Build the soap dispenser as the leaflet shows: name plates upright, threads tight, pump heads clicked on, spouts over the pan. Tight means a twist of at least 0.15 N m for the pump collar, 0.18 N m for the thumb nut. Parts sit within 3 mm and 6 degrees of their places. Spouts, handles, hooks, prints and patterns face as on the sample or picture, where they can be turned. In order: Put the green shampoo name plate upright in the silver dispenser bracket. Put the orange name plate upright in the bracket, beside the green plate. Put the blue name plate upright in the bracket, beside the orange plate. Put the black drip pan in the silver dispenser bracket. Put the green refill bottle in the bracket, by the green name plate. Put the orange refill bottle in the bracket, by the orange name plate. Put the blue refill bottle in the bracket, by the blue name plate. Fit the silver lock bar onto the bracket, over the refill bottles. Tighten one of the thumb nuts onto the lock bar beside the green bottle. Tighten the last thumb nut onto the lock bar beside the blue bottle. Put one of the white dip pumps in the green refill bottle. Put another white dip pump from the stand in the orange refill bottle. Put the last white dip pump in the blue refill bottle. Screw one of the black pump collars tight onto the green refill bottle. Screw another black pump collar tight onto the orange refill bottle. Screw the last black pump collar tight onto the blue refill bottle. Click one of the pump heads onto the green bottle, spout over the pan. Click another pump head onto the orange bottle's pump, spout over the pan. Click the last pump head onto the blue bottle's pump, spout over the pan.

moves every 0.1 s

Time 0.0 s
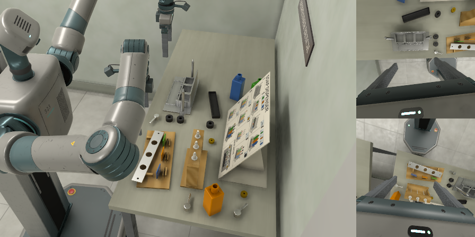C543 R468686449500600500510500600128e460631366 L487689570500600500490500400128e412617609

R499499499 L499499499
R496498498500495500500
R492496498500488500500
R488495497500481500500
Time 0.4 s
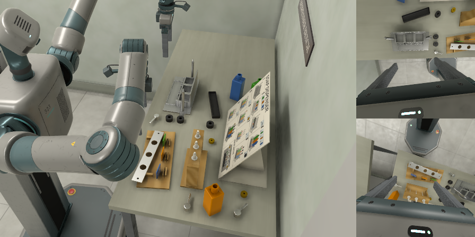C543 R467685449500600500502500600128e460632366 L487689570500600500490500400128e412617609

R486494496500477500500
R485494496500476500500
R485493496500476500500
R485493496500476500500
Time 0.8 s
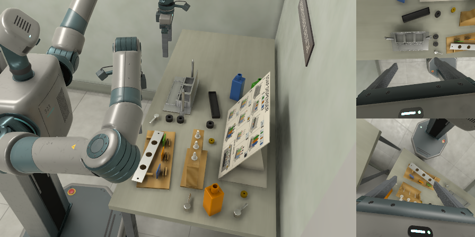C543 R462683448500600500474500597128e461633365 L487689570500600500490500400128e412617609

R485493497500476500500
R485494497500476500500e498497498
R485494496500476500500e494490497
R485493496500476500500e494491496
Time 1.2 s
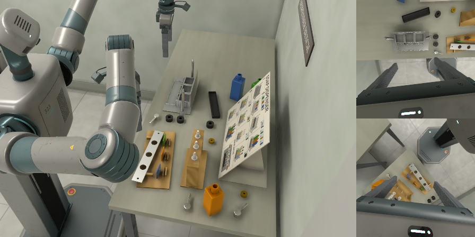C543 R458682447500600500447500585128e460632365 L487689570500600500490500400128e412617609

R485493496500476500500
R486494497500476500500
R486494497500475501500e501501500
R485494496500475501500e495493497
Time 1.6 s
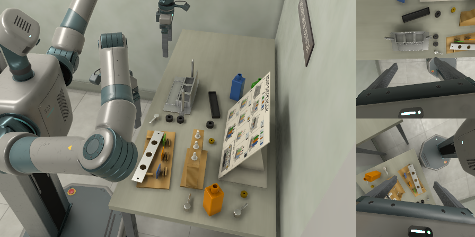C543 R453680447500600500425500566128e460631364 L487689570500600500490500400128e412617609

R485493496500476500500e495492497
R485493496500476500500e497496498
R485493497500476500500e502502501 L498498499
R486494497500476500500
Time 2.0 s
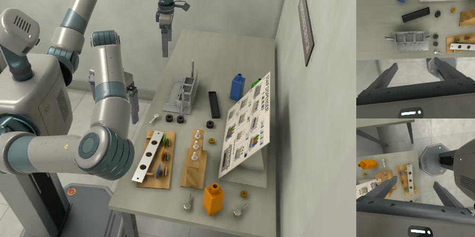C543 R448677446500600500409500542128e458629364 L487689570500600500490500400128e412617609

R486494496500476500500e502502501
R485494496500476500500e496494498
R484493496500476500500e495492497
R484493496500476500500e498497499
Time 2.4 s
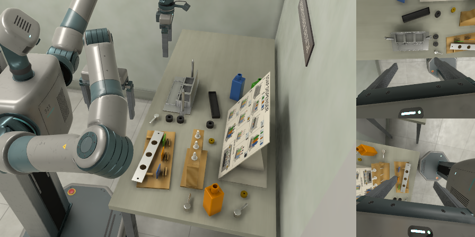C543 R444675445500600500401500515128e457628364 L487689570500600500490500400128e412617609

R485493496500476500500e502503502
R486494496500476500500e503504503
R486494497500476500500e498496500
R485494497500476501500e495492498
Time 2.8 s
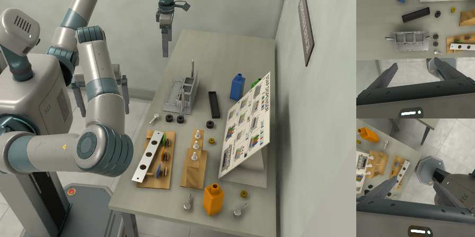C543 R439674444500600500401500486128e457627364 L487689570500600500490500400128e412617609

R485494496500476501500
R485493496500476500500
R485494496500476500500
R486494497500476500500e501499502
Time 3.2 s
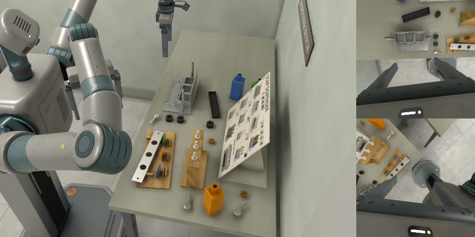C543 R435672443500600500409500458128e457626365 L487689570500600500490500400128e412617609

R486494496500476500500e496493499
R485493496500476500500e496493499
R484493496500476500500
R485494496500476500500
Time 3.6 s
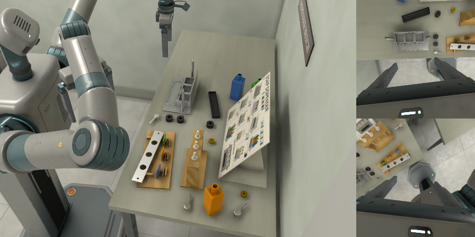C543 R430669442500600500425500434128e456624365 L487689570500600500490500400128e412617609

R486494497500476500500e504503505
R486494496500476500500e497495500
R485494496500476500500e496494500
R484493496500476500500e500498503
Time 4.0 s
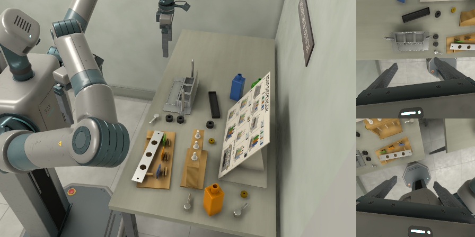C543 R425668441500600500446500416128e456623366 L487689570500600500490500400128e412617609

R485493496500476500500e505503507
R489495497500481501500e506504507
Re504504504
R497499499
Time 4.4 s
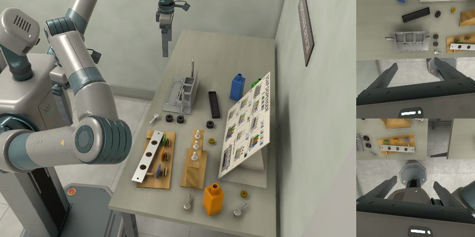C543 R422666441500600500464500407128e457623368 L487689570500600500490500400128e412617609

hold
hold
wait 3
R498499498
R497499498
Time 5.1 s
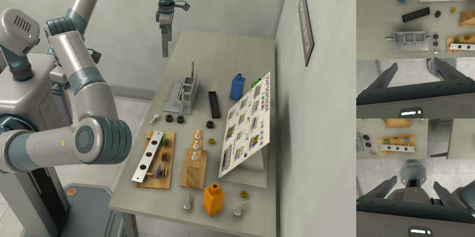C543 R422666441499600500464500407128e457623368 L487689570500600500490500400128e412617609

hold
hold
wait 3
L499499498500500499500
L500499498499501498500
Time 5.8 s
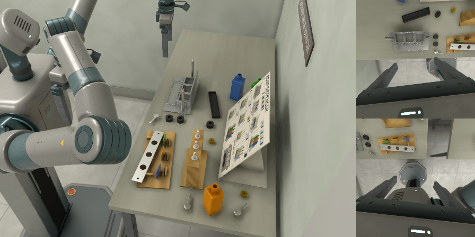C543 R422666441499600500464500407128e457623368 L487689570500600500490500400128e412617609

L501498497498502497500
L503498497497503496500e496501502
L504497496497503494500
L505497495496504493500e493502504
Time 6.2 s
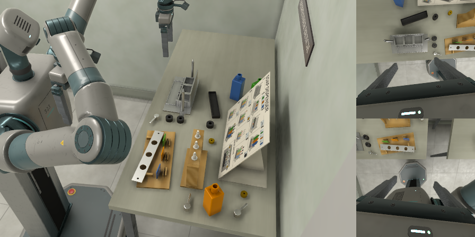C543 R422666441499600500464500407128e457623368 L488688569504600497488497401128e410618610

L506496493495505492500e491505506
L508496492495506490500e490506507
L510495491494507488500e489508508
L511492489494508487500e487509509
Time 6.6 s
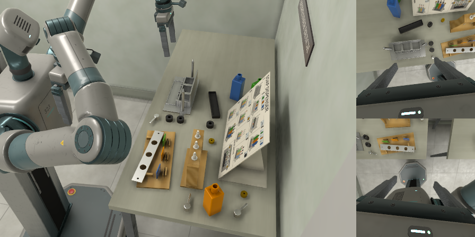C543 R422666441499600500464500407128e457623368 L491687567515598490480493402128e406620613

L511490488493509486500e486511510
L512489485493510484500e485513511
L513486484492511482500e484516512
L514483482492511481500e484517512
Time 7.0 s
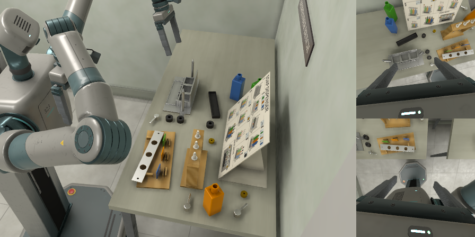C543 R422666441499600500464500407128e457623368 L496684562530593479468490406128e401624617

L514480480492512479500e484519512
L514476477492513477500e484520512
L513472475491513476500e485523513
L512468473491514474500e486525513
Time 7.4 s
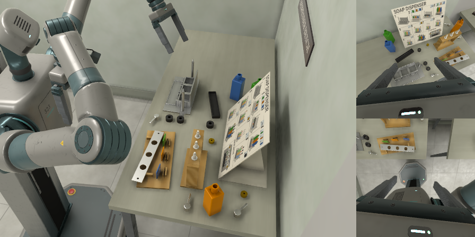C543 R422666441499600500464500407128e457623368 L501677555548580465452491413128e395630621

L510464471492514472500e487527513
L508459469492514470500e489529512
L505453467492514469500e491531512
L500449466492514468500e494532511
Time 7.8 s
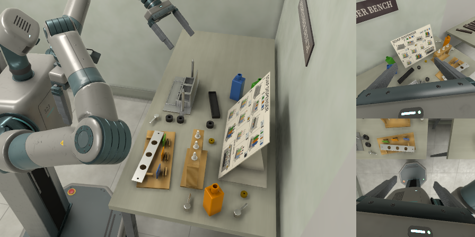C543 R422666441499600500464500407128e457623368 L504664545564557448436502423128e390639625

L499447470492512467500e496534511
L509452487493506467500e499535510
L521460505494500469500e504536509
L528466516495497470500e509536507
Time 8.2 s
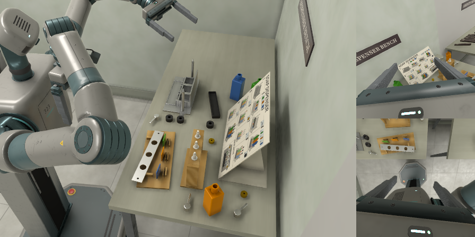C543 R422666440499600500464500407128e457623368 L507648540575525439434521428128e389650628

L527469517495496471500e511535506
L521470512496498471500e514534504
L513471506497500471500e514532504
L506473499498502470500e516531503
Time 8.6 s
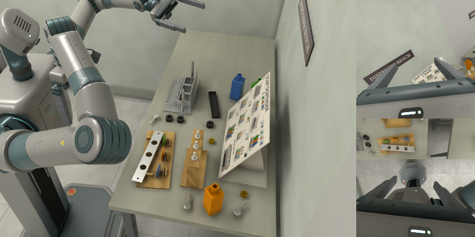C543 R422666441499600500464500407128e457623368 L516638544580496440446538425128e393662630

L499476491499504470500e519531501
L493479483500507471500
L487482476502509471500
Re501501501 L480483471504511470500e527529496
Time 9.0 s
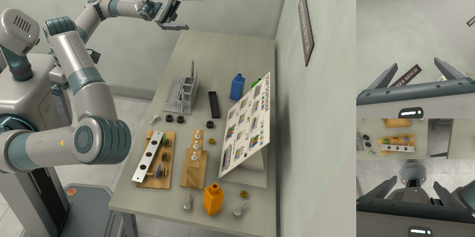C543 R422666441499600500464500407128e457623368 L515631540570469435457554428128e400672630

L474486464507512469500e529526495
L466488458509513468500e530522493
L457487453511514466500e533519491
L447486449512515462500e536515489
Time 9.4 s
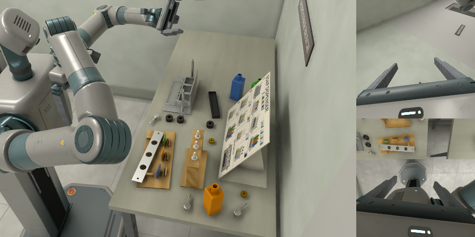C543 R422666441499600500464500407128e457623368 L505626528544454423471574439128e409680628

L440488447513516460500e537511488
L436494447514517459500e538506487
L435503448515517459500e538502486
L435513451515518459500e540499484
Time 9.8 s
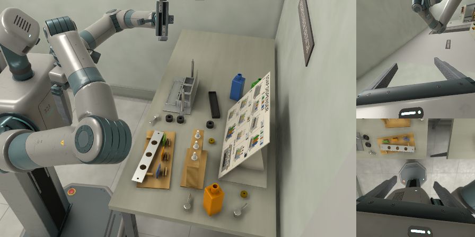C543 R422666441499600500464500407128e457623368 L485624510506454411501589454128e421683624

L437522454516518460500e538495484
L441531459517518461500e538489482
L447537464518518462500e537487482
L453544469519518463500e536484481
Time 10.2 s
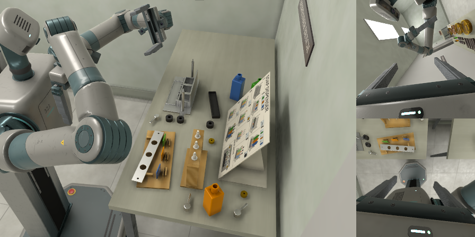C543 R422666441499600500464499407128e457623368 L465633496470477407535588467128e433680618

L461548475520518464500e536480480
L469550481521517465500e532477480
L476552487522516466500e528474481
L484552493522515468500e527473479
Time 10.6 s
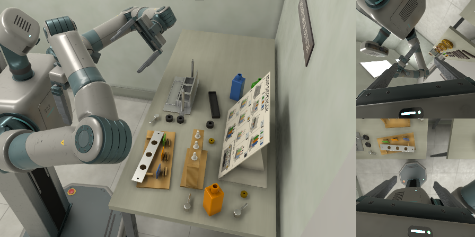C543 R422666441499600500464500407128e457623368 L453650489450515415564573476128e444673612

L492550498522515469500e524470480
L499547503522514471500e522471480
L505543507523513472500e519469481
L510539511523511473500e517469480
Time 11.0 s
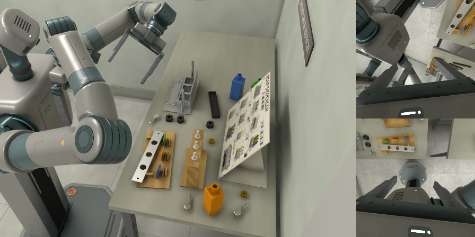C543 R422666441499600500464499407128e457623368 L452667489449553432582553480128e451663605

L515533514522510475500e514469481
L519528517522509476500e512470482
L521522519521508478500e510470482
L523517519520507479500e508471483
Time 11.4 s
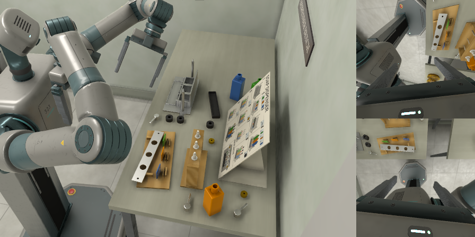C543 R422666441499600500464499407128e457623368 L458678495462580454593533481128e455653600

L523512519519506481500e506472484
L523507519518505482500e505474485
L522503519517504484500e504476486
L521500518516504486500e503478487
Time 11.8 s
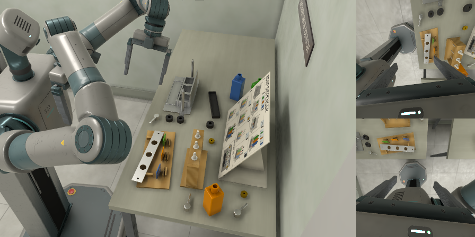C543 R422666440499600500464500407128e457623368 L466681502479594475597516480128e456644595

L520498517515503487500e503481488
L518497515513502488500e502483489
L515496514512502490500e501484491
L512495512510502491500
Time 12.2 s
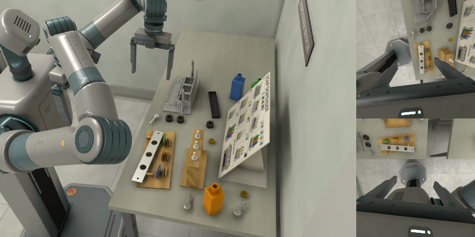C543 R422666440499600500464500407128e457623368 L473681507492599491597506478128e457638592

L510494509508501493500
L507495507506500494500
L505496505505500496500
hold
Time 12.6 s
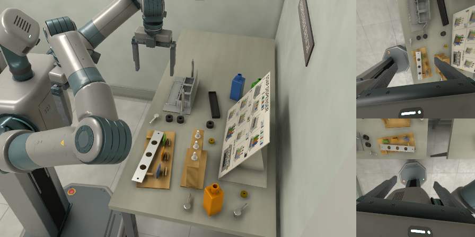C543 R422666440499600500464500407128e457623368 L476679510499600499598501478128e457635590

L501498501
hold
hold
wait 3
L497499498
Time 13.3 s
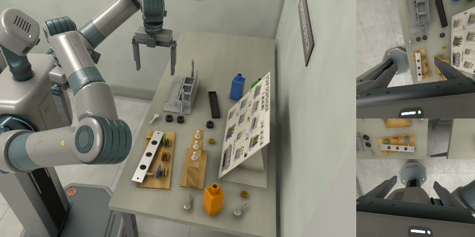C543 R422666440499600500464500407128e457623368 L477679511500600500597500478128e457634590

L497498498
hold
hold
hold
L499501499
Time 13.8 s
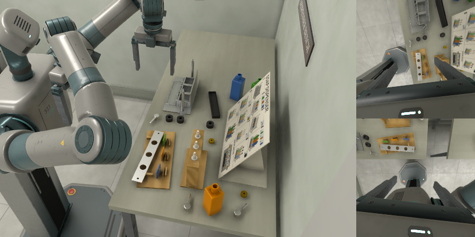C543 R422666440499600500464500407128e457623368 L477679510500600500597500478128e457634589

L500507497
L501517493500500500478
L503530488e510511495
L504542484500500500474e514516493
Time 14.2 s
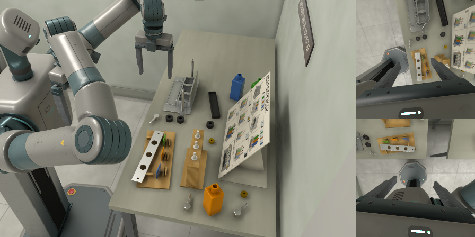C543 R422666441499600500464500407128e457623368 L477684509500600500597500478106e458636589

L505550481e517520491
L506555480500500499478e520524488
L506557479e521526486
L506558478500500499478e522529485
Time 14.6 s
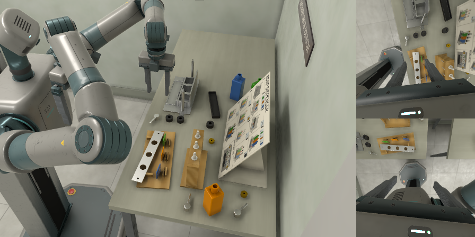C543 R422666440499600500464500407128e457623368 L480702502500600501597500478062e465643585

L506558478e521528484
L506558478499500500484
L506558479
L506557479
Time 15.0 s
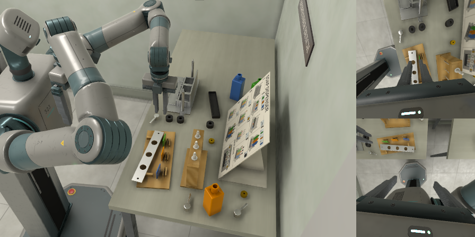C543 R422666440499600500464500407128e457623368 L482722495500600500597500478024e472653579

L506555480
L505551481e515528482
L504542486e511523486
L502530491
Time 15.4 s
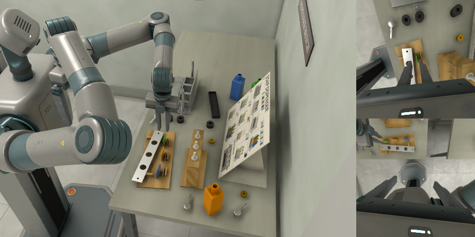C543 R422666440499600500464500407128e457623368 L484740489500600500597501478024e477663572

L500517496
hold
L499502499
hold
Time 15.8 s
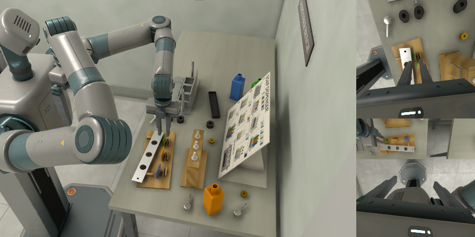C543 R422666440499600500464500407128e457623368 L484745488500600500597500478024e478666572

hold
hold
L499506500
L499513500
L499519500
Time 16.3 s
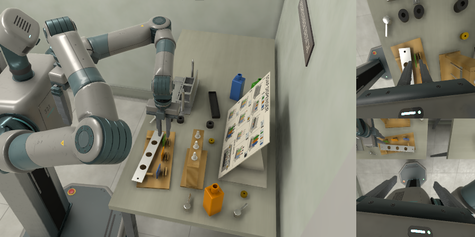C543 R422666440499600500464500407128e457623368 L485747488500600500597500478024e478667571

L500519500
L500514500
hold
L499503500
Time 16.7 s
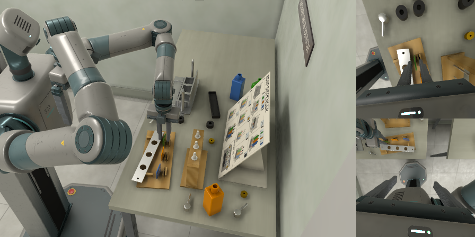C543 R422666440499600500464500407128e457623368 L485752488500600500597500478024e478670571

hold
hold
L499499500
L499499500500499500476
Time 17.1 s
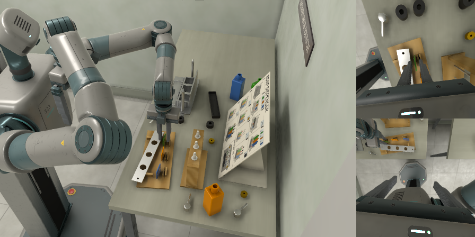C543 R422666440499600500464500407128e457623368 L485753488500600500597500478024e478671571

hold
hold
hold
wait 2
L499489500
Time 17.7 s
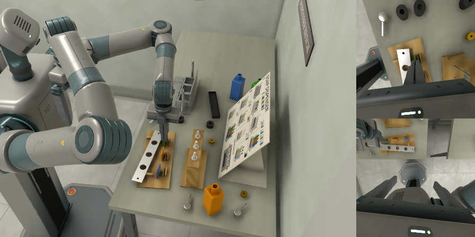C543 R422666440499600500464500407128e457623368 L485753488500600500598500479003e478671571

L499478501
L500464506
L501457515
L504458528e483477525
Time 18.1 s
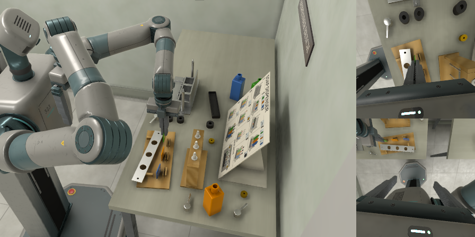C543 R422666440499600500464500407128e457623368 L485743490500600500598500478003e477665574

L507465542e475481537
L509473553e469488544
L511479560e464496549
L512482564e462499547
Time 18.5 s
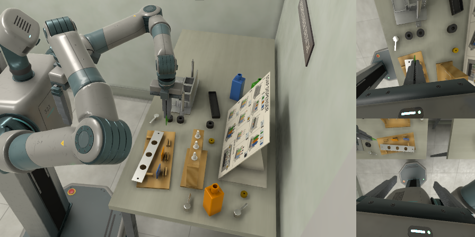C543 R422666440499600500464500407128e457623368 L488733506500600499598500478003e467660588

L512484565e461501544
L512484565e461501540
L512484565e460502538
L511486566
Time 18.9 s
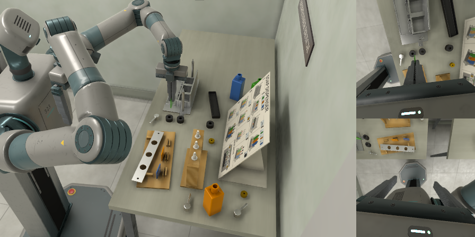C543 R422666441499600500464500407128e457623368 L493728528500600499598500478003e453661604

L512489566
L512493566
L512496566
L512498567
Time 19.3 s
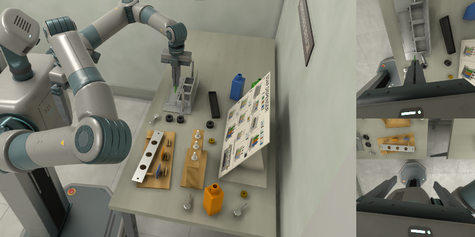C543 R422666441499600500464500407128e457623368 L498725551500600499598500478003e440663614

L512498567e472505517
L512498567
L512499565
L511506561
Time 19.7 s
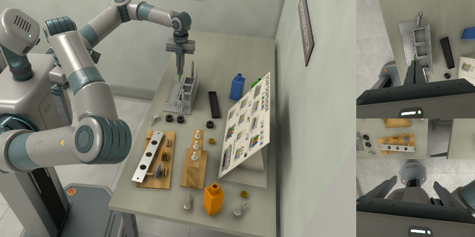C543 R422666441499600500464500407128e457623368 L503725574500600499598500478003e431666619

L509514555
L507526545
L506535533
L503536520
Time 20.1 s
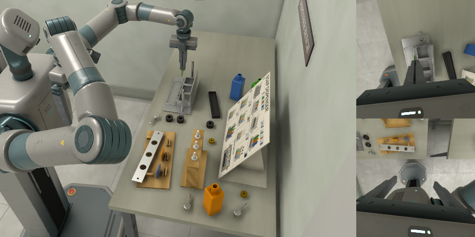C543 R422666441499600500464500407128e457623368 L506733591499600499598500478003e427669622

L501531510501500499500
L500519503
hold
hold
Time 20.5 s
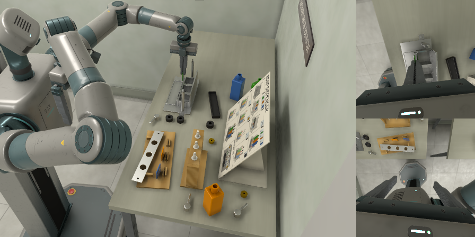C543 R422666441499600500464500407128e457623368 L507741594500600500598500478003e426671622

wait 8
L499498499
hold
hold
hold
hold
hold
L500502499
L501506498
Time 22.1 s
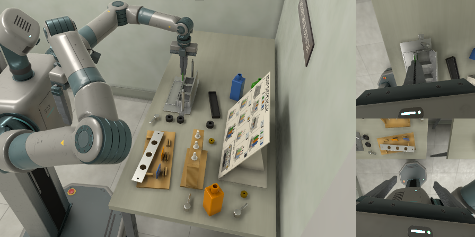C543 R422666441499600500464500407128e457623368 L507742593500600500598500478003e426672622

L501508498
L500507499
L500506499
L499505500e504498498
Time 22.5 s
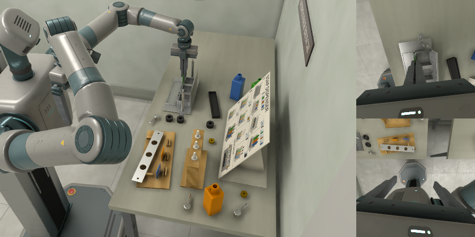C543 R422666441499600500464500407128e457623368 L507745593500600500598500478003e427672622

L499503499
L499501499
hold
hold
hold
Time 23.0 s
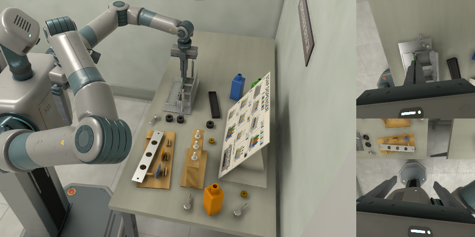C543 R422666441499600500464500407128e457623368 L507745593500600500598500478003e427672622

L499503499
L499508499
L499511499
L499511499
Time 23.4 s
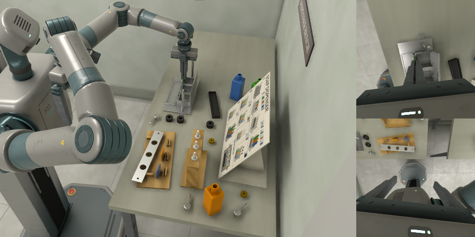C543 R422666441499600500464500407128e457623368 L507748593500600500598500478003e427672622

L499509499
L499506499
hold
hold
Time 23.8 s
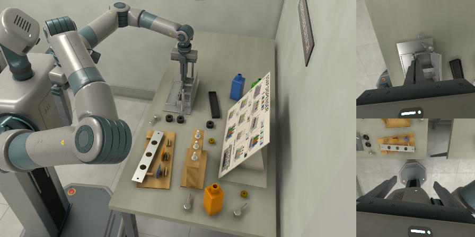C543 R422666441499600500464500407128e457623368 L507751593500600500598500478003e427673622

L499499499
hold
hold
L499499499500500500517
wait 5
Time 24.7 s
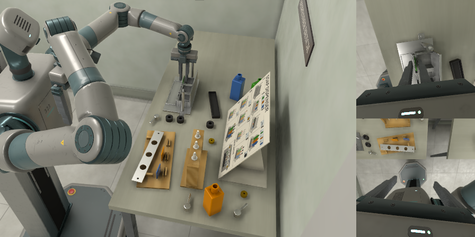C543 R422666441499600500464500407128e457623368 L507751593500600500598500478020e427673621

L499488499
L498477498
L497463490
L495456480
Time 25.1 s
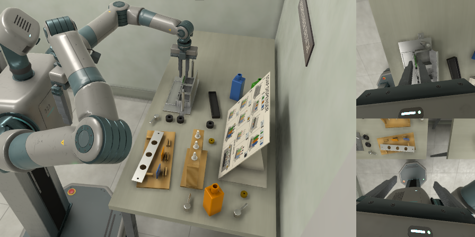C543 R422666441499600500464499407128e457623368 L507743592500600500598500479020e427672622

L493456464
L490462451
L489466442e518485490
L488468438500499500500
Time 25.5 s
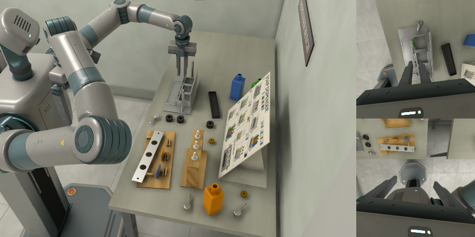C543 R422666441499600500464499407128e457623368 L504730575501600500598499479020e430668620

L487469437
L487471437500499501503
L487479436
L487488434e533486477
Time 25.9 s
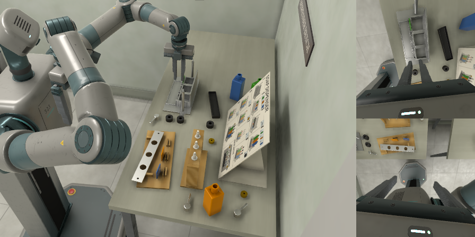C543 R422666441499600500464499407128e457623368 L500722554500600501598500480023e439663614

L486495432
L486499430499500500500
L486504430
L486508430e540492463
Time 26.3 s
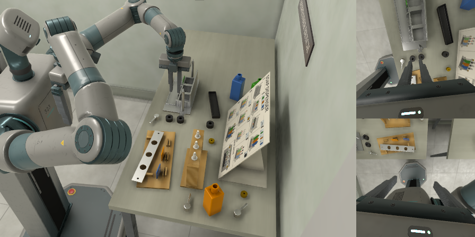C543 R422666441499600500464499407128e457623368 L496722531500600501598500480023e451659605

L486510430
L486510430
L486511430499499500500
L486511430
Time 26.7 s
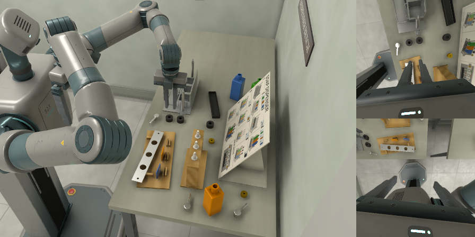C543 R422666440499600500464499407128e457623368 L491726507500600500598500480023e465657590

L487511430e538497443
L486510430
L486512432
L487514436
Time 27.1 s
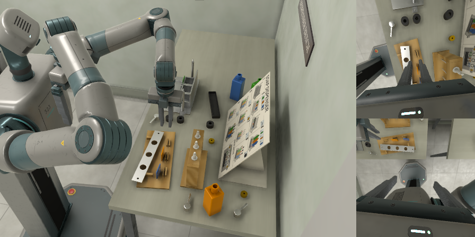C543 R422666440499600500464500407128e457623368 L487730484500600500598500481023e477656570

L489523444
L491531455
L493534471
L496530484e507516483
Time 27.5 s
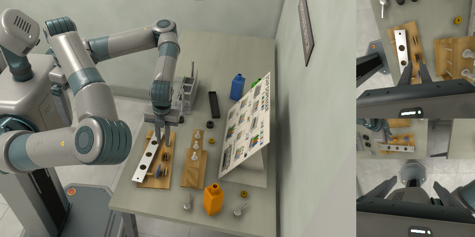C543 R422666440499600500464500407128e457623368 L484740469500600500598500481023e484661554

L498520494e503509492
Le501504497
hold
hold
L499499500
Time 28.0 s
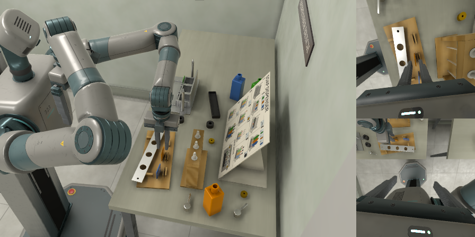C543 R422666440499600500464500407128e456623368 L484744468500600500598500481023e485663552

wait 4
L499500501
hold
hold
hold
L498506500
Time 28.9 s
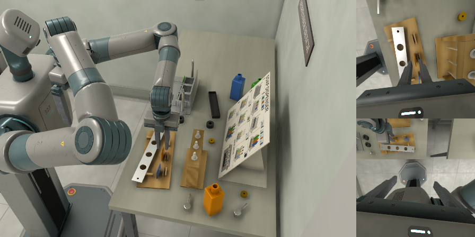C543 R422666440499600500464500407128e456623368 L484744469500600500598500481023e485663553

L498514501
L498519501
L498519501
L499514500
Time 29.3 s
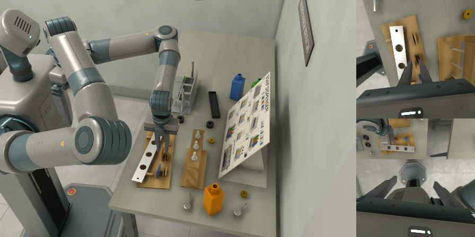C543 R422666440499600500464500407128e456623368 L484751469500600500598500481023e485667553

L499508500
L499503500
hold
hold
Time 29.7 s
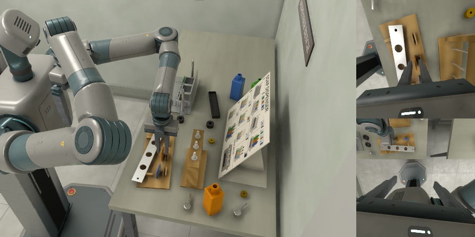C543 R422666440499600500464500407128e456623368 L483752469500600500598500481023e485668552

L499499500500500500477
hold
hold
hold
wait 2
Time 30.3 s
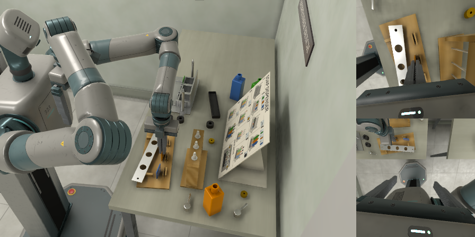C543 R422666440499600500464500407128e456623368 L483752469500600500598500481003e485669552

L499489500
L499478501
L500464507
L501457516
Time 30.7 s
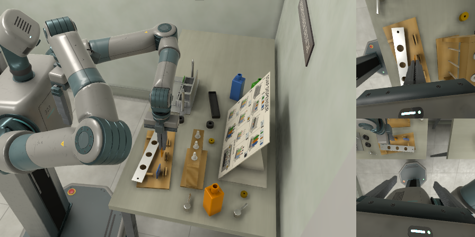C543 R422666440499600500464500407128e456623368 L484744470500600500598500481003e485665554

L504458530
L507465543
L509474555e476487552
L509480562501500500500
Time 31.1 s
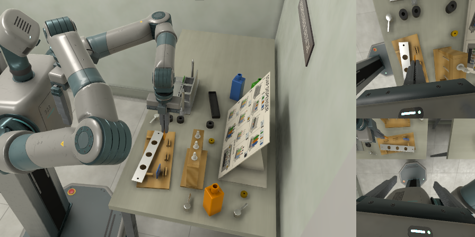C543 R422666440499600500464500407128e456623368 L487733485500600499598500481003e479658567

L510483566
L510485567
L510484567
L510485567501501500500e461500551
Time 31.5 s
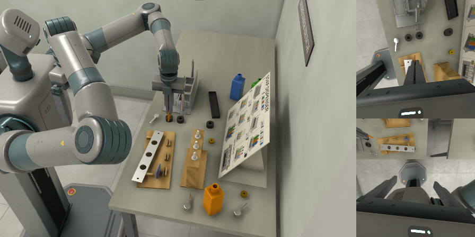C543 R422666440499600500464500407128e457623368 L491728508500600500598500481003e467658587

L510484567
L510484566
L510485566
L510486566
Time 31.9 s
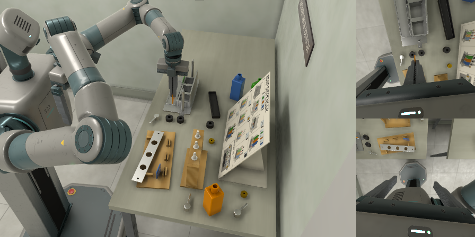C543 R422666441499600500464500407128e457623368 L495723531500600500598500480003e454659603

L511490567
L511495567e464507528
L511502567e467509524
L510508566e469510521
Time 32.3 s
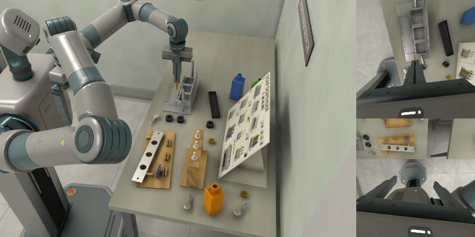C543 R422666441499600500464500407128e457623368 L499722554500600500598500480003e441661613

L509514563501501500500e471513519
L509520558e476512515
L507529547
L505536535
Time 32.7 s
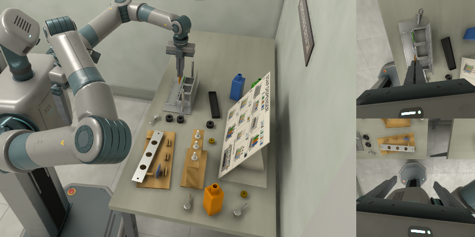C543 R422666441499600500464500407128e457623368 L502730573499600500598500479003e432666619

L502537521
L501531510500500499500
L500519503
L499509500
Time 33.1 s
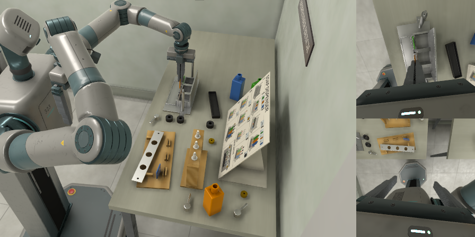C543 R422666441499600500464500407128e457623368 L503740577500600500598500479003e430670620

hold
hold
hold
hold
L499498499
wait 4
L499498498
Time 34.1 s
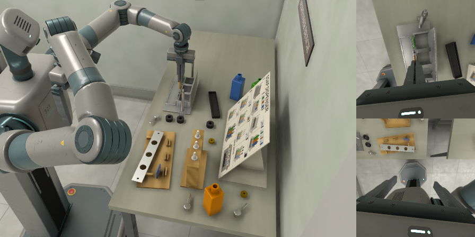C543 R422666441499600500464500407128e457623368 L503740577500600500598500479003e430670620

hold
hold
hold
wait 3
L499503499
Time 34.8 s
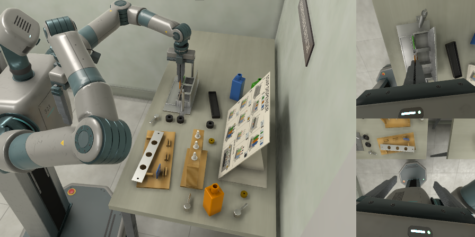C543 R422666441499600500464500407128e457623368 L503740576500600500598500479003e430670620

L500506499
L500508499
L500507499
L500506499
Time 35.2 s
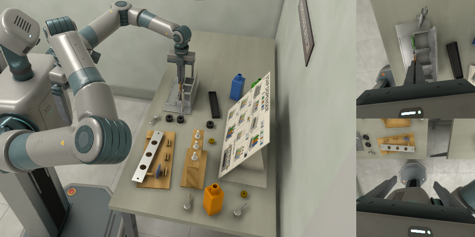C543 R422666441499600500464500407128e457623368 L503743576500600500598500479003e430671620

L500506499
hold
hold
hold
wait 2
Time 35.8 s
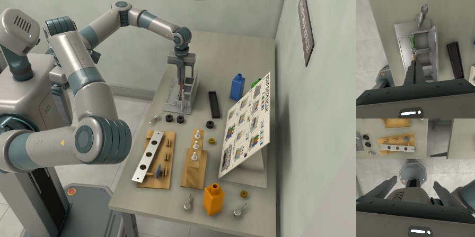C543 R422666441499600500464500407128e457623368 L504745576500600500598500479003e430671620

L499503499
L499508499
L499512499
L499512500
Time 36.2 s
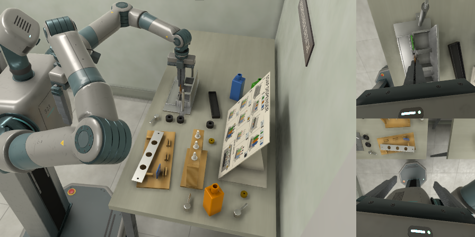C543 R422666441499600500464500407128e457623368 L504748576500600500598500479003e431672620

L499509500
L499505499
L499502499
hold
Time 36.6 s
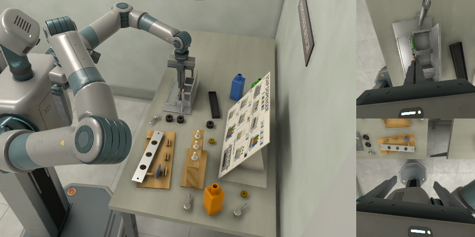C543 R422666441499600500464500407128e457623368 L504750576500600500598500479003e431673620

hold
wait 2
L499499499500500500517
hold
hold
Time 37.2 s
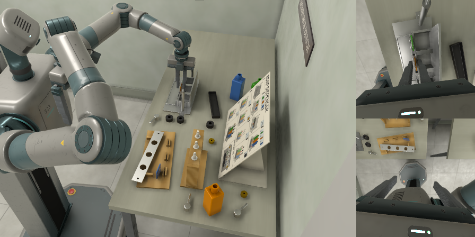C543 R422666441499600500464500407128e457623368 L504750576500600500598500479020e431673620

hold
hold
hold
hold
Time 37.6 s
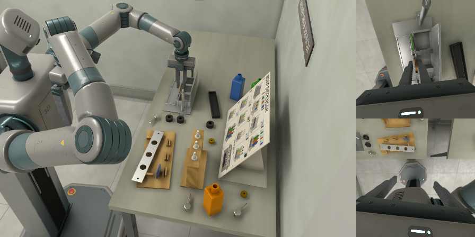C543 R422666441499600500464500407128e457623368 L504750576500600500598500479020e431673620

L498489499
L498478498
L495465492
L492458484
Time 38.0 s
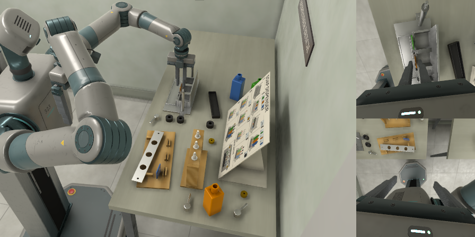C543 R422666441499600500464500407128e457623368 L503745576500600500598500479020e430671620

L487461472e506485496
L483468460501501500500
L480480449
L479489441
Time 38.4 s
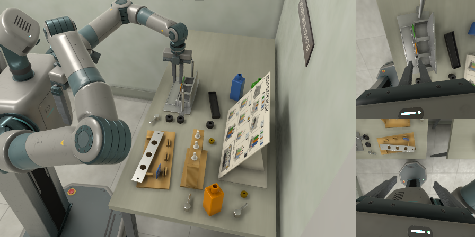C543 R422666441499600500464500407128e457623368 L498733564501600501598499478020e433667618

L480495437500501501500
L481497435499501501503
L483498434e537490474
L485498433499501500500
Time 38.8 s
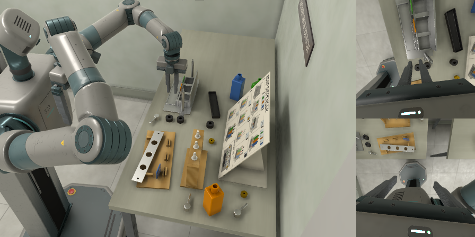C543 R422666441499600500464499407128e457623368 L492732543500600501597500477023e443665612

L487497432500502500500
L488497432
L489497432
L491497432499501500500e543490453
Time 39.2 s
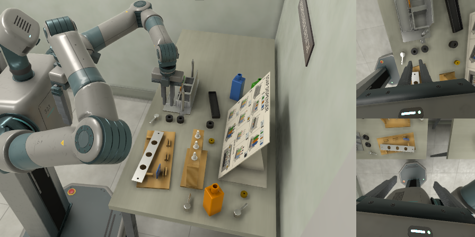C543 R422666440499600500464499407128e457623368 L488732520500600501597500476023e458661598

L492497432e542490448
L492497432499501500500e540490444
L493498431e538493441
L493498432500501500500e535493439
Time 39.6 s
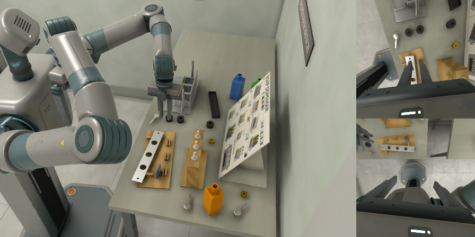C543 R422666441499600500464499407128e457623368 L486731497500600501597500475023e472657580

L493498432
L493497432500502500500
L493497432
L492498433
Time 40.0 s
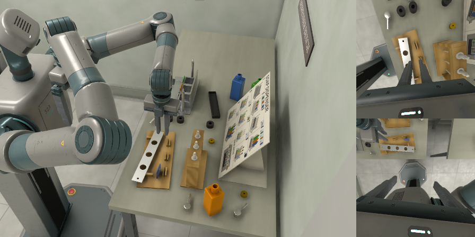C543 R422666440499600500464500407128e457623368 L484731474500600501596501473023e482656557

L492502436499501500500e516500438
L491508441
L492520450499501499500
L493530460
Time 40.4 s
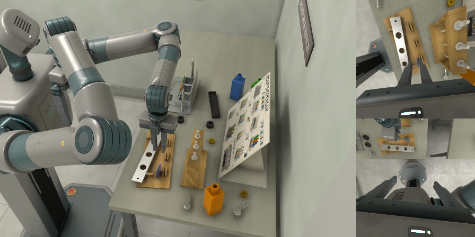C543 R422666440499600500464500407128e457623368 L481733453499600501596501472023e487656536

L495533474
L497528486
L498518495
hold
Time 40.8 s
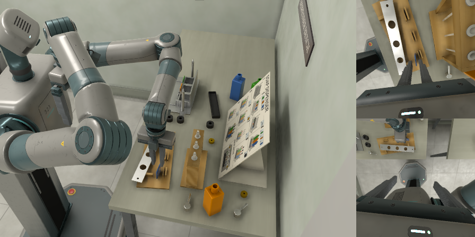C543 R422666440499600500464500407128e457623368 L480743446500600501596500472023e489663529

L499502500
hold
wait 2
L499499501
L499500502
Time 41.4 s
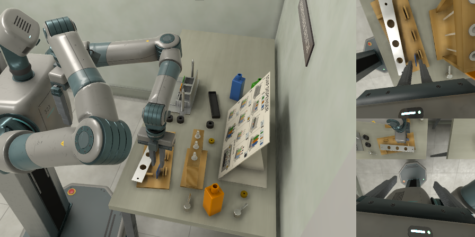C543 R422666440499600500464500407128e457623368 L480744446500600501596500472023e489663529

hold
hold
L499499501
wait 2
L499506500500501500500
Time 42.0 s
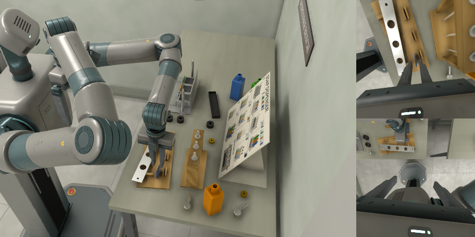C543 R422666440499600500464500407128e457623368 L480744446500600501596500472023e489663529

L499514500
L499519500
L500519501
L499514501
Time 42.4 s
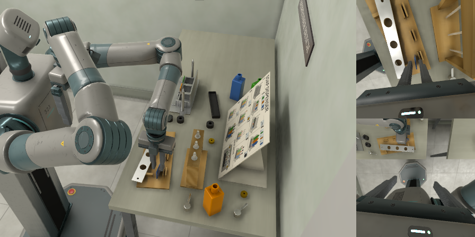C543 R422666440499600500464500407128e457623368 L480751446500600501596500471023e489667529

L499508500
L499503500
hold
hold
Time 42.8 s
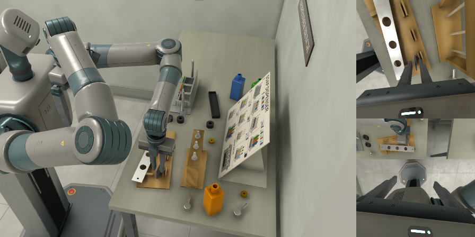C543 R422666440499600500464500407128e457623368 L480752446500600501596500471023e489669529

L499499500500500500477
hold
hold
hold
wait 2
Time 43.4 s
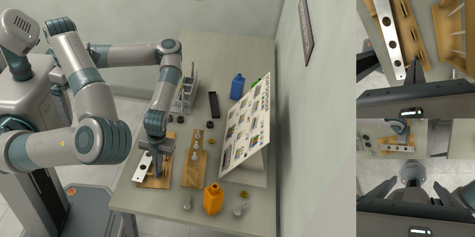C543 R422666440499600500464500407128e457623368 L480752446500600501596500471003e489669529

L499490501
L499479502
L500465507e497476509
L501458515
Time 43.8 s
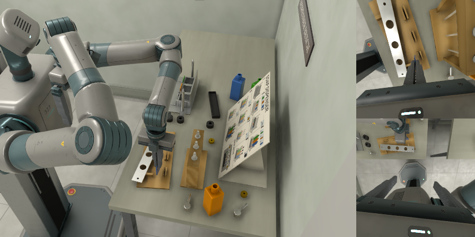C543 R422666440499600500464500407128e457623368 L480745447500600500596500471003e489665530

L503459527
L504466539
L505476551500499501500
L505485561
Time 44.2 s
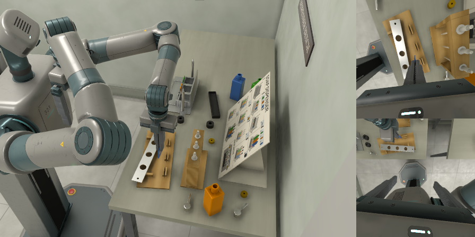C543 R422666440499600500464500407128e456623368 L482734461500600500596500472003e486657542

L504489565
L503491567500499500500e478496565
L502492567501498500500
L502492567501498500500
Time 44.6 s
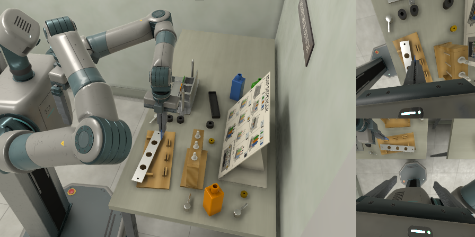C543 R422666440499600500464500407128e457623368 L484731484500600500596500473003e479656565

L502492566
L503492566501499500500
L504492566500499500500
L505492567501498500500e459505555
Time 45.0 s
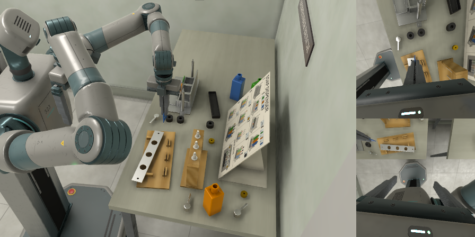C543 R422666440499600500464500407128e457623368 L486729506500600500597500475003e468658586

L506491566e458504550
L507491566501498500500e458504544
L509491565e458507541
L512492564e460508536
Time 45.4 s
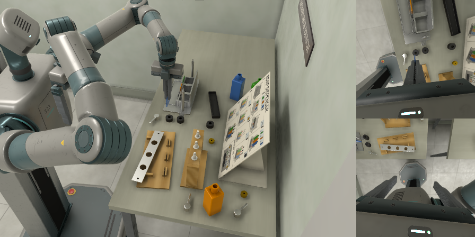C543 R422666441499600500464500407128e457623368 L489726529500600500597500476003e453659603

L515493563501499500500e464509530
L517494561501498500500e467506525
L518502557
L517512550
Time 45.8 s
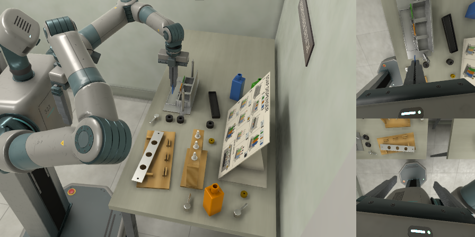C543 R422666441499600500464500407128e457623368 L495725550499600500598500478003e441662613

L515525539
L512535529
L507536517
L503530508500499499500
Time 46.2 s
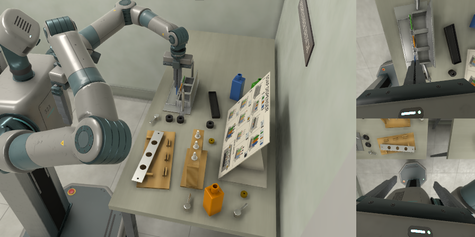C543 R422666441499600500464500407128e457623368 L499737559499600500598501478003e437667616

L501518502
L499508499
hold
hold
L499499499
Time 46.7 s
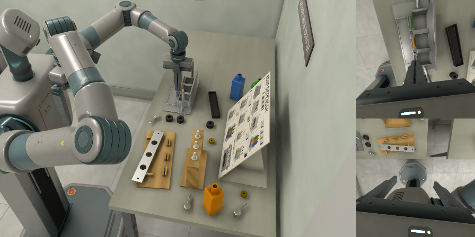C543 R422666441499600500464500407128e457623368 L499740560500600500598500479003e436669617

hold
hold
hold
hold
hold
hold
L499498498
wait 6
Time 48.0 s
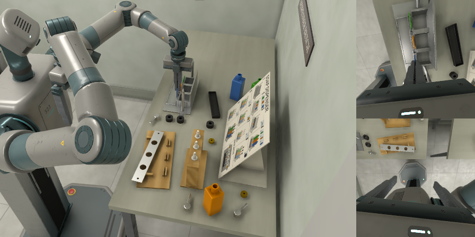C543 R422666441499600500464500407128e457623368 L499740559500600500598500479003e436669617

L499503499
L500507499
L500508499
L500507499
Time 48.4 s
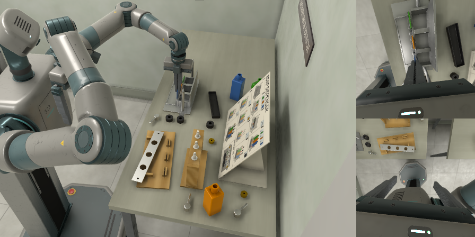C543 R422666441499600500464500407128e457623368 L500742559500600500598500479003e437670616

L500506499
L499506499
L499504499
hold
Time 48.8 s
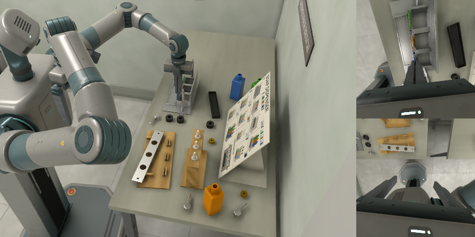C543 R422666441499600500464500407128e457623368 L500745559500600500598500479003e437670616

hold
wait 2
L499503499
L499508499
L499512499
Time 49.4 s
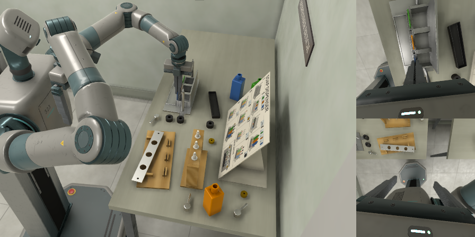C543 R422666441499600500464500407128e457623368 L500746559500600500598500479003e437671616

L499512499
L499509499
L499506499e503499498
hold
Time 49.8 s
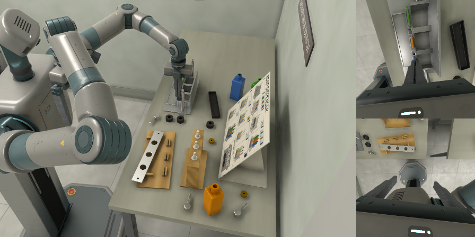C543 R422666441499600500464500407128e457623368 L500750559500600500598500479003e437672616

hold
hold
hold
hold
L499499499500501500517
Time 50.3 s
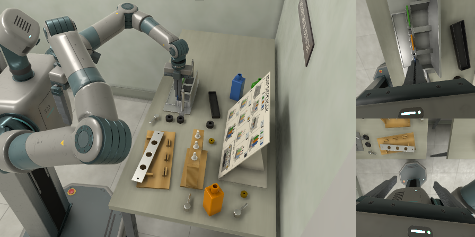C543 R422666441499600500464500407128e457623368 L500750559500600500598500479003e438671616

hold
hold
hold
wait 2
L499490500
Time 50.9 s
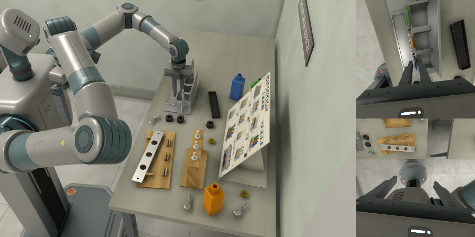C543 R422666441499600500464500407128e457623368 L500750559500600500598500478020e438671616

L500480500
L505467499500499500500
L511460497500497500500
L523460496500495500500
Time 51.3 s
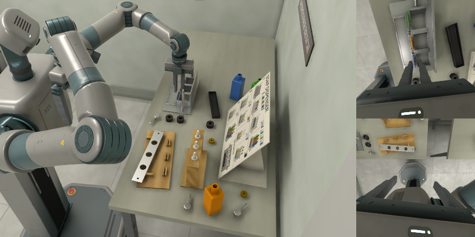C543 R422666441499600500464500407128e457623368 L502741559500600500598500479020e438669616

L534466495501494500500
L546477495501492500500e533488476
L554488493500491500500e539490470
L558499493500490500500
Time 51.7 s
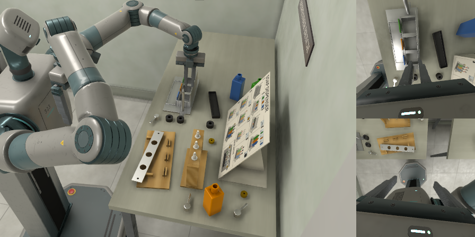C543 R422666441499600500464500407128e457623368 L516733557499600500599501488020e448665608

L559507493500490499500
L554518494501491499500
L547526495501492499500
L534536496501494499500
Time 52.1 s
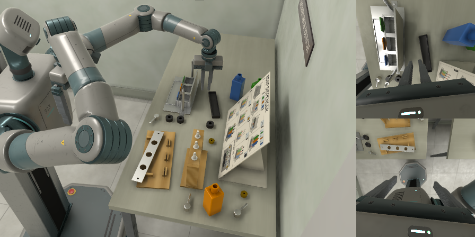C543 R422666441499600500464500407128e457623368 L535737555499600500600501499020e461666597

L522542497500496498500
L511539498
L504531499
L500518500501499499500
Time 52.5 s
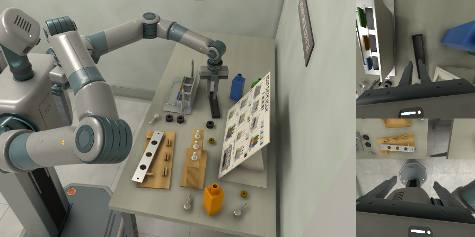C543 R422666441499600500464500407128e457623368 L541751555500600500600500502020e465672592

L499508499
hold
hold
hold
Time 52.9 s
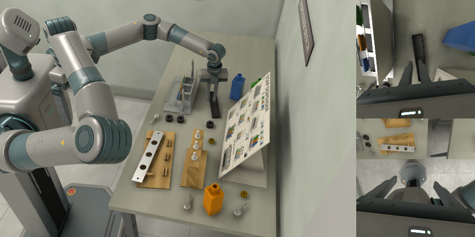C543 R422666440499600500464500407128e457623368 L541753554500600501600500503020e465673592

L499506499
L499513499
L498517499
L499517499e502506497
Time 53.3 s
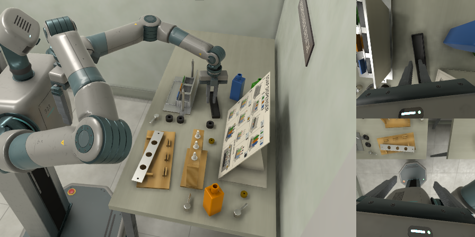C543 R422666441499600500464500407128e457623368 L541757554500600501600500503020e465675592

L499512499
L499507498
hold
hold
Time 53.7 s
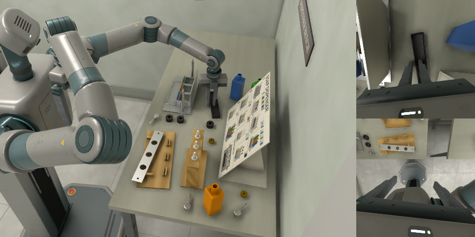C543 R422666441499600500464500407128e457623368 L541760554500600501600500503020e466676592

hold
L499499500499500500480
hold
L499498500500500500500
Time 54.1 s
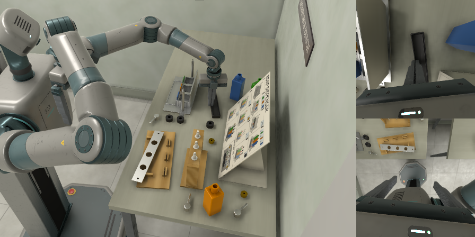C543 R422666441499600500464500407128e457623368 L541760554500600500600500503002e466676592

hold
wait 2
L498489499
L497478500
L495461501
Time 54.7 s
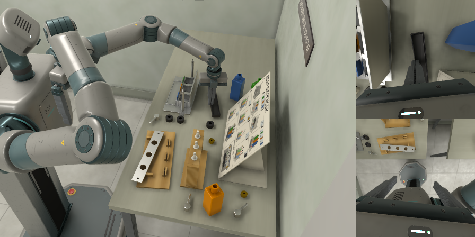C543 R422666441499600500464500407128e457623368 L540758554500600500600500503002e465675592

L493449502500501500500
L488444505500502500500
L482446509500503500500
L472454516500504500500
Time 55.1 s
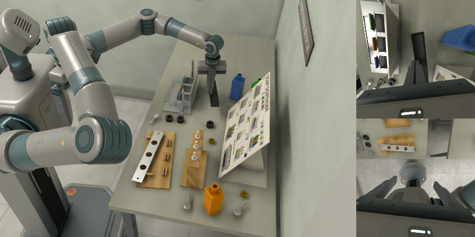C543 R422666440499600500464500407128e457623368 L537741556501600500600499501002e462668596

L463462524500505501500
L456470531500506501500e462489533
L452474535500507501500
L449476536500508501500
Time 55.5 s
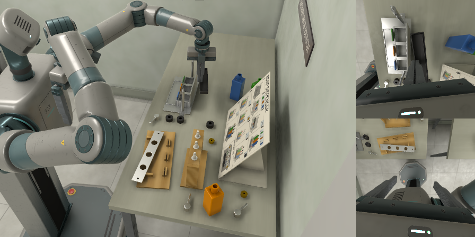C543 R422666441499600500464500407128e457623368 L524729566501600500600499494002e449664607

L447479533500508501500
L445488528500508501500
L445498523500507501500
L447511515500507501500
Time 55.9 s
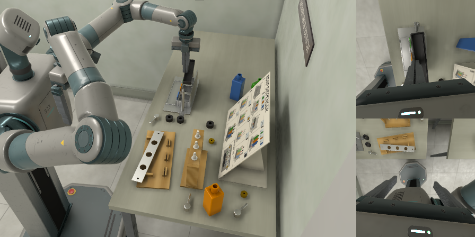C543 R422666441499600500464500407128e457623368 L506725577501600500599499485002e432665619

L451522508500506501500
L461535503500504501500
L472544500500503500500
L484552498
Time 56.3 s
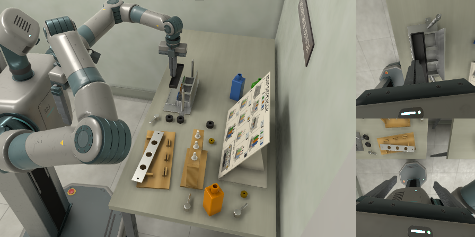C543 R422666441499600500464500407128e457623368 L493735579500600500598500479002e421670624

L493554498e498510500
L497547498
L499534499
L499519499
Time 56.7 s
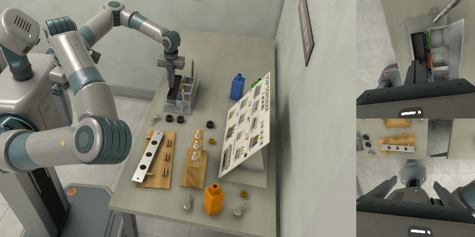C543 R422666441499600500464500407128e457623368 L491752579500600500598500479002e420673625

L499508499
hold
hold
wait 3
L499502499
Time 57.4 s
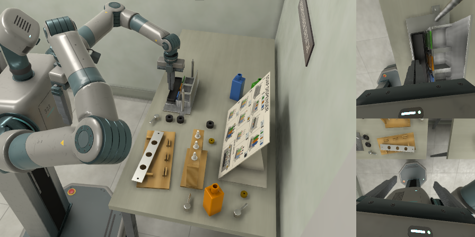C543 R422666441499600500464500407128e457623368 L491754579500600500598500479002e420674625

L499505499
L499507500
L499507500
L499506499
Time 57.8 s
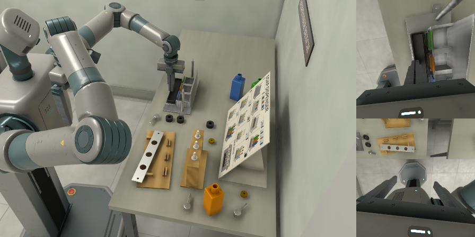C543 R422666441499600500464500407128e457623368 L491757579500600500598500479002e420675624

L499504499
L499503499
hold
hold
hold
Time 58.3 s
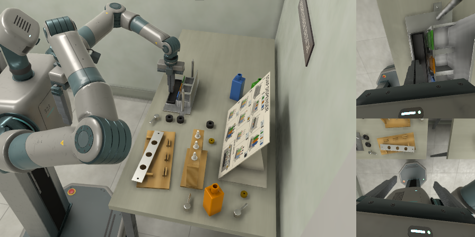C543 R422666441499600500464500407128e457623368 L491758579500600500598500479002e421675624

hold
L499500499500500500514
hold
hold
hold
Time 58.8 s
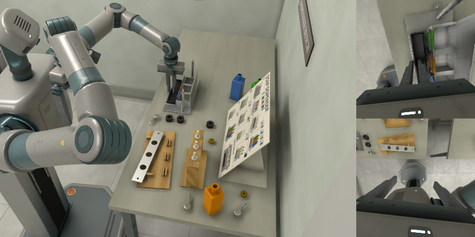C543 R422666441499600500464500407128e457623368 L491759579500600500598500479016e421675624

hold
hold
L499488500
L499477500
L499462500
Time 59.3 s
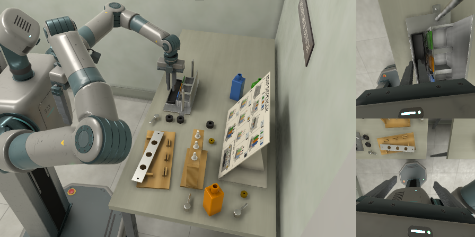C543 R422666441499600500464500407128e457623368 L491754579500600500598500479016e420674625

L501451501
L508445505
L516443511e511486495
L523443515e516484493
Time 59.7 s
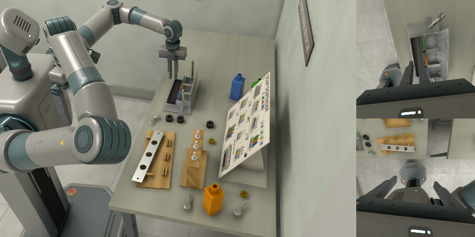C543 R422666441499600500464500407128e457623368 L495736581500600500598500479016e420671624

L526442518e519480491
L526443519
L525445517
L520455514
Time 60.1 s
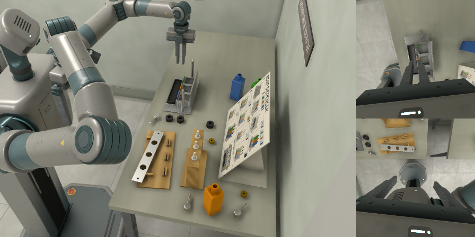C543 R422666441499600500464500407128e457623368 L504718588500600499598500479016e426665622

L515466510
L508480506
hold
hold
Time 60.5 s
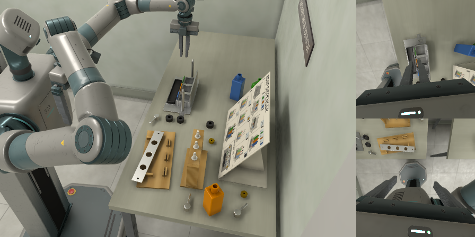C543 R422666441499600500464500407128e457623368 L507711590500600500598500479016e429662620

L499498499
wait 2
B500502500
B502506500
B503513500
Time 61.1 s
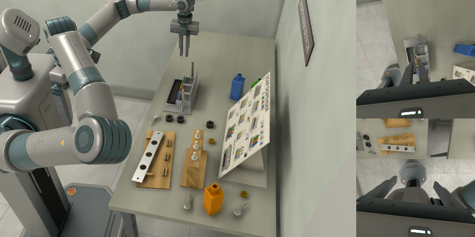C543 R422666441499600500464500407128e457623369 L507711591500600500598500479016e430662621

B505521500
B507528500
B508534500
B509540500
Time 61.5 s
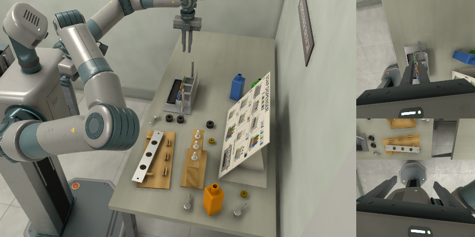C543 R426666453499600500464500407128e461623380 L511711602500600500598500479016e433662632

B511545500
B512550500
B513554500
B513558500
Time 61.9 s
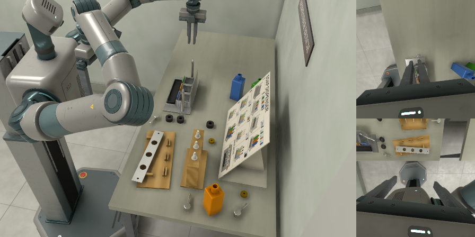C543 R433666474499600500464500407128e468623401 L519711623500600500598500479016e441662653

B514561500
B515563500
B516565500
B516566500
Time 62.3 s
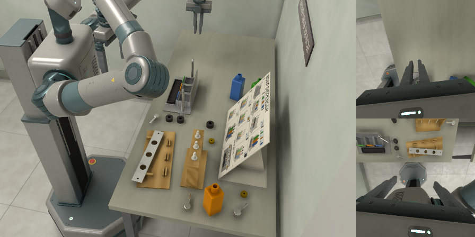C543 R443666501499600500464500407128e477623428 L528711651500600500598500479016e450662680

B515566499
B515566500
B515564500
B515562500
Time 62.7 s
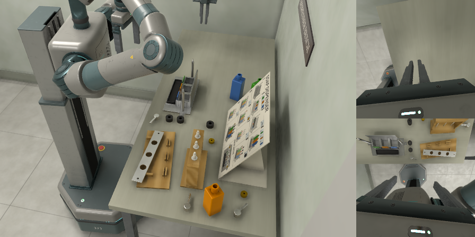C543 R452666530499600500464499407128e487623456 L537711679500600500598500479016e460662709

B514559500
B513555500
B512551500
B511546500
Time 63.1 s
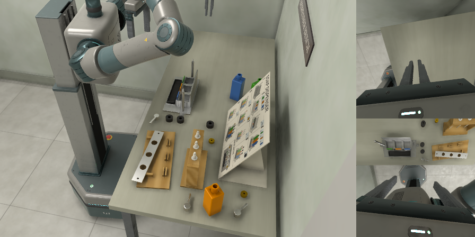C543 R461666554499600500464499407128e495623480 L546711703500600500598500479016e468662733

B510541500
B508535500
B507529500
B505522500
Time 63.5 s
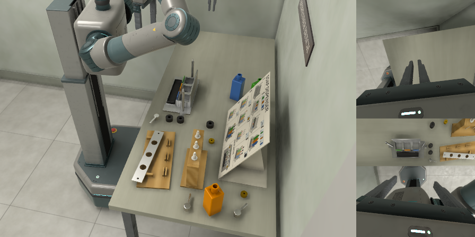C543 R466666569499600500464499407128e500623496 L551712718500600500598500479016e473662748

B504515500
B502508500
hold
hold
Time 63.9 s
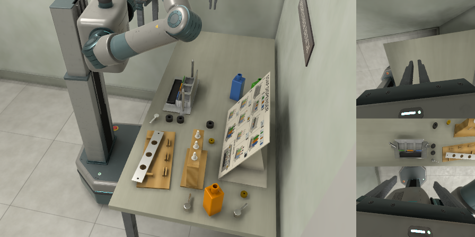C543 R467666573499600500464499407128e502623500 L553711722500600500598500479016e475662752

hold
hold
hold
L499499500
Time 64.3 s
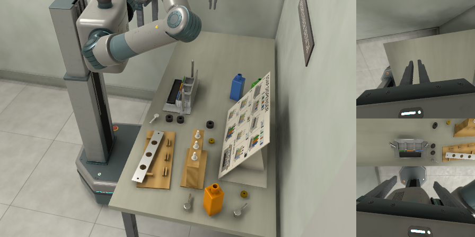C543 R467666573499600500464500407128e502623500 L553711722500600500598500479016e475662752

R500500499
R501500500501502499500
R504501502502504498500
R506501505503506498500
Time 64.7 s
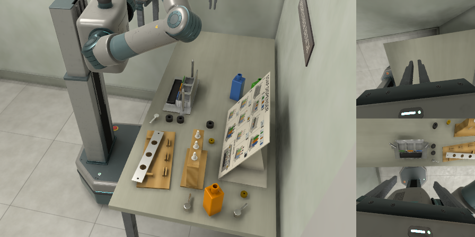C543 R468666574500600501462501407128e502623500 L553711722500600500598500479016e475662752

R510502508504508497500
R513503510505509497500
R516503511506511496500
R519503513507513495500
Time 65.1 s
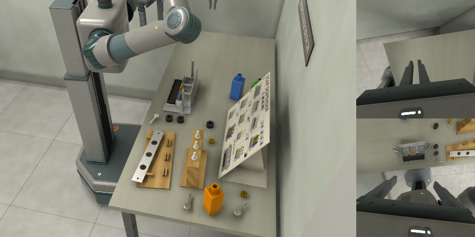C543 R473667577504600505453507412128e502624499 L553711722500600500598500479016e475662752

R523503514508514494500
R526503515509516494500
R530503516510517494500e498504491
R533502517511519493500e497503491
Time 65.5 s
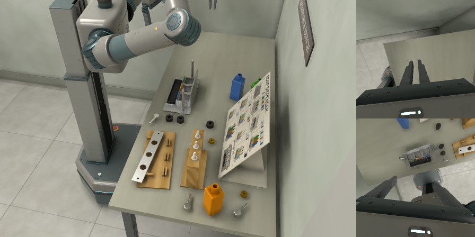C543 R481669582512598514439518423128e501625497 L553711722500600500598500479016e475662752

R537501517512520492500e497503490
R541500517513521491500e498504490
R544498516515521491500e497505489
R547497515516522491500e497505488
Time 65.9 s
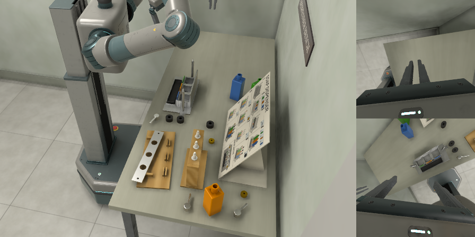C543 R495669588525594523425534444128e500625493 L553711722500600500598500479016e475662752

R550495513517522490500e497506487
R553493511518522489500e496506487
R555491509519522489500e496507486
R556489507520522489500e496507486
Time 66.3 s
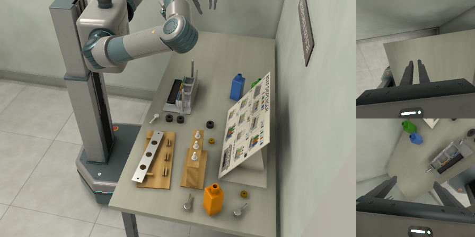C543 R513667593543584532419552473128e499627489 L553711722500600500598500479016e475662752

R557486504521521488500e495507486
R558484501521520487500e495507485
R557481498522518487500e494507485
R555479496523517486500e494508484
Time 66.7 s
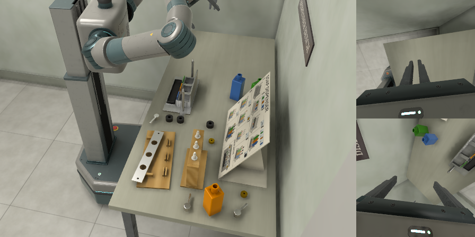C543 R534663594562568538424565506128e497629484 L553711722500600500598500479016e475662752

R553478493523515486500e494509485
R550477491523514486500e494509484
R547476489523512486500e493508484
R543476487522509486500e493510484
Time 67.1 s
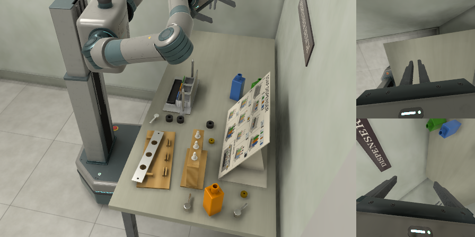C543 R552655591578547541439570537128e494631479 L553711722500600500598500479016e475662752

R537477487521506486500e492510483
R532478486521504486500e492510483
R527480486520502486500e491510483
R522483486518500487500e492511484
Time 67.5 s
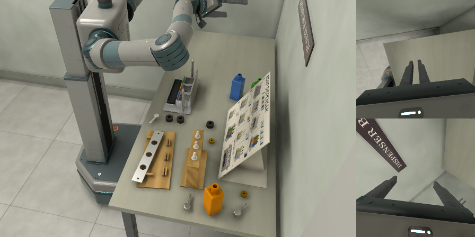C543 R564648587587522545453567557128e491634473 L553711722500600500598500479016e475662752

R516487487516497488500e491511483
R511491489514495489500e491511483
R504498493512491490500e490512482
R495511502508485493500e491516483
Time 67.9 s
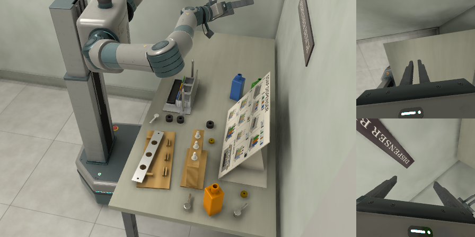C543 R569645583586503551458562566128e487637467 L553711722500600500598500479016e475662752

R483528515501479497500e494519484
R472541528495474500500e499521488
R462545536491471502500e503520493
R455543539490469503500e506517499
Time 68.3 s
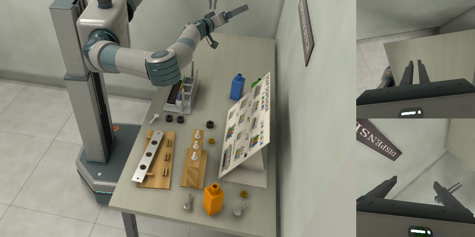C543 R562657591569503573443564551128e486643463 L553711722500600500598500479016e475662752

R450536538490469503500e507513501
R447529534491469503500e507509503
R447521529492469502500
R450514523493470501500
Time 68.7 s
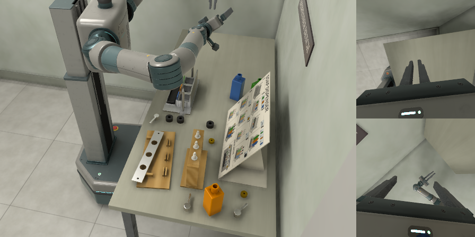C543 R545668604538514591428566520128e488646464 L553711722500600500598500479016e475662752

R455508516493472500500
R461506508492474500500e505490509
R468507501489477499500e504486511
R475510493485480499500e502482511
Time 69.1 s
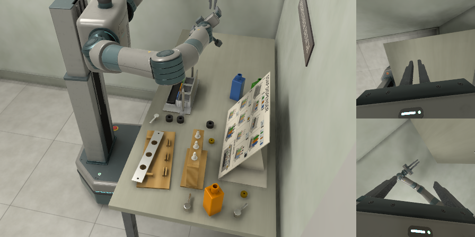C543 R532671608509523597426567491128e490643467 L553711722500600500598500479016e475662752

R483514486481483499500e501479512
R489518480478485499500e500477512
R494520474475488499500e500477513
R499521468474491500500e499477513
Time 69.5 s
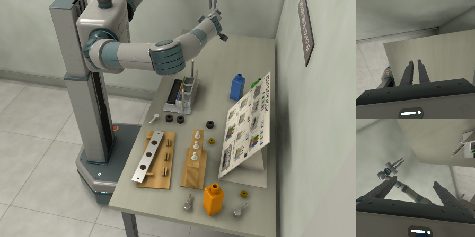C543 R527677603491545589431561462128e489635470 L553711722500600500598500479016e475662752

R504521463473494500500e498478512
R508519458473497500500e498478513
R512516455473500499500e497479512
R514513452473502499500e497480512
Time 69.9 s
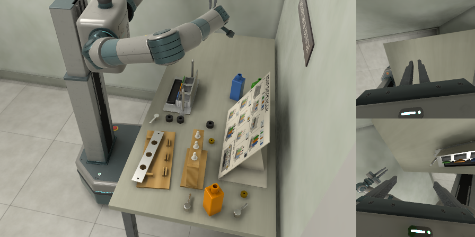C543 R530683590487570570433546442128e488628474 L553711722500600500598500479016e475662752

R515510451473503499500e498481513
R515506451474505499500e498482512
R516502451475506499500e498483512
R516498452476508499500e497484511
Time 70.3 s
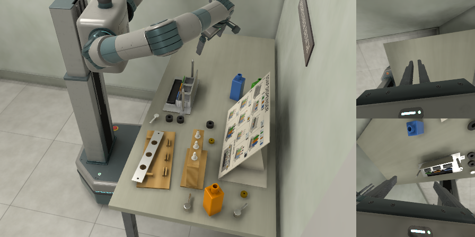C543 R535686573490588546430527434128e487622477 L553711722500600500598500479016e475662752

R515496453478508498500e497486511
R513493455480508498500e497487509
R512491458481508498500e498488509
R510490462483508498500e498489509
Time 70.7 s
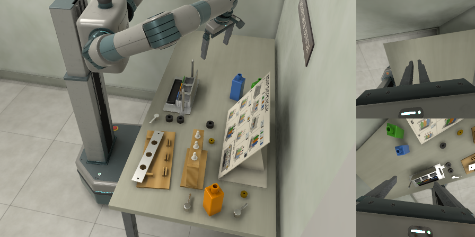C543 R540685558495597524424512436128e485617479 L553711722500600500598500479016e475662752

R509490465485508498500e499491508
R508490469487507498500e499492507 L499499499
R506489473489507498500e499493506
R504490477490506498500e500495506
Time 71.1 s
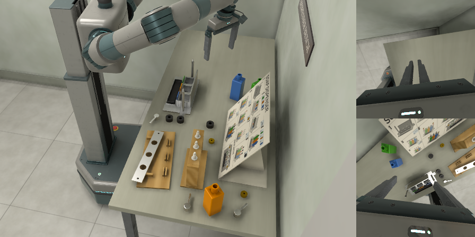C543 R543681547498600509419503442128e484614481 L553711722500600500598500479016e475662752

R503492482492505498500
R502493486494503499500
R501495490496502499500
hold
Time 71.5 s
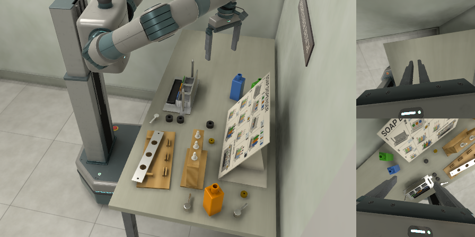C543 R545679542500600501416500446128e483612482 L553711722500600500598500479016e475662752

hold
hold
R506505502
R515511505500500500487
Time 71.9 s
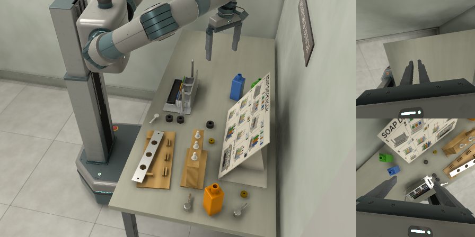C543 R546680542500600500416500446128e483612483 L552711722500600500598500479016e475662752

R528520510
R539526514500500500475
R546532517
R549534518500500500465
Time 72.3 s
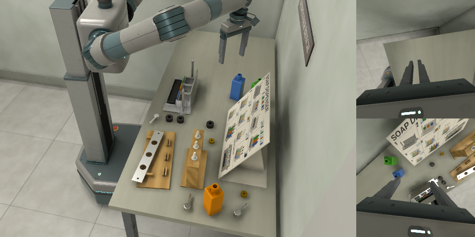C543 R559689547499600500416499446091e493617490 L553711722500600500598500479016e475662752

R551536518
R551536518500500499488
R552536519
R552535519501500499495
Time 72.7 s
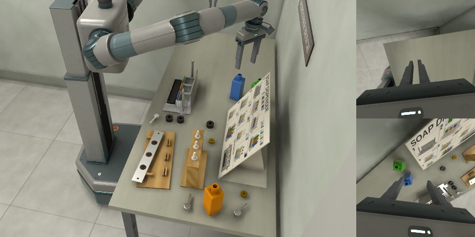C543 R577701553499600500416499446074e506628503 L553711722500600500598500479016e475662752

R552535519
R551536518
R544538516
R535539513
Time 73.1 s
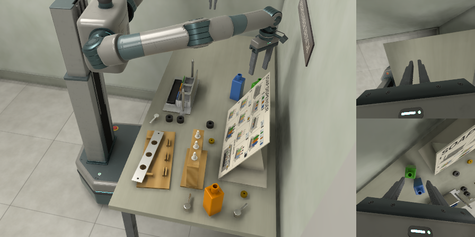C543 R594714559498600500416499446074e516642521 L553711722500600500598500479016e475662752

R523535508
R513529504
R505517500
R500508499
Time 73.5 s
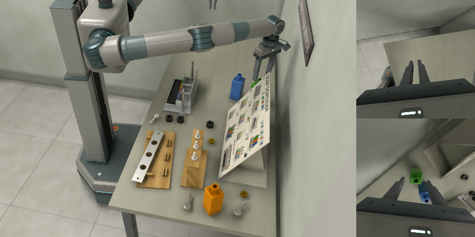C543 R599723561499600500416499446074e520652529 L553711722500600500598500479016e475662752

hold
hold
hold
R498507499
R498516499500499499500
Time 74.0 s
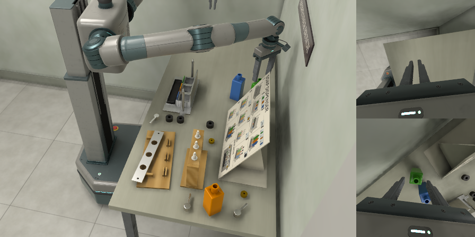C543 R599724561499600500416500446074e520652528 L553711722500600500598500479016e475662752

R497526499500498499500
R497530498500497500500
R498530498500498500500
R498526498
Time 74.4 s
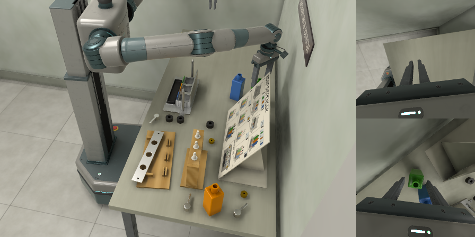C543 R599734561499600500417500444074e521657526 L553711722500600500598500479016e475662752

R498518499
R498509499
hold
R498500499
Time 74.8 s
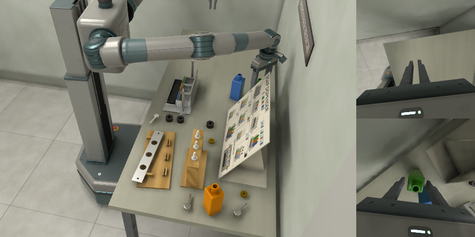C543 R599738561500600500417500444074e521659526 L553711722500600500598500479016e475662752

R498500499500500499471
hold
hold
R498499499500500500500
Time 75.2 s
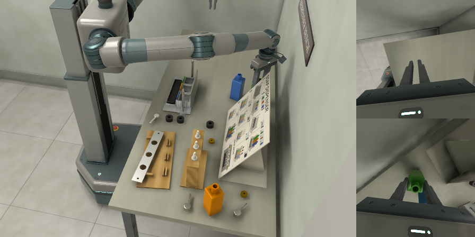C543 R599739561500600500417500444051e521659525 L553711722500600500598500479016e475662752

hold
R498499499500500500494
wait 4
R498498499
hold
hold
R498489499
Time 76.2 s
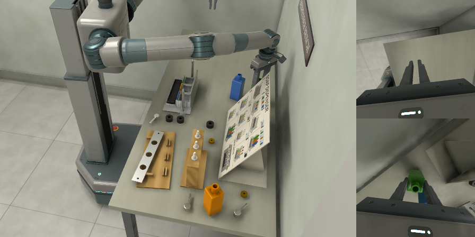C543 R598739561500600500417500444051e521659525 L553711722500600500598500479016e475662752

R498477499
R499460499
R499446499
R498436500
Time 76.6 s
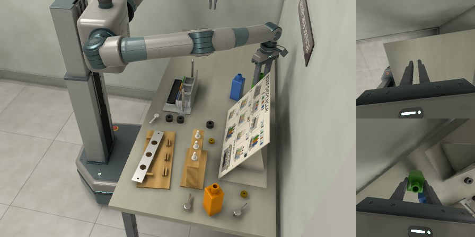C543 R599728561500600500417500444051e520653526 L553711722500600500598500479016e475662752

R496433500500499500500
R490438501500494500500e494471512
R484445504500489500500e492470505
R476457507500483500500e490470494
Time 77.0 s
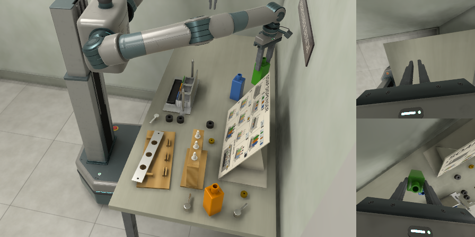C543 R597707562500600500421500439051e517642528 L553711722500600500598500479016e475662752

R472468508500479501500
R469478508500477501500
R469485509500477501500
R469490509500477500500
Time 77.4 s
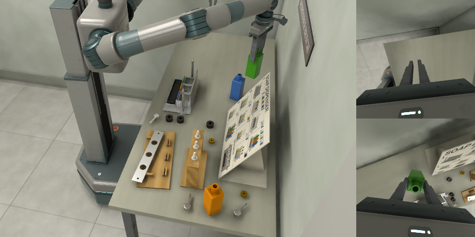C543 R587698565500600499439500421051e513633522 L553711722500600500598500479016e475662752

R468492510501476500500
R468493510501476500500
R468493510501476501500
R469493509500477501500
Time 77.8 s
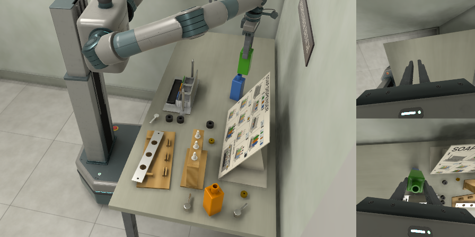C543 R577696569500600500463500407051e510629515 L553711722500600500598500479016e475662752

R469494510500476501500
R469494509500476500500
R469493510500476500500
R469493509500477500500
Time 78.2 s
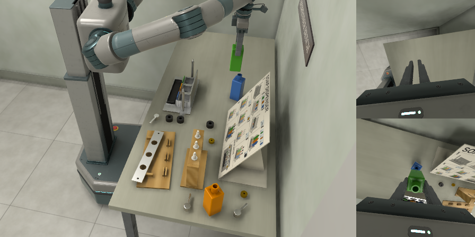C543 R567694572500600499491500400051e508626511 L553711722500600500598500479016e475662752

R469493510501477501500
R469494510501477501500
R469494510500476501500
R469494509500476500500
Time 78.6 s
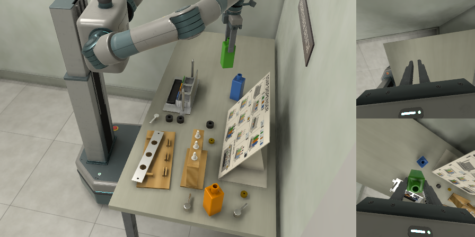C543 R557692576500600500518500402051e506625508 L553711722500600500598500479016e475662752

R468493509500476500500e496495497
R468493509500476500500e496495497
R469493510500476501500e497496499
R469493510500477501500
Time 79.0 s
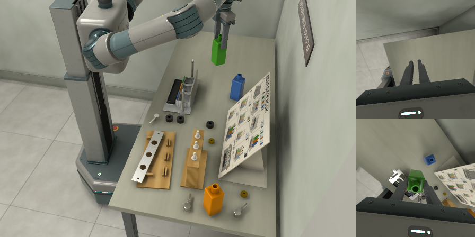C543 R547690580500600500546499411051e504623506 L553711722500600500598500479016e475662752

R469494510500477501500
R469494510500477500500
R469494509501476500500
R469493509501476500500
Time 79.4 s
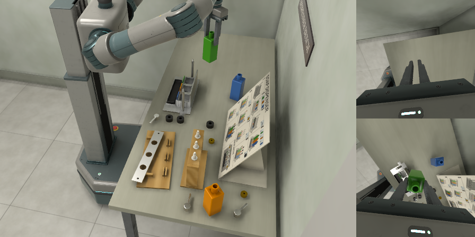C543 R537688584500600500568499427051e503622505 L553711722500600500598500479016e475662752

R469494509500476501500
R469497510500476501500
R469501510500477501500
R469507510500477500500
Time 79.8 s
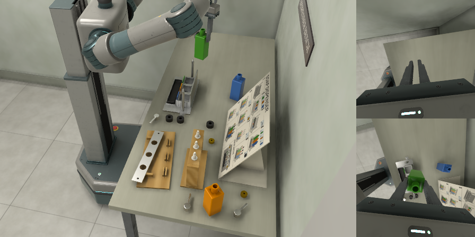C543 R527687587500600500586500449051e503622506 L553711722500600500598500479016e475662752

R470513509500477500500
R472524508500478500500e508512504
R475533507501481501500e510516503
R482536505500487501500e511518504
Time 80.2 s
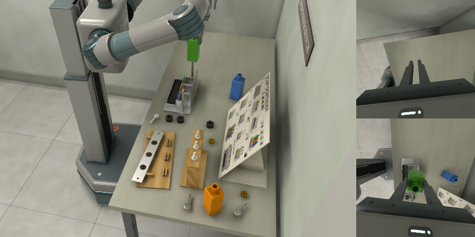C543 R517694591500600500596500473051e506625507 L553711722500600500598500479016e475662752

R490531503
R495520500
hold
hold
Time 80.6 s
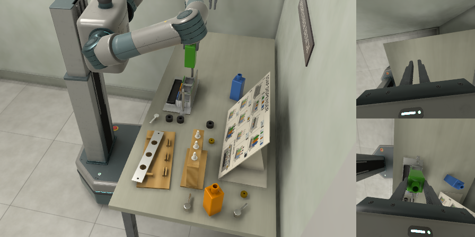C543 R515703592499600499598500478051e508629507 L553711722500600500598500479016e475662752

hold
hold
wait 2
R500504499501500499500
R500511499
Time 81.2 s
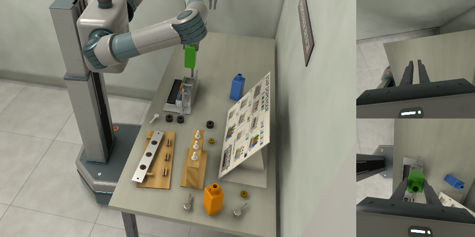C543 R515703591500600500598500478051e508630507 L553711722500600500598500479016e475662752

R500522499
R500531500
R500538499
R500541499
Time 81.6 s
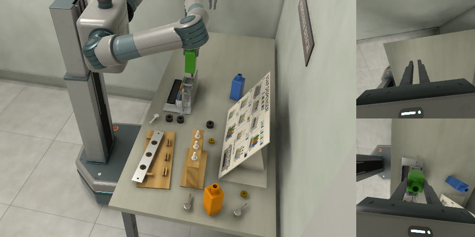C543 R516713591500600500598500478051e511635507 L553711722500600500598500479016e475662752

R500539499
R500534499
R499525499
R499518499e504510502
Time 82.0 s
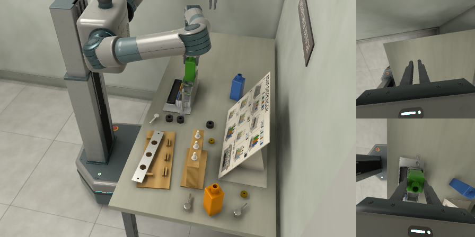C543 R516725591500600500598500478051e514643508 L553711722500600500598500479016e475662752

R499515499e503507502
R499517499
R499521499
R499522499
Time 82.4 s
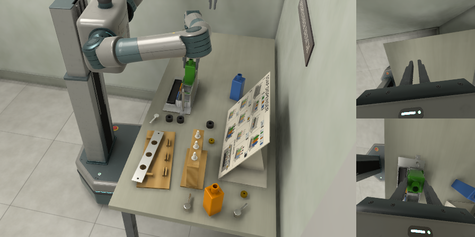C543 R516731591500600500598500478051e515646508 L553711722500600500598500479016e475662752

R499518499
R498512499
R499506499
hold
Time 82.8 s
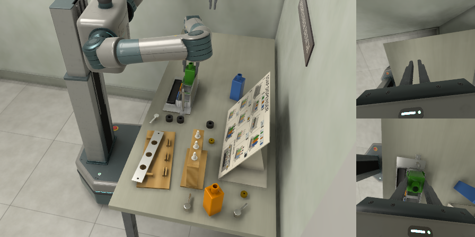C543 R516737591500600500598500478051e516649509 L553711722500600500598500479016e475662752

hold
hold
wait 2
R499499499500499500518
hold
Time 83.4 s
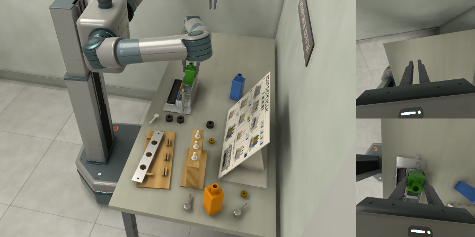C543 R516737591500600500598500479069e516649509 L553711722500600500598500479016e475662752

hold
hold
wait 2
R498489500
R498477499
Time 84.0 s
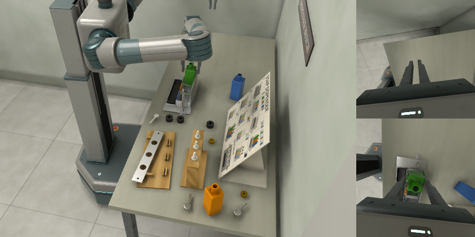C543 R516736591500600500598500479069e516649509 L553711722500600500598500479016e475662752

R499462496500501500500
R500452490500502500500
R501452478500503500500
R502458466500505500500e480477467
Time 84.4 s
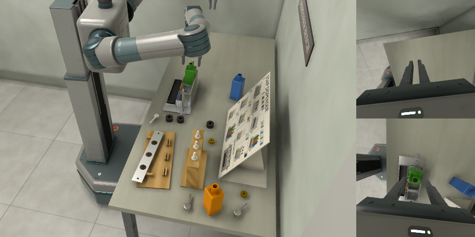C543 R516722589500600500597500477069e512641505 L553711722500600500598500479016e475662752

R503471451500507500500e476486454
R504482441500508500500e473495445
R505491433500509500500e470503440
R506495430500510500500e467507440
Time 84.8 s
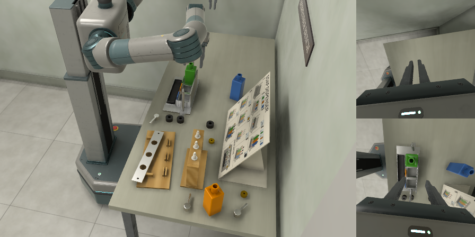C543 R518714570500600501595500469069e503638487 L553711722500600500598500479016e475662752

R505497429500510500500e463509441
R505497429499510500500
R505497429499510500500
R505497429499510500500
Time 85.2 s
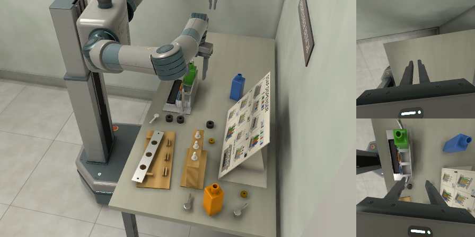C543 R520713547500600501591500458069e489641467 L553711722500600500598500479016e475662752

R505497428499510500500
R505497428499510500503e456513459
R505497428500510500500
R506497429499510500500
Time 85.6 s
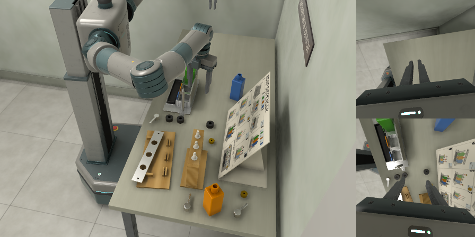C543 R522713522500600501585500447072e473646452 L553711722500600500598500479016e475662752

R506497429499510500500
R506497429499510500500
R505497429499511500500e464513478
R505497429499511499500e467511482
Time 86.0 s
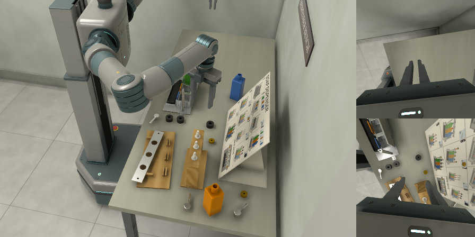C543 R524712498500600501578501438072e460652442 L553711722500600500598500479016e475662752

R505497428499510499500e470510485
R505498429499510500500e475510488
R506497429499510500500e478510490
R506497429499510500500e484508493
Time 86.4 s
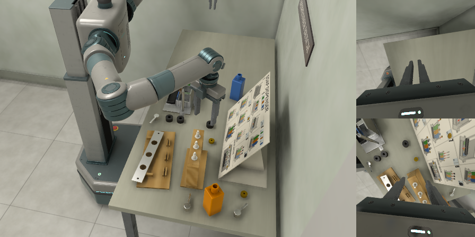C543 R526711474500600501570500429072e449656437 L552711722500600500598500479016e475662752

R506497429499510500500e485507494
R506497429499510499503e491505496
R506497429499510499500e496502498
R506497429499510500500
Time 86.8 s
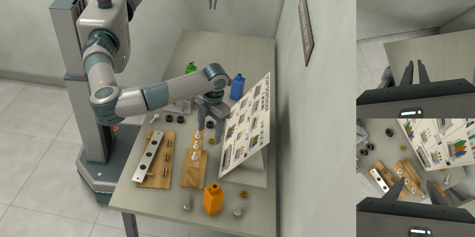C543 R528710450500600501561501421075e445658436 L553711722500600500598500479016e475662752

R506496429499510500500
R506497430499510500500
R506500433499510499500
R506506438498509499500
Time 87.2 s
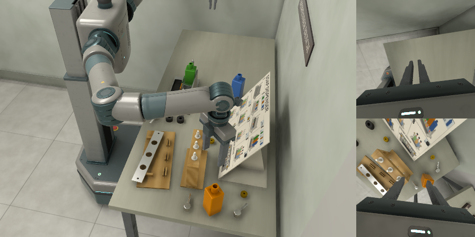C543 R530710426500600502551501414075e447658436 L553711722500600500598500479016e475662752

R505517447498508499500
R505528457498506500500
R503533471499504500500
R502530484
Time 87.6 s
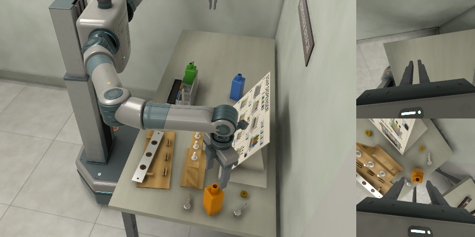C543 R531718410500600501544501410075e451661437 L553711722500600500598500479016e475662752

R501519494499501499500
hold
hold
hold
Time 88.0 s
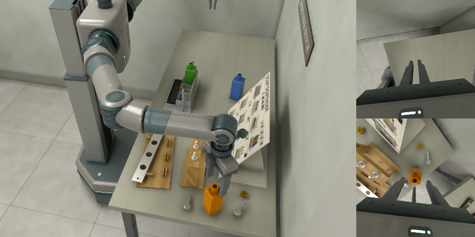C543 R531723408500600500543500410075e451662437 L552711722500600500598500479016e475662752

R500500500
hold
hold
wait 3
R499498502
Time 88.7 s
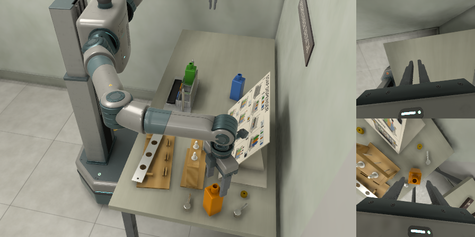C543 R531723408500600500543500410075e451662437 L553711722500600500598500479016e475662752

hold
R500498502
hold
R499499501
hold
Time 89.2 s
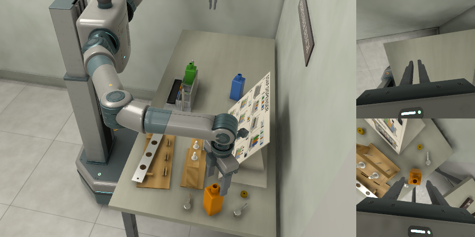C543 R532723408500600500543500410075e451662437 L553711722500600500598500479016e475662752

hold
R498508501
R498517501500499500500e501503500
R498526501
R498530501500498500500
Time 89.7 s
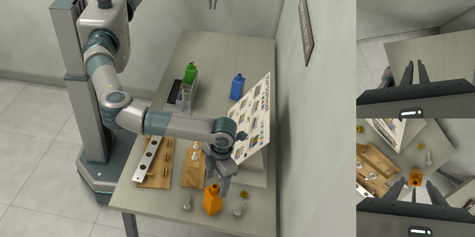C543 R531728409500600500544500410075e451663437 L553711722500600500598500479016e475662752

R497530501
R498526501
R498518501
hold
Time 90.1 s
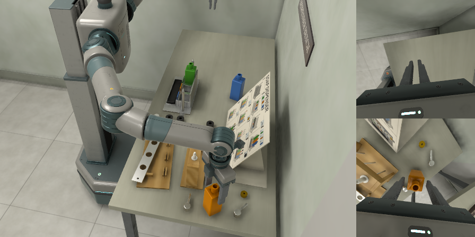C543 R531737409500600500545500411075e450667436 L553711722500600500598500479016e475662752

R499503500
R499500500
hold
hold
R499499501500500500470
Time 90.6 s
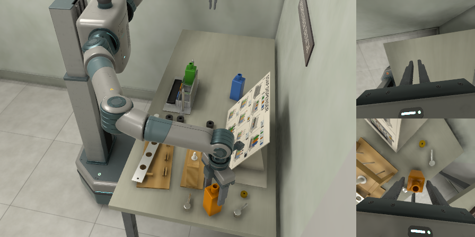C543 R531738409500600500545500411075e450667436 L553711722500600500598500479016e475662752

hold
hold
hold
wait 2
R499488501
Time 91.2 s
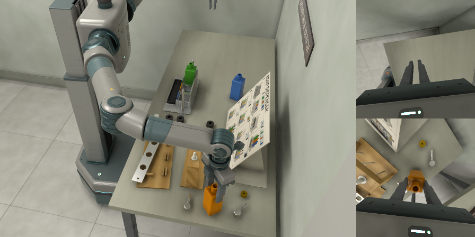C543 R531738409500600500545500411051e450667436 L553711722500600500598500479016e475662752

R500477504
R503464513500498500500
R506458525500496500500
R510454538500494500500
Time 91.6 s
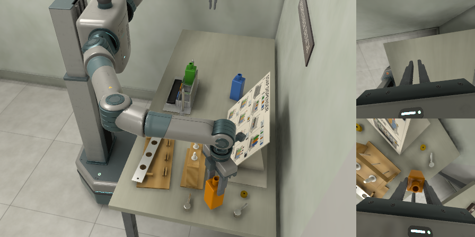C543 R532729412501600500547500412051e450664436 L553711722500600500598500479016e475662752

R511455548500493500500e509482505
R510457555500492500500e509480506
R509459558500492500500
R506462560500492500500
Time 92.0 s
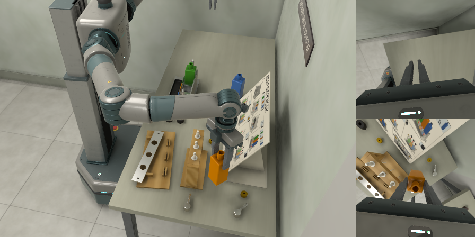C543 R536714430501600499554499416051e452658438 L553711722500600500598500479016e475662752

R503464561501491501500
R501466562501491501500
R499468563501490500500
R496475565501490500500e511485508
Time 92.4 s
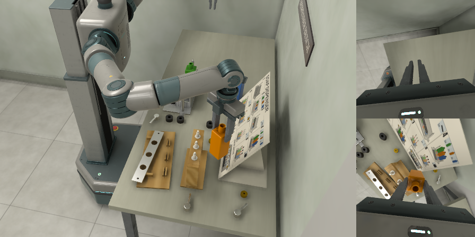C543 R538703450500600499563499422051e455653440 L553711722500600500598500479016e475662752

R493482567501490500500e511486508
R490488568501490501500
R488490569501489500500
R486490569501489500500
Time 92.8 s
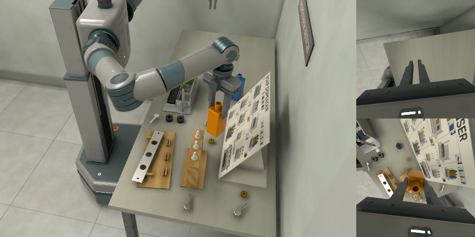C543 R536698473500600499572499431051e458649442 L553711722500600500598500479016e475662752

R485491569501489500500
R483491569501489500500e519484515
R482491568501489501500
R480490568501490501500
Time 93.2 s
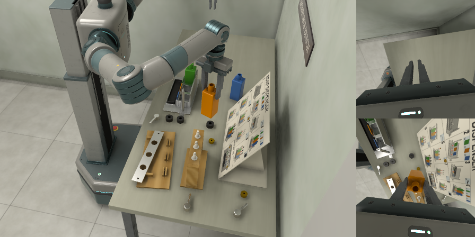C543 R531695497501600499580499441051e464644447 L553711722500600500598500479016e475662752

R480490568501490500500
R479491568501489500500e526481524
R479491568501489500500e527479527
R479491568501489501500e529478531
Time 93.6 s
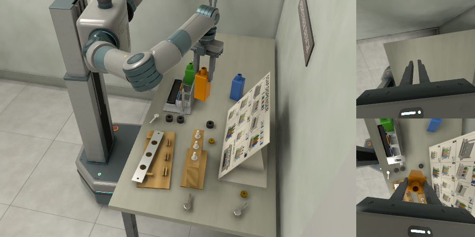C543 R524692520501600499587499451051e472637454 L553711722500600500598500479016e475662752

R479490568501490501500e530478535
R480490568501490501500e531478538
R480490567501489500500e531478542
R481491567501489500500e531479545
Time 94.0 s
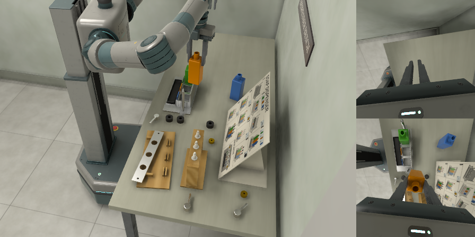C543 R518688543500600499593500462051e482629467 L553711722500600500598500479016e475662752

R482493566501489500500e530481548
R485500563501490500500e530486548
R487510557501491500500e529493546
R490524546501493500500e528503538
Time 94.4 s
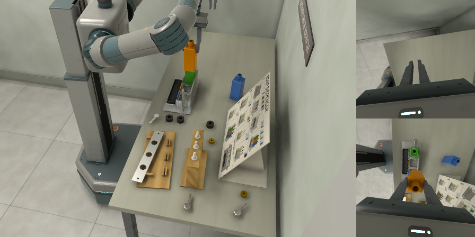C543 R513688565500600499596500474051e492623483 L553711722500600500598500479016e475662752

R493536535501495500500e525511529
R495538520501497500500
R497532510501498500500
R498520503
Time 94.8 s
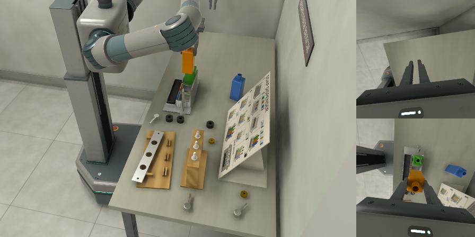C543 R512700575500600500598500478051e499627491 L553711722500600500598500479016e475662752

hold
hold
hold
hold
hold
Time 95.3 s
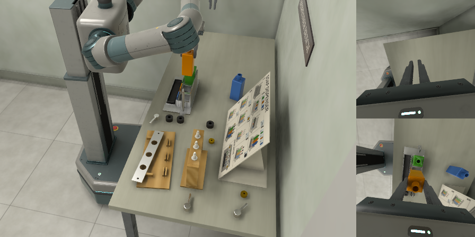C543 R512703575500600500598500479051e500628491 L553711722500600500598500479016e475662752

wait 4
R499499498
R499500497
hold
hold
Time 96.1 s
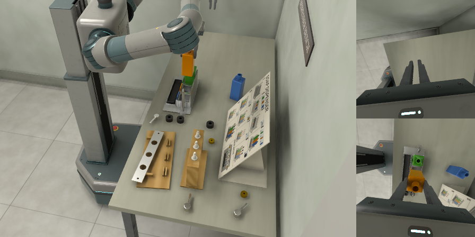C543 R512703575500600500598500479051e500628490 L553711722500600500598500479016e475662752

hold
hold
R499504499
R499511499
R499522499
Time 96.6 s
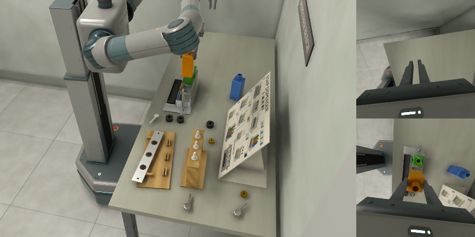C543 R512705575500600500598500479051e501629490 L553711722500600500598500479016e475662752

R499532499
R500539499
R500541499e511521502
R500538498e510521503
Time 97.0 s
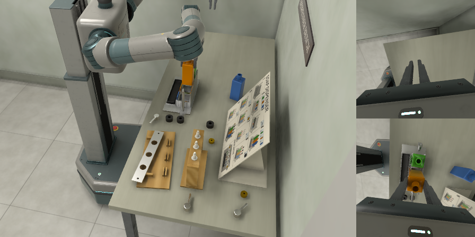C543 R512718575500600500598500479051e504636491 L553711722500600500598500479016e475662752

R500533499
R499525499
R499518499
R499516499
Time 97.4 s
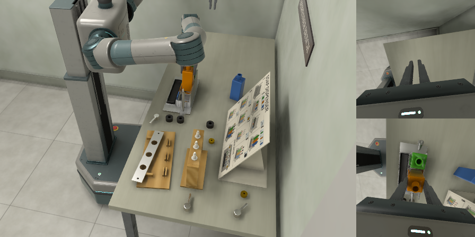C543 R512727574500600500598500479051e507641491 L553711722500600500598500479016e475662752

R499517499
R499521499
R499522499
R499518499
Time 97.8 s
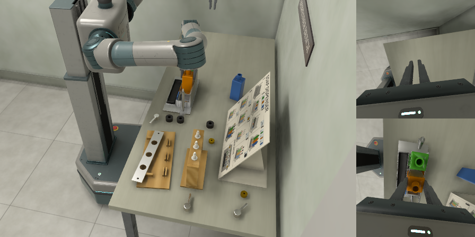C543 R513734574500600500598500479051e508646492 L553711722500600500598500479016e475662752

R499512499
hold
R499502499
hold
hold
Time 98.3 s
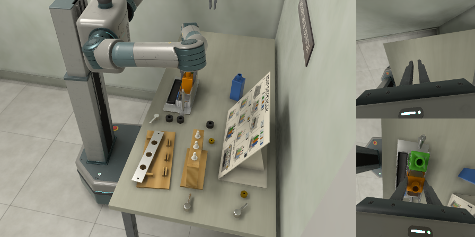C543 R513736574500600500598500479051e509648492 L553711722500600500598500479016e475662752

hold
R499500499500500500518
hold
hold
hold
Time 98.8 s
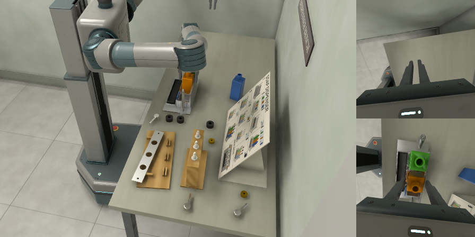C543 R513737574500600500598500479069e509648492 L553711722500600500598500479016e475662752

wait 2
R498489500
R499477499e495484500
R502461499e491475499
R508451499500502500500e489471498
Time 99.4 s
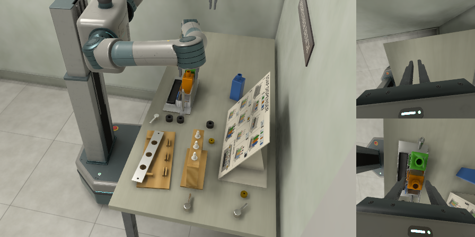C543 R513730574500600500598500479069e508644491 L553711722500600500598500479016e475662752

R519451498500503500500
R533457497500505500503
R548469496500507500500
R559479496500509500500
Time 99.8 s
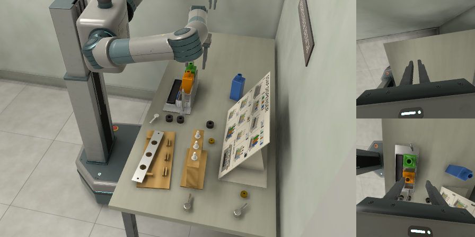C543 R523716574500600500596500474072e505637491 L552711722500600500598500479016e475662752

R566486495500510500500e508502515
R568489495500510499500
R569489495500511499500
R569490495500511499500
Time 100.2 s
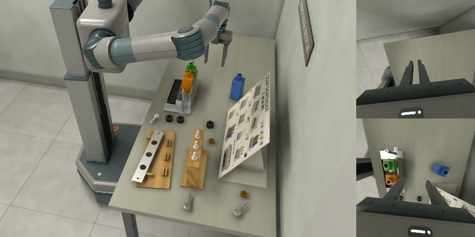C543 R546711572499600501593501462072e508638496 L553711722500600500598500479016e475662752

R566496495499510499500
R562504495499509499500
R553517496499508498500
R543529496500507498500
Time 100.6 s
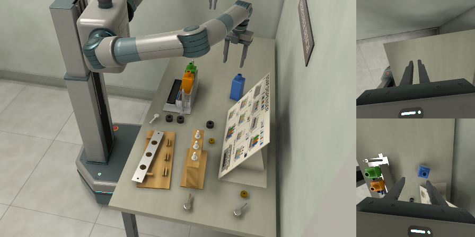C543 R567712571499600500588501452072e513643505 L553711722500600500598500479016e475662752

R529534497
R516532498
R506521499500501499500
hold
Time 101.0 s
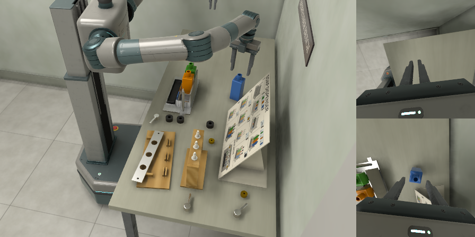C543 R575722570499600500586501449072e516650508 L553711722500600500598500479016e475662752

hold
hold
hold
R499508500
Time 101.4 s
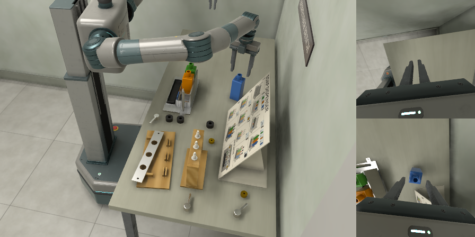C543 R575723570500600500586500449072e516650509 L553711722500600500598500479016e475662752

R499517500
R499527501e504513504
R499531501
R499529501500501499500
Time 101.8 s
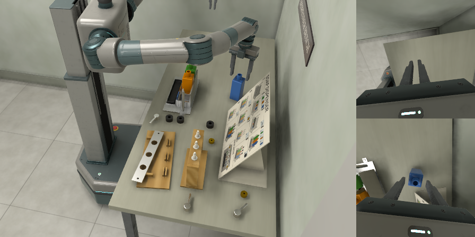C543 R575731571500600500586500449072e517653509 L553711722500600500598500479016e475662752

R498526500
R498518499
R499510499
hold
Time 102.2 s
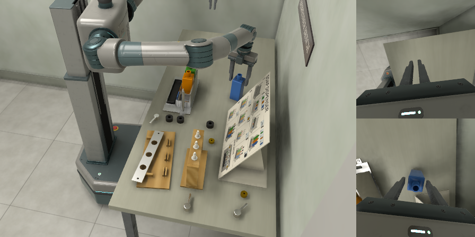C543 R575738571500600500585500448072e518657509 L553711722500600500598500479016e475662752

hold
hold
R498499499500500500473
hold
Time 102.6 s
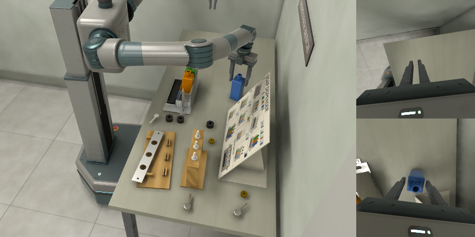C543 R575738571500600500585500448055e518657509 L553711722500600500598500479016e475662752

hold
hold
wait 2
R498489499
R496479499500499500500
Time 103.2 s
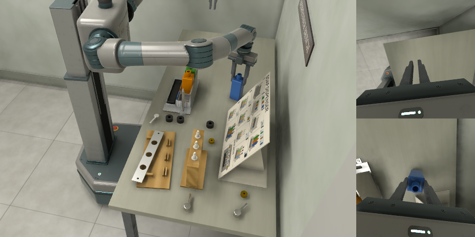C543 R575737571500600500585500448051e518657509 L553711722500600500598500479016e475662752

R488467497500498500500
R478460495500497500500
R466455492500496500500
R458455489500494500500
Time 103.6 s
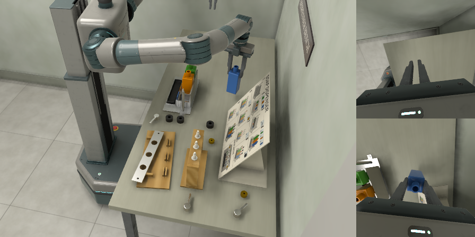C543 R567724570501600500587499451051e515649504 L553711722500600500598500479016e475662752

R452455488500493501500
R451455489500493501500
R450455489500493501500e479471476
R450455489500493501500e478471478
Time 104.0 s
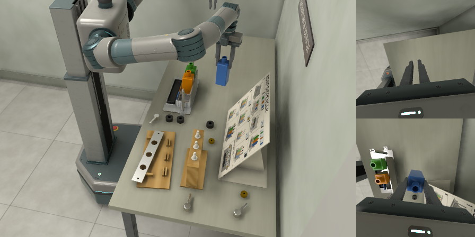C543 R551709566501600500591499459051e507639494 L553711722500600500598500479016e475662752

R450455488500493501500e477473479
R450456488500494501500e477475480
R450456488500494501500e477477481
R450458488500493501500e477478482
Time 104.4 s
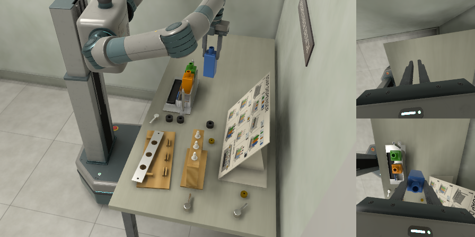C543 R535694563501600500594499466051e499630486 L553711722500600500598500479016e475662752

R449467489500493501500e478482482
R448478489500493501500e479487482
R449495489500493501500e483495481
R452510489500493501500e487503481
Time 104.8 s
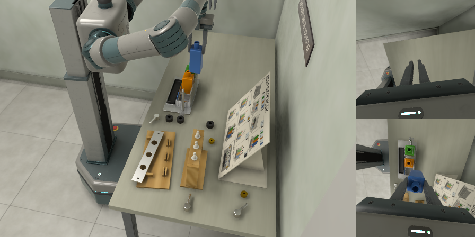C543 R518688559501600500596499474051e491625480 L552711722500600500598500479016e475662752

R459526490500494501500e494511483
R468536492500496501500e500516487
R480536495e505518492
R490530497500499501500e506515496
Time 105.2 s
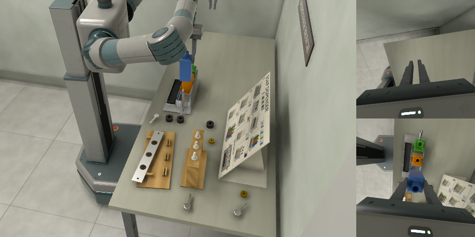C543 R508699557501600500598499478051e489628475 L553711722500600500598500479016e475662752

R496519499
hold
hold
hold
hold
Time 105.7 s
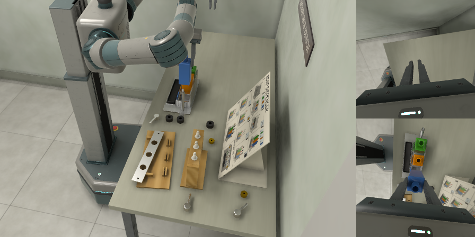C543 R508703557500600500598500478051e490631474 L553711722500600500598500479016e475662752

hold
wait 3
R499505499
R500512499
R500523499
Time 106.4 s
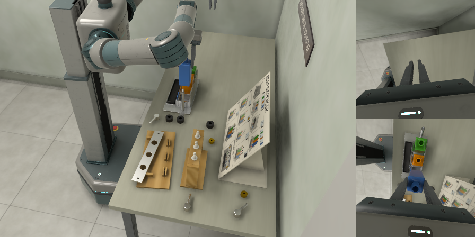C543 R508705557500600500598500478051e491632474 L553711722500600500598500479016e475662752

R500531499
R500538499
R500541499e511522500
R500538499
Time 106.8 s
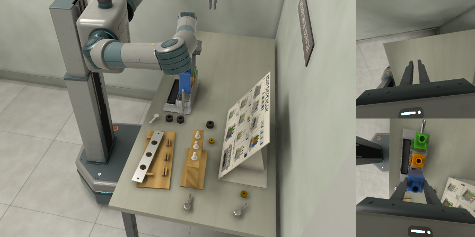C543 R509718557500600500598500478051e494639474 L553711722500600500598500479016e475662752

R499533499
R499524499
R499518499
R499516499
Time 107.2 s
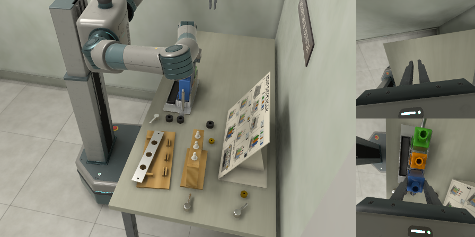C543 R509727557500600500598500478051e497644475 L553711722500600500598500479016e475662752

R499518499
R499521499
R499522500
R499518500
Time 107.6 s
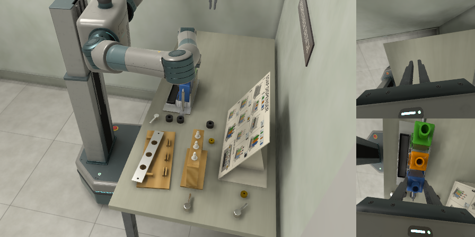C543 R509734557500600500598500479051e499649475 L553711722500600500598500479016e475662752

R499512500
R499506499
hold
hold
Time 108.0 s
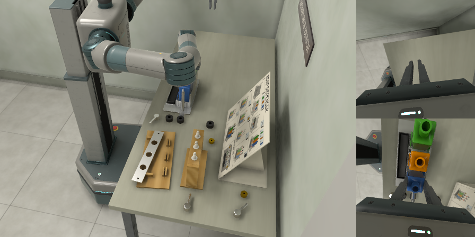C543 R509736557500600500598500478051e499651475 L553711722500600500598500479016e475662752

hold
hold
R499500499500500500518
hold
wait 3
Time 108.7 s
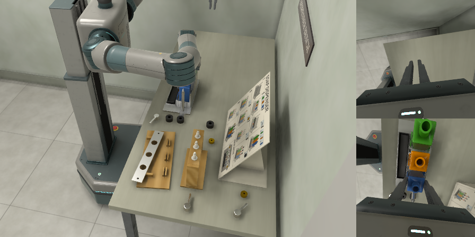C543 R509737557500600500598500478069e499651475 L553711722500600500598500479016e475662752

hold
hold
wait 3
R499490499e498493500
R499479499e495485499
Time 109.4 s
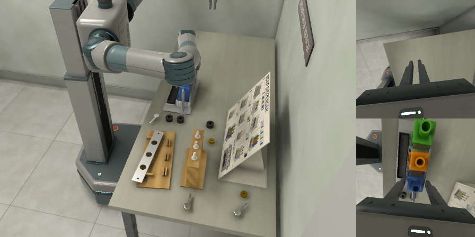C543 R509735557500600500598500479069e499650475 L553711722500600500598500479016e475662752

R498464497e490477496
R496455493e485474493
R492453484e477475484
R488458473e470481475
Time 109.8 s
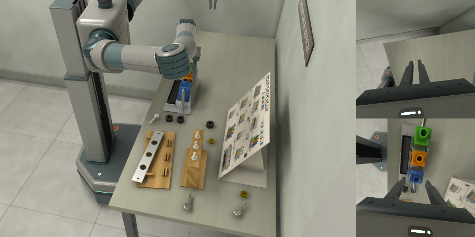C543 R507721554500600500598500478069e494642472 L553711722500600500598500479016e475662752

R484470462e464491465
R482483454500501500500e460502459
R481498447e456514454
R481509442500501500497e451523452
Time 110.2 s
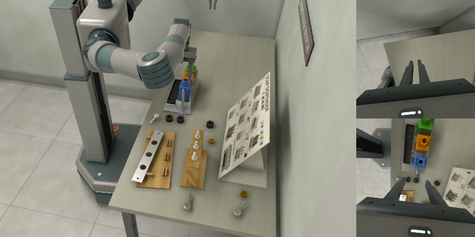C543 R502716539501600501598499478069e480641459 L553711722500600500598500479016e475662752

R481516440500501501500e447529452
R480519439499502501500e444531455
R480520438e440534458
R480520439499502500500e436534462
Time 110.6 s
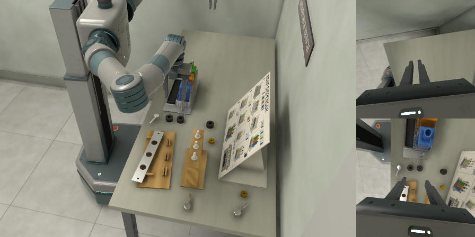C543 R495722518500600501597500476066e461651443 L553711722500600500598500479016e475662752

R479520439e434535468
R478520440e432535473
R476520440499501500500e429534478
R474520441e427533483
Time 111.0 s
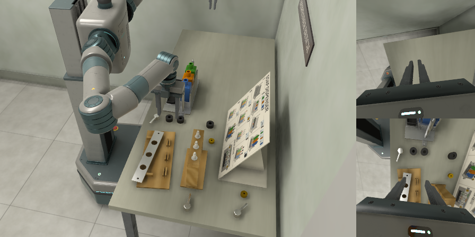C543 R488729498500600501597500475066e436664433 L553711722500600500598500479016e475662752

R471519443499502500500
R469519444
R467520447
R466522451499501500500
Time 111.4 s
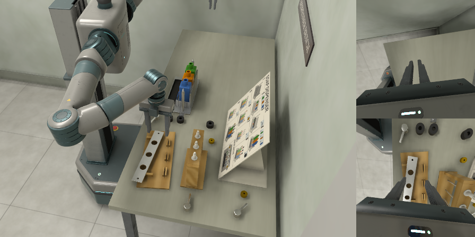C543 R477736479500600501596500473066e411675430 L552711722500600500598500479016e475662752

R469528460
R473533469499501500500
R482533480
R490528489
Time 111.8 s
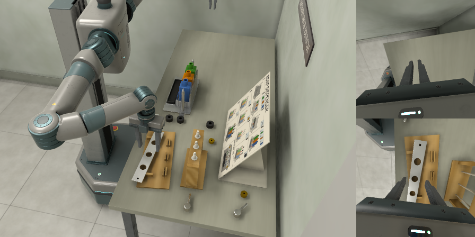C543 R469747469500600500596500473066e393683433 L552711722500600500598500479016e475662752

R495518496
hold
R499502500
hold
hold
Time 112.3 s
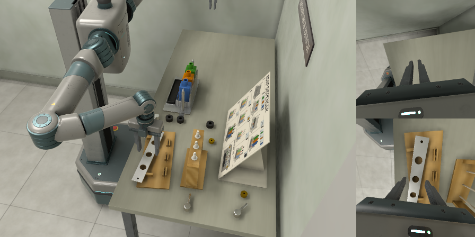C543 R469751468500600500596500472066e391683433 L553711722500600500598500479016e475662752

hold
hold
R500499501
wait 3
R499506501
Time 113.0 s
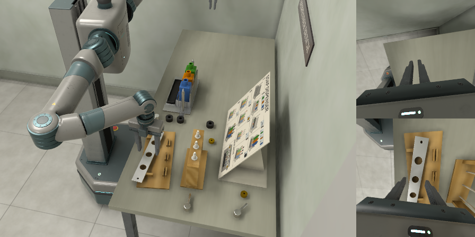C543 R469750469500600500596500472066e391683433 L553711722500600500598500479016e475662752

R499512501
R499515501
R500514501e504503500
R499511501
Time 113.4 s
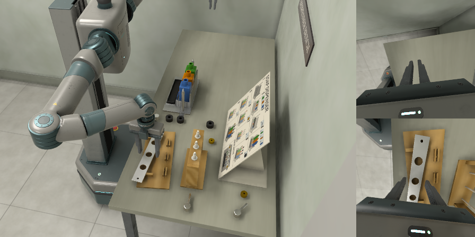C543 R469755469500600500596500472066e392683433 L553711722500600500598500479016e475662752

hold
R499503500
hold
hold
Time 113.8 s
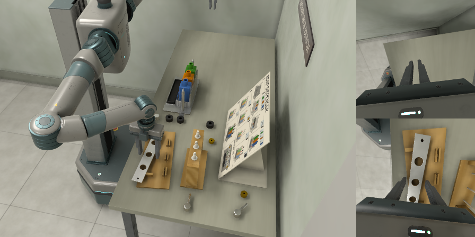C543 R469757469500600500596500472066e392683433 L553711722500600500598500479016e475662752

hold
R499499500500500500466
hold
hold
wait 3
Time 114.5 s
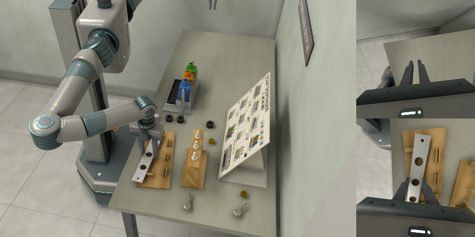C543 R469757469500600500596500472043e392683433 L553711722500600500598500479016e475662752

hold
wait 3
R499489501
R501479502
R506466508
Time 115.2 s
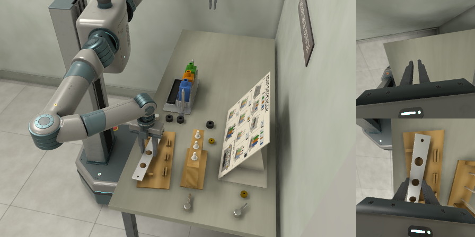C543 R469753469500600500596500472043e392683433 L553711722500600500598500479016e475662752

R512458516
R520456528
R526458538
R528460545501499500500
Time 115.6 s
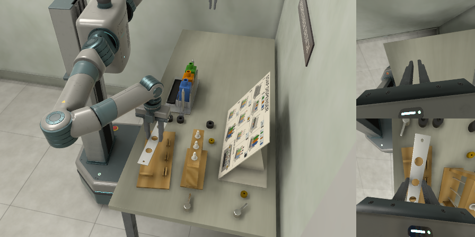C543 R477739479500600500596500472043e404678431 L553711722500600500598500479016e475662752

R528461549501498500500
R526461551
R524462552e571461510
R523466554500499500500e570458514
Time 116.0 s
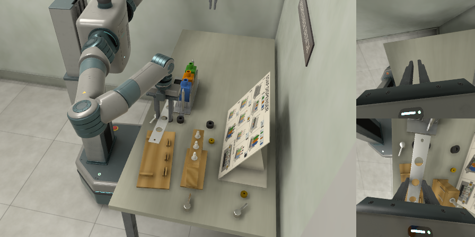C543 R486726496500600500597500474043e428667431 L553711722500600500598500479016e475662752

R522471556
R521476559500499500500
R520479561501499500500
R519480563501498500500e567463536
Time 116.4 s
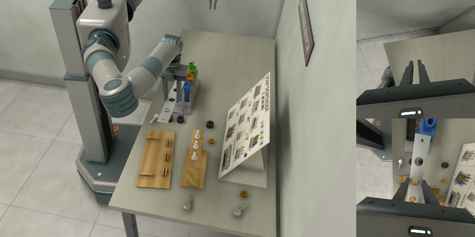C543 R494718516500600499597500475043e453653439 L553711722500600500598500479016e475662752

R518481563e564464542
R517481564e561465547
R517481564e557468550
R517481564501499499500e553471553
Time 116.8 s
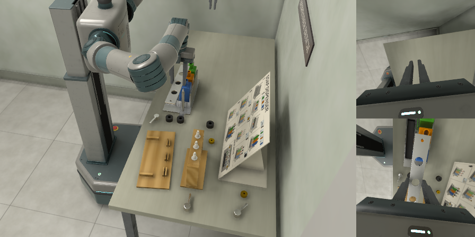C543 R500711538500600499597500476043e474640455 L553711722500600500598500479016e475662752

R517481563e549474555
R517483562501498500500e544477556
R517486560e540481556
R517496557e537489554
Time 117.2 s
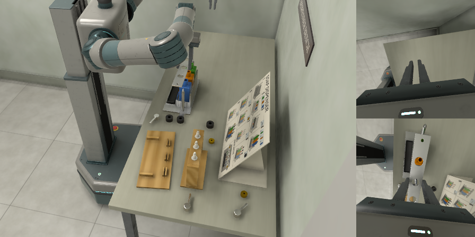C543 R507706559499600500597501478043e490631474 L553711722500600500598500479016e475662752

R516509551501499499500e534498549
R513525541
R510536530
R506537518
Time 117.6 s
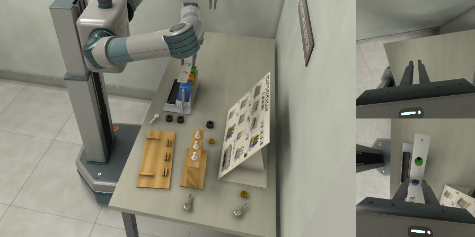C543 R512715573500600500598500478043e501632489 L553711722500600500598500479016e475662752

R502532508
R500519502
hold
R499502499
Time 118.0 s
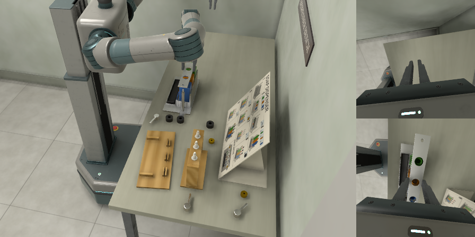C543 R513721574500600500598500478043e505637491 L553711722500600500598500479016e475662752

hold
hold
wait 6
R498498498
hold
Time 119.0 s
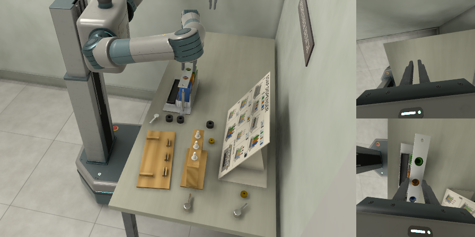C543 R512722574500600500598500478043e505638491 L553711722500600500598500479016e475662752

hold
R499499499
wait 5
R499501499500499500500
R499504499
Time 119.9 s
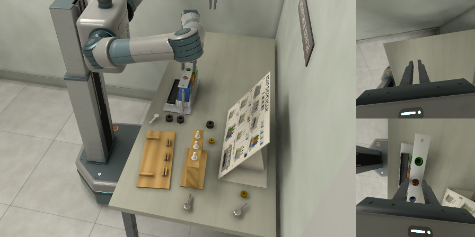C543 R512722574500600500598500479043e505638491 L553711722500600500598500479016e475662752

R499506499
R499506500
R499506500
R498505499
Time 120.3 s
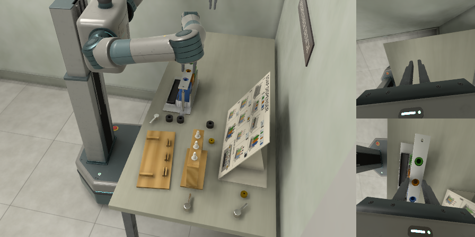C543 R512724574500600500598500479043e506639491 L553711722500600500598500479016e475662752

R498503499
hold
hold
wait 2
R499502499
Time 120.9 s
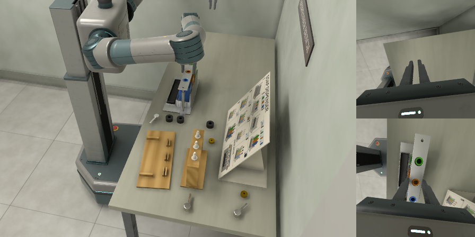C543 R512725574500600500598500479043e506640491 L553711722500600500598500479016e475662752

R499505499
R499508499e502502503
R499510499e503504503
R499509499
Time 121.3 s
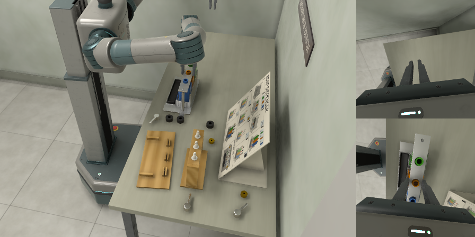C543 R512728574500600500598500479043e506641492 L553711722500600500598500479016e475662752

R499508499
R499505499
hold
hold
R499500500500500500500
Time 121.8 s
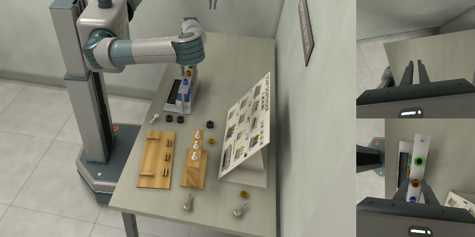C543 R512730574500600500598500479043e507642492 L553711722500600500598500479016e475662752

hold
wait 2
R499500499500500500517
hold
hold
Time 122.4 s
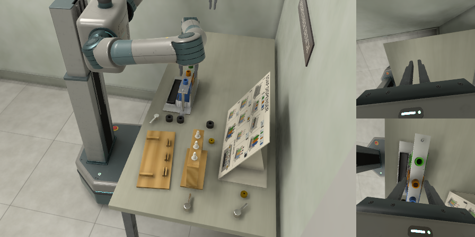C543 R512730574500600500598500479060e507642492 L553711722500600500598500479016e475662752

hold
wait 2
R499489498
R499478496500498500500
R502466488500493500500
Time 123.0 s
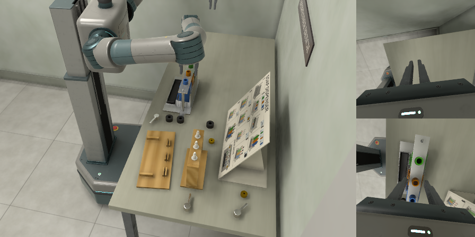C543 R513726574500600500598500481060e506641491 L553711722500600500598500479016e475662752

R505461479500487500497
R508466470500482500500
R510476465500479500500
R510488462500477500500e482508468
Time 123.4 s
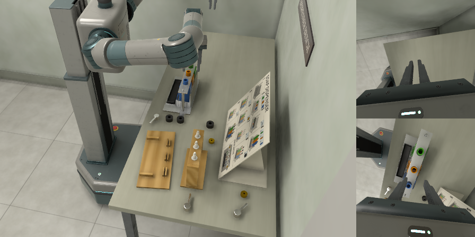C543 R516716564500600500600500501057e500638482 L553711722500600500598500479016e475662752

R510498462500476500500e483512469
R510505462500476500500e484516470
R511510461500476500497e484518471
R511513461499476500500e486522473
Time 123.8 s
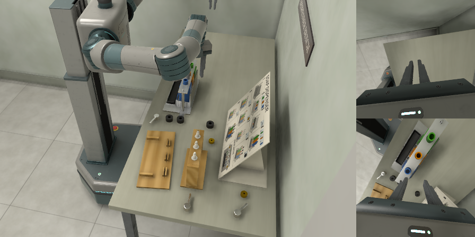C543 R519717551500600501596500530054e494643471 L553711722500600500598500479016e475662752

R511514461499476500500e485521474
R511514461499476500500e484521474
R511514462500476499497e483519476
R510515462500476499500
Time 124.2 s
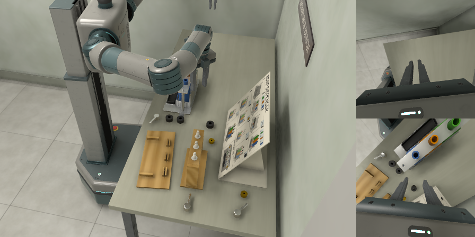C543 R523722538500600500583500555051e488650462 L553711722500600500598500479016e475662752

R510516462500476499500
R510517461500476500500
R511517461499476500500
R511518461499476500500
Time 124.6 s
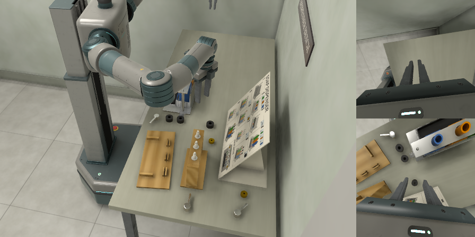C543 R527728525500600500564500576051e481656455 L553711722500600500598500479016e475662752

R511518462500475499496
R511518462500475499500e483514485
R511518461500476499500e484511487
R511518461499476500500
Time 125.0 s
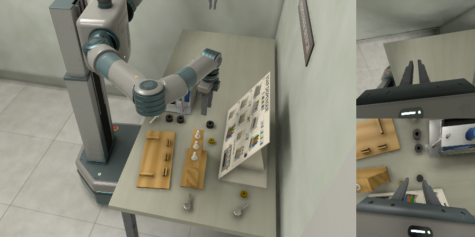C543 R531735512500600500540500592047e475661449 L553711722500600500598500479016e475662752

R511518462499476500500
R511518462500476500500
R511519463500476499500
R510526463500477499500
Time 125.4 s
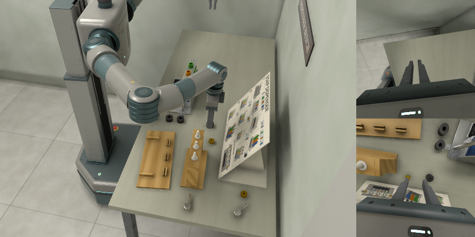C543 R535741500500600500513500599047e470666446 L553711722500600500598500479016e475662752

R509532467500479499500
R506533476499485500500
R504529486499491499500
R501519494
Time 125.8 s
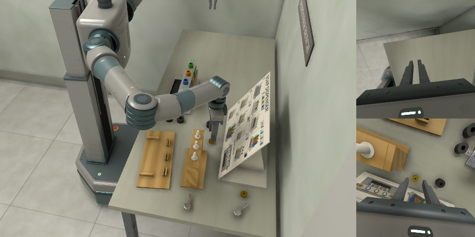C543 R537752492500600500496500600047e468671444 L553711722500600500598500479016e475662752

hold
hold
R499499499500500500500
hold
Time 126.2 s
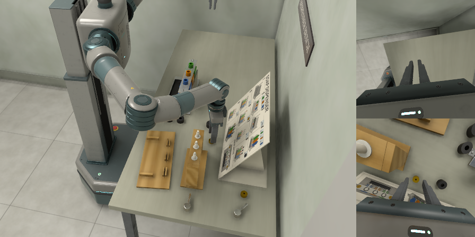C543 R537754492500600500495500600047e468672444 L553711722500600500598500479016e475662752

R499499500
hold
hold
hold
R498507500
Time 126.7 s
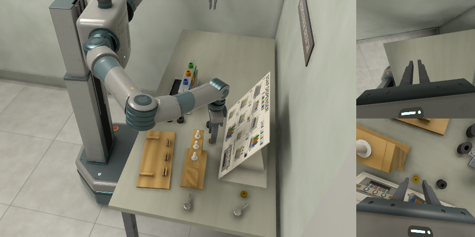C543 R537754492500600500495500600047e468672444 L553711722500600500598500479016e475662752

R498514500
R498520500e505506503
R498520500
R499515500
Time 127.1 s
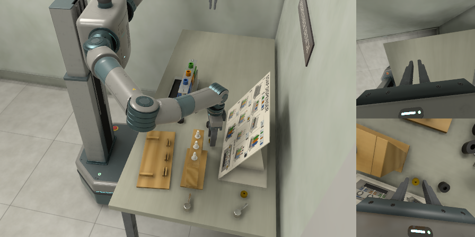C543 R537760492500600500495500600047e469674444 L553711722500600500598500479016e475662752

R499508500
R499503500
hold
hold
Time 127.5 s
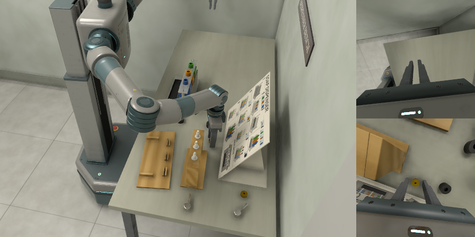C543 R537762492500600500495500600047e469674444 L553711722500600500598500479016e475662752

R499500499500500500471
hold
hold
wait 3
R499489501
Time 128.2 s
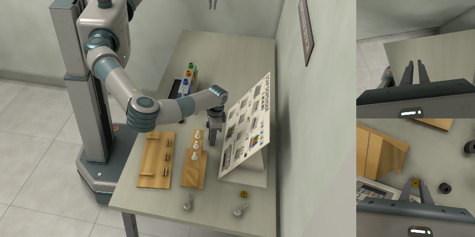C543 R537762492500600500495500600025e469675444 L553711722500600500598500479016e475662752

R498479503
R497466512500499500500
R495460523500498500500
R493460538500497500500
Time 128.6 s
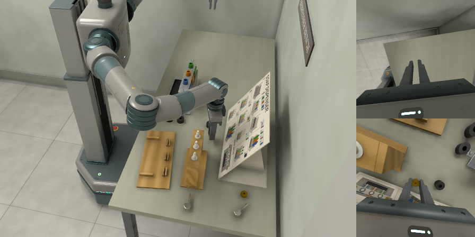C543 R536753495500600500494500600025e469671445 L553711722500600500598500479016e475662752

R491465549500496500500e523482516
R489469557501495500500e527481520
R488470560501495500500
R488470562501495501500
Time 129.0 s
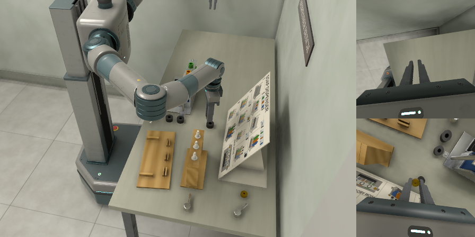C543 R534742513500600500489500599025e477665450 L553711722500600500598500479016e475662752

R488470562500495501500
R488471561500495500500
R488472561500495500500e534480535
R488471561501495500500e533479538
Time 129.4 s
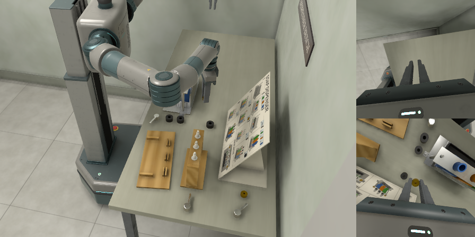C543 R530732534500600499483501599025e489659461 L553711722500600500598500479016e475662752

R488471561501495500500e533477543
R488471561501495500500e531478544
R488471561501495500500e530478548
R488471561501495501500e528478550
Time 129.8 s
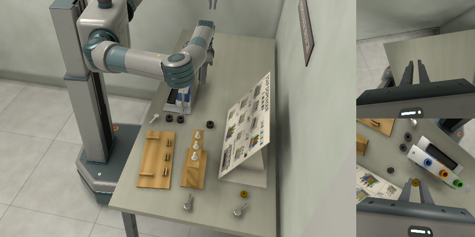C543 R527722556500600500478501597025e500650475 L553711722500600500598500479016e475662752

R488471561501495500500
R488471561500496500500
R488471561500495500500
R488474560501495500500
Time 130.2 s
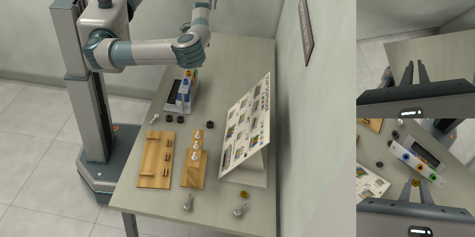C543 R524712577500600499472501596025e508643494 L553711722500600500598500479016e475662752

R488480558501495500500e515484555
R489493555501496500500e514490553
R490507551501496500500
R491524543501497500500
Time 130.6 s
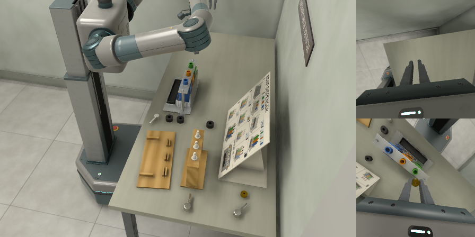C543 R520709596500600499467500594025e513638512 L553711722500600500598500479016e475662752

R493535532501497500500
R495537519
R497531509
R498520502
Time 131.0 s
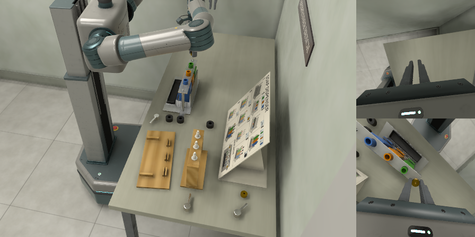C543 R519721605499600500465500594025e517645520 L553711722500600500598500479016e475662752

hold
hold
hold
hold
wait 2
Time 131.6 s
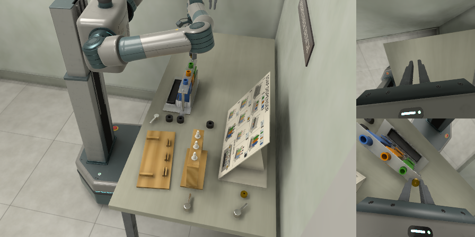C543 R519723605500600500465500594025e518647521 L553711722500600500598500479016e475662752

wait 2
R499501499
R499503499
R499505499
R500505499500501499500
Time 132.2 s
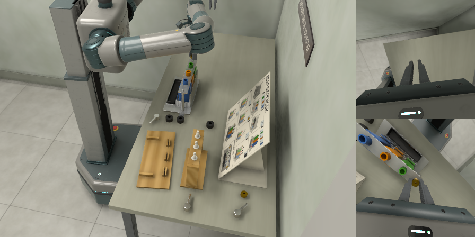C543 R519725605500600500465500594025e518648521 L553711722500600500598500479016e475662752

R500505499
R499505499
R498506499
R499506499
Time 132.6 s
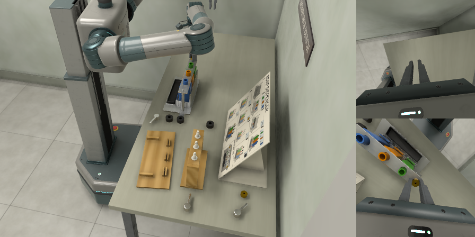C543 R519727605500600500466500594024e518649521 L553711722500600500598500479016e475662752

R499504499
R499502499
hold
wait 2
R499500499500504500500e499496502
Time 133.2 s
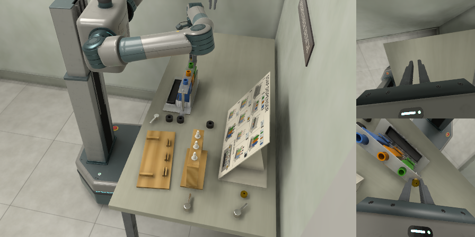C543 R519727605500600500466500594024e519649521 L553711722500600500598500479016e475662752

R499500499500512500500e499496502
R499500499500530500500
R499500499500547500500
R499500499500559500500e497488504
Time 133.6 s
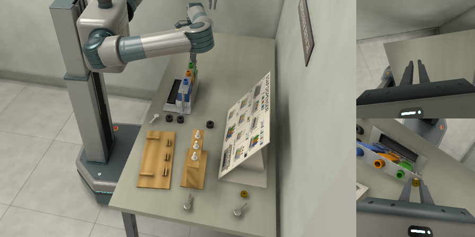C543 R519728605500600500493500600024e518647521 L553711722500600500598500479016e475662752

R499500499500564500500
R499500499500566500500
R499500499500566500500e496485505
R499500499500566500500
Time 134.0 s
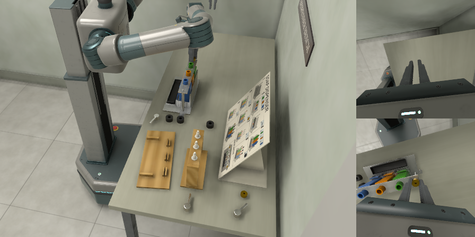C543 R519728605500600500564500577024e517642522 L553711722500600500598500479016e475662752

R499500499500565500500
R499500499500565500500e495483507
R499500499500566500500
R499500499500566500500
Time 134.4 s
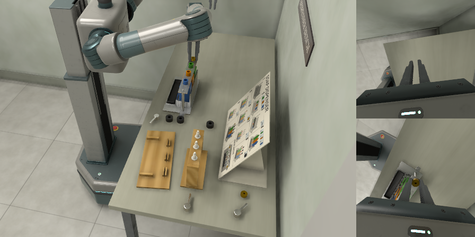C543 R519728605500600500599500511024e515636524 L553711722500600500598500479016e475662752

R499500499500566501500e493482508
R499500499500566501500
R499500499500566500500
R499500499500566500500
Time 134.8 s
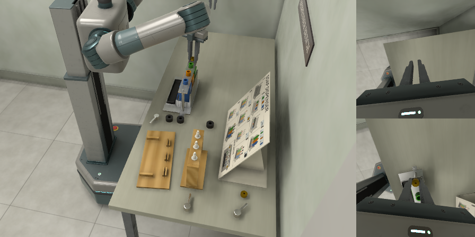C543 R519728605500600500578500438024e512629527 L553711722500600500598500479016e475662752

R499500499500566500500e490479512
R499500499500565500500
R499500499500565500500
R499500499500566500500
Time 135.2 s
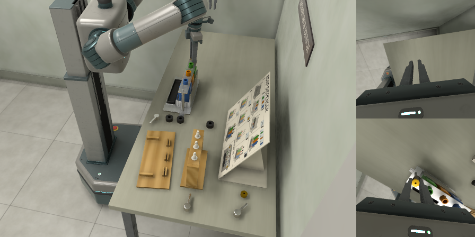C543 R519728605500600500513500401024e508621530 L553711722500600500598500479016e475662752

R499500499500566500500e485475519
R499500499500566500500
R499500499500562500500
R499500499500544500500
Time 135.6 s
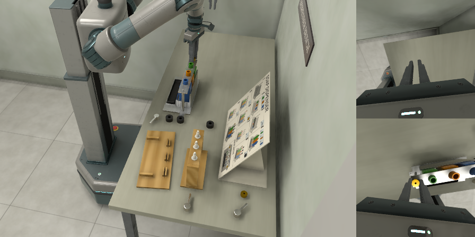C543 R519728605500600501440501420024e503612536 L553711722500600500598500479016e475662752

R499500499500524500500
hold
hold
hold
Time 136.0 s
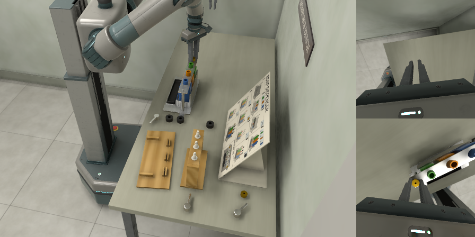C543 R519728605500600501425500434024e501610539 L553711722500600500598500479016e475662752

hold
R499500499500494500512
R499500499500486500500
R499499499500468500500
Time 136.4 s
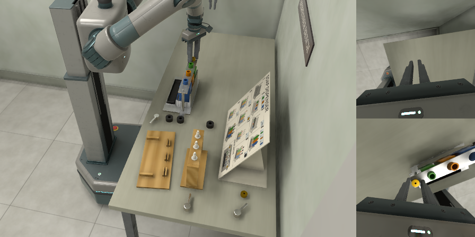C543 R519728605500600500431500427036e501610538 L553711722500600500598500479016e475662752

R499499499500450500500
R499499499500437500500
R499499499500432500500
R499499499500431500500e516527485
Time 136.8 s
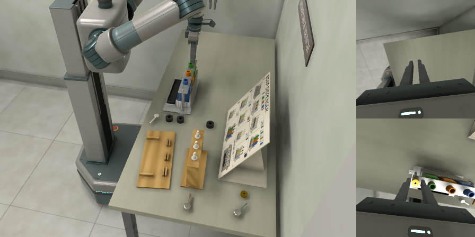C543 R519728605499600500496500400036e507618532 L553711722500600500598500479016e475662752

R499499499500431500500
R498499499501430500500
R499499499501430500500
R499499499501430500500e512526491
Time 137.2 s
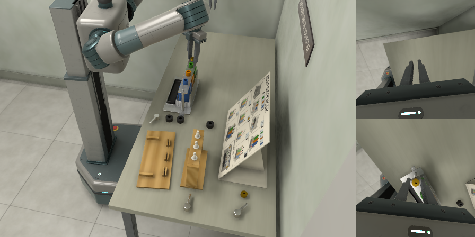C543 R519728605499600500570501429036e511627527 L553711722500600500598500479016e475662752

R499499499500430499500
R498499499500430499500
R498499499500430500500
R499499499500431500500e508522495
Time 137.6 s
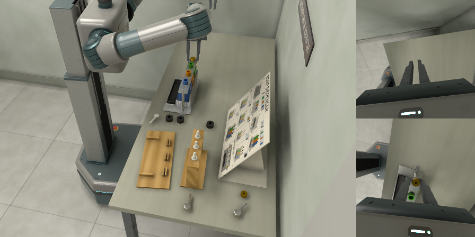C543 R519727605500600500600500503036e514635524 L553711722500600500598500479016e475662752

R500499499500431500500
R500499499500430500500
R499500499500430500500e506519497
R499500499500430500500
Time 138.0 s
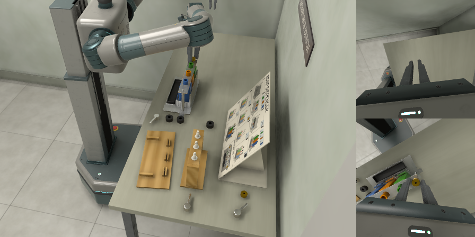C543 R519728605500600500566500575036e517642522 L553711722500600500598500479016e475662752

R499499500500430500500
R498499499500430500500e505517498
R499499499500430500500
R499499499500430500500
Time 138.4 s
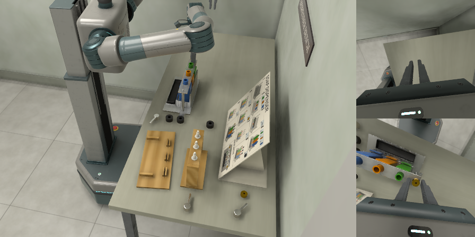C543 R519728605500600500489500599036e518647521 L553711722500600500598500479016e475662752

R499499499500430500500e504516499
R499499499500430500500
R499499499500434500500
R499499499500453500500
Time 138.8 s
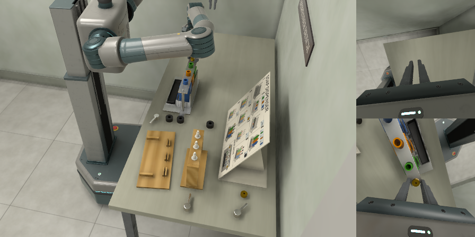C543 R519727605500600500422500562036e519652521 L553711722500600500598500479016e475662752

R499500499500475500500
hold
hold
hold
hold
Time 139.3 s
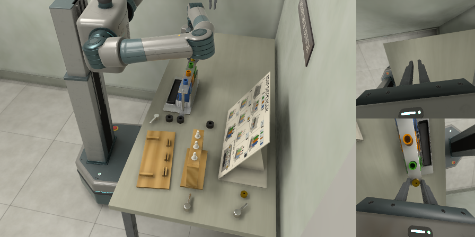C543 R519728605500600500414500551036e520654521 L553711722500600500598500479016e475662752

R498499499500505500482
R499499499500513500500e499495501
R499499499500531500500
R499499499500550500500
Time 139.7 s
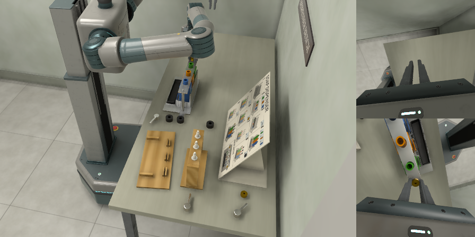C543 R519728605500600500427500568026e519652521 L552711722500600500598500479016e475662752

R499499499500563499500
R499499499500568499500e497486503
R499499499500569500500
R499499499500570500500
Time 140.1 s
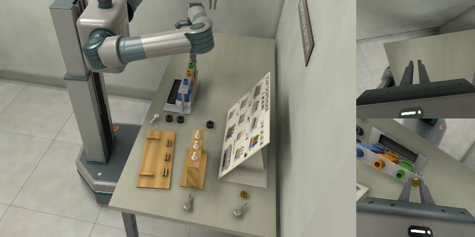C543 R519728605500600500497500600026e518648521 L553711722500600500598500479016e475662752

R499499499500570500500e496484505
R499499499500570500500
R499499499500570500500
R499499499500570500500e495482506
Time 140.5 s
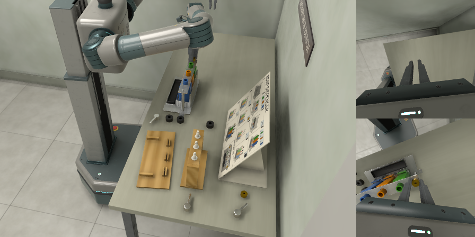C543 R519728605500600500571500570026e517643522 L553711722500600500598500479016e475662752

R499499498500570500500
R499499498499570500500
R499499498499570500500
R499499498500570501500e493480508
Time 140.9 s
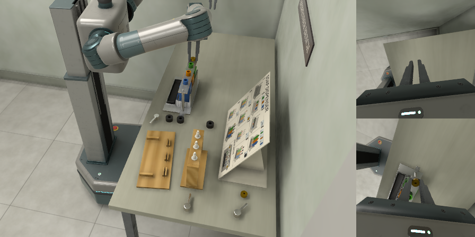C543 R519728605500600500600500496026e515636524 L553711722500600500598500479016e475662752

R499499498500570500500
R499499498500570500500
R499499499500570500500
R499499499500570500500e490478512
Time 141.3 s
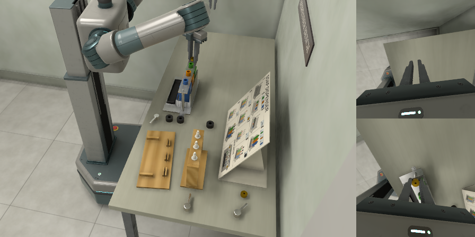C543 R519728605500600500565500424026e512629526 L553711722500600500598500479016e475662752

R498499499500570501500
R498499499500570501500
R498499499500570501500
R498499499500570500500e485474520
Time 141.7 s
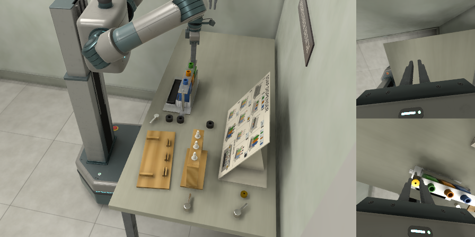C543 R519728605500600501488501401026e508621530 L553711722500600500598500479016e475662752

R498499499499570500500
R499499499499566500500
R499499499499547500500
R499499499500525500500
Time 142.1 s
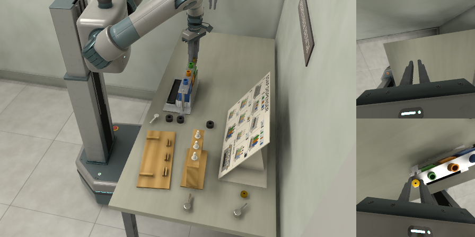C543 R519728605500600500428500431026e502612537 L553711722500600500598500479016e475662752

hold
hold
hold
hold
R499499499500495500510
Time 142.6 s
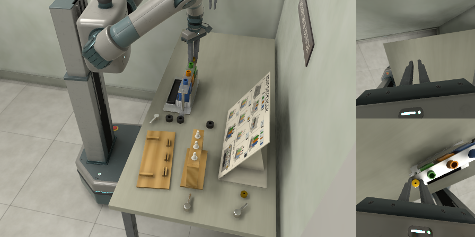C543 R519728605500600500425500433026e502611537 L553711722500600500598500479016e475662752

R499499499500488500500
R499499499500469500500
R499499499500450500500
R498500499500437500500
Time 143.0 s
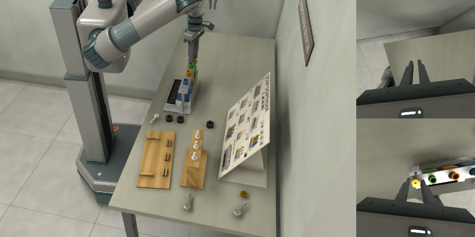C543 R519728605500600500457500410036e504615535 L553711722500600500598500479016e475662752

R499500499500432500500e517528484
R499499499500431500500
R499499500501431500500
R499499499501431500500
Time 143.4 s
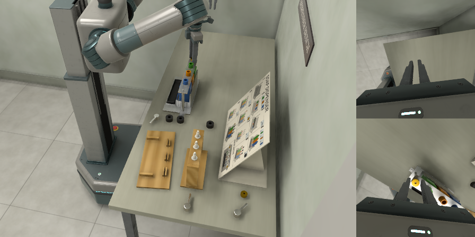C543 R519728605499600500536500407036e510624529 L553711722500600500598500479016e475662752

R499500499501430500500e512525490
R499500499500430500500
R499499499500430499500
R498499499500430500500
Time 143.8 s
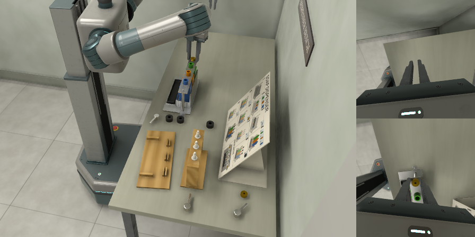C543 R519728605500600500593500463036e513632526 L553711722500600500598500479016e475662752

R498499499500430500500
R499499499500430500500e508522495
R499499499500430500500
R499499499501430500500e506519496
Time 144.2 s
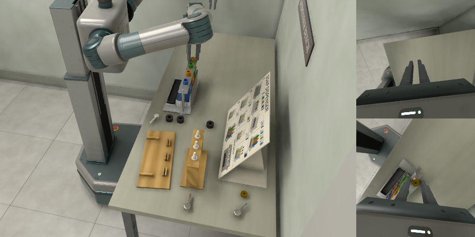C543 R519728605500600499590500543036e516639523 L553711722500600500598500479016e475662752

R499500499501430500500
R499500499500430500500
R499499499500430500500e505517499
R499499499500431500500
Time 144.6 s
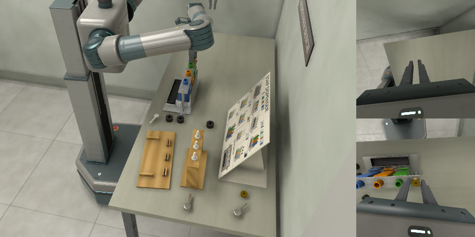C543 R519728605500600500530500595036e518645522 L553711722500600500598500479016e475662752

R499499499500431500500
R499500499500430500500e504516499
R499499499500430499500
R499499499500430499500
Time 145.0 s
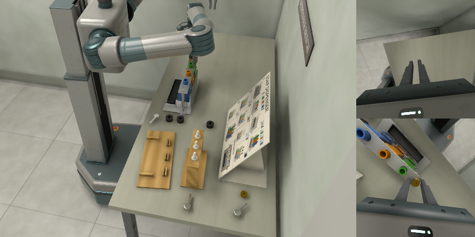C543 R519728605500600500451500587036e519650521 L553711722500600500598500479016e475662752

R499499499500434499500
R499499499500453500500
R499500499500475500500
hold
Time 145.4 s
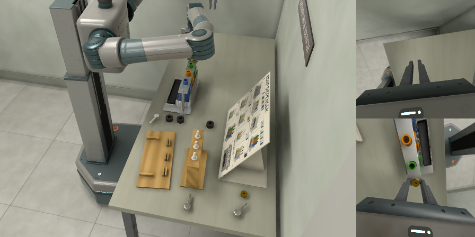C543 R519728605500600500414500552036e520654520 L553711722500600500598500479016e475662752

hold
hold
R499499500500500500500
hold
hold
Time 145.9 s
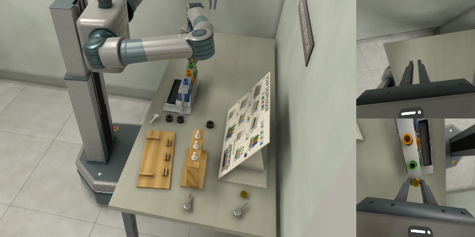C543 R519728605500600500414500551036e520654521 L553711722500600500598500479016e475662752

R499499499500505500483e500498501
R498499499500513500500e499494501
R498499499500531500500
R499499498500549500500
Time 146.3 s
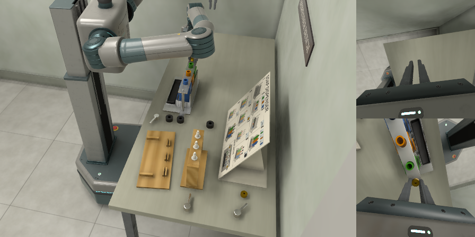C543 R519728605500600500427500568026e519653521 L553711722500600500598500479016e475662752

R499499498500562500500
R499499498500568500500e497487503
R499499499500570500500
R499499499500570500500
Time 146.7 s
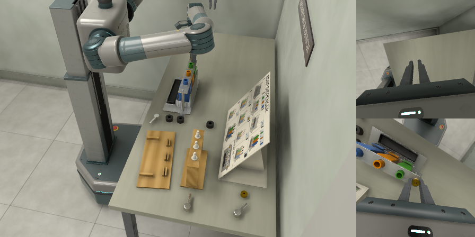C543 R519728605500600500497500600026e518649521 L553711722500600500598500479016e475662752

R499499499500570500500
R499499499500570500500e496484505
R499499499500570500500
R499499499500570500500
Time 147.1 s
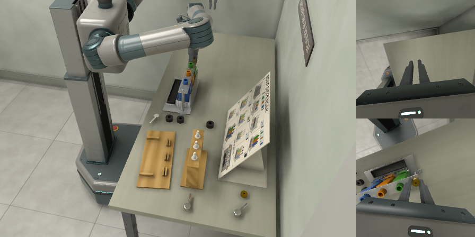C543 R519728605500600500571500570026e517643522 L553711722500600500598500479016e475662752

R499499499500570500500e495483506
R499499499500570500500
R499499499500570500500
R499499499500570500500e494481508
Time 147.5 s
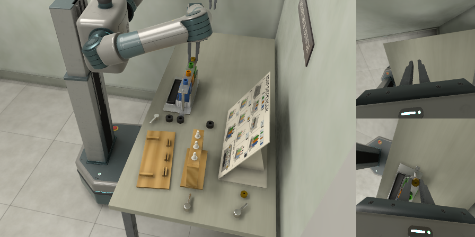C543 R519728605500600500600500496026e515637524 L553711722500600500598500479016e475662752

R499499499500570500500
R499499499500570500500
R499499499500570500500e491479510
R499499499500570500500
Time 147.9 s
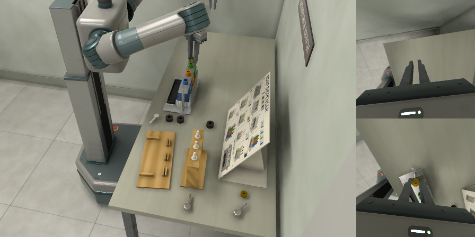C543 R519728605500600500565500424026e513630526 L553711722500600500598500479016e475662752

R499500499500570500500
R499500499500570500500e489476514
R499500499500570500500
R499500499500570500500
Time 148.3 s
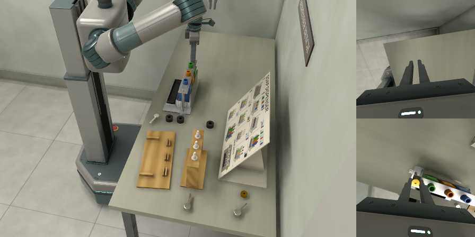C543 R519728605500600500488500401026e508621530 L553711722500600500598500479016e475662752

R499500499500570500500e485475520
R499500499500566500500
R499500499500547500500
R499500499500525500500
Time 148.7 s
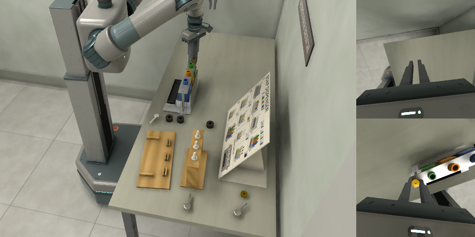C543 R519728605500600501428501431026e503613536 L553711722500600500598500479016e475662752

hold
hold
hold
hold
R499500499500495500510
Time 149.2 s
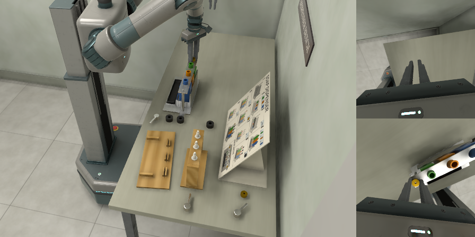C543 R519728605500600501425501434026e503612537 L553711722500600500598500479016e475662752

R499500499500487500500
R499499499500468500500
R499499499500450500500
R499499499500437500500
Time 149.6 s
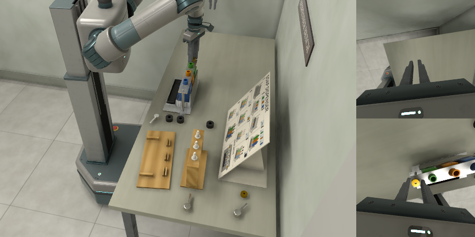C543 R519728605500600500449500414036e505616534 L553711722500600500598500479016e475662752

R499499499500432500500
R499499499500431499500e514526487
R499499499500431499500
R499499499500430500500
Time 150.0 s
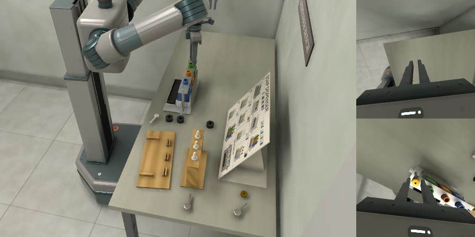C543 R519728605500600500526500403036e510625529 L553711722500600500598500479016e475662752

R499499499500430500500e512526490
R499499499501430500500
R499500499501430500500
R499500499500430500500e509522494
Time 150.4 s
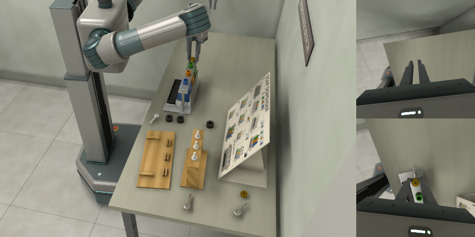C543 R519728605500600500589500454036e514633525 L553711722500600500598500479016e475662752

R499499499500430500500
R499499499500431500500
R499499499500431500500e507521496
R499500499500430500500
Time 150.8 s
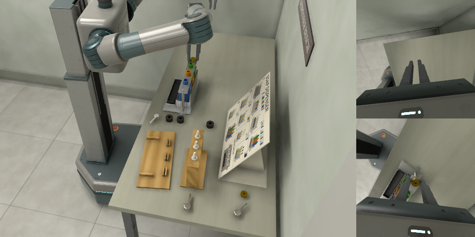C543 R519728605500600500594500533036e516640523 L553711722500600500598500479016e475662752

R499499499500430500500e505517498
R499499499500430500500
R499499499500430500500
R498500499500430500500e505518498
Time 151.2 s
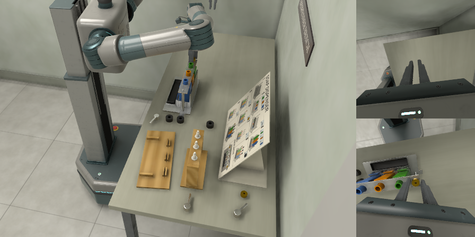C543 R519728605500600499540501592036e518646522 L553711722500600500598500479016e475662752

R499500499500430500500
R499499499500430500500e504515499
R499499499501430500500
R499499499501430500500e503514499
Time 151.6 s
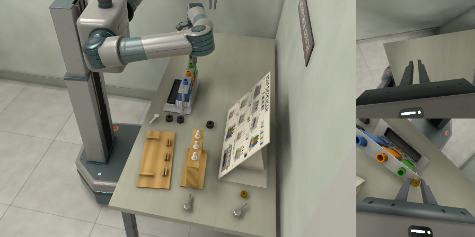C543 R519728605500600500460500592036e519651521 L553711722500600500598500479016e475662752

R499499499500434500500
R499499499500453499500
R499499499500475499500
hold
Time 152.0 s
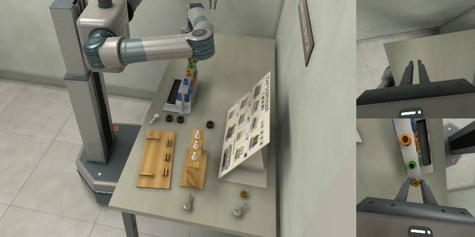C543 R519728605500600500415500553036e520654520 L553711722500600500598500479016e475662752

hold
hold
hold
R499499500500505500483
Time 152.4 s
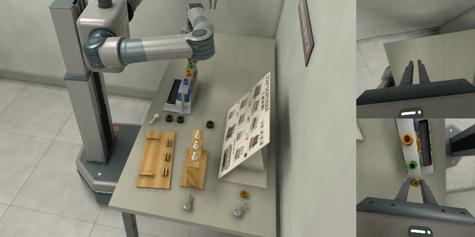C543 R519728605500600500414500551036e520654520 L553711722500600500598500479016e475662752

R499499500500513500500
R499499499500531500500
R499499499500549500500e498490502
R499499499500562500500
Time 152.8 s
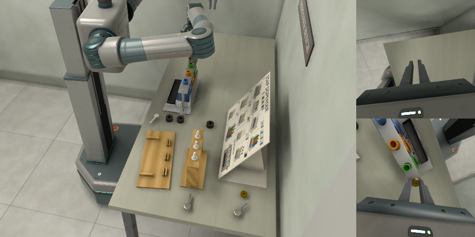C543 R519728605500600500440500580024e520653521 L553711722500600500598500479016e475662752

R499500499500568500500
R499500499500570500500e497486503
R499500499500570500500
R499500499500570500500
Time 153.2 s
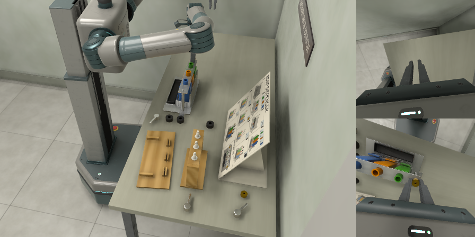C543 R519728605500600500517500598024e518648522 L553711722500600500598500479016e475662752

R499500499500569500500
R499500499500569500500e496485504
R499500499500570500500
R499500499500570500500
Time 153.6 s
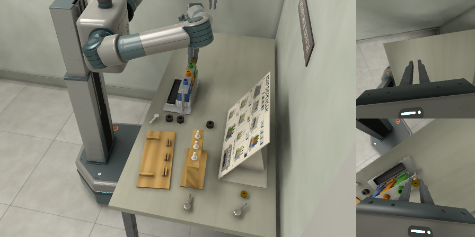C543 R519728605500600500584500555024e517643523 L553711722500600500598500479016e475662752

R499500499500570500500e495483505
R499500499500570500500
R499500499500570500500
R499500499500570500500e493481507
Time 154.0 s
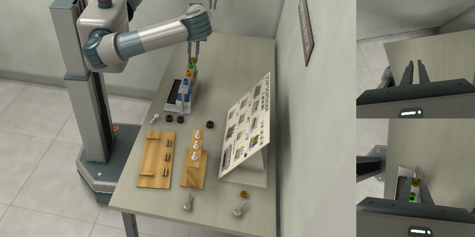C543 R519728605500600500597500476024e515636524 L553711722500600500598500479016e475662752

R499500499500570500500
R499500499500570500500
R499500499500569500500e491478510
R499500499500569500500
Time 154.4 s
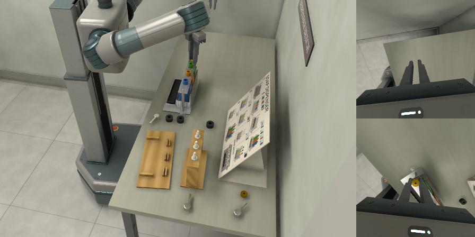C543 R519728605500600500549500413024e512629526 L553711722500600500598500479016e475662752

R499500499500570500500
R499500499500570500500
R499500499500570500500e487476517
R499500499500569500500
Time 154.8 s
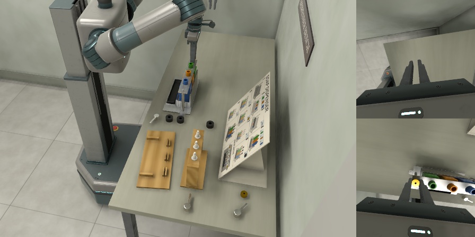C543 R519728605500600500469500405024e508621531 L553711722500600500598500479016e475662752

R499500499500566500500
R499500499500548500500
R499500499500527500500
hold
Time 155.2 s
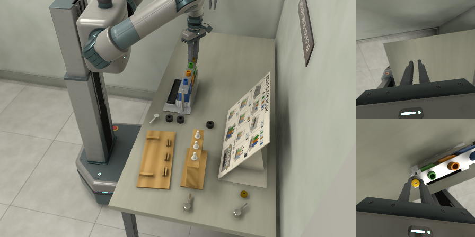C543 R519728605500600500427500431026e504614535 L553711722500600500598500479016e475662752

hold
hold
hold
R499499499500501500510
hold
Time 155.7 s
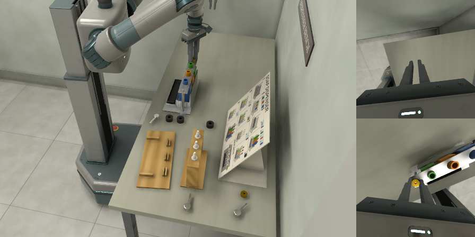C543 R519728605500600500426500432036e504614535 L553711722500600500598500479016e475662752

hold
hold
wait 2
R499491499
R499480498
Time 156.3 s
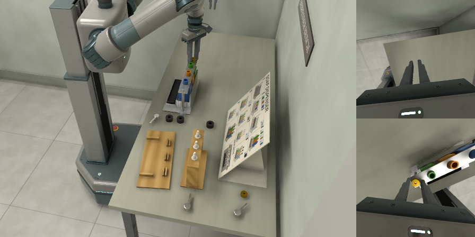C543 R519728605500600500426500433036e504614535 L553711722500600500598500479016e475662752

R503467495500502500500
R507459491500504500500
R515460483500508500500
R522465476500511500500
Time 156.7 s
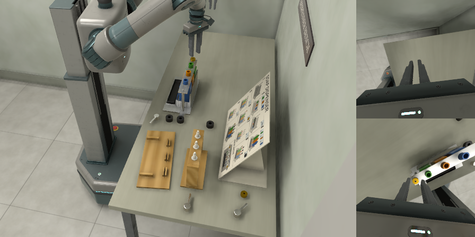C543 R522716603500600500423500436036e500609530 L553711722500600500598500479016e475662752

R529479469500514500500
R533492465500516500500
R535509463500518500500
R536522462500518500500
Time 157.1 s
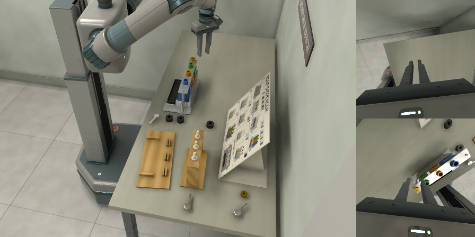C543 R533712592500600501413500451036e499609521 L553711722500600500598500479016e475662752

R534529463499517500500
R532531466499516499500
R526526472499513499500
R519519479500510499500
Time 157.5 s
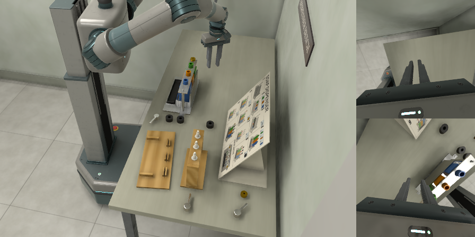C543 R544722580500600500405500468036e502615517 L553711722500600500598500479016e475662752

R510510487
hold
hold
hold
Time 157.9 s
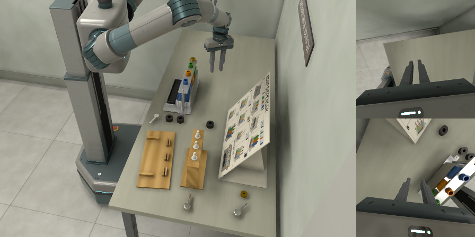C543 R547725577500600500404500473036e503617515 L553711722500600500598500479016e475662752

B500499500
B498492500
B494480500
B490467501
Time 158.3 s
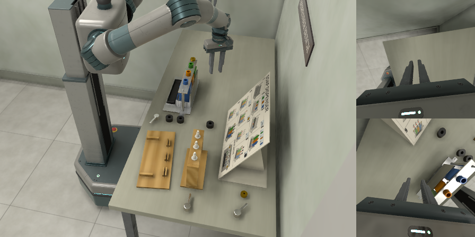C543 R545725573500600499404500473036e502617511 L551712718500600499598500479016e473662748

B487455501
B485447500
B484443500
R500500501 B484444500
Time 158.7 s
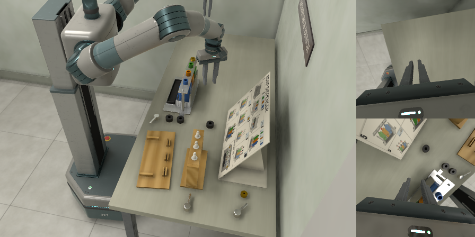C543 R535724549500600500404500473036e493617490 L541711693500600500598500479016e465662727

B485448501
B487455501
B490465500
B494478500
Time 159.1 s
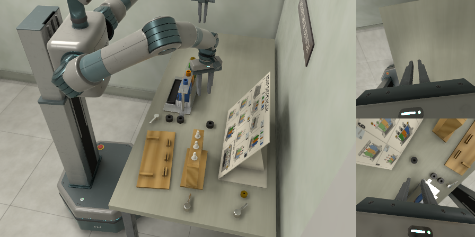C543 R528724531500600500404500473036e486617471 L534711676500600500598500479016e456662708

B498491500
hold
hold
hold
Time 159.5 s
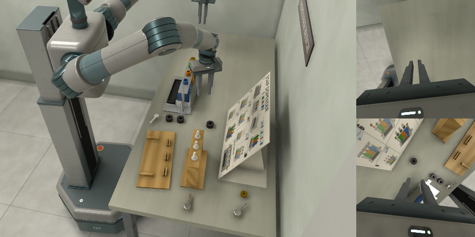C543 R529725532500600500404500473036e485617469 L534712677500600500598500479016e456662706

hold
hold
hold
hold
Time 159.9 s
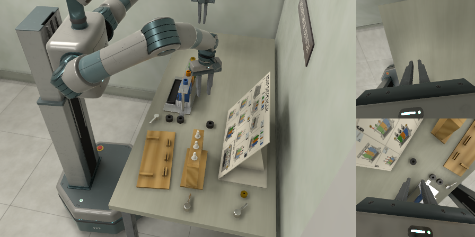C543 R528725531500600500404500473036e485617469 L534711675500600500598500479016e456662705

hold
hold
hold
hold
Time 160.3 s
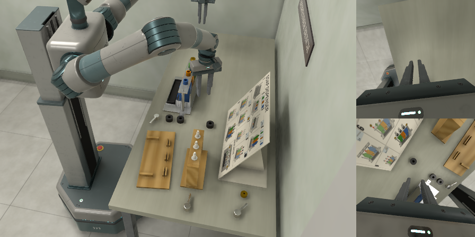C543 R528725531500600500404500473036e485617469 L534711676500600500598500479016e456662705

hold
R501497490500501500500
R504495479501503500500
R506492462501505500500e495510462
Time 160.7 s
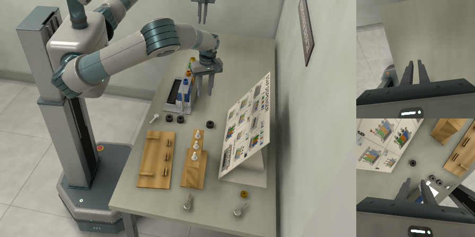C543 R529724527500600500403500474036e484617467 L534711676500600500598500479016e456662705

R506490448502506500500e491512450
R504489438502507500500e486516439
R501488433501508499500e481516437
R497487432501508500500e476513440
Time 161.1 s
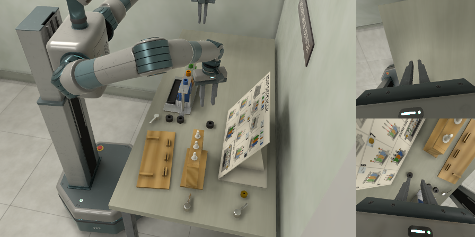C543 R531720507501600503402501483036e479621447 L534711675500600500598500479016e456662705

R495487432501508500500e472513443
R494486432501508500500e470514445
R494488432501508500500e469523444
R495490431501508500500e469523449
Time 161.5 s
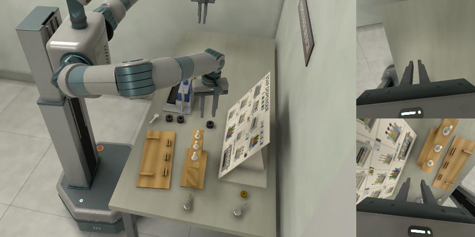C543 R529716484501600504400502492036e469626427 L534711676500600500598500479016e456662706

R496495430501508500503e469522455
R500496430501508500500
R504499431502508500500e476526465
R510503432502508500500e483528472
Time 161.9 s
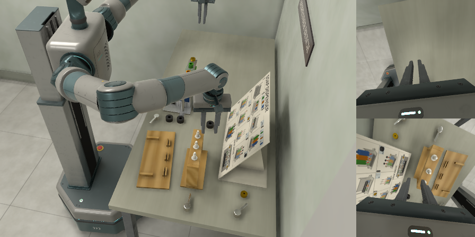C543 R529715460502600507400502501036e458633412 L534711676500600500598500479016e456662706

R516508434501508501500
R525512438501508501500
R533514443501508500500
R540516449501508500500
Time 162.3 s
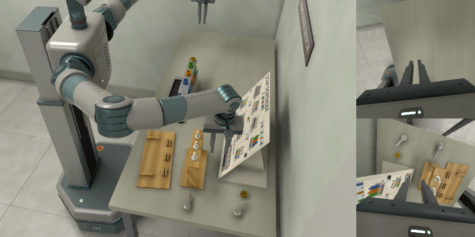C543 R538719439501600509401500511039e456642407 L534711676500600500598500479016e456662706

R545517455501507500500
R546522464500506499500
R543530472500505499500
R538541480500504499500
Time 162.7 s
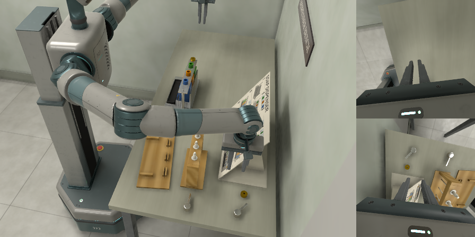C543 R553727427501599510402499518039e466649412 L534711676500600500598500479016e456662706

R533551485500504499500
R528557489
R523557492500502499500
R515548496
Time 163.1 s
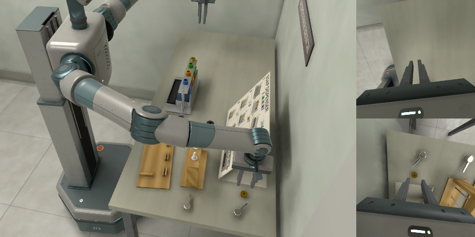C543 R562746423501599511402499521039e476661419 L534711676500600500598500479016e456662706

R508536499
R502521500
hold
R499502500
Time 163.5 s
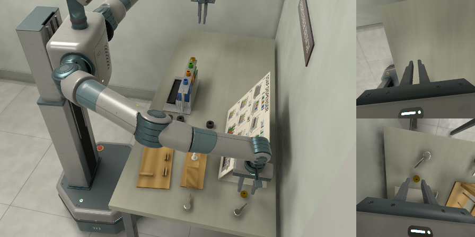C543 R564753422502599511402500521039e479667421 L534711676500600500598500479016e456662706

hold
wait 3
R499499501
hold
hold
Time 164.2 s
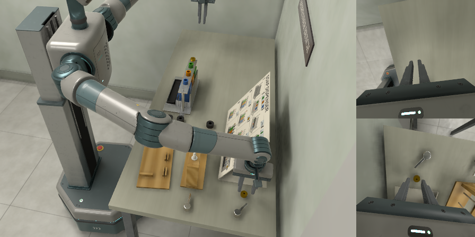C543 R564754423502599510402500521039e479667421 L534711676500600500598500479016e456662706

R497507501
R496514501
R496520501
R497520500
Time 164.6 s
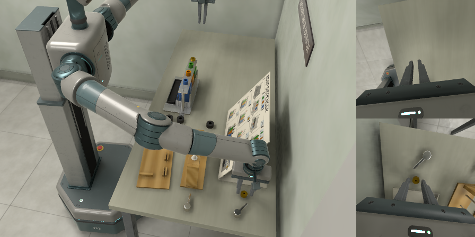C543 R563758423502599510402500521039e479669421 L534711676500600500598500479016e456662706

R498515500
R498508500
hold
hold
hold
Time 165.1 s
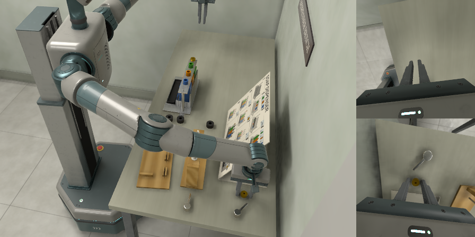C543 R563762423502599511402500521039e479671421 L534711676500600500598500479016e456662706

R499500500500500500480
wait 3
R499499500500500500492
hold
hold
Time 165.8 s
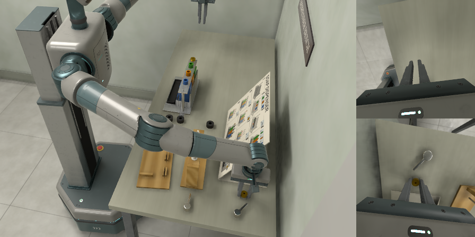C543 R563762423502599510402500521026e479672421 L534711676500600500598500479016e456662706

R498489500
R498477500e501486502
R498460500
R495449501
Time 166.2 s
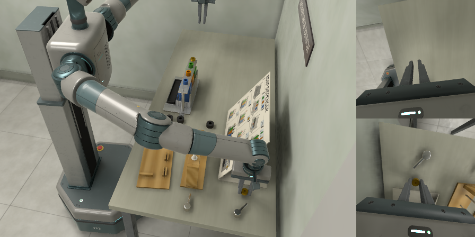C543 R563756423502599510402500521026e478667420 L534711676500600500598500479016e456662706

R486446503500497500500
R475449507500494500500
R462454513499491500500
R452458519499488500500
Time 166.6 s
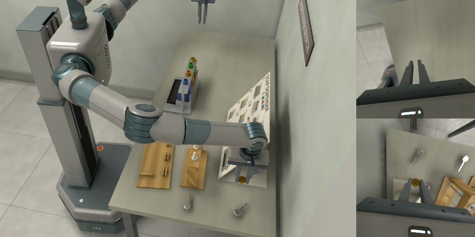C543 R556738426502600510401501516026e471656415 L534711676500600500598500479016e456662706

R448461524499486500500
R447462528500484500500
R450463533500483501500
R452464537500482501500e476479490
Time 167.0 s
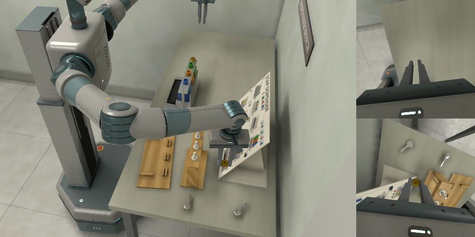C543 R539725435501600509400502498026e457647406 L534711676500600500598500479016e456662706

R456467542500481501500
R460472546500481501500
R464480552500480501500
R468487558500478501500
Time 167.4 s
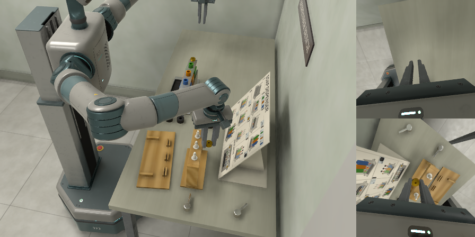C543 R526716450499600508403501476026e451641404 L534711676500600500598500479016e456662706

R472491563500477501500
R477492566500477501500e522484523
R481492567500478501500
R484492568500478501500
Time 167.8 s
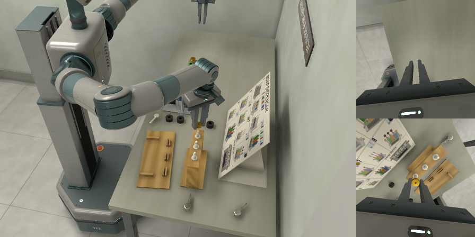C543 R518713472497600506413500452026e457635411 L534711676500600500598500479016e456662705

R487492568500478501500
R489493568501479501500
R491492568501479501500e535488544
R491492568501479500500e534488547
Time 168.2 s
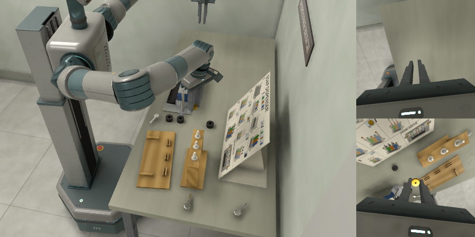C543 R515710495494600505428499431026e469631424 L534711676500600500598500479016e456662705

R491492568501479500500e532489549
R490492568502478501500e531492551
R488492567502478501500
R486494565502479501500
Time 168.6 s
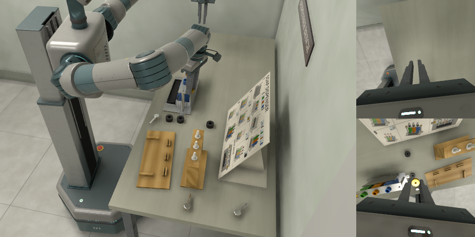C543 R512708519492600504448499415026e480627441 L534711676500600500598500479016e456662706

R484501561501480501500
R483511554501482501500
R484525543501485501500
R486535531502489500500
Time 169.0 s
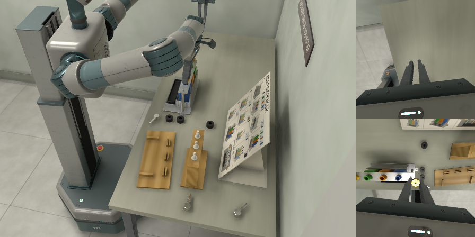C543 R508711538490599502468499405026e488628457 L534711676500600500598500479016e456662705

R490537518502493500500
R495532508
R497520502
hold
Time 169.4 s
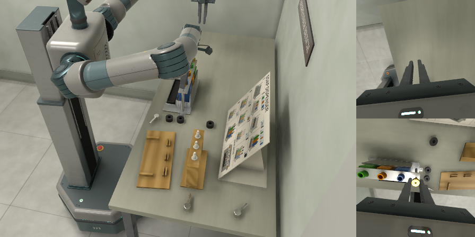C543 R505722543490599503473500404026e492634461 L534711676500600500598500479016e456662705

hold
hold
hold
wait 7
R499499498
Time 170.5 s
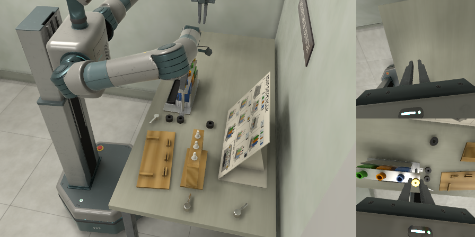C543 R505723543490599503473500404026e492634461 L534711676500600500598500479016e456662706

hold
hold
R499499499
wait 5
R499501499499500499500
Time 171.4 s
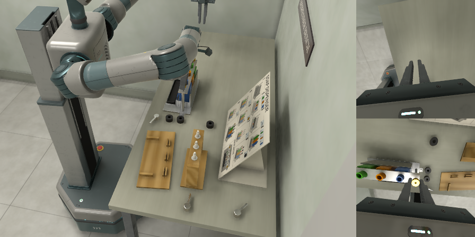C543 R505723543490599503473500404026e492634461 L534711676500600500598500479016e456662705

R499503499499500498500
R499505499
R499505499500500498500
R499506499
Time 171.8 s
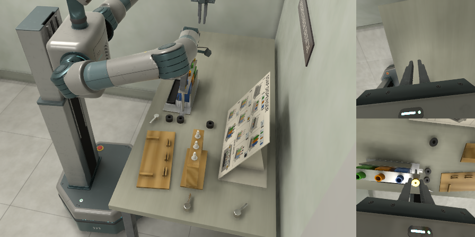C543 R505725543492600502473500404026e492634461 L534711676500600500598500479016e456662705

R499506499
R498506499
R499507499
hold
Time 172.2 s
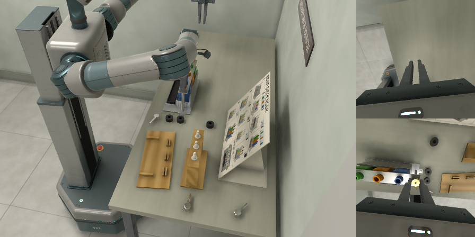C543 R505727543492600502473500404026e493635462 L534711676500600500598500479016e456662705

hold
hold
hold
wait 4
R499499499500500500510
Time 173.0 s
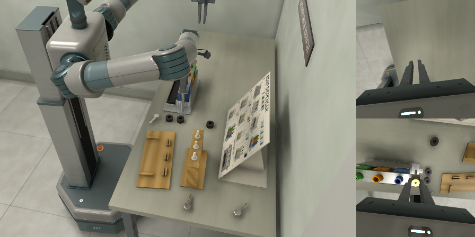C543 R505727543492600502473500404028e493636462 L534711676500600500598500479016e456662705

hold
hold
hold
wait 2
R499499499499500499500
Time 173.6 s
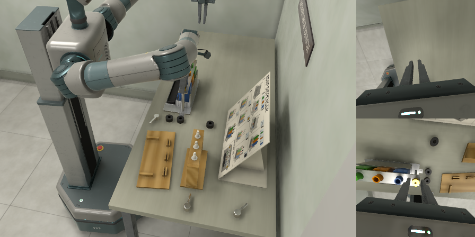C543 R505727543492600502473500404036e493636462 L534711676500600500598500479016e456662705

R500500499499500495500
R500500499498500492500
R500499499498500493500
R499499499
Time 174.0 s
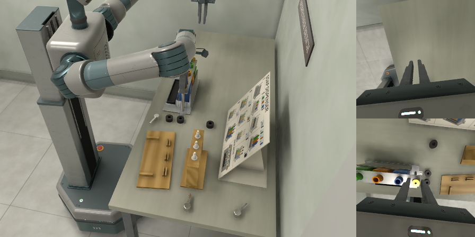C543 R506728543498600500473500404036e492633463 L534711676500600500598500479016e456662705

hold
hold
R499499499
hold
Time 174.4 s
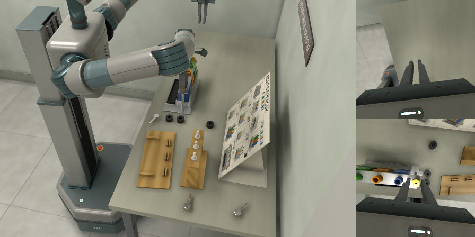C543 R506728543500600500473499404036e492633464 L534711676500600500598500479016e456662705

R499499499500502500483
R499499499500507499500
R499499499500518499500e498493504
R499499499500532500500
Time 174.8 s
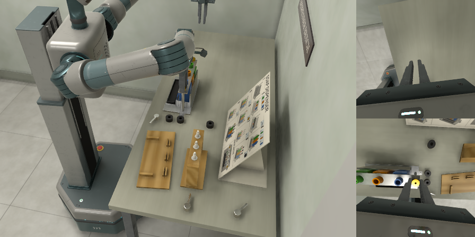C543 R506727543500600500466500406026e492632464 L534711676500600500598500479016e456662705

R499499499500543500492
R499499499500549500500
R499499499500542500500
R499499499500526500500
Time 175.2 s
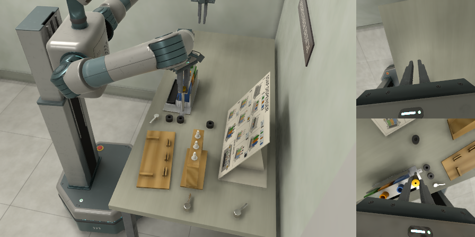C543 R506727543500600500424500435026e490627466 L534711676500600500598500479016e456662705

hold
hold
hold
hold
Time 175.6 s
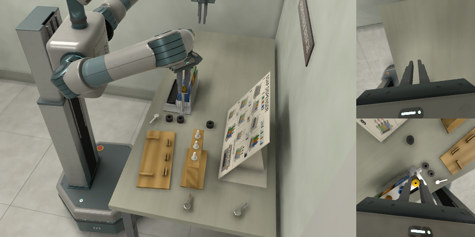C543 R506727543500600500418500443026e490626466 L534711676500600500598500479016e456662705

R499499499500496500510
R499499499500488500500
R499499499500469500500e504509498
R499500499500450500500
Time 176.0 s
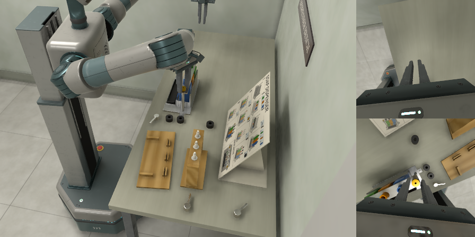C543 R506727543500600500432499427036e490627466 L534711676500600500598500479016e456662705

R499499499500437500500
R499499499501432500500
R499499499501431500500e507521493
R499500499501430500500
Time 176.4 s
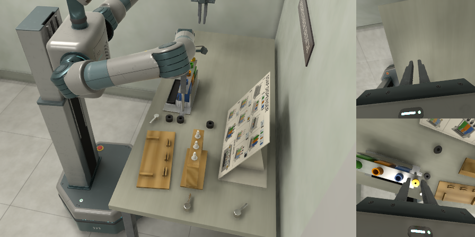C543 R506727543500600500504500400036e493634463 L534711676500600500598500479016e456662705

R498499499500430499500
R498499499500430499500
R499499499500430500500e506518496
R499500499500430500500
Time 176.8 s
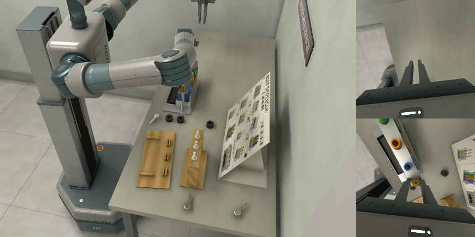C543 R506727543500600500576500435036e495640461 L534711676500600500598500479016e456662705

R499499499500430500500
R499500500501430500500e504516497
R499499499500430500500
R499499499500430500500
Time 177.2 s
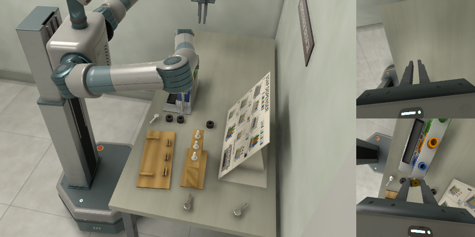C543 R506727543500600500599500512036e496645459 L534711676500600500598500479016e456662706

R499499499500430500500
R499500499500431500500
R499500499500431500500e504516500
R499499499500430500500
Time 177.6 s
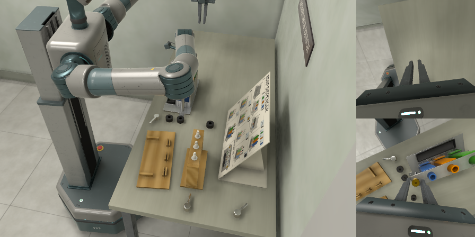C543 R506728543500600500559500581036e497651459 L534711676500600500598500479016e456662705

R498499499500430500500e503512501
R498499500500430500500
R498499499500430500500
R499499499500430500500e503513502
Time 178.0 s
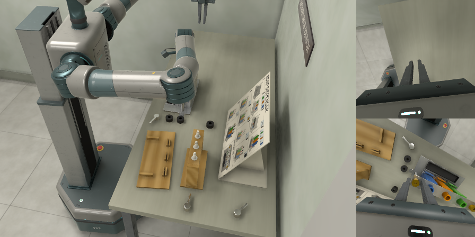C543 R505727543500600500481500598036e498655458 L534711676500600500598500479016e456662706

R499499499500430500500
R499500499500434500500e502509501
R499499499500453500500
R499499499500475500500
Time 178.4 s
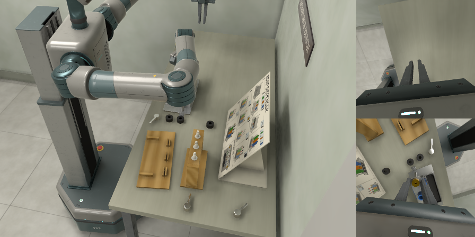C543 R506727543500600500423500564036e499658458 L534711676500600500598500479016e456662706

hold
hold
hold
hold
R499500499500505500483
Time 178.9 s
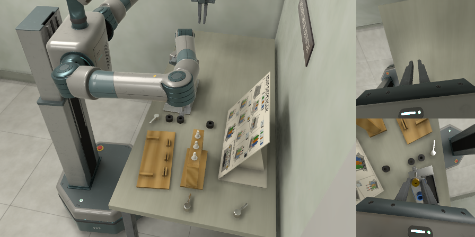C543 R506727543499600500421500561036e499659458 L534711676500600500598500479016e456662706

R499500499500512500500
R499500499500531500500
R499500499500550500500
R499500499500563500494e499492502
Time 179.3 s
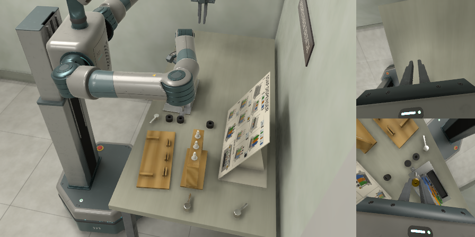C543 R506727543499600500450500587025e498658458 L534711676500600500598500479016e456662706

R499500499500568500500
R499500499500569500500
R499500499500570500500e498488502
R499500499500570500500
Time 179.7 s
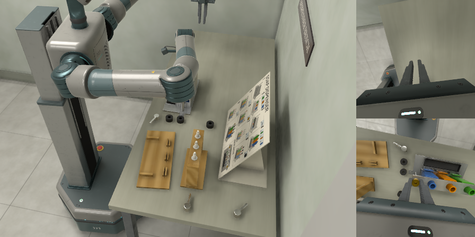C543 R506727543499600500529500596025e498654458 L534711676500600500598500479016e456662706

R499500499499570500500
R499500499499570500500
R499500499500570500500e497486504
R499500499500570500500
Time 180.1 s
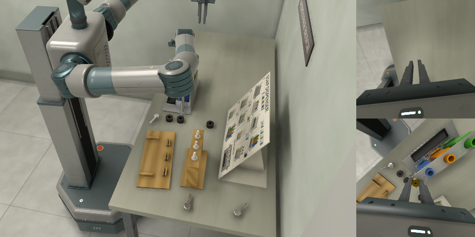C543 R506728543500600500590500544025e497650459 L534711676500600500598500479016e456662705

R499500499500570500500
R499500499500570500500
R499500499500570500500e497485505
R499500499500570500500
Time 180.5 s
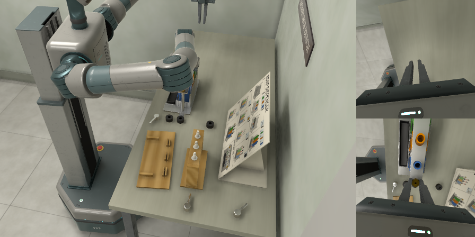C543 R506728543500600500593500464024e496645460 L534711676500600500598500479016e456662705

R499500499500570500500
R499500499499570500500
R499500499499570500500e496483508
R499500499500570500500
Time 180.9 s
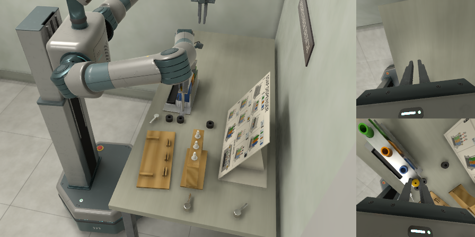C543 R506728543500600500537500407024e494639461 L534711676500600500598500479016e456662705

R499500499500570500500
R499500499499570500500
R499500499499570500500e494479511
R499500499499570500500
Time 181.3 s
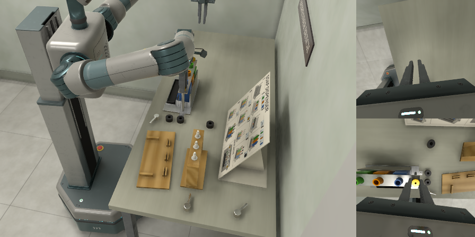C543 R506728543500600500457500410024e492632463 L534711676500600500598500479016e456662705

R499500499499566500500
R499500499500547500500
R499500499500525500500
hold
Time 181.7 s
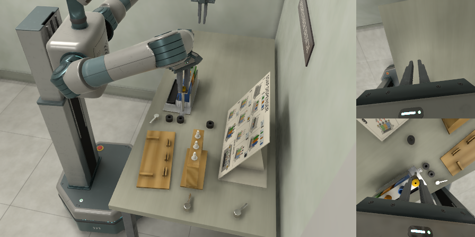C543 R506728543500600500419500442024e490627466 L534711676500600500598500479016e456662705

hold
hold
hold
R499500499500495500512
R499500499500487500500
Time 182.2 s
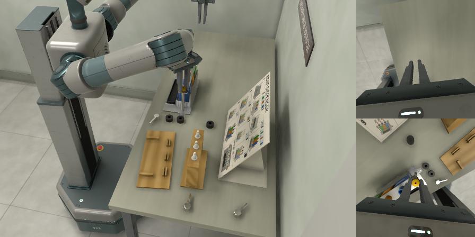C543 R506728543500600500419500442024e490627466 L534711676500600500598500479016e456662705

R499500499500469500500
R499499499500451500500
R499499499500438500500
R499499499500432500500e508520494
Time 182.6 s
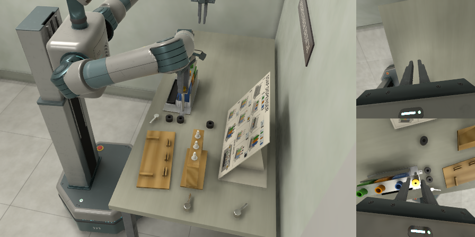C543 R506728543500600500455500411036e492632464 L534711676500600500598500479016e456662705

R499499499500430500500
R499499499500430500500
R499499499500430500500
R499499499501430500500e505519495
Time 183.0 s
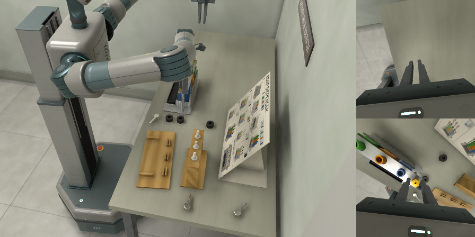C543 R506728543500600499535499406036e494638462 L534711676500600500598500479016e456662706

R499499499501430500500
R499499499501430500500
R499499499500430500500
R498500500500430500500e505516498
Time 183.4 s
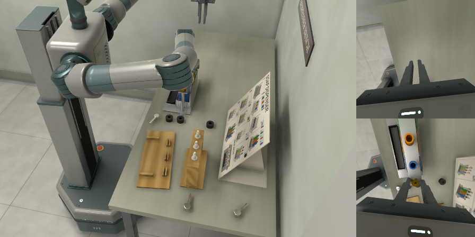C543 R506728543500600500592500462036e495644460 L534711676500600500598500479016e456662705

R499500500500430500500
R499499499500430500500
R499499499500431500500
R499499499501431500500e503514498
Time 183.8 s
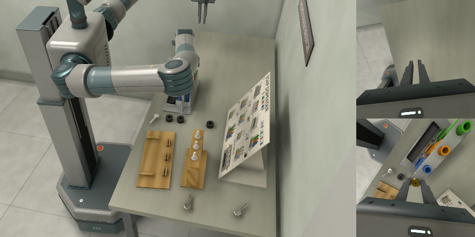C543 R506728543500600500591500542036e497649459 L534711676500600500598500479016e456662706

R499500499501430500500
R499500499500430500500
R498500499500430500500
R498499499500430500500e503513502
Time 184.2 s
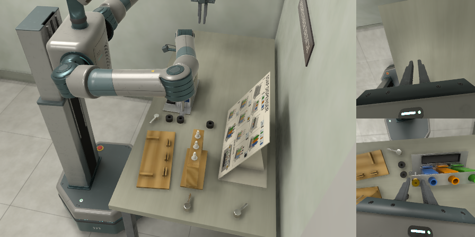C543 R506728543500600500532500595036e498654458 L534711676500600500598500479016e456662706

R499499499500430500500
R499499499500430500500e502509500
R499499499500430500500
R499499499500434500500
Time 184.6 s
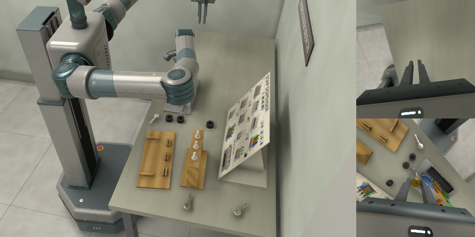C543 R506728543499600500452500588036e498657458 L534711676500600500598500479016e456662706

R499499499500453500500
R499500499500475500500
hold
hold
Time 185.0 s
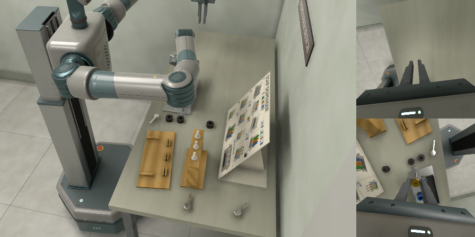C543 R506728543499600499421500561036e499659458 L534711676500600500598500479016e456662706

hold
hold
R499499499501505500482
R499499499501512500500
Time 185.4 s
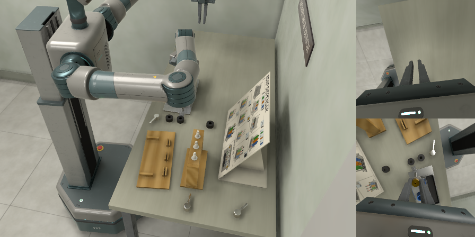C543 R506728543499600500422500563026e499660458 L534711676500600500598500479016e456662706

R499499499500531499500
R499499499500550500500e499491502
R499499499500563500500
R499499499500568500500
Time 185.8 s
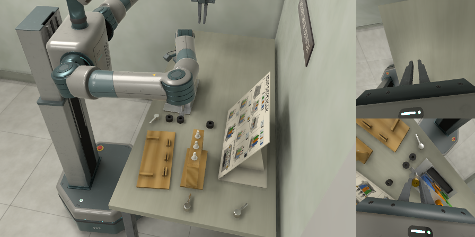C543 R506728543500600500468500595026e498657458 L534711676500600500598500479016e456662705

R499499499500569500500
R499499499500570500500e498488502
R499499499500570500500
R499499499500570500500
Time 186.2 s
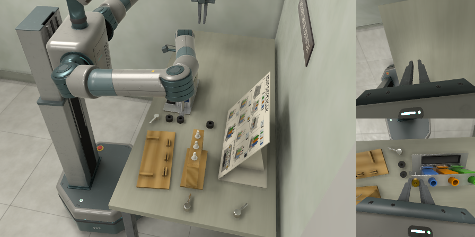C543 R506728543500600500548500588026e498653458 L534711676500600500598500479016e456662705

R499499499500570500500e498488504
R499499499500570500500
R499499499500570500500
R499499499500570500500e497485505
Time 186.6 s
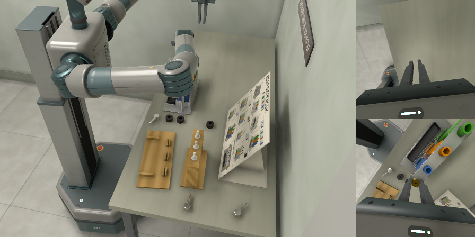C543 R506728543500600500597500525026e497649459 L534711676500600500598500479016e456662705

R499499499500570500500
R499499499500570500500
R499499499500570501500
R499499499500570501500e497484506
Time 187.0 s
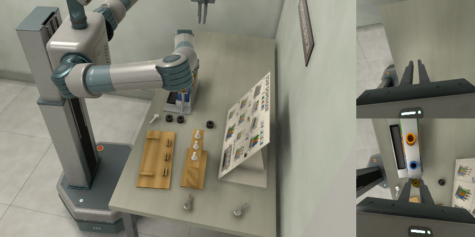C543 R506728543500600500584500446026e495644460 L534711676500600500598500479016e456662705

R499499499500570501500
R499499499500570500500
R499499499500570500500
R499499499500570500500e495482508
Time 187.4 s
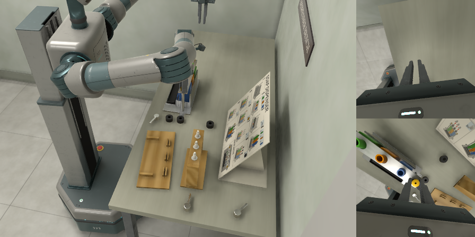C543 R506728543500600500518500402026e494638461 L534711676500600500598500479016e456662706

R499499499500570500500
R499499499500570500500
R499499499500570500500
R499499499500566500500
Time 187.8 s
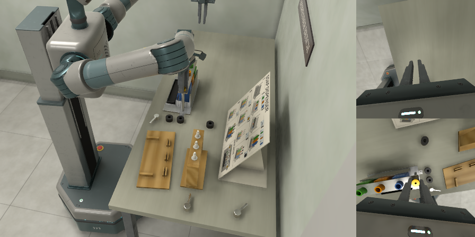C543 R506728543500600500440500420026e492631464 L534711676500600500598500479016e456662705

R499499499500547500500
R499499499500525500500e497492507
hold
hold
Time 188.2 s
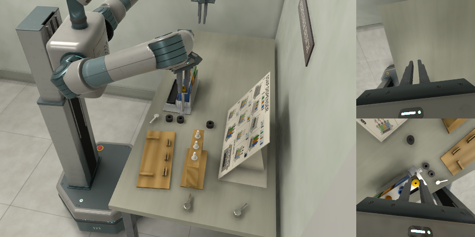C543 R506728543500600500418500443026e490628466 L534711676500600500598500479016e456662705

hold
hold
R499499499500496500510
R499499499500488500500
R499499499500469500500
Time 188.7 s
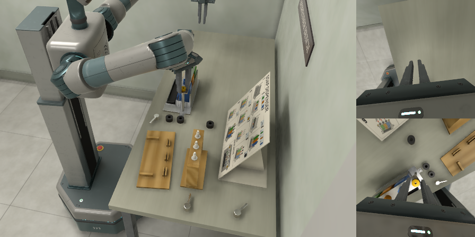C543 R506728543500600500421500439036e490628465 L534711676500600500598500479016e456662705

R499499499500450500500
R499499499500437500500
R499500499500432500500
R499500499500431500500e507519495
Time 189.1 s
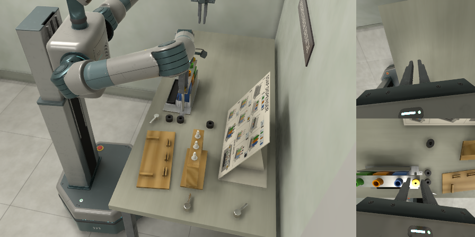C543 R506728543500600500474500403036e493634463 L534711676500600500598500479016e456662705

R498500499500431500500
R498499499500430500500
R499499499500430500500
R499499499500430500500e505517495
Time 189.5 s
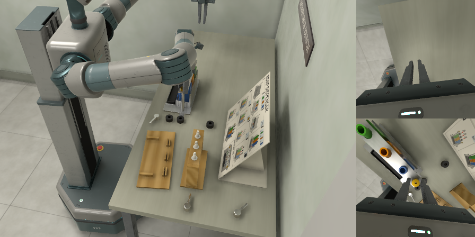C543 R505728543500600499553500415036e495640461 L534711676500600500598500479016e456662705

R499499499501430500500
R499500499501430500500
R499499499501430500500
R499500499500430500500e504515499
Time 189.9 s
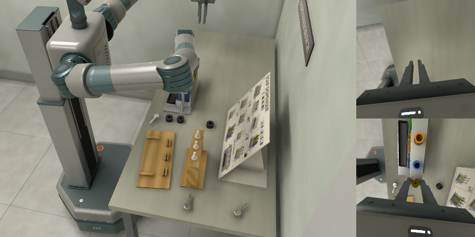C543 R506728543500600500598500481036e496646459 L534711676500600500598500479016e456662705

R499499499500430500500
R498499500500430500500
R499499500500430500500
R499499499500430500500e503512499
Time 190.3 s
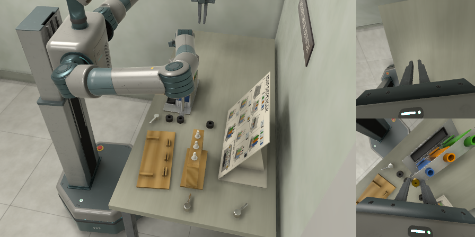C543 R506728543500600500580500559036e497651459 L534711676500600500598500479016e456662705

R499500499500430500500
R499499499501430500500
R498500499501430500500
R499499499500431500500e503513500
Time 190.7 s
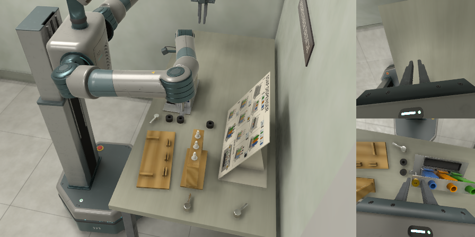C543 R506728543499600500511500599036e498655458 L534711676500600500598500479016e456662705

R499499499500430499500
R499499499500430499500e502509502
R499499499500434500500
R499499499500453500500
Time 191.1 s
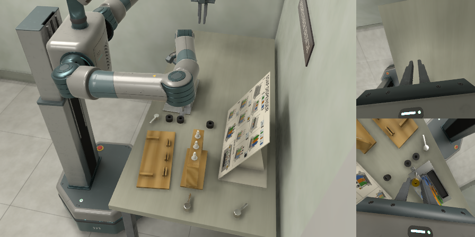C543 R506728543500600500436500576036e499659458 L534711676500600500598500479016e456662706

R499499499500475500500
hold
hold
hold
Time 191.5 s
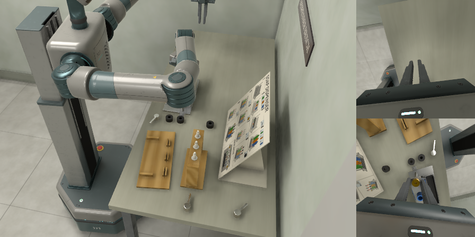C543 R506728543500600500420500561036e499660458 L534711676500600500598500479016e456662705

hold
R499500499500505500483
R499500499500513500500
R499499499500531500500
R499500499500549500500e499492501
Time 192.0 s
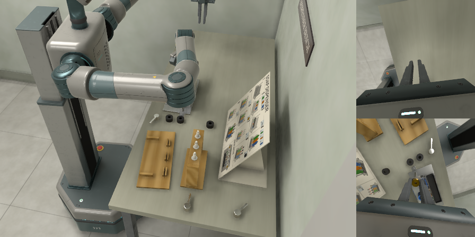C543 R506728543500600500430500571026e499659458 L534711676500600500598500479016e456662705

R499500499500562500500
R499500499500568500500
R499500499500570500500
R499500499500570500500e498488502
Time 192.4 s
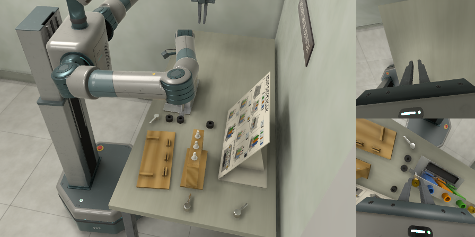C543 R506728543500600500498500600026e498656458 L534711676500600500598500479016e456662705

R499500499500570500500
R499500499500570500500
R499500499500570500500
R499500499500570500500e498487504
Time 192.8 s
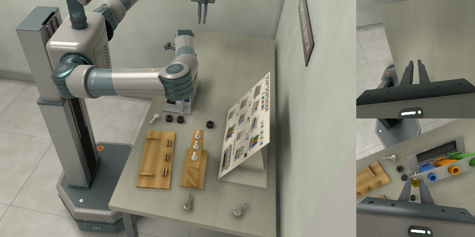C543 R506728543500600500572500569026e497652458 L534711676500600500598500479016e456662705

R499500499500570500500
R499500499500570500500
R499500499500570501500
R499500499500570501500e497485505
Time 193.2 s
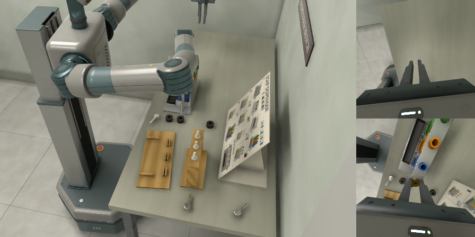C543 R506728543500600500600500494026e496647459 L534711676500600500598500479016e456662705

R499500499500570501500
R499500499500570500500
R499500499500570500500
R499500499499570500504
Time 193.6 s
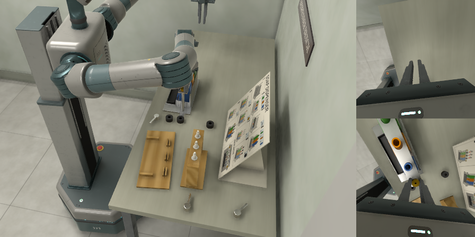C543 R506728543500600500564500423026e495641460 L534711676500600500598500479016e456662705

R499500499499570500500e497485508
R499500499500570500500
R499500499500570500500e495481509
R499500499500570500500
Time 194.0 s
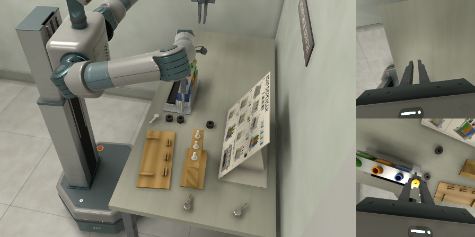C543 R506728543500600500487500401026e493636462 L534711676500600500598500479016e456662705

R499500499499570500500
R499500499499566500500
R499500499499547500500
R499500499500526500500
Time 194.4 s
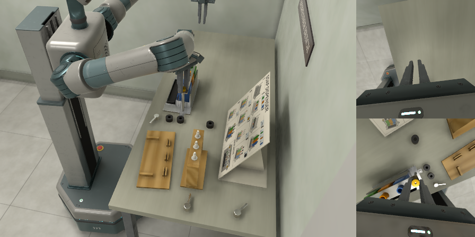C543 R506728543500600500423500436026e491629465 L534711676500600500598500479016e456662705

hold
hold
R499500499500500500500
hold
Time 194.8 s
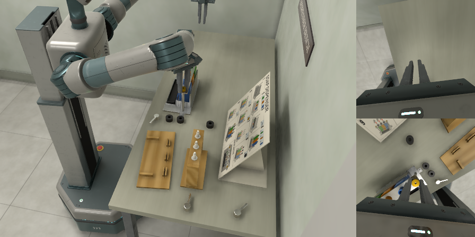C543 R506728543500600500417500443026e491629465 L534711676500600500598500479016e456662705

R499500499500497500510
R499500499500492500500
R499500499500478500500
R499499499500459500500
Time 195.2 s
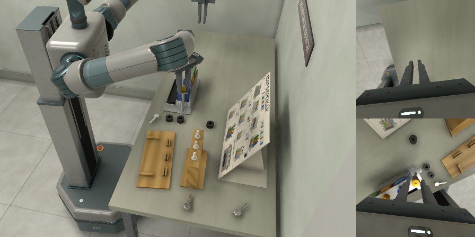C543 R506728543500600500427500432036e491630465 L534711676500600500598500479016e456662705

R499499499500443500500e506517495
R499499499500434500500
R499499499500431500500
R499499499501430500500
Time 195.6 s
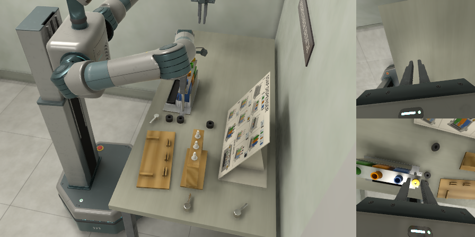C543 R506728543500600499494499400036e493636463 L534711676500600500598500479016e456662705

R499499499501430500500e506519494
R499499499501430500500
R498499499500430500500
R499499500500430500500
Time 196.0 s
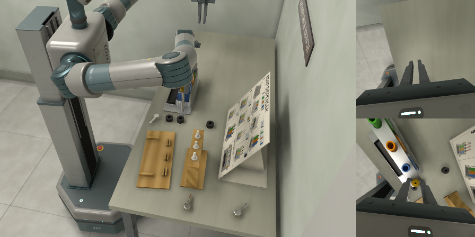C543 R506728543500600500569500428036e495642461 L534711676500600500598500479016e456662706

R499500499500430500500e504515497
R499499499501430500500
R499500499501430500500
R499499499501430500500
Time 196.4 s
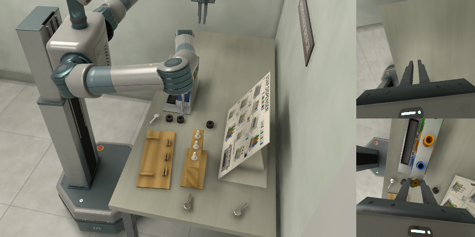C543 R506728543500600500600500502036e496647459 L534711676500600500598500479016e456662706

R499500499500430500500e504515499
R499499500500430500500
R499499500500430500500
R498499500500430500500e503513500
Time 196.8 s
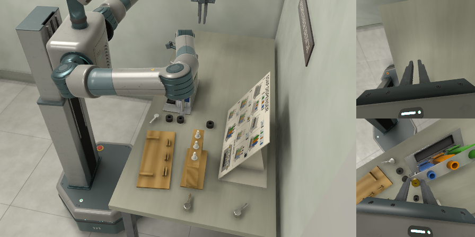C543 R506728543500600500567500575036e497652459 L534711676500600500598500479016e456662706

R498499499500430500500
R498500499501430500500
R499499499501430500500e502511499
R499499499500431500500
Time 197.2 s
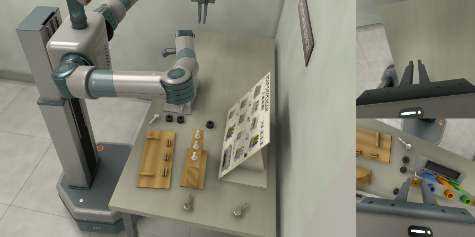C543 R506728543499600500491500600036e498656458 L534711676500600500598500479016e456662705

R499499499500431499500
R499500499500430499500
R499500499500442500500
R499499499500464500500
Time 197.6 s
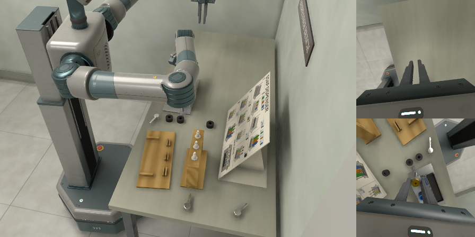C543 R506728543499600500426500567036e499660458 L534711676500600500598500479016e456662705

R499499499
hold
hold
hold
R499499499500505500483
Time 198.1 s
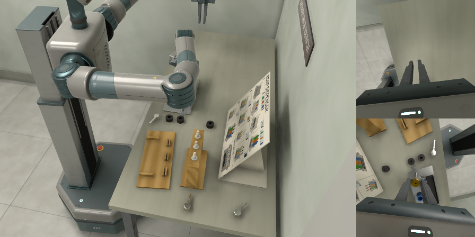C543 R506728543500600500420500561036e499660458 L534711676500600500598500479016e456662705

R499499499500512500500e500497502
R499499499500530500500
R499499499500548500500
R499499499500560500500e499491502
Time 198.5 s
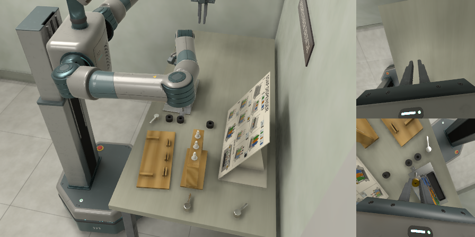C543 R506728543499600500441500581024e499659458 L534711676500600500598500479016e456662705

R499499499500565500500
R499499499500566500500
R499499499500567500500e498488502
R499500499500567500500
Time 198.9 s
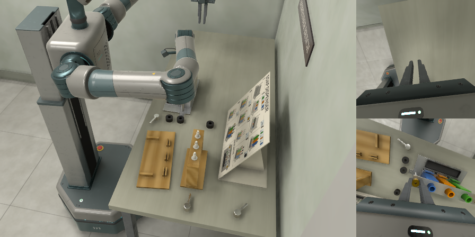C543 R506728543500600500514500599024e498655458 L534711676500600500598500479016e456662706

R499500499500567500500
R499500499500567500500
R499500499500567500500e498488503
R499500499500567500500
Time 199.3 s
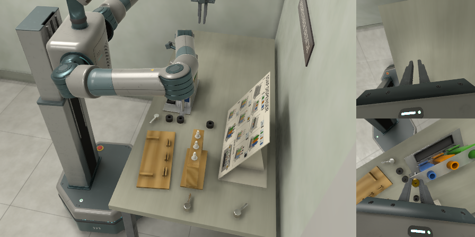C543 R506728543500600500580500560024e497651459 L534711676500600500598500479016e456662705

R499500499500567500500
R499500499500567500500
R499500499500567500500e498487505
R499500499500567500500
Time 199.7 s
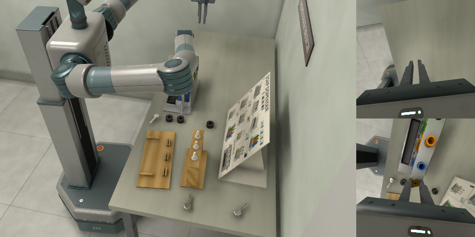C543 R506728543500600500599500485024e496647459 L534711676500600500598500479016e456662705

R499500499500567500500
R499500499500567501500
R499500499500563501500e497486506
R499500499500546500500
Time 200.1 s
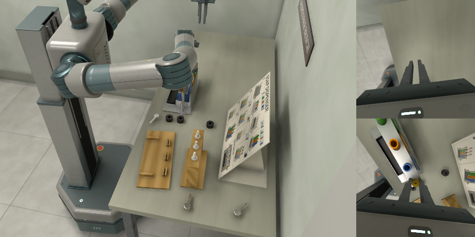C543 R506728543500600500561500421024e495642460 L534711676500600500598500479016e456662705

hold
hold
hold
hold
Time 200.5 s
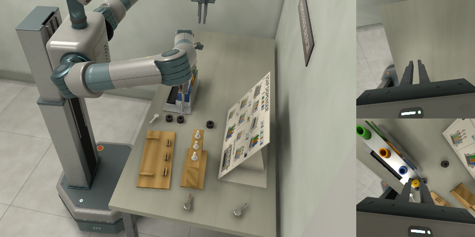C543 R506729543500600500543500410025e495640461 L534711676500600500598500479016e456662706

hold
R499499499500501500511
hold
R499499499
hold
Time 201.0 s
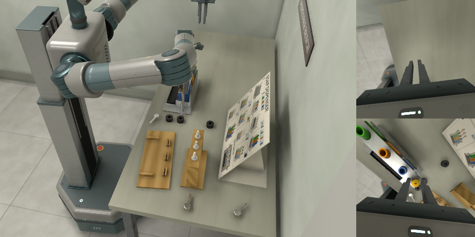C543 R506729543500600500542500409036e495640461 L534711676500600500598500479016e456662706

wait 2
R499489499
R499478498
R500465493500499500500
R501457485500498500500
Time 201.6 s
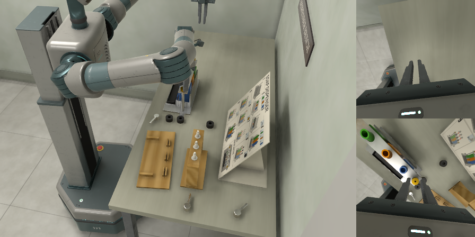C543 R506723542500600500542500409036e493637460 L534711676500600500598500479016e456662706

R504459472500495500500
R506465459500493500500
R509476447500491500500
R511484439500490500500
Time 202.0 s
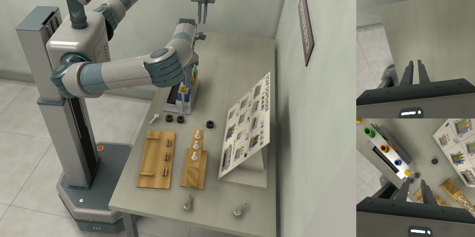C543 R508711531501600500549500413036e487633448 L534711676500600500598500479016e456662706

R511489434500489500500e475509448
R511491432499489500500e473510449
R511490432499488500500e472511452
R511490432499488500500e471512455
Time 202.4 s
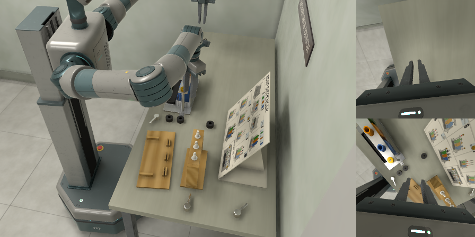C543 R512707508500600500560500420036e477636430 L534711676500600500598500479016e456662706

R511491432500488500500e470513458
R512492433500489500500
R511497436499490500500
R510505441499490500500
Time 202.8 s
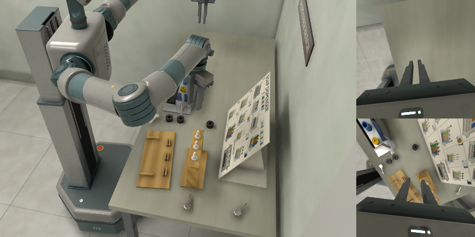C543 R516705486500600501570500429036e467641416 L534711676500600500598500479016e456662706

R508518450499491500500
R506529459499493500500
R504533472
R502530484500498500500e497514493
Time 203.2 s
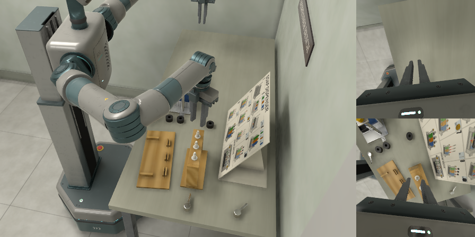C543 R519713471500600500576500435036e461649408 L534711676500600500598500479016e456662706

R500519493e499507497
Re501503500
hold
hold
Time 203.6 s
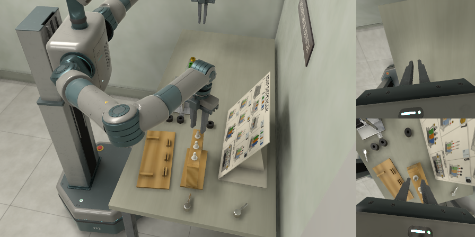C543 R519718469500600500576500436036e460650407 L534711676500600500598500479016e456662706

hold
R499508500
R499517500
R499524500
R499525500
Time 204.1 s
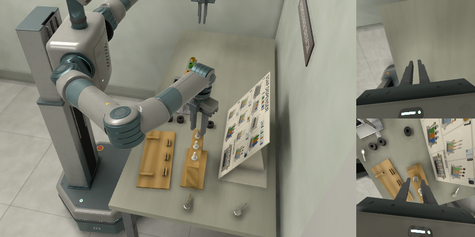C543 R519722469500600500576500436036e461653407 L534711676500600500598500479016e456662706

R499518499
R499511499
hold
hold
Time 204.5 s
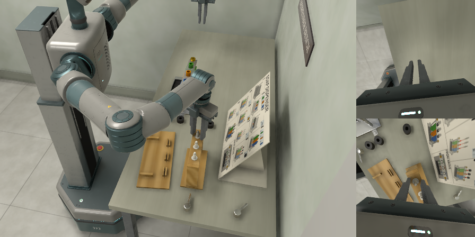C543 R519727469500600500576500436036e461655407 L534711676500600500598500479016e456662706

hold
R499500499500500499464
hold
hold
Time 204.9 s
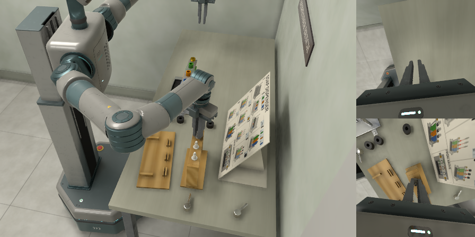C543 R519727469500600500576500436011e461655406 L534711676500600500598500479016e456662706

R499499500
hold
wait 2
R499488499
R499476499
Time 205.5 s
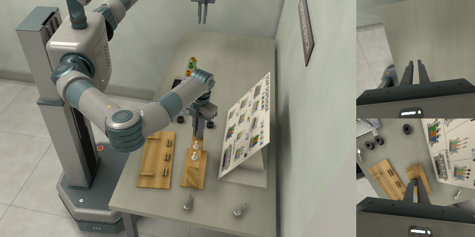C543 R519726469500600500576500436011e461655406 L534711676500600500598500479016e456662706

R499458499
R498445500e498472507
R498434500
R498431501
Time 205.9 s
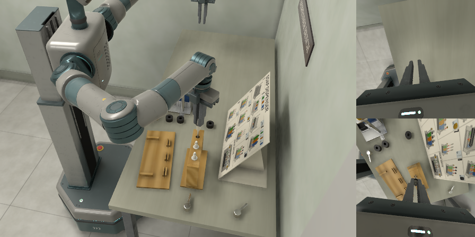C543 R519707469501600500576500435011e460647408 L534711676500600500598500479016e456662706

R498433504
R499438509500499501500
R498447521499498501500
R498457534499497500500e516472528
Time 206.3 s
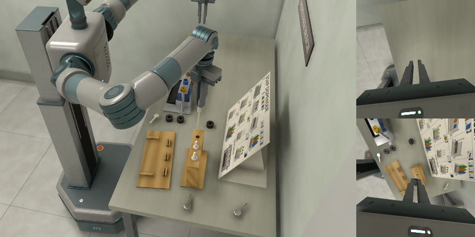C543 R519687474500600500577500437011e461637412 L534711676500600500598500479016e456662706

R497470549499497500500e521474533
R496481560500497500500e525478538
R496489567501496500500e529481543
R496493570501496500500
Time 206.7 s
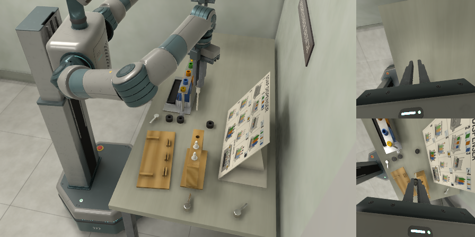C543 R519680494500600499580500440011e468629425 L534711676500600500598500479016e456662706

R496493570501496500500
R496493570501496500500
R496493570501495500500
R496493571501495500500e523486557
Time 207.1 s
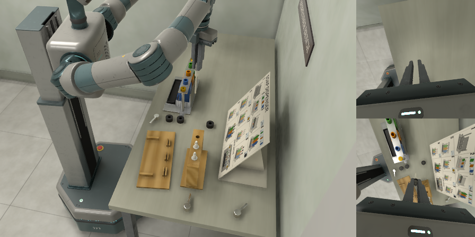C543 R518678518499600499583500444011e478624442 L534711676500600500598500479016e456662706

R496493571500496499500
R496493571500496499500
R495493570501496499500
R496493570501496500500
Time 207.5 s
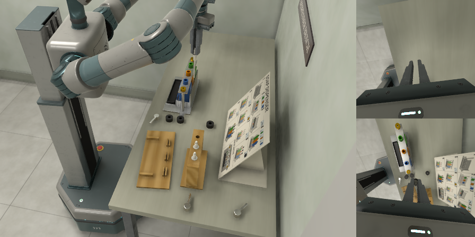C543 R517676543500600499585500448011e485619462 L534711676500600500598500479016e456662706

R496493570501496500500
R496493570501496500500
R496493570501495499500
R496494569501495499500e500499570
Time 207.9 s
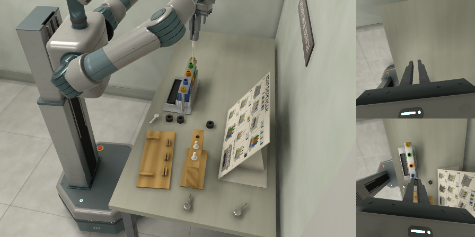C543 R517674567500600500588500453011e488618485 L534711676500600500598500479016e456662705

R496501565500496499500
R496510559501497499500
R497525548501497500500
R498536536
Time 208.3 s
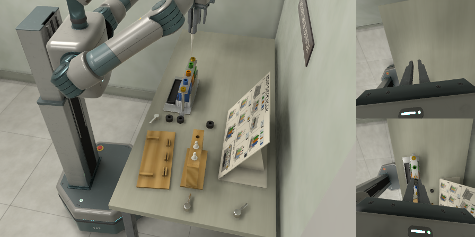C543 R516679587500600499590500456011e488620506 L534711676500600500598500479016e456662705

R498538521
R498532510
R498520503
hold
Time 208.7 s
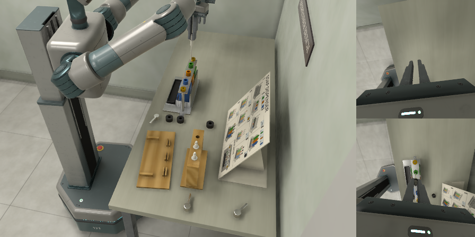C543 R516689591500600500590500457011e491626510 L534711676500600500598500479016e456662705

hold
R499500499
hold
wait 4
R498503499500499499500
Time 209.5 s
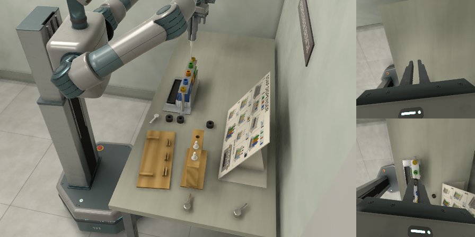C543 R516689591500600500590500457011e491626510 L534711676500600500598500479016e456662705

R499508499501499499500
R499513499
R499517498
R499525499
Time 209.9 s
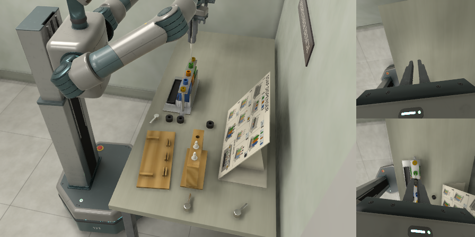C543 R516693591500600501590500457011e492628509 L534711676500600500598500479016e456662705

R498534499
R498542499
R499545499
R499539499
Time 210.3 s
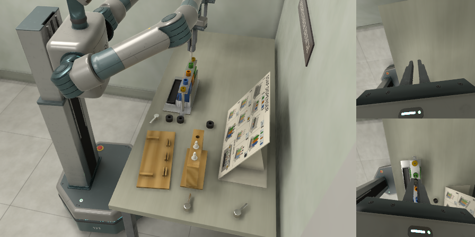C543 R516707591500600501590500457011e495634508 L534711676500600500598500479016e456662705

R499531498
R498523499
R498519499
R498519499e503509503
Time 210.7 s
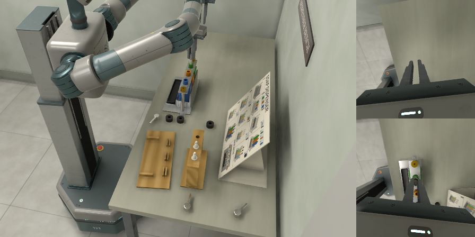C543 R516716591500600501590500457011e497639508 L534711676500600500598500479016e456662705

R499519499
R499515499
R499511499
hold
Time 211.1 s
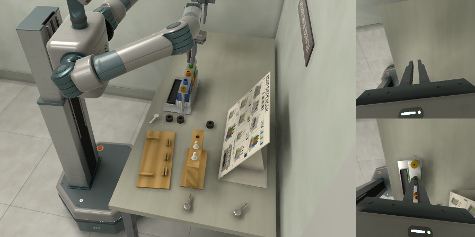C543 R516722591500600501590500457011e498641508 L534711676500600500598500479016e456662705

hold
hold
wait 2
R499500499500500500517
hold
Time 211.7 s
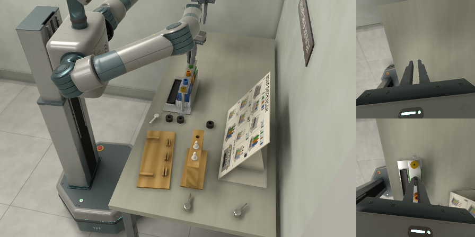C543 R516723591500600501590500457022e498642508 L534711676500600500598500479016e456662705

hold
hold
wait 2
R499488499
R499477498
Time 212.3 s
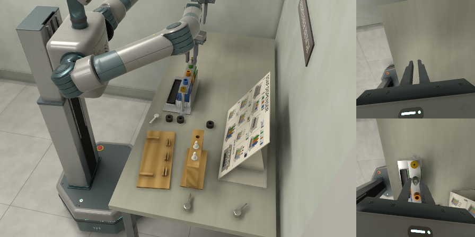C543 R516721591500600501590500457028e498641508 L534711676500600500598500479016e456662705

R499462495
R498453489
R499453476
R499459463
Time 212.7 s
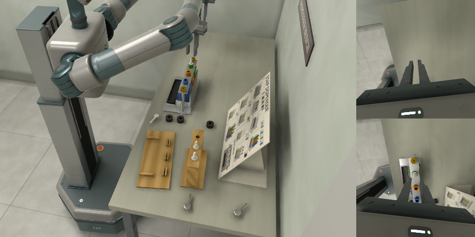C543 R516707587501600501590500457028e496634505 L534711676500600500598500479016e456662705

R500473449
R500485440500500500500
R499495433
R499499430500500500503e495498437
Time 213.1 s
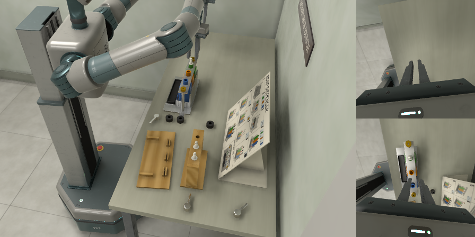C543 R516702567501600501590500457029e495630486 L534711676500600500598500479016e456662705

R499500429e492499437
R500500429
R500500429
R500501428
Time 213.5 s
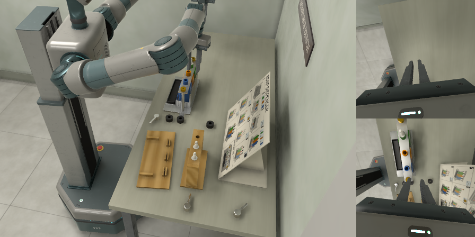C543 R517702543501600502590500457031e491630463 L534711676500600500598500479016e456662705

R499501428499500501500
R499501428e479508443
R499501429e476508445
R500500429499500500503
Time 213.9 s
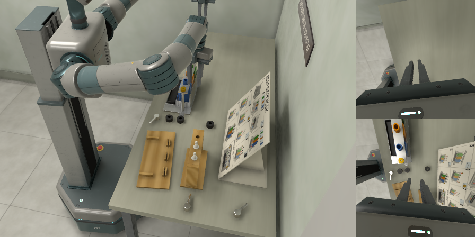C543 R517703518501600501590500457031e483633442 L534711676500600500598500479016e456662706

R500500429
R500500428
R500501428
R499501428e466513456
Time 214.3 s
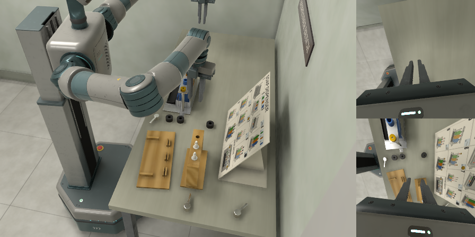C543 R517703494501600501591500458034e472637424 L534711676500600500598500479016e456662706

R499501429
R499501429
R500503432
R500509435499500500500
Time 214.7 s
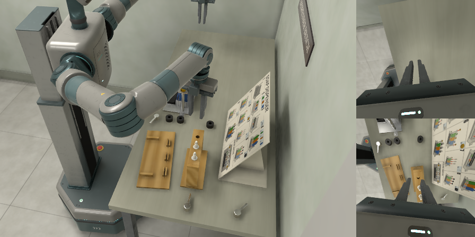C543 R517704471501600501591500458034e460643409 L534711676500600500598500479016e456662706

R500520444e476519476
R499530455e481519481
R499533471
R499530484
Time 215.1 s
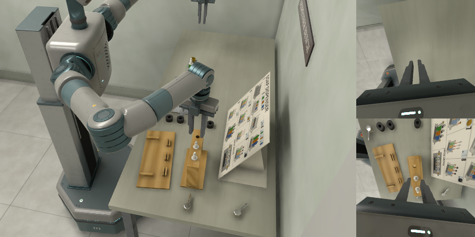C543 R517714457500600501591500458034e452649402 L534711676500600500598500479016e456662706

R499519493
hold
R499502499
hold
hold
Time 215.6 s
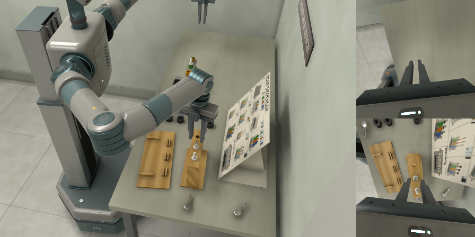C543 R517717456501600500591500458034e451652401 L534711676500600500598500479016e456662706

R499508499
R499517499
R499524499
R499525500
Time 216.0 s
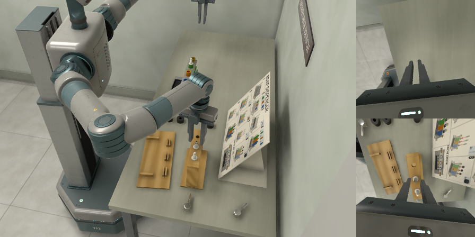C543 R517722455500600500591500458034e451654400 L534711676500600500598500479016e456662706

R499518500
R498511500
hold
hold
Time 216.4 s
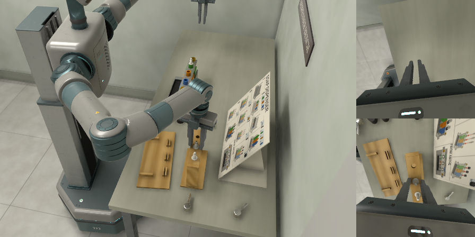C543 R517727456500600500591500458034e452656400 L534711676500600500598500479016e456662705

hold
R499500499500500500466
hold
hold
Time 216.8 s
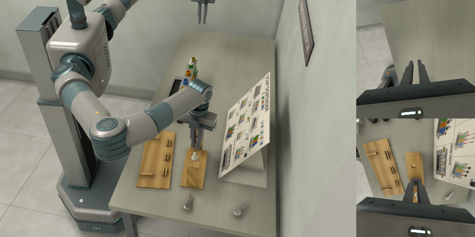C543 R517727455500600500591500458011e452656400 L534711676500600500598500479016e456662706

R499499500
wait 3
R499489499
R499477499
R499459499e500480505
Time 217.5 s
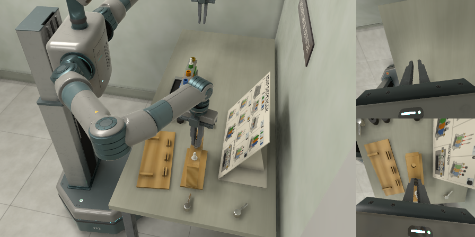C543 R517723455501600500591500458011e451655400 L534711676500600500598500479016e456662706

R498446500
R499436500
R499432501
R499432504
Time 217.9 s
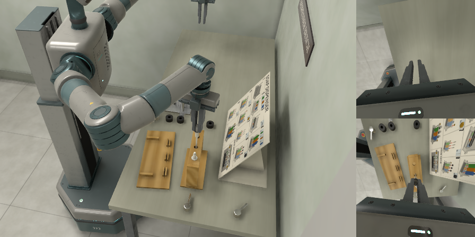C543 R517702456501600500591500458011e451647402 L534711676500600500598500479016e456662706

R498436508500499500500e506470515
R497445519500498501500e510470519
R497455533500497500500e515471523
R496469548500496500500e522475528
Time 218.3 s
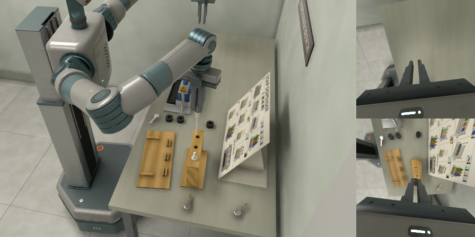C543 R517684463500600500591500460011e453637407 L534711676500600500598500479016e456662706

R496481558500496500500e526478531
R496489565500496500500e530480535
R496492568500495500500e531481538
R495492569500495500500e531482542
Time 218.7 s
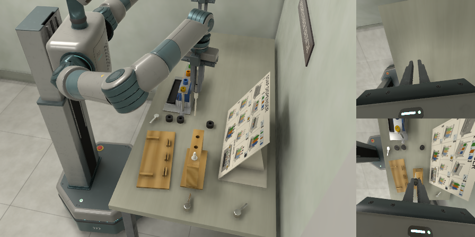C543 R516679485500600499594499465011e462629418 L534711676500600500598500479016e456662706

R495493569501495500500e530483544
R495493569501495500500e529484547
R495493570501495500500e528485549
R495493569501495500500e526485552
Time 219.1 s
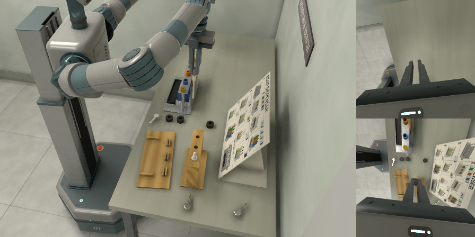C543 R515677509500600499595500470011e472623434 L534711676500600500598500479016e456662706

R495493569501495500500
R495493569501495500500
R495493569501495500500
R495493569501495500500
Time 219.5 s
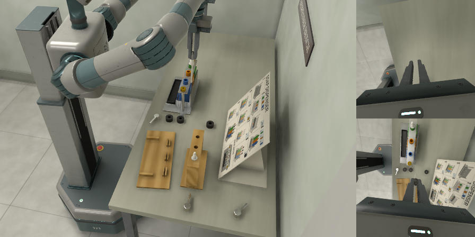C543 R514675533500600500597500476011e480618453 L534711676500600500598500479016e456662705

R495493569501495499500e515491563
R495493569501495499500e512491564
R495494567500495499500
R495501563500496500500
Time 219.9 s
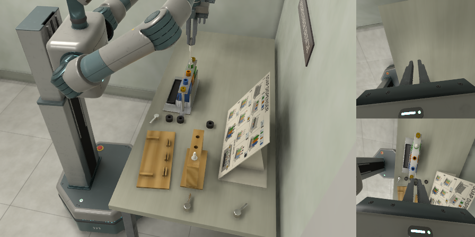C543 R513673557500600499598500482011e485615474 L534711676500600500598500479016e456662705

R496511556501496500500
R497525546501497500500
R498536534
R498537520501498499500
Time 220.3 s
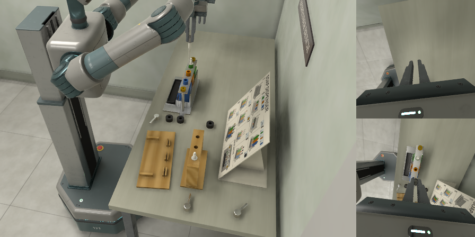C543 R513682572500600499599500485011e488618490 L534711676500600500598500479016e456662705

R498532509
R498520503
hold
hold
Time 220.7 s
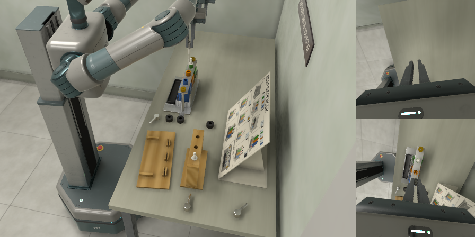C543 R513689574500600500599500486011e491622491 L534711676500600500598500479016e456662705

hold
hold
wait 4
R498504498500501500500
R498508498
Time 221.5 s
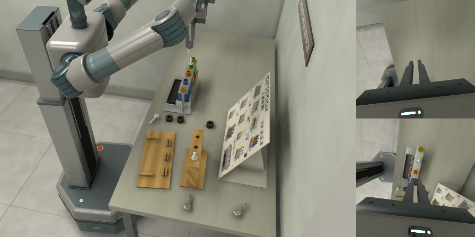C543 R513689574500600500599500486011e491622491 L534711676500600500598500479016e456662705

R499513498
R499516499e504508501
R499525499e506511501
R498533499e508515501
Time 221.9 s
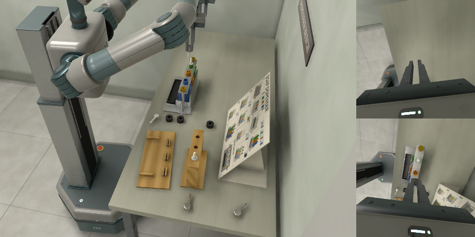C543 R513695574500600500599500485011e492624491 L534711676500600500598500479016e456662705

R498542499e510521501
R499545499501500500500e511524501
R499541499
R499532499
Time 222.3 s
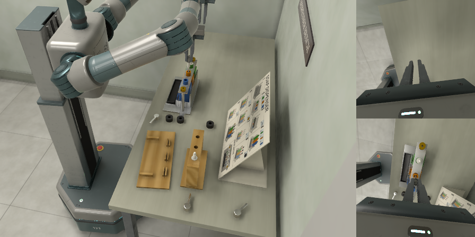C543 R513709574500600500599500485011e495631491 L534711676500600500598500479016e456662705

R498524499
R498520499
R498519499
R499519499
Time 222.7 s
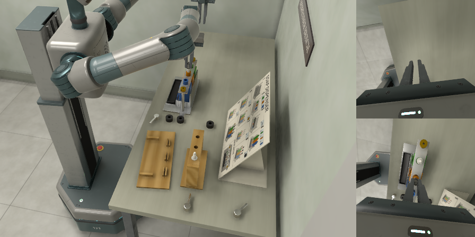C543 R512718574500600501599500485011e497635491 L534711676500600500598500479016e456662705

R500516499
R499511499
hold
hold
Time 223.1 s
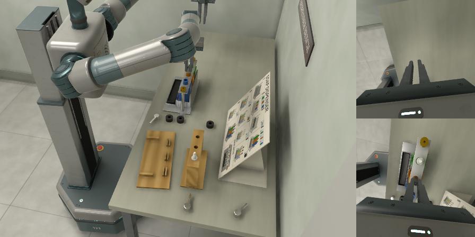C543 R513722574500600501599500485011e498638491 L534711676500600500598500479016e456662705

hold
R499500499
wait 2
R499500499500500500517
hold
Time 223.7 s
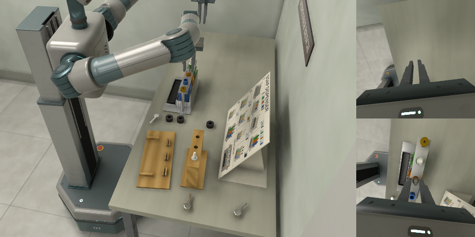C543 R512723574500600501599500485028e498638491 L534711676500600500598500479016e456662705

hold
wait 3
R499488499
R499477498
R499463495500499500500
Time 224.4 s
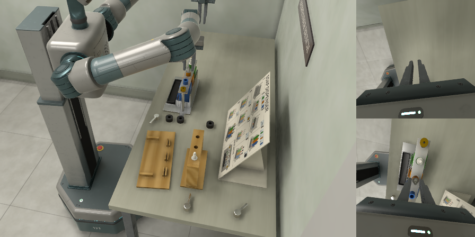C543 R513720574500600501599500485028e498637491 L534711676500600500598500479016e456662705

R499454490500497500500
R499453478500494500500
R499460465500491500500e491482470
R500473451500487500500
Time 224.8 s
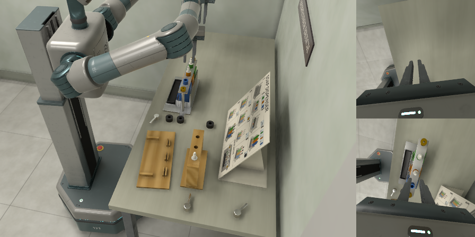C543 R513705568500600501600500491028e494630484 L534711676500600500598500479016e456662705

R500485442500484500500
R500494435500482500500
R500498432499481500503
R501500430499481500500e487511439
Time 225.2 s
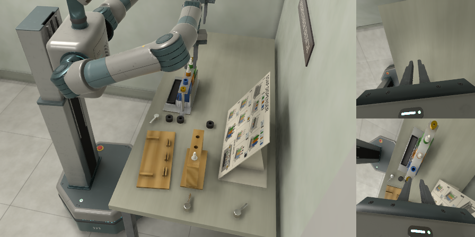C543 R513701547500600501599500511031e491630464 L534711676500600500598500479016e456662705

R501501430499481500500e484512440
R500501430499481500500e481514440
R500501430499481500500e479517442
R500501430499481500500e476517443
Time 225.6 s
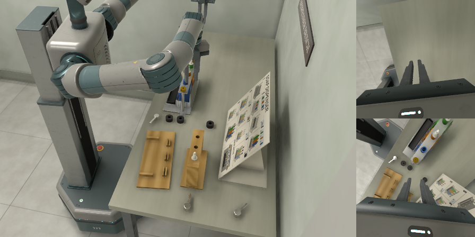C543 R513702524500600501594499533031e485635443 L534711676500600500598500479016e456662706

R501501430499481500500e474518446
R500501430500481500500e471518448
R500501430500481500503e469519451
R500501430499481500500e468519454
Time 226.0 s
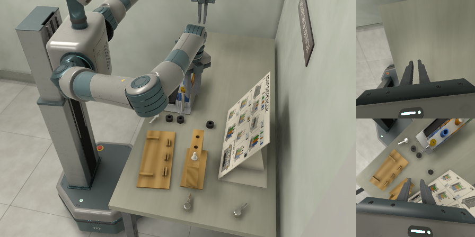C543 R514703500500600501584499553034e474641424 L534711676500600500598500479016e456662706

R500501429499480500500e467519458
R501501430499480500500e466518461
R501501429499481500500e465519463
R500501430499481500500e466518467
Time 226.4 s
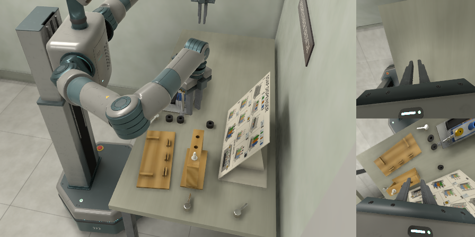C543 R514703476500600501570499572034e462647409 L534711676500600500598500479016e456662706

R500502430499481500500e466517470
R500505433499481500500e468516474
R500509437499482500500
R500520447499485500500
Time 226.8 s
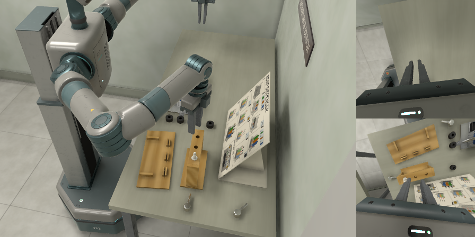C543 R514705454500600501552499585034e450653400 L534711676500600500598500479016e456662706

R500530457499488500500
R500533472
R500529484500496499500
R499519493
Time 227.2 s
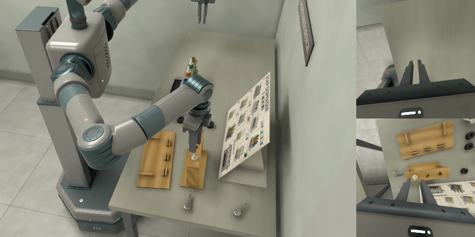C543 R515715442500600500543500590034e444659395 L534711675500600500598500479016e456662706

hold
R499502499499500500500
hold
hold
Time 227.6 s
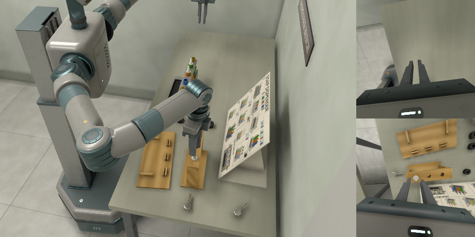C543 R514717441500600500542500591034e444661395 L534711676500600500598500479016e456662706

R499499500
hold
hold
R499508500
R499517500
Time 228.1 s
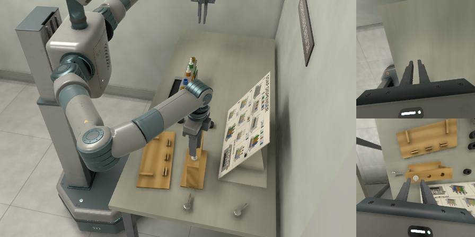C543 R515719442500600500542500591034e444661395 L534711676500600500598500479016e456662705

R499524500
R499525499e500507499
R499518499
R499511500
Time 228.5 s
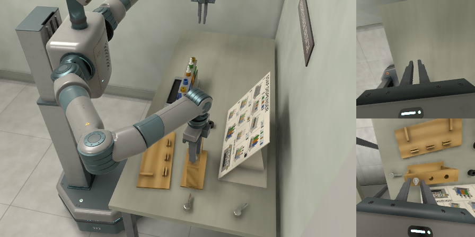C543 R515726441500600500543500591034e444663394 L534711676500600500598500479016e456662706

hold
R499501500
hold
R499499500500500500466
hold
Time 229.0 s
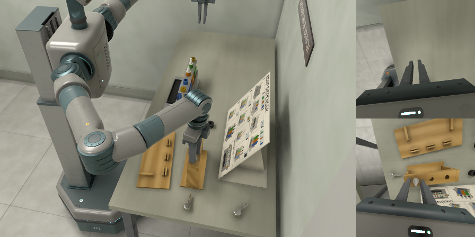C543 R515727441500600500543500591029e444664394 L534711676500600500598500479016e456662706

R499499500
hold
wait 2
R499489500
R499477500
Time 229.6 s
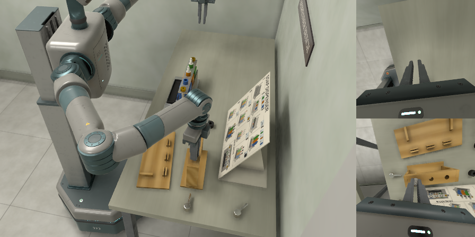C543 R515727441500600500543500591011e444663394 L534711676500600500598500479016e456662706

R499460500
R499447499
R499438499
R498433500e505472508
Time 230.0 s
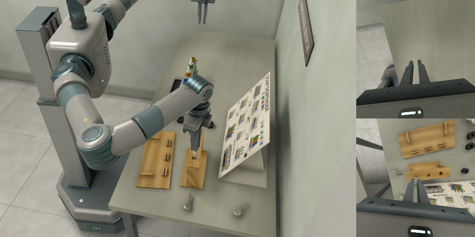C543 R515711441500600500543500591011e444658396 L534711676500600500598500479016e456662706

R498433503500499500500e508470511
R498436508500498500500e509468513
R497445518500496500500e510465516
R497455531500495500500e513465519
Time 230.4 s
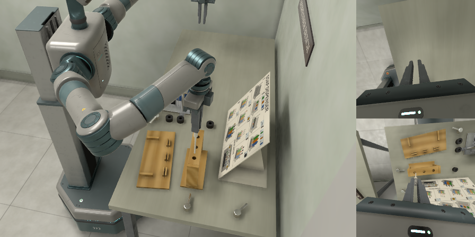C543 R515689444500600500541500591011e446647399 L534711676500600500598500479016e456662706

R496468545500492500500e518471521
R495479556500491500500e524477524
R495487563500489500500e528481526
R495491566500488500500e531484529
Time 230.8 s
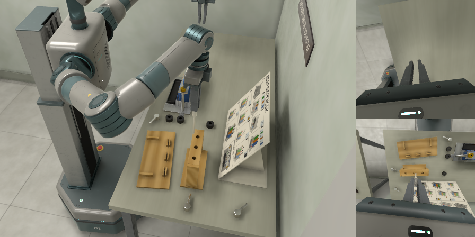C543 R514680461500600499531500595011e453638407 L534711676500600500598500479016e456662705

R495493568501488500500e531483532
R494493568501488500500
R494493568501489500500
R494493568501488500500
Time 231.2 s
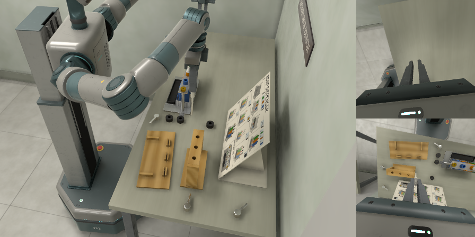C543 R513678485500600499518501598011e464632418 L534711676500600500598500479016e456662705

R494493568501488501500e532484545
R494493568501488500500e530483548
R494492568501488500500e528484550
R494493568501488500500e527486552
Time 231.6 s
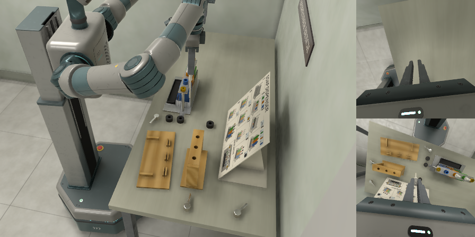C543 R511676508500600500504500600011e474626434 L534711676500600500598500479016e456662706

R494493568501488500500
R494493568501488500500
R494493567501489500500
R494494566501489500500e518492559
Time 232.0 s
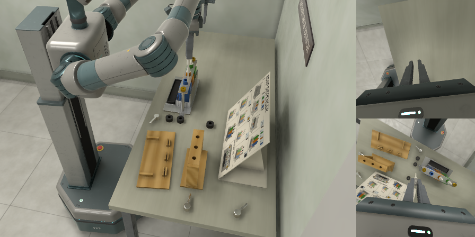C543 R510674532499600500490500599011e483622453 L534711676500600500598500479016e456662706

R495502562500489499500e516496556
R495511556500490499500e515501550
R496525545501492499500e516511539
R497536533501494500500e516517527
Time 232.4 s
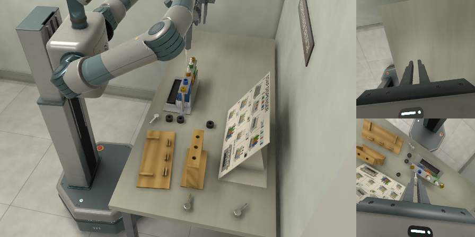C543 R509677552500600499478501598011e488621470 L534711676500600500598500479016e456662705

R498538519
R498532508
R498519502
R498509500
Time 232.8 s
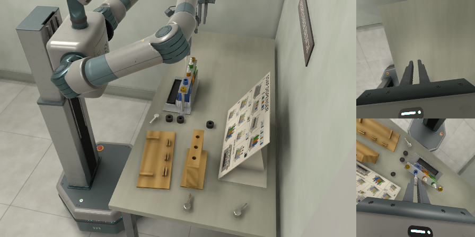C543 R509688557500600500475500597011e492627474 L534711676500600500598500479016e456662705

R498502499
hold
hold
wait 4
R499503499
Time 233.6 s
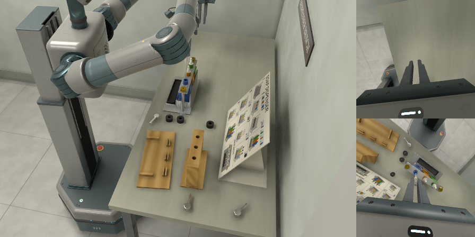C543 R509689557500600500475500597011e492627474 L534711676500600500598500479016e456662705

R499508499
R499513498
R499517498500499500500
R499525499
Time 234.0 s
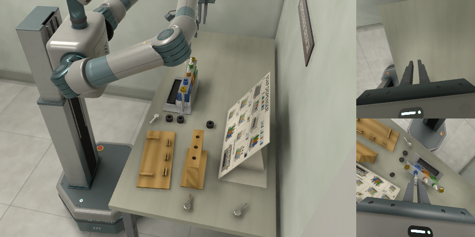C543 R509693557500600500475500597011e493629473 L534711676500600500598500479016e456662705

R499533499
R499541499500500500500e509522501
R499545499e509523501
R498541499
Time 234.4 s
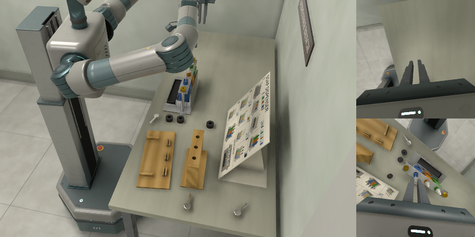C543 R509706557499600500474500597011e496636473 L534711676500600500598500479016e456662705

R498532499
R498524499
R499520499
R499520499
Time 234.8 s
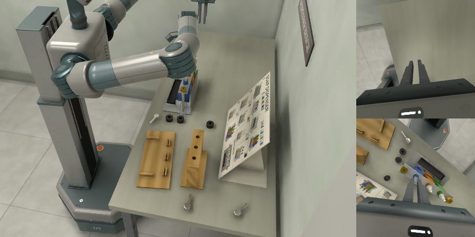C543 R509716557499600500474500597011e498641473 L534711676500600500598500479016e456662705

R499519500
R499516500
R499511499
hold
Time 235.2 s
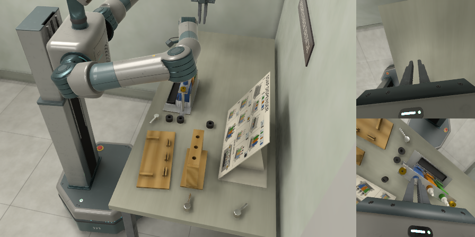C543 R509722557499600500474500597011e499645473 L534711676500600500598500479016e456662705

hold
R499500499
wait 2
R499500499500500500517
hold
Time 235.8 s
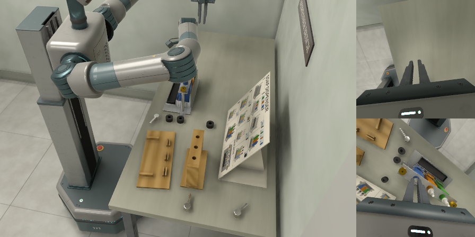C543 R509722557500600500474500597022e499645473 L534711676500600500598500479016e456662705

hold
hold
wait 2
R499489499
R498479499
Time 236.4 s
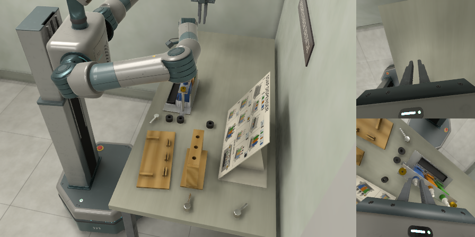C543 R509722557499600500474500597028e499645473 L534711676500600500598500479016e456662705

R497464497500499500500
R494455493500498500508e491475494
R488454483500495500500e488474485
R482459474500492500516
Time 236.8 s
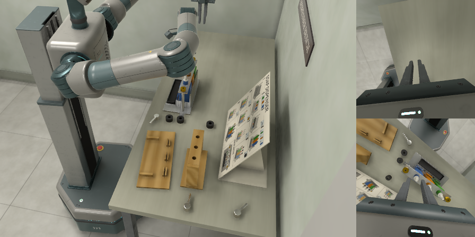C543 R508709555500600500472500596036e496637471 L534711676500600500598500479016e456662705

R476473464500489500500
R473487459500488500508
R472505458500488500500
R474520461500488500503e493514463
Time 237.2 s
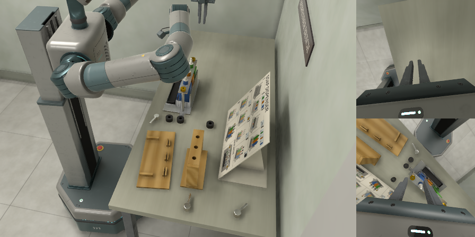C543 R499703542500600500460500592054e491635458 L534711676500600500598500479016e456662705

R478534468500490500500e497521470
R482545475500492500500e501528477
R485554479500494500500e504534482
R486559481500494501500e505538485
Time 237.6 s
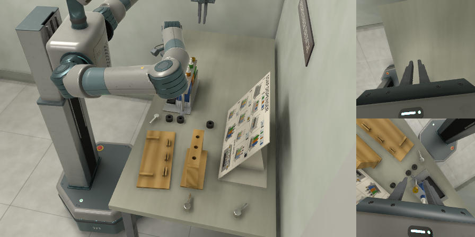C543 R493717533501600500450500587057e491643448 L534711676500600500598500479016e456662705

R488561483500495501500
R490562487500496500500
R494561492
R496557496
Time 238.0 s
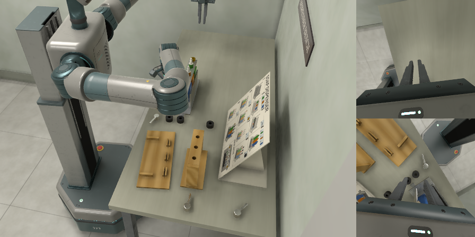C543 R490738528500600500446500584057e493658445 L534711676500600500598500479016e456662706

R498547498e506534502
R498535499e504523503
R499520499
R499509499
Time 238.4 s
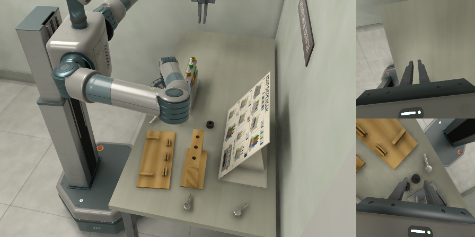C543 R489752528500600500446500584057e495667445 L534711676500600500598500479016e456662706

hold
hold
hold
R498508500
R498516500
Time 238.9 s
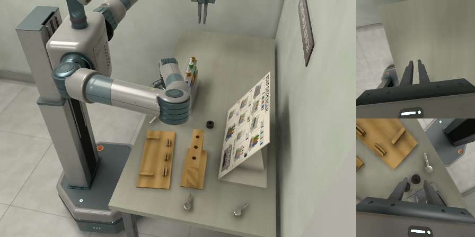C543 R490753528500600500446500584057e495668445 L534711676500600500598500479016e456662706

R498522500
R499522500
R499517499
R499510499
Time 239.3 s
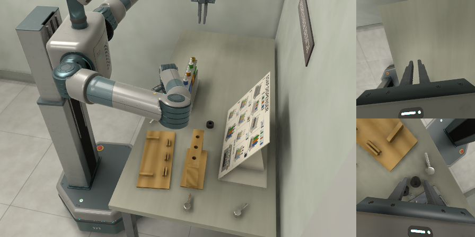C543 R489761528500600500446500584057e495673446 L534711676500600500598500479016e456662706

hold
hold
hold
R499499499500500500473
hold
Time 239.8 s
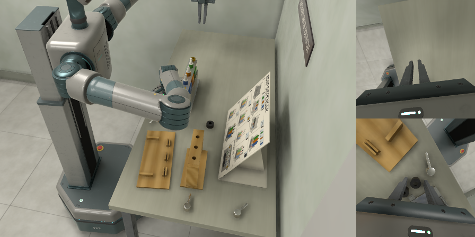C543 R489762528500600500446500584057e495674446 L534711676500600500598500479016e456662706

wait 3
R499499499500500500495
hold
hold
R499490500
R499478500
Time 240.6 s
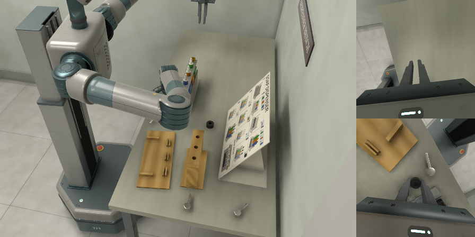C543 R489761528500600500446500584034e495674446 L534711676500600500598500479016e456662706

R499460500
R499447499e495461495
R499437499e493455496
R499433500e492454497
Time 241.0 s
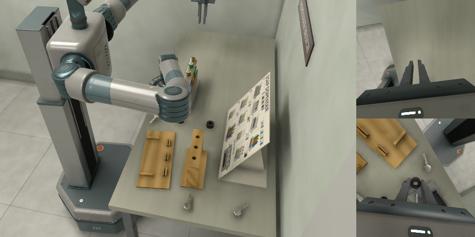C543 R489745528500600500446500584034e494662445 L534711676500600500598500479016e456662705

R501436506500499500500e494458504
R505442515500497500500e498463513
R510448528500495500500e503468527
R515452539500494501500e507472538
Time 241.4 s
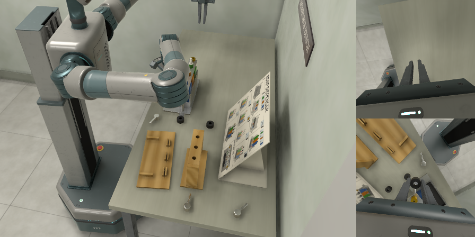C543 R491725533500600500444500583034e493648448 L534711676500600500598500479016e456662706

R518455546500493500500
R519459550500492500500
R521463552500491499500
R522467555501491500500
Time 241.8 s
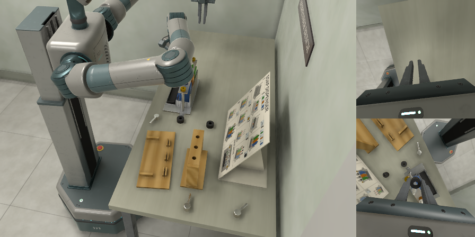C543 R498711549499600499436500577034e496641465 L534711676500600500598500479016e456662705

R523470557501491499500e506488557
R523472557501491499500e504489559
R522474557501491499500e502492560
R522479555501491499500e501498559
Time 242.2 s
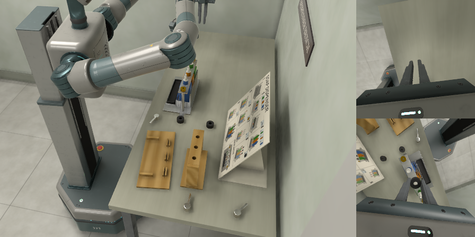C543 R507701569499600500428500570034e498637485 L534711676500600500598500479016e456662705

R521492553501491499500e500504557
R520507548500492499500
R516524540500493499500
R513536531501495499500
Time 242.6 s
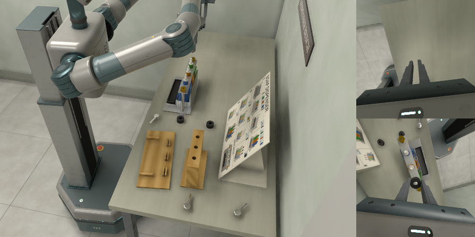C543 R514701586499600499422500562034e498639503 L534711676500600500598500479016e456662705

R508538518
R504533508
R500521502
hold
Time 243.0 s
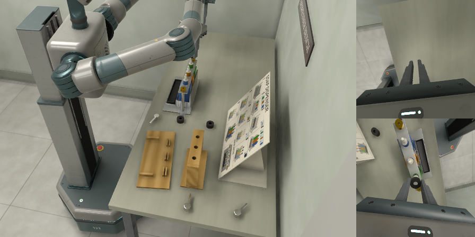C543 R516713591500600500420499561034e500647507 L534711676500600500598500479016e456662705

hold
hold
hold
hold
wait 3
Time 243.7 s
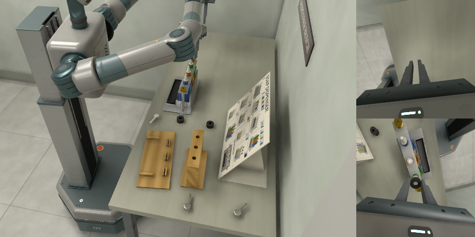C543 R516714591500600500420499561034e500647507 L534711676500600500598500479016e456662705

R499504498
R499509498
R499515498
R499517499
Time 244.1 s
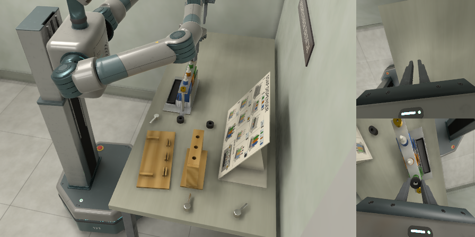C543 R516717591500600500420499561034e500649507 L534711676500600500598500479016e456662705

R498516499
R498513499
R498511499
R499509499500500499500
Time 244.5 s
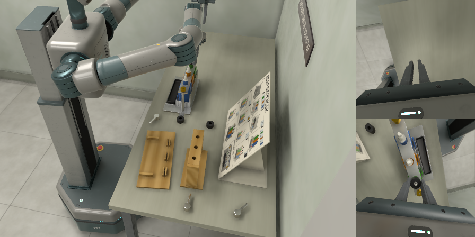C543 R516722591500600500420499561034e501652507 L534711676500600500598500479016e456662705

R499506499
hold
hold
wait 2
R499502499
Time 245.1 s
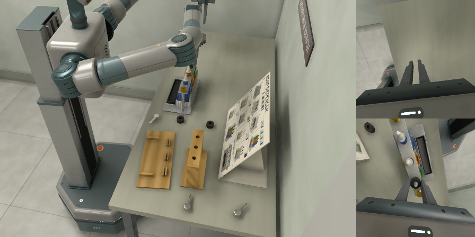C543 R516724591500600500420500561034e501653507 L534711676500600500598500479016e456662705

R499505499
R499505499500504500500
R498502499500512500500
R498500499500531500500e498493503
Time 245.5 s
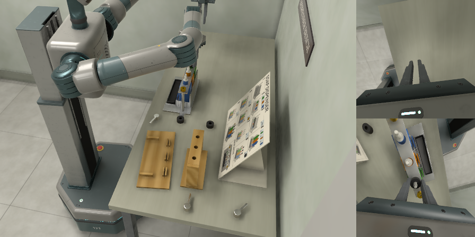C543 R516725591500600500423500564034e501653507 L534711676500600500598500479016e456662705

R498499499500549500500
R499499499500561500500
R499499499500566500500
R499499499500568500500
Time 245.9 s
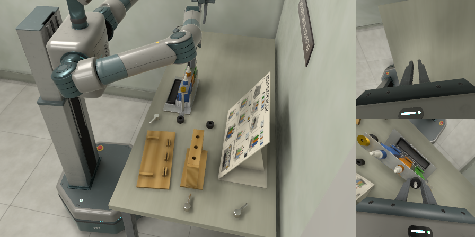C543 R516725591500600500476500597034e500649507 L534711676500600500598500479016e456662705

R499499499500568501500
R499499499500569500500e495486507
R499499499500569500500
R499499499500569500500
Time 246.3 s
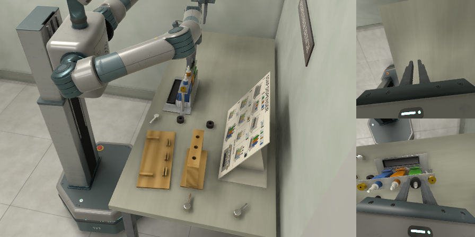C543 R516725591500600500554500584034e499645508 L534711676500600500598500479016e456662705

R499499499500568500500
R499499499500568501500e493484509
R499499499500568501500
R499499499500569500500
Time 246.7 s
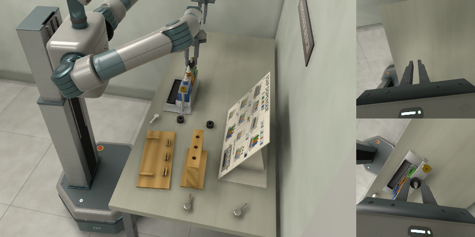C543 R516725591500600500598500520034e497639510 L534711676500600500598500479016e456662705

R499499499500569500500
R499499499500569500500
R499499499500568501500
R499499499500568501500
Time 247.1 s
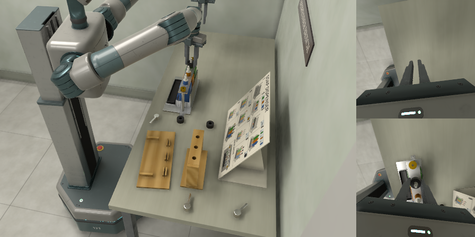C543 R516726591500600500582500443034e494633512 L534711676500600500598500479016e456662705

R499499499500568500500e488481514
R499499499500569500500
R499499499500569500500
R499499499500569500500
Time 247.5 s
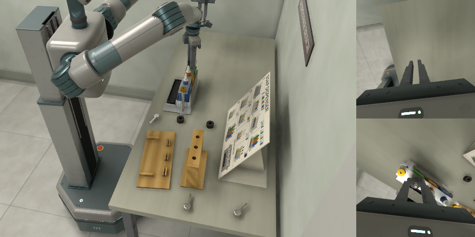C543 R516726591500600500515500401034e489625517 L534711676500600500598500479016e456662705

R499499499500568500500
R499499498500566500500
R499499498500563500500
R499499499500546500500
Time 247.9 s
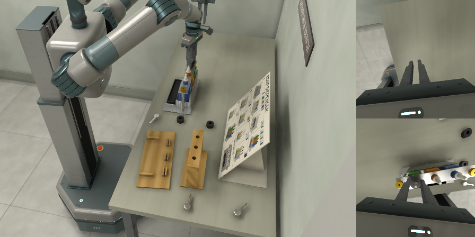C543 R516726591500600500441500419034e484619522 L534711676500600500598500479016e456662705

R499499499500526500500
hold
hold
hold
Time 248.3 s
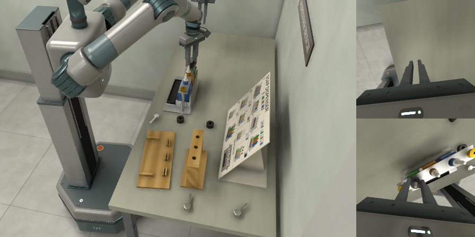C543 R516726591500600500424500435034e482617524 L534711676500600500598500479016e456662705

hold
R499499499500496500512e508510495
R498499499500488500500e515517488
R498499499500470500500e524528480
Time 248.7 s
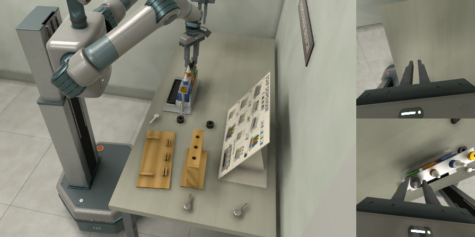C543 R516726591500600500430500429046e484619522 L534711676500600500598500479016e456662705

R499499499500453499500
R500499499501442499500
R499499499501437500500
R498499500500435500500
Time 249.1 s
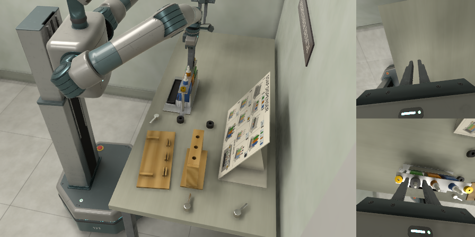C543 R516726591500600500490500401046e491628515 L534711676500600500598500479016e456662705

R498499500500435500500
R499499499500435500500
R499499499501435500500
R499499499501435500500
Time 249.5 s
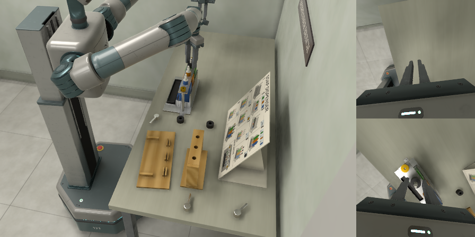C543 R516726591499600500562500421046e495635512 L534711676500600500598500479016e456662705

R499499499501435500500
R499499499500435500500
R499499499500434500500e506517498
R499499499500434499500
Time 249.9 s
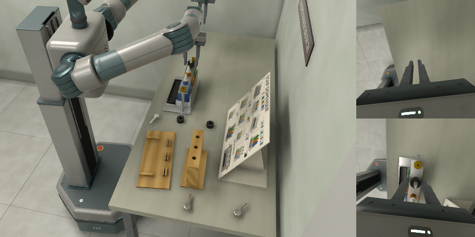C543 R516726591499600500599500487046e498642509 L534711676500600500598500479016e456662705

R499500499500435500500
R498499499500435500500
R499499499500435500500
R499499499501434500500
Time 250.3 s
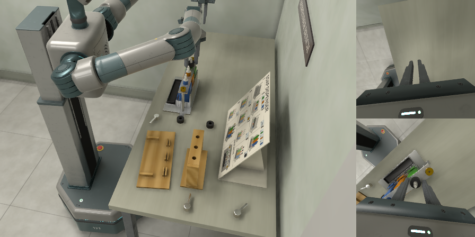C543 R516726591500600499581500559046e500647508 L534711676500600500598500479016e456662705

R499499499500434500500
R499499499500435500500
R498499499500435500500e502511501
R499500499500435500500
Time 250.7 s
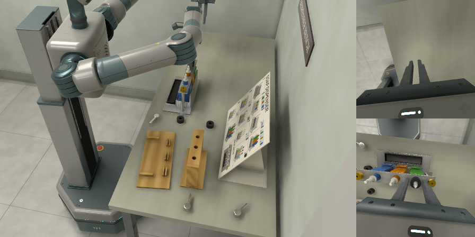C543 R516726591500600500516500599046e501651508 L534711676500600500598500479016e456662705

R499499499500434500500
R499499499500434500500
R499499499500438500500
R499499499500456500500
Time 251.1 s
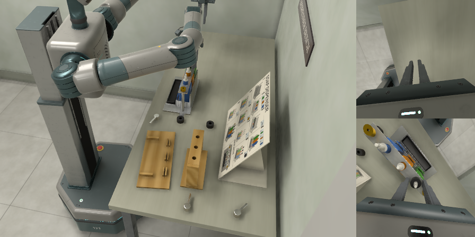C543 R516726591500600499445500584046e502655507 L534711676500600500598500479016e456662705

R499499499
hold
hold
hold
hold
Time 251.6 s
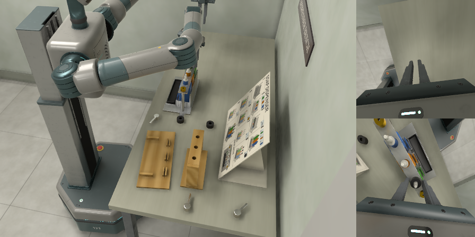C543 R516726591500600499435500576046e502656507 L534711676500600500598500479016e456662705

R499499499501505500483
R499499499501512500500
R498499499500530500500
R498499499500547500500
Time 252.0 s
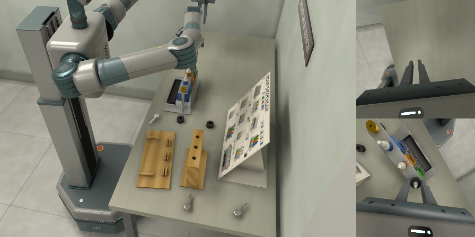C543 R516726591500600500452500588034e502656507 L534711676500600500598500479016e456662705

R499499499500559500500e497488503
R499499499500563500500
R499499499500565500500
R499499499500565500500
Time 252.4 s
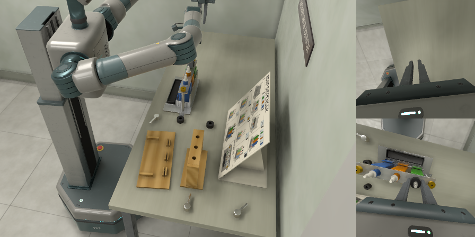C543 R516726591500600500524500597034e501651508 L534711676500600500598500479016e456662705

R499499499500565500500
R499499499500565500500
R499499499500566500500
R499499499500566500500
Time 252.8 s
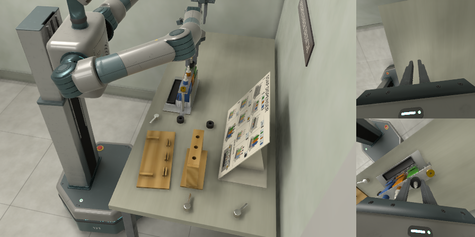C543 R516726591500600500585500553034e500648508 L534711676500600500598500479016e456662705

R499499499500566500500
R498499499500565500500e495486506
R498499499500565500500
R499499499500565500500
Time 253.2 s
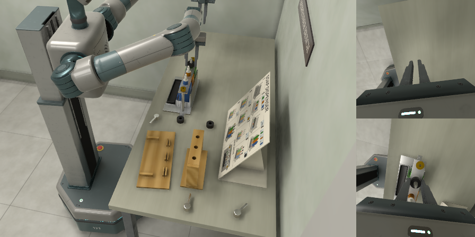C543 R516726591500600500598500479034e498643509 L534711676500600500598500479016e456662705

R499499499500566500500
R499499499500566500500
R499499499500566500500e491482510
R499499499500565500500
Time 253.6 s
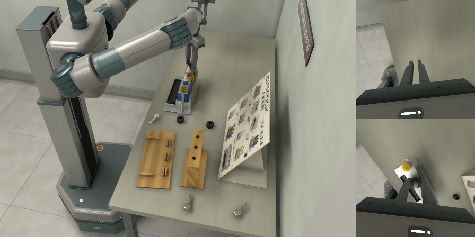C543 R516726591500600500555501417034e496637511 L534711676500600500598500479016e456662705

R499499499500565500500
R499499499500565500500
R498499499499566500500
R498499499499566500500
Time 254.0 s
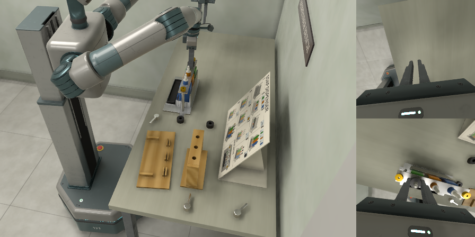C543 R516726591500600500482500402034e492630514 L534711676500600500598500479016e456662705

R499499499500565500500
R499499499500562500500
R499499499500544500500
hold
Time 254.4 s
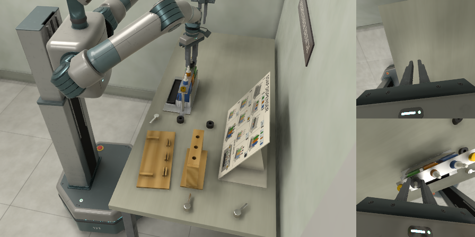C543 R516726591500600500427500432034e488624518 L534711676500600500598500479016e456662705

R499499499500508500500
hold
hold
hold
R499499499500495500512
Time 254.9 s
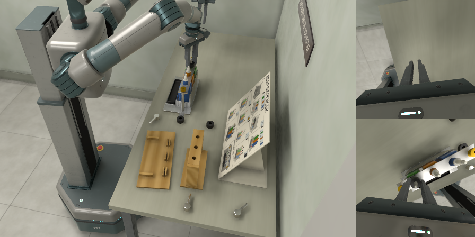C543 R516726591500600500424500435034e487623518 L534711676500600500598500479016e456662705

R499499499500488500500
R499499499500470500500
R498499499500453500500
R499499498500442500500
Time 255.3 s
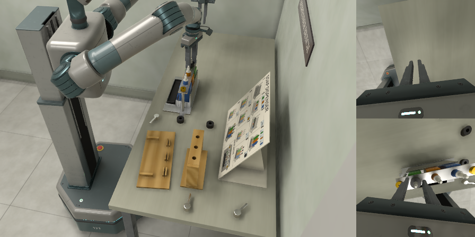C543 R516726591500600500454500411046e489626517 L534711676500600500598500479016e456662705

R499499499500437500500
R499499499501435500500e512521492
R499499499501435500500
R499499499501435500500
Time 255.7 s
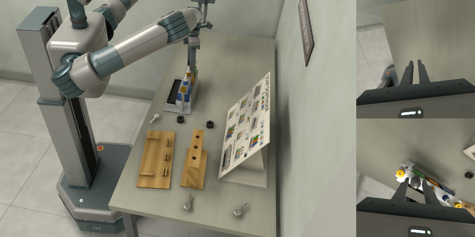C543 R516726591500600500528500404046e494633513 L534711676500600500598500479016e456662705

R499499499500435500500
R499499499500435499500
R499499499500435499500
R499499499500434500500
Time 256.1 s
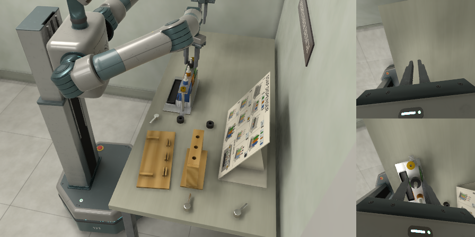C543 R516726591500600500587500450046e497639510 L534711676500600500598500479016e456662705

R499499499500434500500
R499499499500435500500e506517498
R498500499500435500500
R498499499501435500500
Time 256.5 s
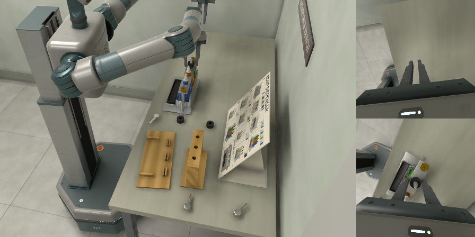C543 R516726591500600500597500525046e499645509 L534711676500600500598500479016e456662705

R498499499500434500500
R499499499500434500500
R499499499500435500500
R499499499500435500500e503513502
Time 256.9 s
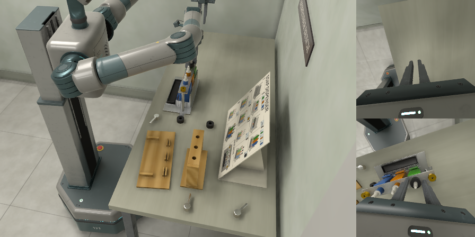C543 R516726591500600500552500585046e501650508 L534711676500600500598500479016e456662705

R499499499500435500500
R499499499500434500500
R499499499500435500500
R499499499500435500500
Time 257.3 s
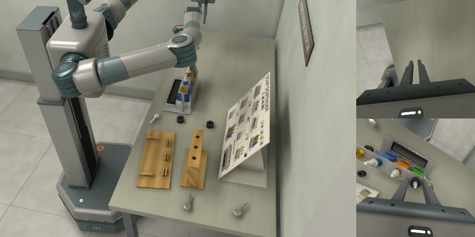C543 R516726591500600500478500598046e501654508 L534711676500600500598500479016e456662705

R499499498500438500500
R499499499500456500500
R499500499500476500500
R499499499
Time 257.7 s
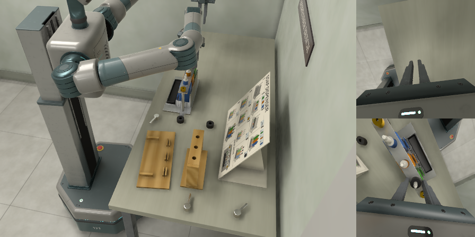C543 R516726591500600499435500576046e502657507 L534711676500600500598500479016e456662705

hold
hold
hold
R499499499501505500483
R499499499500513500500e499497503
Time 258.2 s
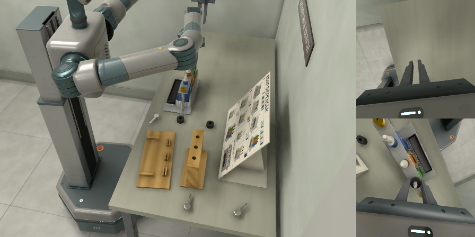C543 R516726591500600500437500578034e502657507 L534711676500600500598500479016e456662705

R499499499500532500500
R498499499500550500500
R498499499500563500500
R499499499500568500500
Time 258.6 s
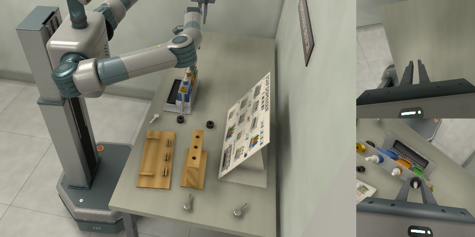C543 R516726591500600500489500599034e502654507 L534711676500600500598500479016e456662705

R499499499500569500500e497489505
R499499499500570500500
R499499499500570500500
R499499499500570500500
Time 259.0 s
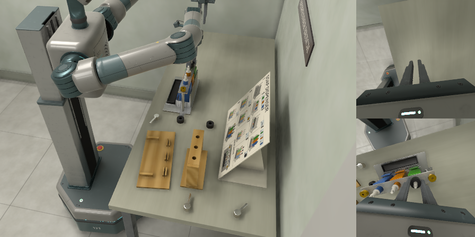C543 R516727591500600500565500576034e501650508 L534711676500600500598500479016e456662705

R499499499500570500500
R498499499500570500500e495485506
R498499499499570500500
R498499499499570500500
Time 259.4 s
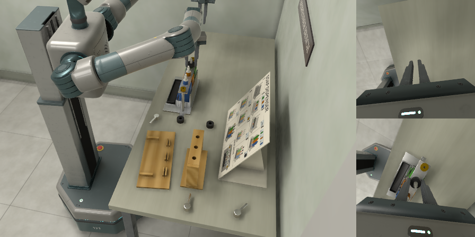C543 R516727591500600500600500504034e499645509 L534711676500600500598500479016e456662705

R499499499500570500500
R499499499500570500500
R499499499500570500500
R499499499500570500500e491482510
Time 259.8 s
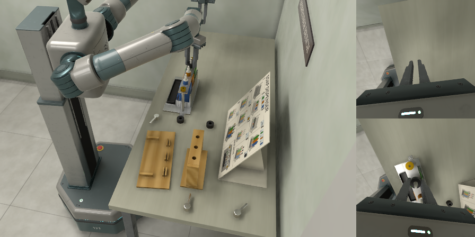C543 R516727591500600500571500429034e497640510 L534711676500600500598500479016e456662705

R499499499500570500500
R499499499500567500500
R499499499500549500500
R499499499500527500500
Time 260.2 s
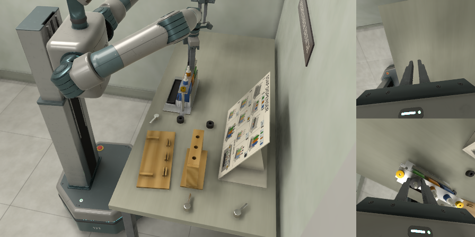C543 R516727591500600500511500401036e494633513 L534711676500600500598500479016e456662705

hold
R499499499
hold
hold
R499499499500502500511
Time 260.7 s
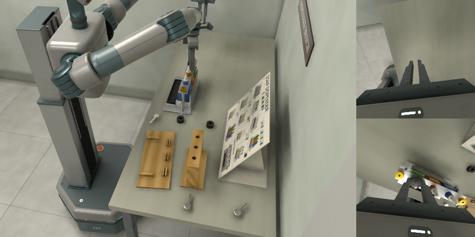C543 R516727591500600500506500400035e493632513 L534711676500600500598500479016e456662705

hold
hold
hold
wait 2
R499489499
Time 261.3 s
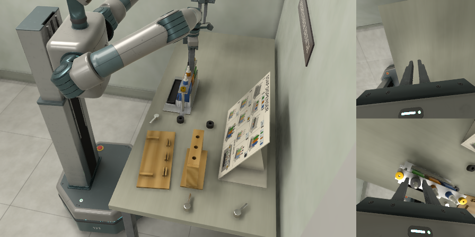C543 R516727591500600500505500400046e493632513 L534711676500600500598500479016e456662705

R498477498500499500500
R498462494500498500500
R496454488500495500500
R493454477500490500500
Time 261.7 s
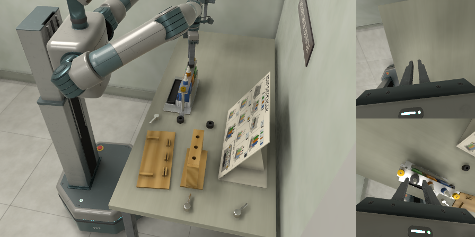C543 R516717590500600500507500400046e491627511 L534711676500600500598500479016e456662705

R489461465500484500500
R485475456500479500500
R482489451500477500500
R480500449500476500500
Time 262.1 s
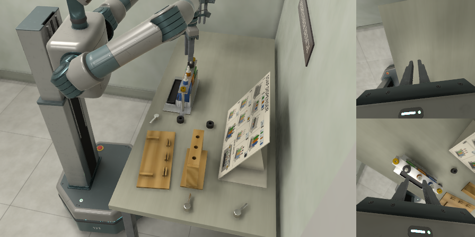C543 R512707577500600500528500404046e490621496 L534711676500600500598500479016e456662705

R479506449500476501503
R479508449500476501500
R480509448500476501500e499506451
R483512448500476500500
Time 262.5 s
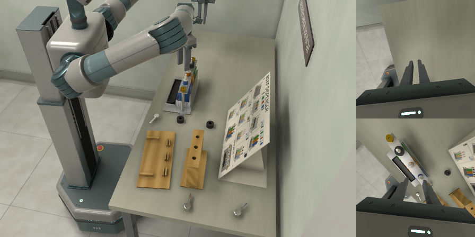C543 R505709560500600501554501416049e490622478 L534711676500600500598500479016e456662705

R485516447499476500500
R489524447499476500500
R493531446499476500500
R499536447500477501500
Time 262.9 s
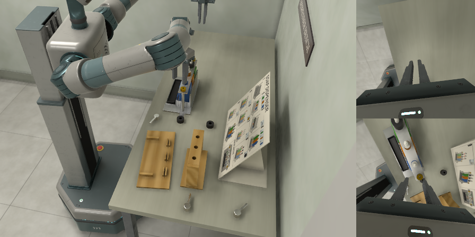C543 R501717542500600500576500435049e489628460 L534711676500600500598500479016e456662705

R502540450500479501500
R504546460500484500500e502534468
R503552473500489500500e506534482
R502557485e510534495
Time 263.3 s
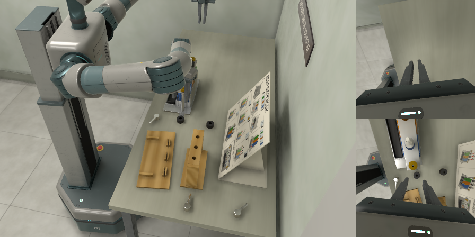C543 R502732528500600501588501452049e489639448 L534711675500600500598500479016e456662706

R501558493499497500500e513536501
R499550497
R499538499
R499522499
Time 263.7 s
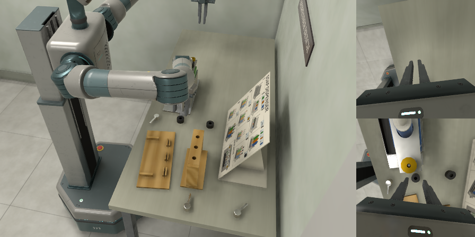C543 R503750526499600500589501455049e493650448 L534711676500600500598500479016e456662706

hold
hold
hold
hold
R499507500
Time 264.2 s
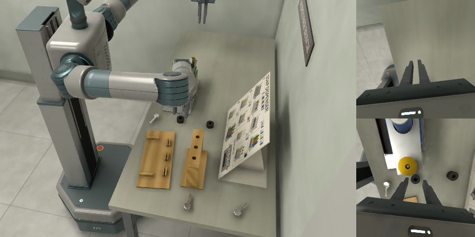C543 R503753526500600500589500454049e494652449 L534711676500600500598500479016e456662706

R499516500
R499522500
R499523500
R499517500
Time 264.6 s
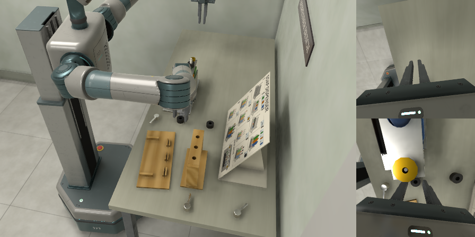C543 R503759527499600500589500454049e495656450 L534711676500600500598500479016e456662705

R499510500
hold
hold
hold
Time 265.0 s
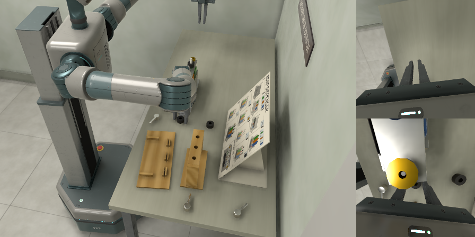C543 R503762527500600500589500454049e496658450 L534711676500600500598500479016e456662706

R499499499501500500480
hold
hold
hold
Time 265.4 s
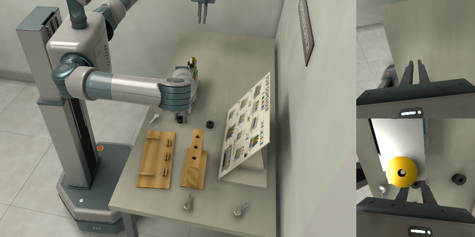C543 R503762527499600500589501454035e495658450 L534711676500600500598500479016e456662706

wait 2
R499490499
R499478499e497484501
R499461499e493472498
R498448499
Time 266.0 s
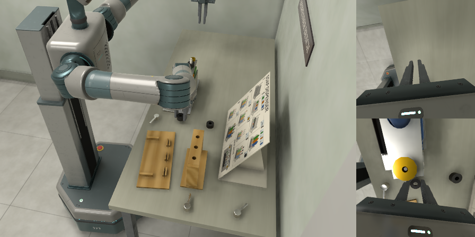C543 R503756527500600500589501454035e494654449 L534711676500600500598500479016e456662706

R498439499
R499434500
R504436504500498500500
R509441510500496500500e492468509
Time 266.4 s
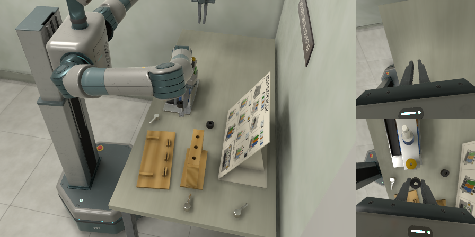C543 R503734527500600501589500455035e489641447 L534711676500600500598500479016e456662706

R515445520500492500500
R519447529499489500500
R518449538500486500500
R515450543500484500500
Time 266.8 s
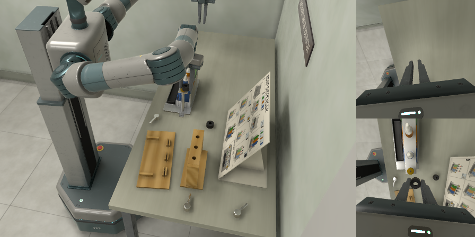C543 R509716536499600500594501465035e489632455 L534711676500600500598500479016e456662706

R509452546500483500500
R504454548500483499500
R500463549501483499500e504486548
R497474551501483499500
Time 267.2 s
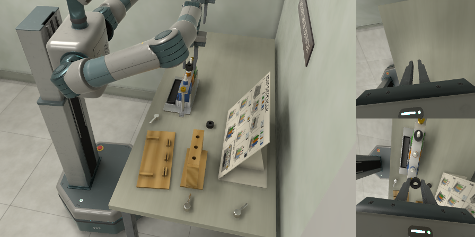C543 R512701552500600500599500485035e491627470 L534711676500600500598500479016e456662706

R497492551501483500500
R498508549500483500500
R500525541500486500500
R501536532501489500500
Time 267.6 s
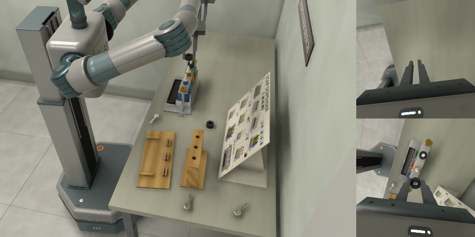C543 R512702569499600499600501504035e494629486 L534711676500600500598500479016e456662705

R500537519501493499500
R499531508
R499519502
hold
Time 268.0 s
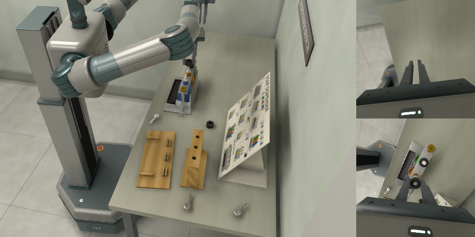C543 R512713574500600500599500510035e497635491 L534711676500600500598500479016e456662705

hold
hold
hold
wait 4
R498505499
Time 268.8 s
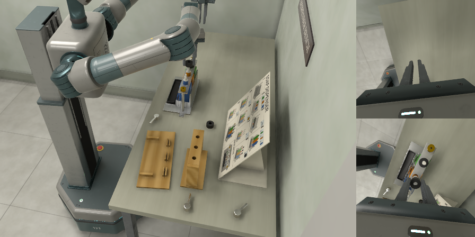C543 R513713574500600500599500510035e497636491 L534711676500600500598500479016e456662705

R498510500
R498516500
R499518500
R499516499
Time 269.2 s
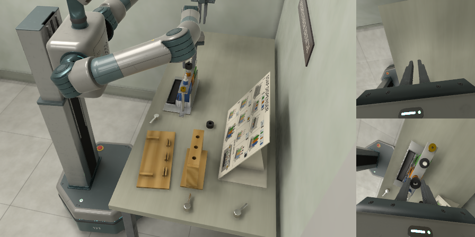C543 R512718574500600500599500510035e498638491 L534711676500600500598500479016e456662705

R499513499
R498511499
R498510499e501504503
R499507499
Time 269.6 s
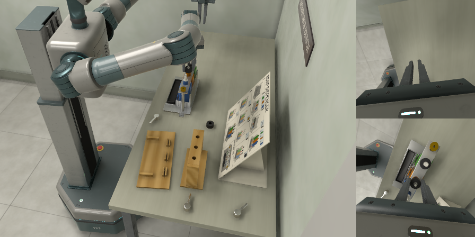C543 R512723574500600500599500510035e499640491 L534711676500600500598500479016e456662705

hold
hold
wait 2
R499504499
R499507499500501500500
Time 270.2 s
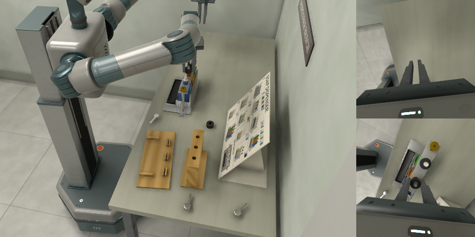C543 R512723574500600500599500510035e499640492 L534711676500600500598500479016e456662705

R499507499500505500500
R499507499500512501500
R499507499500530501500
R500507499500548501500
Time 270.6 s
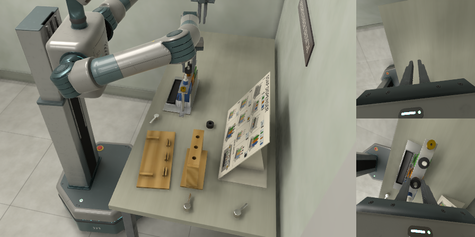C543 R512725574500600500600500496035e499640492 L534711676500600500598500479016e456662705

R500502499500561500500
R499499499500566500500e493481508
R499499498500568500500
R500499498500568500500
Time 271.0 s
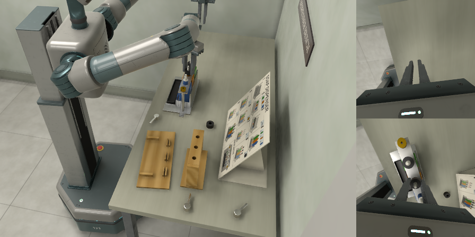C543 R513725574500600500571500430035e497634494 L534711676500600500598500479016e456662705

R500500498500568500500
R499500498499568500500
R499500498499568500500
R499500498499568500500e486477516
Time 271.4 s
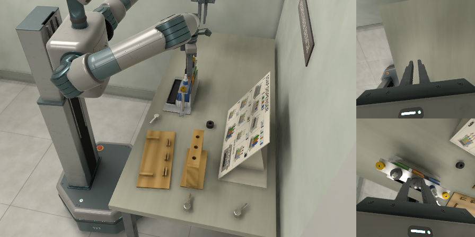C543 R513725574500600500499500400035e493627497 L534711676500600500598500479016e456662705

R498500498500568500500
R498500498500564500500
R499499498499546500500
hold
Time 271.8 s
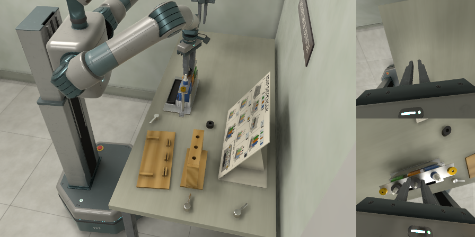C543 R513725574500600500433500426035e488619501 L534711676500600500598500479016e456662705

R499499498500509500500
hold
hold
hold
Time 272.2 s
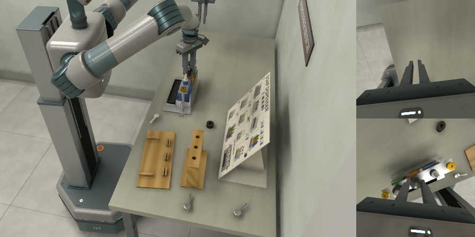C543 R513725574500600501427501431035e488618502 L534711676500600500598500479016e456662705

R499499499499495500511
R498499499499488500500
R498499500499470500500
R498500500500453500500
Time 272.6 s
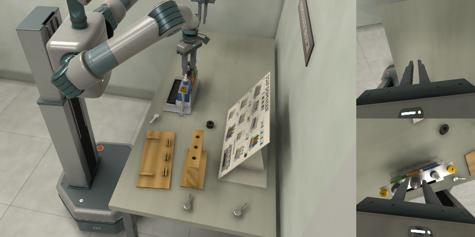C543 R513725574500600500438500422046e489620501 L534711676500600500598500479016e456662705

R499500500501441500500
R499499499501437500500
R499499499500436500500
R498499499500435499500
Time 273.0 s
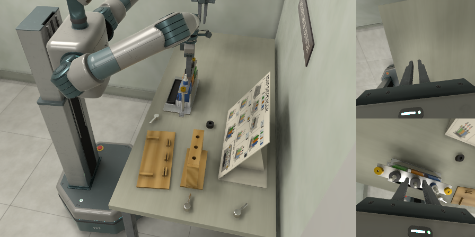C543 R513725574500600500504500400046e494628496 L534711676500600500598500479016e456662705

R498499500500435499500e511522493
R498499500500435500500
R499499499500435500500
R499500499500434500500
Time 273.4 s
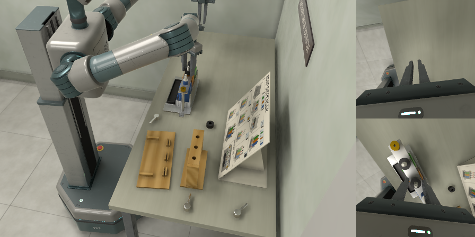C543 R512725574500600500572500431046e497635493 L534711676500600500598500479016e456662705

R499500499501434500500e508521495
R499499499500434500500
R499499499500435500500
R499499499500435500500
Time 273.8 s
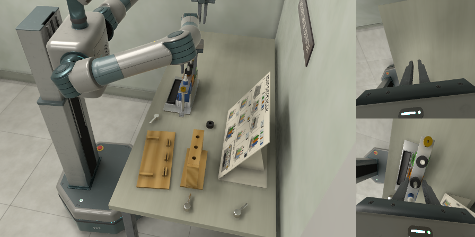C543 R512725574500600500600500501046e499641491 L534711676500600500598500479016e456662705

R499499499500435500500
R499499499500435500500e505517500
R499499499500435500500
R499499499500435500500
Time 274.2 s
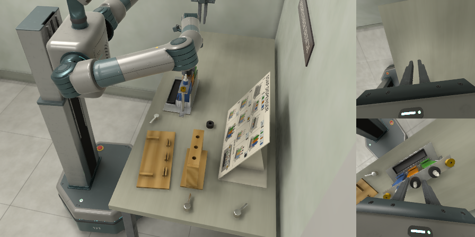C543 R512725574500600500571500570046e501647490 L534711676500600500598500479016e456662705

R499499499500434500500
R499499499500434500500e503513500
R499500499500435500500
R499499499500435500500
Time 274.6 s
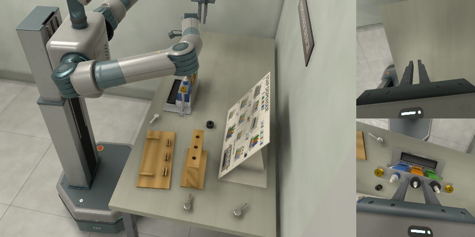C543 R513725574500600500502500600046e502651490 L534711676500600500598500479016e456662705

R498499499500435500500
R499499499500438500500
R499499499500456500500
R499499499500476500500
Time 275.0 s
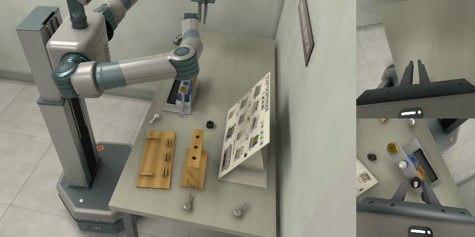C543 R513725574500600499437500578046e503656490 L534711676500600500598500479016e456662705

hold
hold
hold
hold
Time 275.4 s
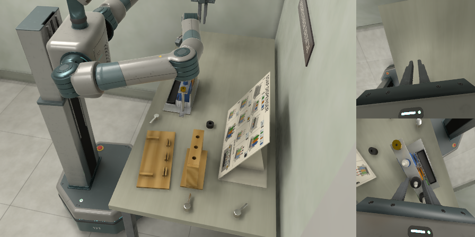C543 R513725574500600499431500573046e503656490 L534711676500600500598500479016e456662705

R499499499500505500484
R499499499500513500500
R499500499500530500500e499495501
R498500499500547500500
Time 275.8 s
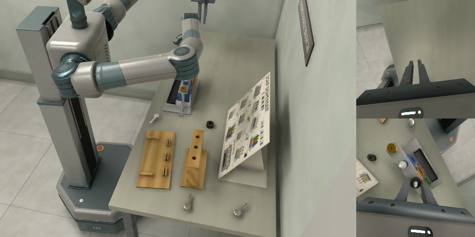C543 R513725574500600499448500585035e503655490 L534711676500600500598500479016e456662705

R498500499500559500494
R499500499500563500500
R499500499500565500500e497488502
R499500499500565500500
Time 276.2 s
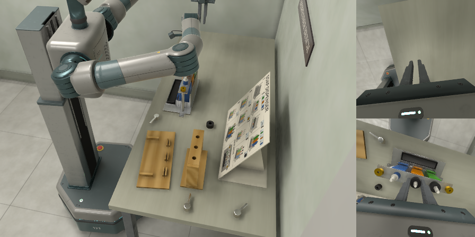C543 R513726574499600499519501598035e502651490 L534711676500600500598500479016e456662705

R499500499500566500500
R499500499500565500500
R499500499500566500500
R499500499500565499500
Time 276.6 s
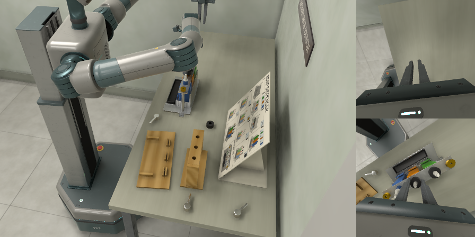C543 R513726574499600500582501557035e501647490 L534711676500600500598500479016e456662705

R499500499500566499500e495483504
R499500499500565500500
R499500499500565500500
R499500499500565500500
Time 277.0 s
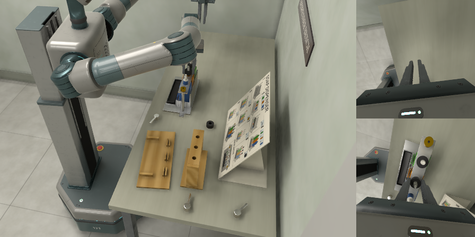C543 R512726574499600500599501484035e499641491 L534711676500600500598500479016e456662705

R499500499500566500500
R499500499500566500500e493481509
R499500499499566500500
R499500499499565500500
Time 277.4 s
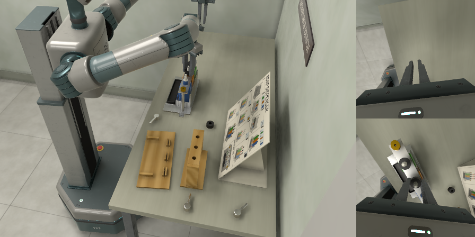C543 R512726574500600500559500420035e497634493 L534711676500600500598500479016e456662705

R499500499500565500500
R499500499500565500500
R499500499500566500500
R499500499499566500500
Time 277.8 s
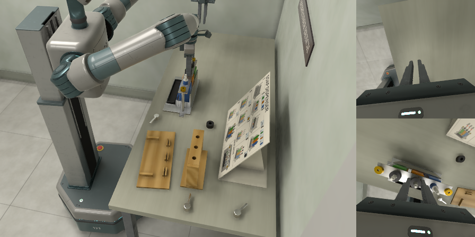C543 R512726574500600500487500401035e494628496 L534711676500600500598500479016e456662705

R499500499499566500500e486478517
R499500499500562500500
R499500498500544500500
hold
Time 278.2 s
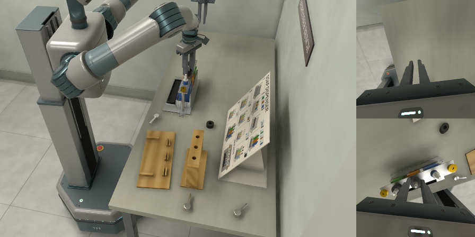C543 R512726574500600500430500429035e489620501 L534711676500600500598500479016e456662705

hold
hold
hold
hold
R499500499499495500511
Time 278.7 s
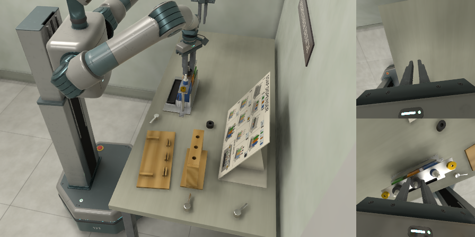C543 R513726574500600500427500431035e489620501 L534711676500600500598500479016e456662705

R499500499499488500500
R499499499500470500500
R499498499501453500500
R499499499501441500500
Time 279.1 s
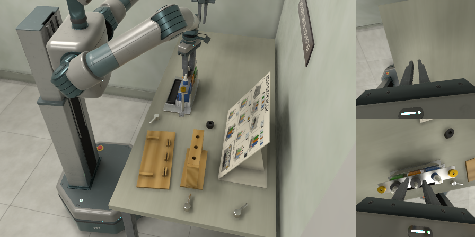C543 R513726574500600500450500413046e491623499 L534711676500600500598500479016e456662705

R499499499500436500500
R499499500500435499500
R499499500500435499500
R499499499501435500500e510521493
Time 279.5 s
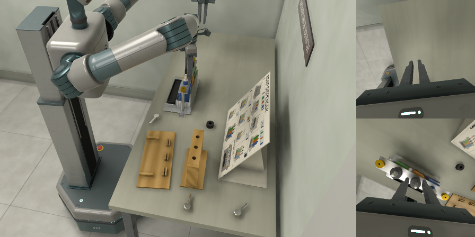C543 R513726574500600500523500403046e495631495 L534711676500600500598500479016e456662705

R499499499500435500500
R499499498500435500500
R499499499500435500500
R499500499500435500500
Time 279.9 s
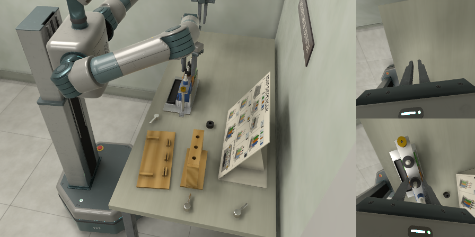C543 R513726574500600500584500446046e498637493 L534711676500600500598500479016e456662705

R499500499501434500500
R499499499501434500500
R498499499500435500500e505516498
R498499499500435500500
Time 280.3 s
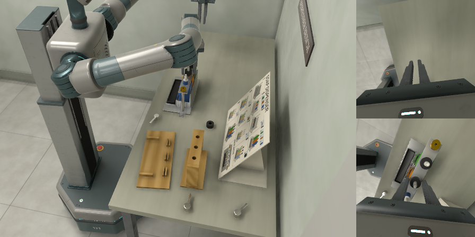C543 R513726574500600500598500520046e500644491 L534711676500600500598500479016e456662705

R499499499500435500500
R499499499500435500500
R499499499500435500500
R499499499500434500500e503513499
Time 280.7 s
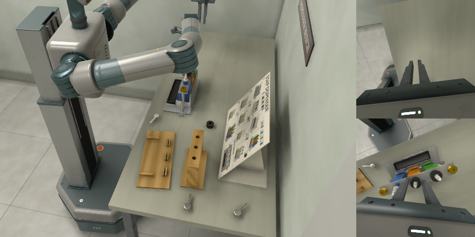C543 R513726574500600500557500582046e502649490 L534711676500600500598500479016e456662705

R499499499500434500500
R499499499500434500500
R499499499500435500500
R499500499501435500500
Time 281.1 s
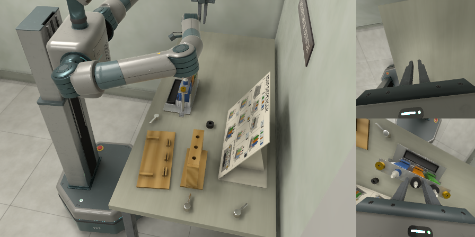C543 R512726574500600499483500598046e503653490 L534711676500600500598500479016e456662705

R499500499501438500500
R499499499500456499500
R498499499500476499500
hold
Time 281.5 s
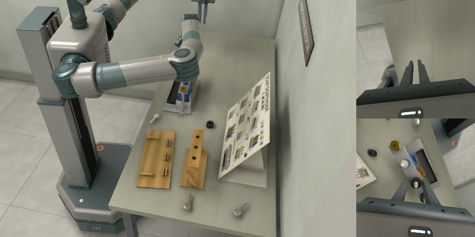C543 R513726574500600500433500574046e503657489 L534711676500600500598500479016e456662705

R499499499500498500500
R499499499
hold
R499499499500503500484
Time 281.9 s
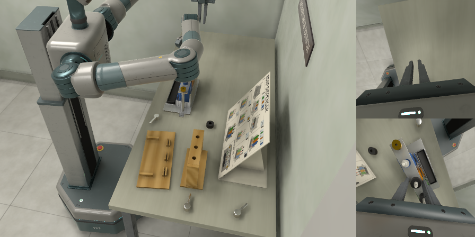C543 R513726574500600500431500573046e503657489 L534711676500600500598500479016e456662705

R499499499500507500500e499495501
R499499499500520500500
R499499499500539500500
R498499500500554500500
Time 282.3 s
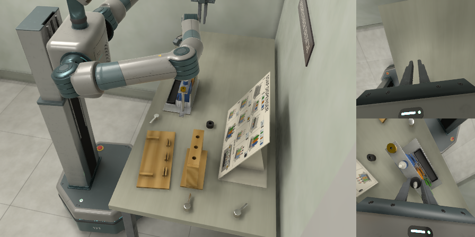C543 R513726574500600500448500585035e503655489 L534711676500600500598500479016e456662705

R499499499500562500494
R499499499500564500500
R499499499500565500500
R499499499500566500500
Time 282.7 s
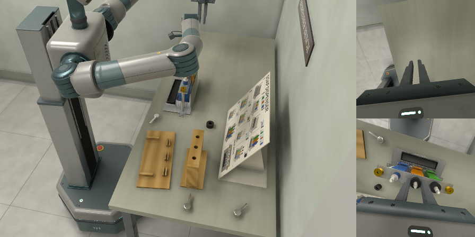C543 R513726574500600500519500598035e502651490 L534711676500600500598500479016e456662705

R499499499500566500500e497487503
R499499499500565500500
R499499499500565500500
R499499499500565499500
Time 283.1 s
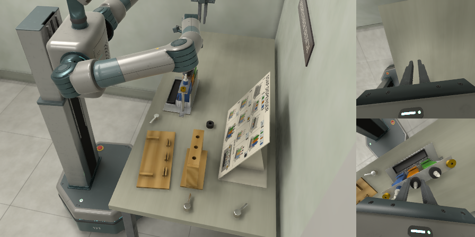C543 R513726574499600500582501557035e501647490 L534711676500600500598500479016e456662705

R499499499500566499500
R499499499500566500500e495484506
R499499499500566500500
R499499499500565500500
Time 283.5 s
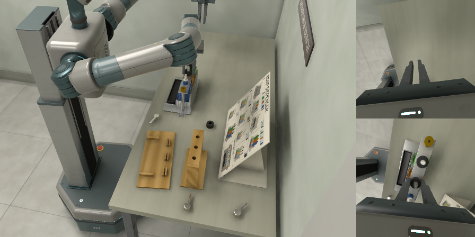C543 R513726574499600500599501484035e499641491 L534711676500600500598500479016e456662705

R499499499500565499500
R499499499499565500500
R499499499499566500500e492481510
R499500499500566500500
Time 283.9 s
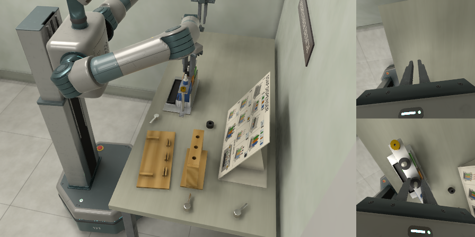C543 R513727574499600500560501420035e497635493 L534711676500600500598500479016e456662705

R499499499500566499500
R499499499500565500500
R499499499499565500500
R499499499499565500500e488478516
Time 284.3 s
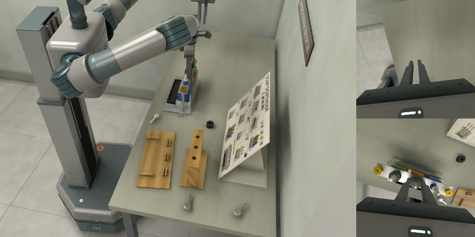C543 R513727574500600501487500401035e494628496 L534711676500600500598500479016e456662705

R499500499499566500500
R499500498500554500500
R499499498500534500500
hold
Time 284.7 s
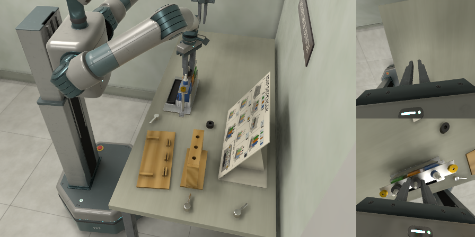C543 R513727574500600500430500428035e490621500 L534711676500600500598500479016e456662705

R499499499
hold
hold
R498499499499495500511
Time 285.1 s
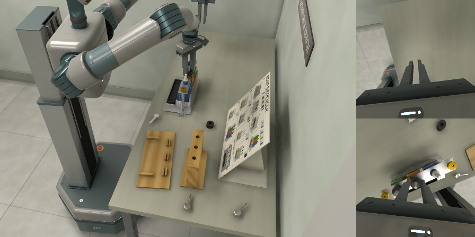C543 R513727574500600500427500431035e490621501 L534711676500600500598500479016e456662705

R498499499500487500500
R499499499500470500500
R499499499500453500500
R499499499500441499500
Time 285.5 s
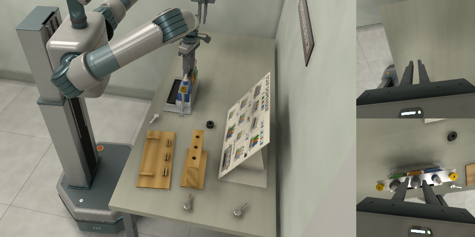C543 R512727574500600500458500409046e492624499 L534711676500600500598500479016e456662705

R499500499500437500500
R499499499500435500500
R499499499500435500500
R499499499501435500500e509521493
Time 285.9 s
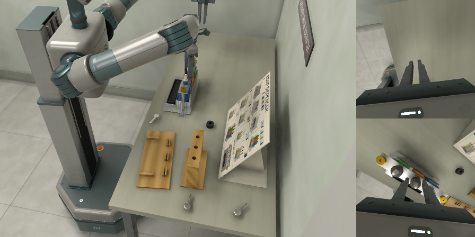C543 R512727574500600500532500405046e496632495 L534711676500600500598500479016e456662705

R499499499501435500500
R499499499501435500500
R498499499500435500500
R499499499500434500500
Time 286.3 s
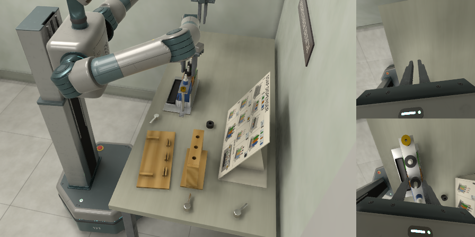C543 R512727574500600500589500454046e498638492 L534711676500600500598500479016e456662705

R499500499500434500500
R499500499500435500500e506518498
R499499499501435500500
R499499499501435500500
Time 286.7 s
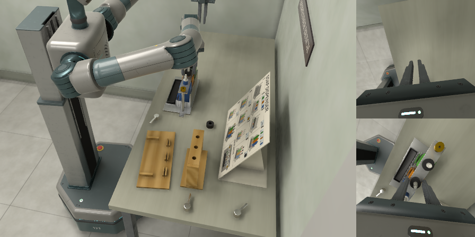C543 R512727574499600500596501529046e500645491 L534711676500600500598500479016e456662705

R499499499501434500500
R499499499500434500500
R499499499500435499500e503513501
R498499499500435499500
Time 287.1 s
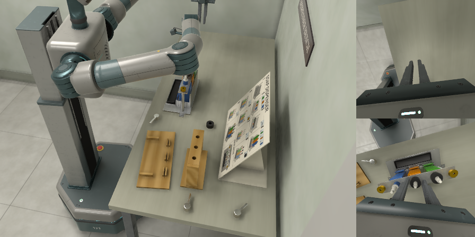C543 R513727574500600500548500588046e502650490 L534711676500600500598500479016e456662705

R498499499500435499500
R499499499500434500500
R499499499500434500500
R499500499500435500500e502510501
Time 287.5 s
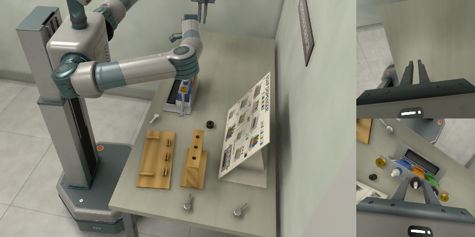C543 R513727574500600500473500596046e503654489 L534711676500600500598500479016e456662705

R499499499500438500500
R498499499500456500500
hold
hold
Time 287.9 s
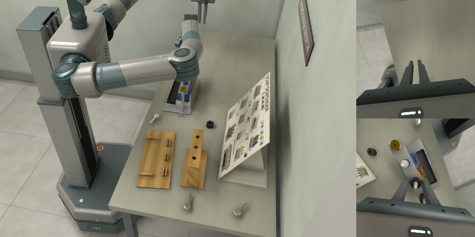C543 R512727574500600500432500573046e503656489 L534711676500600500598500479016e456662705

hold
hold
hold
R499499499500504500483
R499499499500512500500
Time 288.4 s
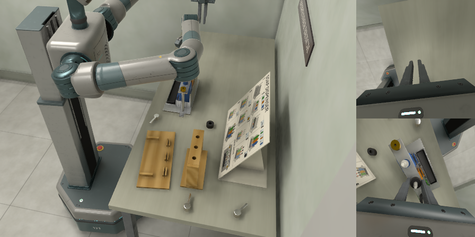C543 R512727574500600500433500575035e503656489 L534711676500600500598500479016e456662705

R499499499500528500500
R499499499500544500500
R499500499500555500500
R499500499500559500500
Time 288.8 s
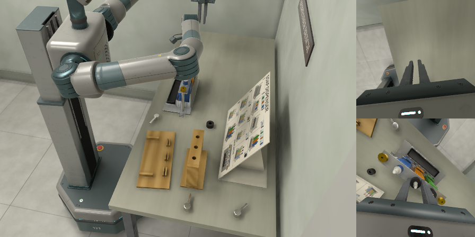C543 R512727574500600500478500598035e503655489 L534711676500600500598500479016e456662705

R499500499500561500500
R499500499500561500500e498489504
R499500499500561500500
R499500499500558500500
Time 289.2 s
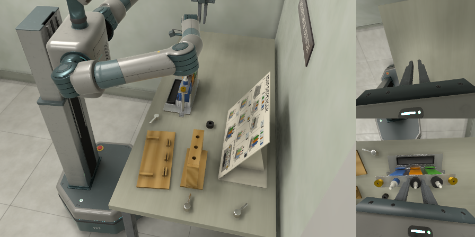C543 R512727574500600500546500589036e502651490 L534711676500600500598500479016e456662705

R499499499500542500504
R499499499500523500500
hold
hold
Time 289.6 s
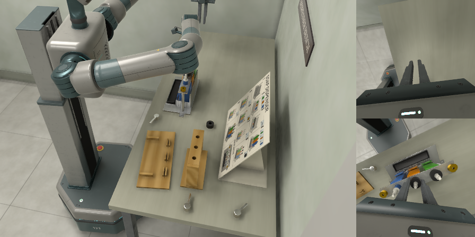C543 R512727574500600500568500573035e502649490 L534711676500600500598500479016e456662705

R499499499500502500500
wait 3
R499499499500502500511
hold
hold
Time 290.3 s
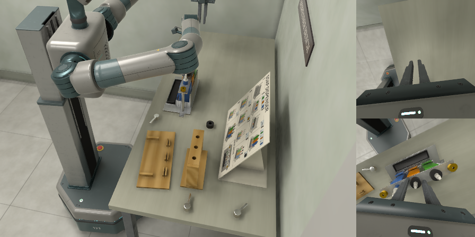C543 R513727574500600500569500572046e502649490 L534711676500600500598500479016e456662705

hold
R499499499500500500500
hold
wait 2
R498489499
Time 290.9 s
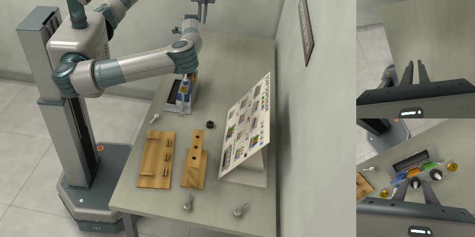C543 R513727574499600500570500572046e502649490 L534711676500600500598500479016e456662705

R499477498
R501462495500498500500
R503454489500496500500
R508454478500491500500
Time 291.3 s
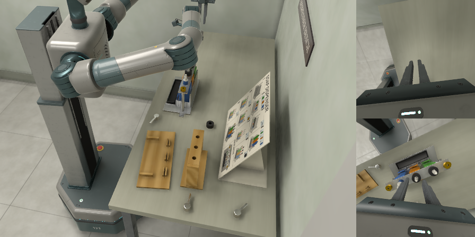C543 R513715572499600500567500574046e500644489 L534711676500600500598500479016e456662705

R513461467500487499504e493484473
R518477457500483500500e495494465
R520493452500480500504
R521513451500480500500
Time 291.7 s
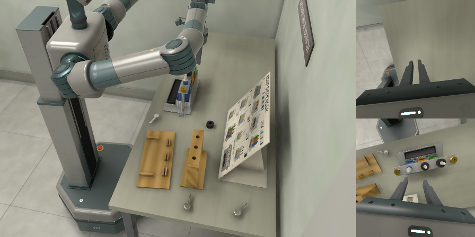C543 R520708558500600500551500586052e498641477 L534711676500600500598500479016e456662705

R520529452500480500500
R520540453500481500500
R520545453500481500504
R520547453500481499500
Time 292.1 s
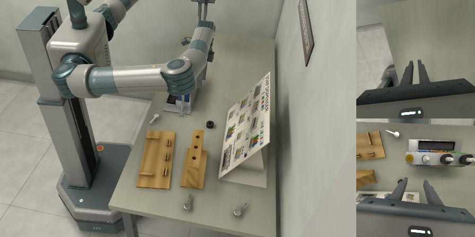C543 R527721542499600501530500595056e498651463 L534711676500600500598500479016e456662705

R519548453499481499500
R519548453499481499500
R519548454500481500500e494530471
R518547458500482500500
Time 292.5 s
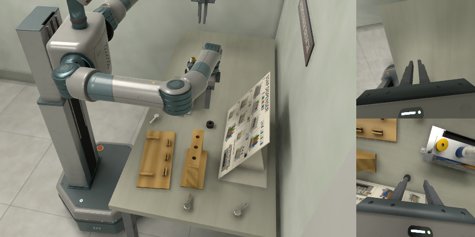C543 R534738527499600500508500600056e497662451 L534711676500600500598500479016e456662706

R515546462500484500500
R510541473500489499500
R506533484500494499500
R502519493
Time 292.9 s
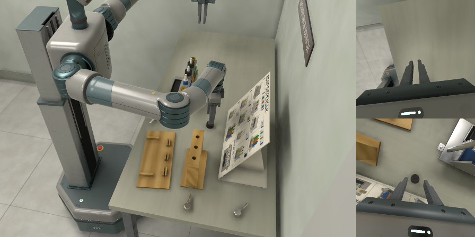C543 R537751518499600500496500600056e495671445 L534711676500600500598500479016e456662706

hold
R499502499
hold
hold
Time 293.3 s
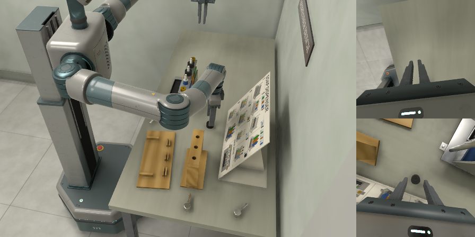C543 R537753518500600500495500600056e495672445 L534711676500600500598500479016e456662706

hold
R499507499
R499515499
R498522499
R499522499
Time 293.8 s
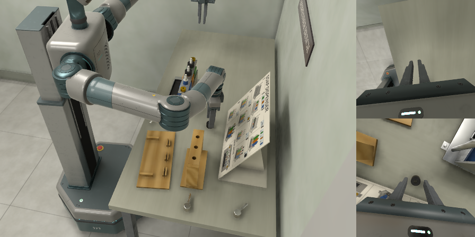C543 R537757518500600500495500600056e495675445 L534711676500600500598500479016e456662706

R499516499
R499509500
hold
hold
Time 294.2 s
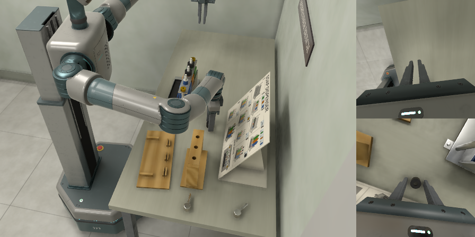C543 R537762518500600500495500600056e495677446 L534711676500600500598500479016e456662706

hold
R499499499500500500474
hold
hold
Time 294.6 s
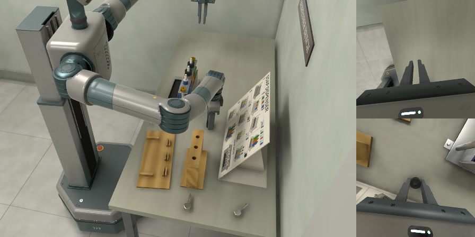C543 R537762518500600500495500600035e495677446 L534711676500600500598500479016e456662706

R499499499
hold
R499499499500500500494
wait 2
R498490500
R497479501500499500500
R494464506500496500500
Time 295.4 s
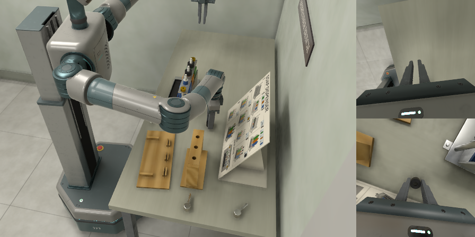C543 R537759518500600500495500600035e495676445 L534711676500600500598500479016e456662706

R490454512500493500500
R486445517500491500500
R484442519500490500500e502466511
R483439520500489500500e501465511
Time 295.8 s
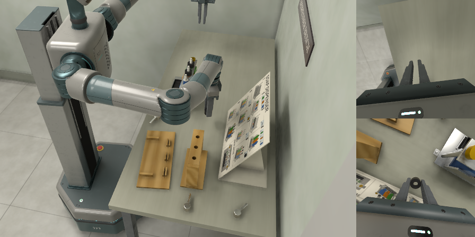C543 R533742523500600500486500599036e495666447 L534711676500600500598500479016e456662706

R483439519500489500500e501464514
R483438519500489501500e500464515
R483439519500489501500
R483439520500489500500
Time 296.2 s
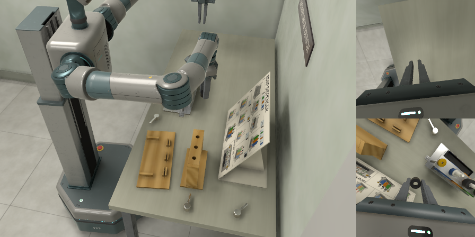C543 R528722530500600500473500596035e495654452 L534711676500600500598500479016e456662706

R483440521500489500500
R481445523500488500500
R479453526500486501500
R475467531500483500500
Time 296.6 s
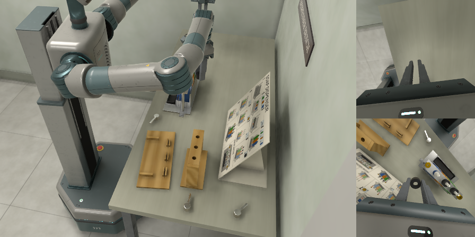C543 R522703538500600500460500592035e495643458 L534711676500600500598500479016e456662706

R472481535500481500500
R470498537500480500500e507497531
R472512535500481500500e508504528
R476526529501484500500
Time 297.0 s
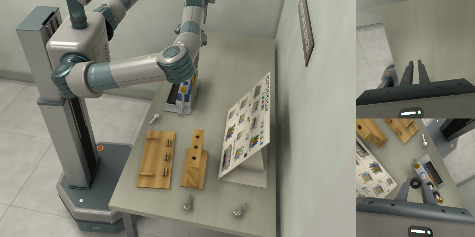C543 R513700551500600499440501580035e497641468 L534711676500600500598500479016e456662705

R481535522501488500500
R488536513
R494530506
R497519501
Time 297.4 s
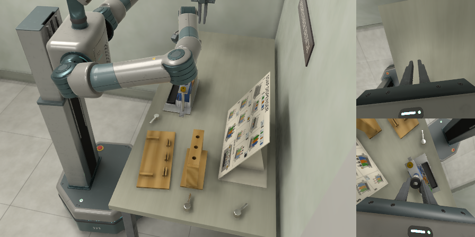C543 R509712557500600500432500573035e500647472 L534711676500600500598500479016e456662705

hold
hold
hold
hold
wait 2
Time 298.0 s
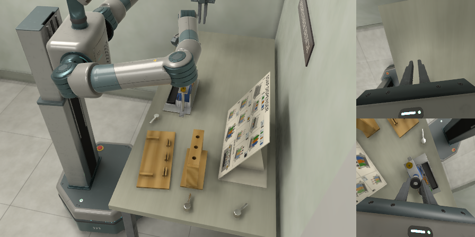C543 R509714557500600500432500573035e500649472 L534711676500600500598500479016e456662705

hold
R498499499500499500500
hold
hold
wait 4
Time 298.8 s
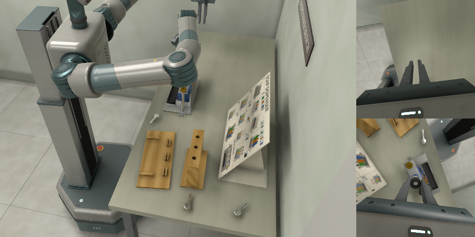C543 R509714557500600500431500573035e500649472 L534711676500600500598500479016e456662705

R499504499
R499510499500501500500
R499515499
R499517499
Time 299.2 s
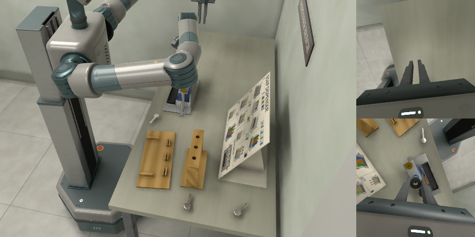C543 R509717557500600500432500573035e500651472 L534711676500600500598500479016e456662705

R499516499
R499514499
R499512499
R499510499
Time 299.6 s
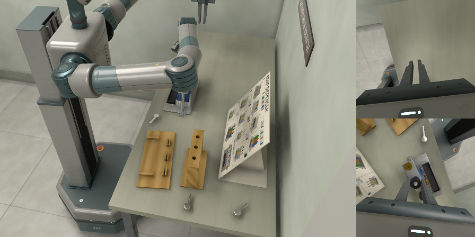C543 R509723557500600500432500573035e501654472 L534711676500600500598500479016e456662705

hold
hold
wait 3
R499502499
R499505499
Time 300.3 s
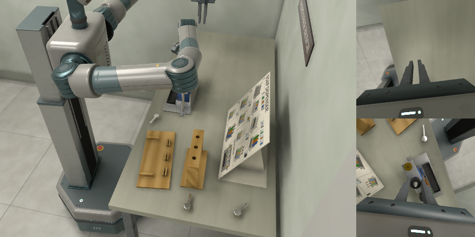C543 R509724557500600500432500573035e501655472 L534711676500600500598500479016e456662705

R499505499500505500500e500500500
R499503499500512500500
R499500499500529500500
R499500500500546500500
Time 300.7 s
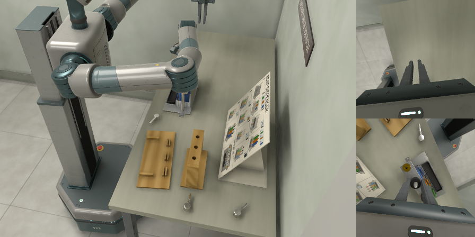C543 R509725557500600500443500582035e501654472 L534711676500600500598500479016e456662705

R499500500500558500500
R499500500500563500500
R499500500500565500500e498488502
R499500500500565500500
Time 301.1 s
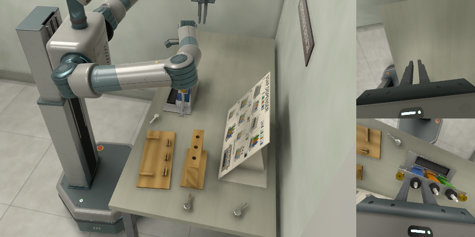C543 R509725557500600500510500600035e501651473 L534711676500600500598500479016e456662705

R499500499500565500500
R500500499500565500500
R500500499500565500500e497487505
R500500499500565500500
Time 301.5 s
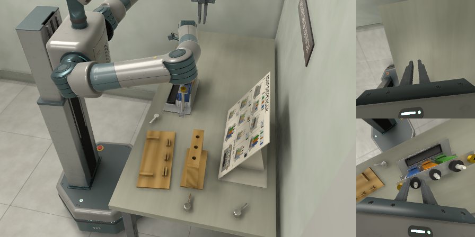C543 R509725557500600500576500565035e500647473 L534711676500600500598500479016e456662705

R500500499500565500500
R500500499500566500500e496485505
R500500499500566500500
R500500499500565500500
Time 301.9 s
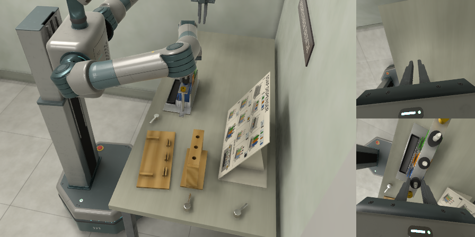C543 R509725557500600500600500494035e498641474 L534711676500600500598500479016e456662705

R500500499500565500500
R500500499500565500500e494482508
R500500499500565500500
R499500499500565500500
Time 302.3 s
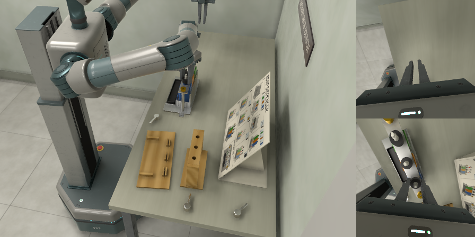C543 R509726557500600500568500426035e496635476 L534711676500600500598500479016e456662705

R499500498500565500500
R499501498500565500500
R499501498500565500500
R499501498499565500500e491479513
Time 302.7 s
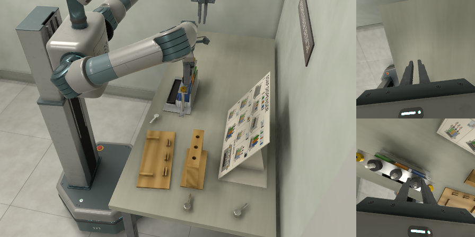C543 R509726557500600500498500400035e493628478 L534711676500600500598500479016e456662705

R499501498500565500500
R499501498500562500500
R499500498500544500500
hold
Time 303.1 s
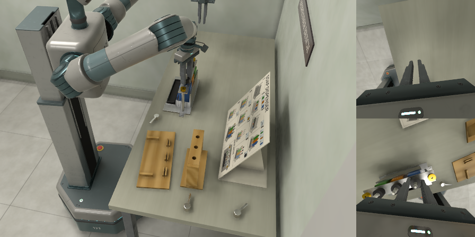C543 R509726557500600500434500425035e490621482 L534711676500600500598500479016e456662705

hold
hold
hold
hold
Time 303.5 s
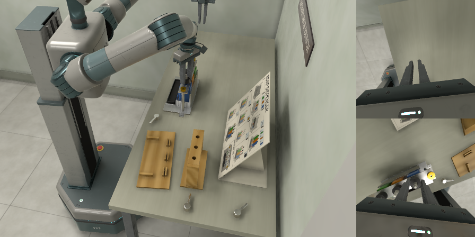C543 R509726557499600500429500430035e489620482 L534711676500600500598500479016e456662705

R499500499500495499511
R499500499500488499500
R498500500500471500500
R498499500500453500500
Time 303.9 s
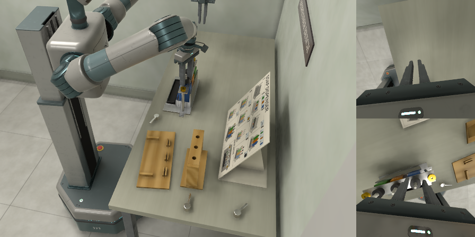C543 R509726557500600500445500417046e490622482 L534711676500600500598500479016e456662705

R499499500500441500500
R499499499500437500500
R499499499500435500500e510522492
R499499499500435499500
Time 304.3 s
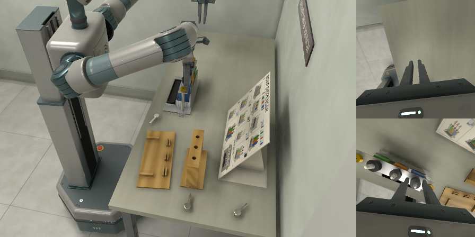C543 R509726557500600500516500401046e494629478 L534711676500600500598500479016e456662705

R498499499500435500500
R499499500501435500500
R499499499501435500500e508522494
R499499499501434500500
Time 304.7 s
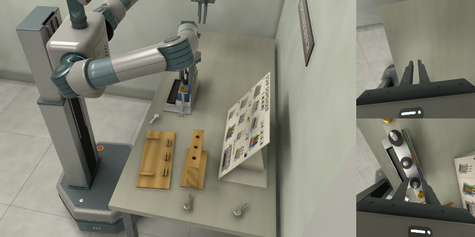C543 R509726557500600500580500440046e496636476 L534711676500600500598500479016e456662705

R499499499500434500500
R498499500500434500500e506518498
R499499499500435499500
R499499499500435500500
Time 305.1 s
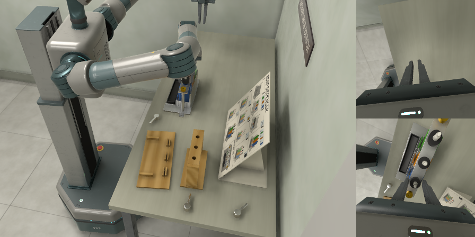C543 R509726557500600500599500513046e498642474 L534711676500600500598500479016e456662705

R499499499500435500500
R499500499500435500500e505517499
R499499499501435500500
R499500499500434500500
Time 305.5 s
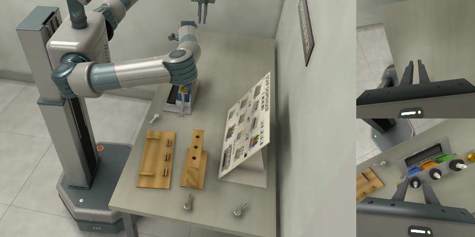C543 R509726557500600500563500578046e500648473 L534711676500600500598500479016e456662705

R499499499500434500500e503513500
R499499499500434500500
R499499499500435500500
R499499499500435500500
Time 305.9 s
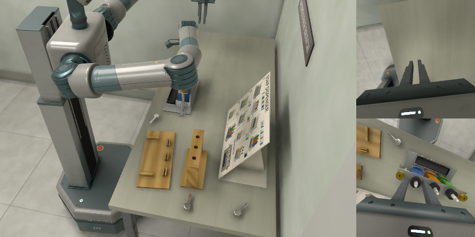C543 R509726557500600500490500600046e501652472 L534711676500600500598500479016e456662705

R498499499500435499500e503512501
R499499499500438499500
R498499499500456500500
R499500499500476500500
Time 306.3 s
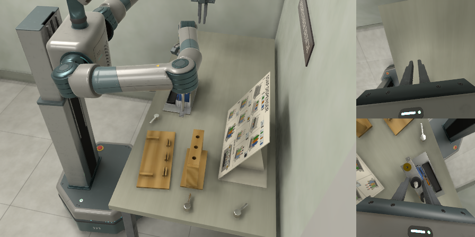C543 R509726557500600500433500574046e502656472 L534711676500600500598500479016e456662706

R499499499
hold
hold
hold
R499499499500505500483
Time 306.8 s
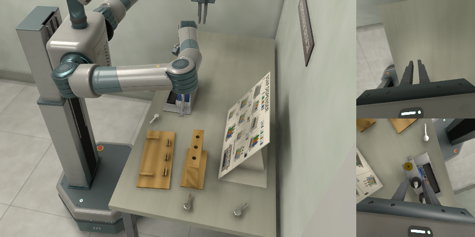C543 R509726557500600500430500571046e502656472 L534711676500600500598500479016e456662706

R499499499500513500500
R499499500500530500500
R499499500500547500500e498490501
R499499499500559500500
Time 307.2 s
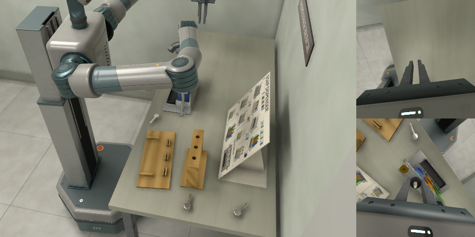C543 R509726557500600500461500592035e501655472 L534711676500600500598500479016e456662706

R499499499500564500500
R499500499500565500500
R499500499500565500500
R499500499500565499500
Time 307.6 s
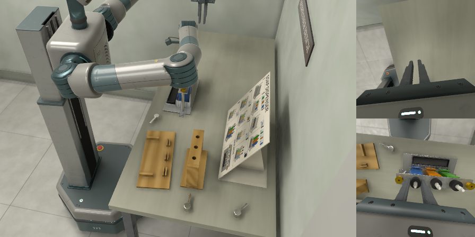C543 R509726557499600500536501593035e501651473 L534711676500600500598500479016e456662705

R499500499500565499500e497486502
R499500499500566499500
R500499499500566499500
R500499499500566499500
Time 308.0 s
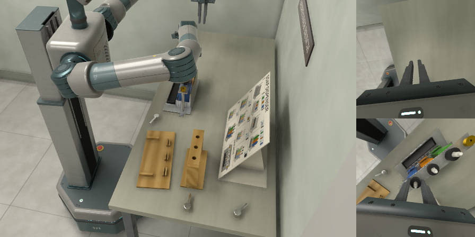C543 R509726557500600499591501542035e499646474 L534711676500600500598500479016e456662705

R500499499500565499500e496485504
R500499499501565499500
R500499499500565499500
R499499499500566499500e495483506
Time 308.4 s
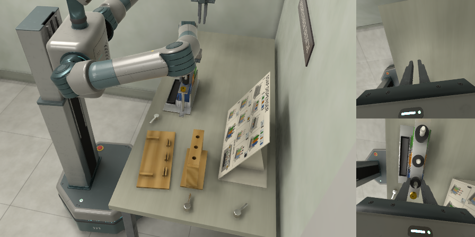C543 R509726557499600500595501467035e498641474 L534711676500600500598500479016e456662705

R499499499500566499500
R499499499500566499500
R499499499500565499500e493480509
R499499499499565499500
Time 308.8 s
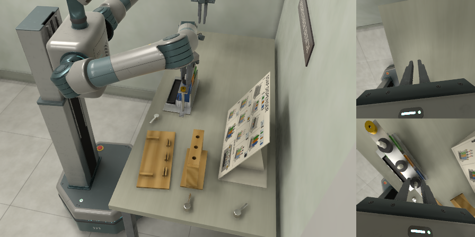C543 R509726557500600500545500411035e496635476 L534711676500600500598500479016e456662705

R499499499499565500500
R499500499500566500500
R499500499500566500500
R499500499500565500500e490478514
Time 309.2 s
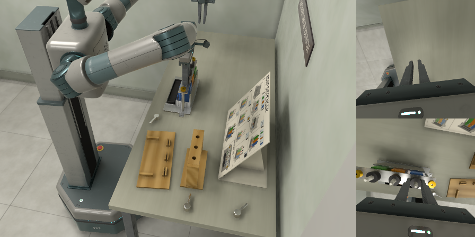C543 R509726557500600500470500405035e493628479 L534711676500600500598500479016e456662705

R499500499499562500500
R499500499499544500500
R500499499499524500500
hold
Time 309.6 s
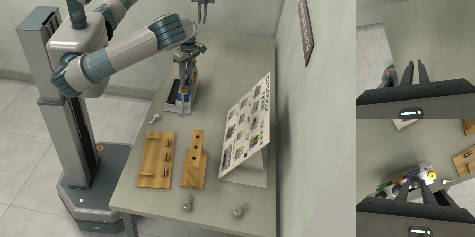C543 R509726557500600500429500429035e490621483 L534711676500600500598500479016e456662705

hold
hold
hold
R499500499500495499511
R499500499500487499500
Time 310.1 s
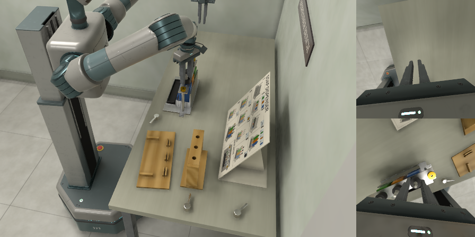C543 R509726557500600500429500429043e490621483 L534711676500600500598500479016e456662705

R499500499500470500500
R499499499500453500500
R499499499500442500500
R499499499501437500500
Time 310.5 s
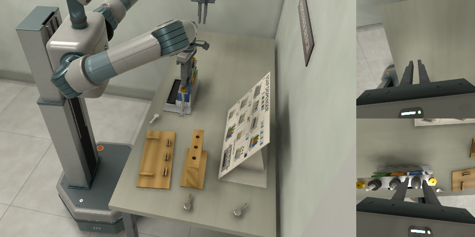C543 R509726557500600499468499405046e492626480 L534711676500600500598500479016e456662705

R498499499501435500500
R499499499500435500500e509522492
R499499499500435499500
R499499499500435500500
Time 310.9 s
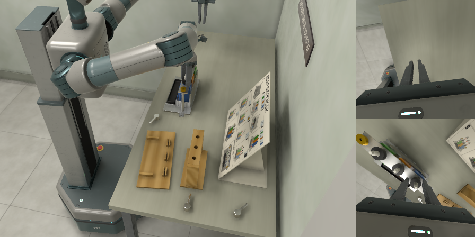C543 R509726557500600500543500410046e495634477 L534711676500600500598500479016e456662705

R499499499500434500500
R499500499500434500500e507519496
R499500499500434500500
R498499499501435500500
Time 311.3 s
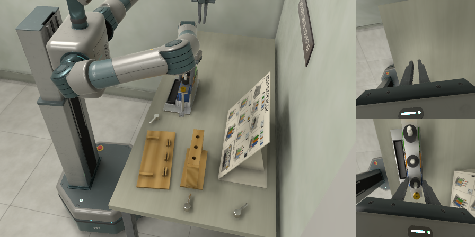C543 R509726557500600500594500465046e498640475 L534711676500600500598500479016e456662705

R499499499500435500500
R499499499500435500500e505517498
R499499499500435500500
R499499499500435500500
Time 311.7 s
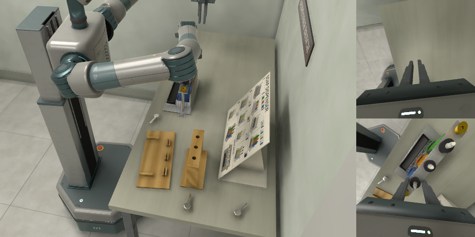C543 R509726557500600500592500540046e499646473 L534711676500600500598500479016e456662706

R499499499501434500500e504516499
R499500499500434500500
R499499499500434500500
R498500499500435500500
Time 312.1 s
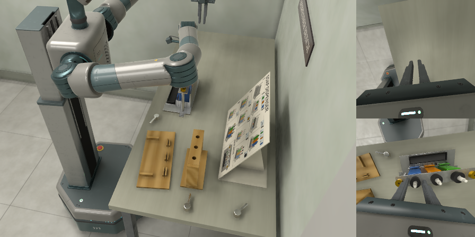C543 R509726557500600500537500593046e500651473 L534711676500600500598500479016e456662706

R499499500500435500500e503513500
R499499499500435500500
R499499499500435500500
R498499499500438500500e502510501
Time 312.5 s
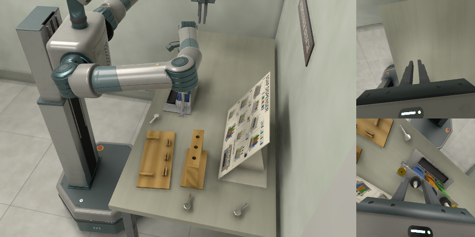C543 R509726557500600500463500593046e501655472 L534711676500600500598500479016e456662705

R499500499500456500500
R499499499500476499500
hold
hold
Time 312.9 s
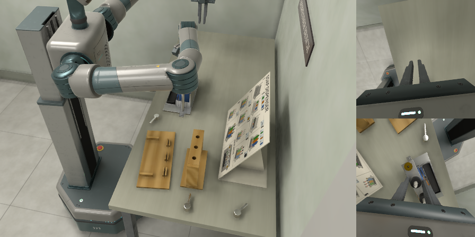C543 R509726557500600500430500571046e502656472 L534711676500600500598500479016e456662705

hold
hold
R499499499501505500483
R499499499501513500500
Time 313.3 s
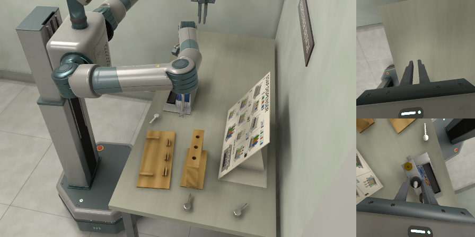C543 R509726557500600500432500573035e502656472 L534711676500600500598500479016e456662705

R499499499500530500500
R499499499500548500500
R499500500500560500500e499491504
R499500499500565500500
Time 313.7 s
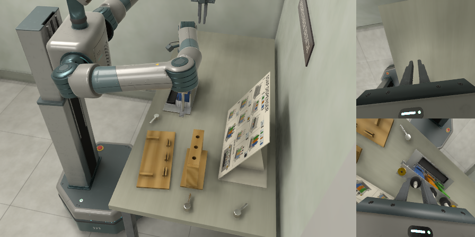C543 R509726557500600500480500598035e501654472 L534711676500600500598500479016e456662705

R499500499500567500500
R499499499500567500500e497486501
R499499499500567500500
R499499499501567500500
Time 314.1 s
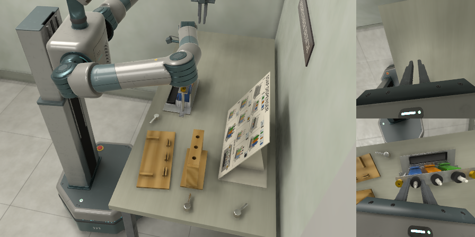C543 R509726557500600499555501583035e500650473 L534711676500600500598500479016e456662705

R499499499501568500500
R499499499500568499500
R499499500500567499500e496484503
R499499500500567500500
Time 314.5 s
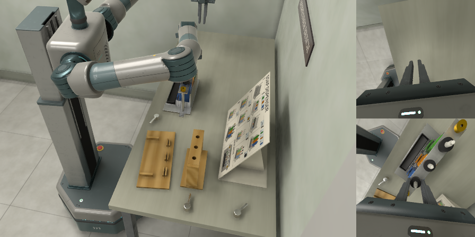C543 R509727557500600500598500519035e499645474 L534711676500600500598500479016e456662705

R499499499500567500500
R499499499500567499500
R499500499500567499500e495482506
R500500499500567499500
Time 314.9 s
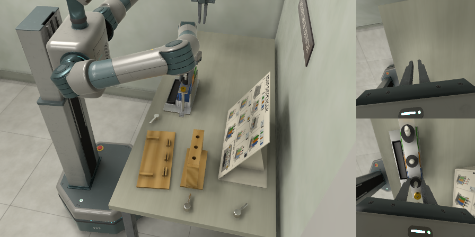C543 R509727557500600500583500444035e498640475 L534711676500600500598500479016e456662705

R500500499500568500500
R500500499500568500500
R500500499499568499500e493481510
R499500499499564500500
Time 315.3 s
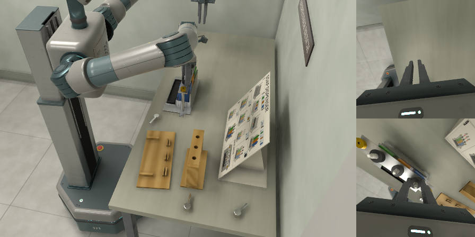C543 R509727557500600500519500402036e495633477 L534711676500600500598500479016e456662705

R499499498500546500500
R499499498500526500500
hold
hold
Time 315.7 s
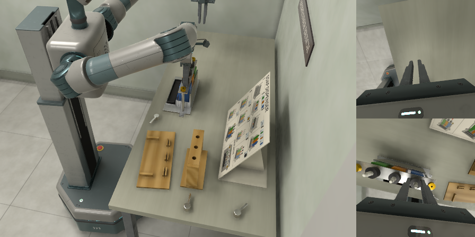C543 R509727557500600500489500401035e494630478 L534711676500600500598500479016e456662705

hold
hold
R500499499500501500511
hold
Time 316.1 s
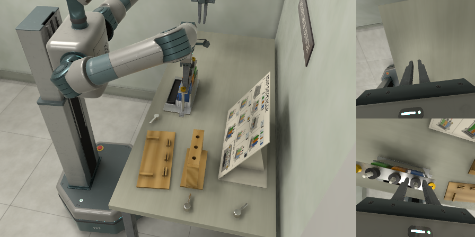C543 R509727557500600500488500401046e494630478 L534711676500600500598500479016e456662705

R499499499
hold
hold
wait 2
R499488499
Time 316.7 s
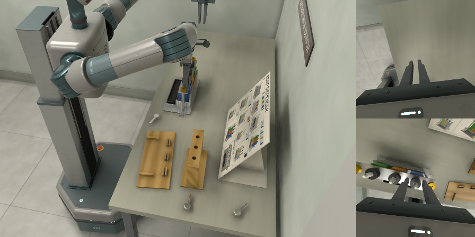C543 R509727557499600500488500401046e494630478 L534711676500600500598500479016e456662705

R498477499
R495462496500496499500e489480495
R490454493500492500500
R484455487500486500500
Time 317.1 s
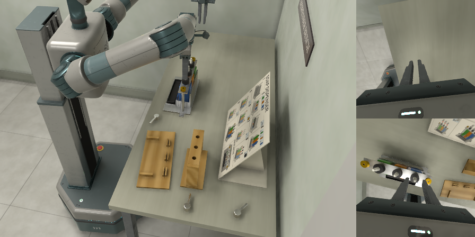C543 R507714556500600500493500400046e491624476 L534711676500600500598500479016e456662705

R478464483500481500500
R475476480500477500500
R474485480500476500500
R474494480500475500500
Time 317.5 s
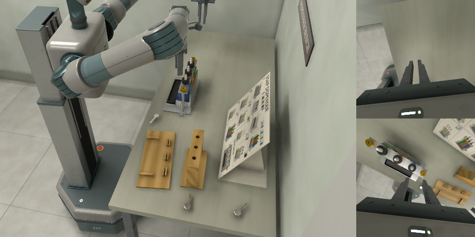C543 R499706550500600500519500402046e487620468 L534711676500600500598500479016e456662705

R473502480500475500500
R473510480500475500500
R473518479500476501500
R473529479500476501500
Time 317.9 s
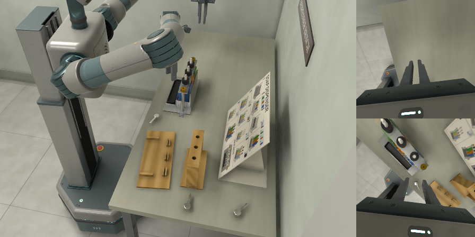C543 R491710543500600500547500412046e486623461 L534711676500600500598500479016e456662705

R473538479500476501500e508523486
R474544480500475500500
R474546480500476500500
R474549481500477500500
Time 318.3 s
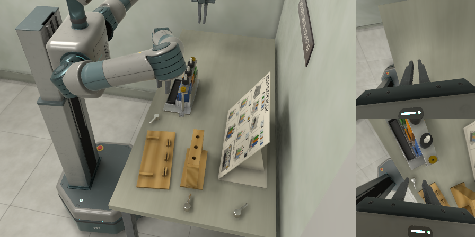C543 R482725536500600500570500429046e489631456 L534711676500600500598500479016e456662705

R475552482500478500500
R478556484500481500500e515540498
R482557486500485500500e514540502
R487549490500489500500
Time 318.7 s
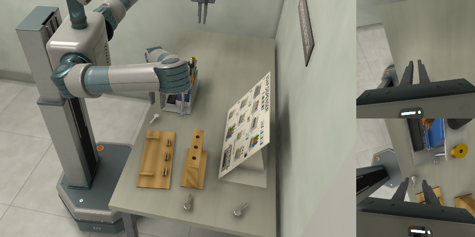C543 R475745531500600500584500446046e494644455 L534711676500600500598500479016e456662705

R491538494500493500500
R495522497
hold
hold
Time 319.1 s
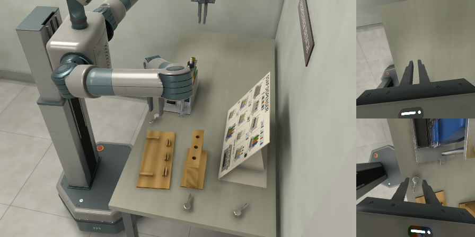C543 R474752531500600500586500449046e496652456 L534711676500600500598500479016e456662705

R499500499
hold
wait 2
R499508499
R500516499
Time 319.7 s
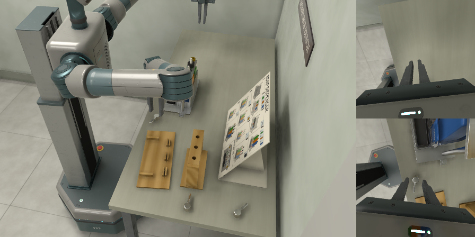C543 R474754530500600500586500449046e497652456 L534711676500600500598500479016e456662705

R500523499500499500500
R500523499
R499518499
hold
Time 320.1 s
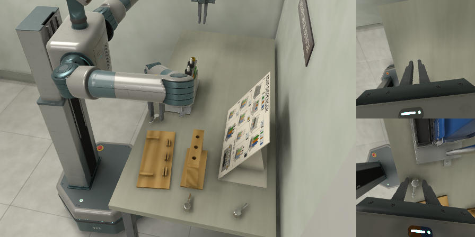C543 R474761530500600500587500450046e498659457 L534711676500600500598500479016e456662705

R499504499
R499501499
hold
hold
R499499499500500500460
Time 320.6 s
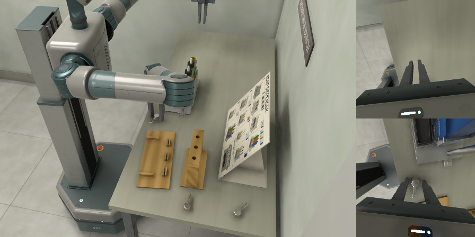C543 R474762530500600500587500450046e498660457 L534711676500600500598500479016e456662705

R499499499500500500460
R499499500500500500460
R499499500500500500490
R499499500500500500490
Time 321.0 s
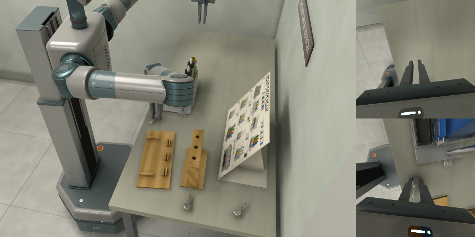C543 R474762530500600500587500450025e498660457 L534711676500600500598500479016e456662705

R499499499501500500490
hold
hold
hold
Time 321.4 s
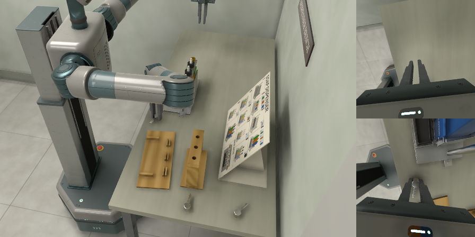C543 R474762530500600500587500450025e498660456 L534711676500600500598500479016e456662705

hold
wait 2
R499490500500501500500e499489502
R501479502500502500500
R506465510500506500500
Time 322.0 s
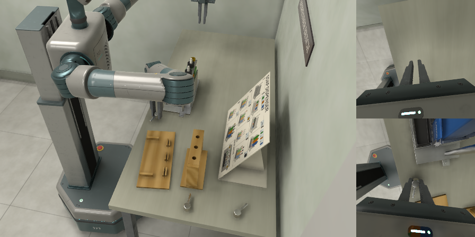C543 R475758531500600500586500449025e498657456 L534711676500600500598500479016e456662706

R511456519500511500500
R517449527500516500500
R521447532500519500500e495461521
R522446534500520500500
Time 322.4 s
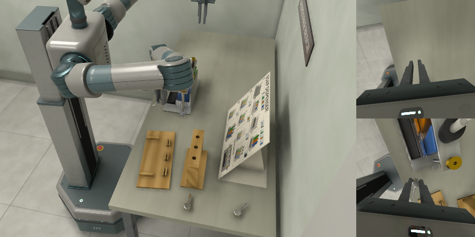C543 R481741540500600500575500434025e497646461 L534711676500600500598500479016e456662706

R523446535500521500500
R523446535500521500500
R523447535500522500500
R524450537500522500500
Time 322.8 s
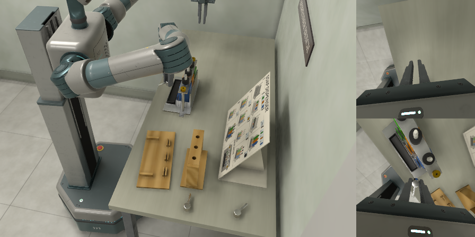C543 R489723552500600500556500417025e494634469 L534711676500600500598500479016e456662705

R524452538500523499500
R525454539500523499500
R525455539501523499500
R526456539501523500500
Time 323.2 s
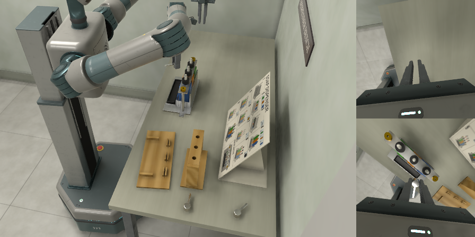C543 R498707566500600500531500405025e492625481 L534711676500600500598500479016e456662705

R526458539501524500500
R526467539500524499500
R525479539500524499500
R525495538500523499500
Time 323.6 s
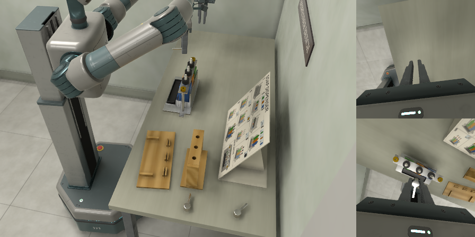C543 R508697579499600500503500400025e490621495 L534711676500600500598500479016e456662705

R525509537500522499500
R522525532500519499500e502516541
R517536526501516499500
R510538516501510499500
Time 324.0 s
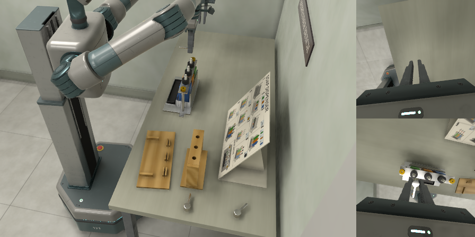C543 R515706590499600499481499402025e491625509 L534711676500600500598500479016e456662705

R504531507
R500520501
hold
hold
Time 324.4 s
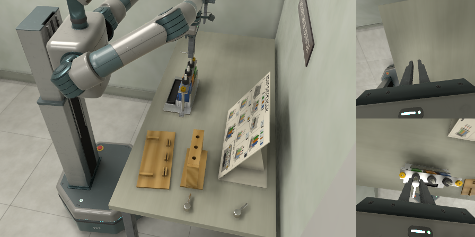C543 R516712591500600500479500402025e492629511 L534711676500600500598500479016e456662705

hold
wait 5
R499501499500499500500
R499504499500497500500
R499506499
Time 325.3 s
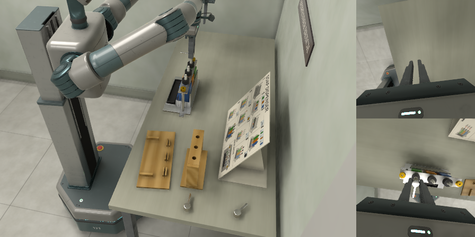C543 R516713591500600500480500402025e492629511 L534711676500600500598500479016e456662705

R499506498
R499506498
R499505499
R498503499
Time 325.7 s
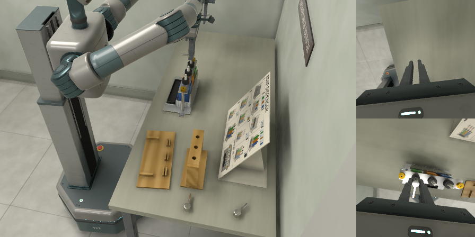C543 R516715591500600500482500402025e493631511 L534711676500600500598500479016e456662705

hold
hold
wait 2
R499505499
R499509499
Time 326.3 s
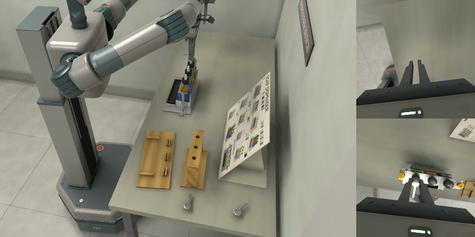C543 R516716591500600500482500402025e493631511 L534711676500600500598500479016e456662705

R499512499
R498514500
R498514500
hold
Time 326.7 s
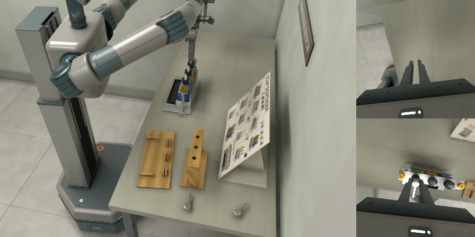C543 R516717591501600500481500402025e493632511 L534711676500600500598500479016e456662705

R498506500
R498502500
R498499500
R498496499
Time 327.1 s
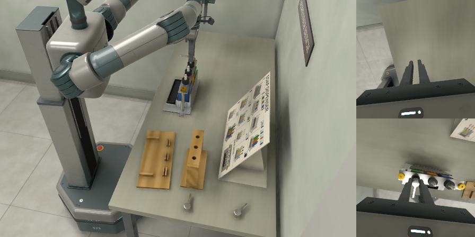C543 R516717591500600500482500402025e493632511 L534711676500600500598500479016e456662705

R498495499
hold
hold
hold
hold
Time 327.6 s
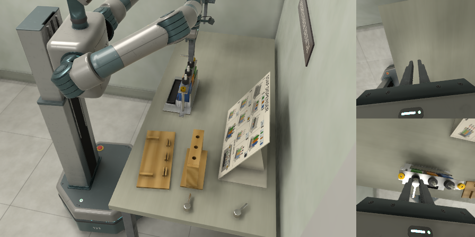C543 R516717591500600500482500402025e493631511 L534711676500600500598500479016e456662705

R498496499500500500517
hold
hold
hold
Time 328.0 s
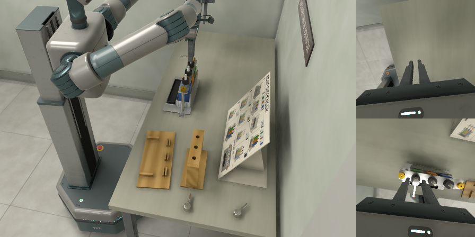C543 R516716591500600500482500402042e493631511 L534711676500600500598500479016e456662705

R500500499
hold
hold
hold
R498489499
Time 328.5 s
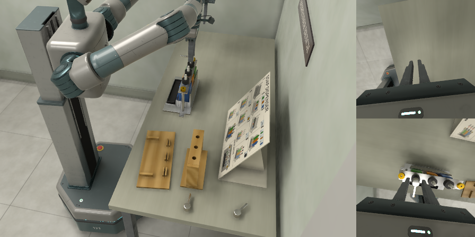C543 R516716591500600500482500402042e493631511 L534711676500600500598500479016e456662705

R499477498
R499463492500502500500
R498456483500504500500
R497457470500507500500
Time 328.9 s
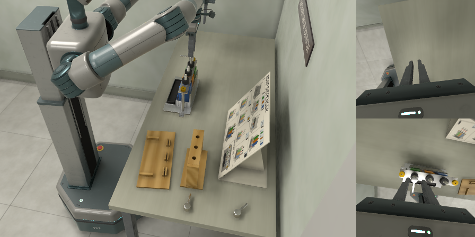C543 R516706589500600500480500402042e491626508 L534711676500600500598500479016e456662705

R497466457500510500500
R497482445500514500500
R497496438500516500500
R496505433500517500500
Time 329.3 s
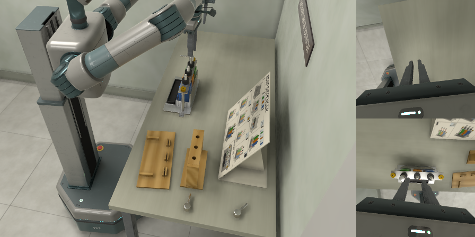C543 R516698573500600500466500406042e489619492 L534711676500600500598500479016e456662705

R496509430500518500500
R496510430500518500500e490494440
R496511429500518501500e487496442
R496511429499518501500e485498443
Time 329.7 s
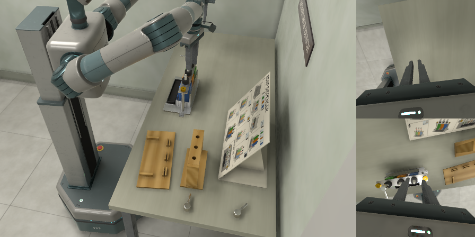C543 R515702549501600500447501415042e485616471 L534711676500600500598500479016e456662705

R496511429499518501500
R496511429499518500500
R496512430500518500500
R496512430500518500500
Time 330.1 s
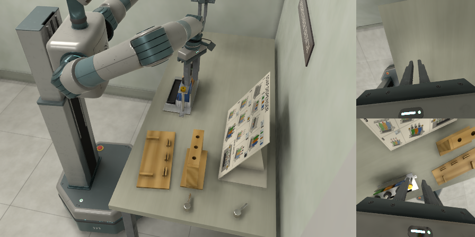C543 R513706525500600500430501428042e478617450 L534711676500600500598500479016e456662705

R496511429500518500503
R496511429499518500500e473509450
R496511429499518500500e471510452
R496511430499518500500e470512454
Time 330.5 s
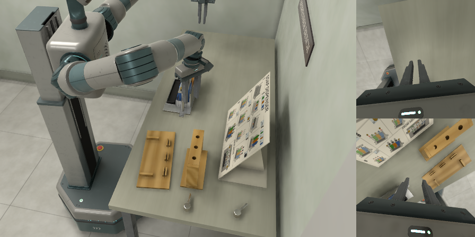C543 R512710502501600500417501445045e468620432 L534711676500600500598500479016e456662706

R496511430499518500500e469515455
R496511430499517500500e469524453
R496512429500518501500e469532452
R497512429500518500500e468534454
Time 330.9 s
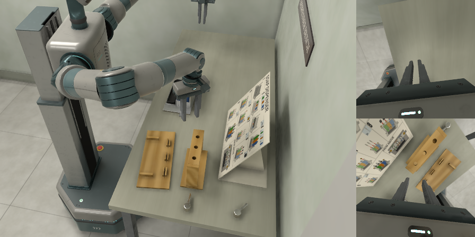C543 R511714478500600500407500464045e456627415 L534711676500600500598500479016e456662706

R496512429500518500500e468539457
R496511429499518500500e467536462
R496511429499518500500e467532468
R497511429499518500500e467531471
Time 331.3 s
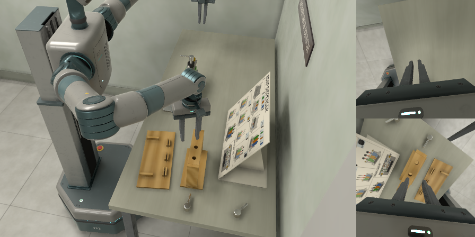C543 R510718454500600501401500484045e444639401 L534711676500600500598500479016e456662706

R496511430499518500500e469533474
R496512430499518500500e470530478
R496513430499518500500e472525482
R496515433499517500500e475520486
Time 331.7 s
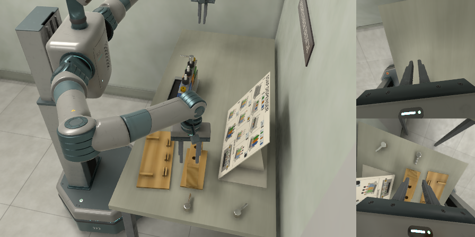C543 R509723430500600501400500506045e433650392 L534711676500600500598500479016e456662706

R497520439499516500500e480523488
R497531450499513500500e488526491
R498542462499509500500
R498552476499506500500
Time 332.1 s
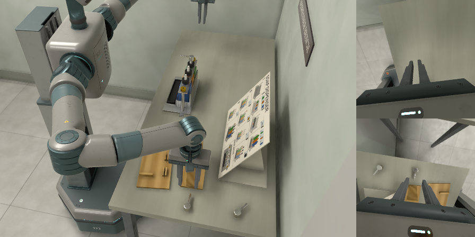C543 R508732412500600500402499522045e427658389 L534711675500600500598500479016e456662705

R499556487
R499550494
R499538497500501499500
R499522499
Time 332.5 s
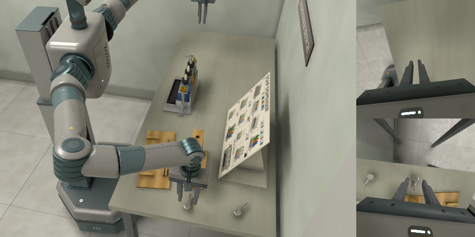C543 R508750408499600500403499525045e428664388 L534711675500600500598500479016e456662705

hold
hold
hold
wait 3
R500499501
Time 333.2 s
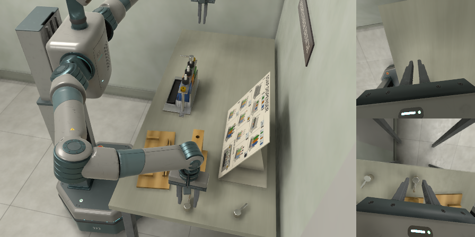C543 R508752408500600500403500525045e427665388 L534711675500600500598500479016e456662705

hold
hold
hold
R499508501
R499516501
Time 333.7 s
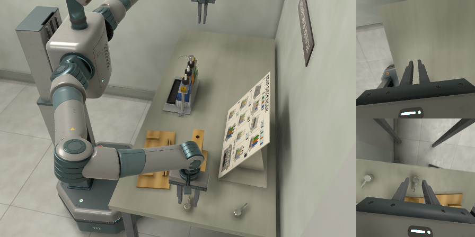C543 R508753409500600500403500525045e428665388 L534711675500600500598500479016e456662705

R499523501
R499523501
R499517501
R499510500
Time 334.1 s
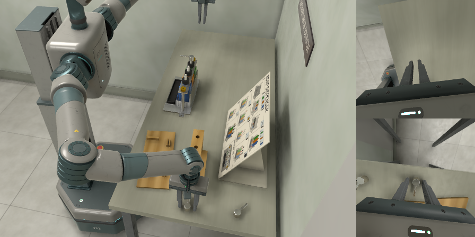C543 R508760409500600500403500525045e429667388 L534711675500600500598500479016e456662705

hold
hold
hold
R499499500500500500460
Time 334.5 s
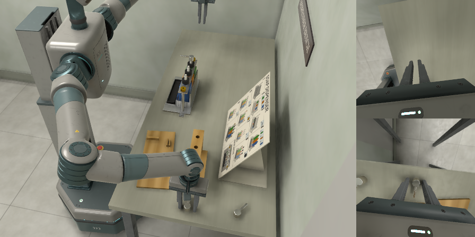C543 R508761409500600500403500525045e430668388 L534711675500600500598500479016e456662705

R499499500500500500460
R499499500500500500473
hold
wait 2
R499489500
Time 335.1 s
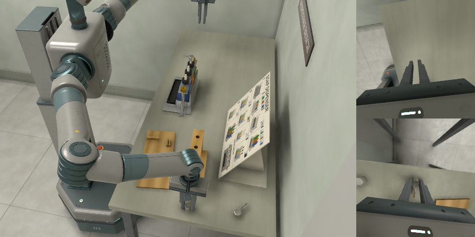C543 R508761409500600500403500525025e430668388 L534711675500600500598500479016e456662705

R499476500
R499458500
R498445501
R498437505500499500500
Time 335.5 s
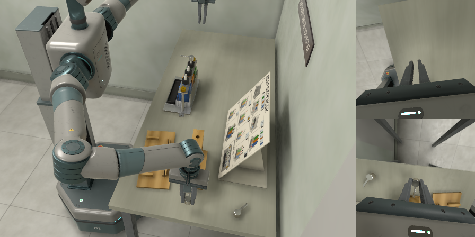C543 R508747409500600500403500525025e427665388 L534711675500600500598500479016e456662705

R499435510500497501500
R500439520500494501500
R500446530500491501500
R500459544500488500500
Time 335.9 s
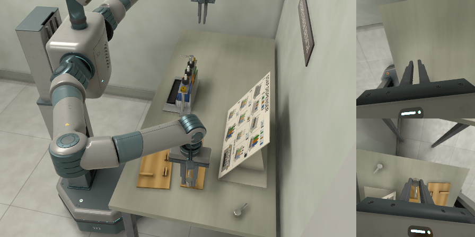C543 R509728416500600500402500518025e427660389 L534711675500600500598500479016e456662705

R499470555500485500500e521482510
R499479564500483500500e528480514
R500483567500481500500e531479516
R500485569501481500500e534480519
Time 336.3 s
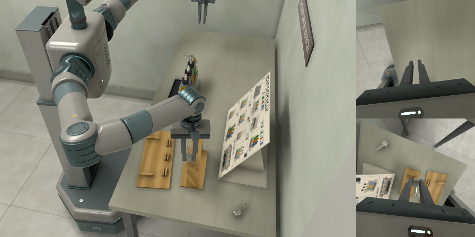C543 R509720437500600499400500498025e435653392 L534711676500600500598500479016e456662705

R500486570501480500500e537480522
R500486570501480500500
R500485570501480500500
R499486570501481501500
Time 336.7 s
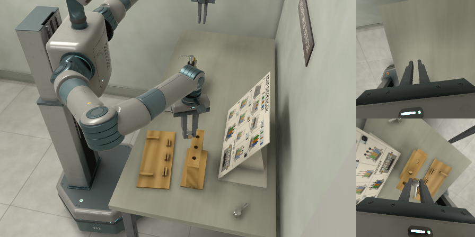C543 R510715461500600499403500474025e448646400 L534711676500600500598500479016e456662705

R499486570501481500500e542479536
R499486570501481500500
R500485570501480500500
R500485569501480500500
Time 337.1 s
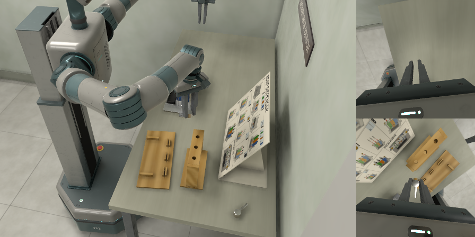C543 R510711485500600499412500453025e462639413 L534711676500600500598500479016e456662705

R500485569501480500500
R500486569501481500500e538483552
R500486569501481500500
R500485570501481500500
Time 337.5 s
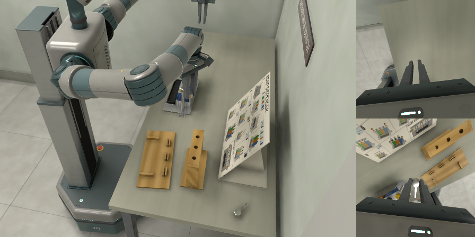C543 R511706509500600500425500434025e475633430 L534711676500600500598500479016e456662706

R500485569501480500500
R499485569501480500500
R499486569500480499500
R499486569500481499500
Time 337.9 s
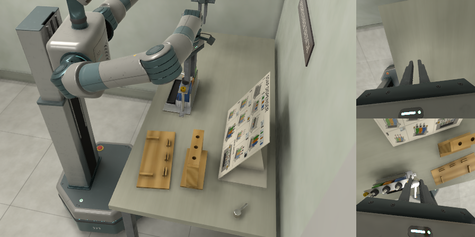C543 R512701533500600499442499418025e485629450 L534711676500600500598500479016e456662706

R499486569501481500500
R500486568501481500500
R500488567501481500500
R500496563501482499500
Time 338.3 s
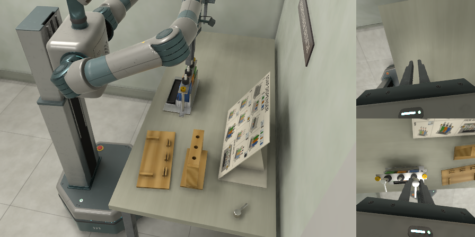C543 R513697557499600499462499407025e492628472 L534711676500600500598500479016e456662705

R499508558501484499500
R499524547501487499500
R499535536501489500500e511521536
R499538521
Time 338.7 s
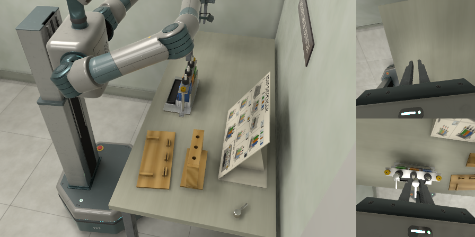C543 R513705573500600499477499403025e496632488 L534711676500600500598500479016e456662705

R499532510
R498521503
hold
hold
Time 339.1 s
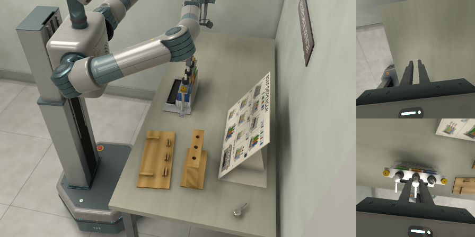C543 R513712574500600500479500402025e498637491 L534711676500600500598500479016e456662705

hold
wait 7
R499499498
hold
hold
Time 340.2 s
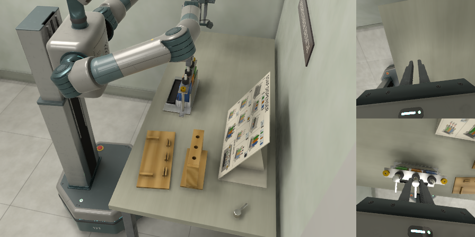C543 R513712574500600500478500402025e498637491 L534711676500600500598500479016e456662705

hold
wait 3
R498502499500505499500
R497504499500510499500
R497506499500510499500
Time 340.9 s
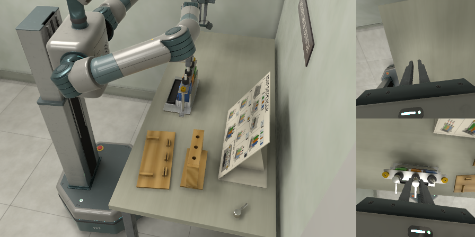C543 R513713574500600500472500404025e498636491 L534711676500600500598500479016e456662705

R498506499500507500500
R498506499
R499506499
hold
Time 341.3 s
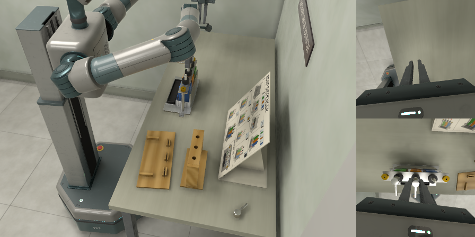C543 R512715574500600500468500405025e498637491 L534711676500600500598500479016e456662705

hold
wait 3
R499506499
R499510499
R499513499
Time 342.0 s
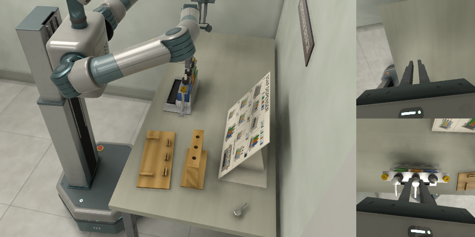C543 R512716574500600500468500405025e498637491 L534711676500600500598500479016e456662705

R498515499
R498515499
hold
R499509499
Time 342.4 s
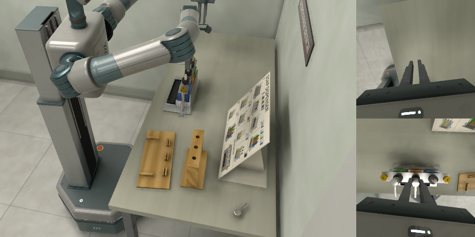C543 R512717574501600500468500405025e498638491 L534711676500600500598500479016e456662705

R498503499
R498499499
R498496499
hold
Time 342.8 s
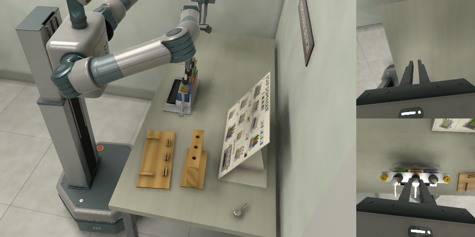C543 R512717574500600500468500405025e498638491 L534711676500600500598500479016e456662705

hold
hold
hold
hold
R498497499500501500517
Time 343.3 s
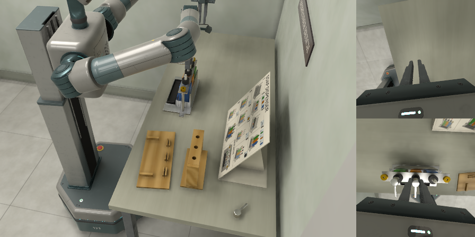C543 R512717574500600500468500405025e498638491 L534711676500600500598500479016e456662706

hold
hold
R499499499500500500500
hold
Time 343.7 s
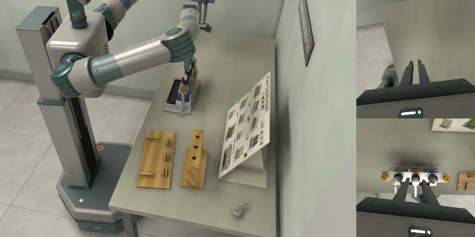C543 R512716574500600500467500405042e498637491 L534711676500600500598500479016e456662706

hold
hold
hold
R499489498
R500478497
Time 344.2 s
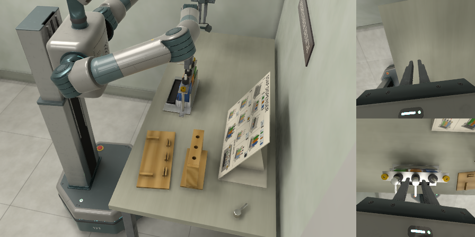C543 R512714574500600500468500405042e498637491 L534711676500600500598500479016e456662705

R501464492500499500500
R502457485500497500500
R505458473500495500500
R508466461500493500500
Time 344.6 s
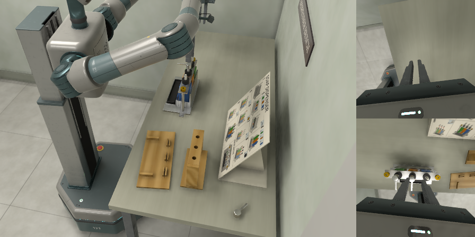C543 R514701568500600500471500404042e495631487 L534711676500600500598500479016e456662705

R511481450500492500500
R513496442500490500500
R514507437500489500500
R515512435500489500500
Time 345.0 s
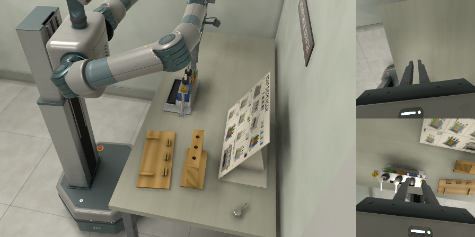C543 R518700549501600500482500402042e494632470 L534711676500600500598500479016e456662705

R515514434500489500500
R515515434500488500503
R514515433499488500500
R515515433499488500500
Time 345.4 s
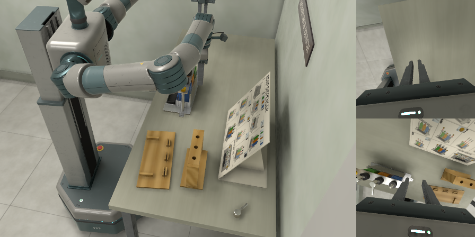C543 R524705527500600500496500400045e490639450 L534711676500600500598500479016e456662706

R515515434499489500500e484519454
R515514434500489500500e482517456
R515514434500489500500
R515514433500488500500
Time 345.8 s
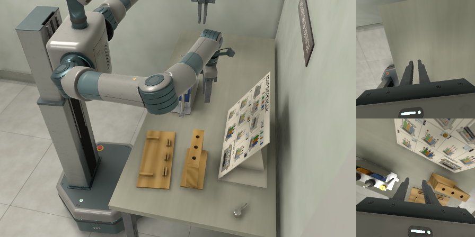C543 R529710504500600501510501400045e484645434 L534711676500600500598500479016e456662706

R515515433499488500500
R515515433499488500500
R515515434500489499500
R515514434500489499500
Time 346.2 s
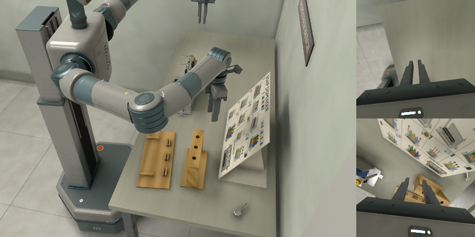C543 R534716482500600501524501403045e476651421 L534711676500600500598500479016e456662706

R515515433500489499500e481515475
R515514433499488500500e483514479
R515515433499488500500e483512481
R515515434499488500500
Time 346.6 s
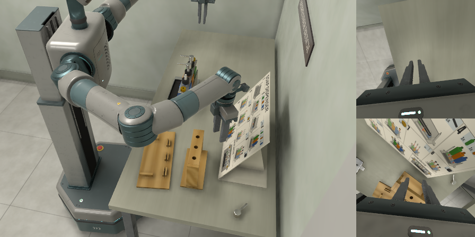C543 R540721459500600501537501407045e469657413 L534711676500600500598500479016e456662706

R515515434500489499500
R515515434500489499500
R515516435500489499500
R514519436499489500500
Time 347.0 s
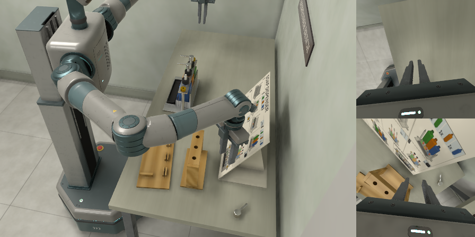C543 R545726437500600501549501413045e465661408 L534711676500600500598500479016e456662706

R514524437499489499500
R514529439499489499500
R514531440499489499500
R513533442499490499500
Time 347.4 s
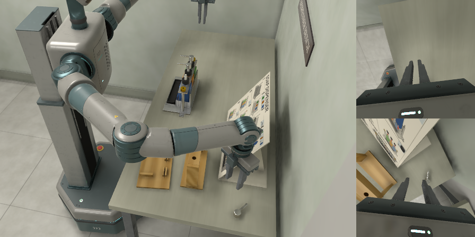C543 R550736416500600501560501420045e465667407 L534711676500600500598500479016e456662706

R511536449499491500500
R509538459499493499500
R506536473499495499500
R504530485
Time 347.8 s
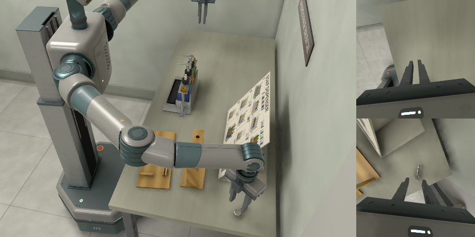C543 R553749403500600501566501425045e468674409 L534711675500600500598500479016e456662706

R501519494
hold
hold
R499500500500500500500
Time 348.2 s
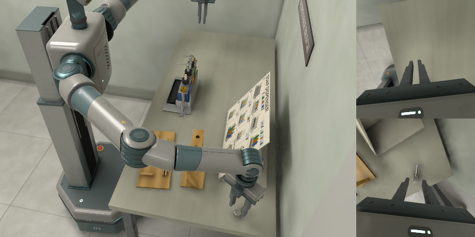C543 R553752402500600500566500425045e468676410 L534711676500600500598500479016e456662706

hold
hold
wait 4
R499499501
hold
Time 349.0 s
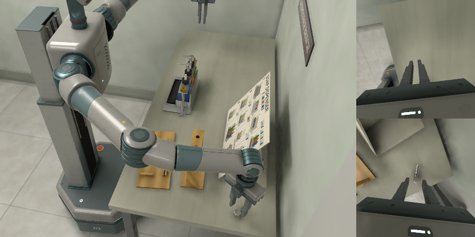C543 R553752402500600500566500425045e469676410 L534711676500600500598500479016e456662706

hold
hold
R499507500
R499516500e506505505
R499523500e507508506
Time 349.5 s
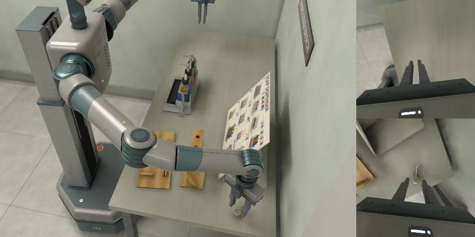C543 R553755402500600500566500425045e469677410 L534711676500600500598500479016e456662706

R500523500e505509506
R500517500e504511505
R499510500e504508504
hold
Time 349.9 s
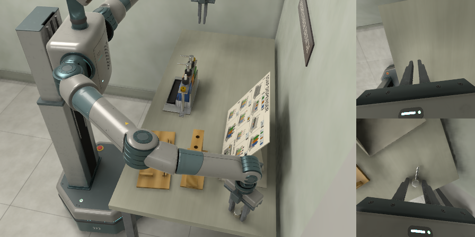C543 R554761402500600500566500425045e470680411 L534711676500600500598500479016e456662706

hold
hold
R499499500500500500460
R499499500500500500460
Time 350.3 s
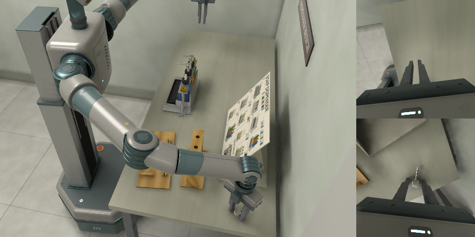C543 R553762402500600500566500425027e470680411 L534711676500600500598500479016e456662706

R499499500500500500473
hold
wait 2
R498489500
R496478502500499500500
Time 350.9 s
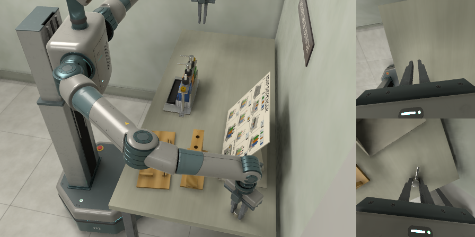C543 R553760402500600500566500425025e470679411 L534711676500600500598500479016e456662706

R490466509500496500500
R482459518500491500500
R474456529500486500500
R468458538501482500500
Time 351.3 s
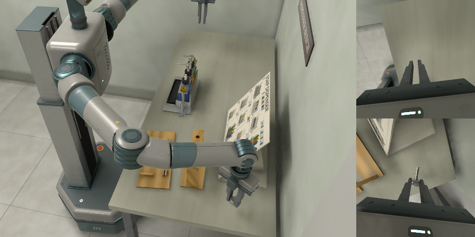C543 R548747409501600499574499433026e464673406 L534711676500600500598500479016e456662706

R466461545501480501500
R466463548501478501500
R467464551501477501500
R469465553501477501500
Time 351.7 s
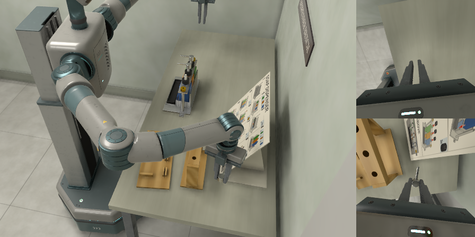C543 R537735425501600500589499454025e456667401 L534711676500600500598500479016e456662706

R471466555500476501500e499485501
R473467555500476501500e503483504
R476470557501476501500e509485508
R478475557501476501500e512487510
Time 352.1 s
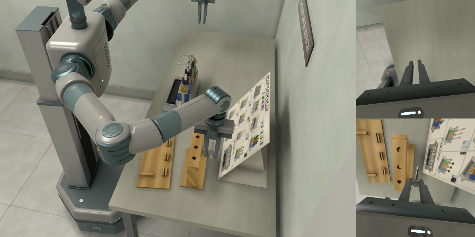C543 R529724444500600500598499480025e455662401 L534711676500600500598500479016e456662706

R481479558501476501500e517488514
R483482559501476501500
R484483559500476501500
R485483559500476500500
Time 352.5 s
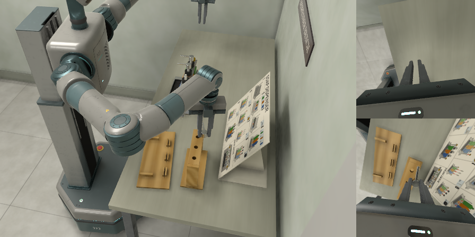C543 R524718464500600499600500508025e461658406 L534711676500600500598500479016e456662705

R487483559501476500500
R488483560501476500500e528486528
R489483560501477500500
R490482560500476500500
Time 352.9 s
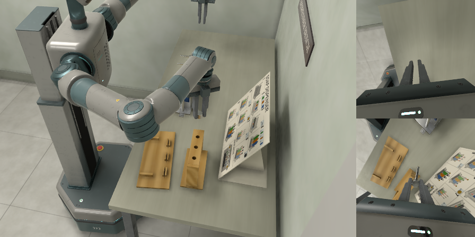C543 R520712485500600500593500536025e470653414 L534711676500600500598500479016e456662705

R490482560500476500500
R491483560501476501500
R491483560501477501500
R491483559501477500500e527485545
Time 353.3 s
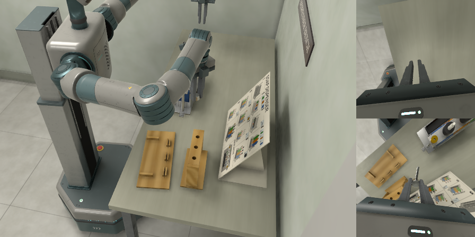C543 R518706506499600500580501560025e480649428 L534711676500600500598500479016e456662706

R490483559501476500500
R490482559500476500500
R490483559500476500500
R490483559501477500500
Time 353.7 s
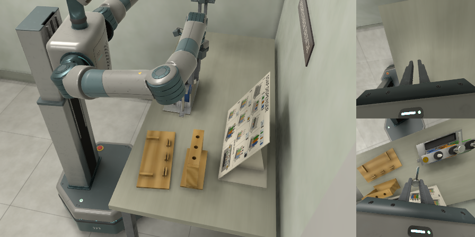C543 R515701526499600499560501580025e489644444 L534711676500600500598500479016e456662706

R489484559501477500500
R487487558501477500500
R486497555501477499500e515497551
R486509551501479499500e514504546
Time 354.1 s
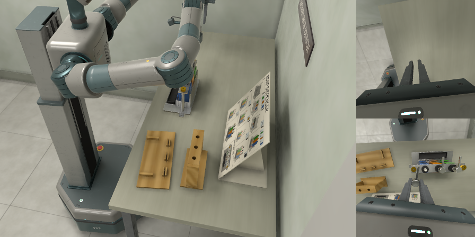C543 R512698546500600499536501593025e495641462 L534711676500600500598500479016e456662705

R488524542501483500500e513513538
R491535532501487500500
R494537518500492500500
R496532508
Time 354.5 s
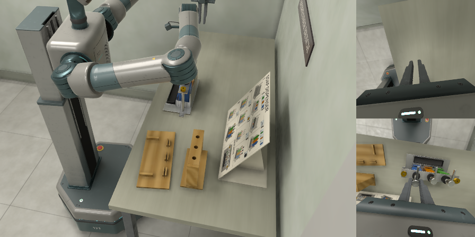C543 R509709557499600499522501598025e499646472 L534711676500600500598500479016e456662705

R497520502
hold
hold
hold
hold
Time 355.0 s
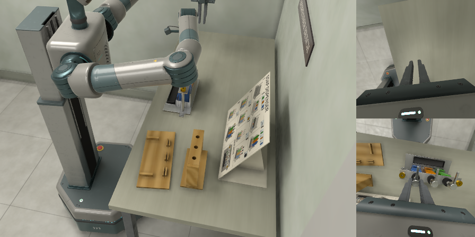C543 R509713557500600499521501598025e500649473 L534711676500600500598500479016e456662705

hold
hold
hold
R499499499
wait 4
R499499498
hold
hold
hold
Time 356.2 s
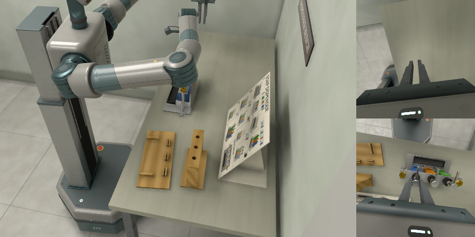C543 R509713557500600499521501598025e500649473 L534711676500600500598500479016e456662705

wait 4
R499502499501499500500
R498505499
R498507499
R498507499
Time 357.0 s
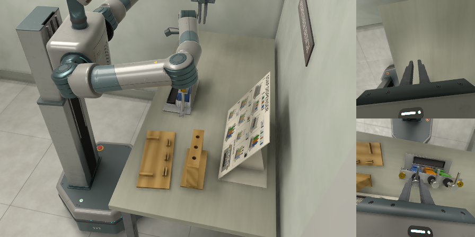C543 R509714557499600500520500598025e500651472 L534711676500600500598500479016e456662705

R499506499
R499506499500500499500
hold
hold
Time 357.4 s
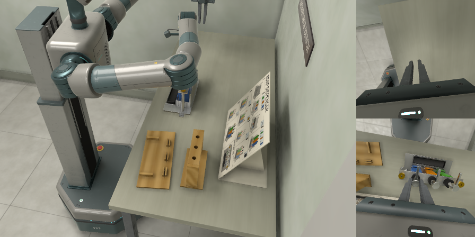C543 R509716557500600500521500598025e501651472 L534711676500600500598500479016e456662705

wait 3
R499506499
R499510499
R499514499
R499516499
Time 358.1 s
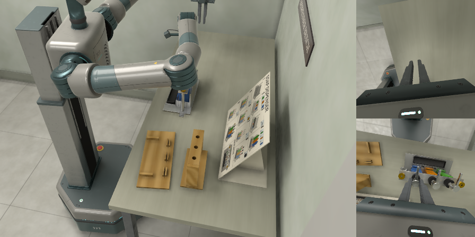C543 R509716557501600500521500598025e501652472 L533711676500600500598500479016e456662705

R499516499
R499515499
R499509499
R499503499
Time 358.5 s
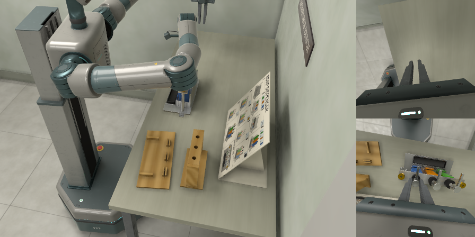C543 R509717557501600500521500598025e501653472 L534711676500600500598500479016e456662705

R499500499
R499497499
R499496499
hold
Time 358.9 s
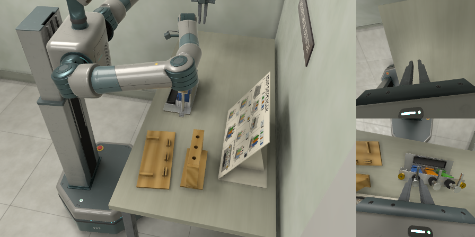C543 R509717557500600500520500598025e501653472 L534711676500600500598500479016e456662705

hold
hold
hold
R499497499500500500517
hold
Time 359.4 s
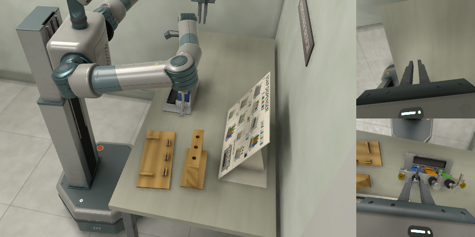C543 R509717557500600500520500598041e501653472 L534711676500600500598500479016e456662705

hold
hold
hold
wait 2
R498490499
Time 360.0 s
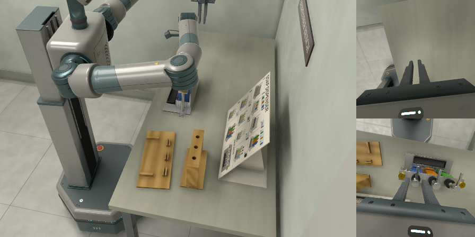C543 R509717557500600500520500598042e501652472 L534711676500600500598500479016e456662705

R498480499
R497467495
R494460489
R490458478
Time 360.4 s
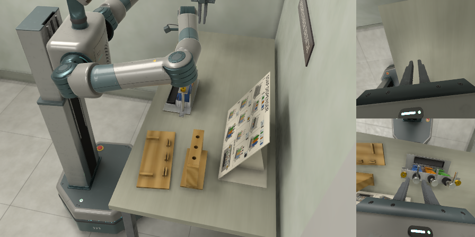C543 R508708556500600500520500598042e499647471 L534711676500600500598500479016e456662705

R486463466e487479470
R481471455e484483459
R478477447
R477481446
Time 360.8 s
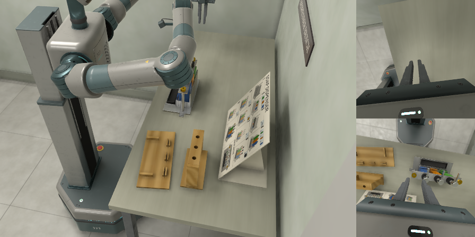C543 R503697542501600500520500598042e494641458 L534711676500600500598500479016e456662705

R478483448
R481487458
R486490468
R491495481
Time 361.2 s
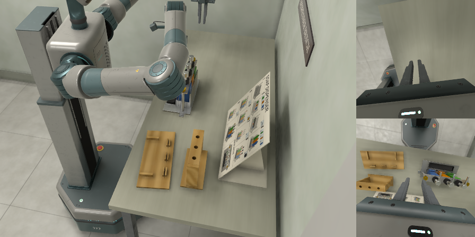C543 R496692528501600501520499598042e488640444 L534711676500600500598500479016e456662705

hold
hold
hold
R499499499
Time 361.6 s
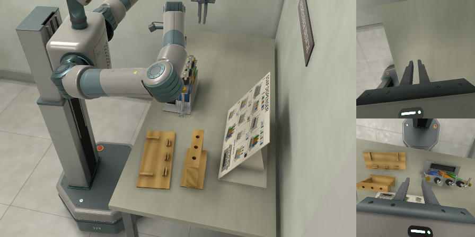C543 R496692526500600500520500598042e487640442 L534711676500600500598500479016e456662705

hold
hold
hold
hold
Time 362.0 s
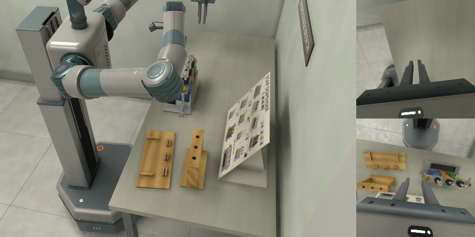C543 R496692525500600500520500598042e487640443 L534711676500600500598500479016e456662705

hold
hold
hold
hold
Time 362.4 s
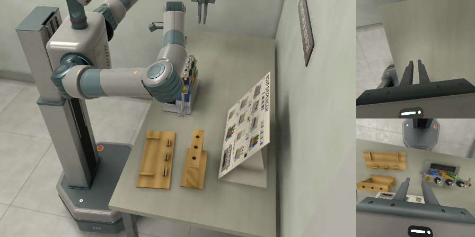C543 R496692526500600500520500598042e487640443 L534711676500600500598500479016e456662705

done
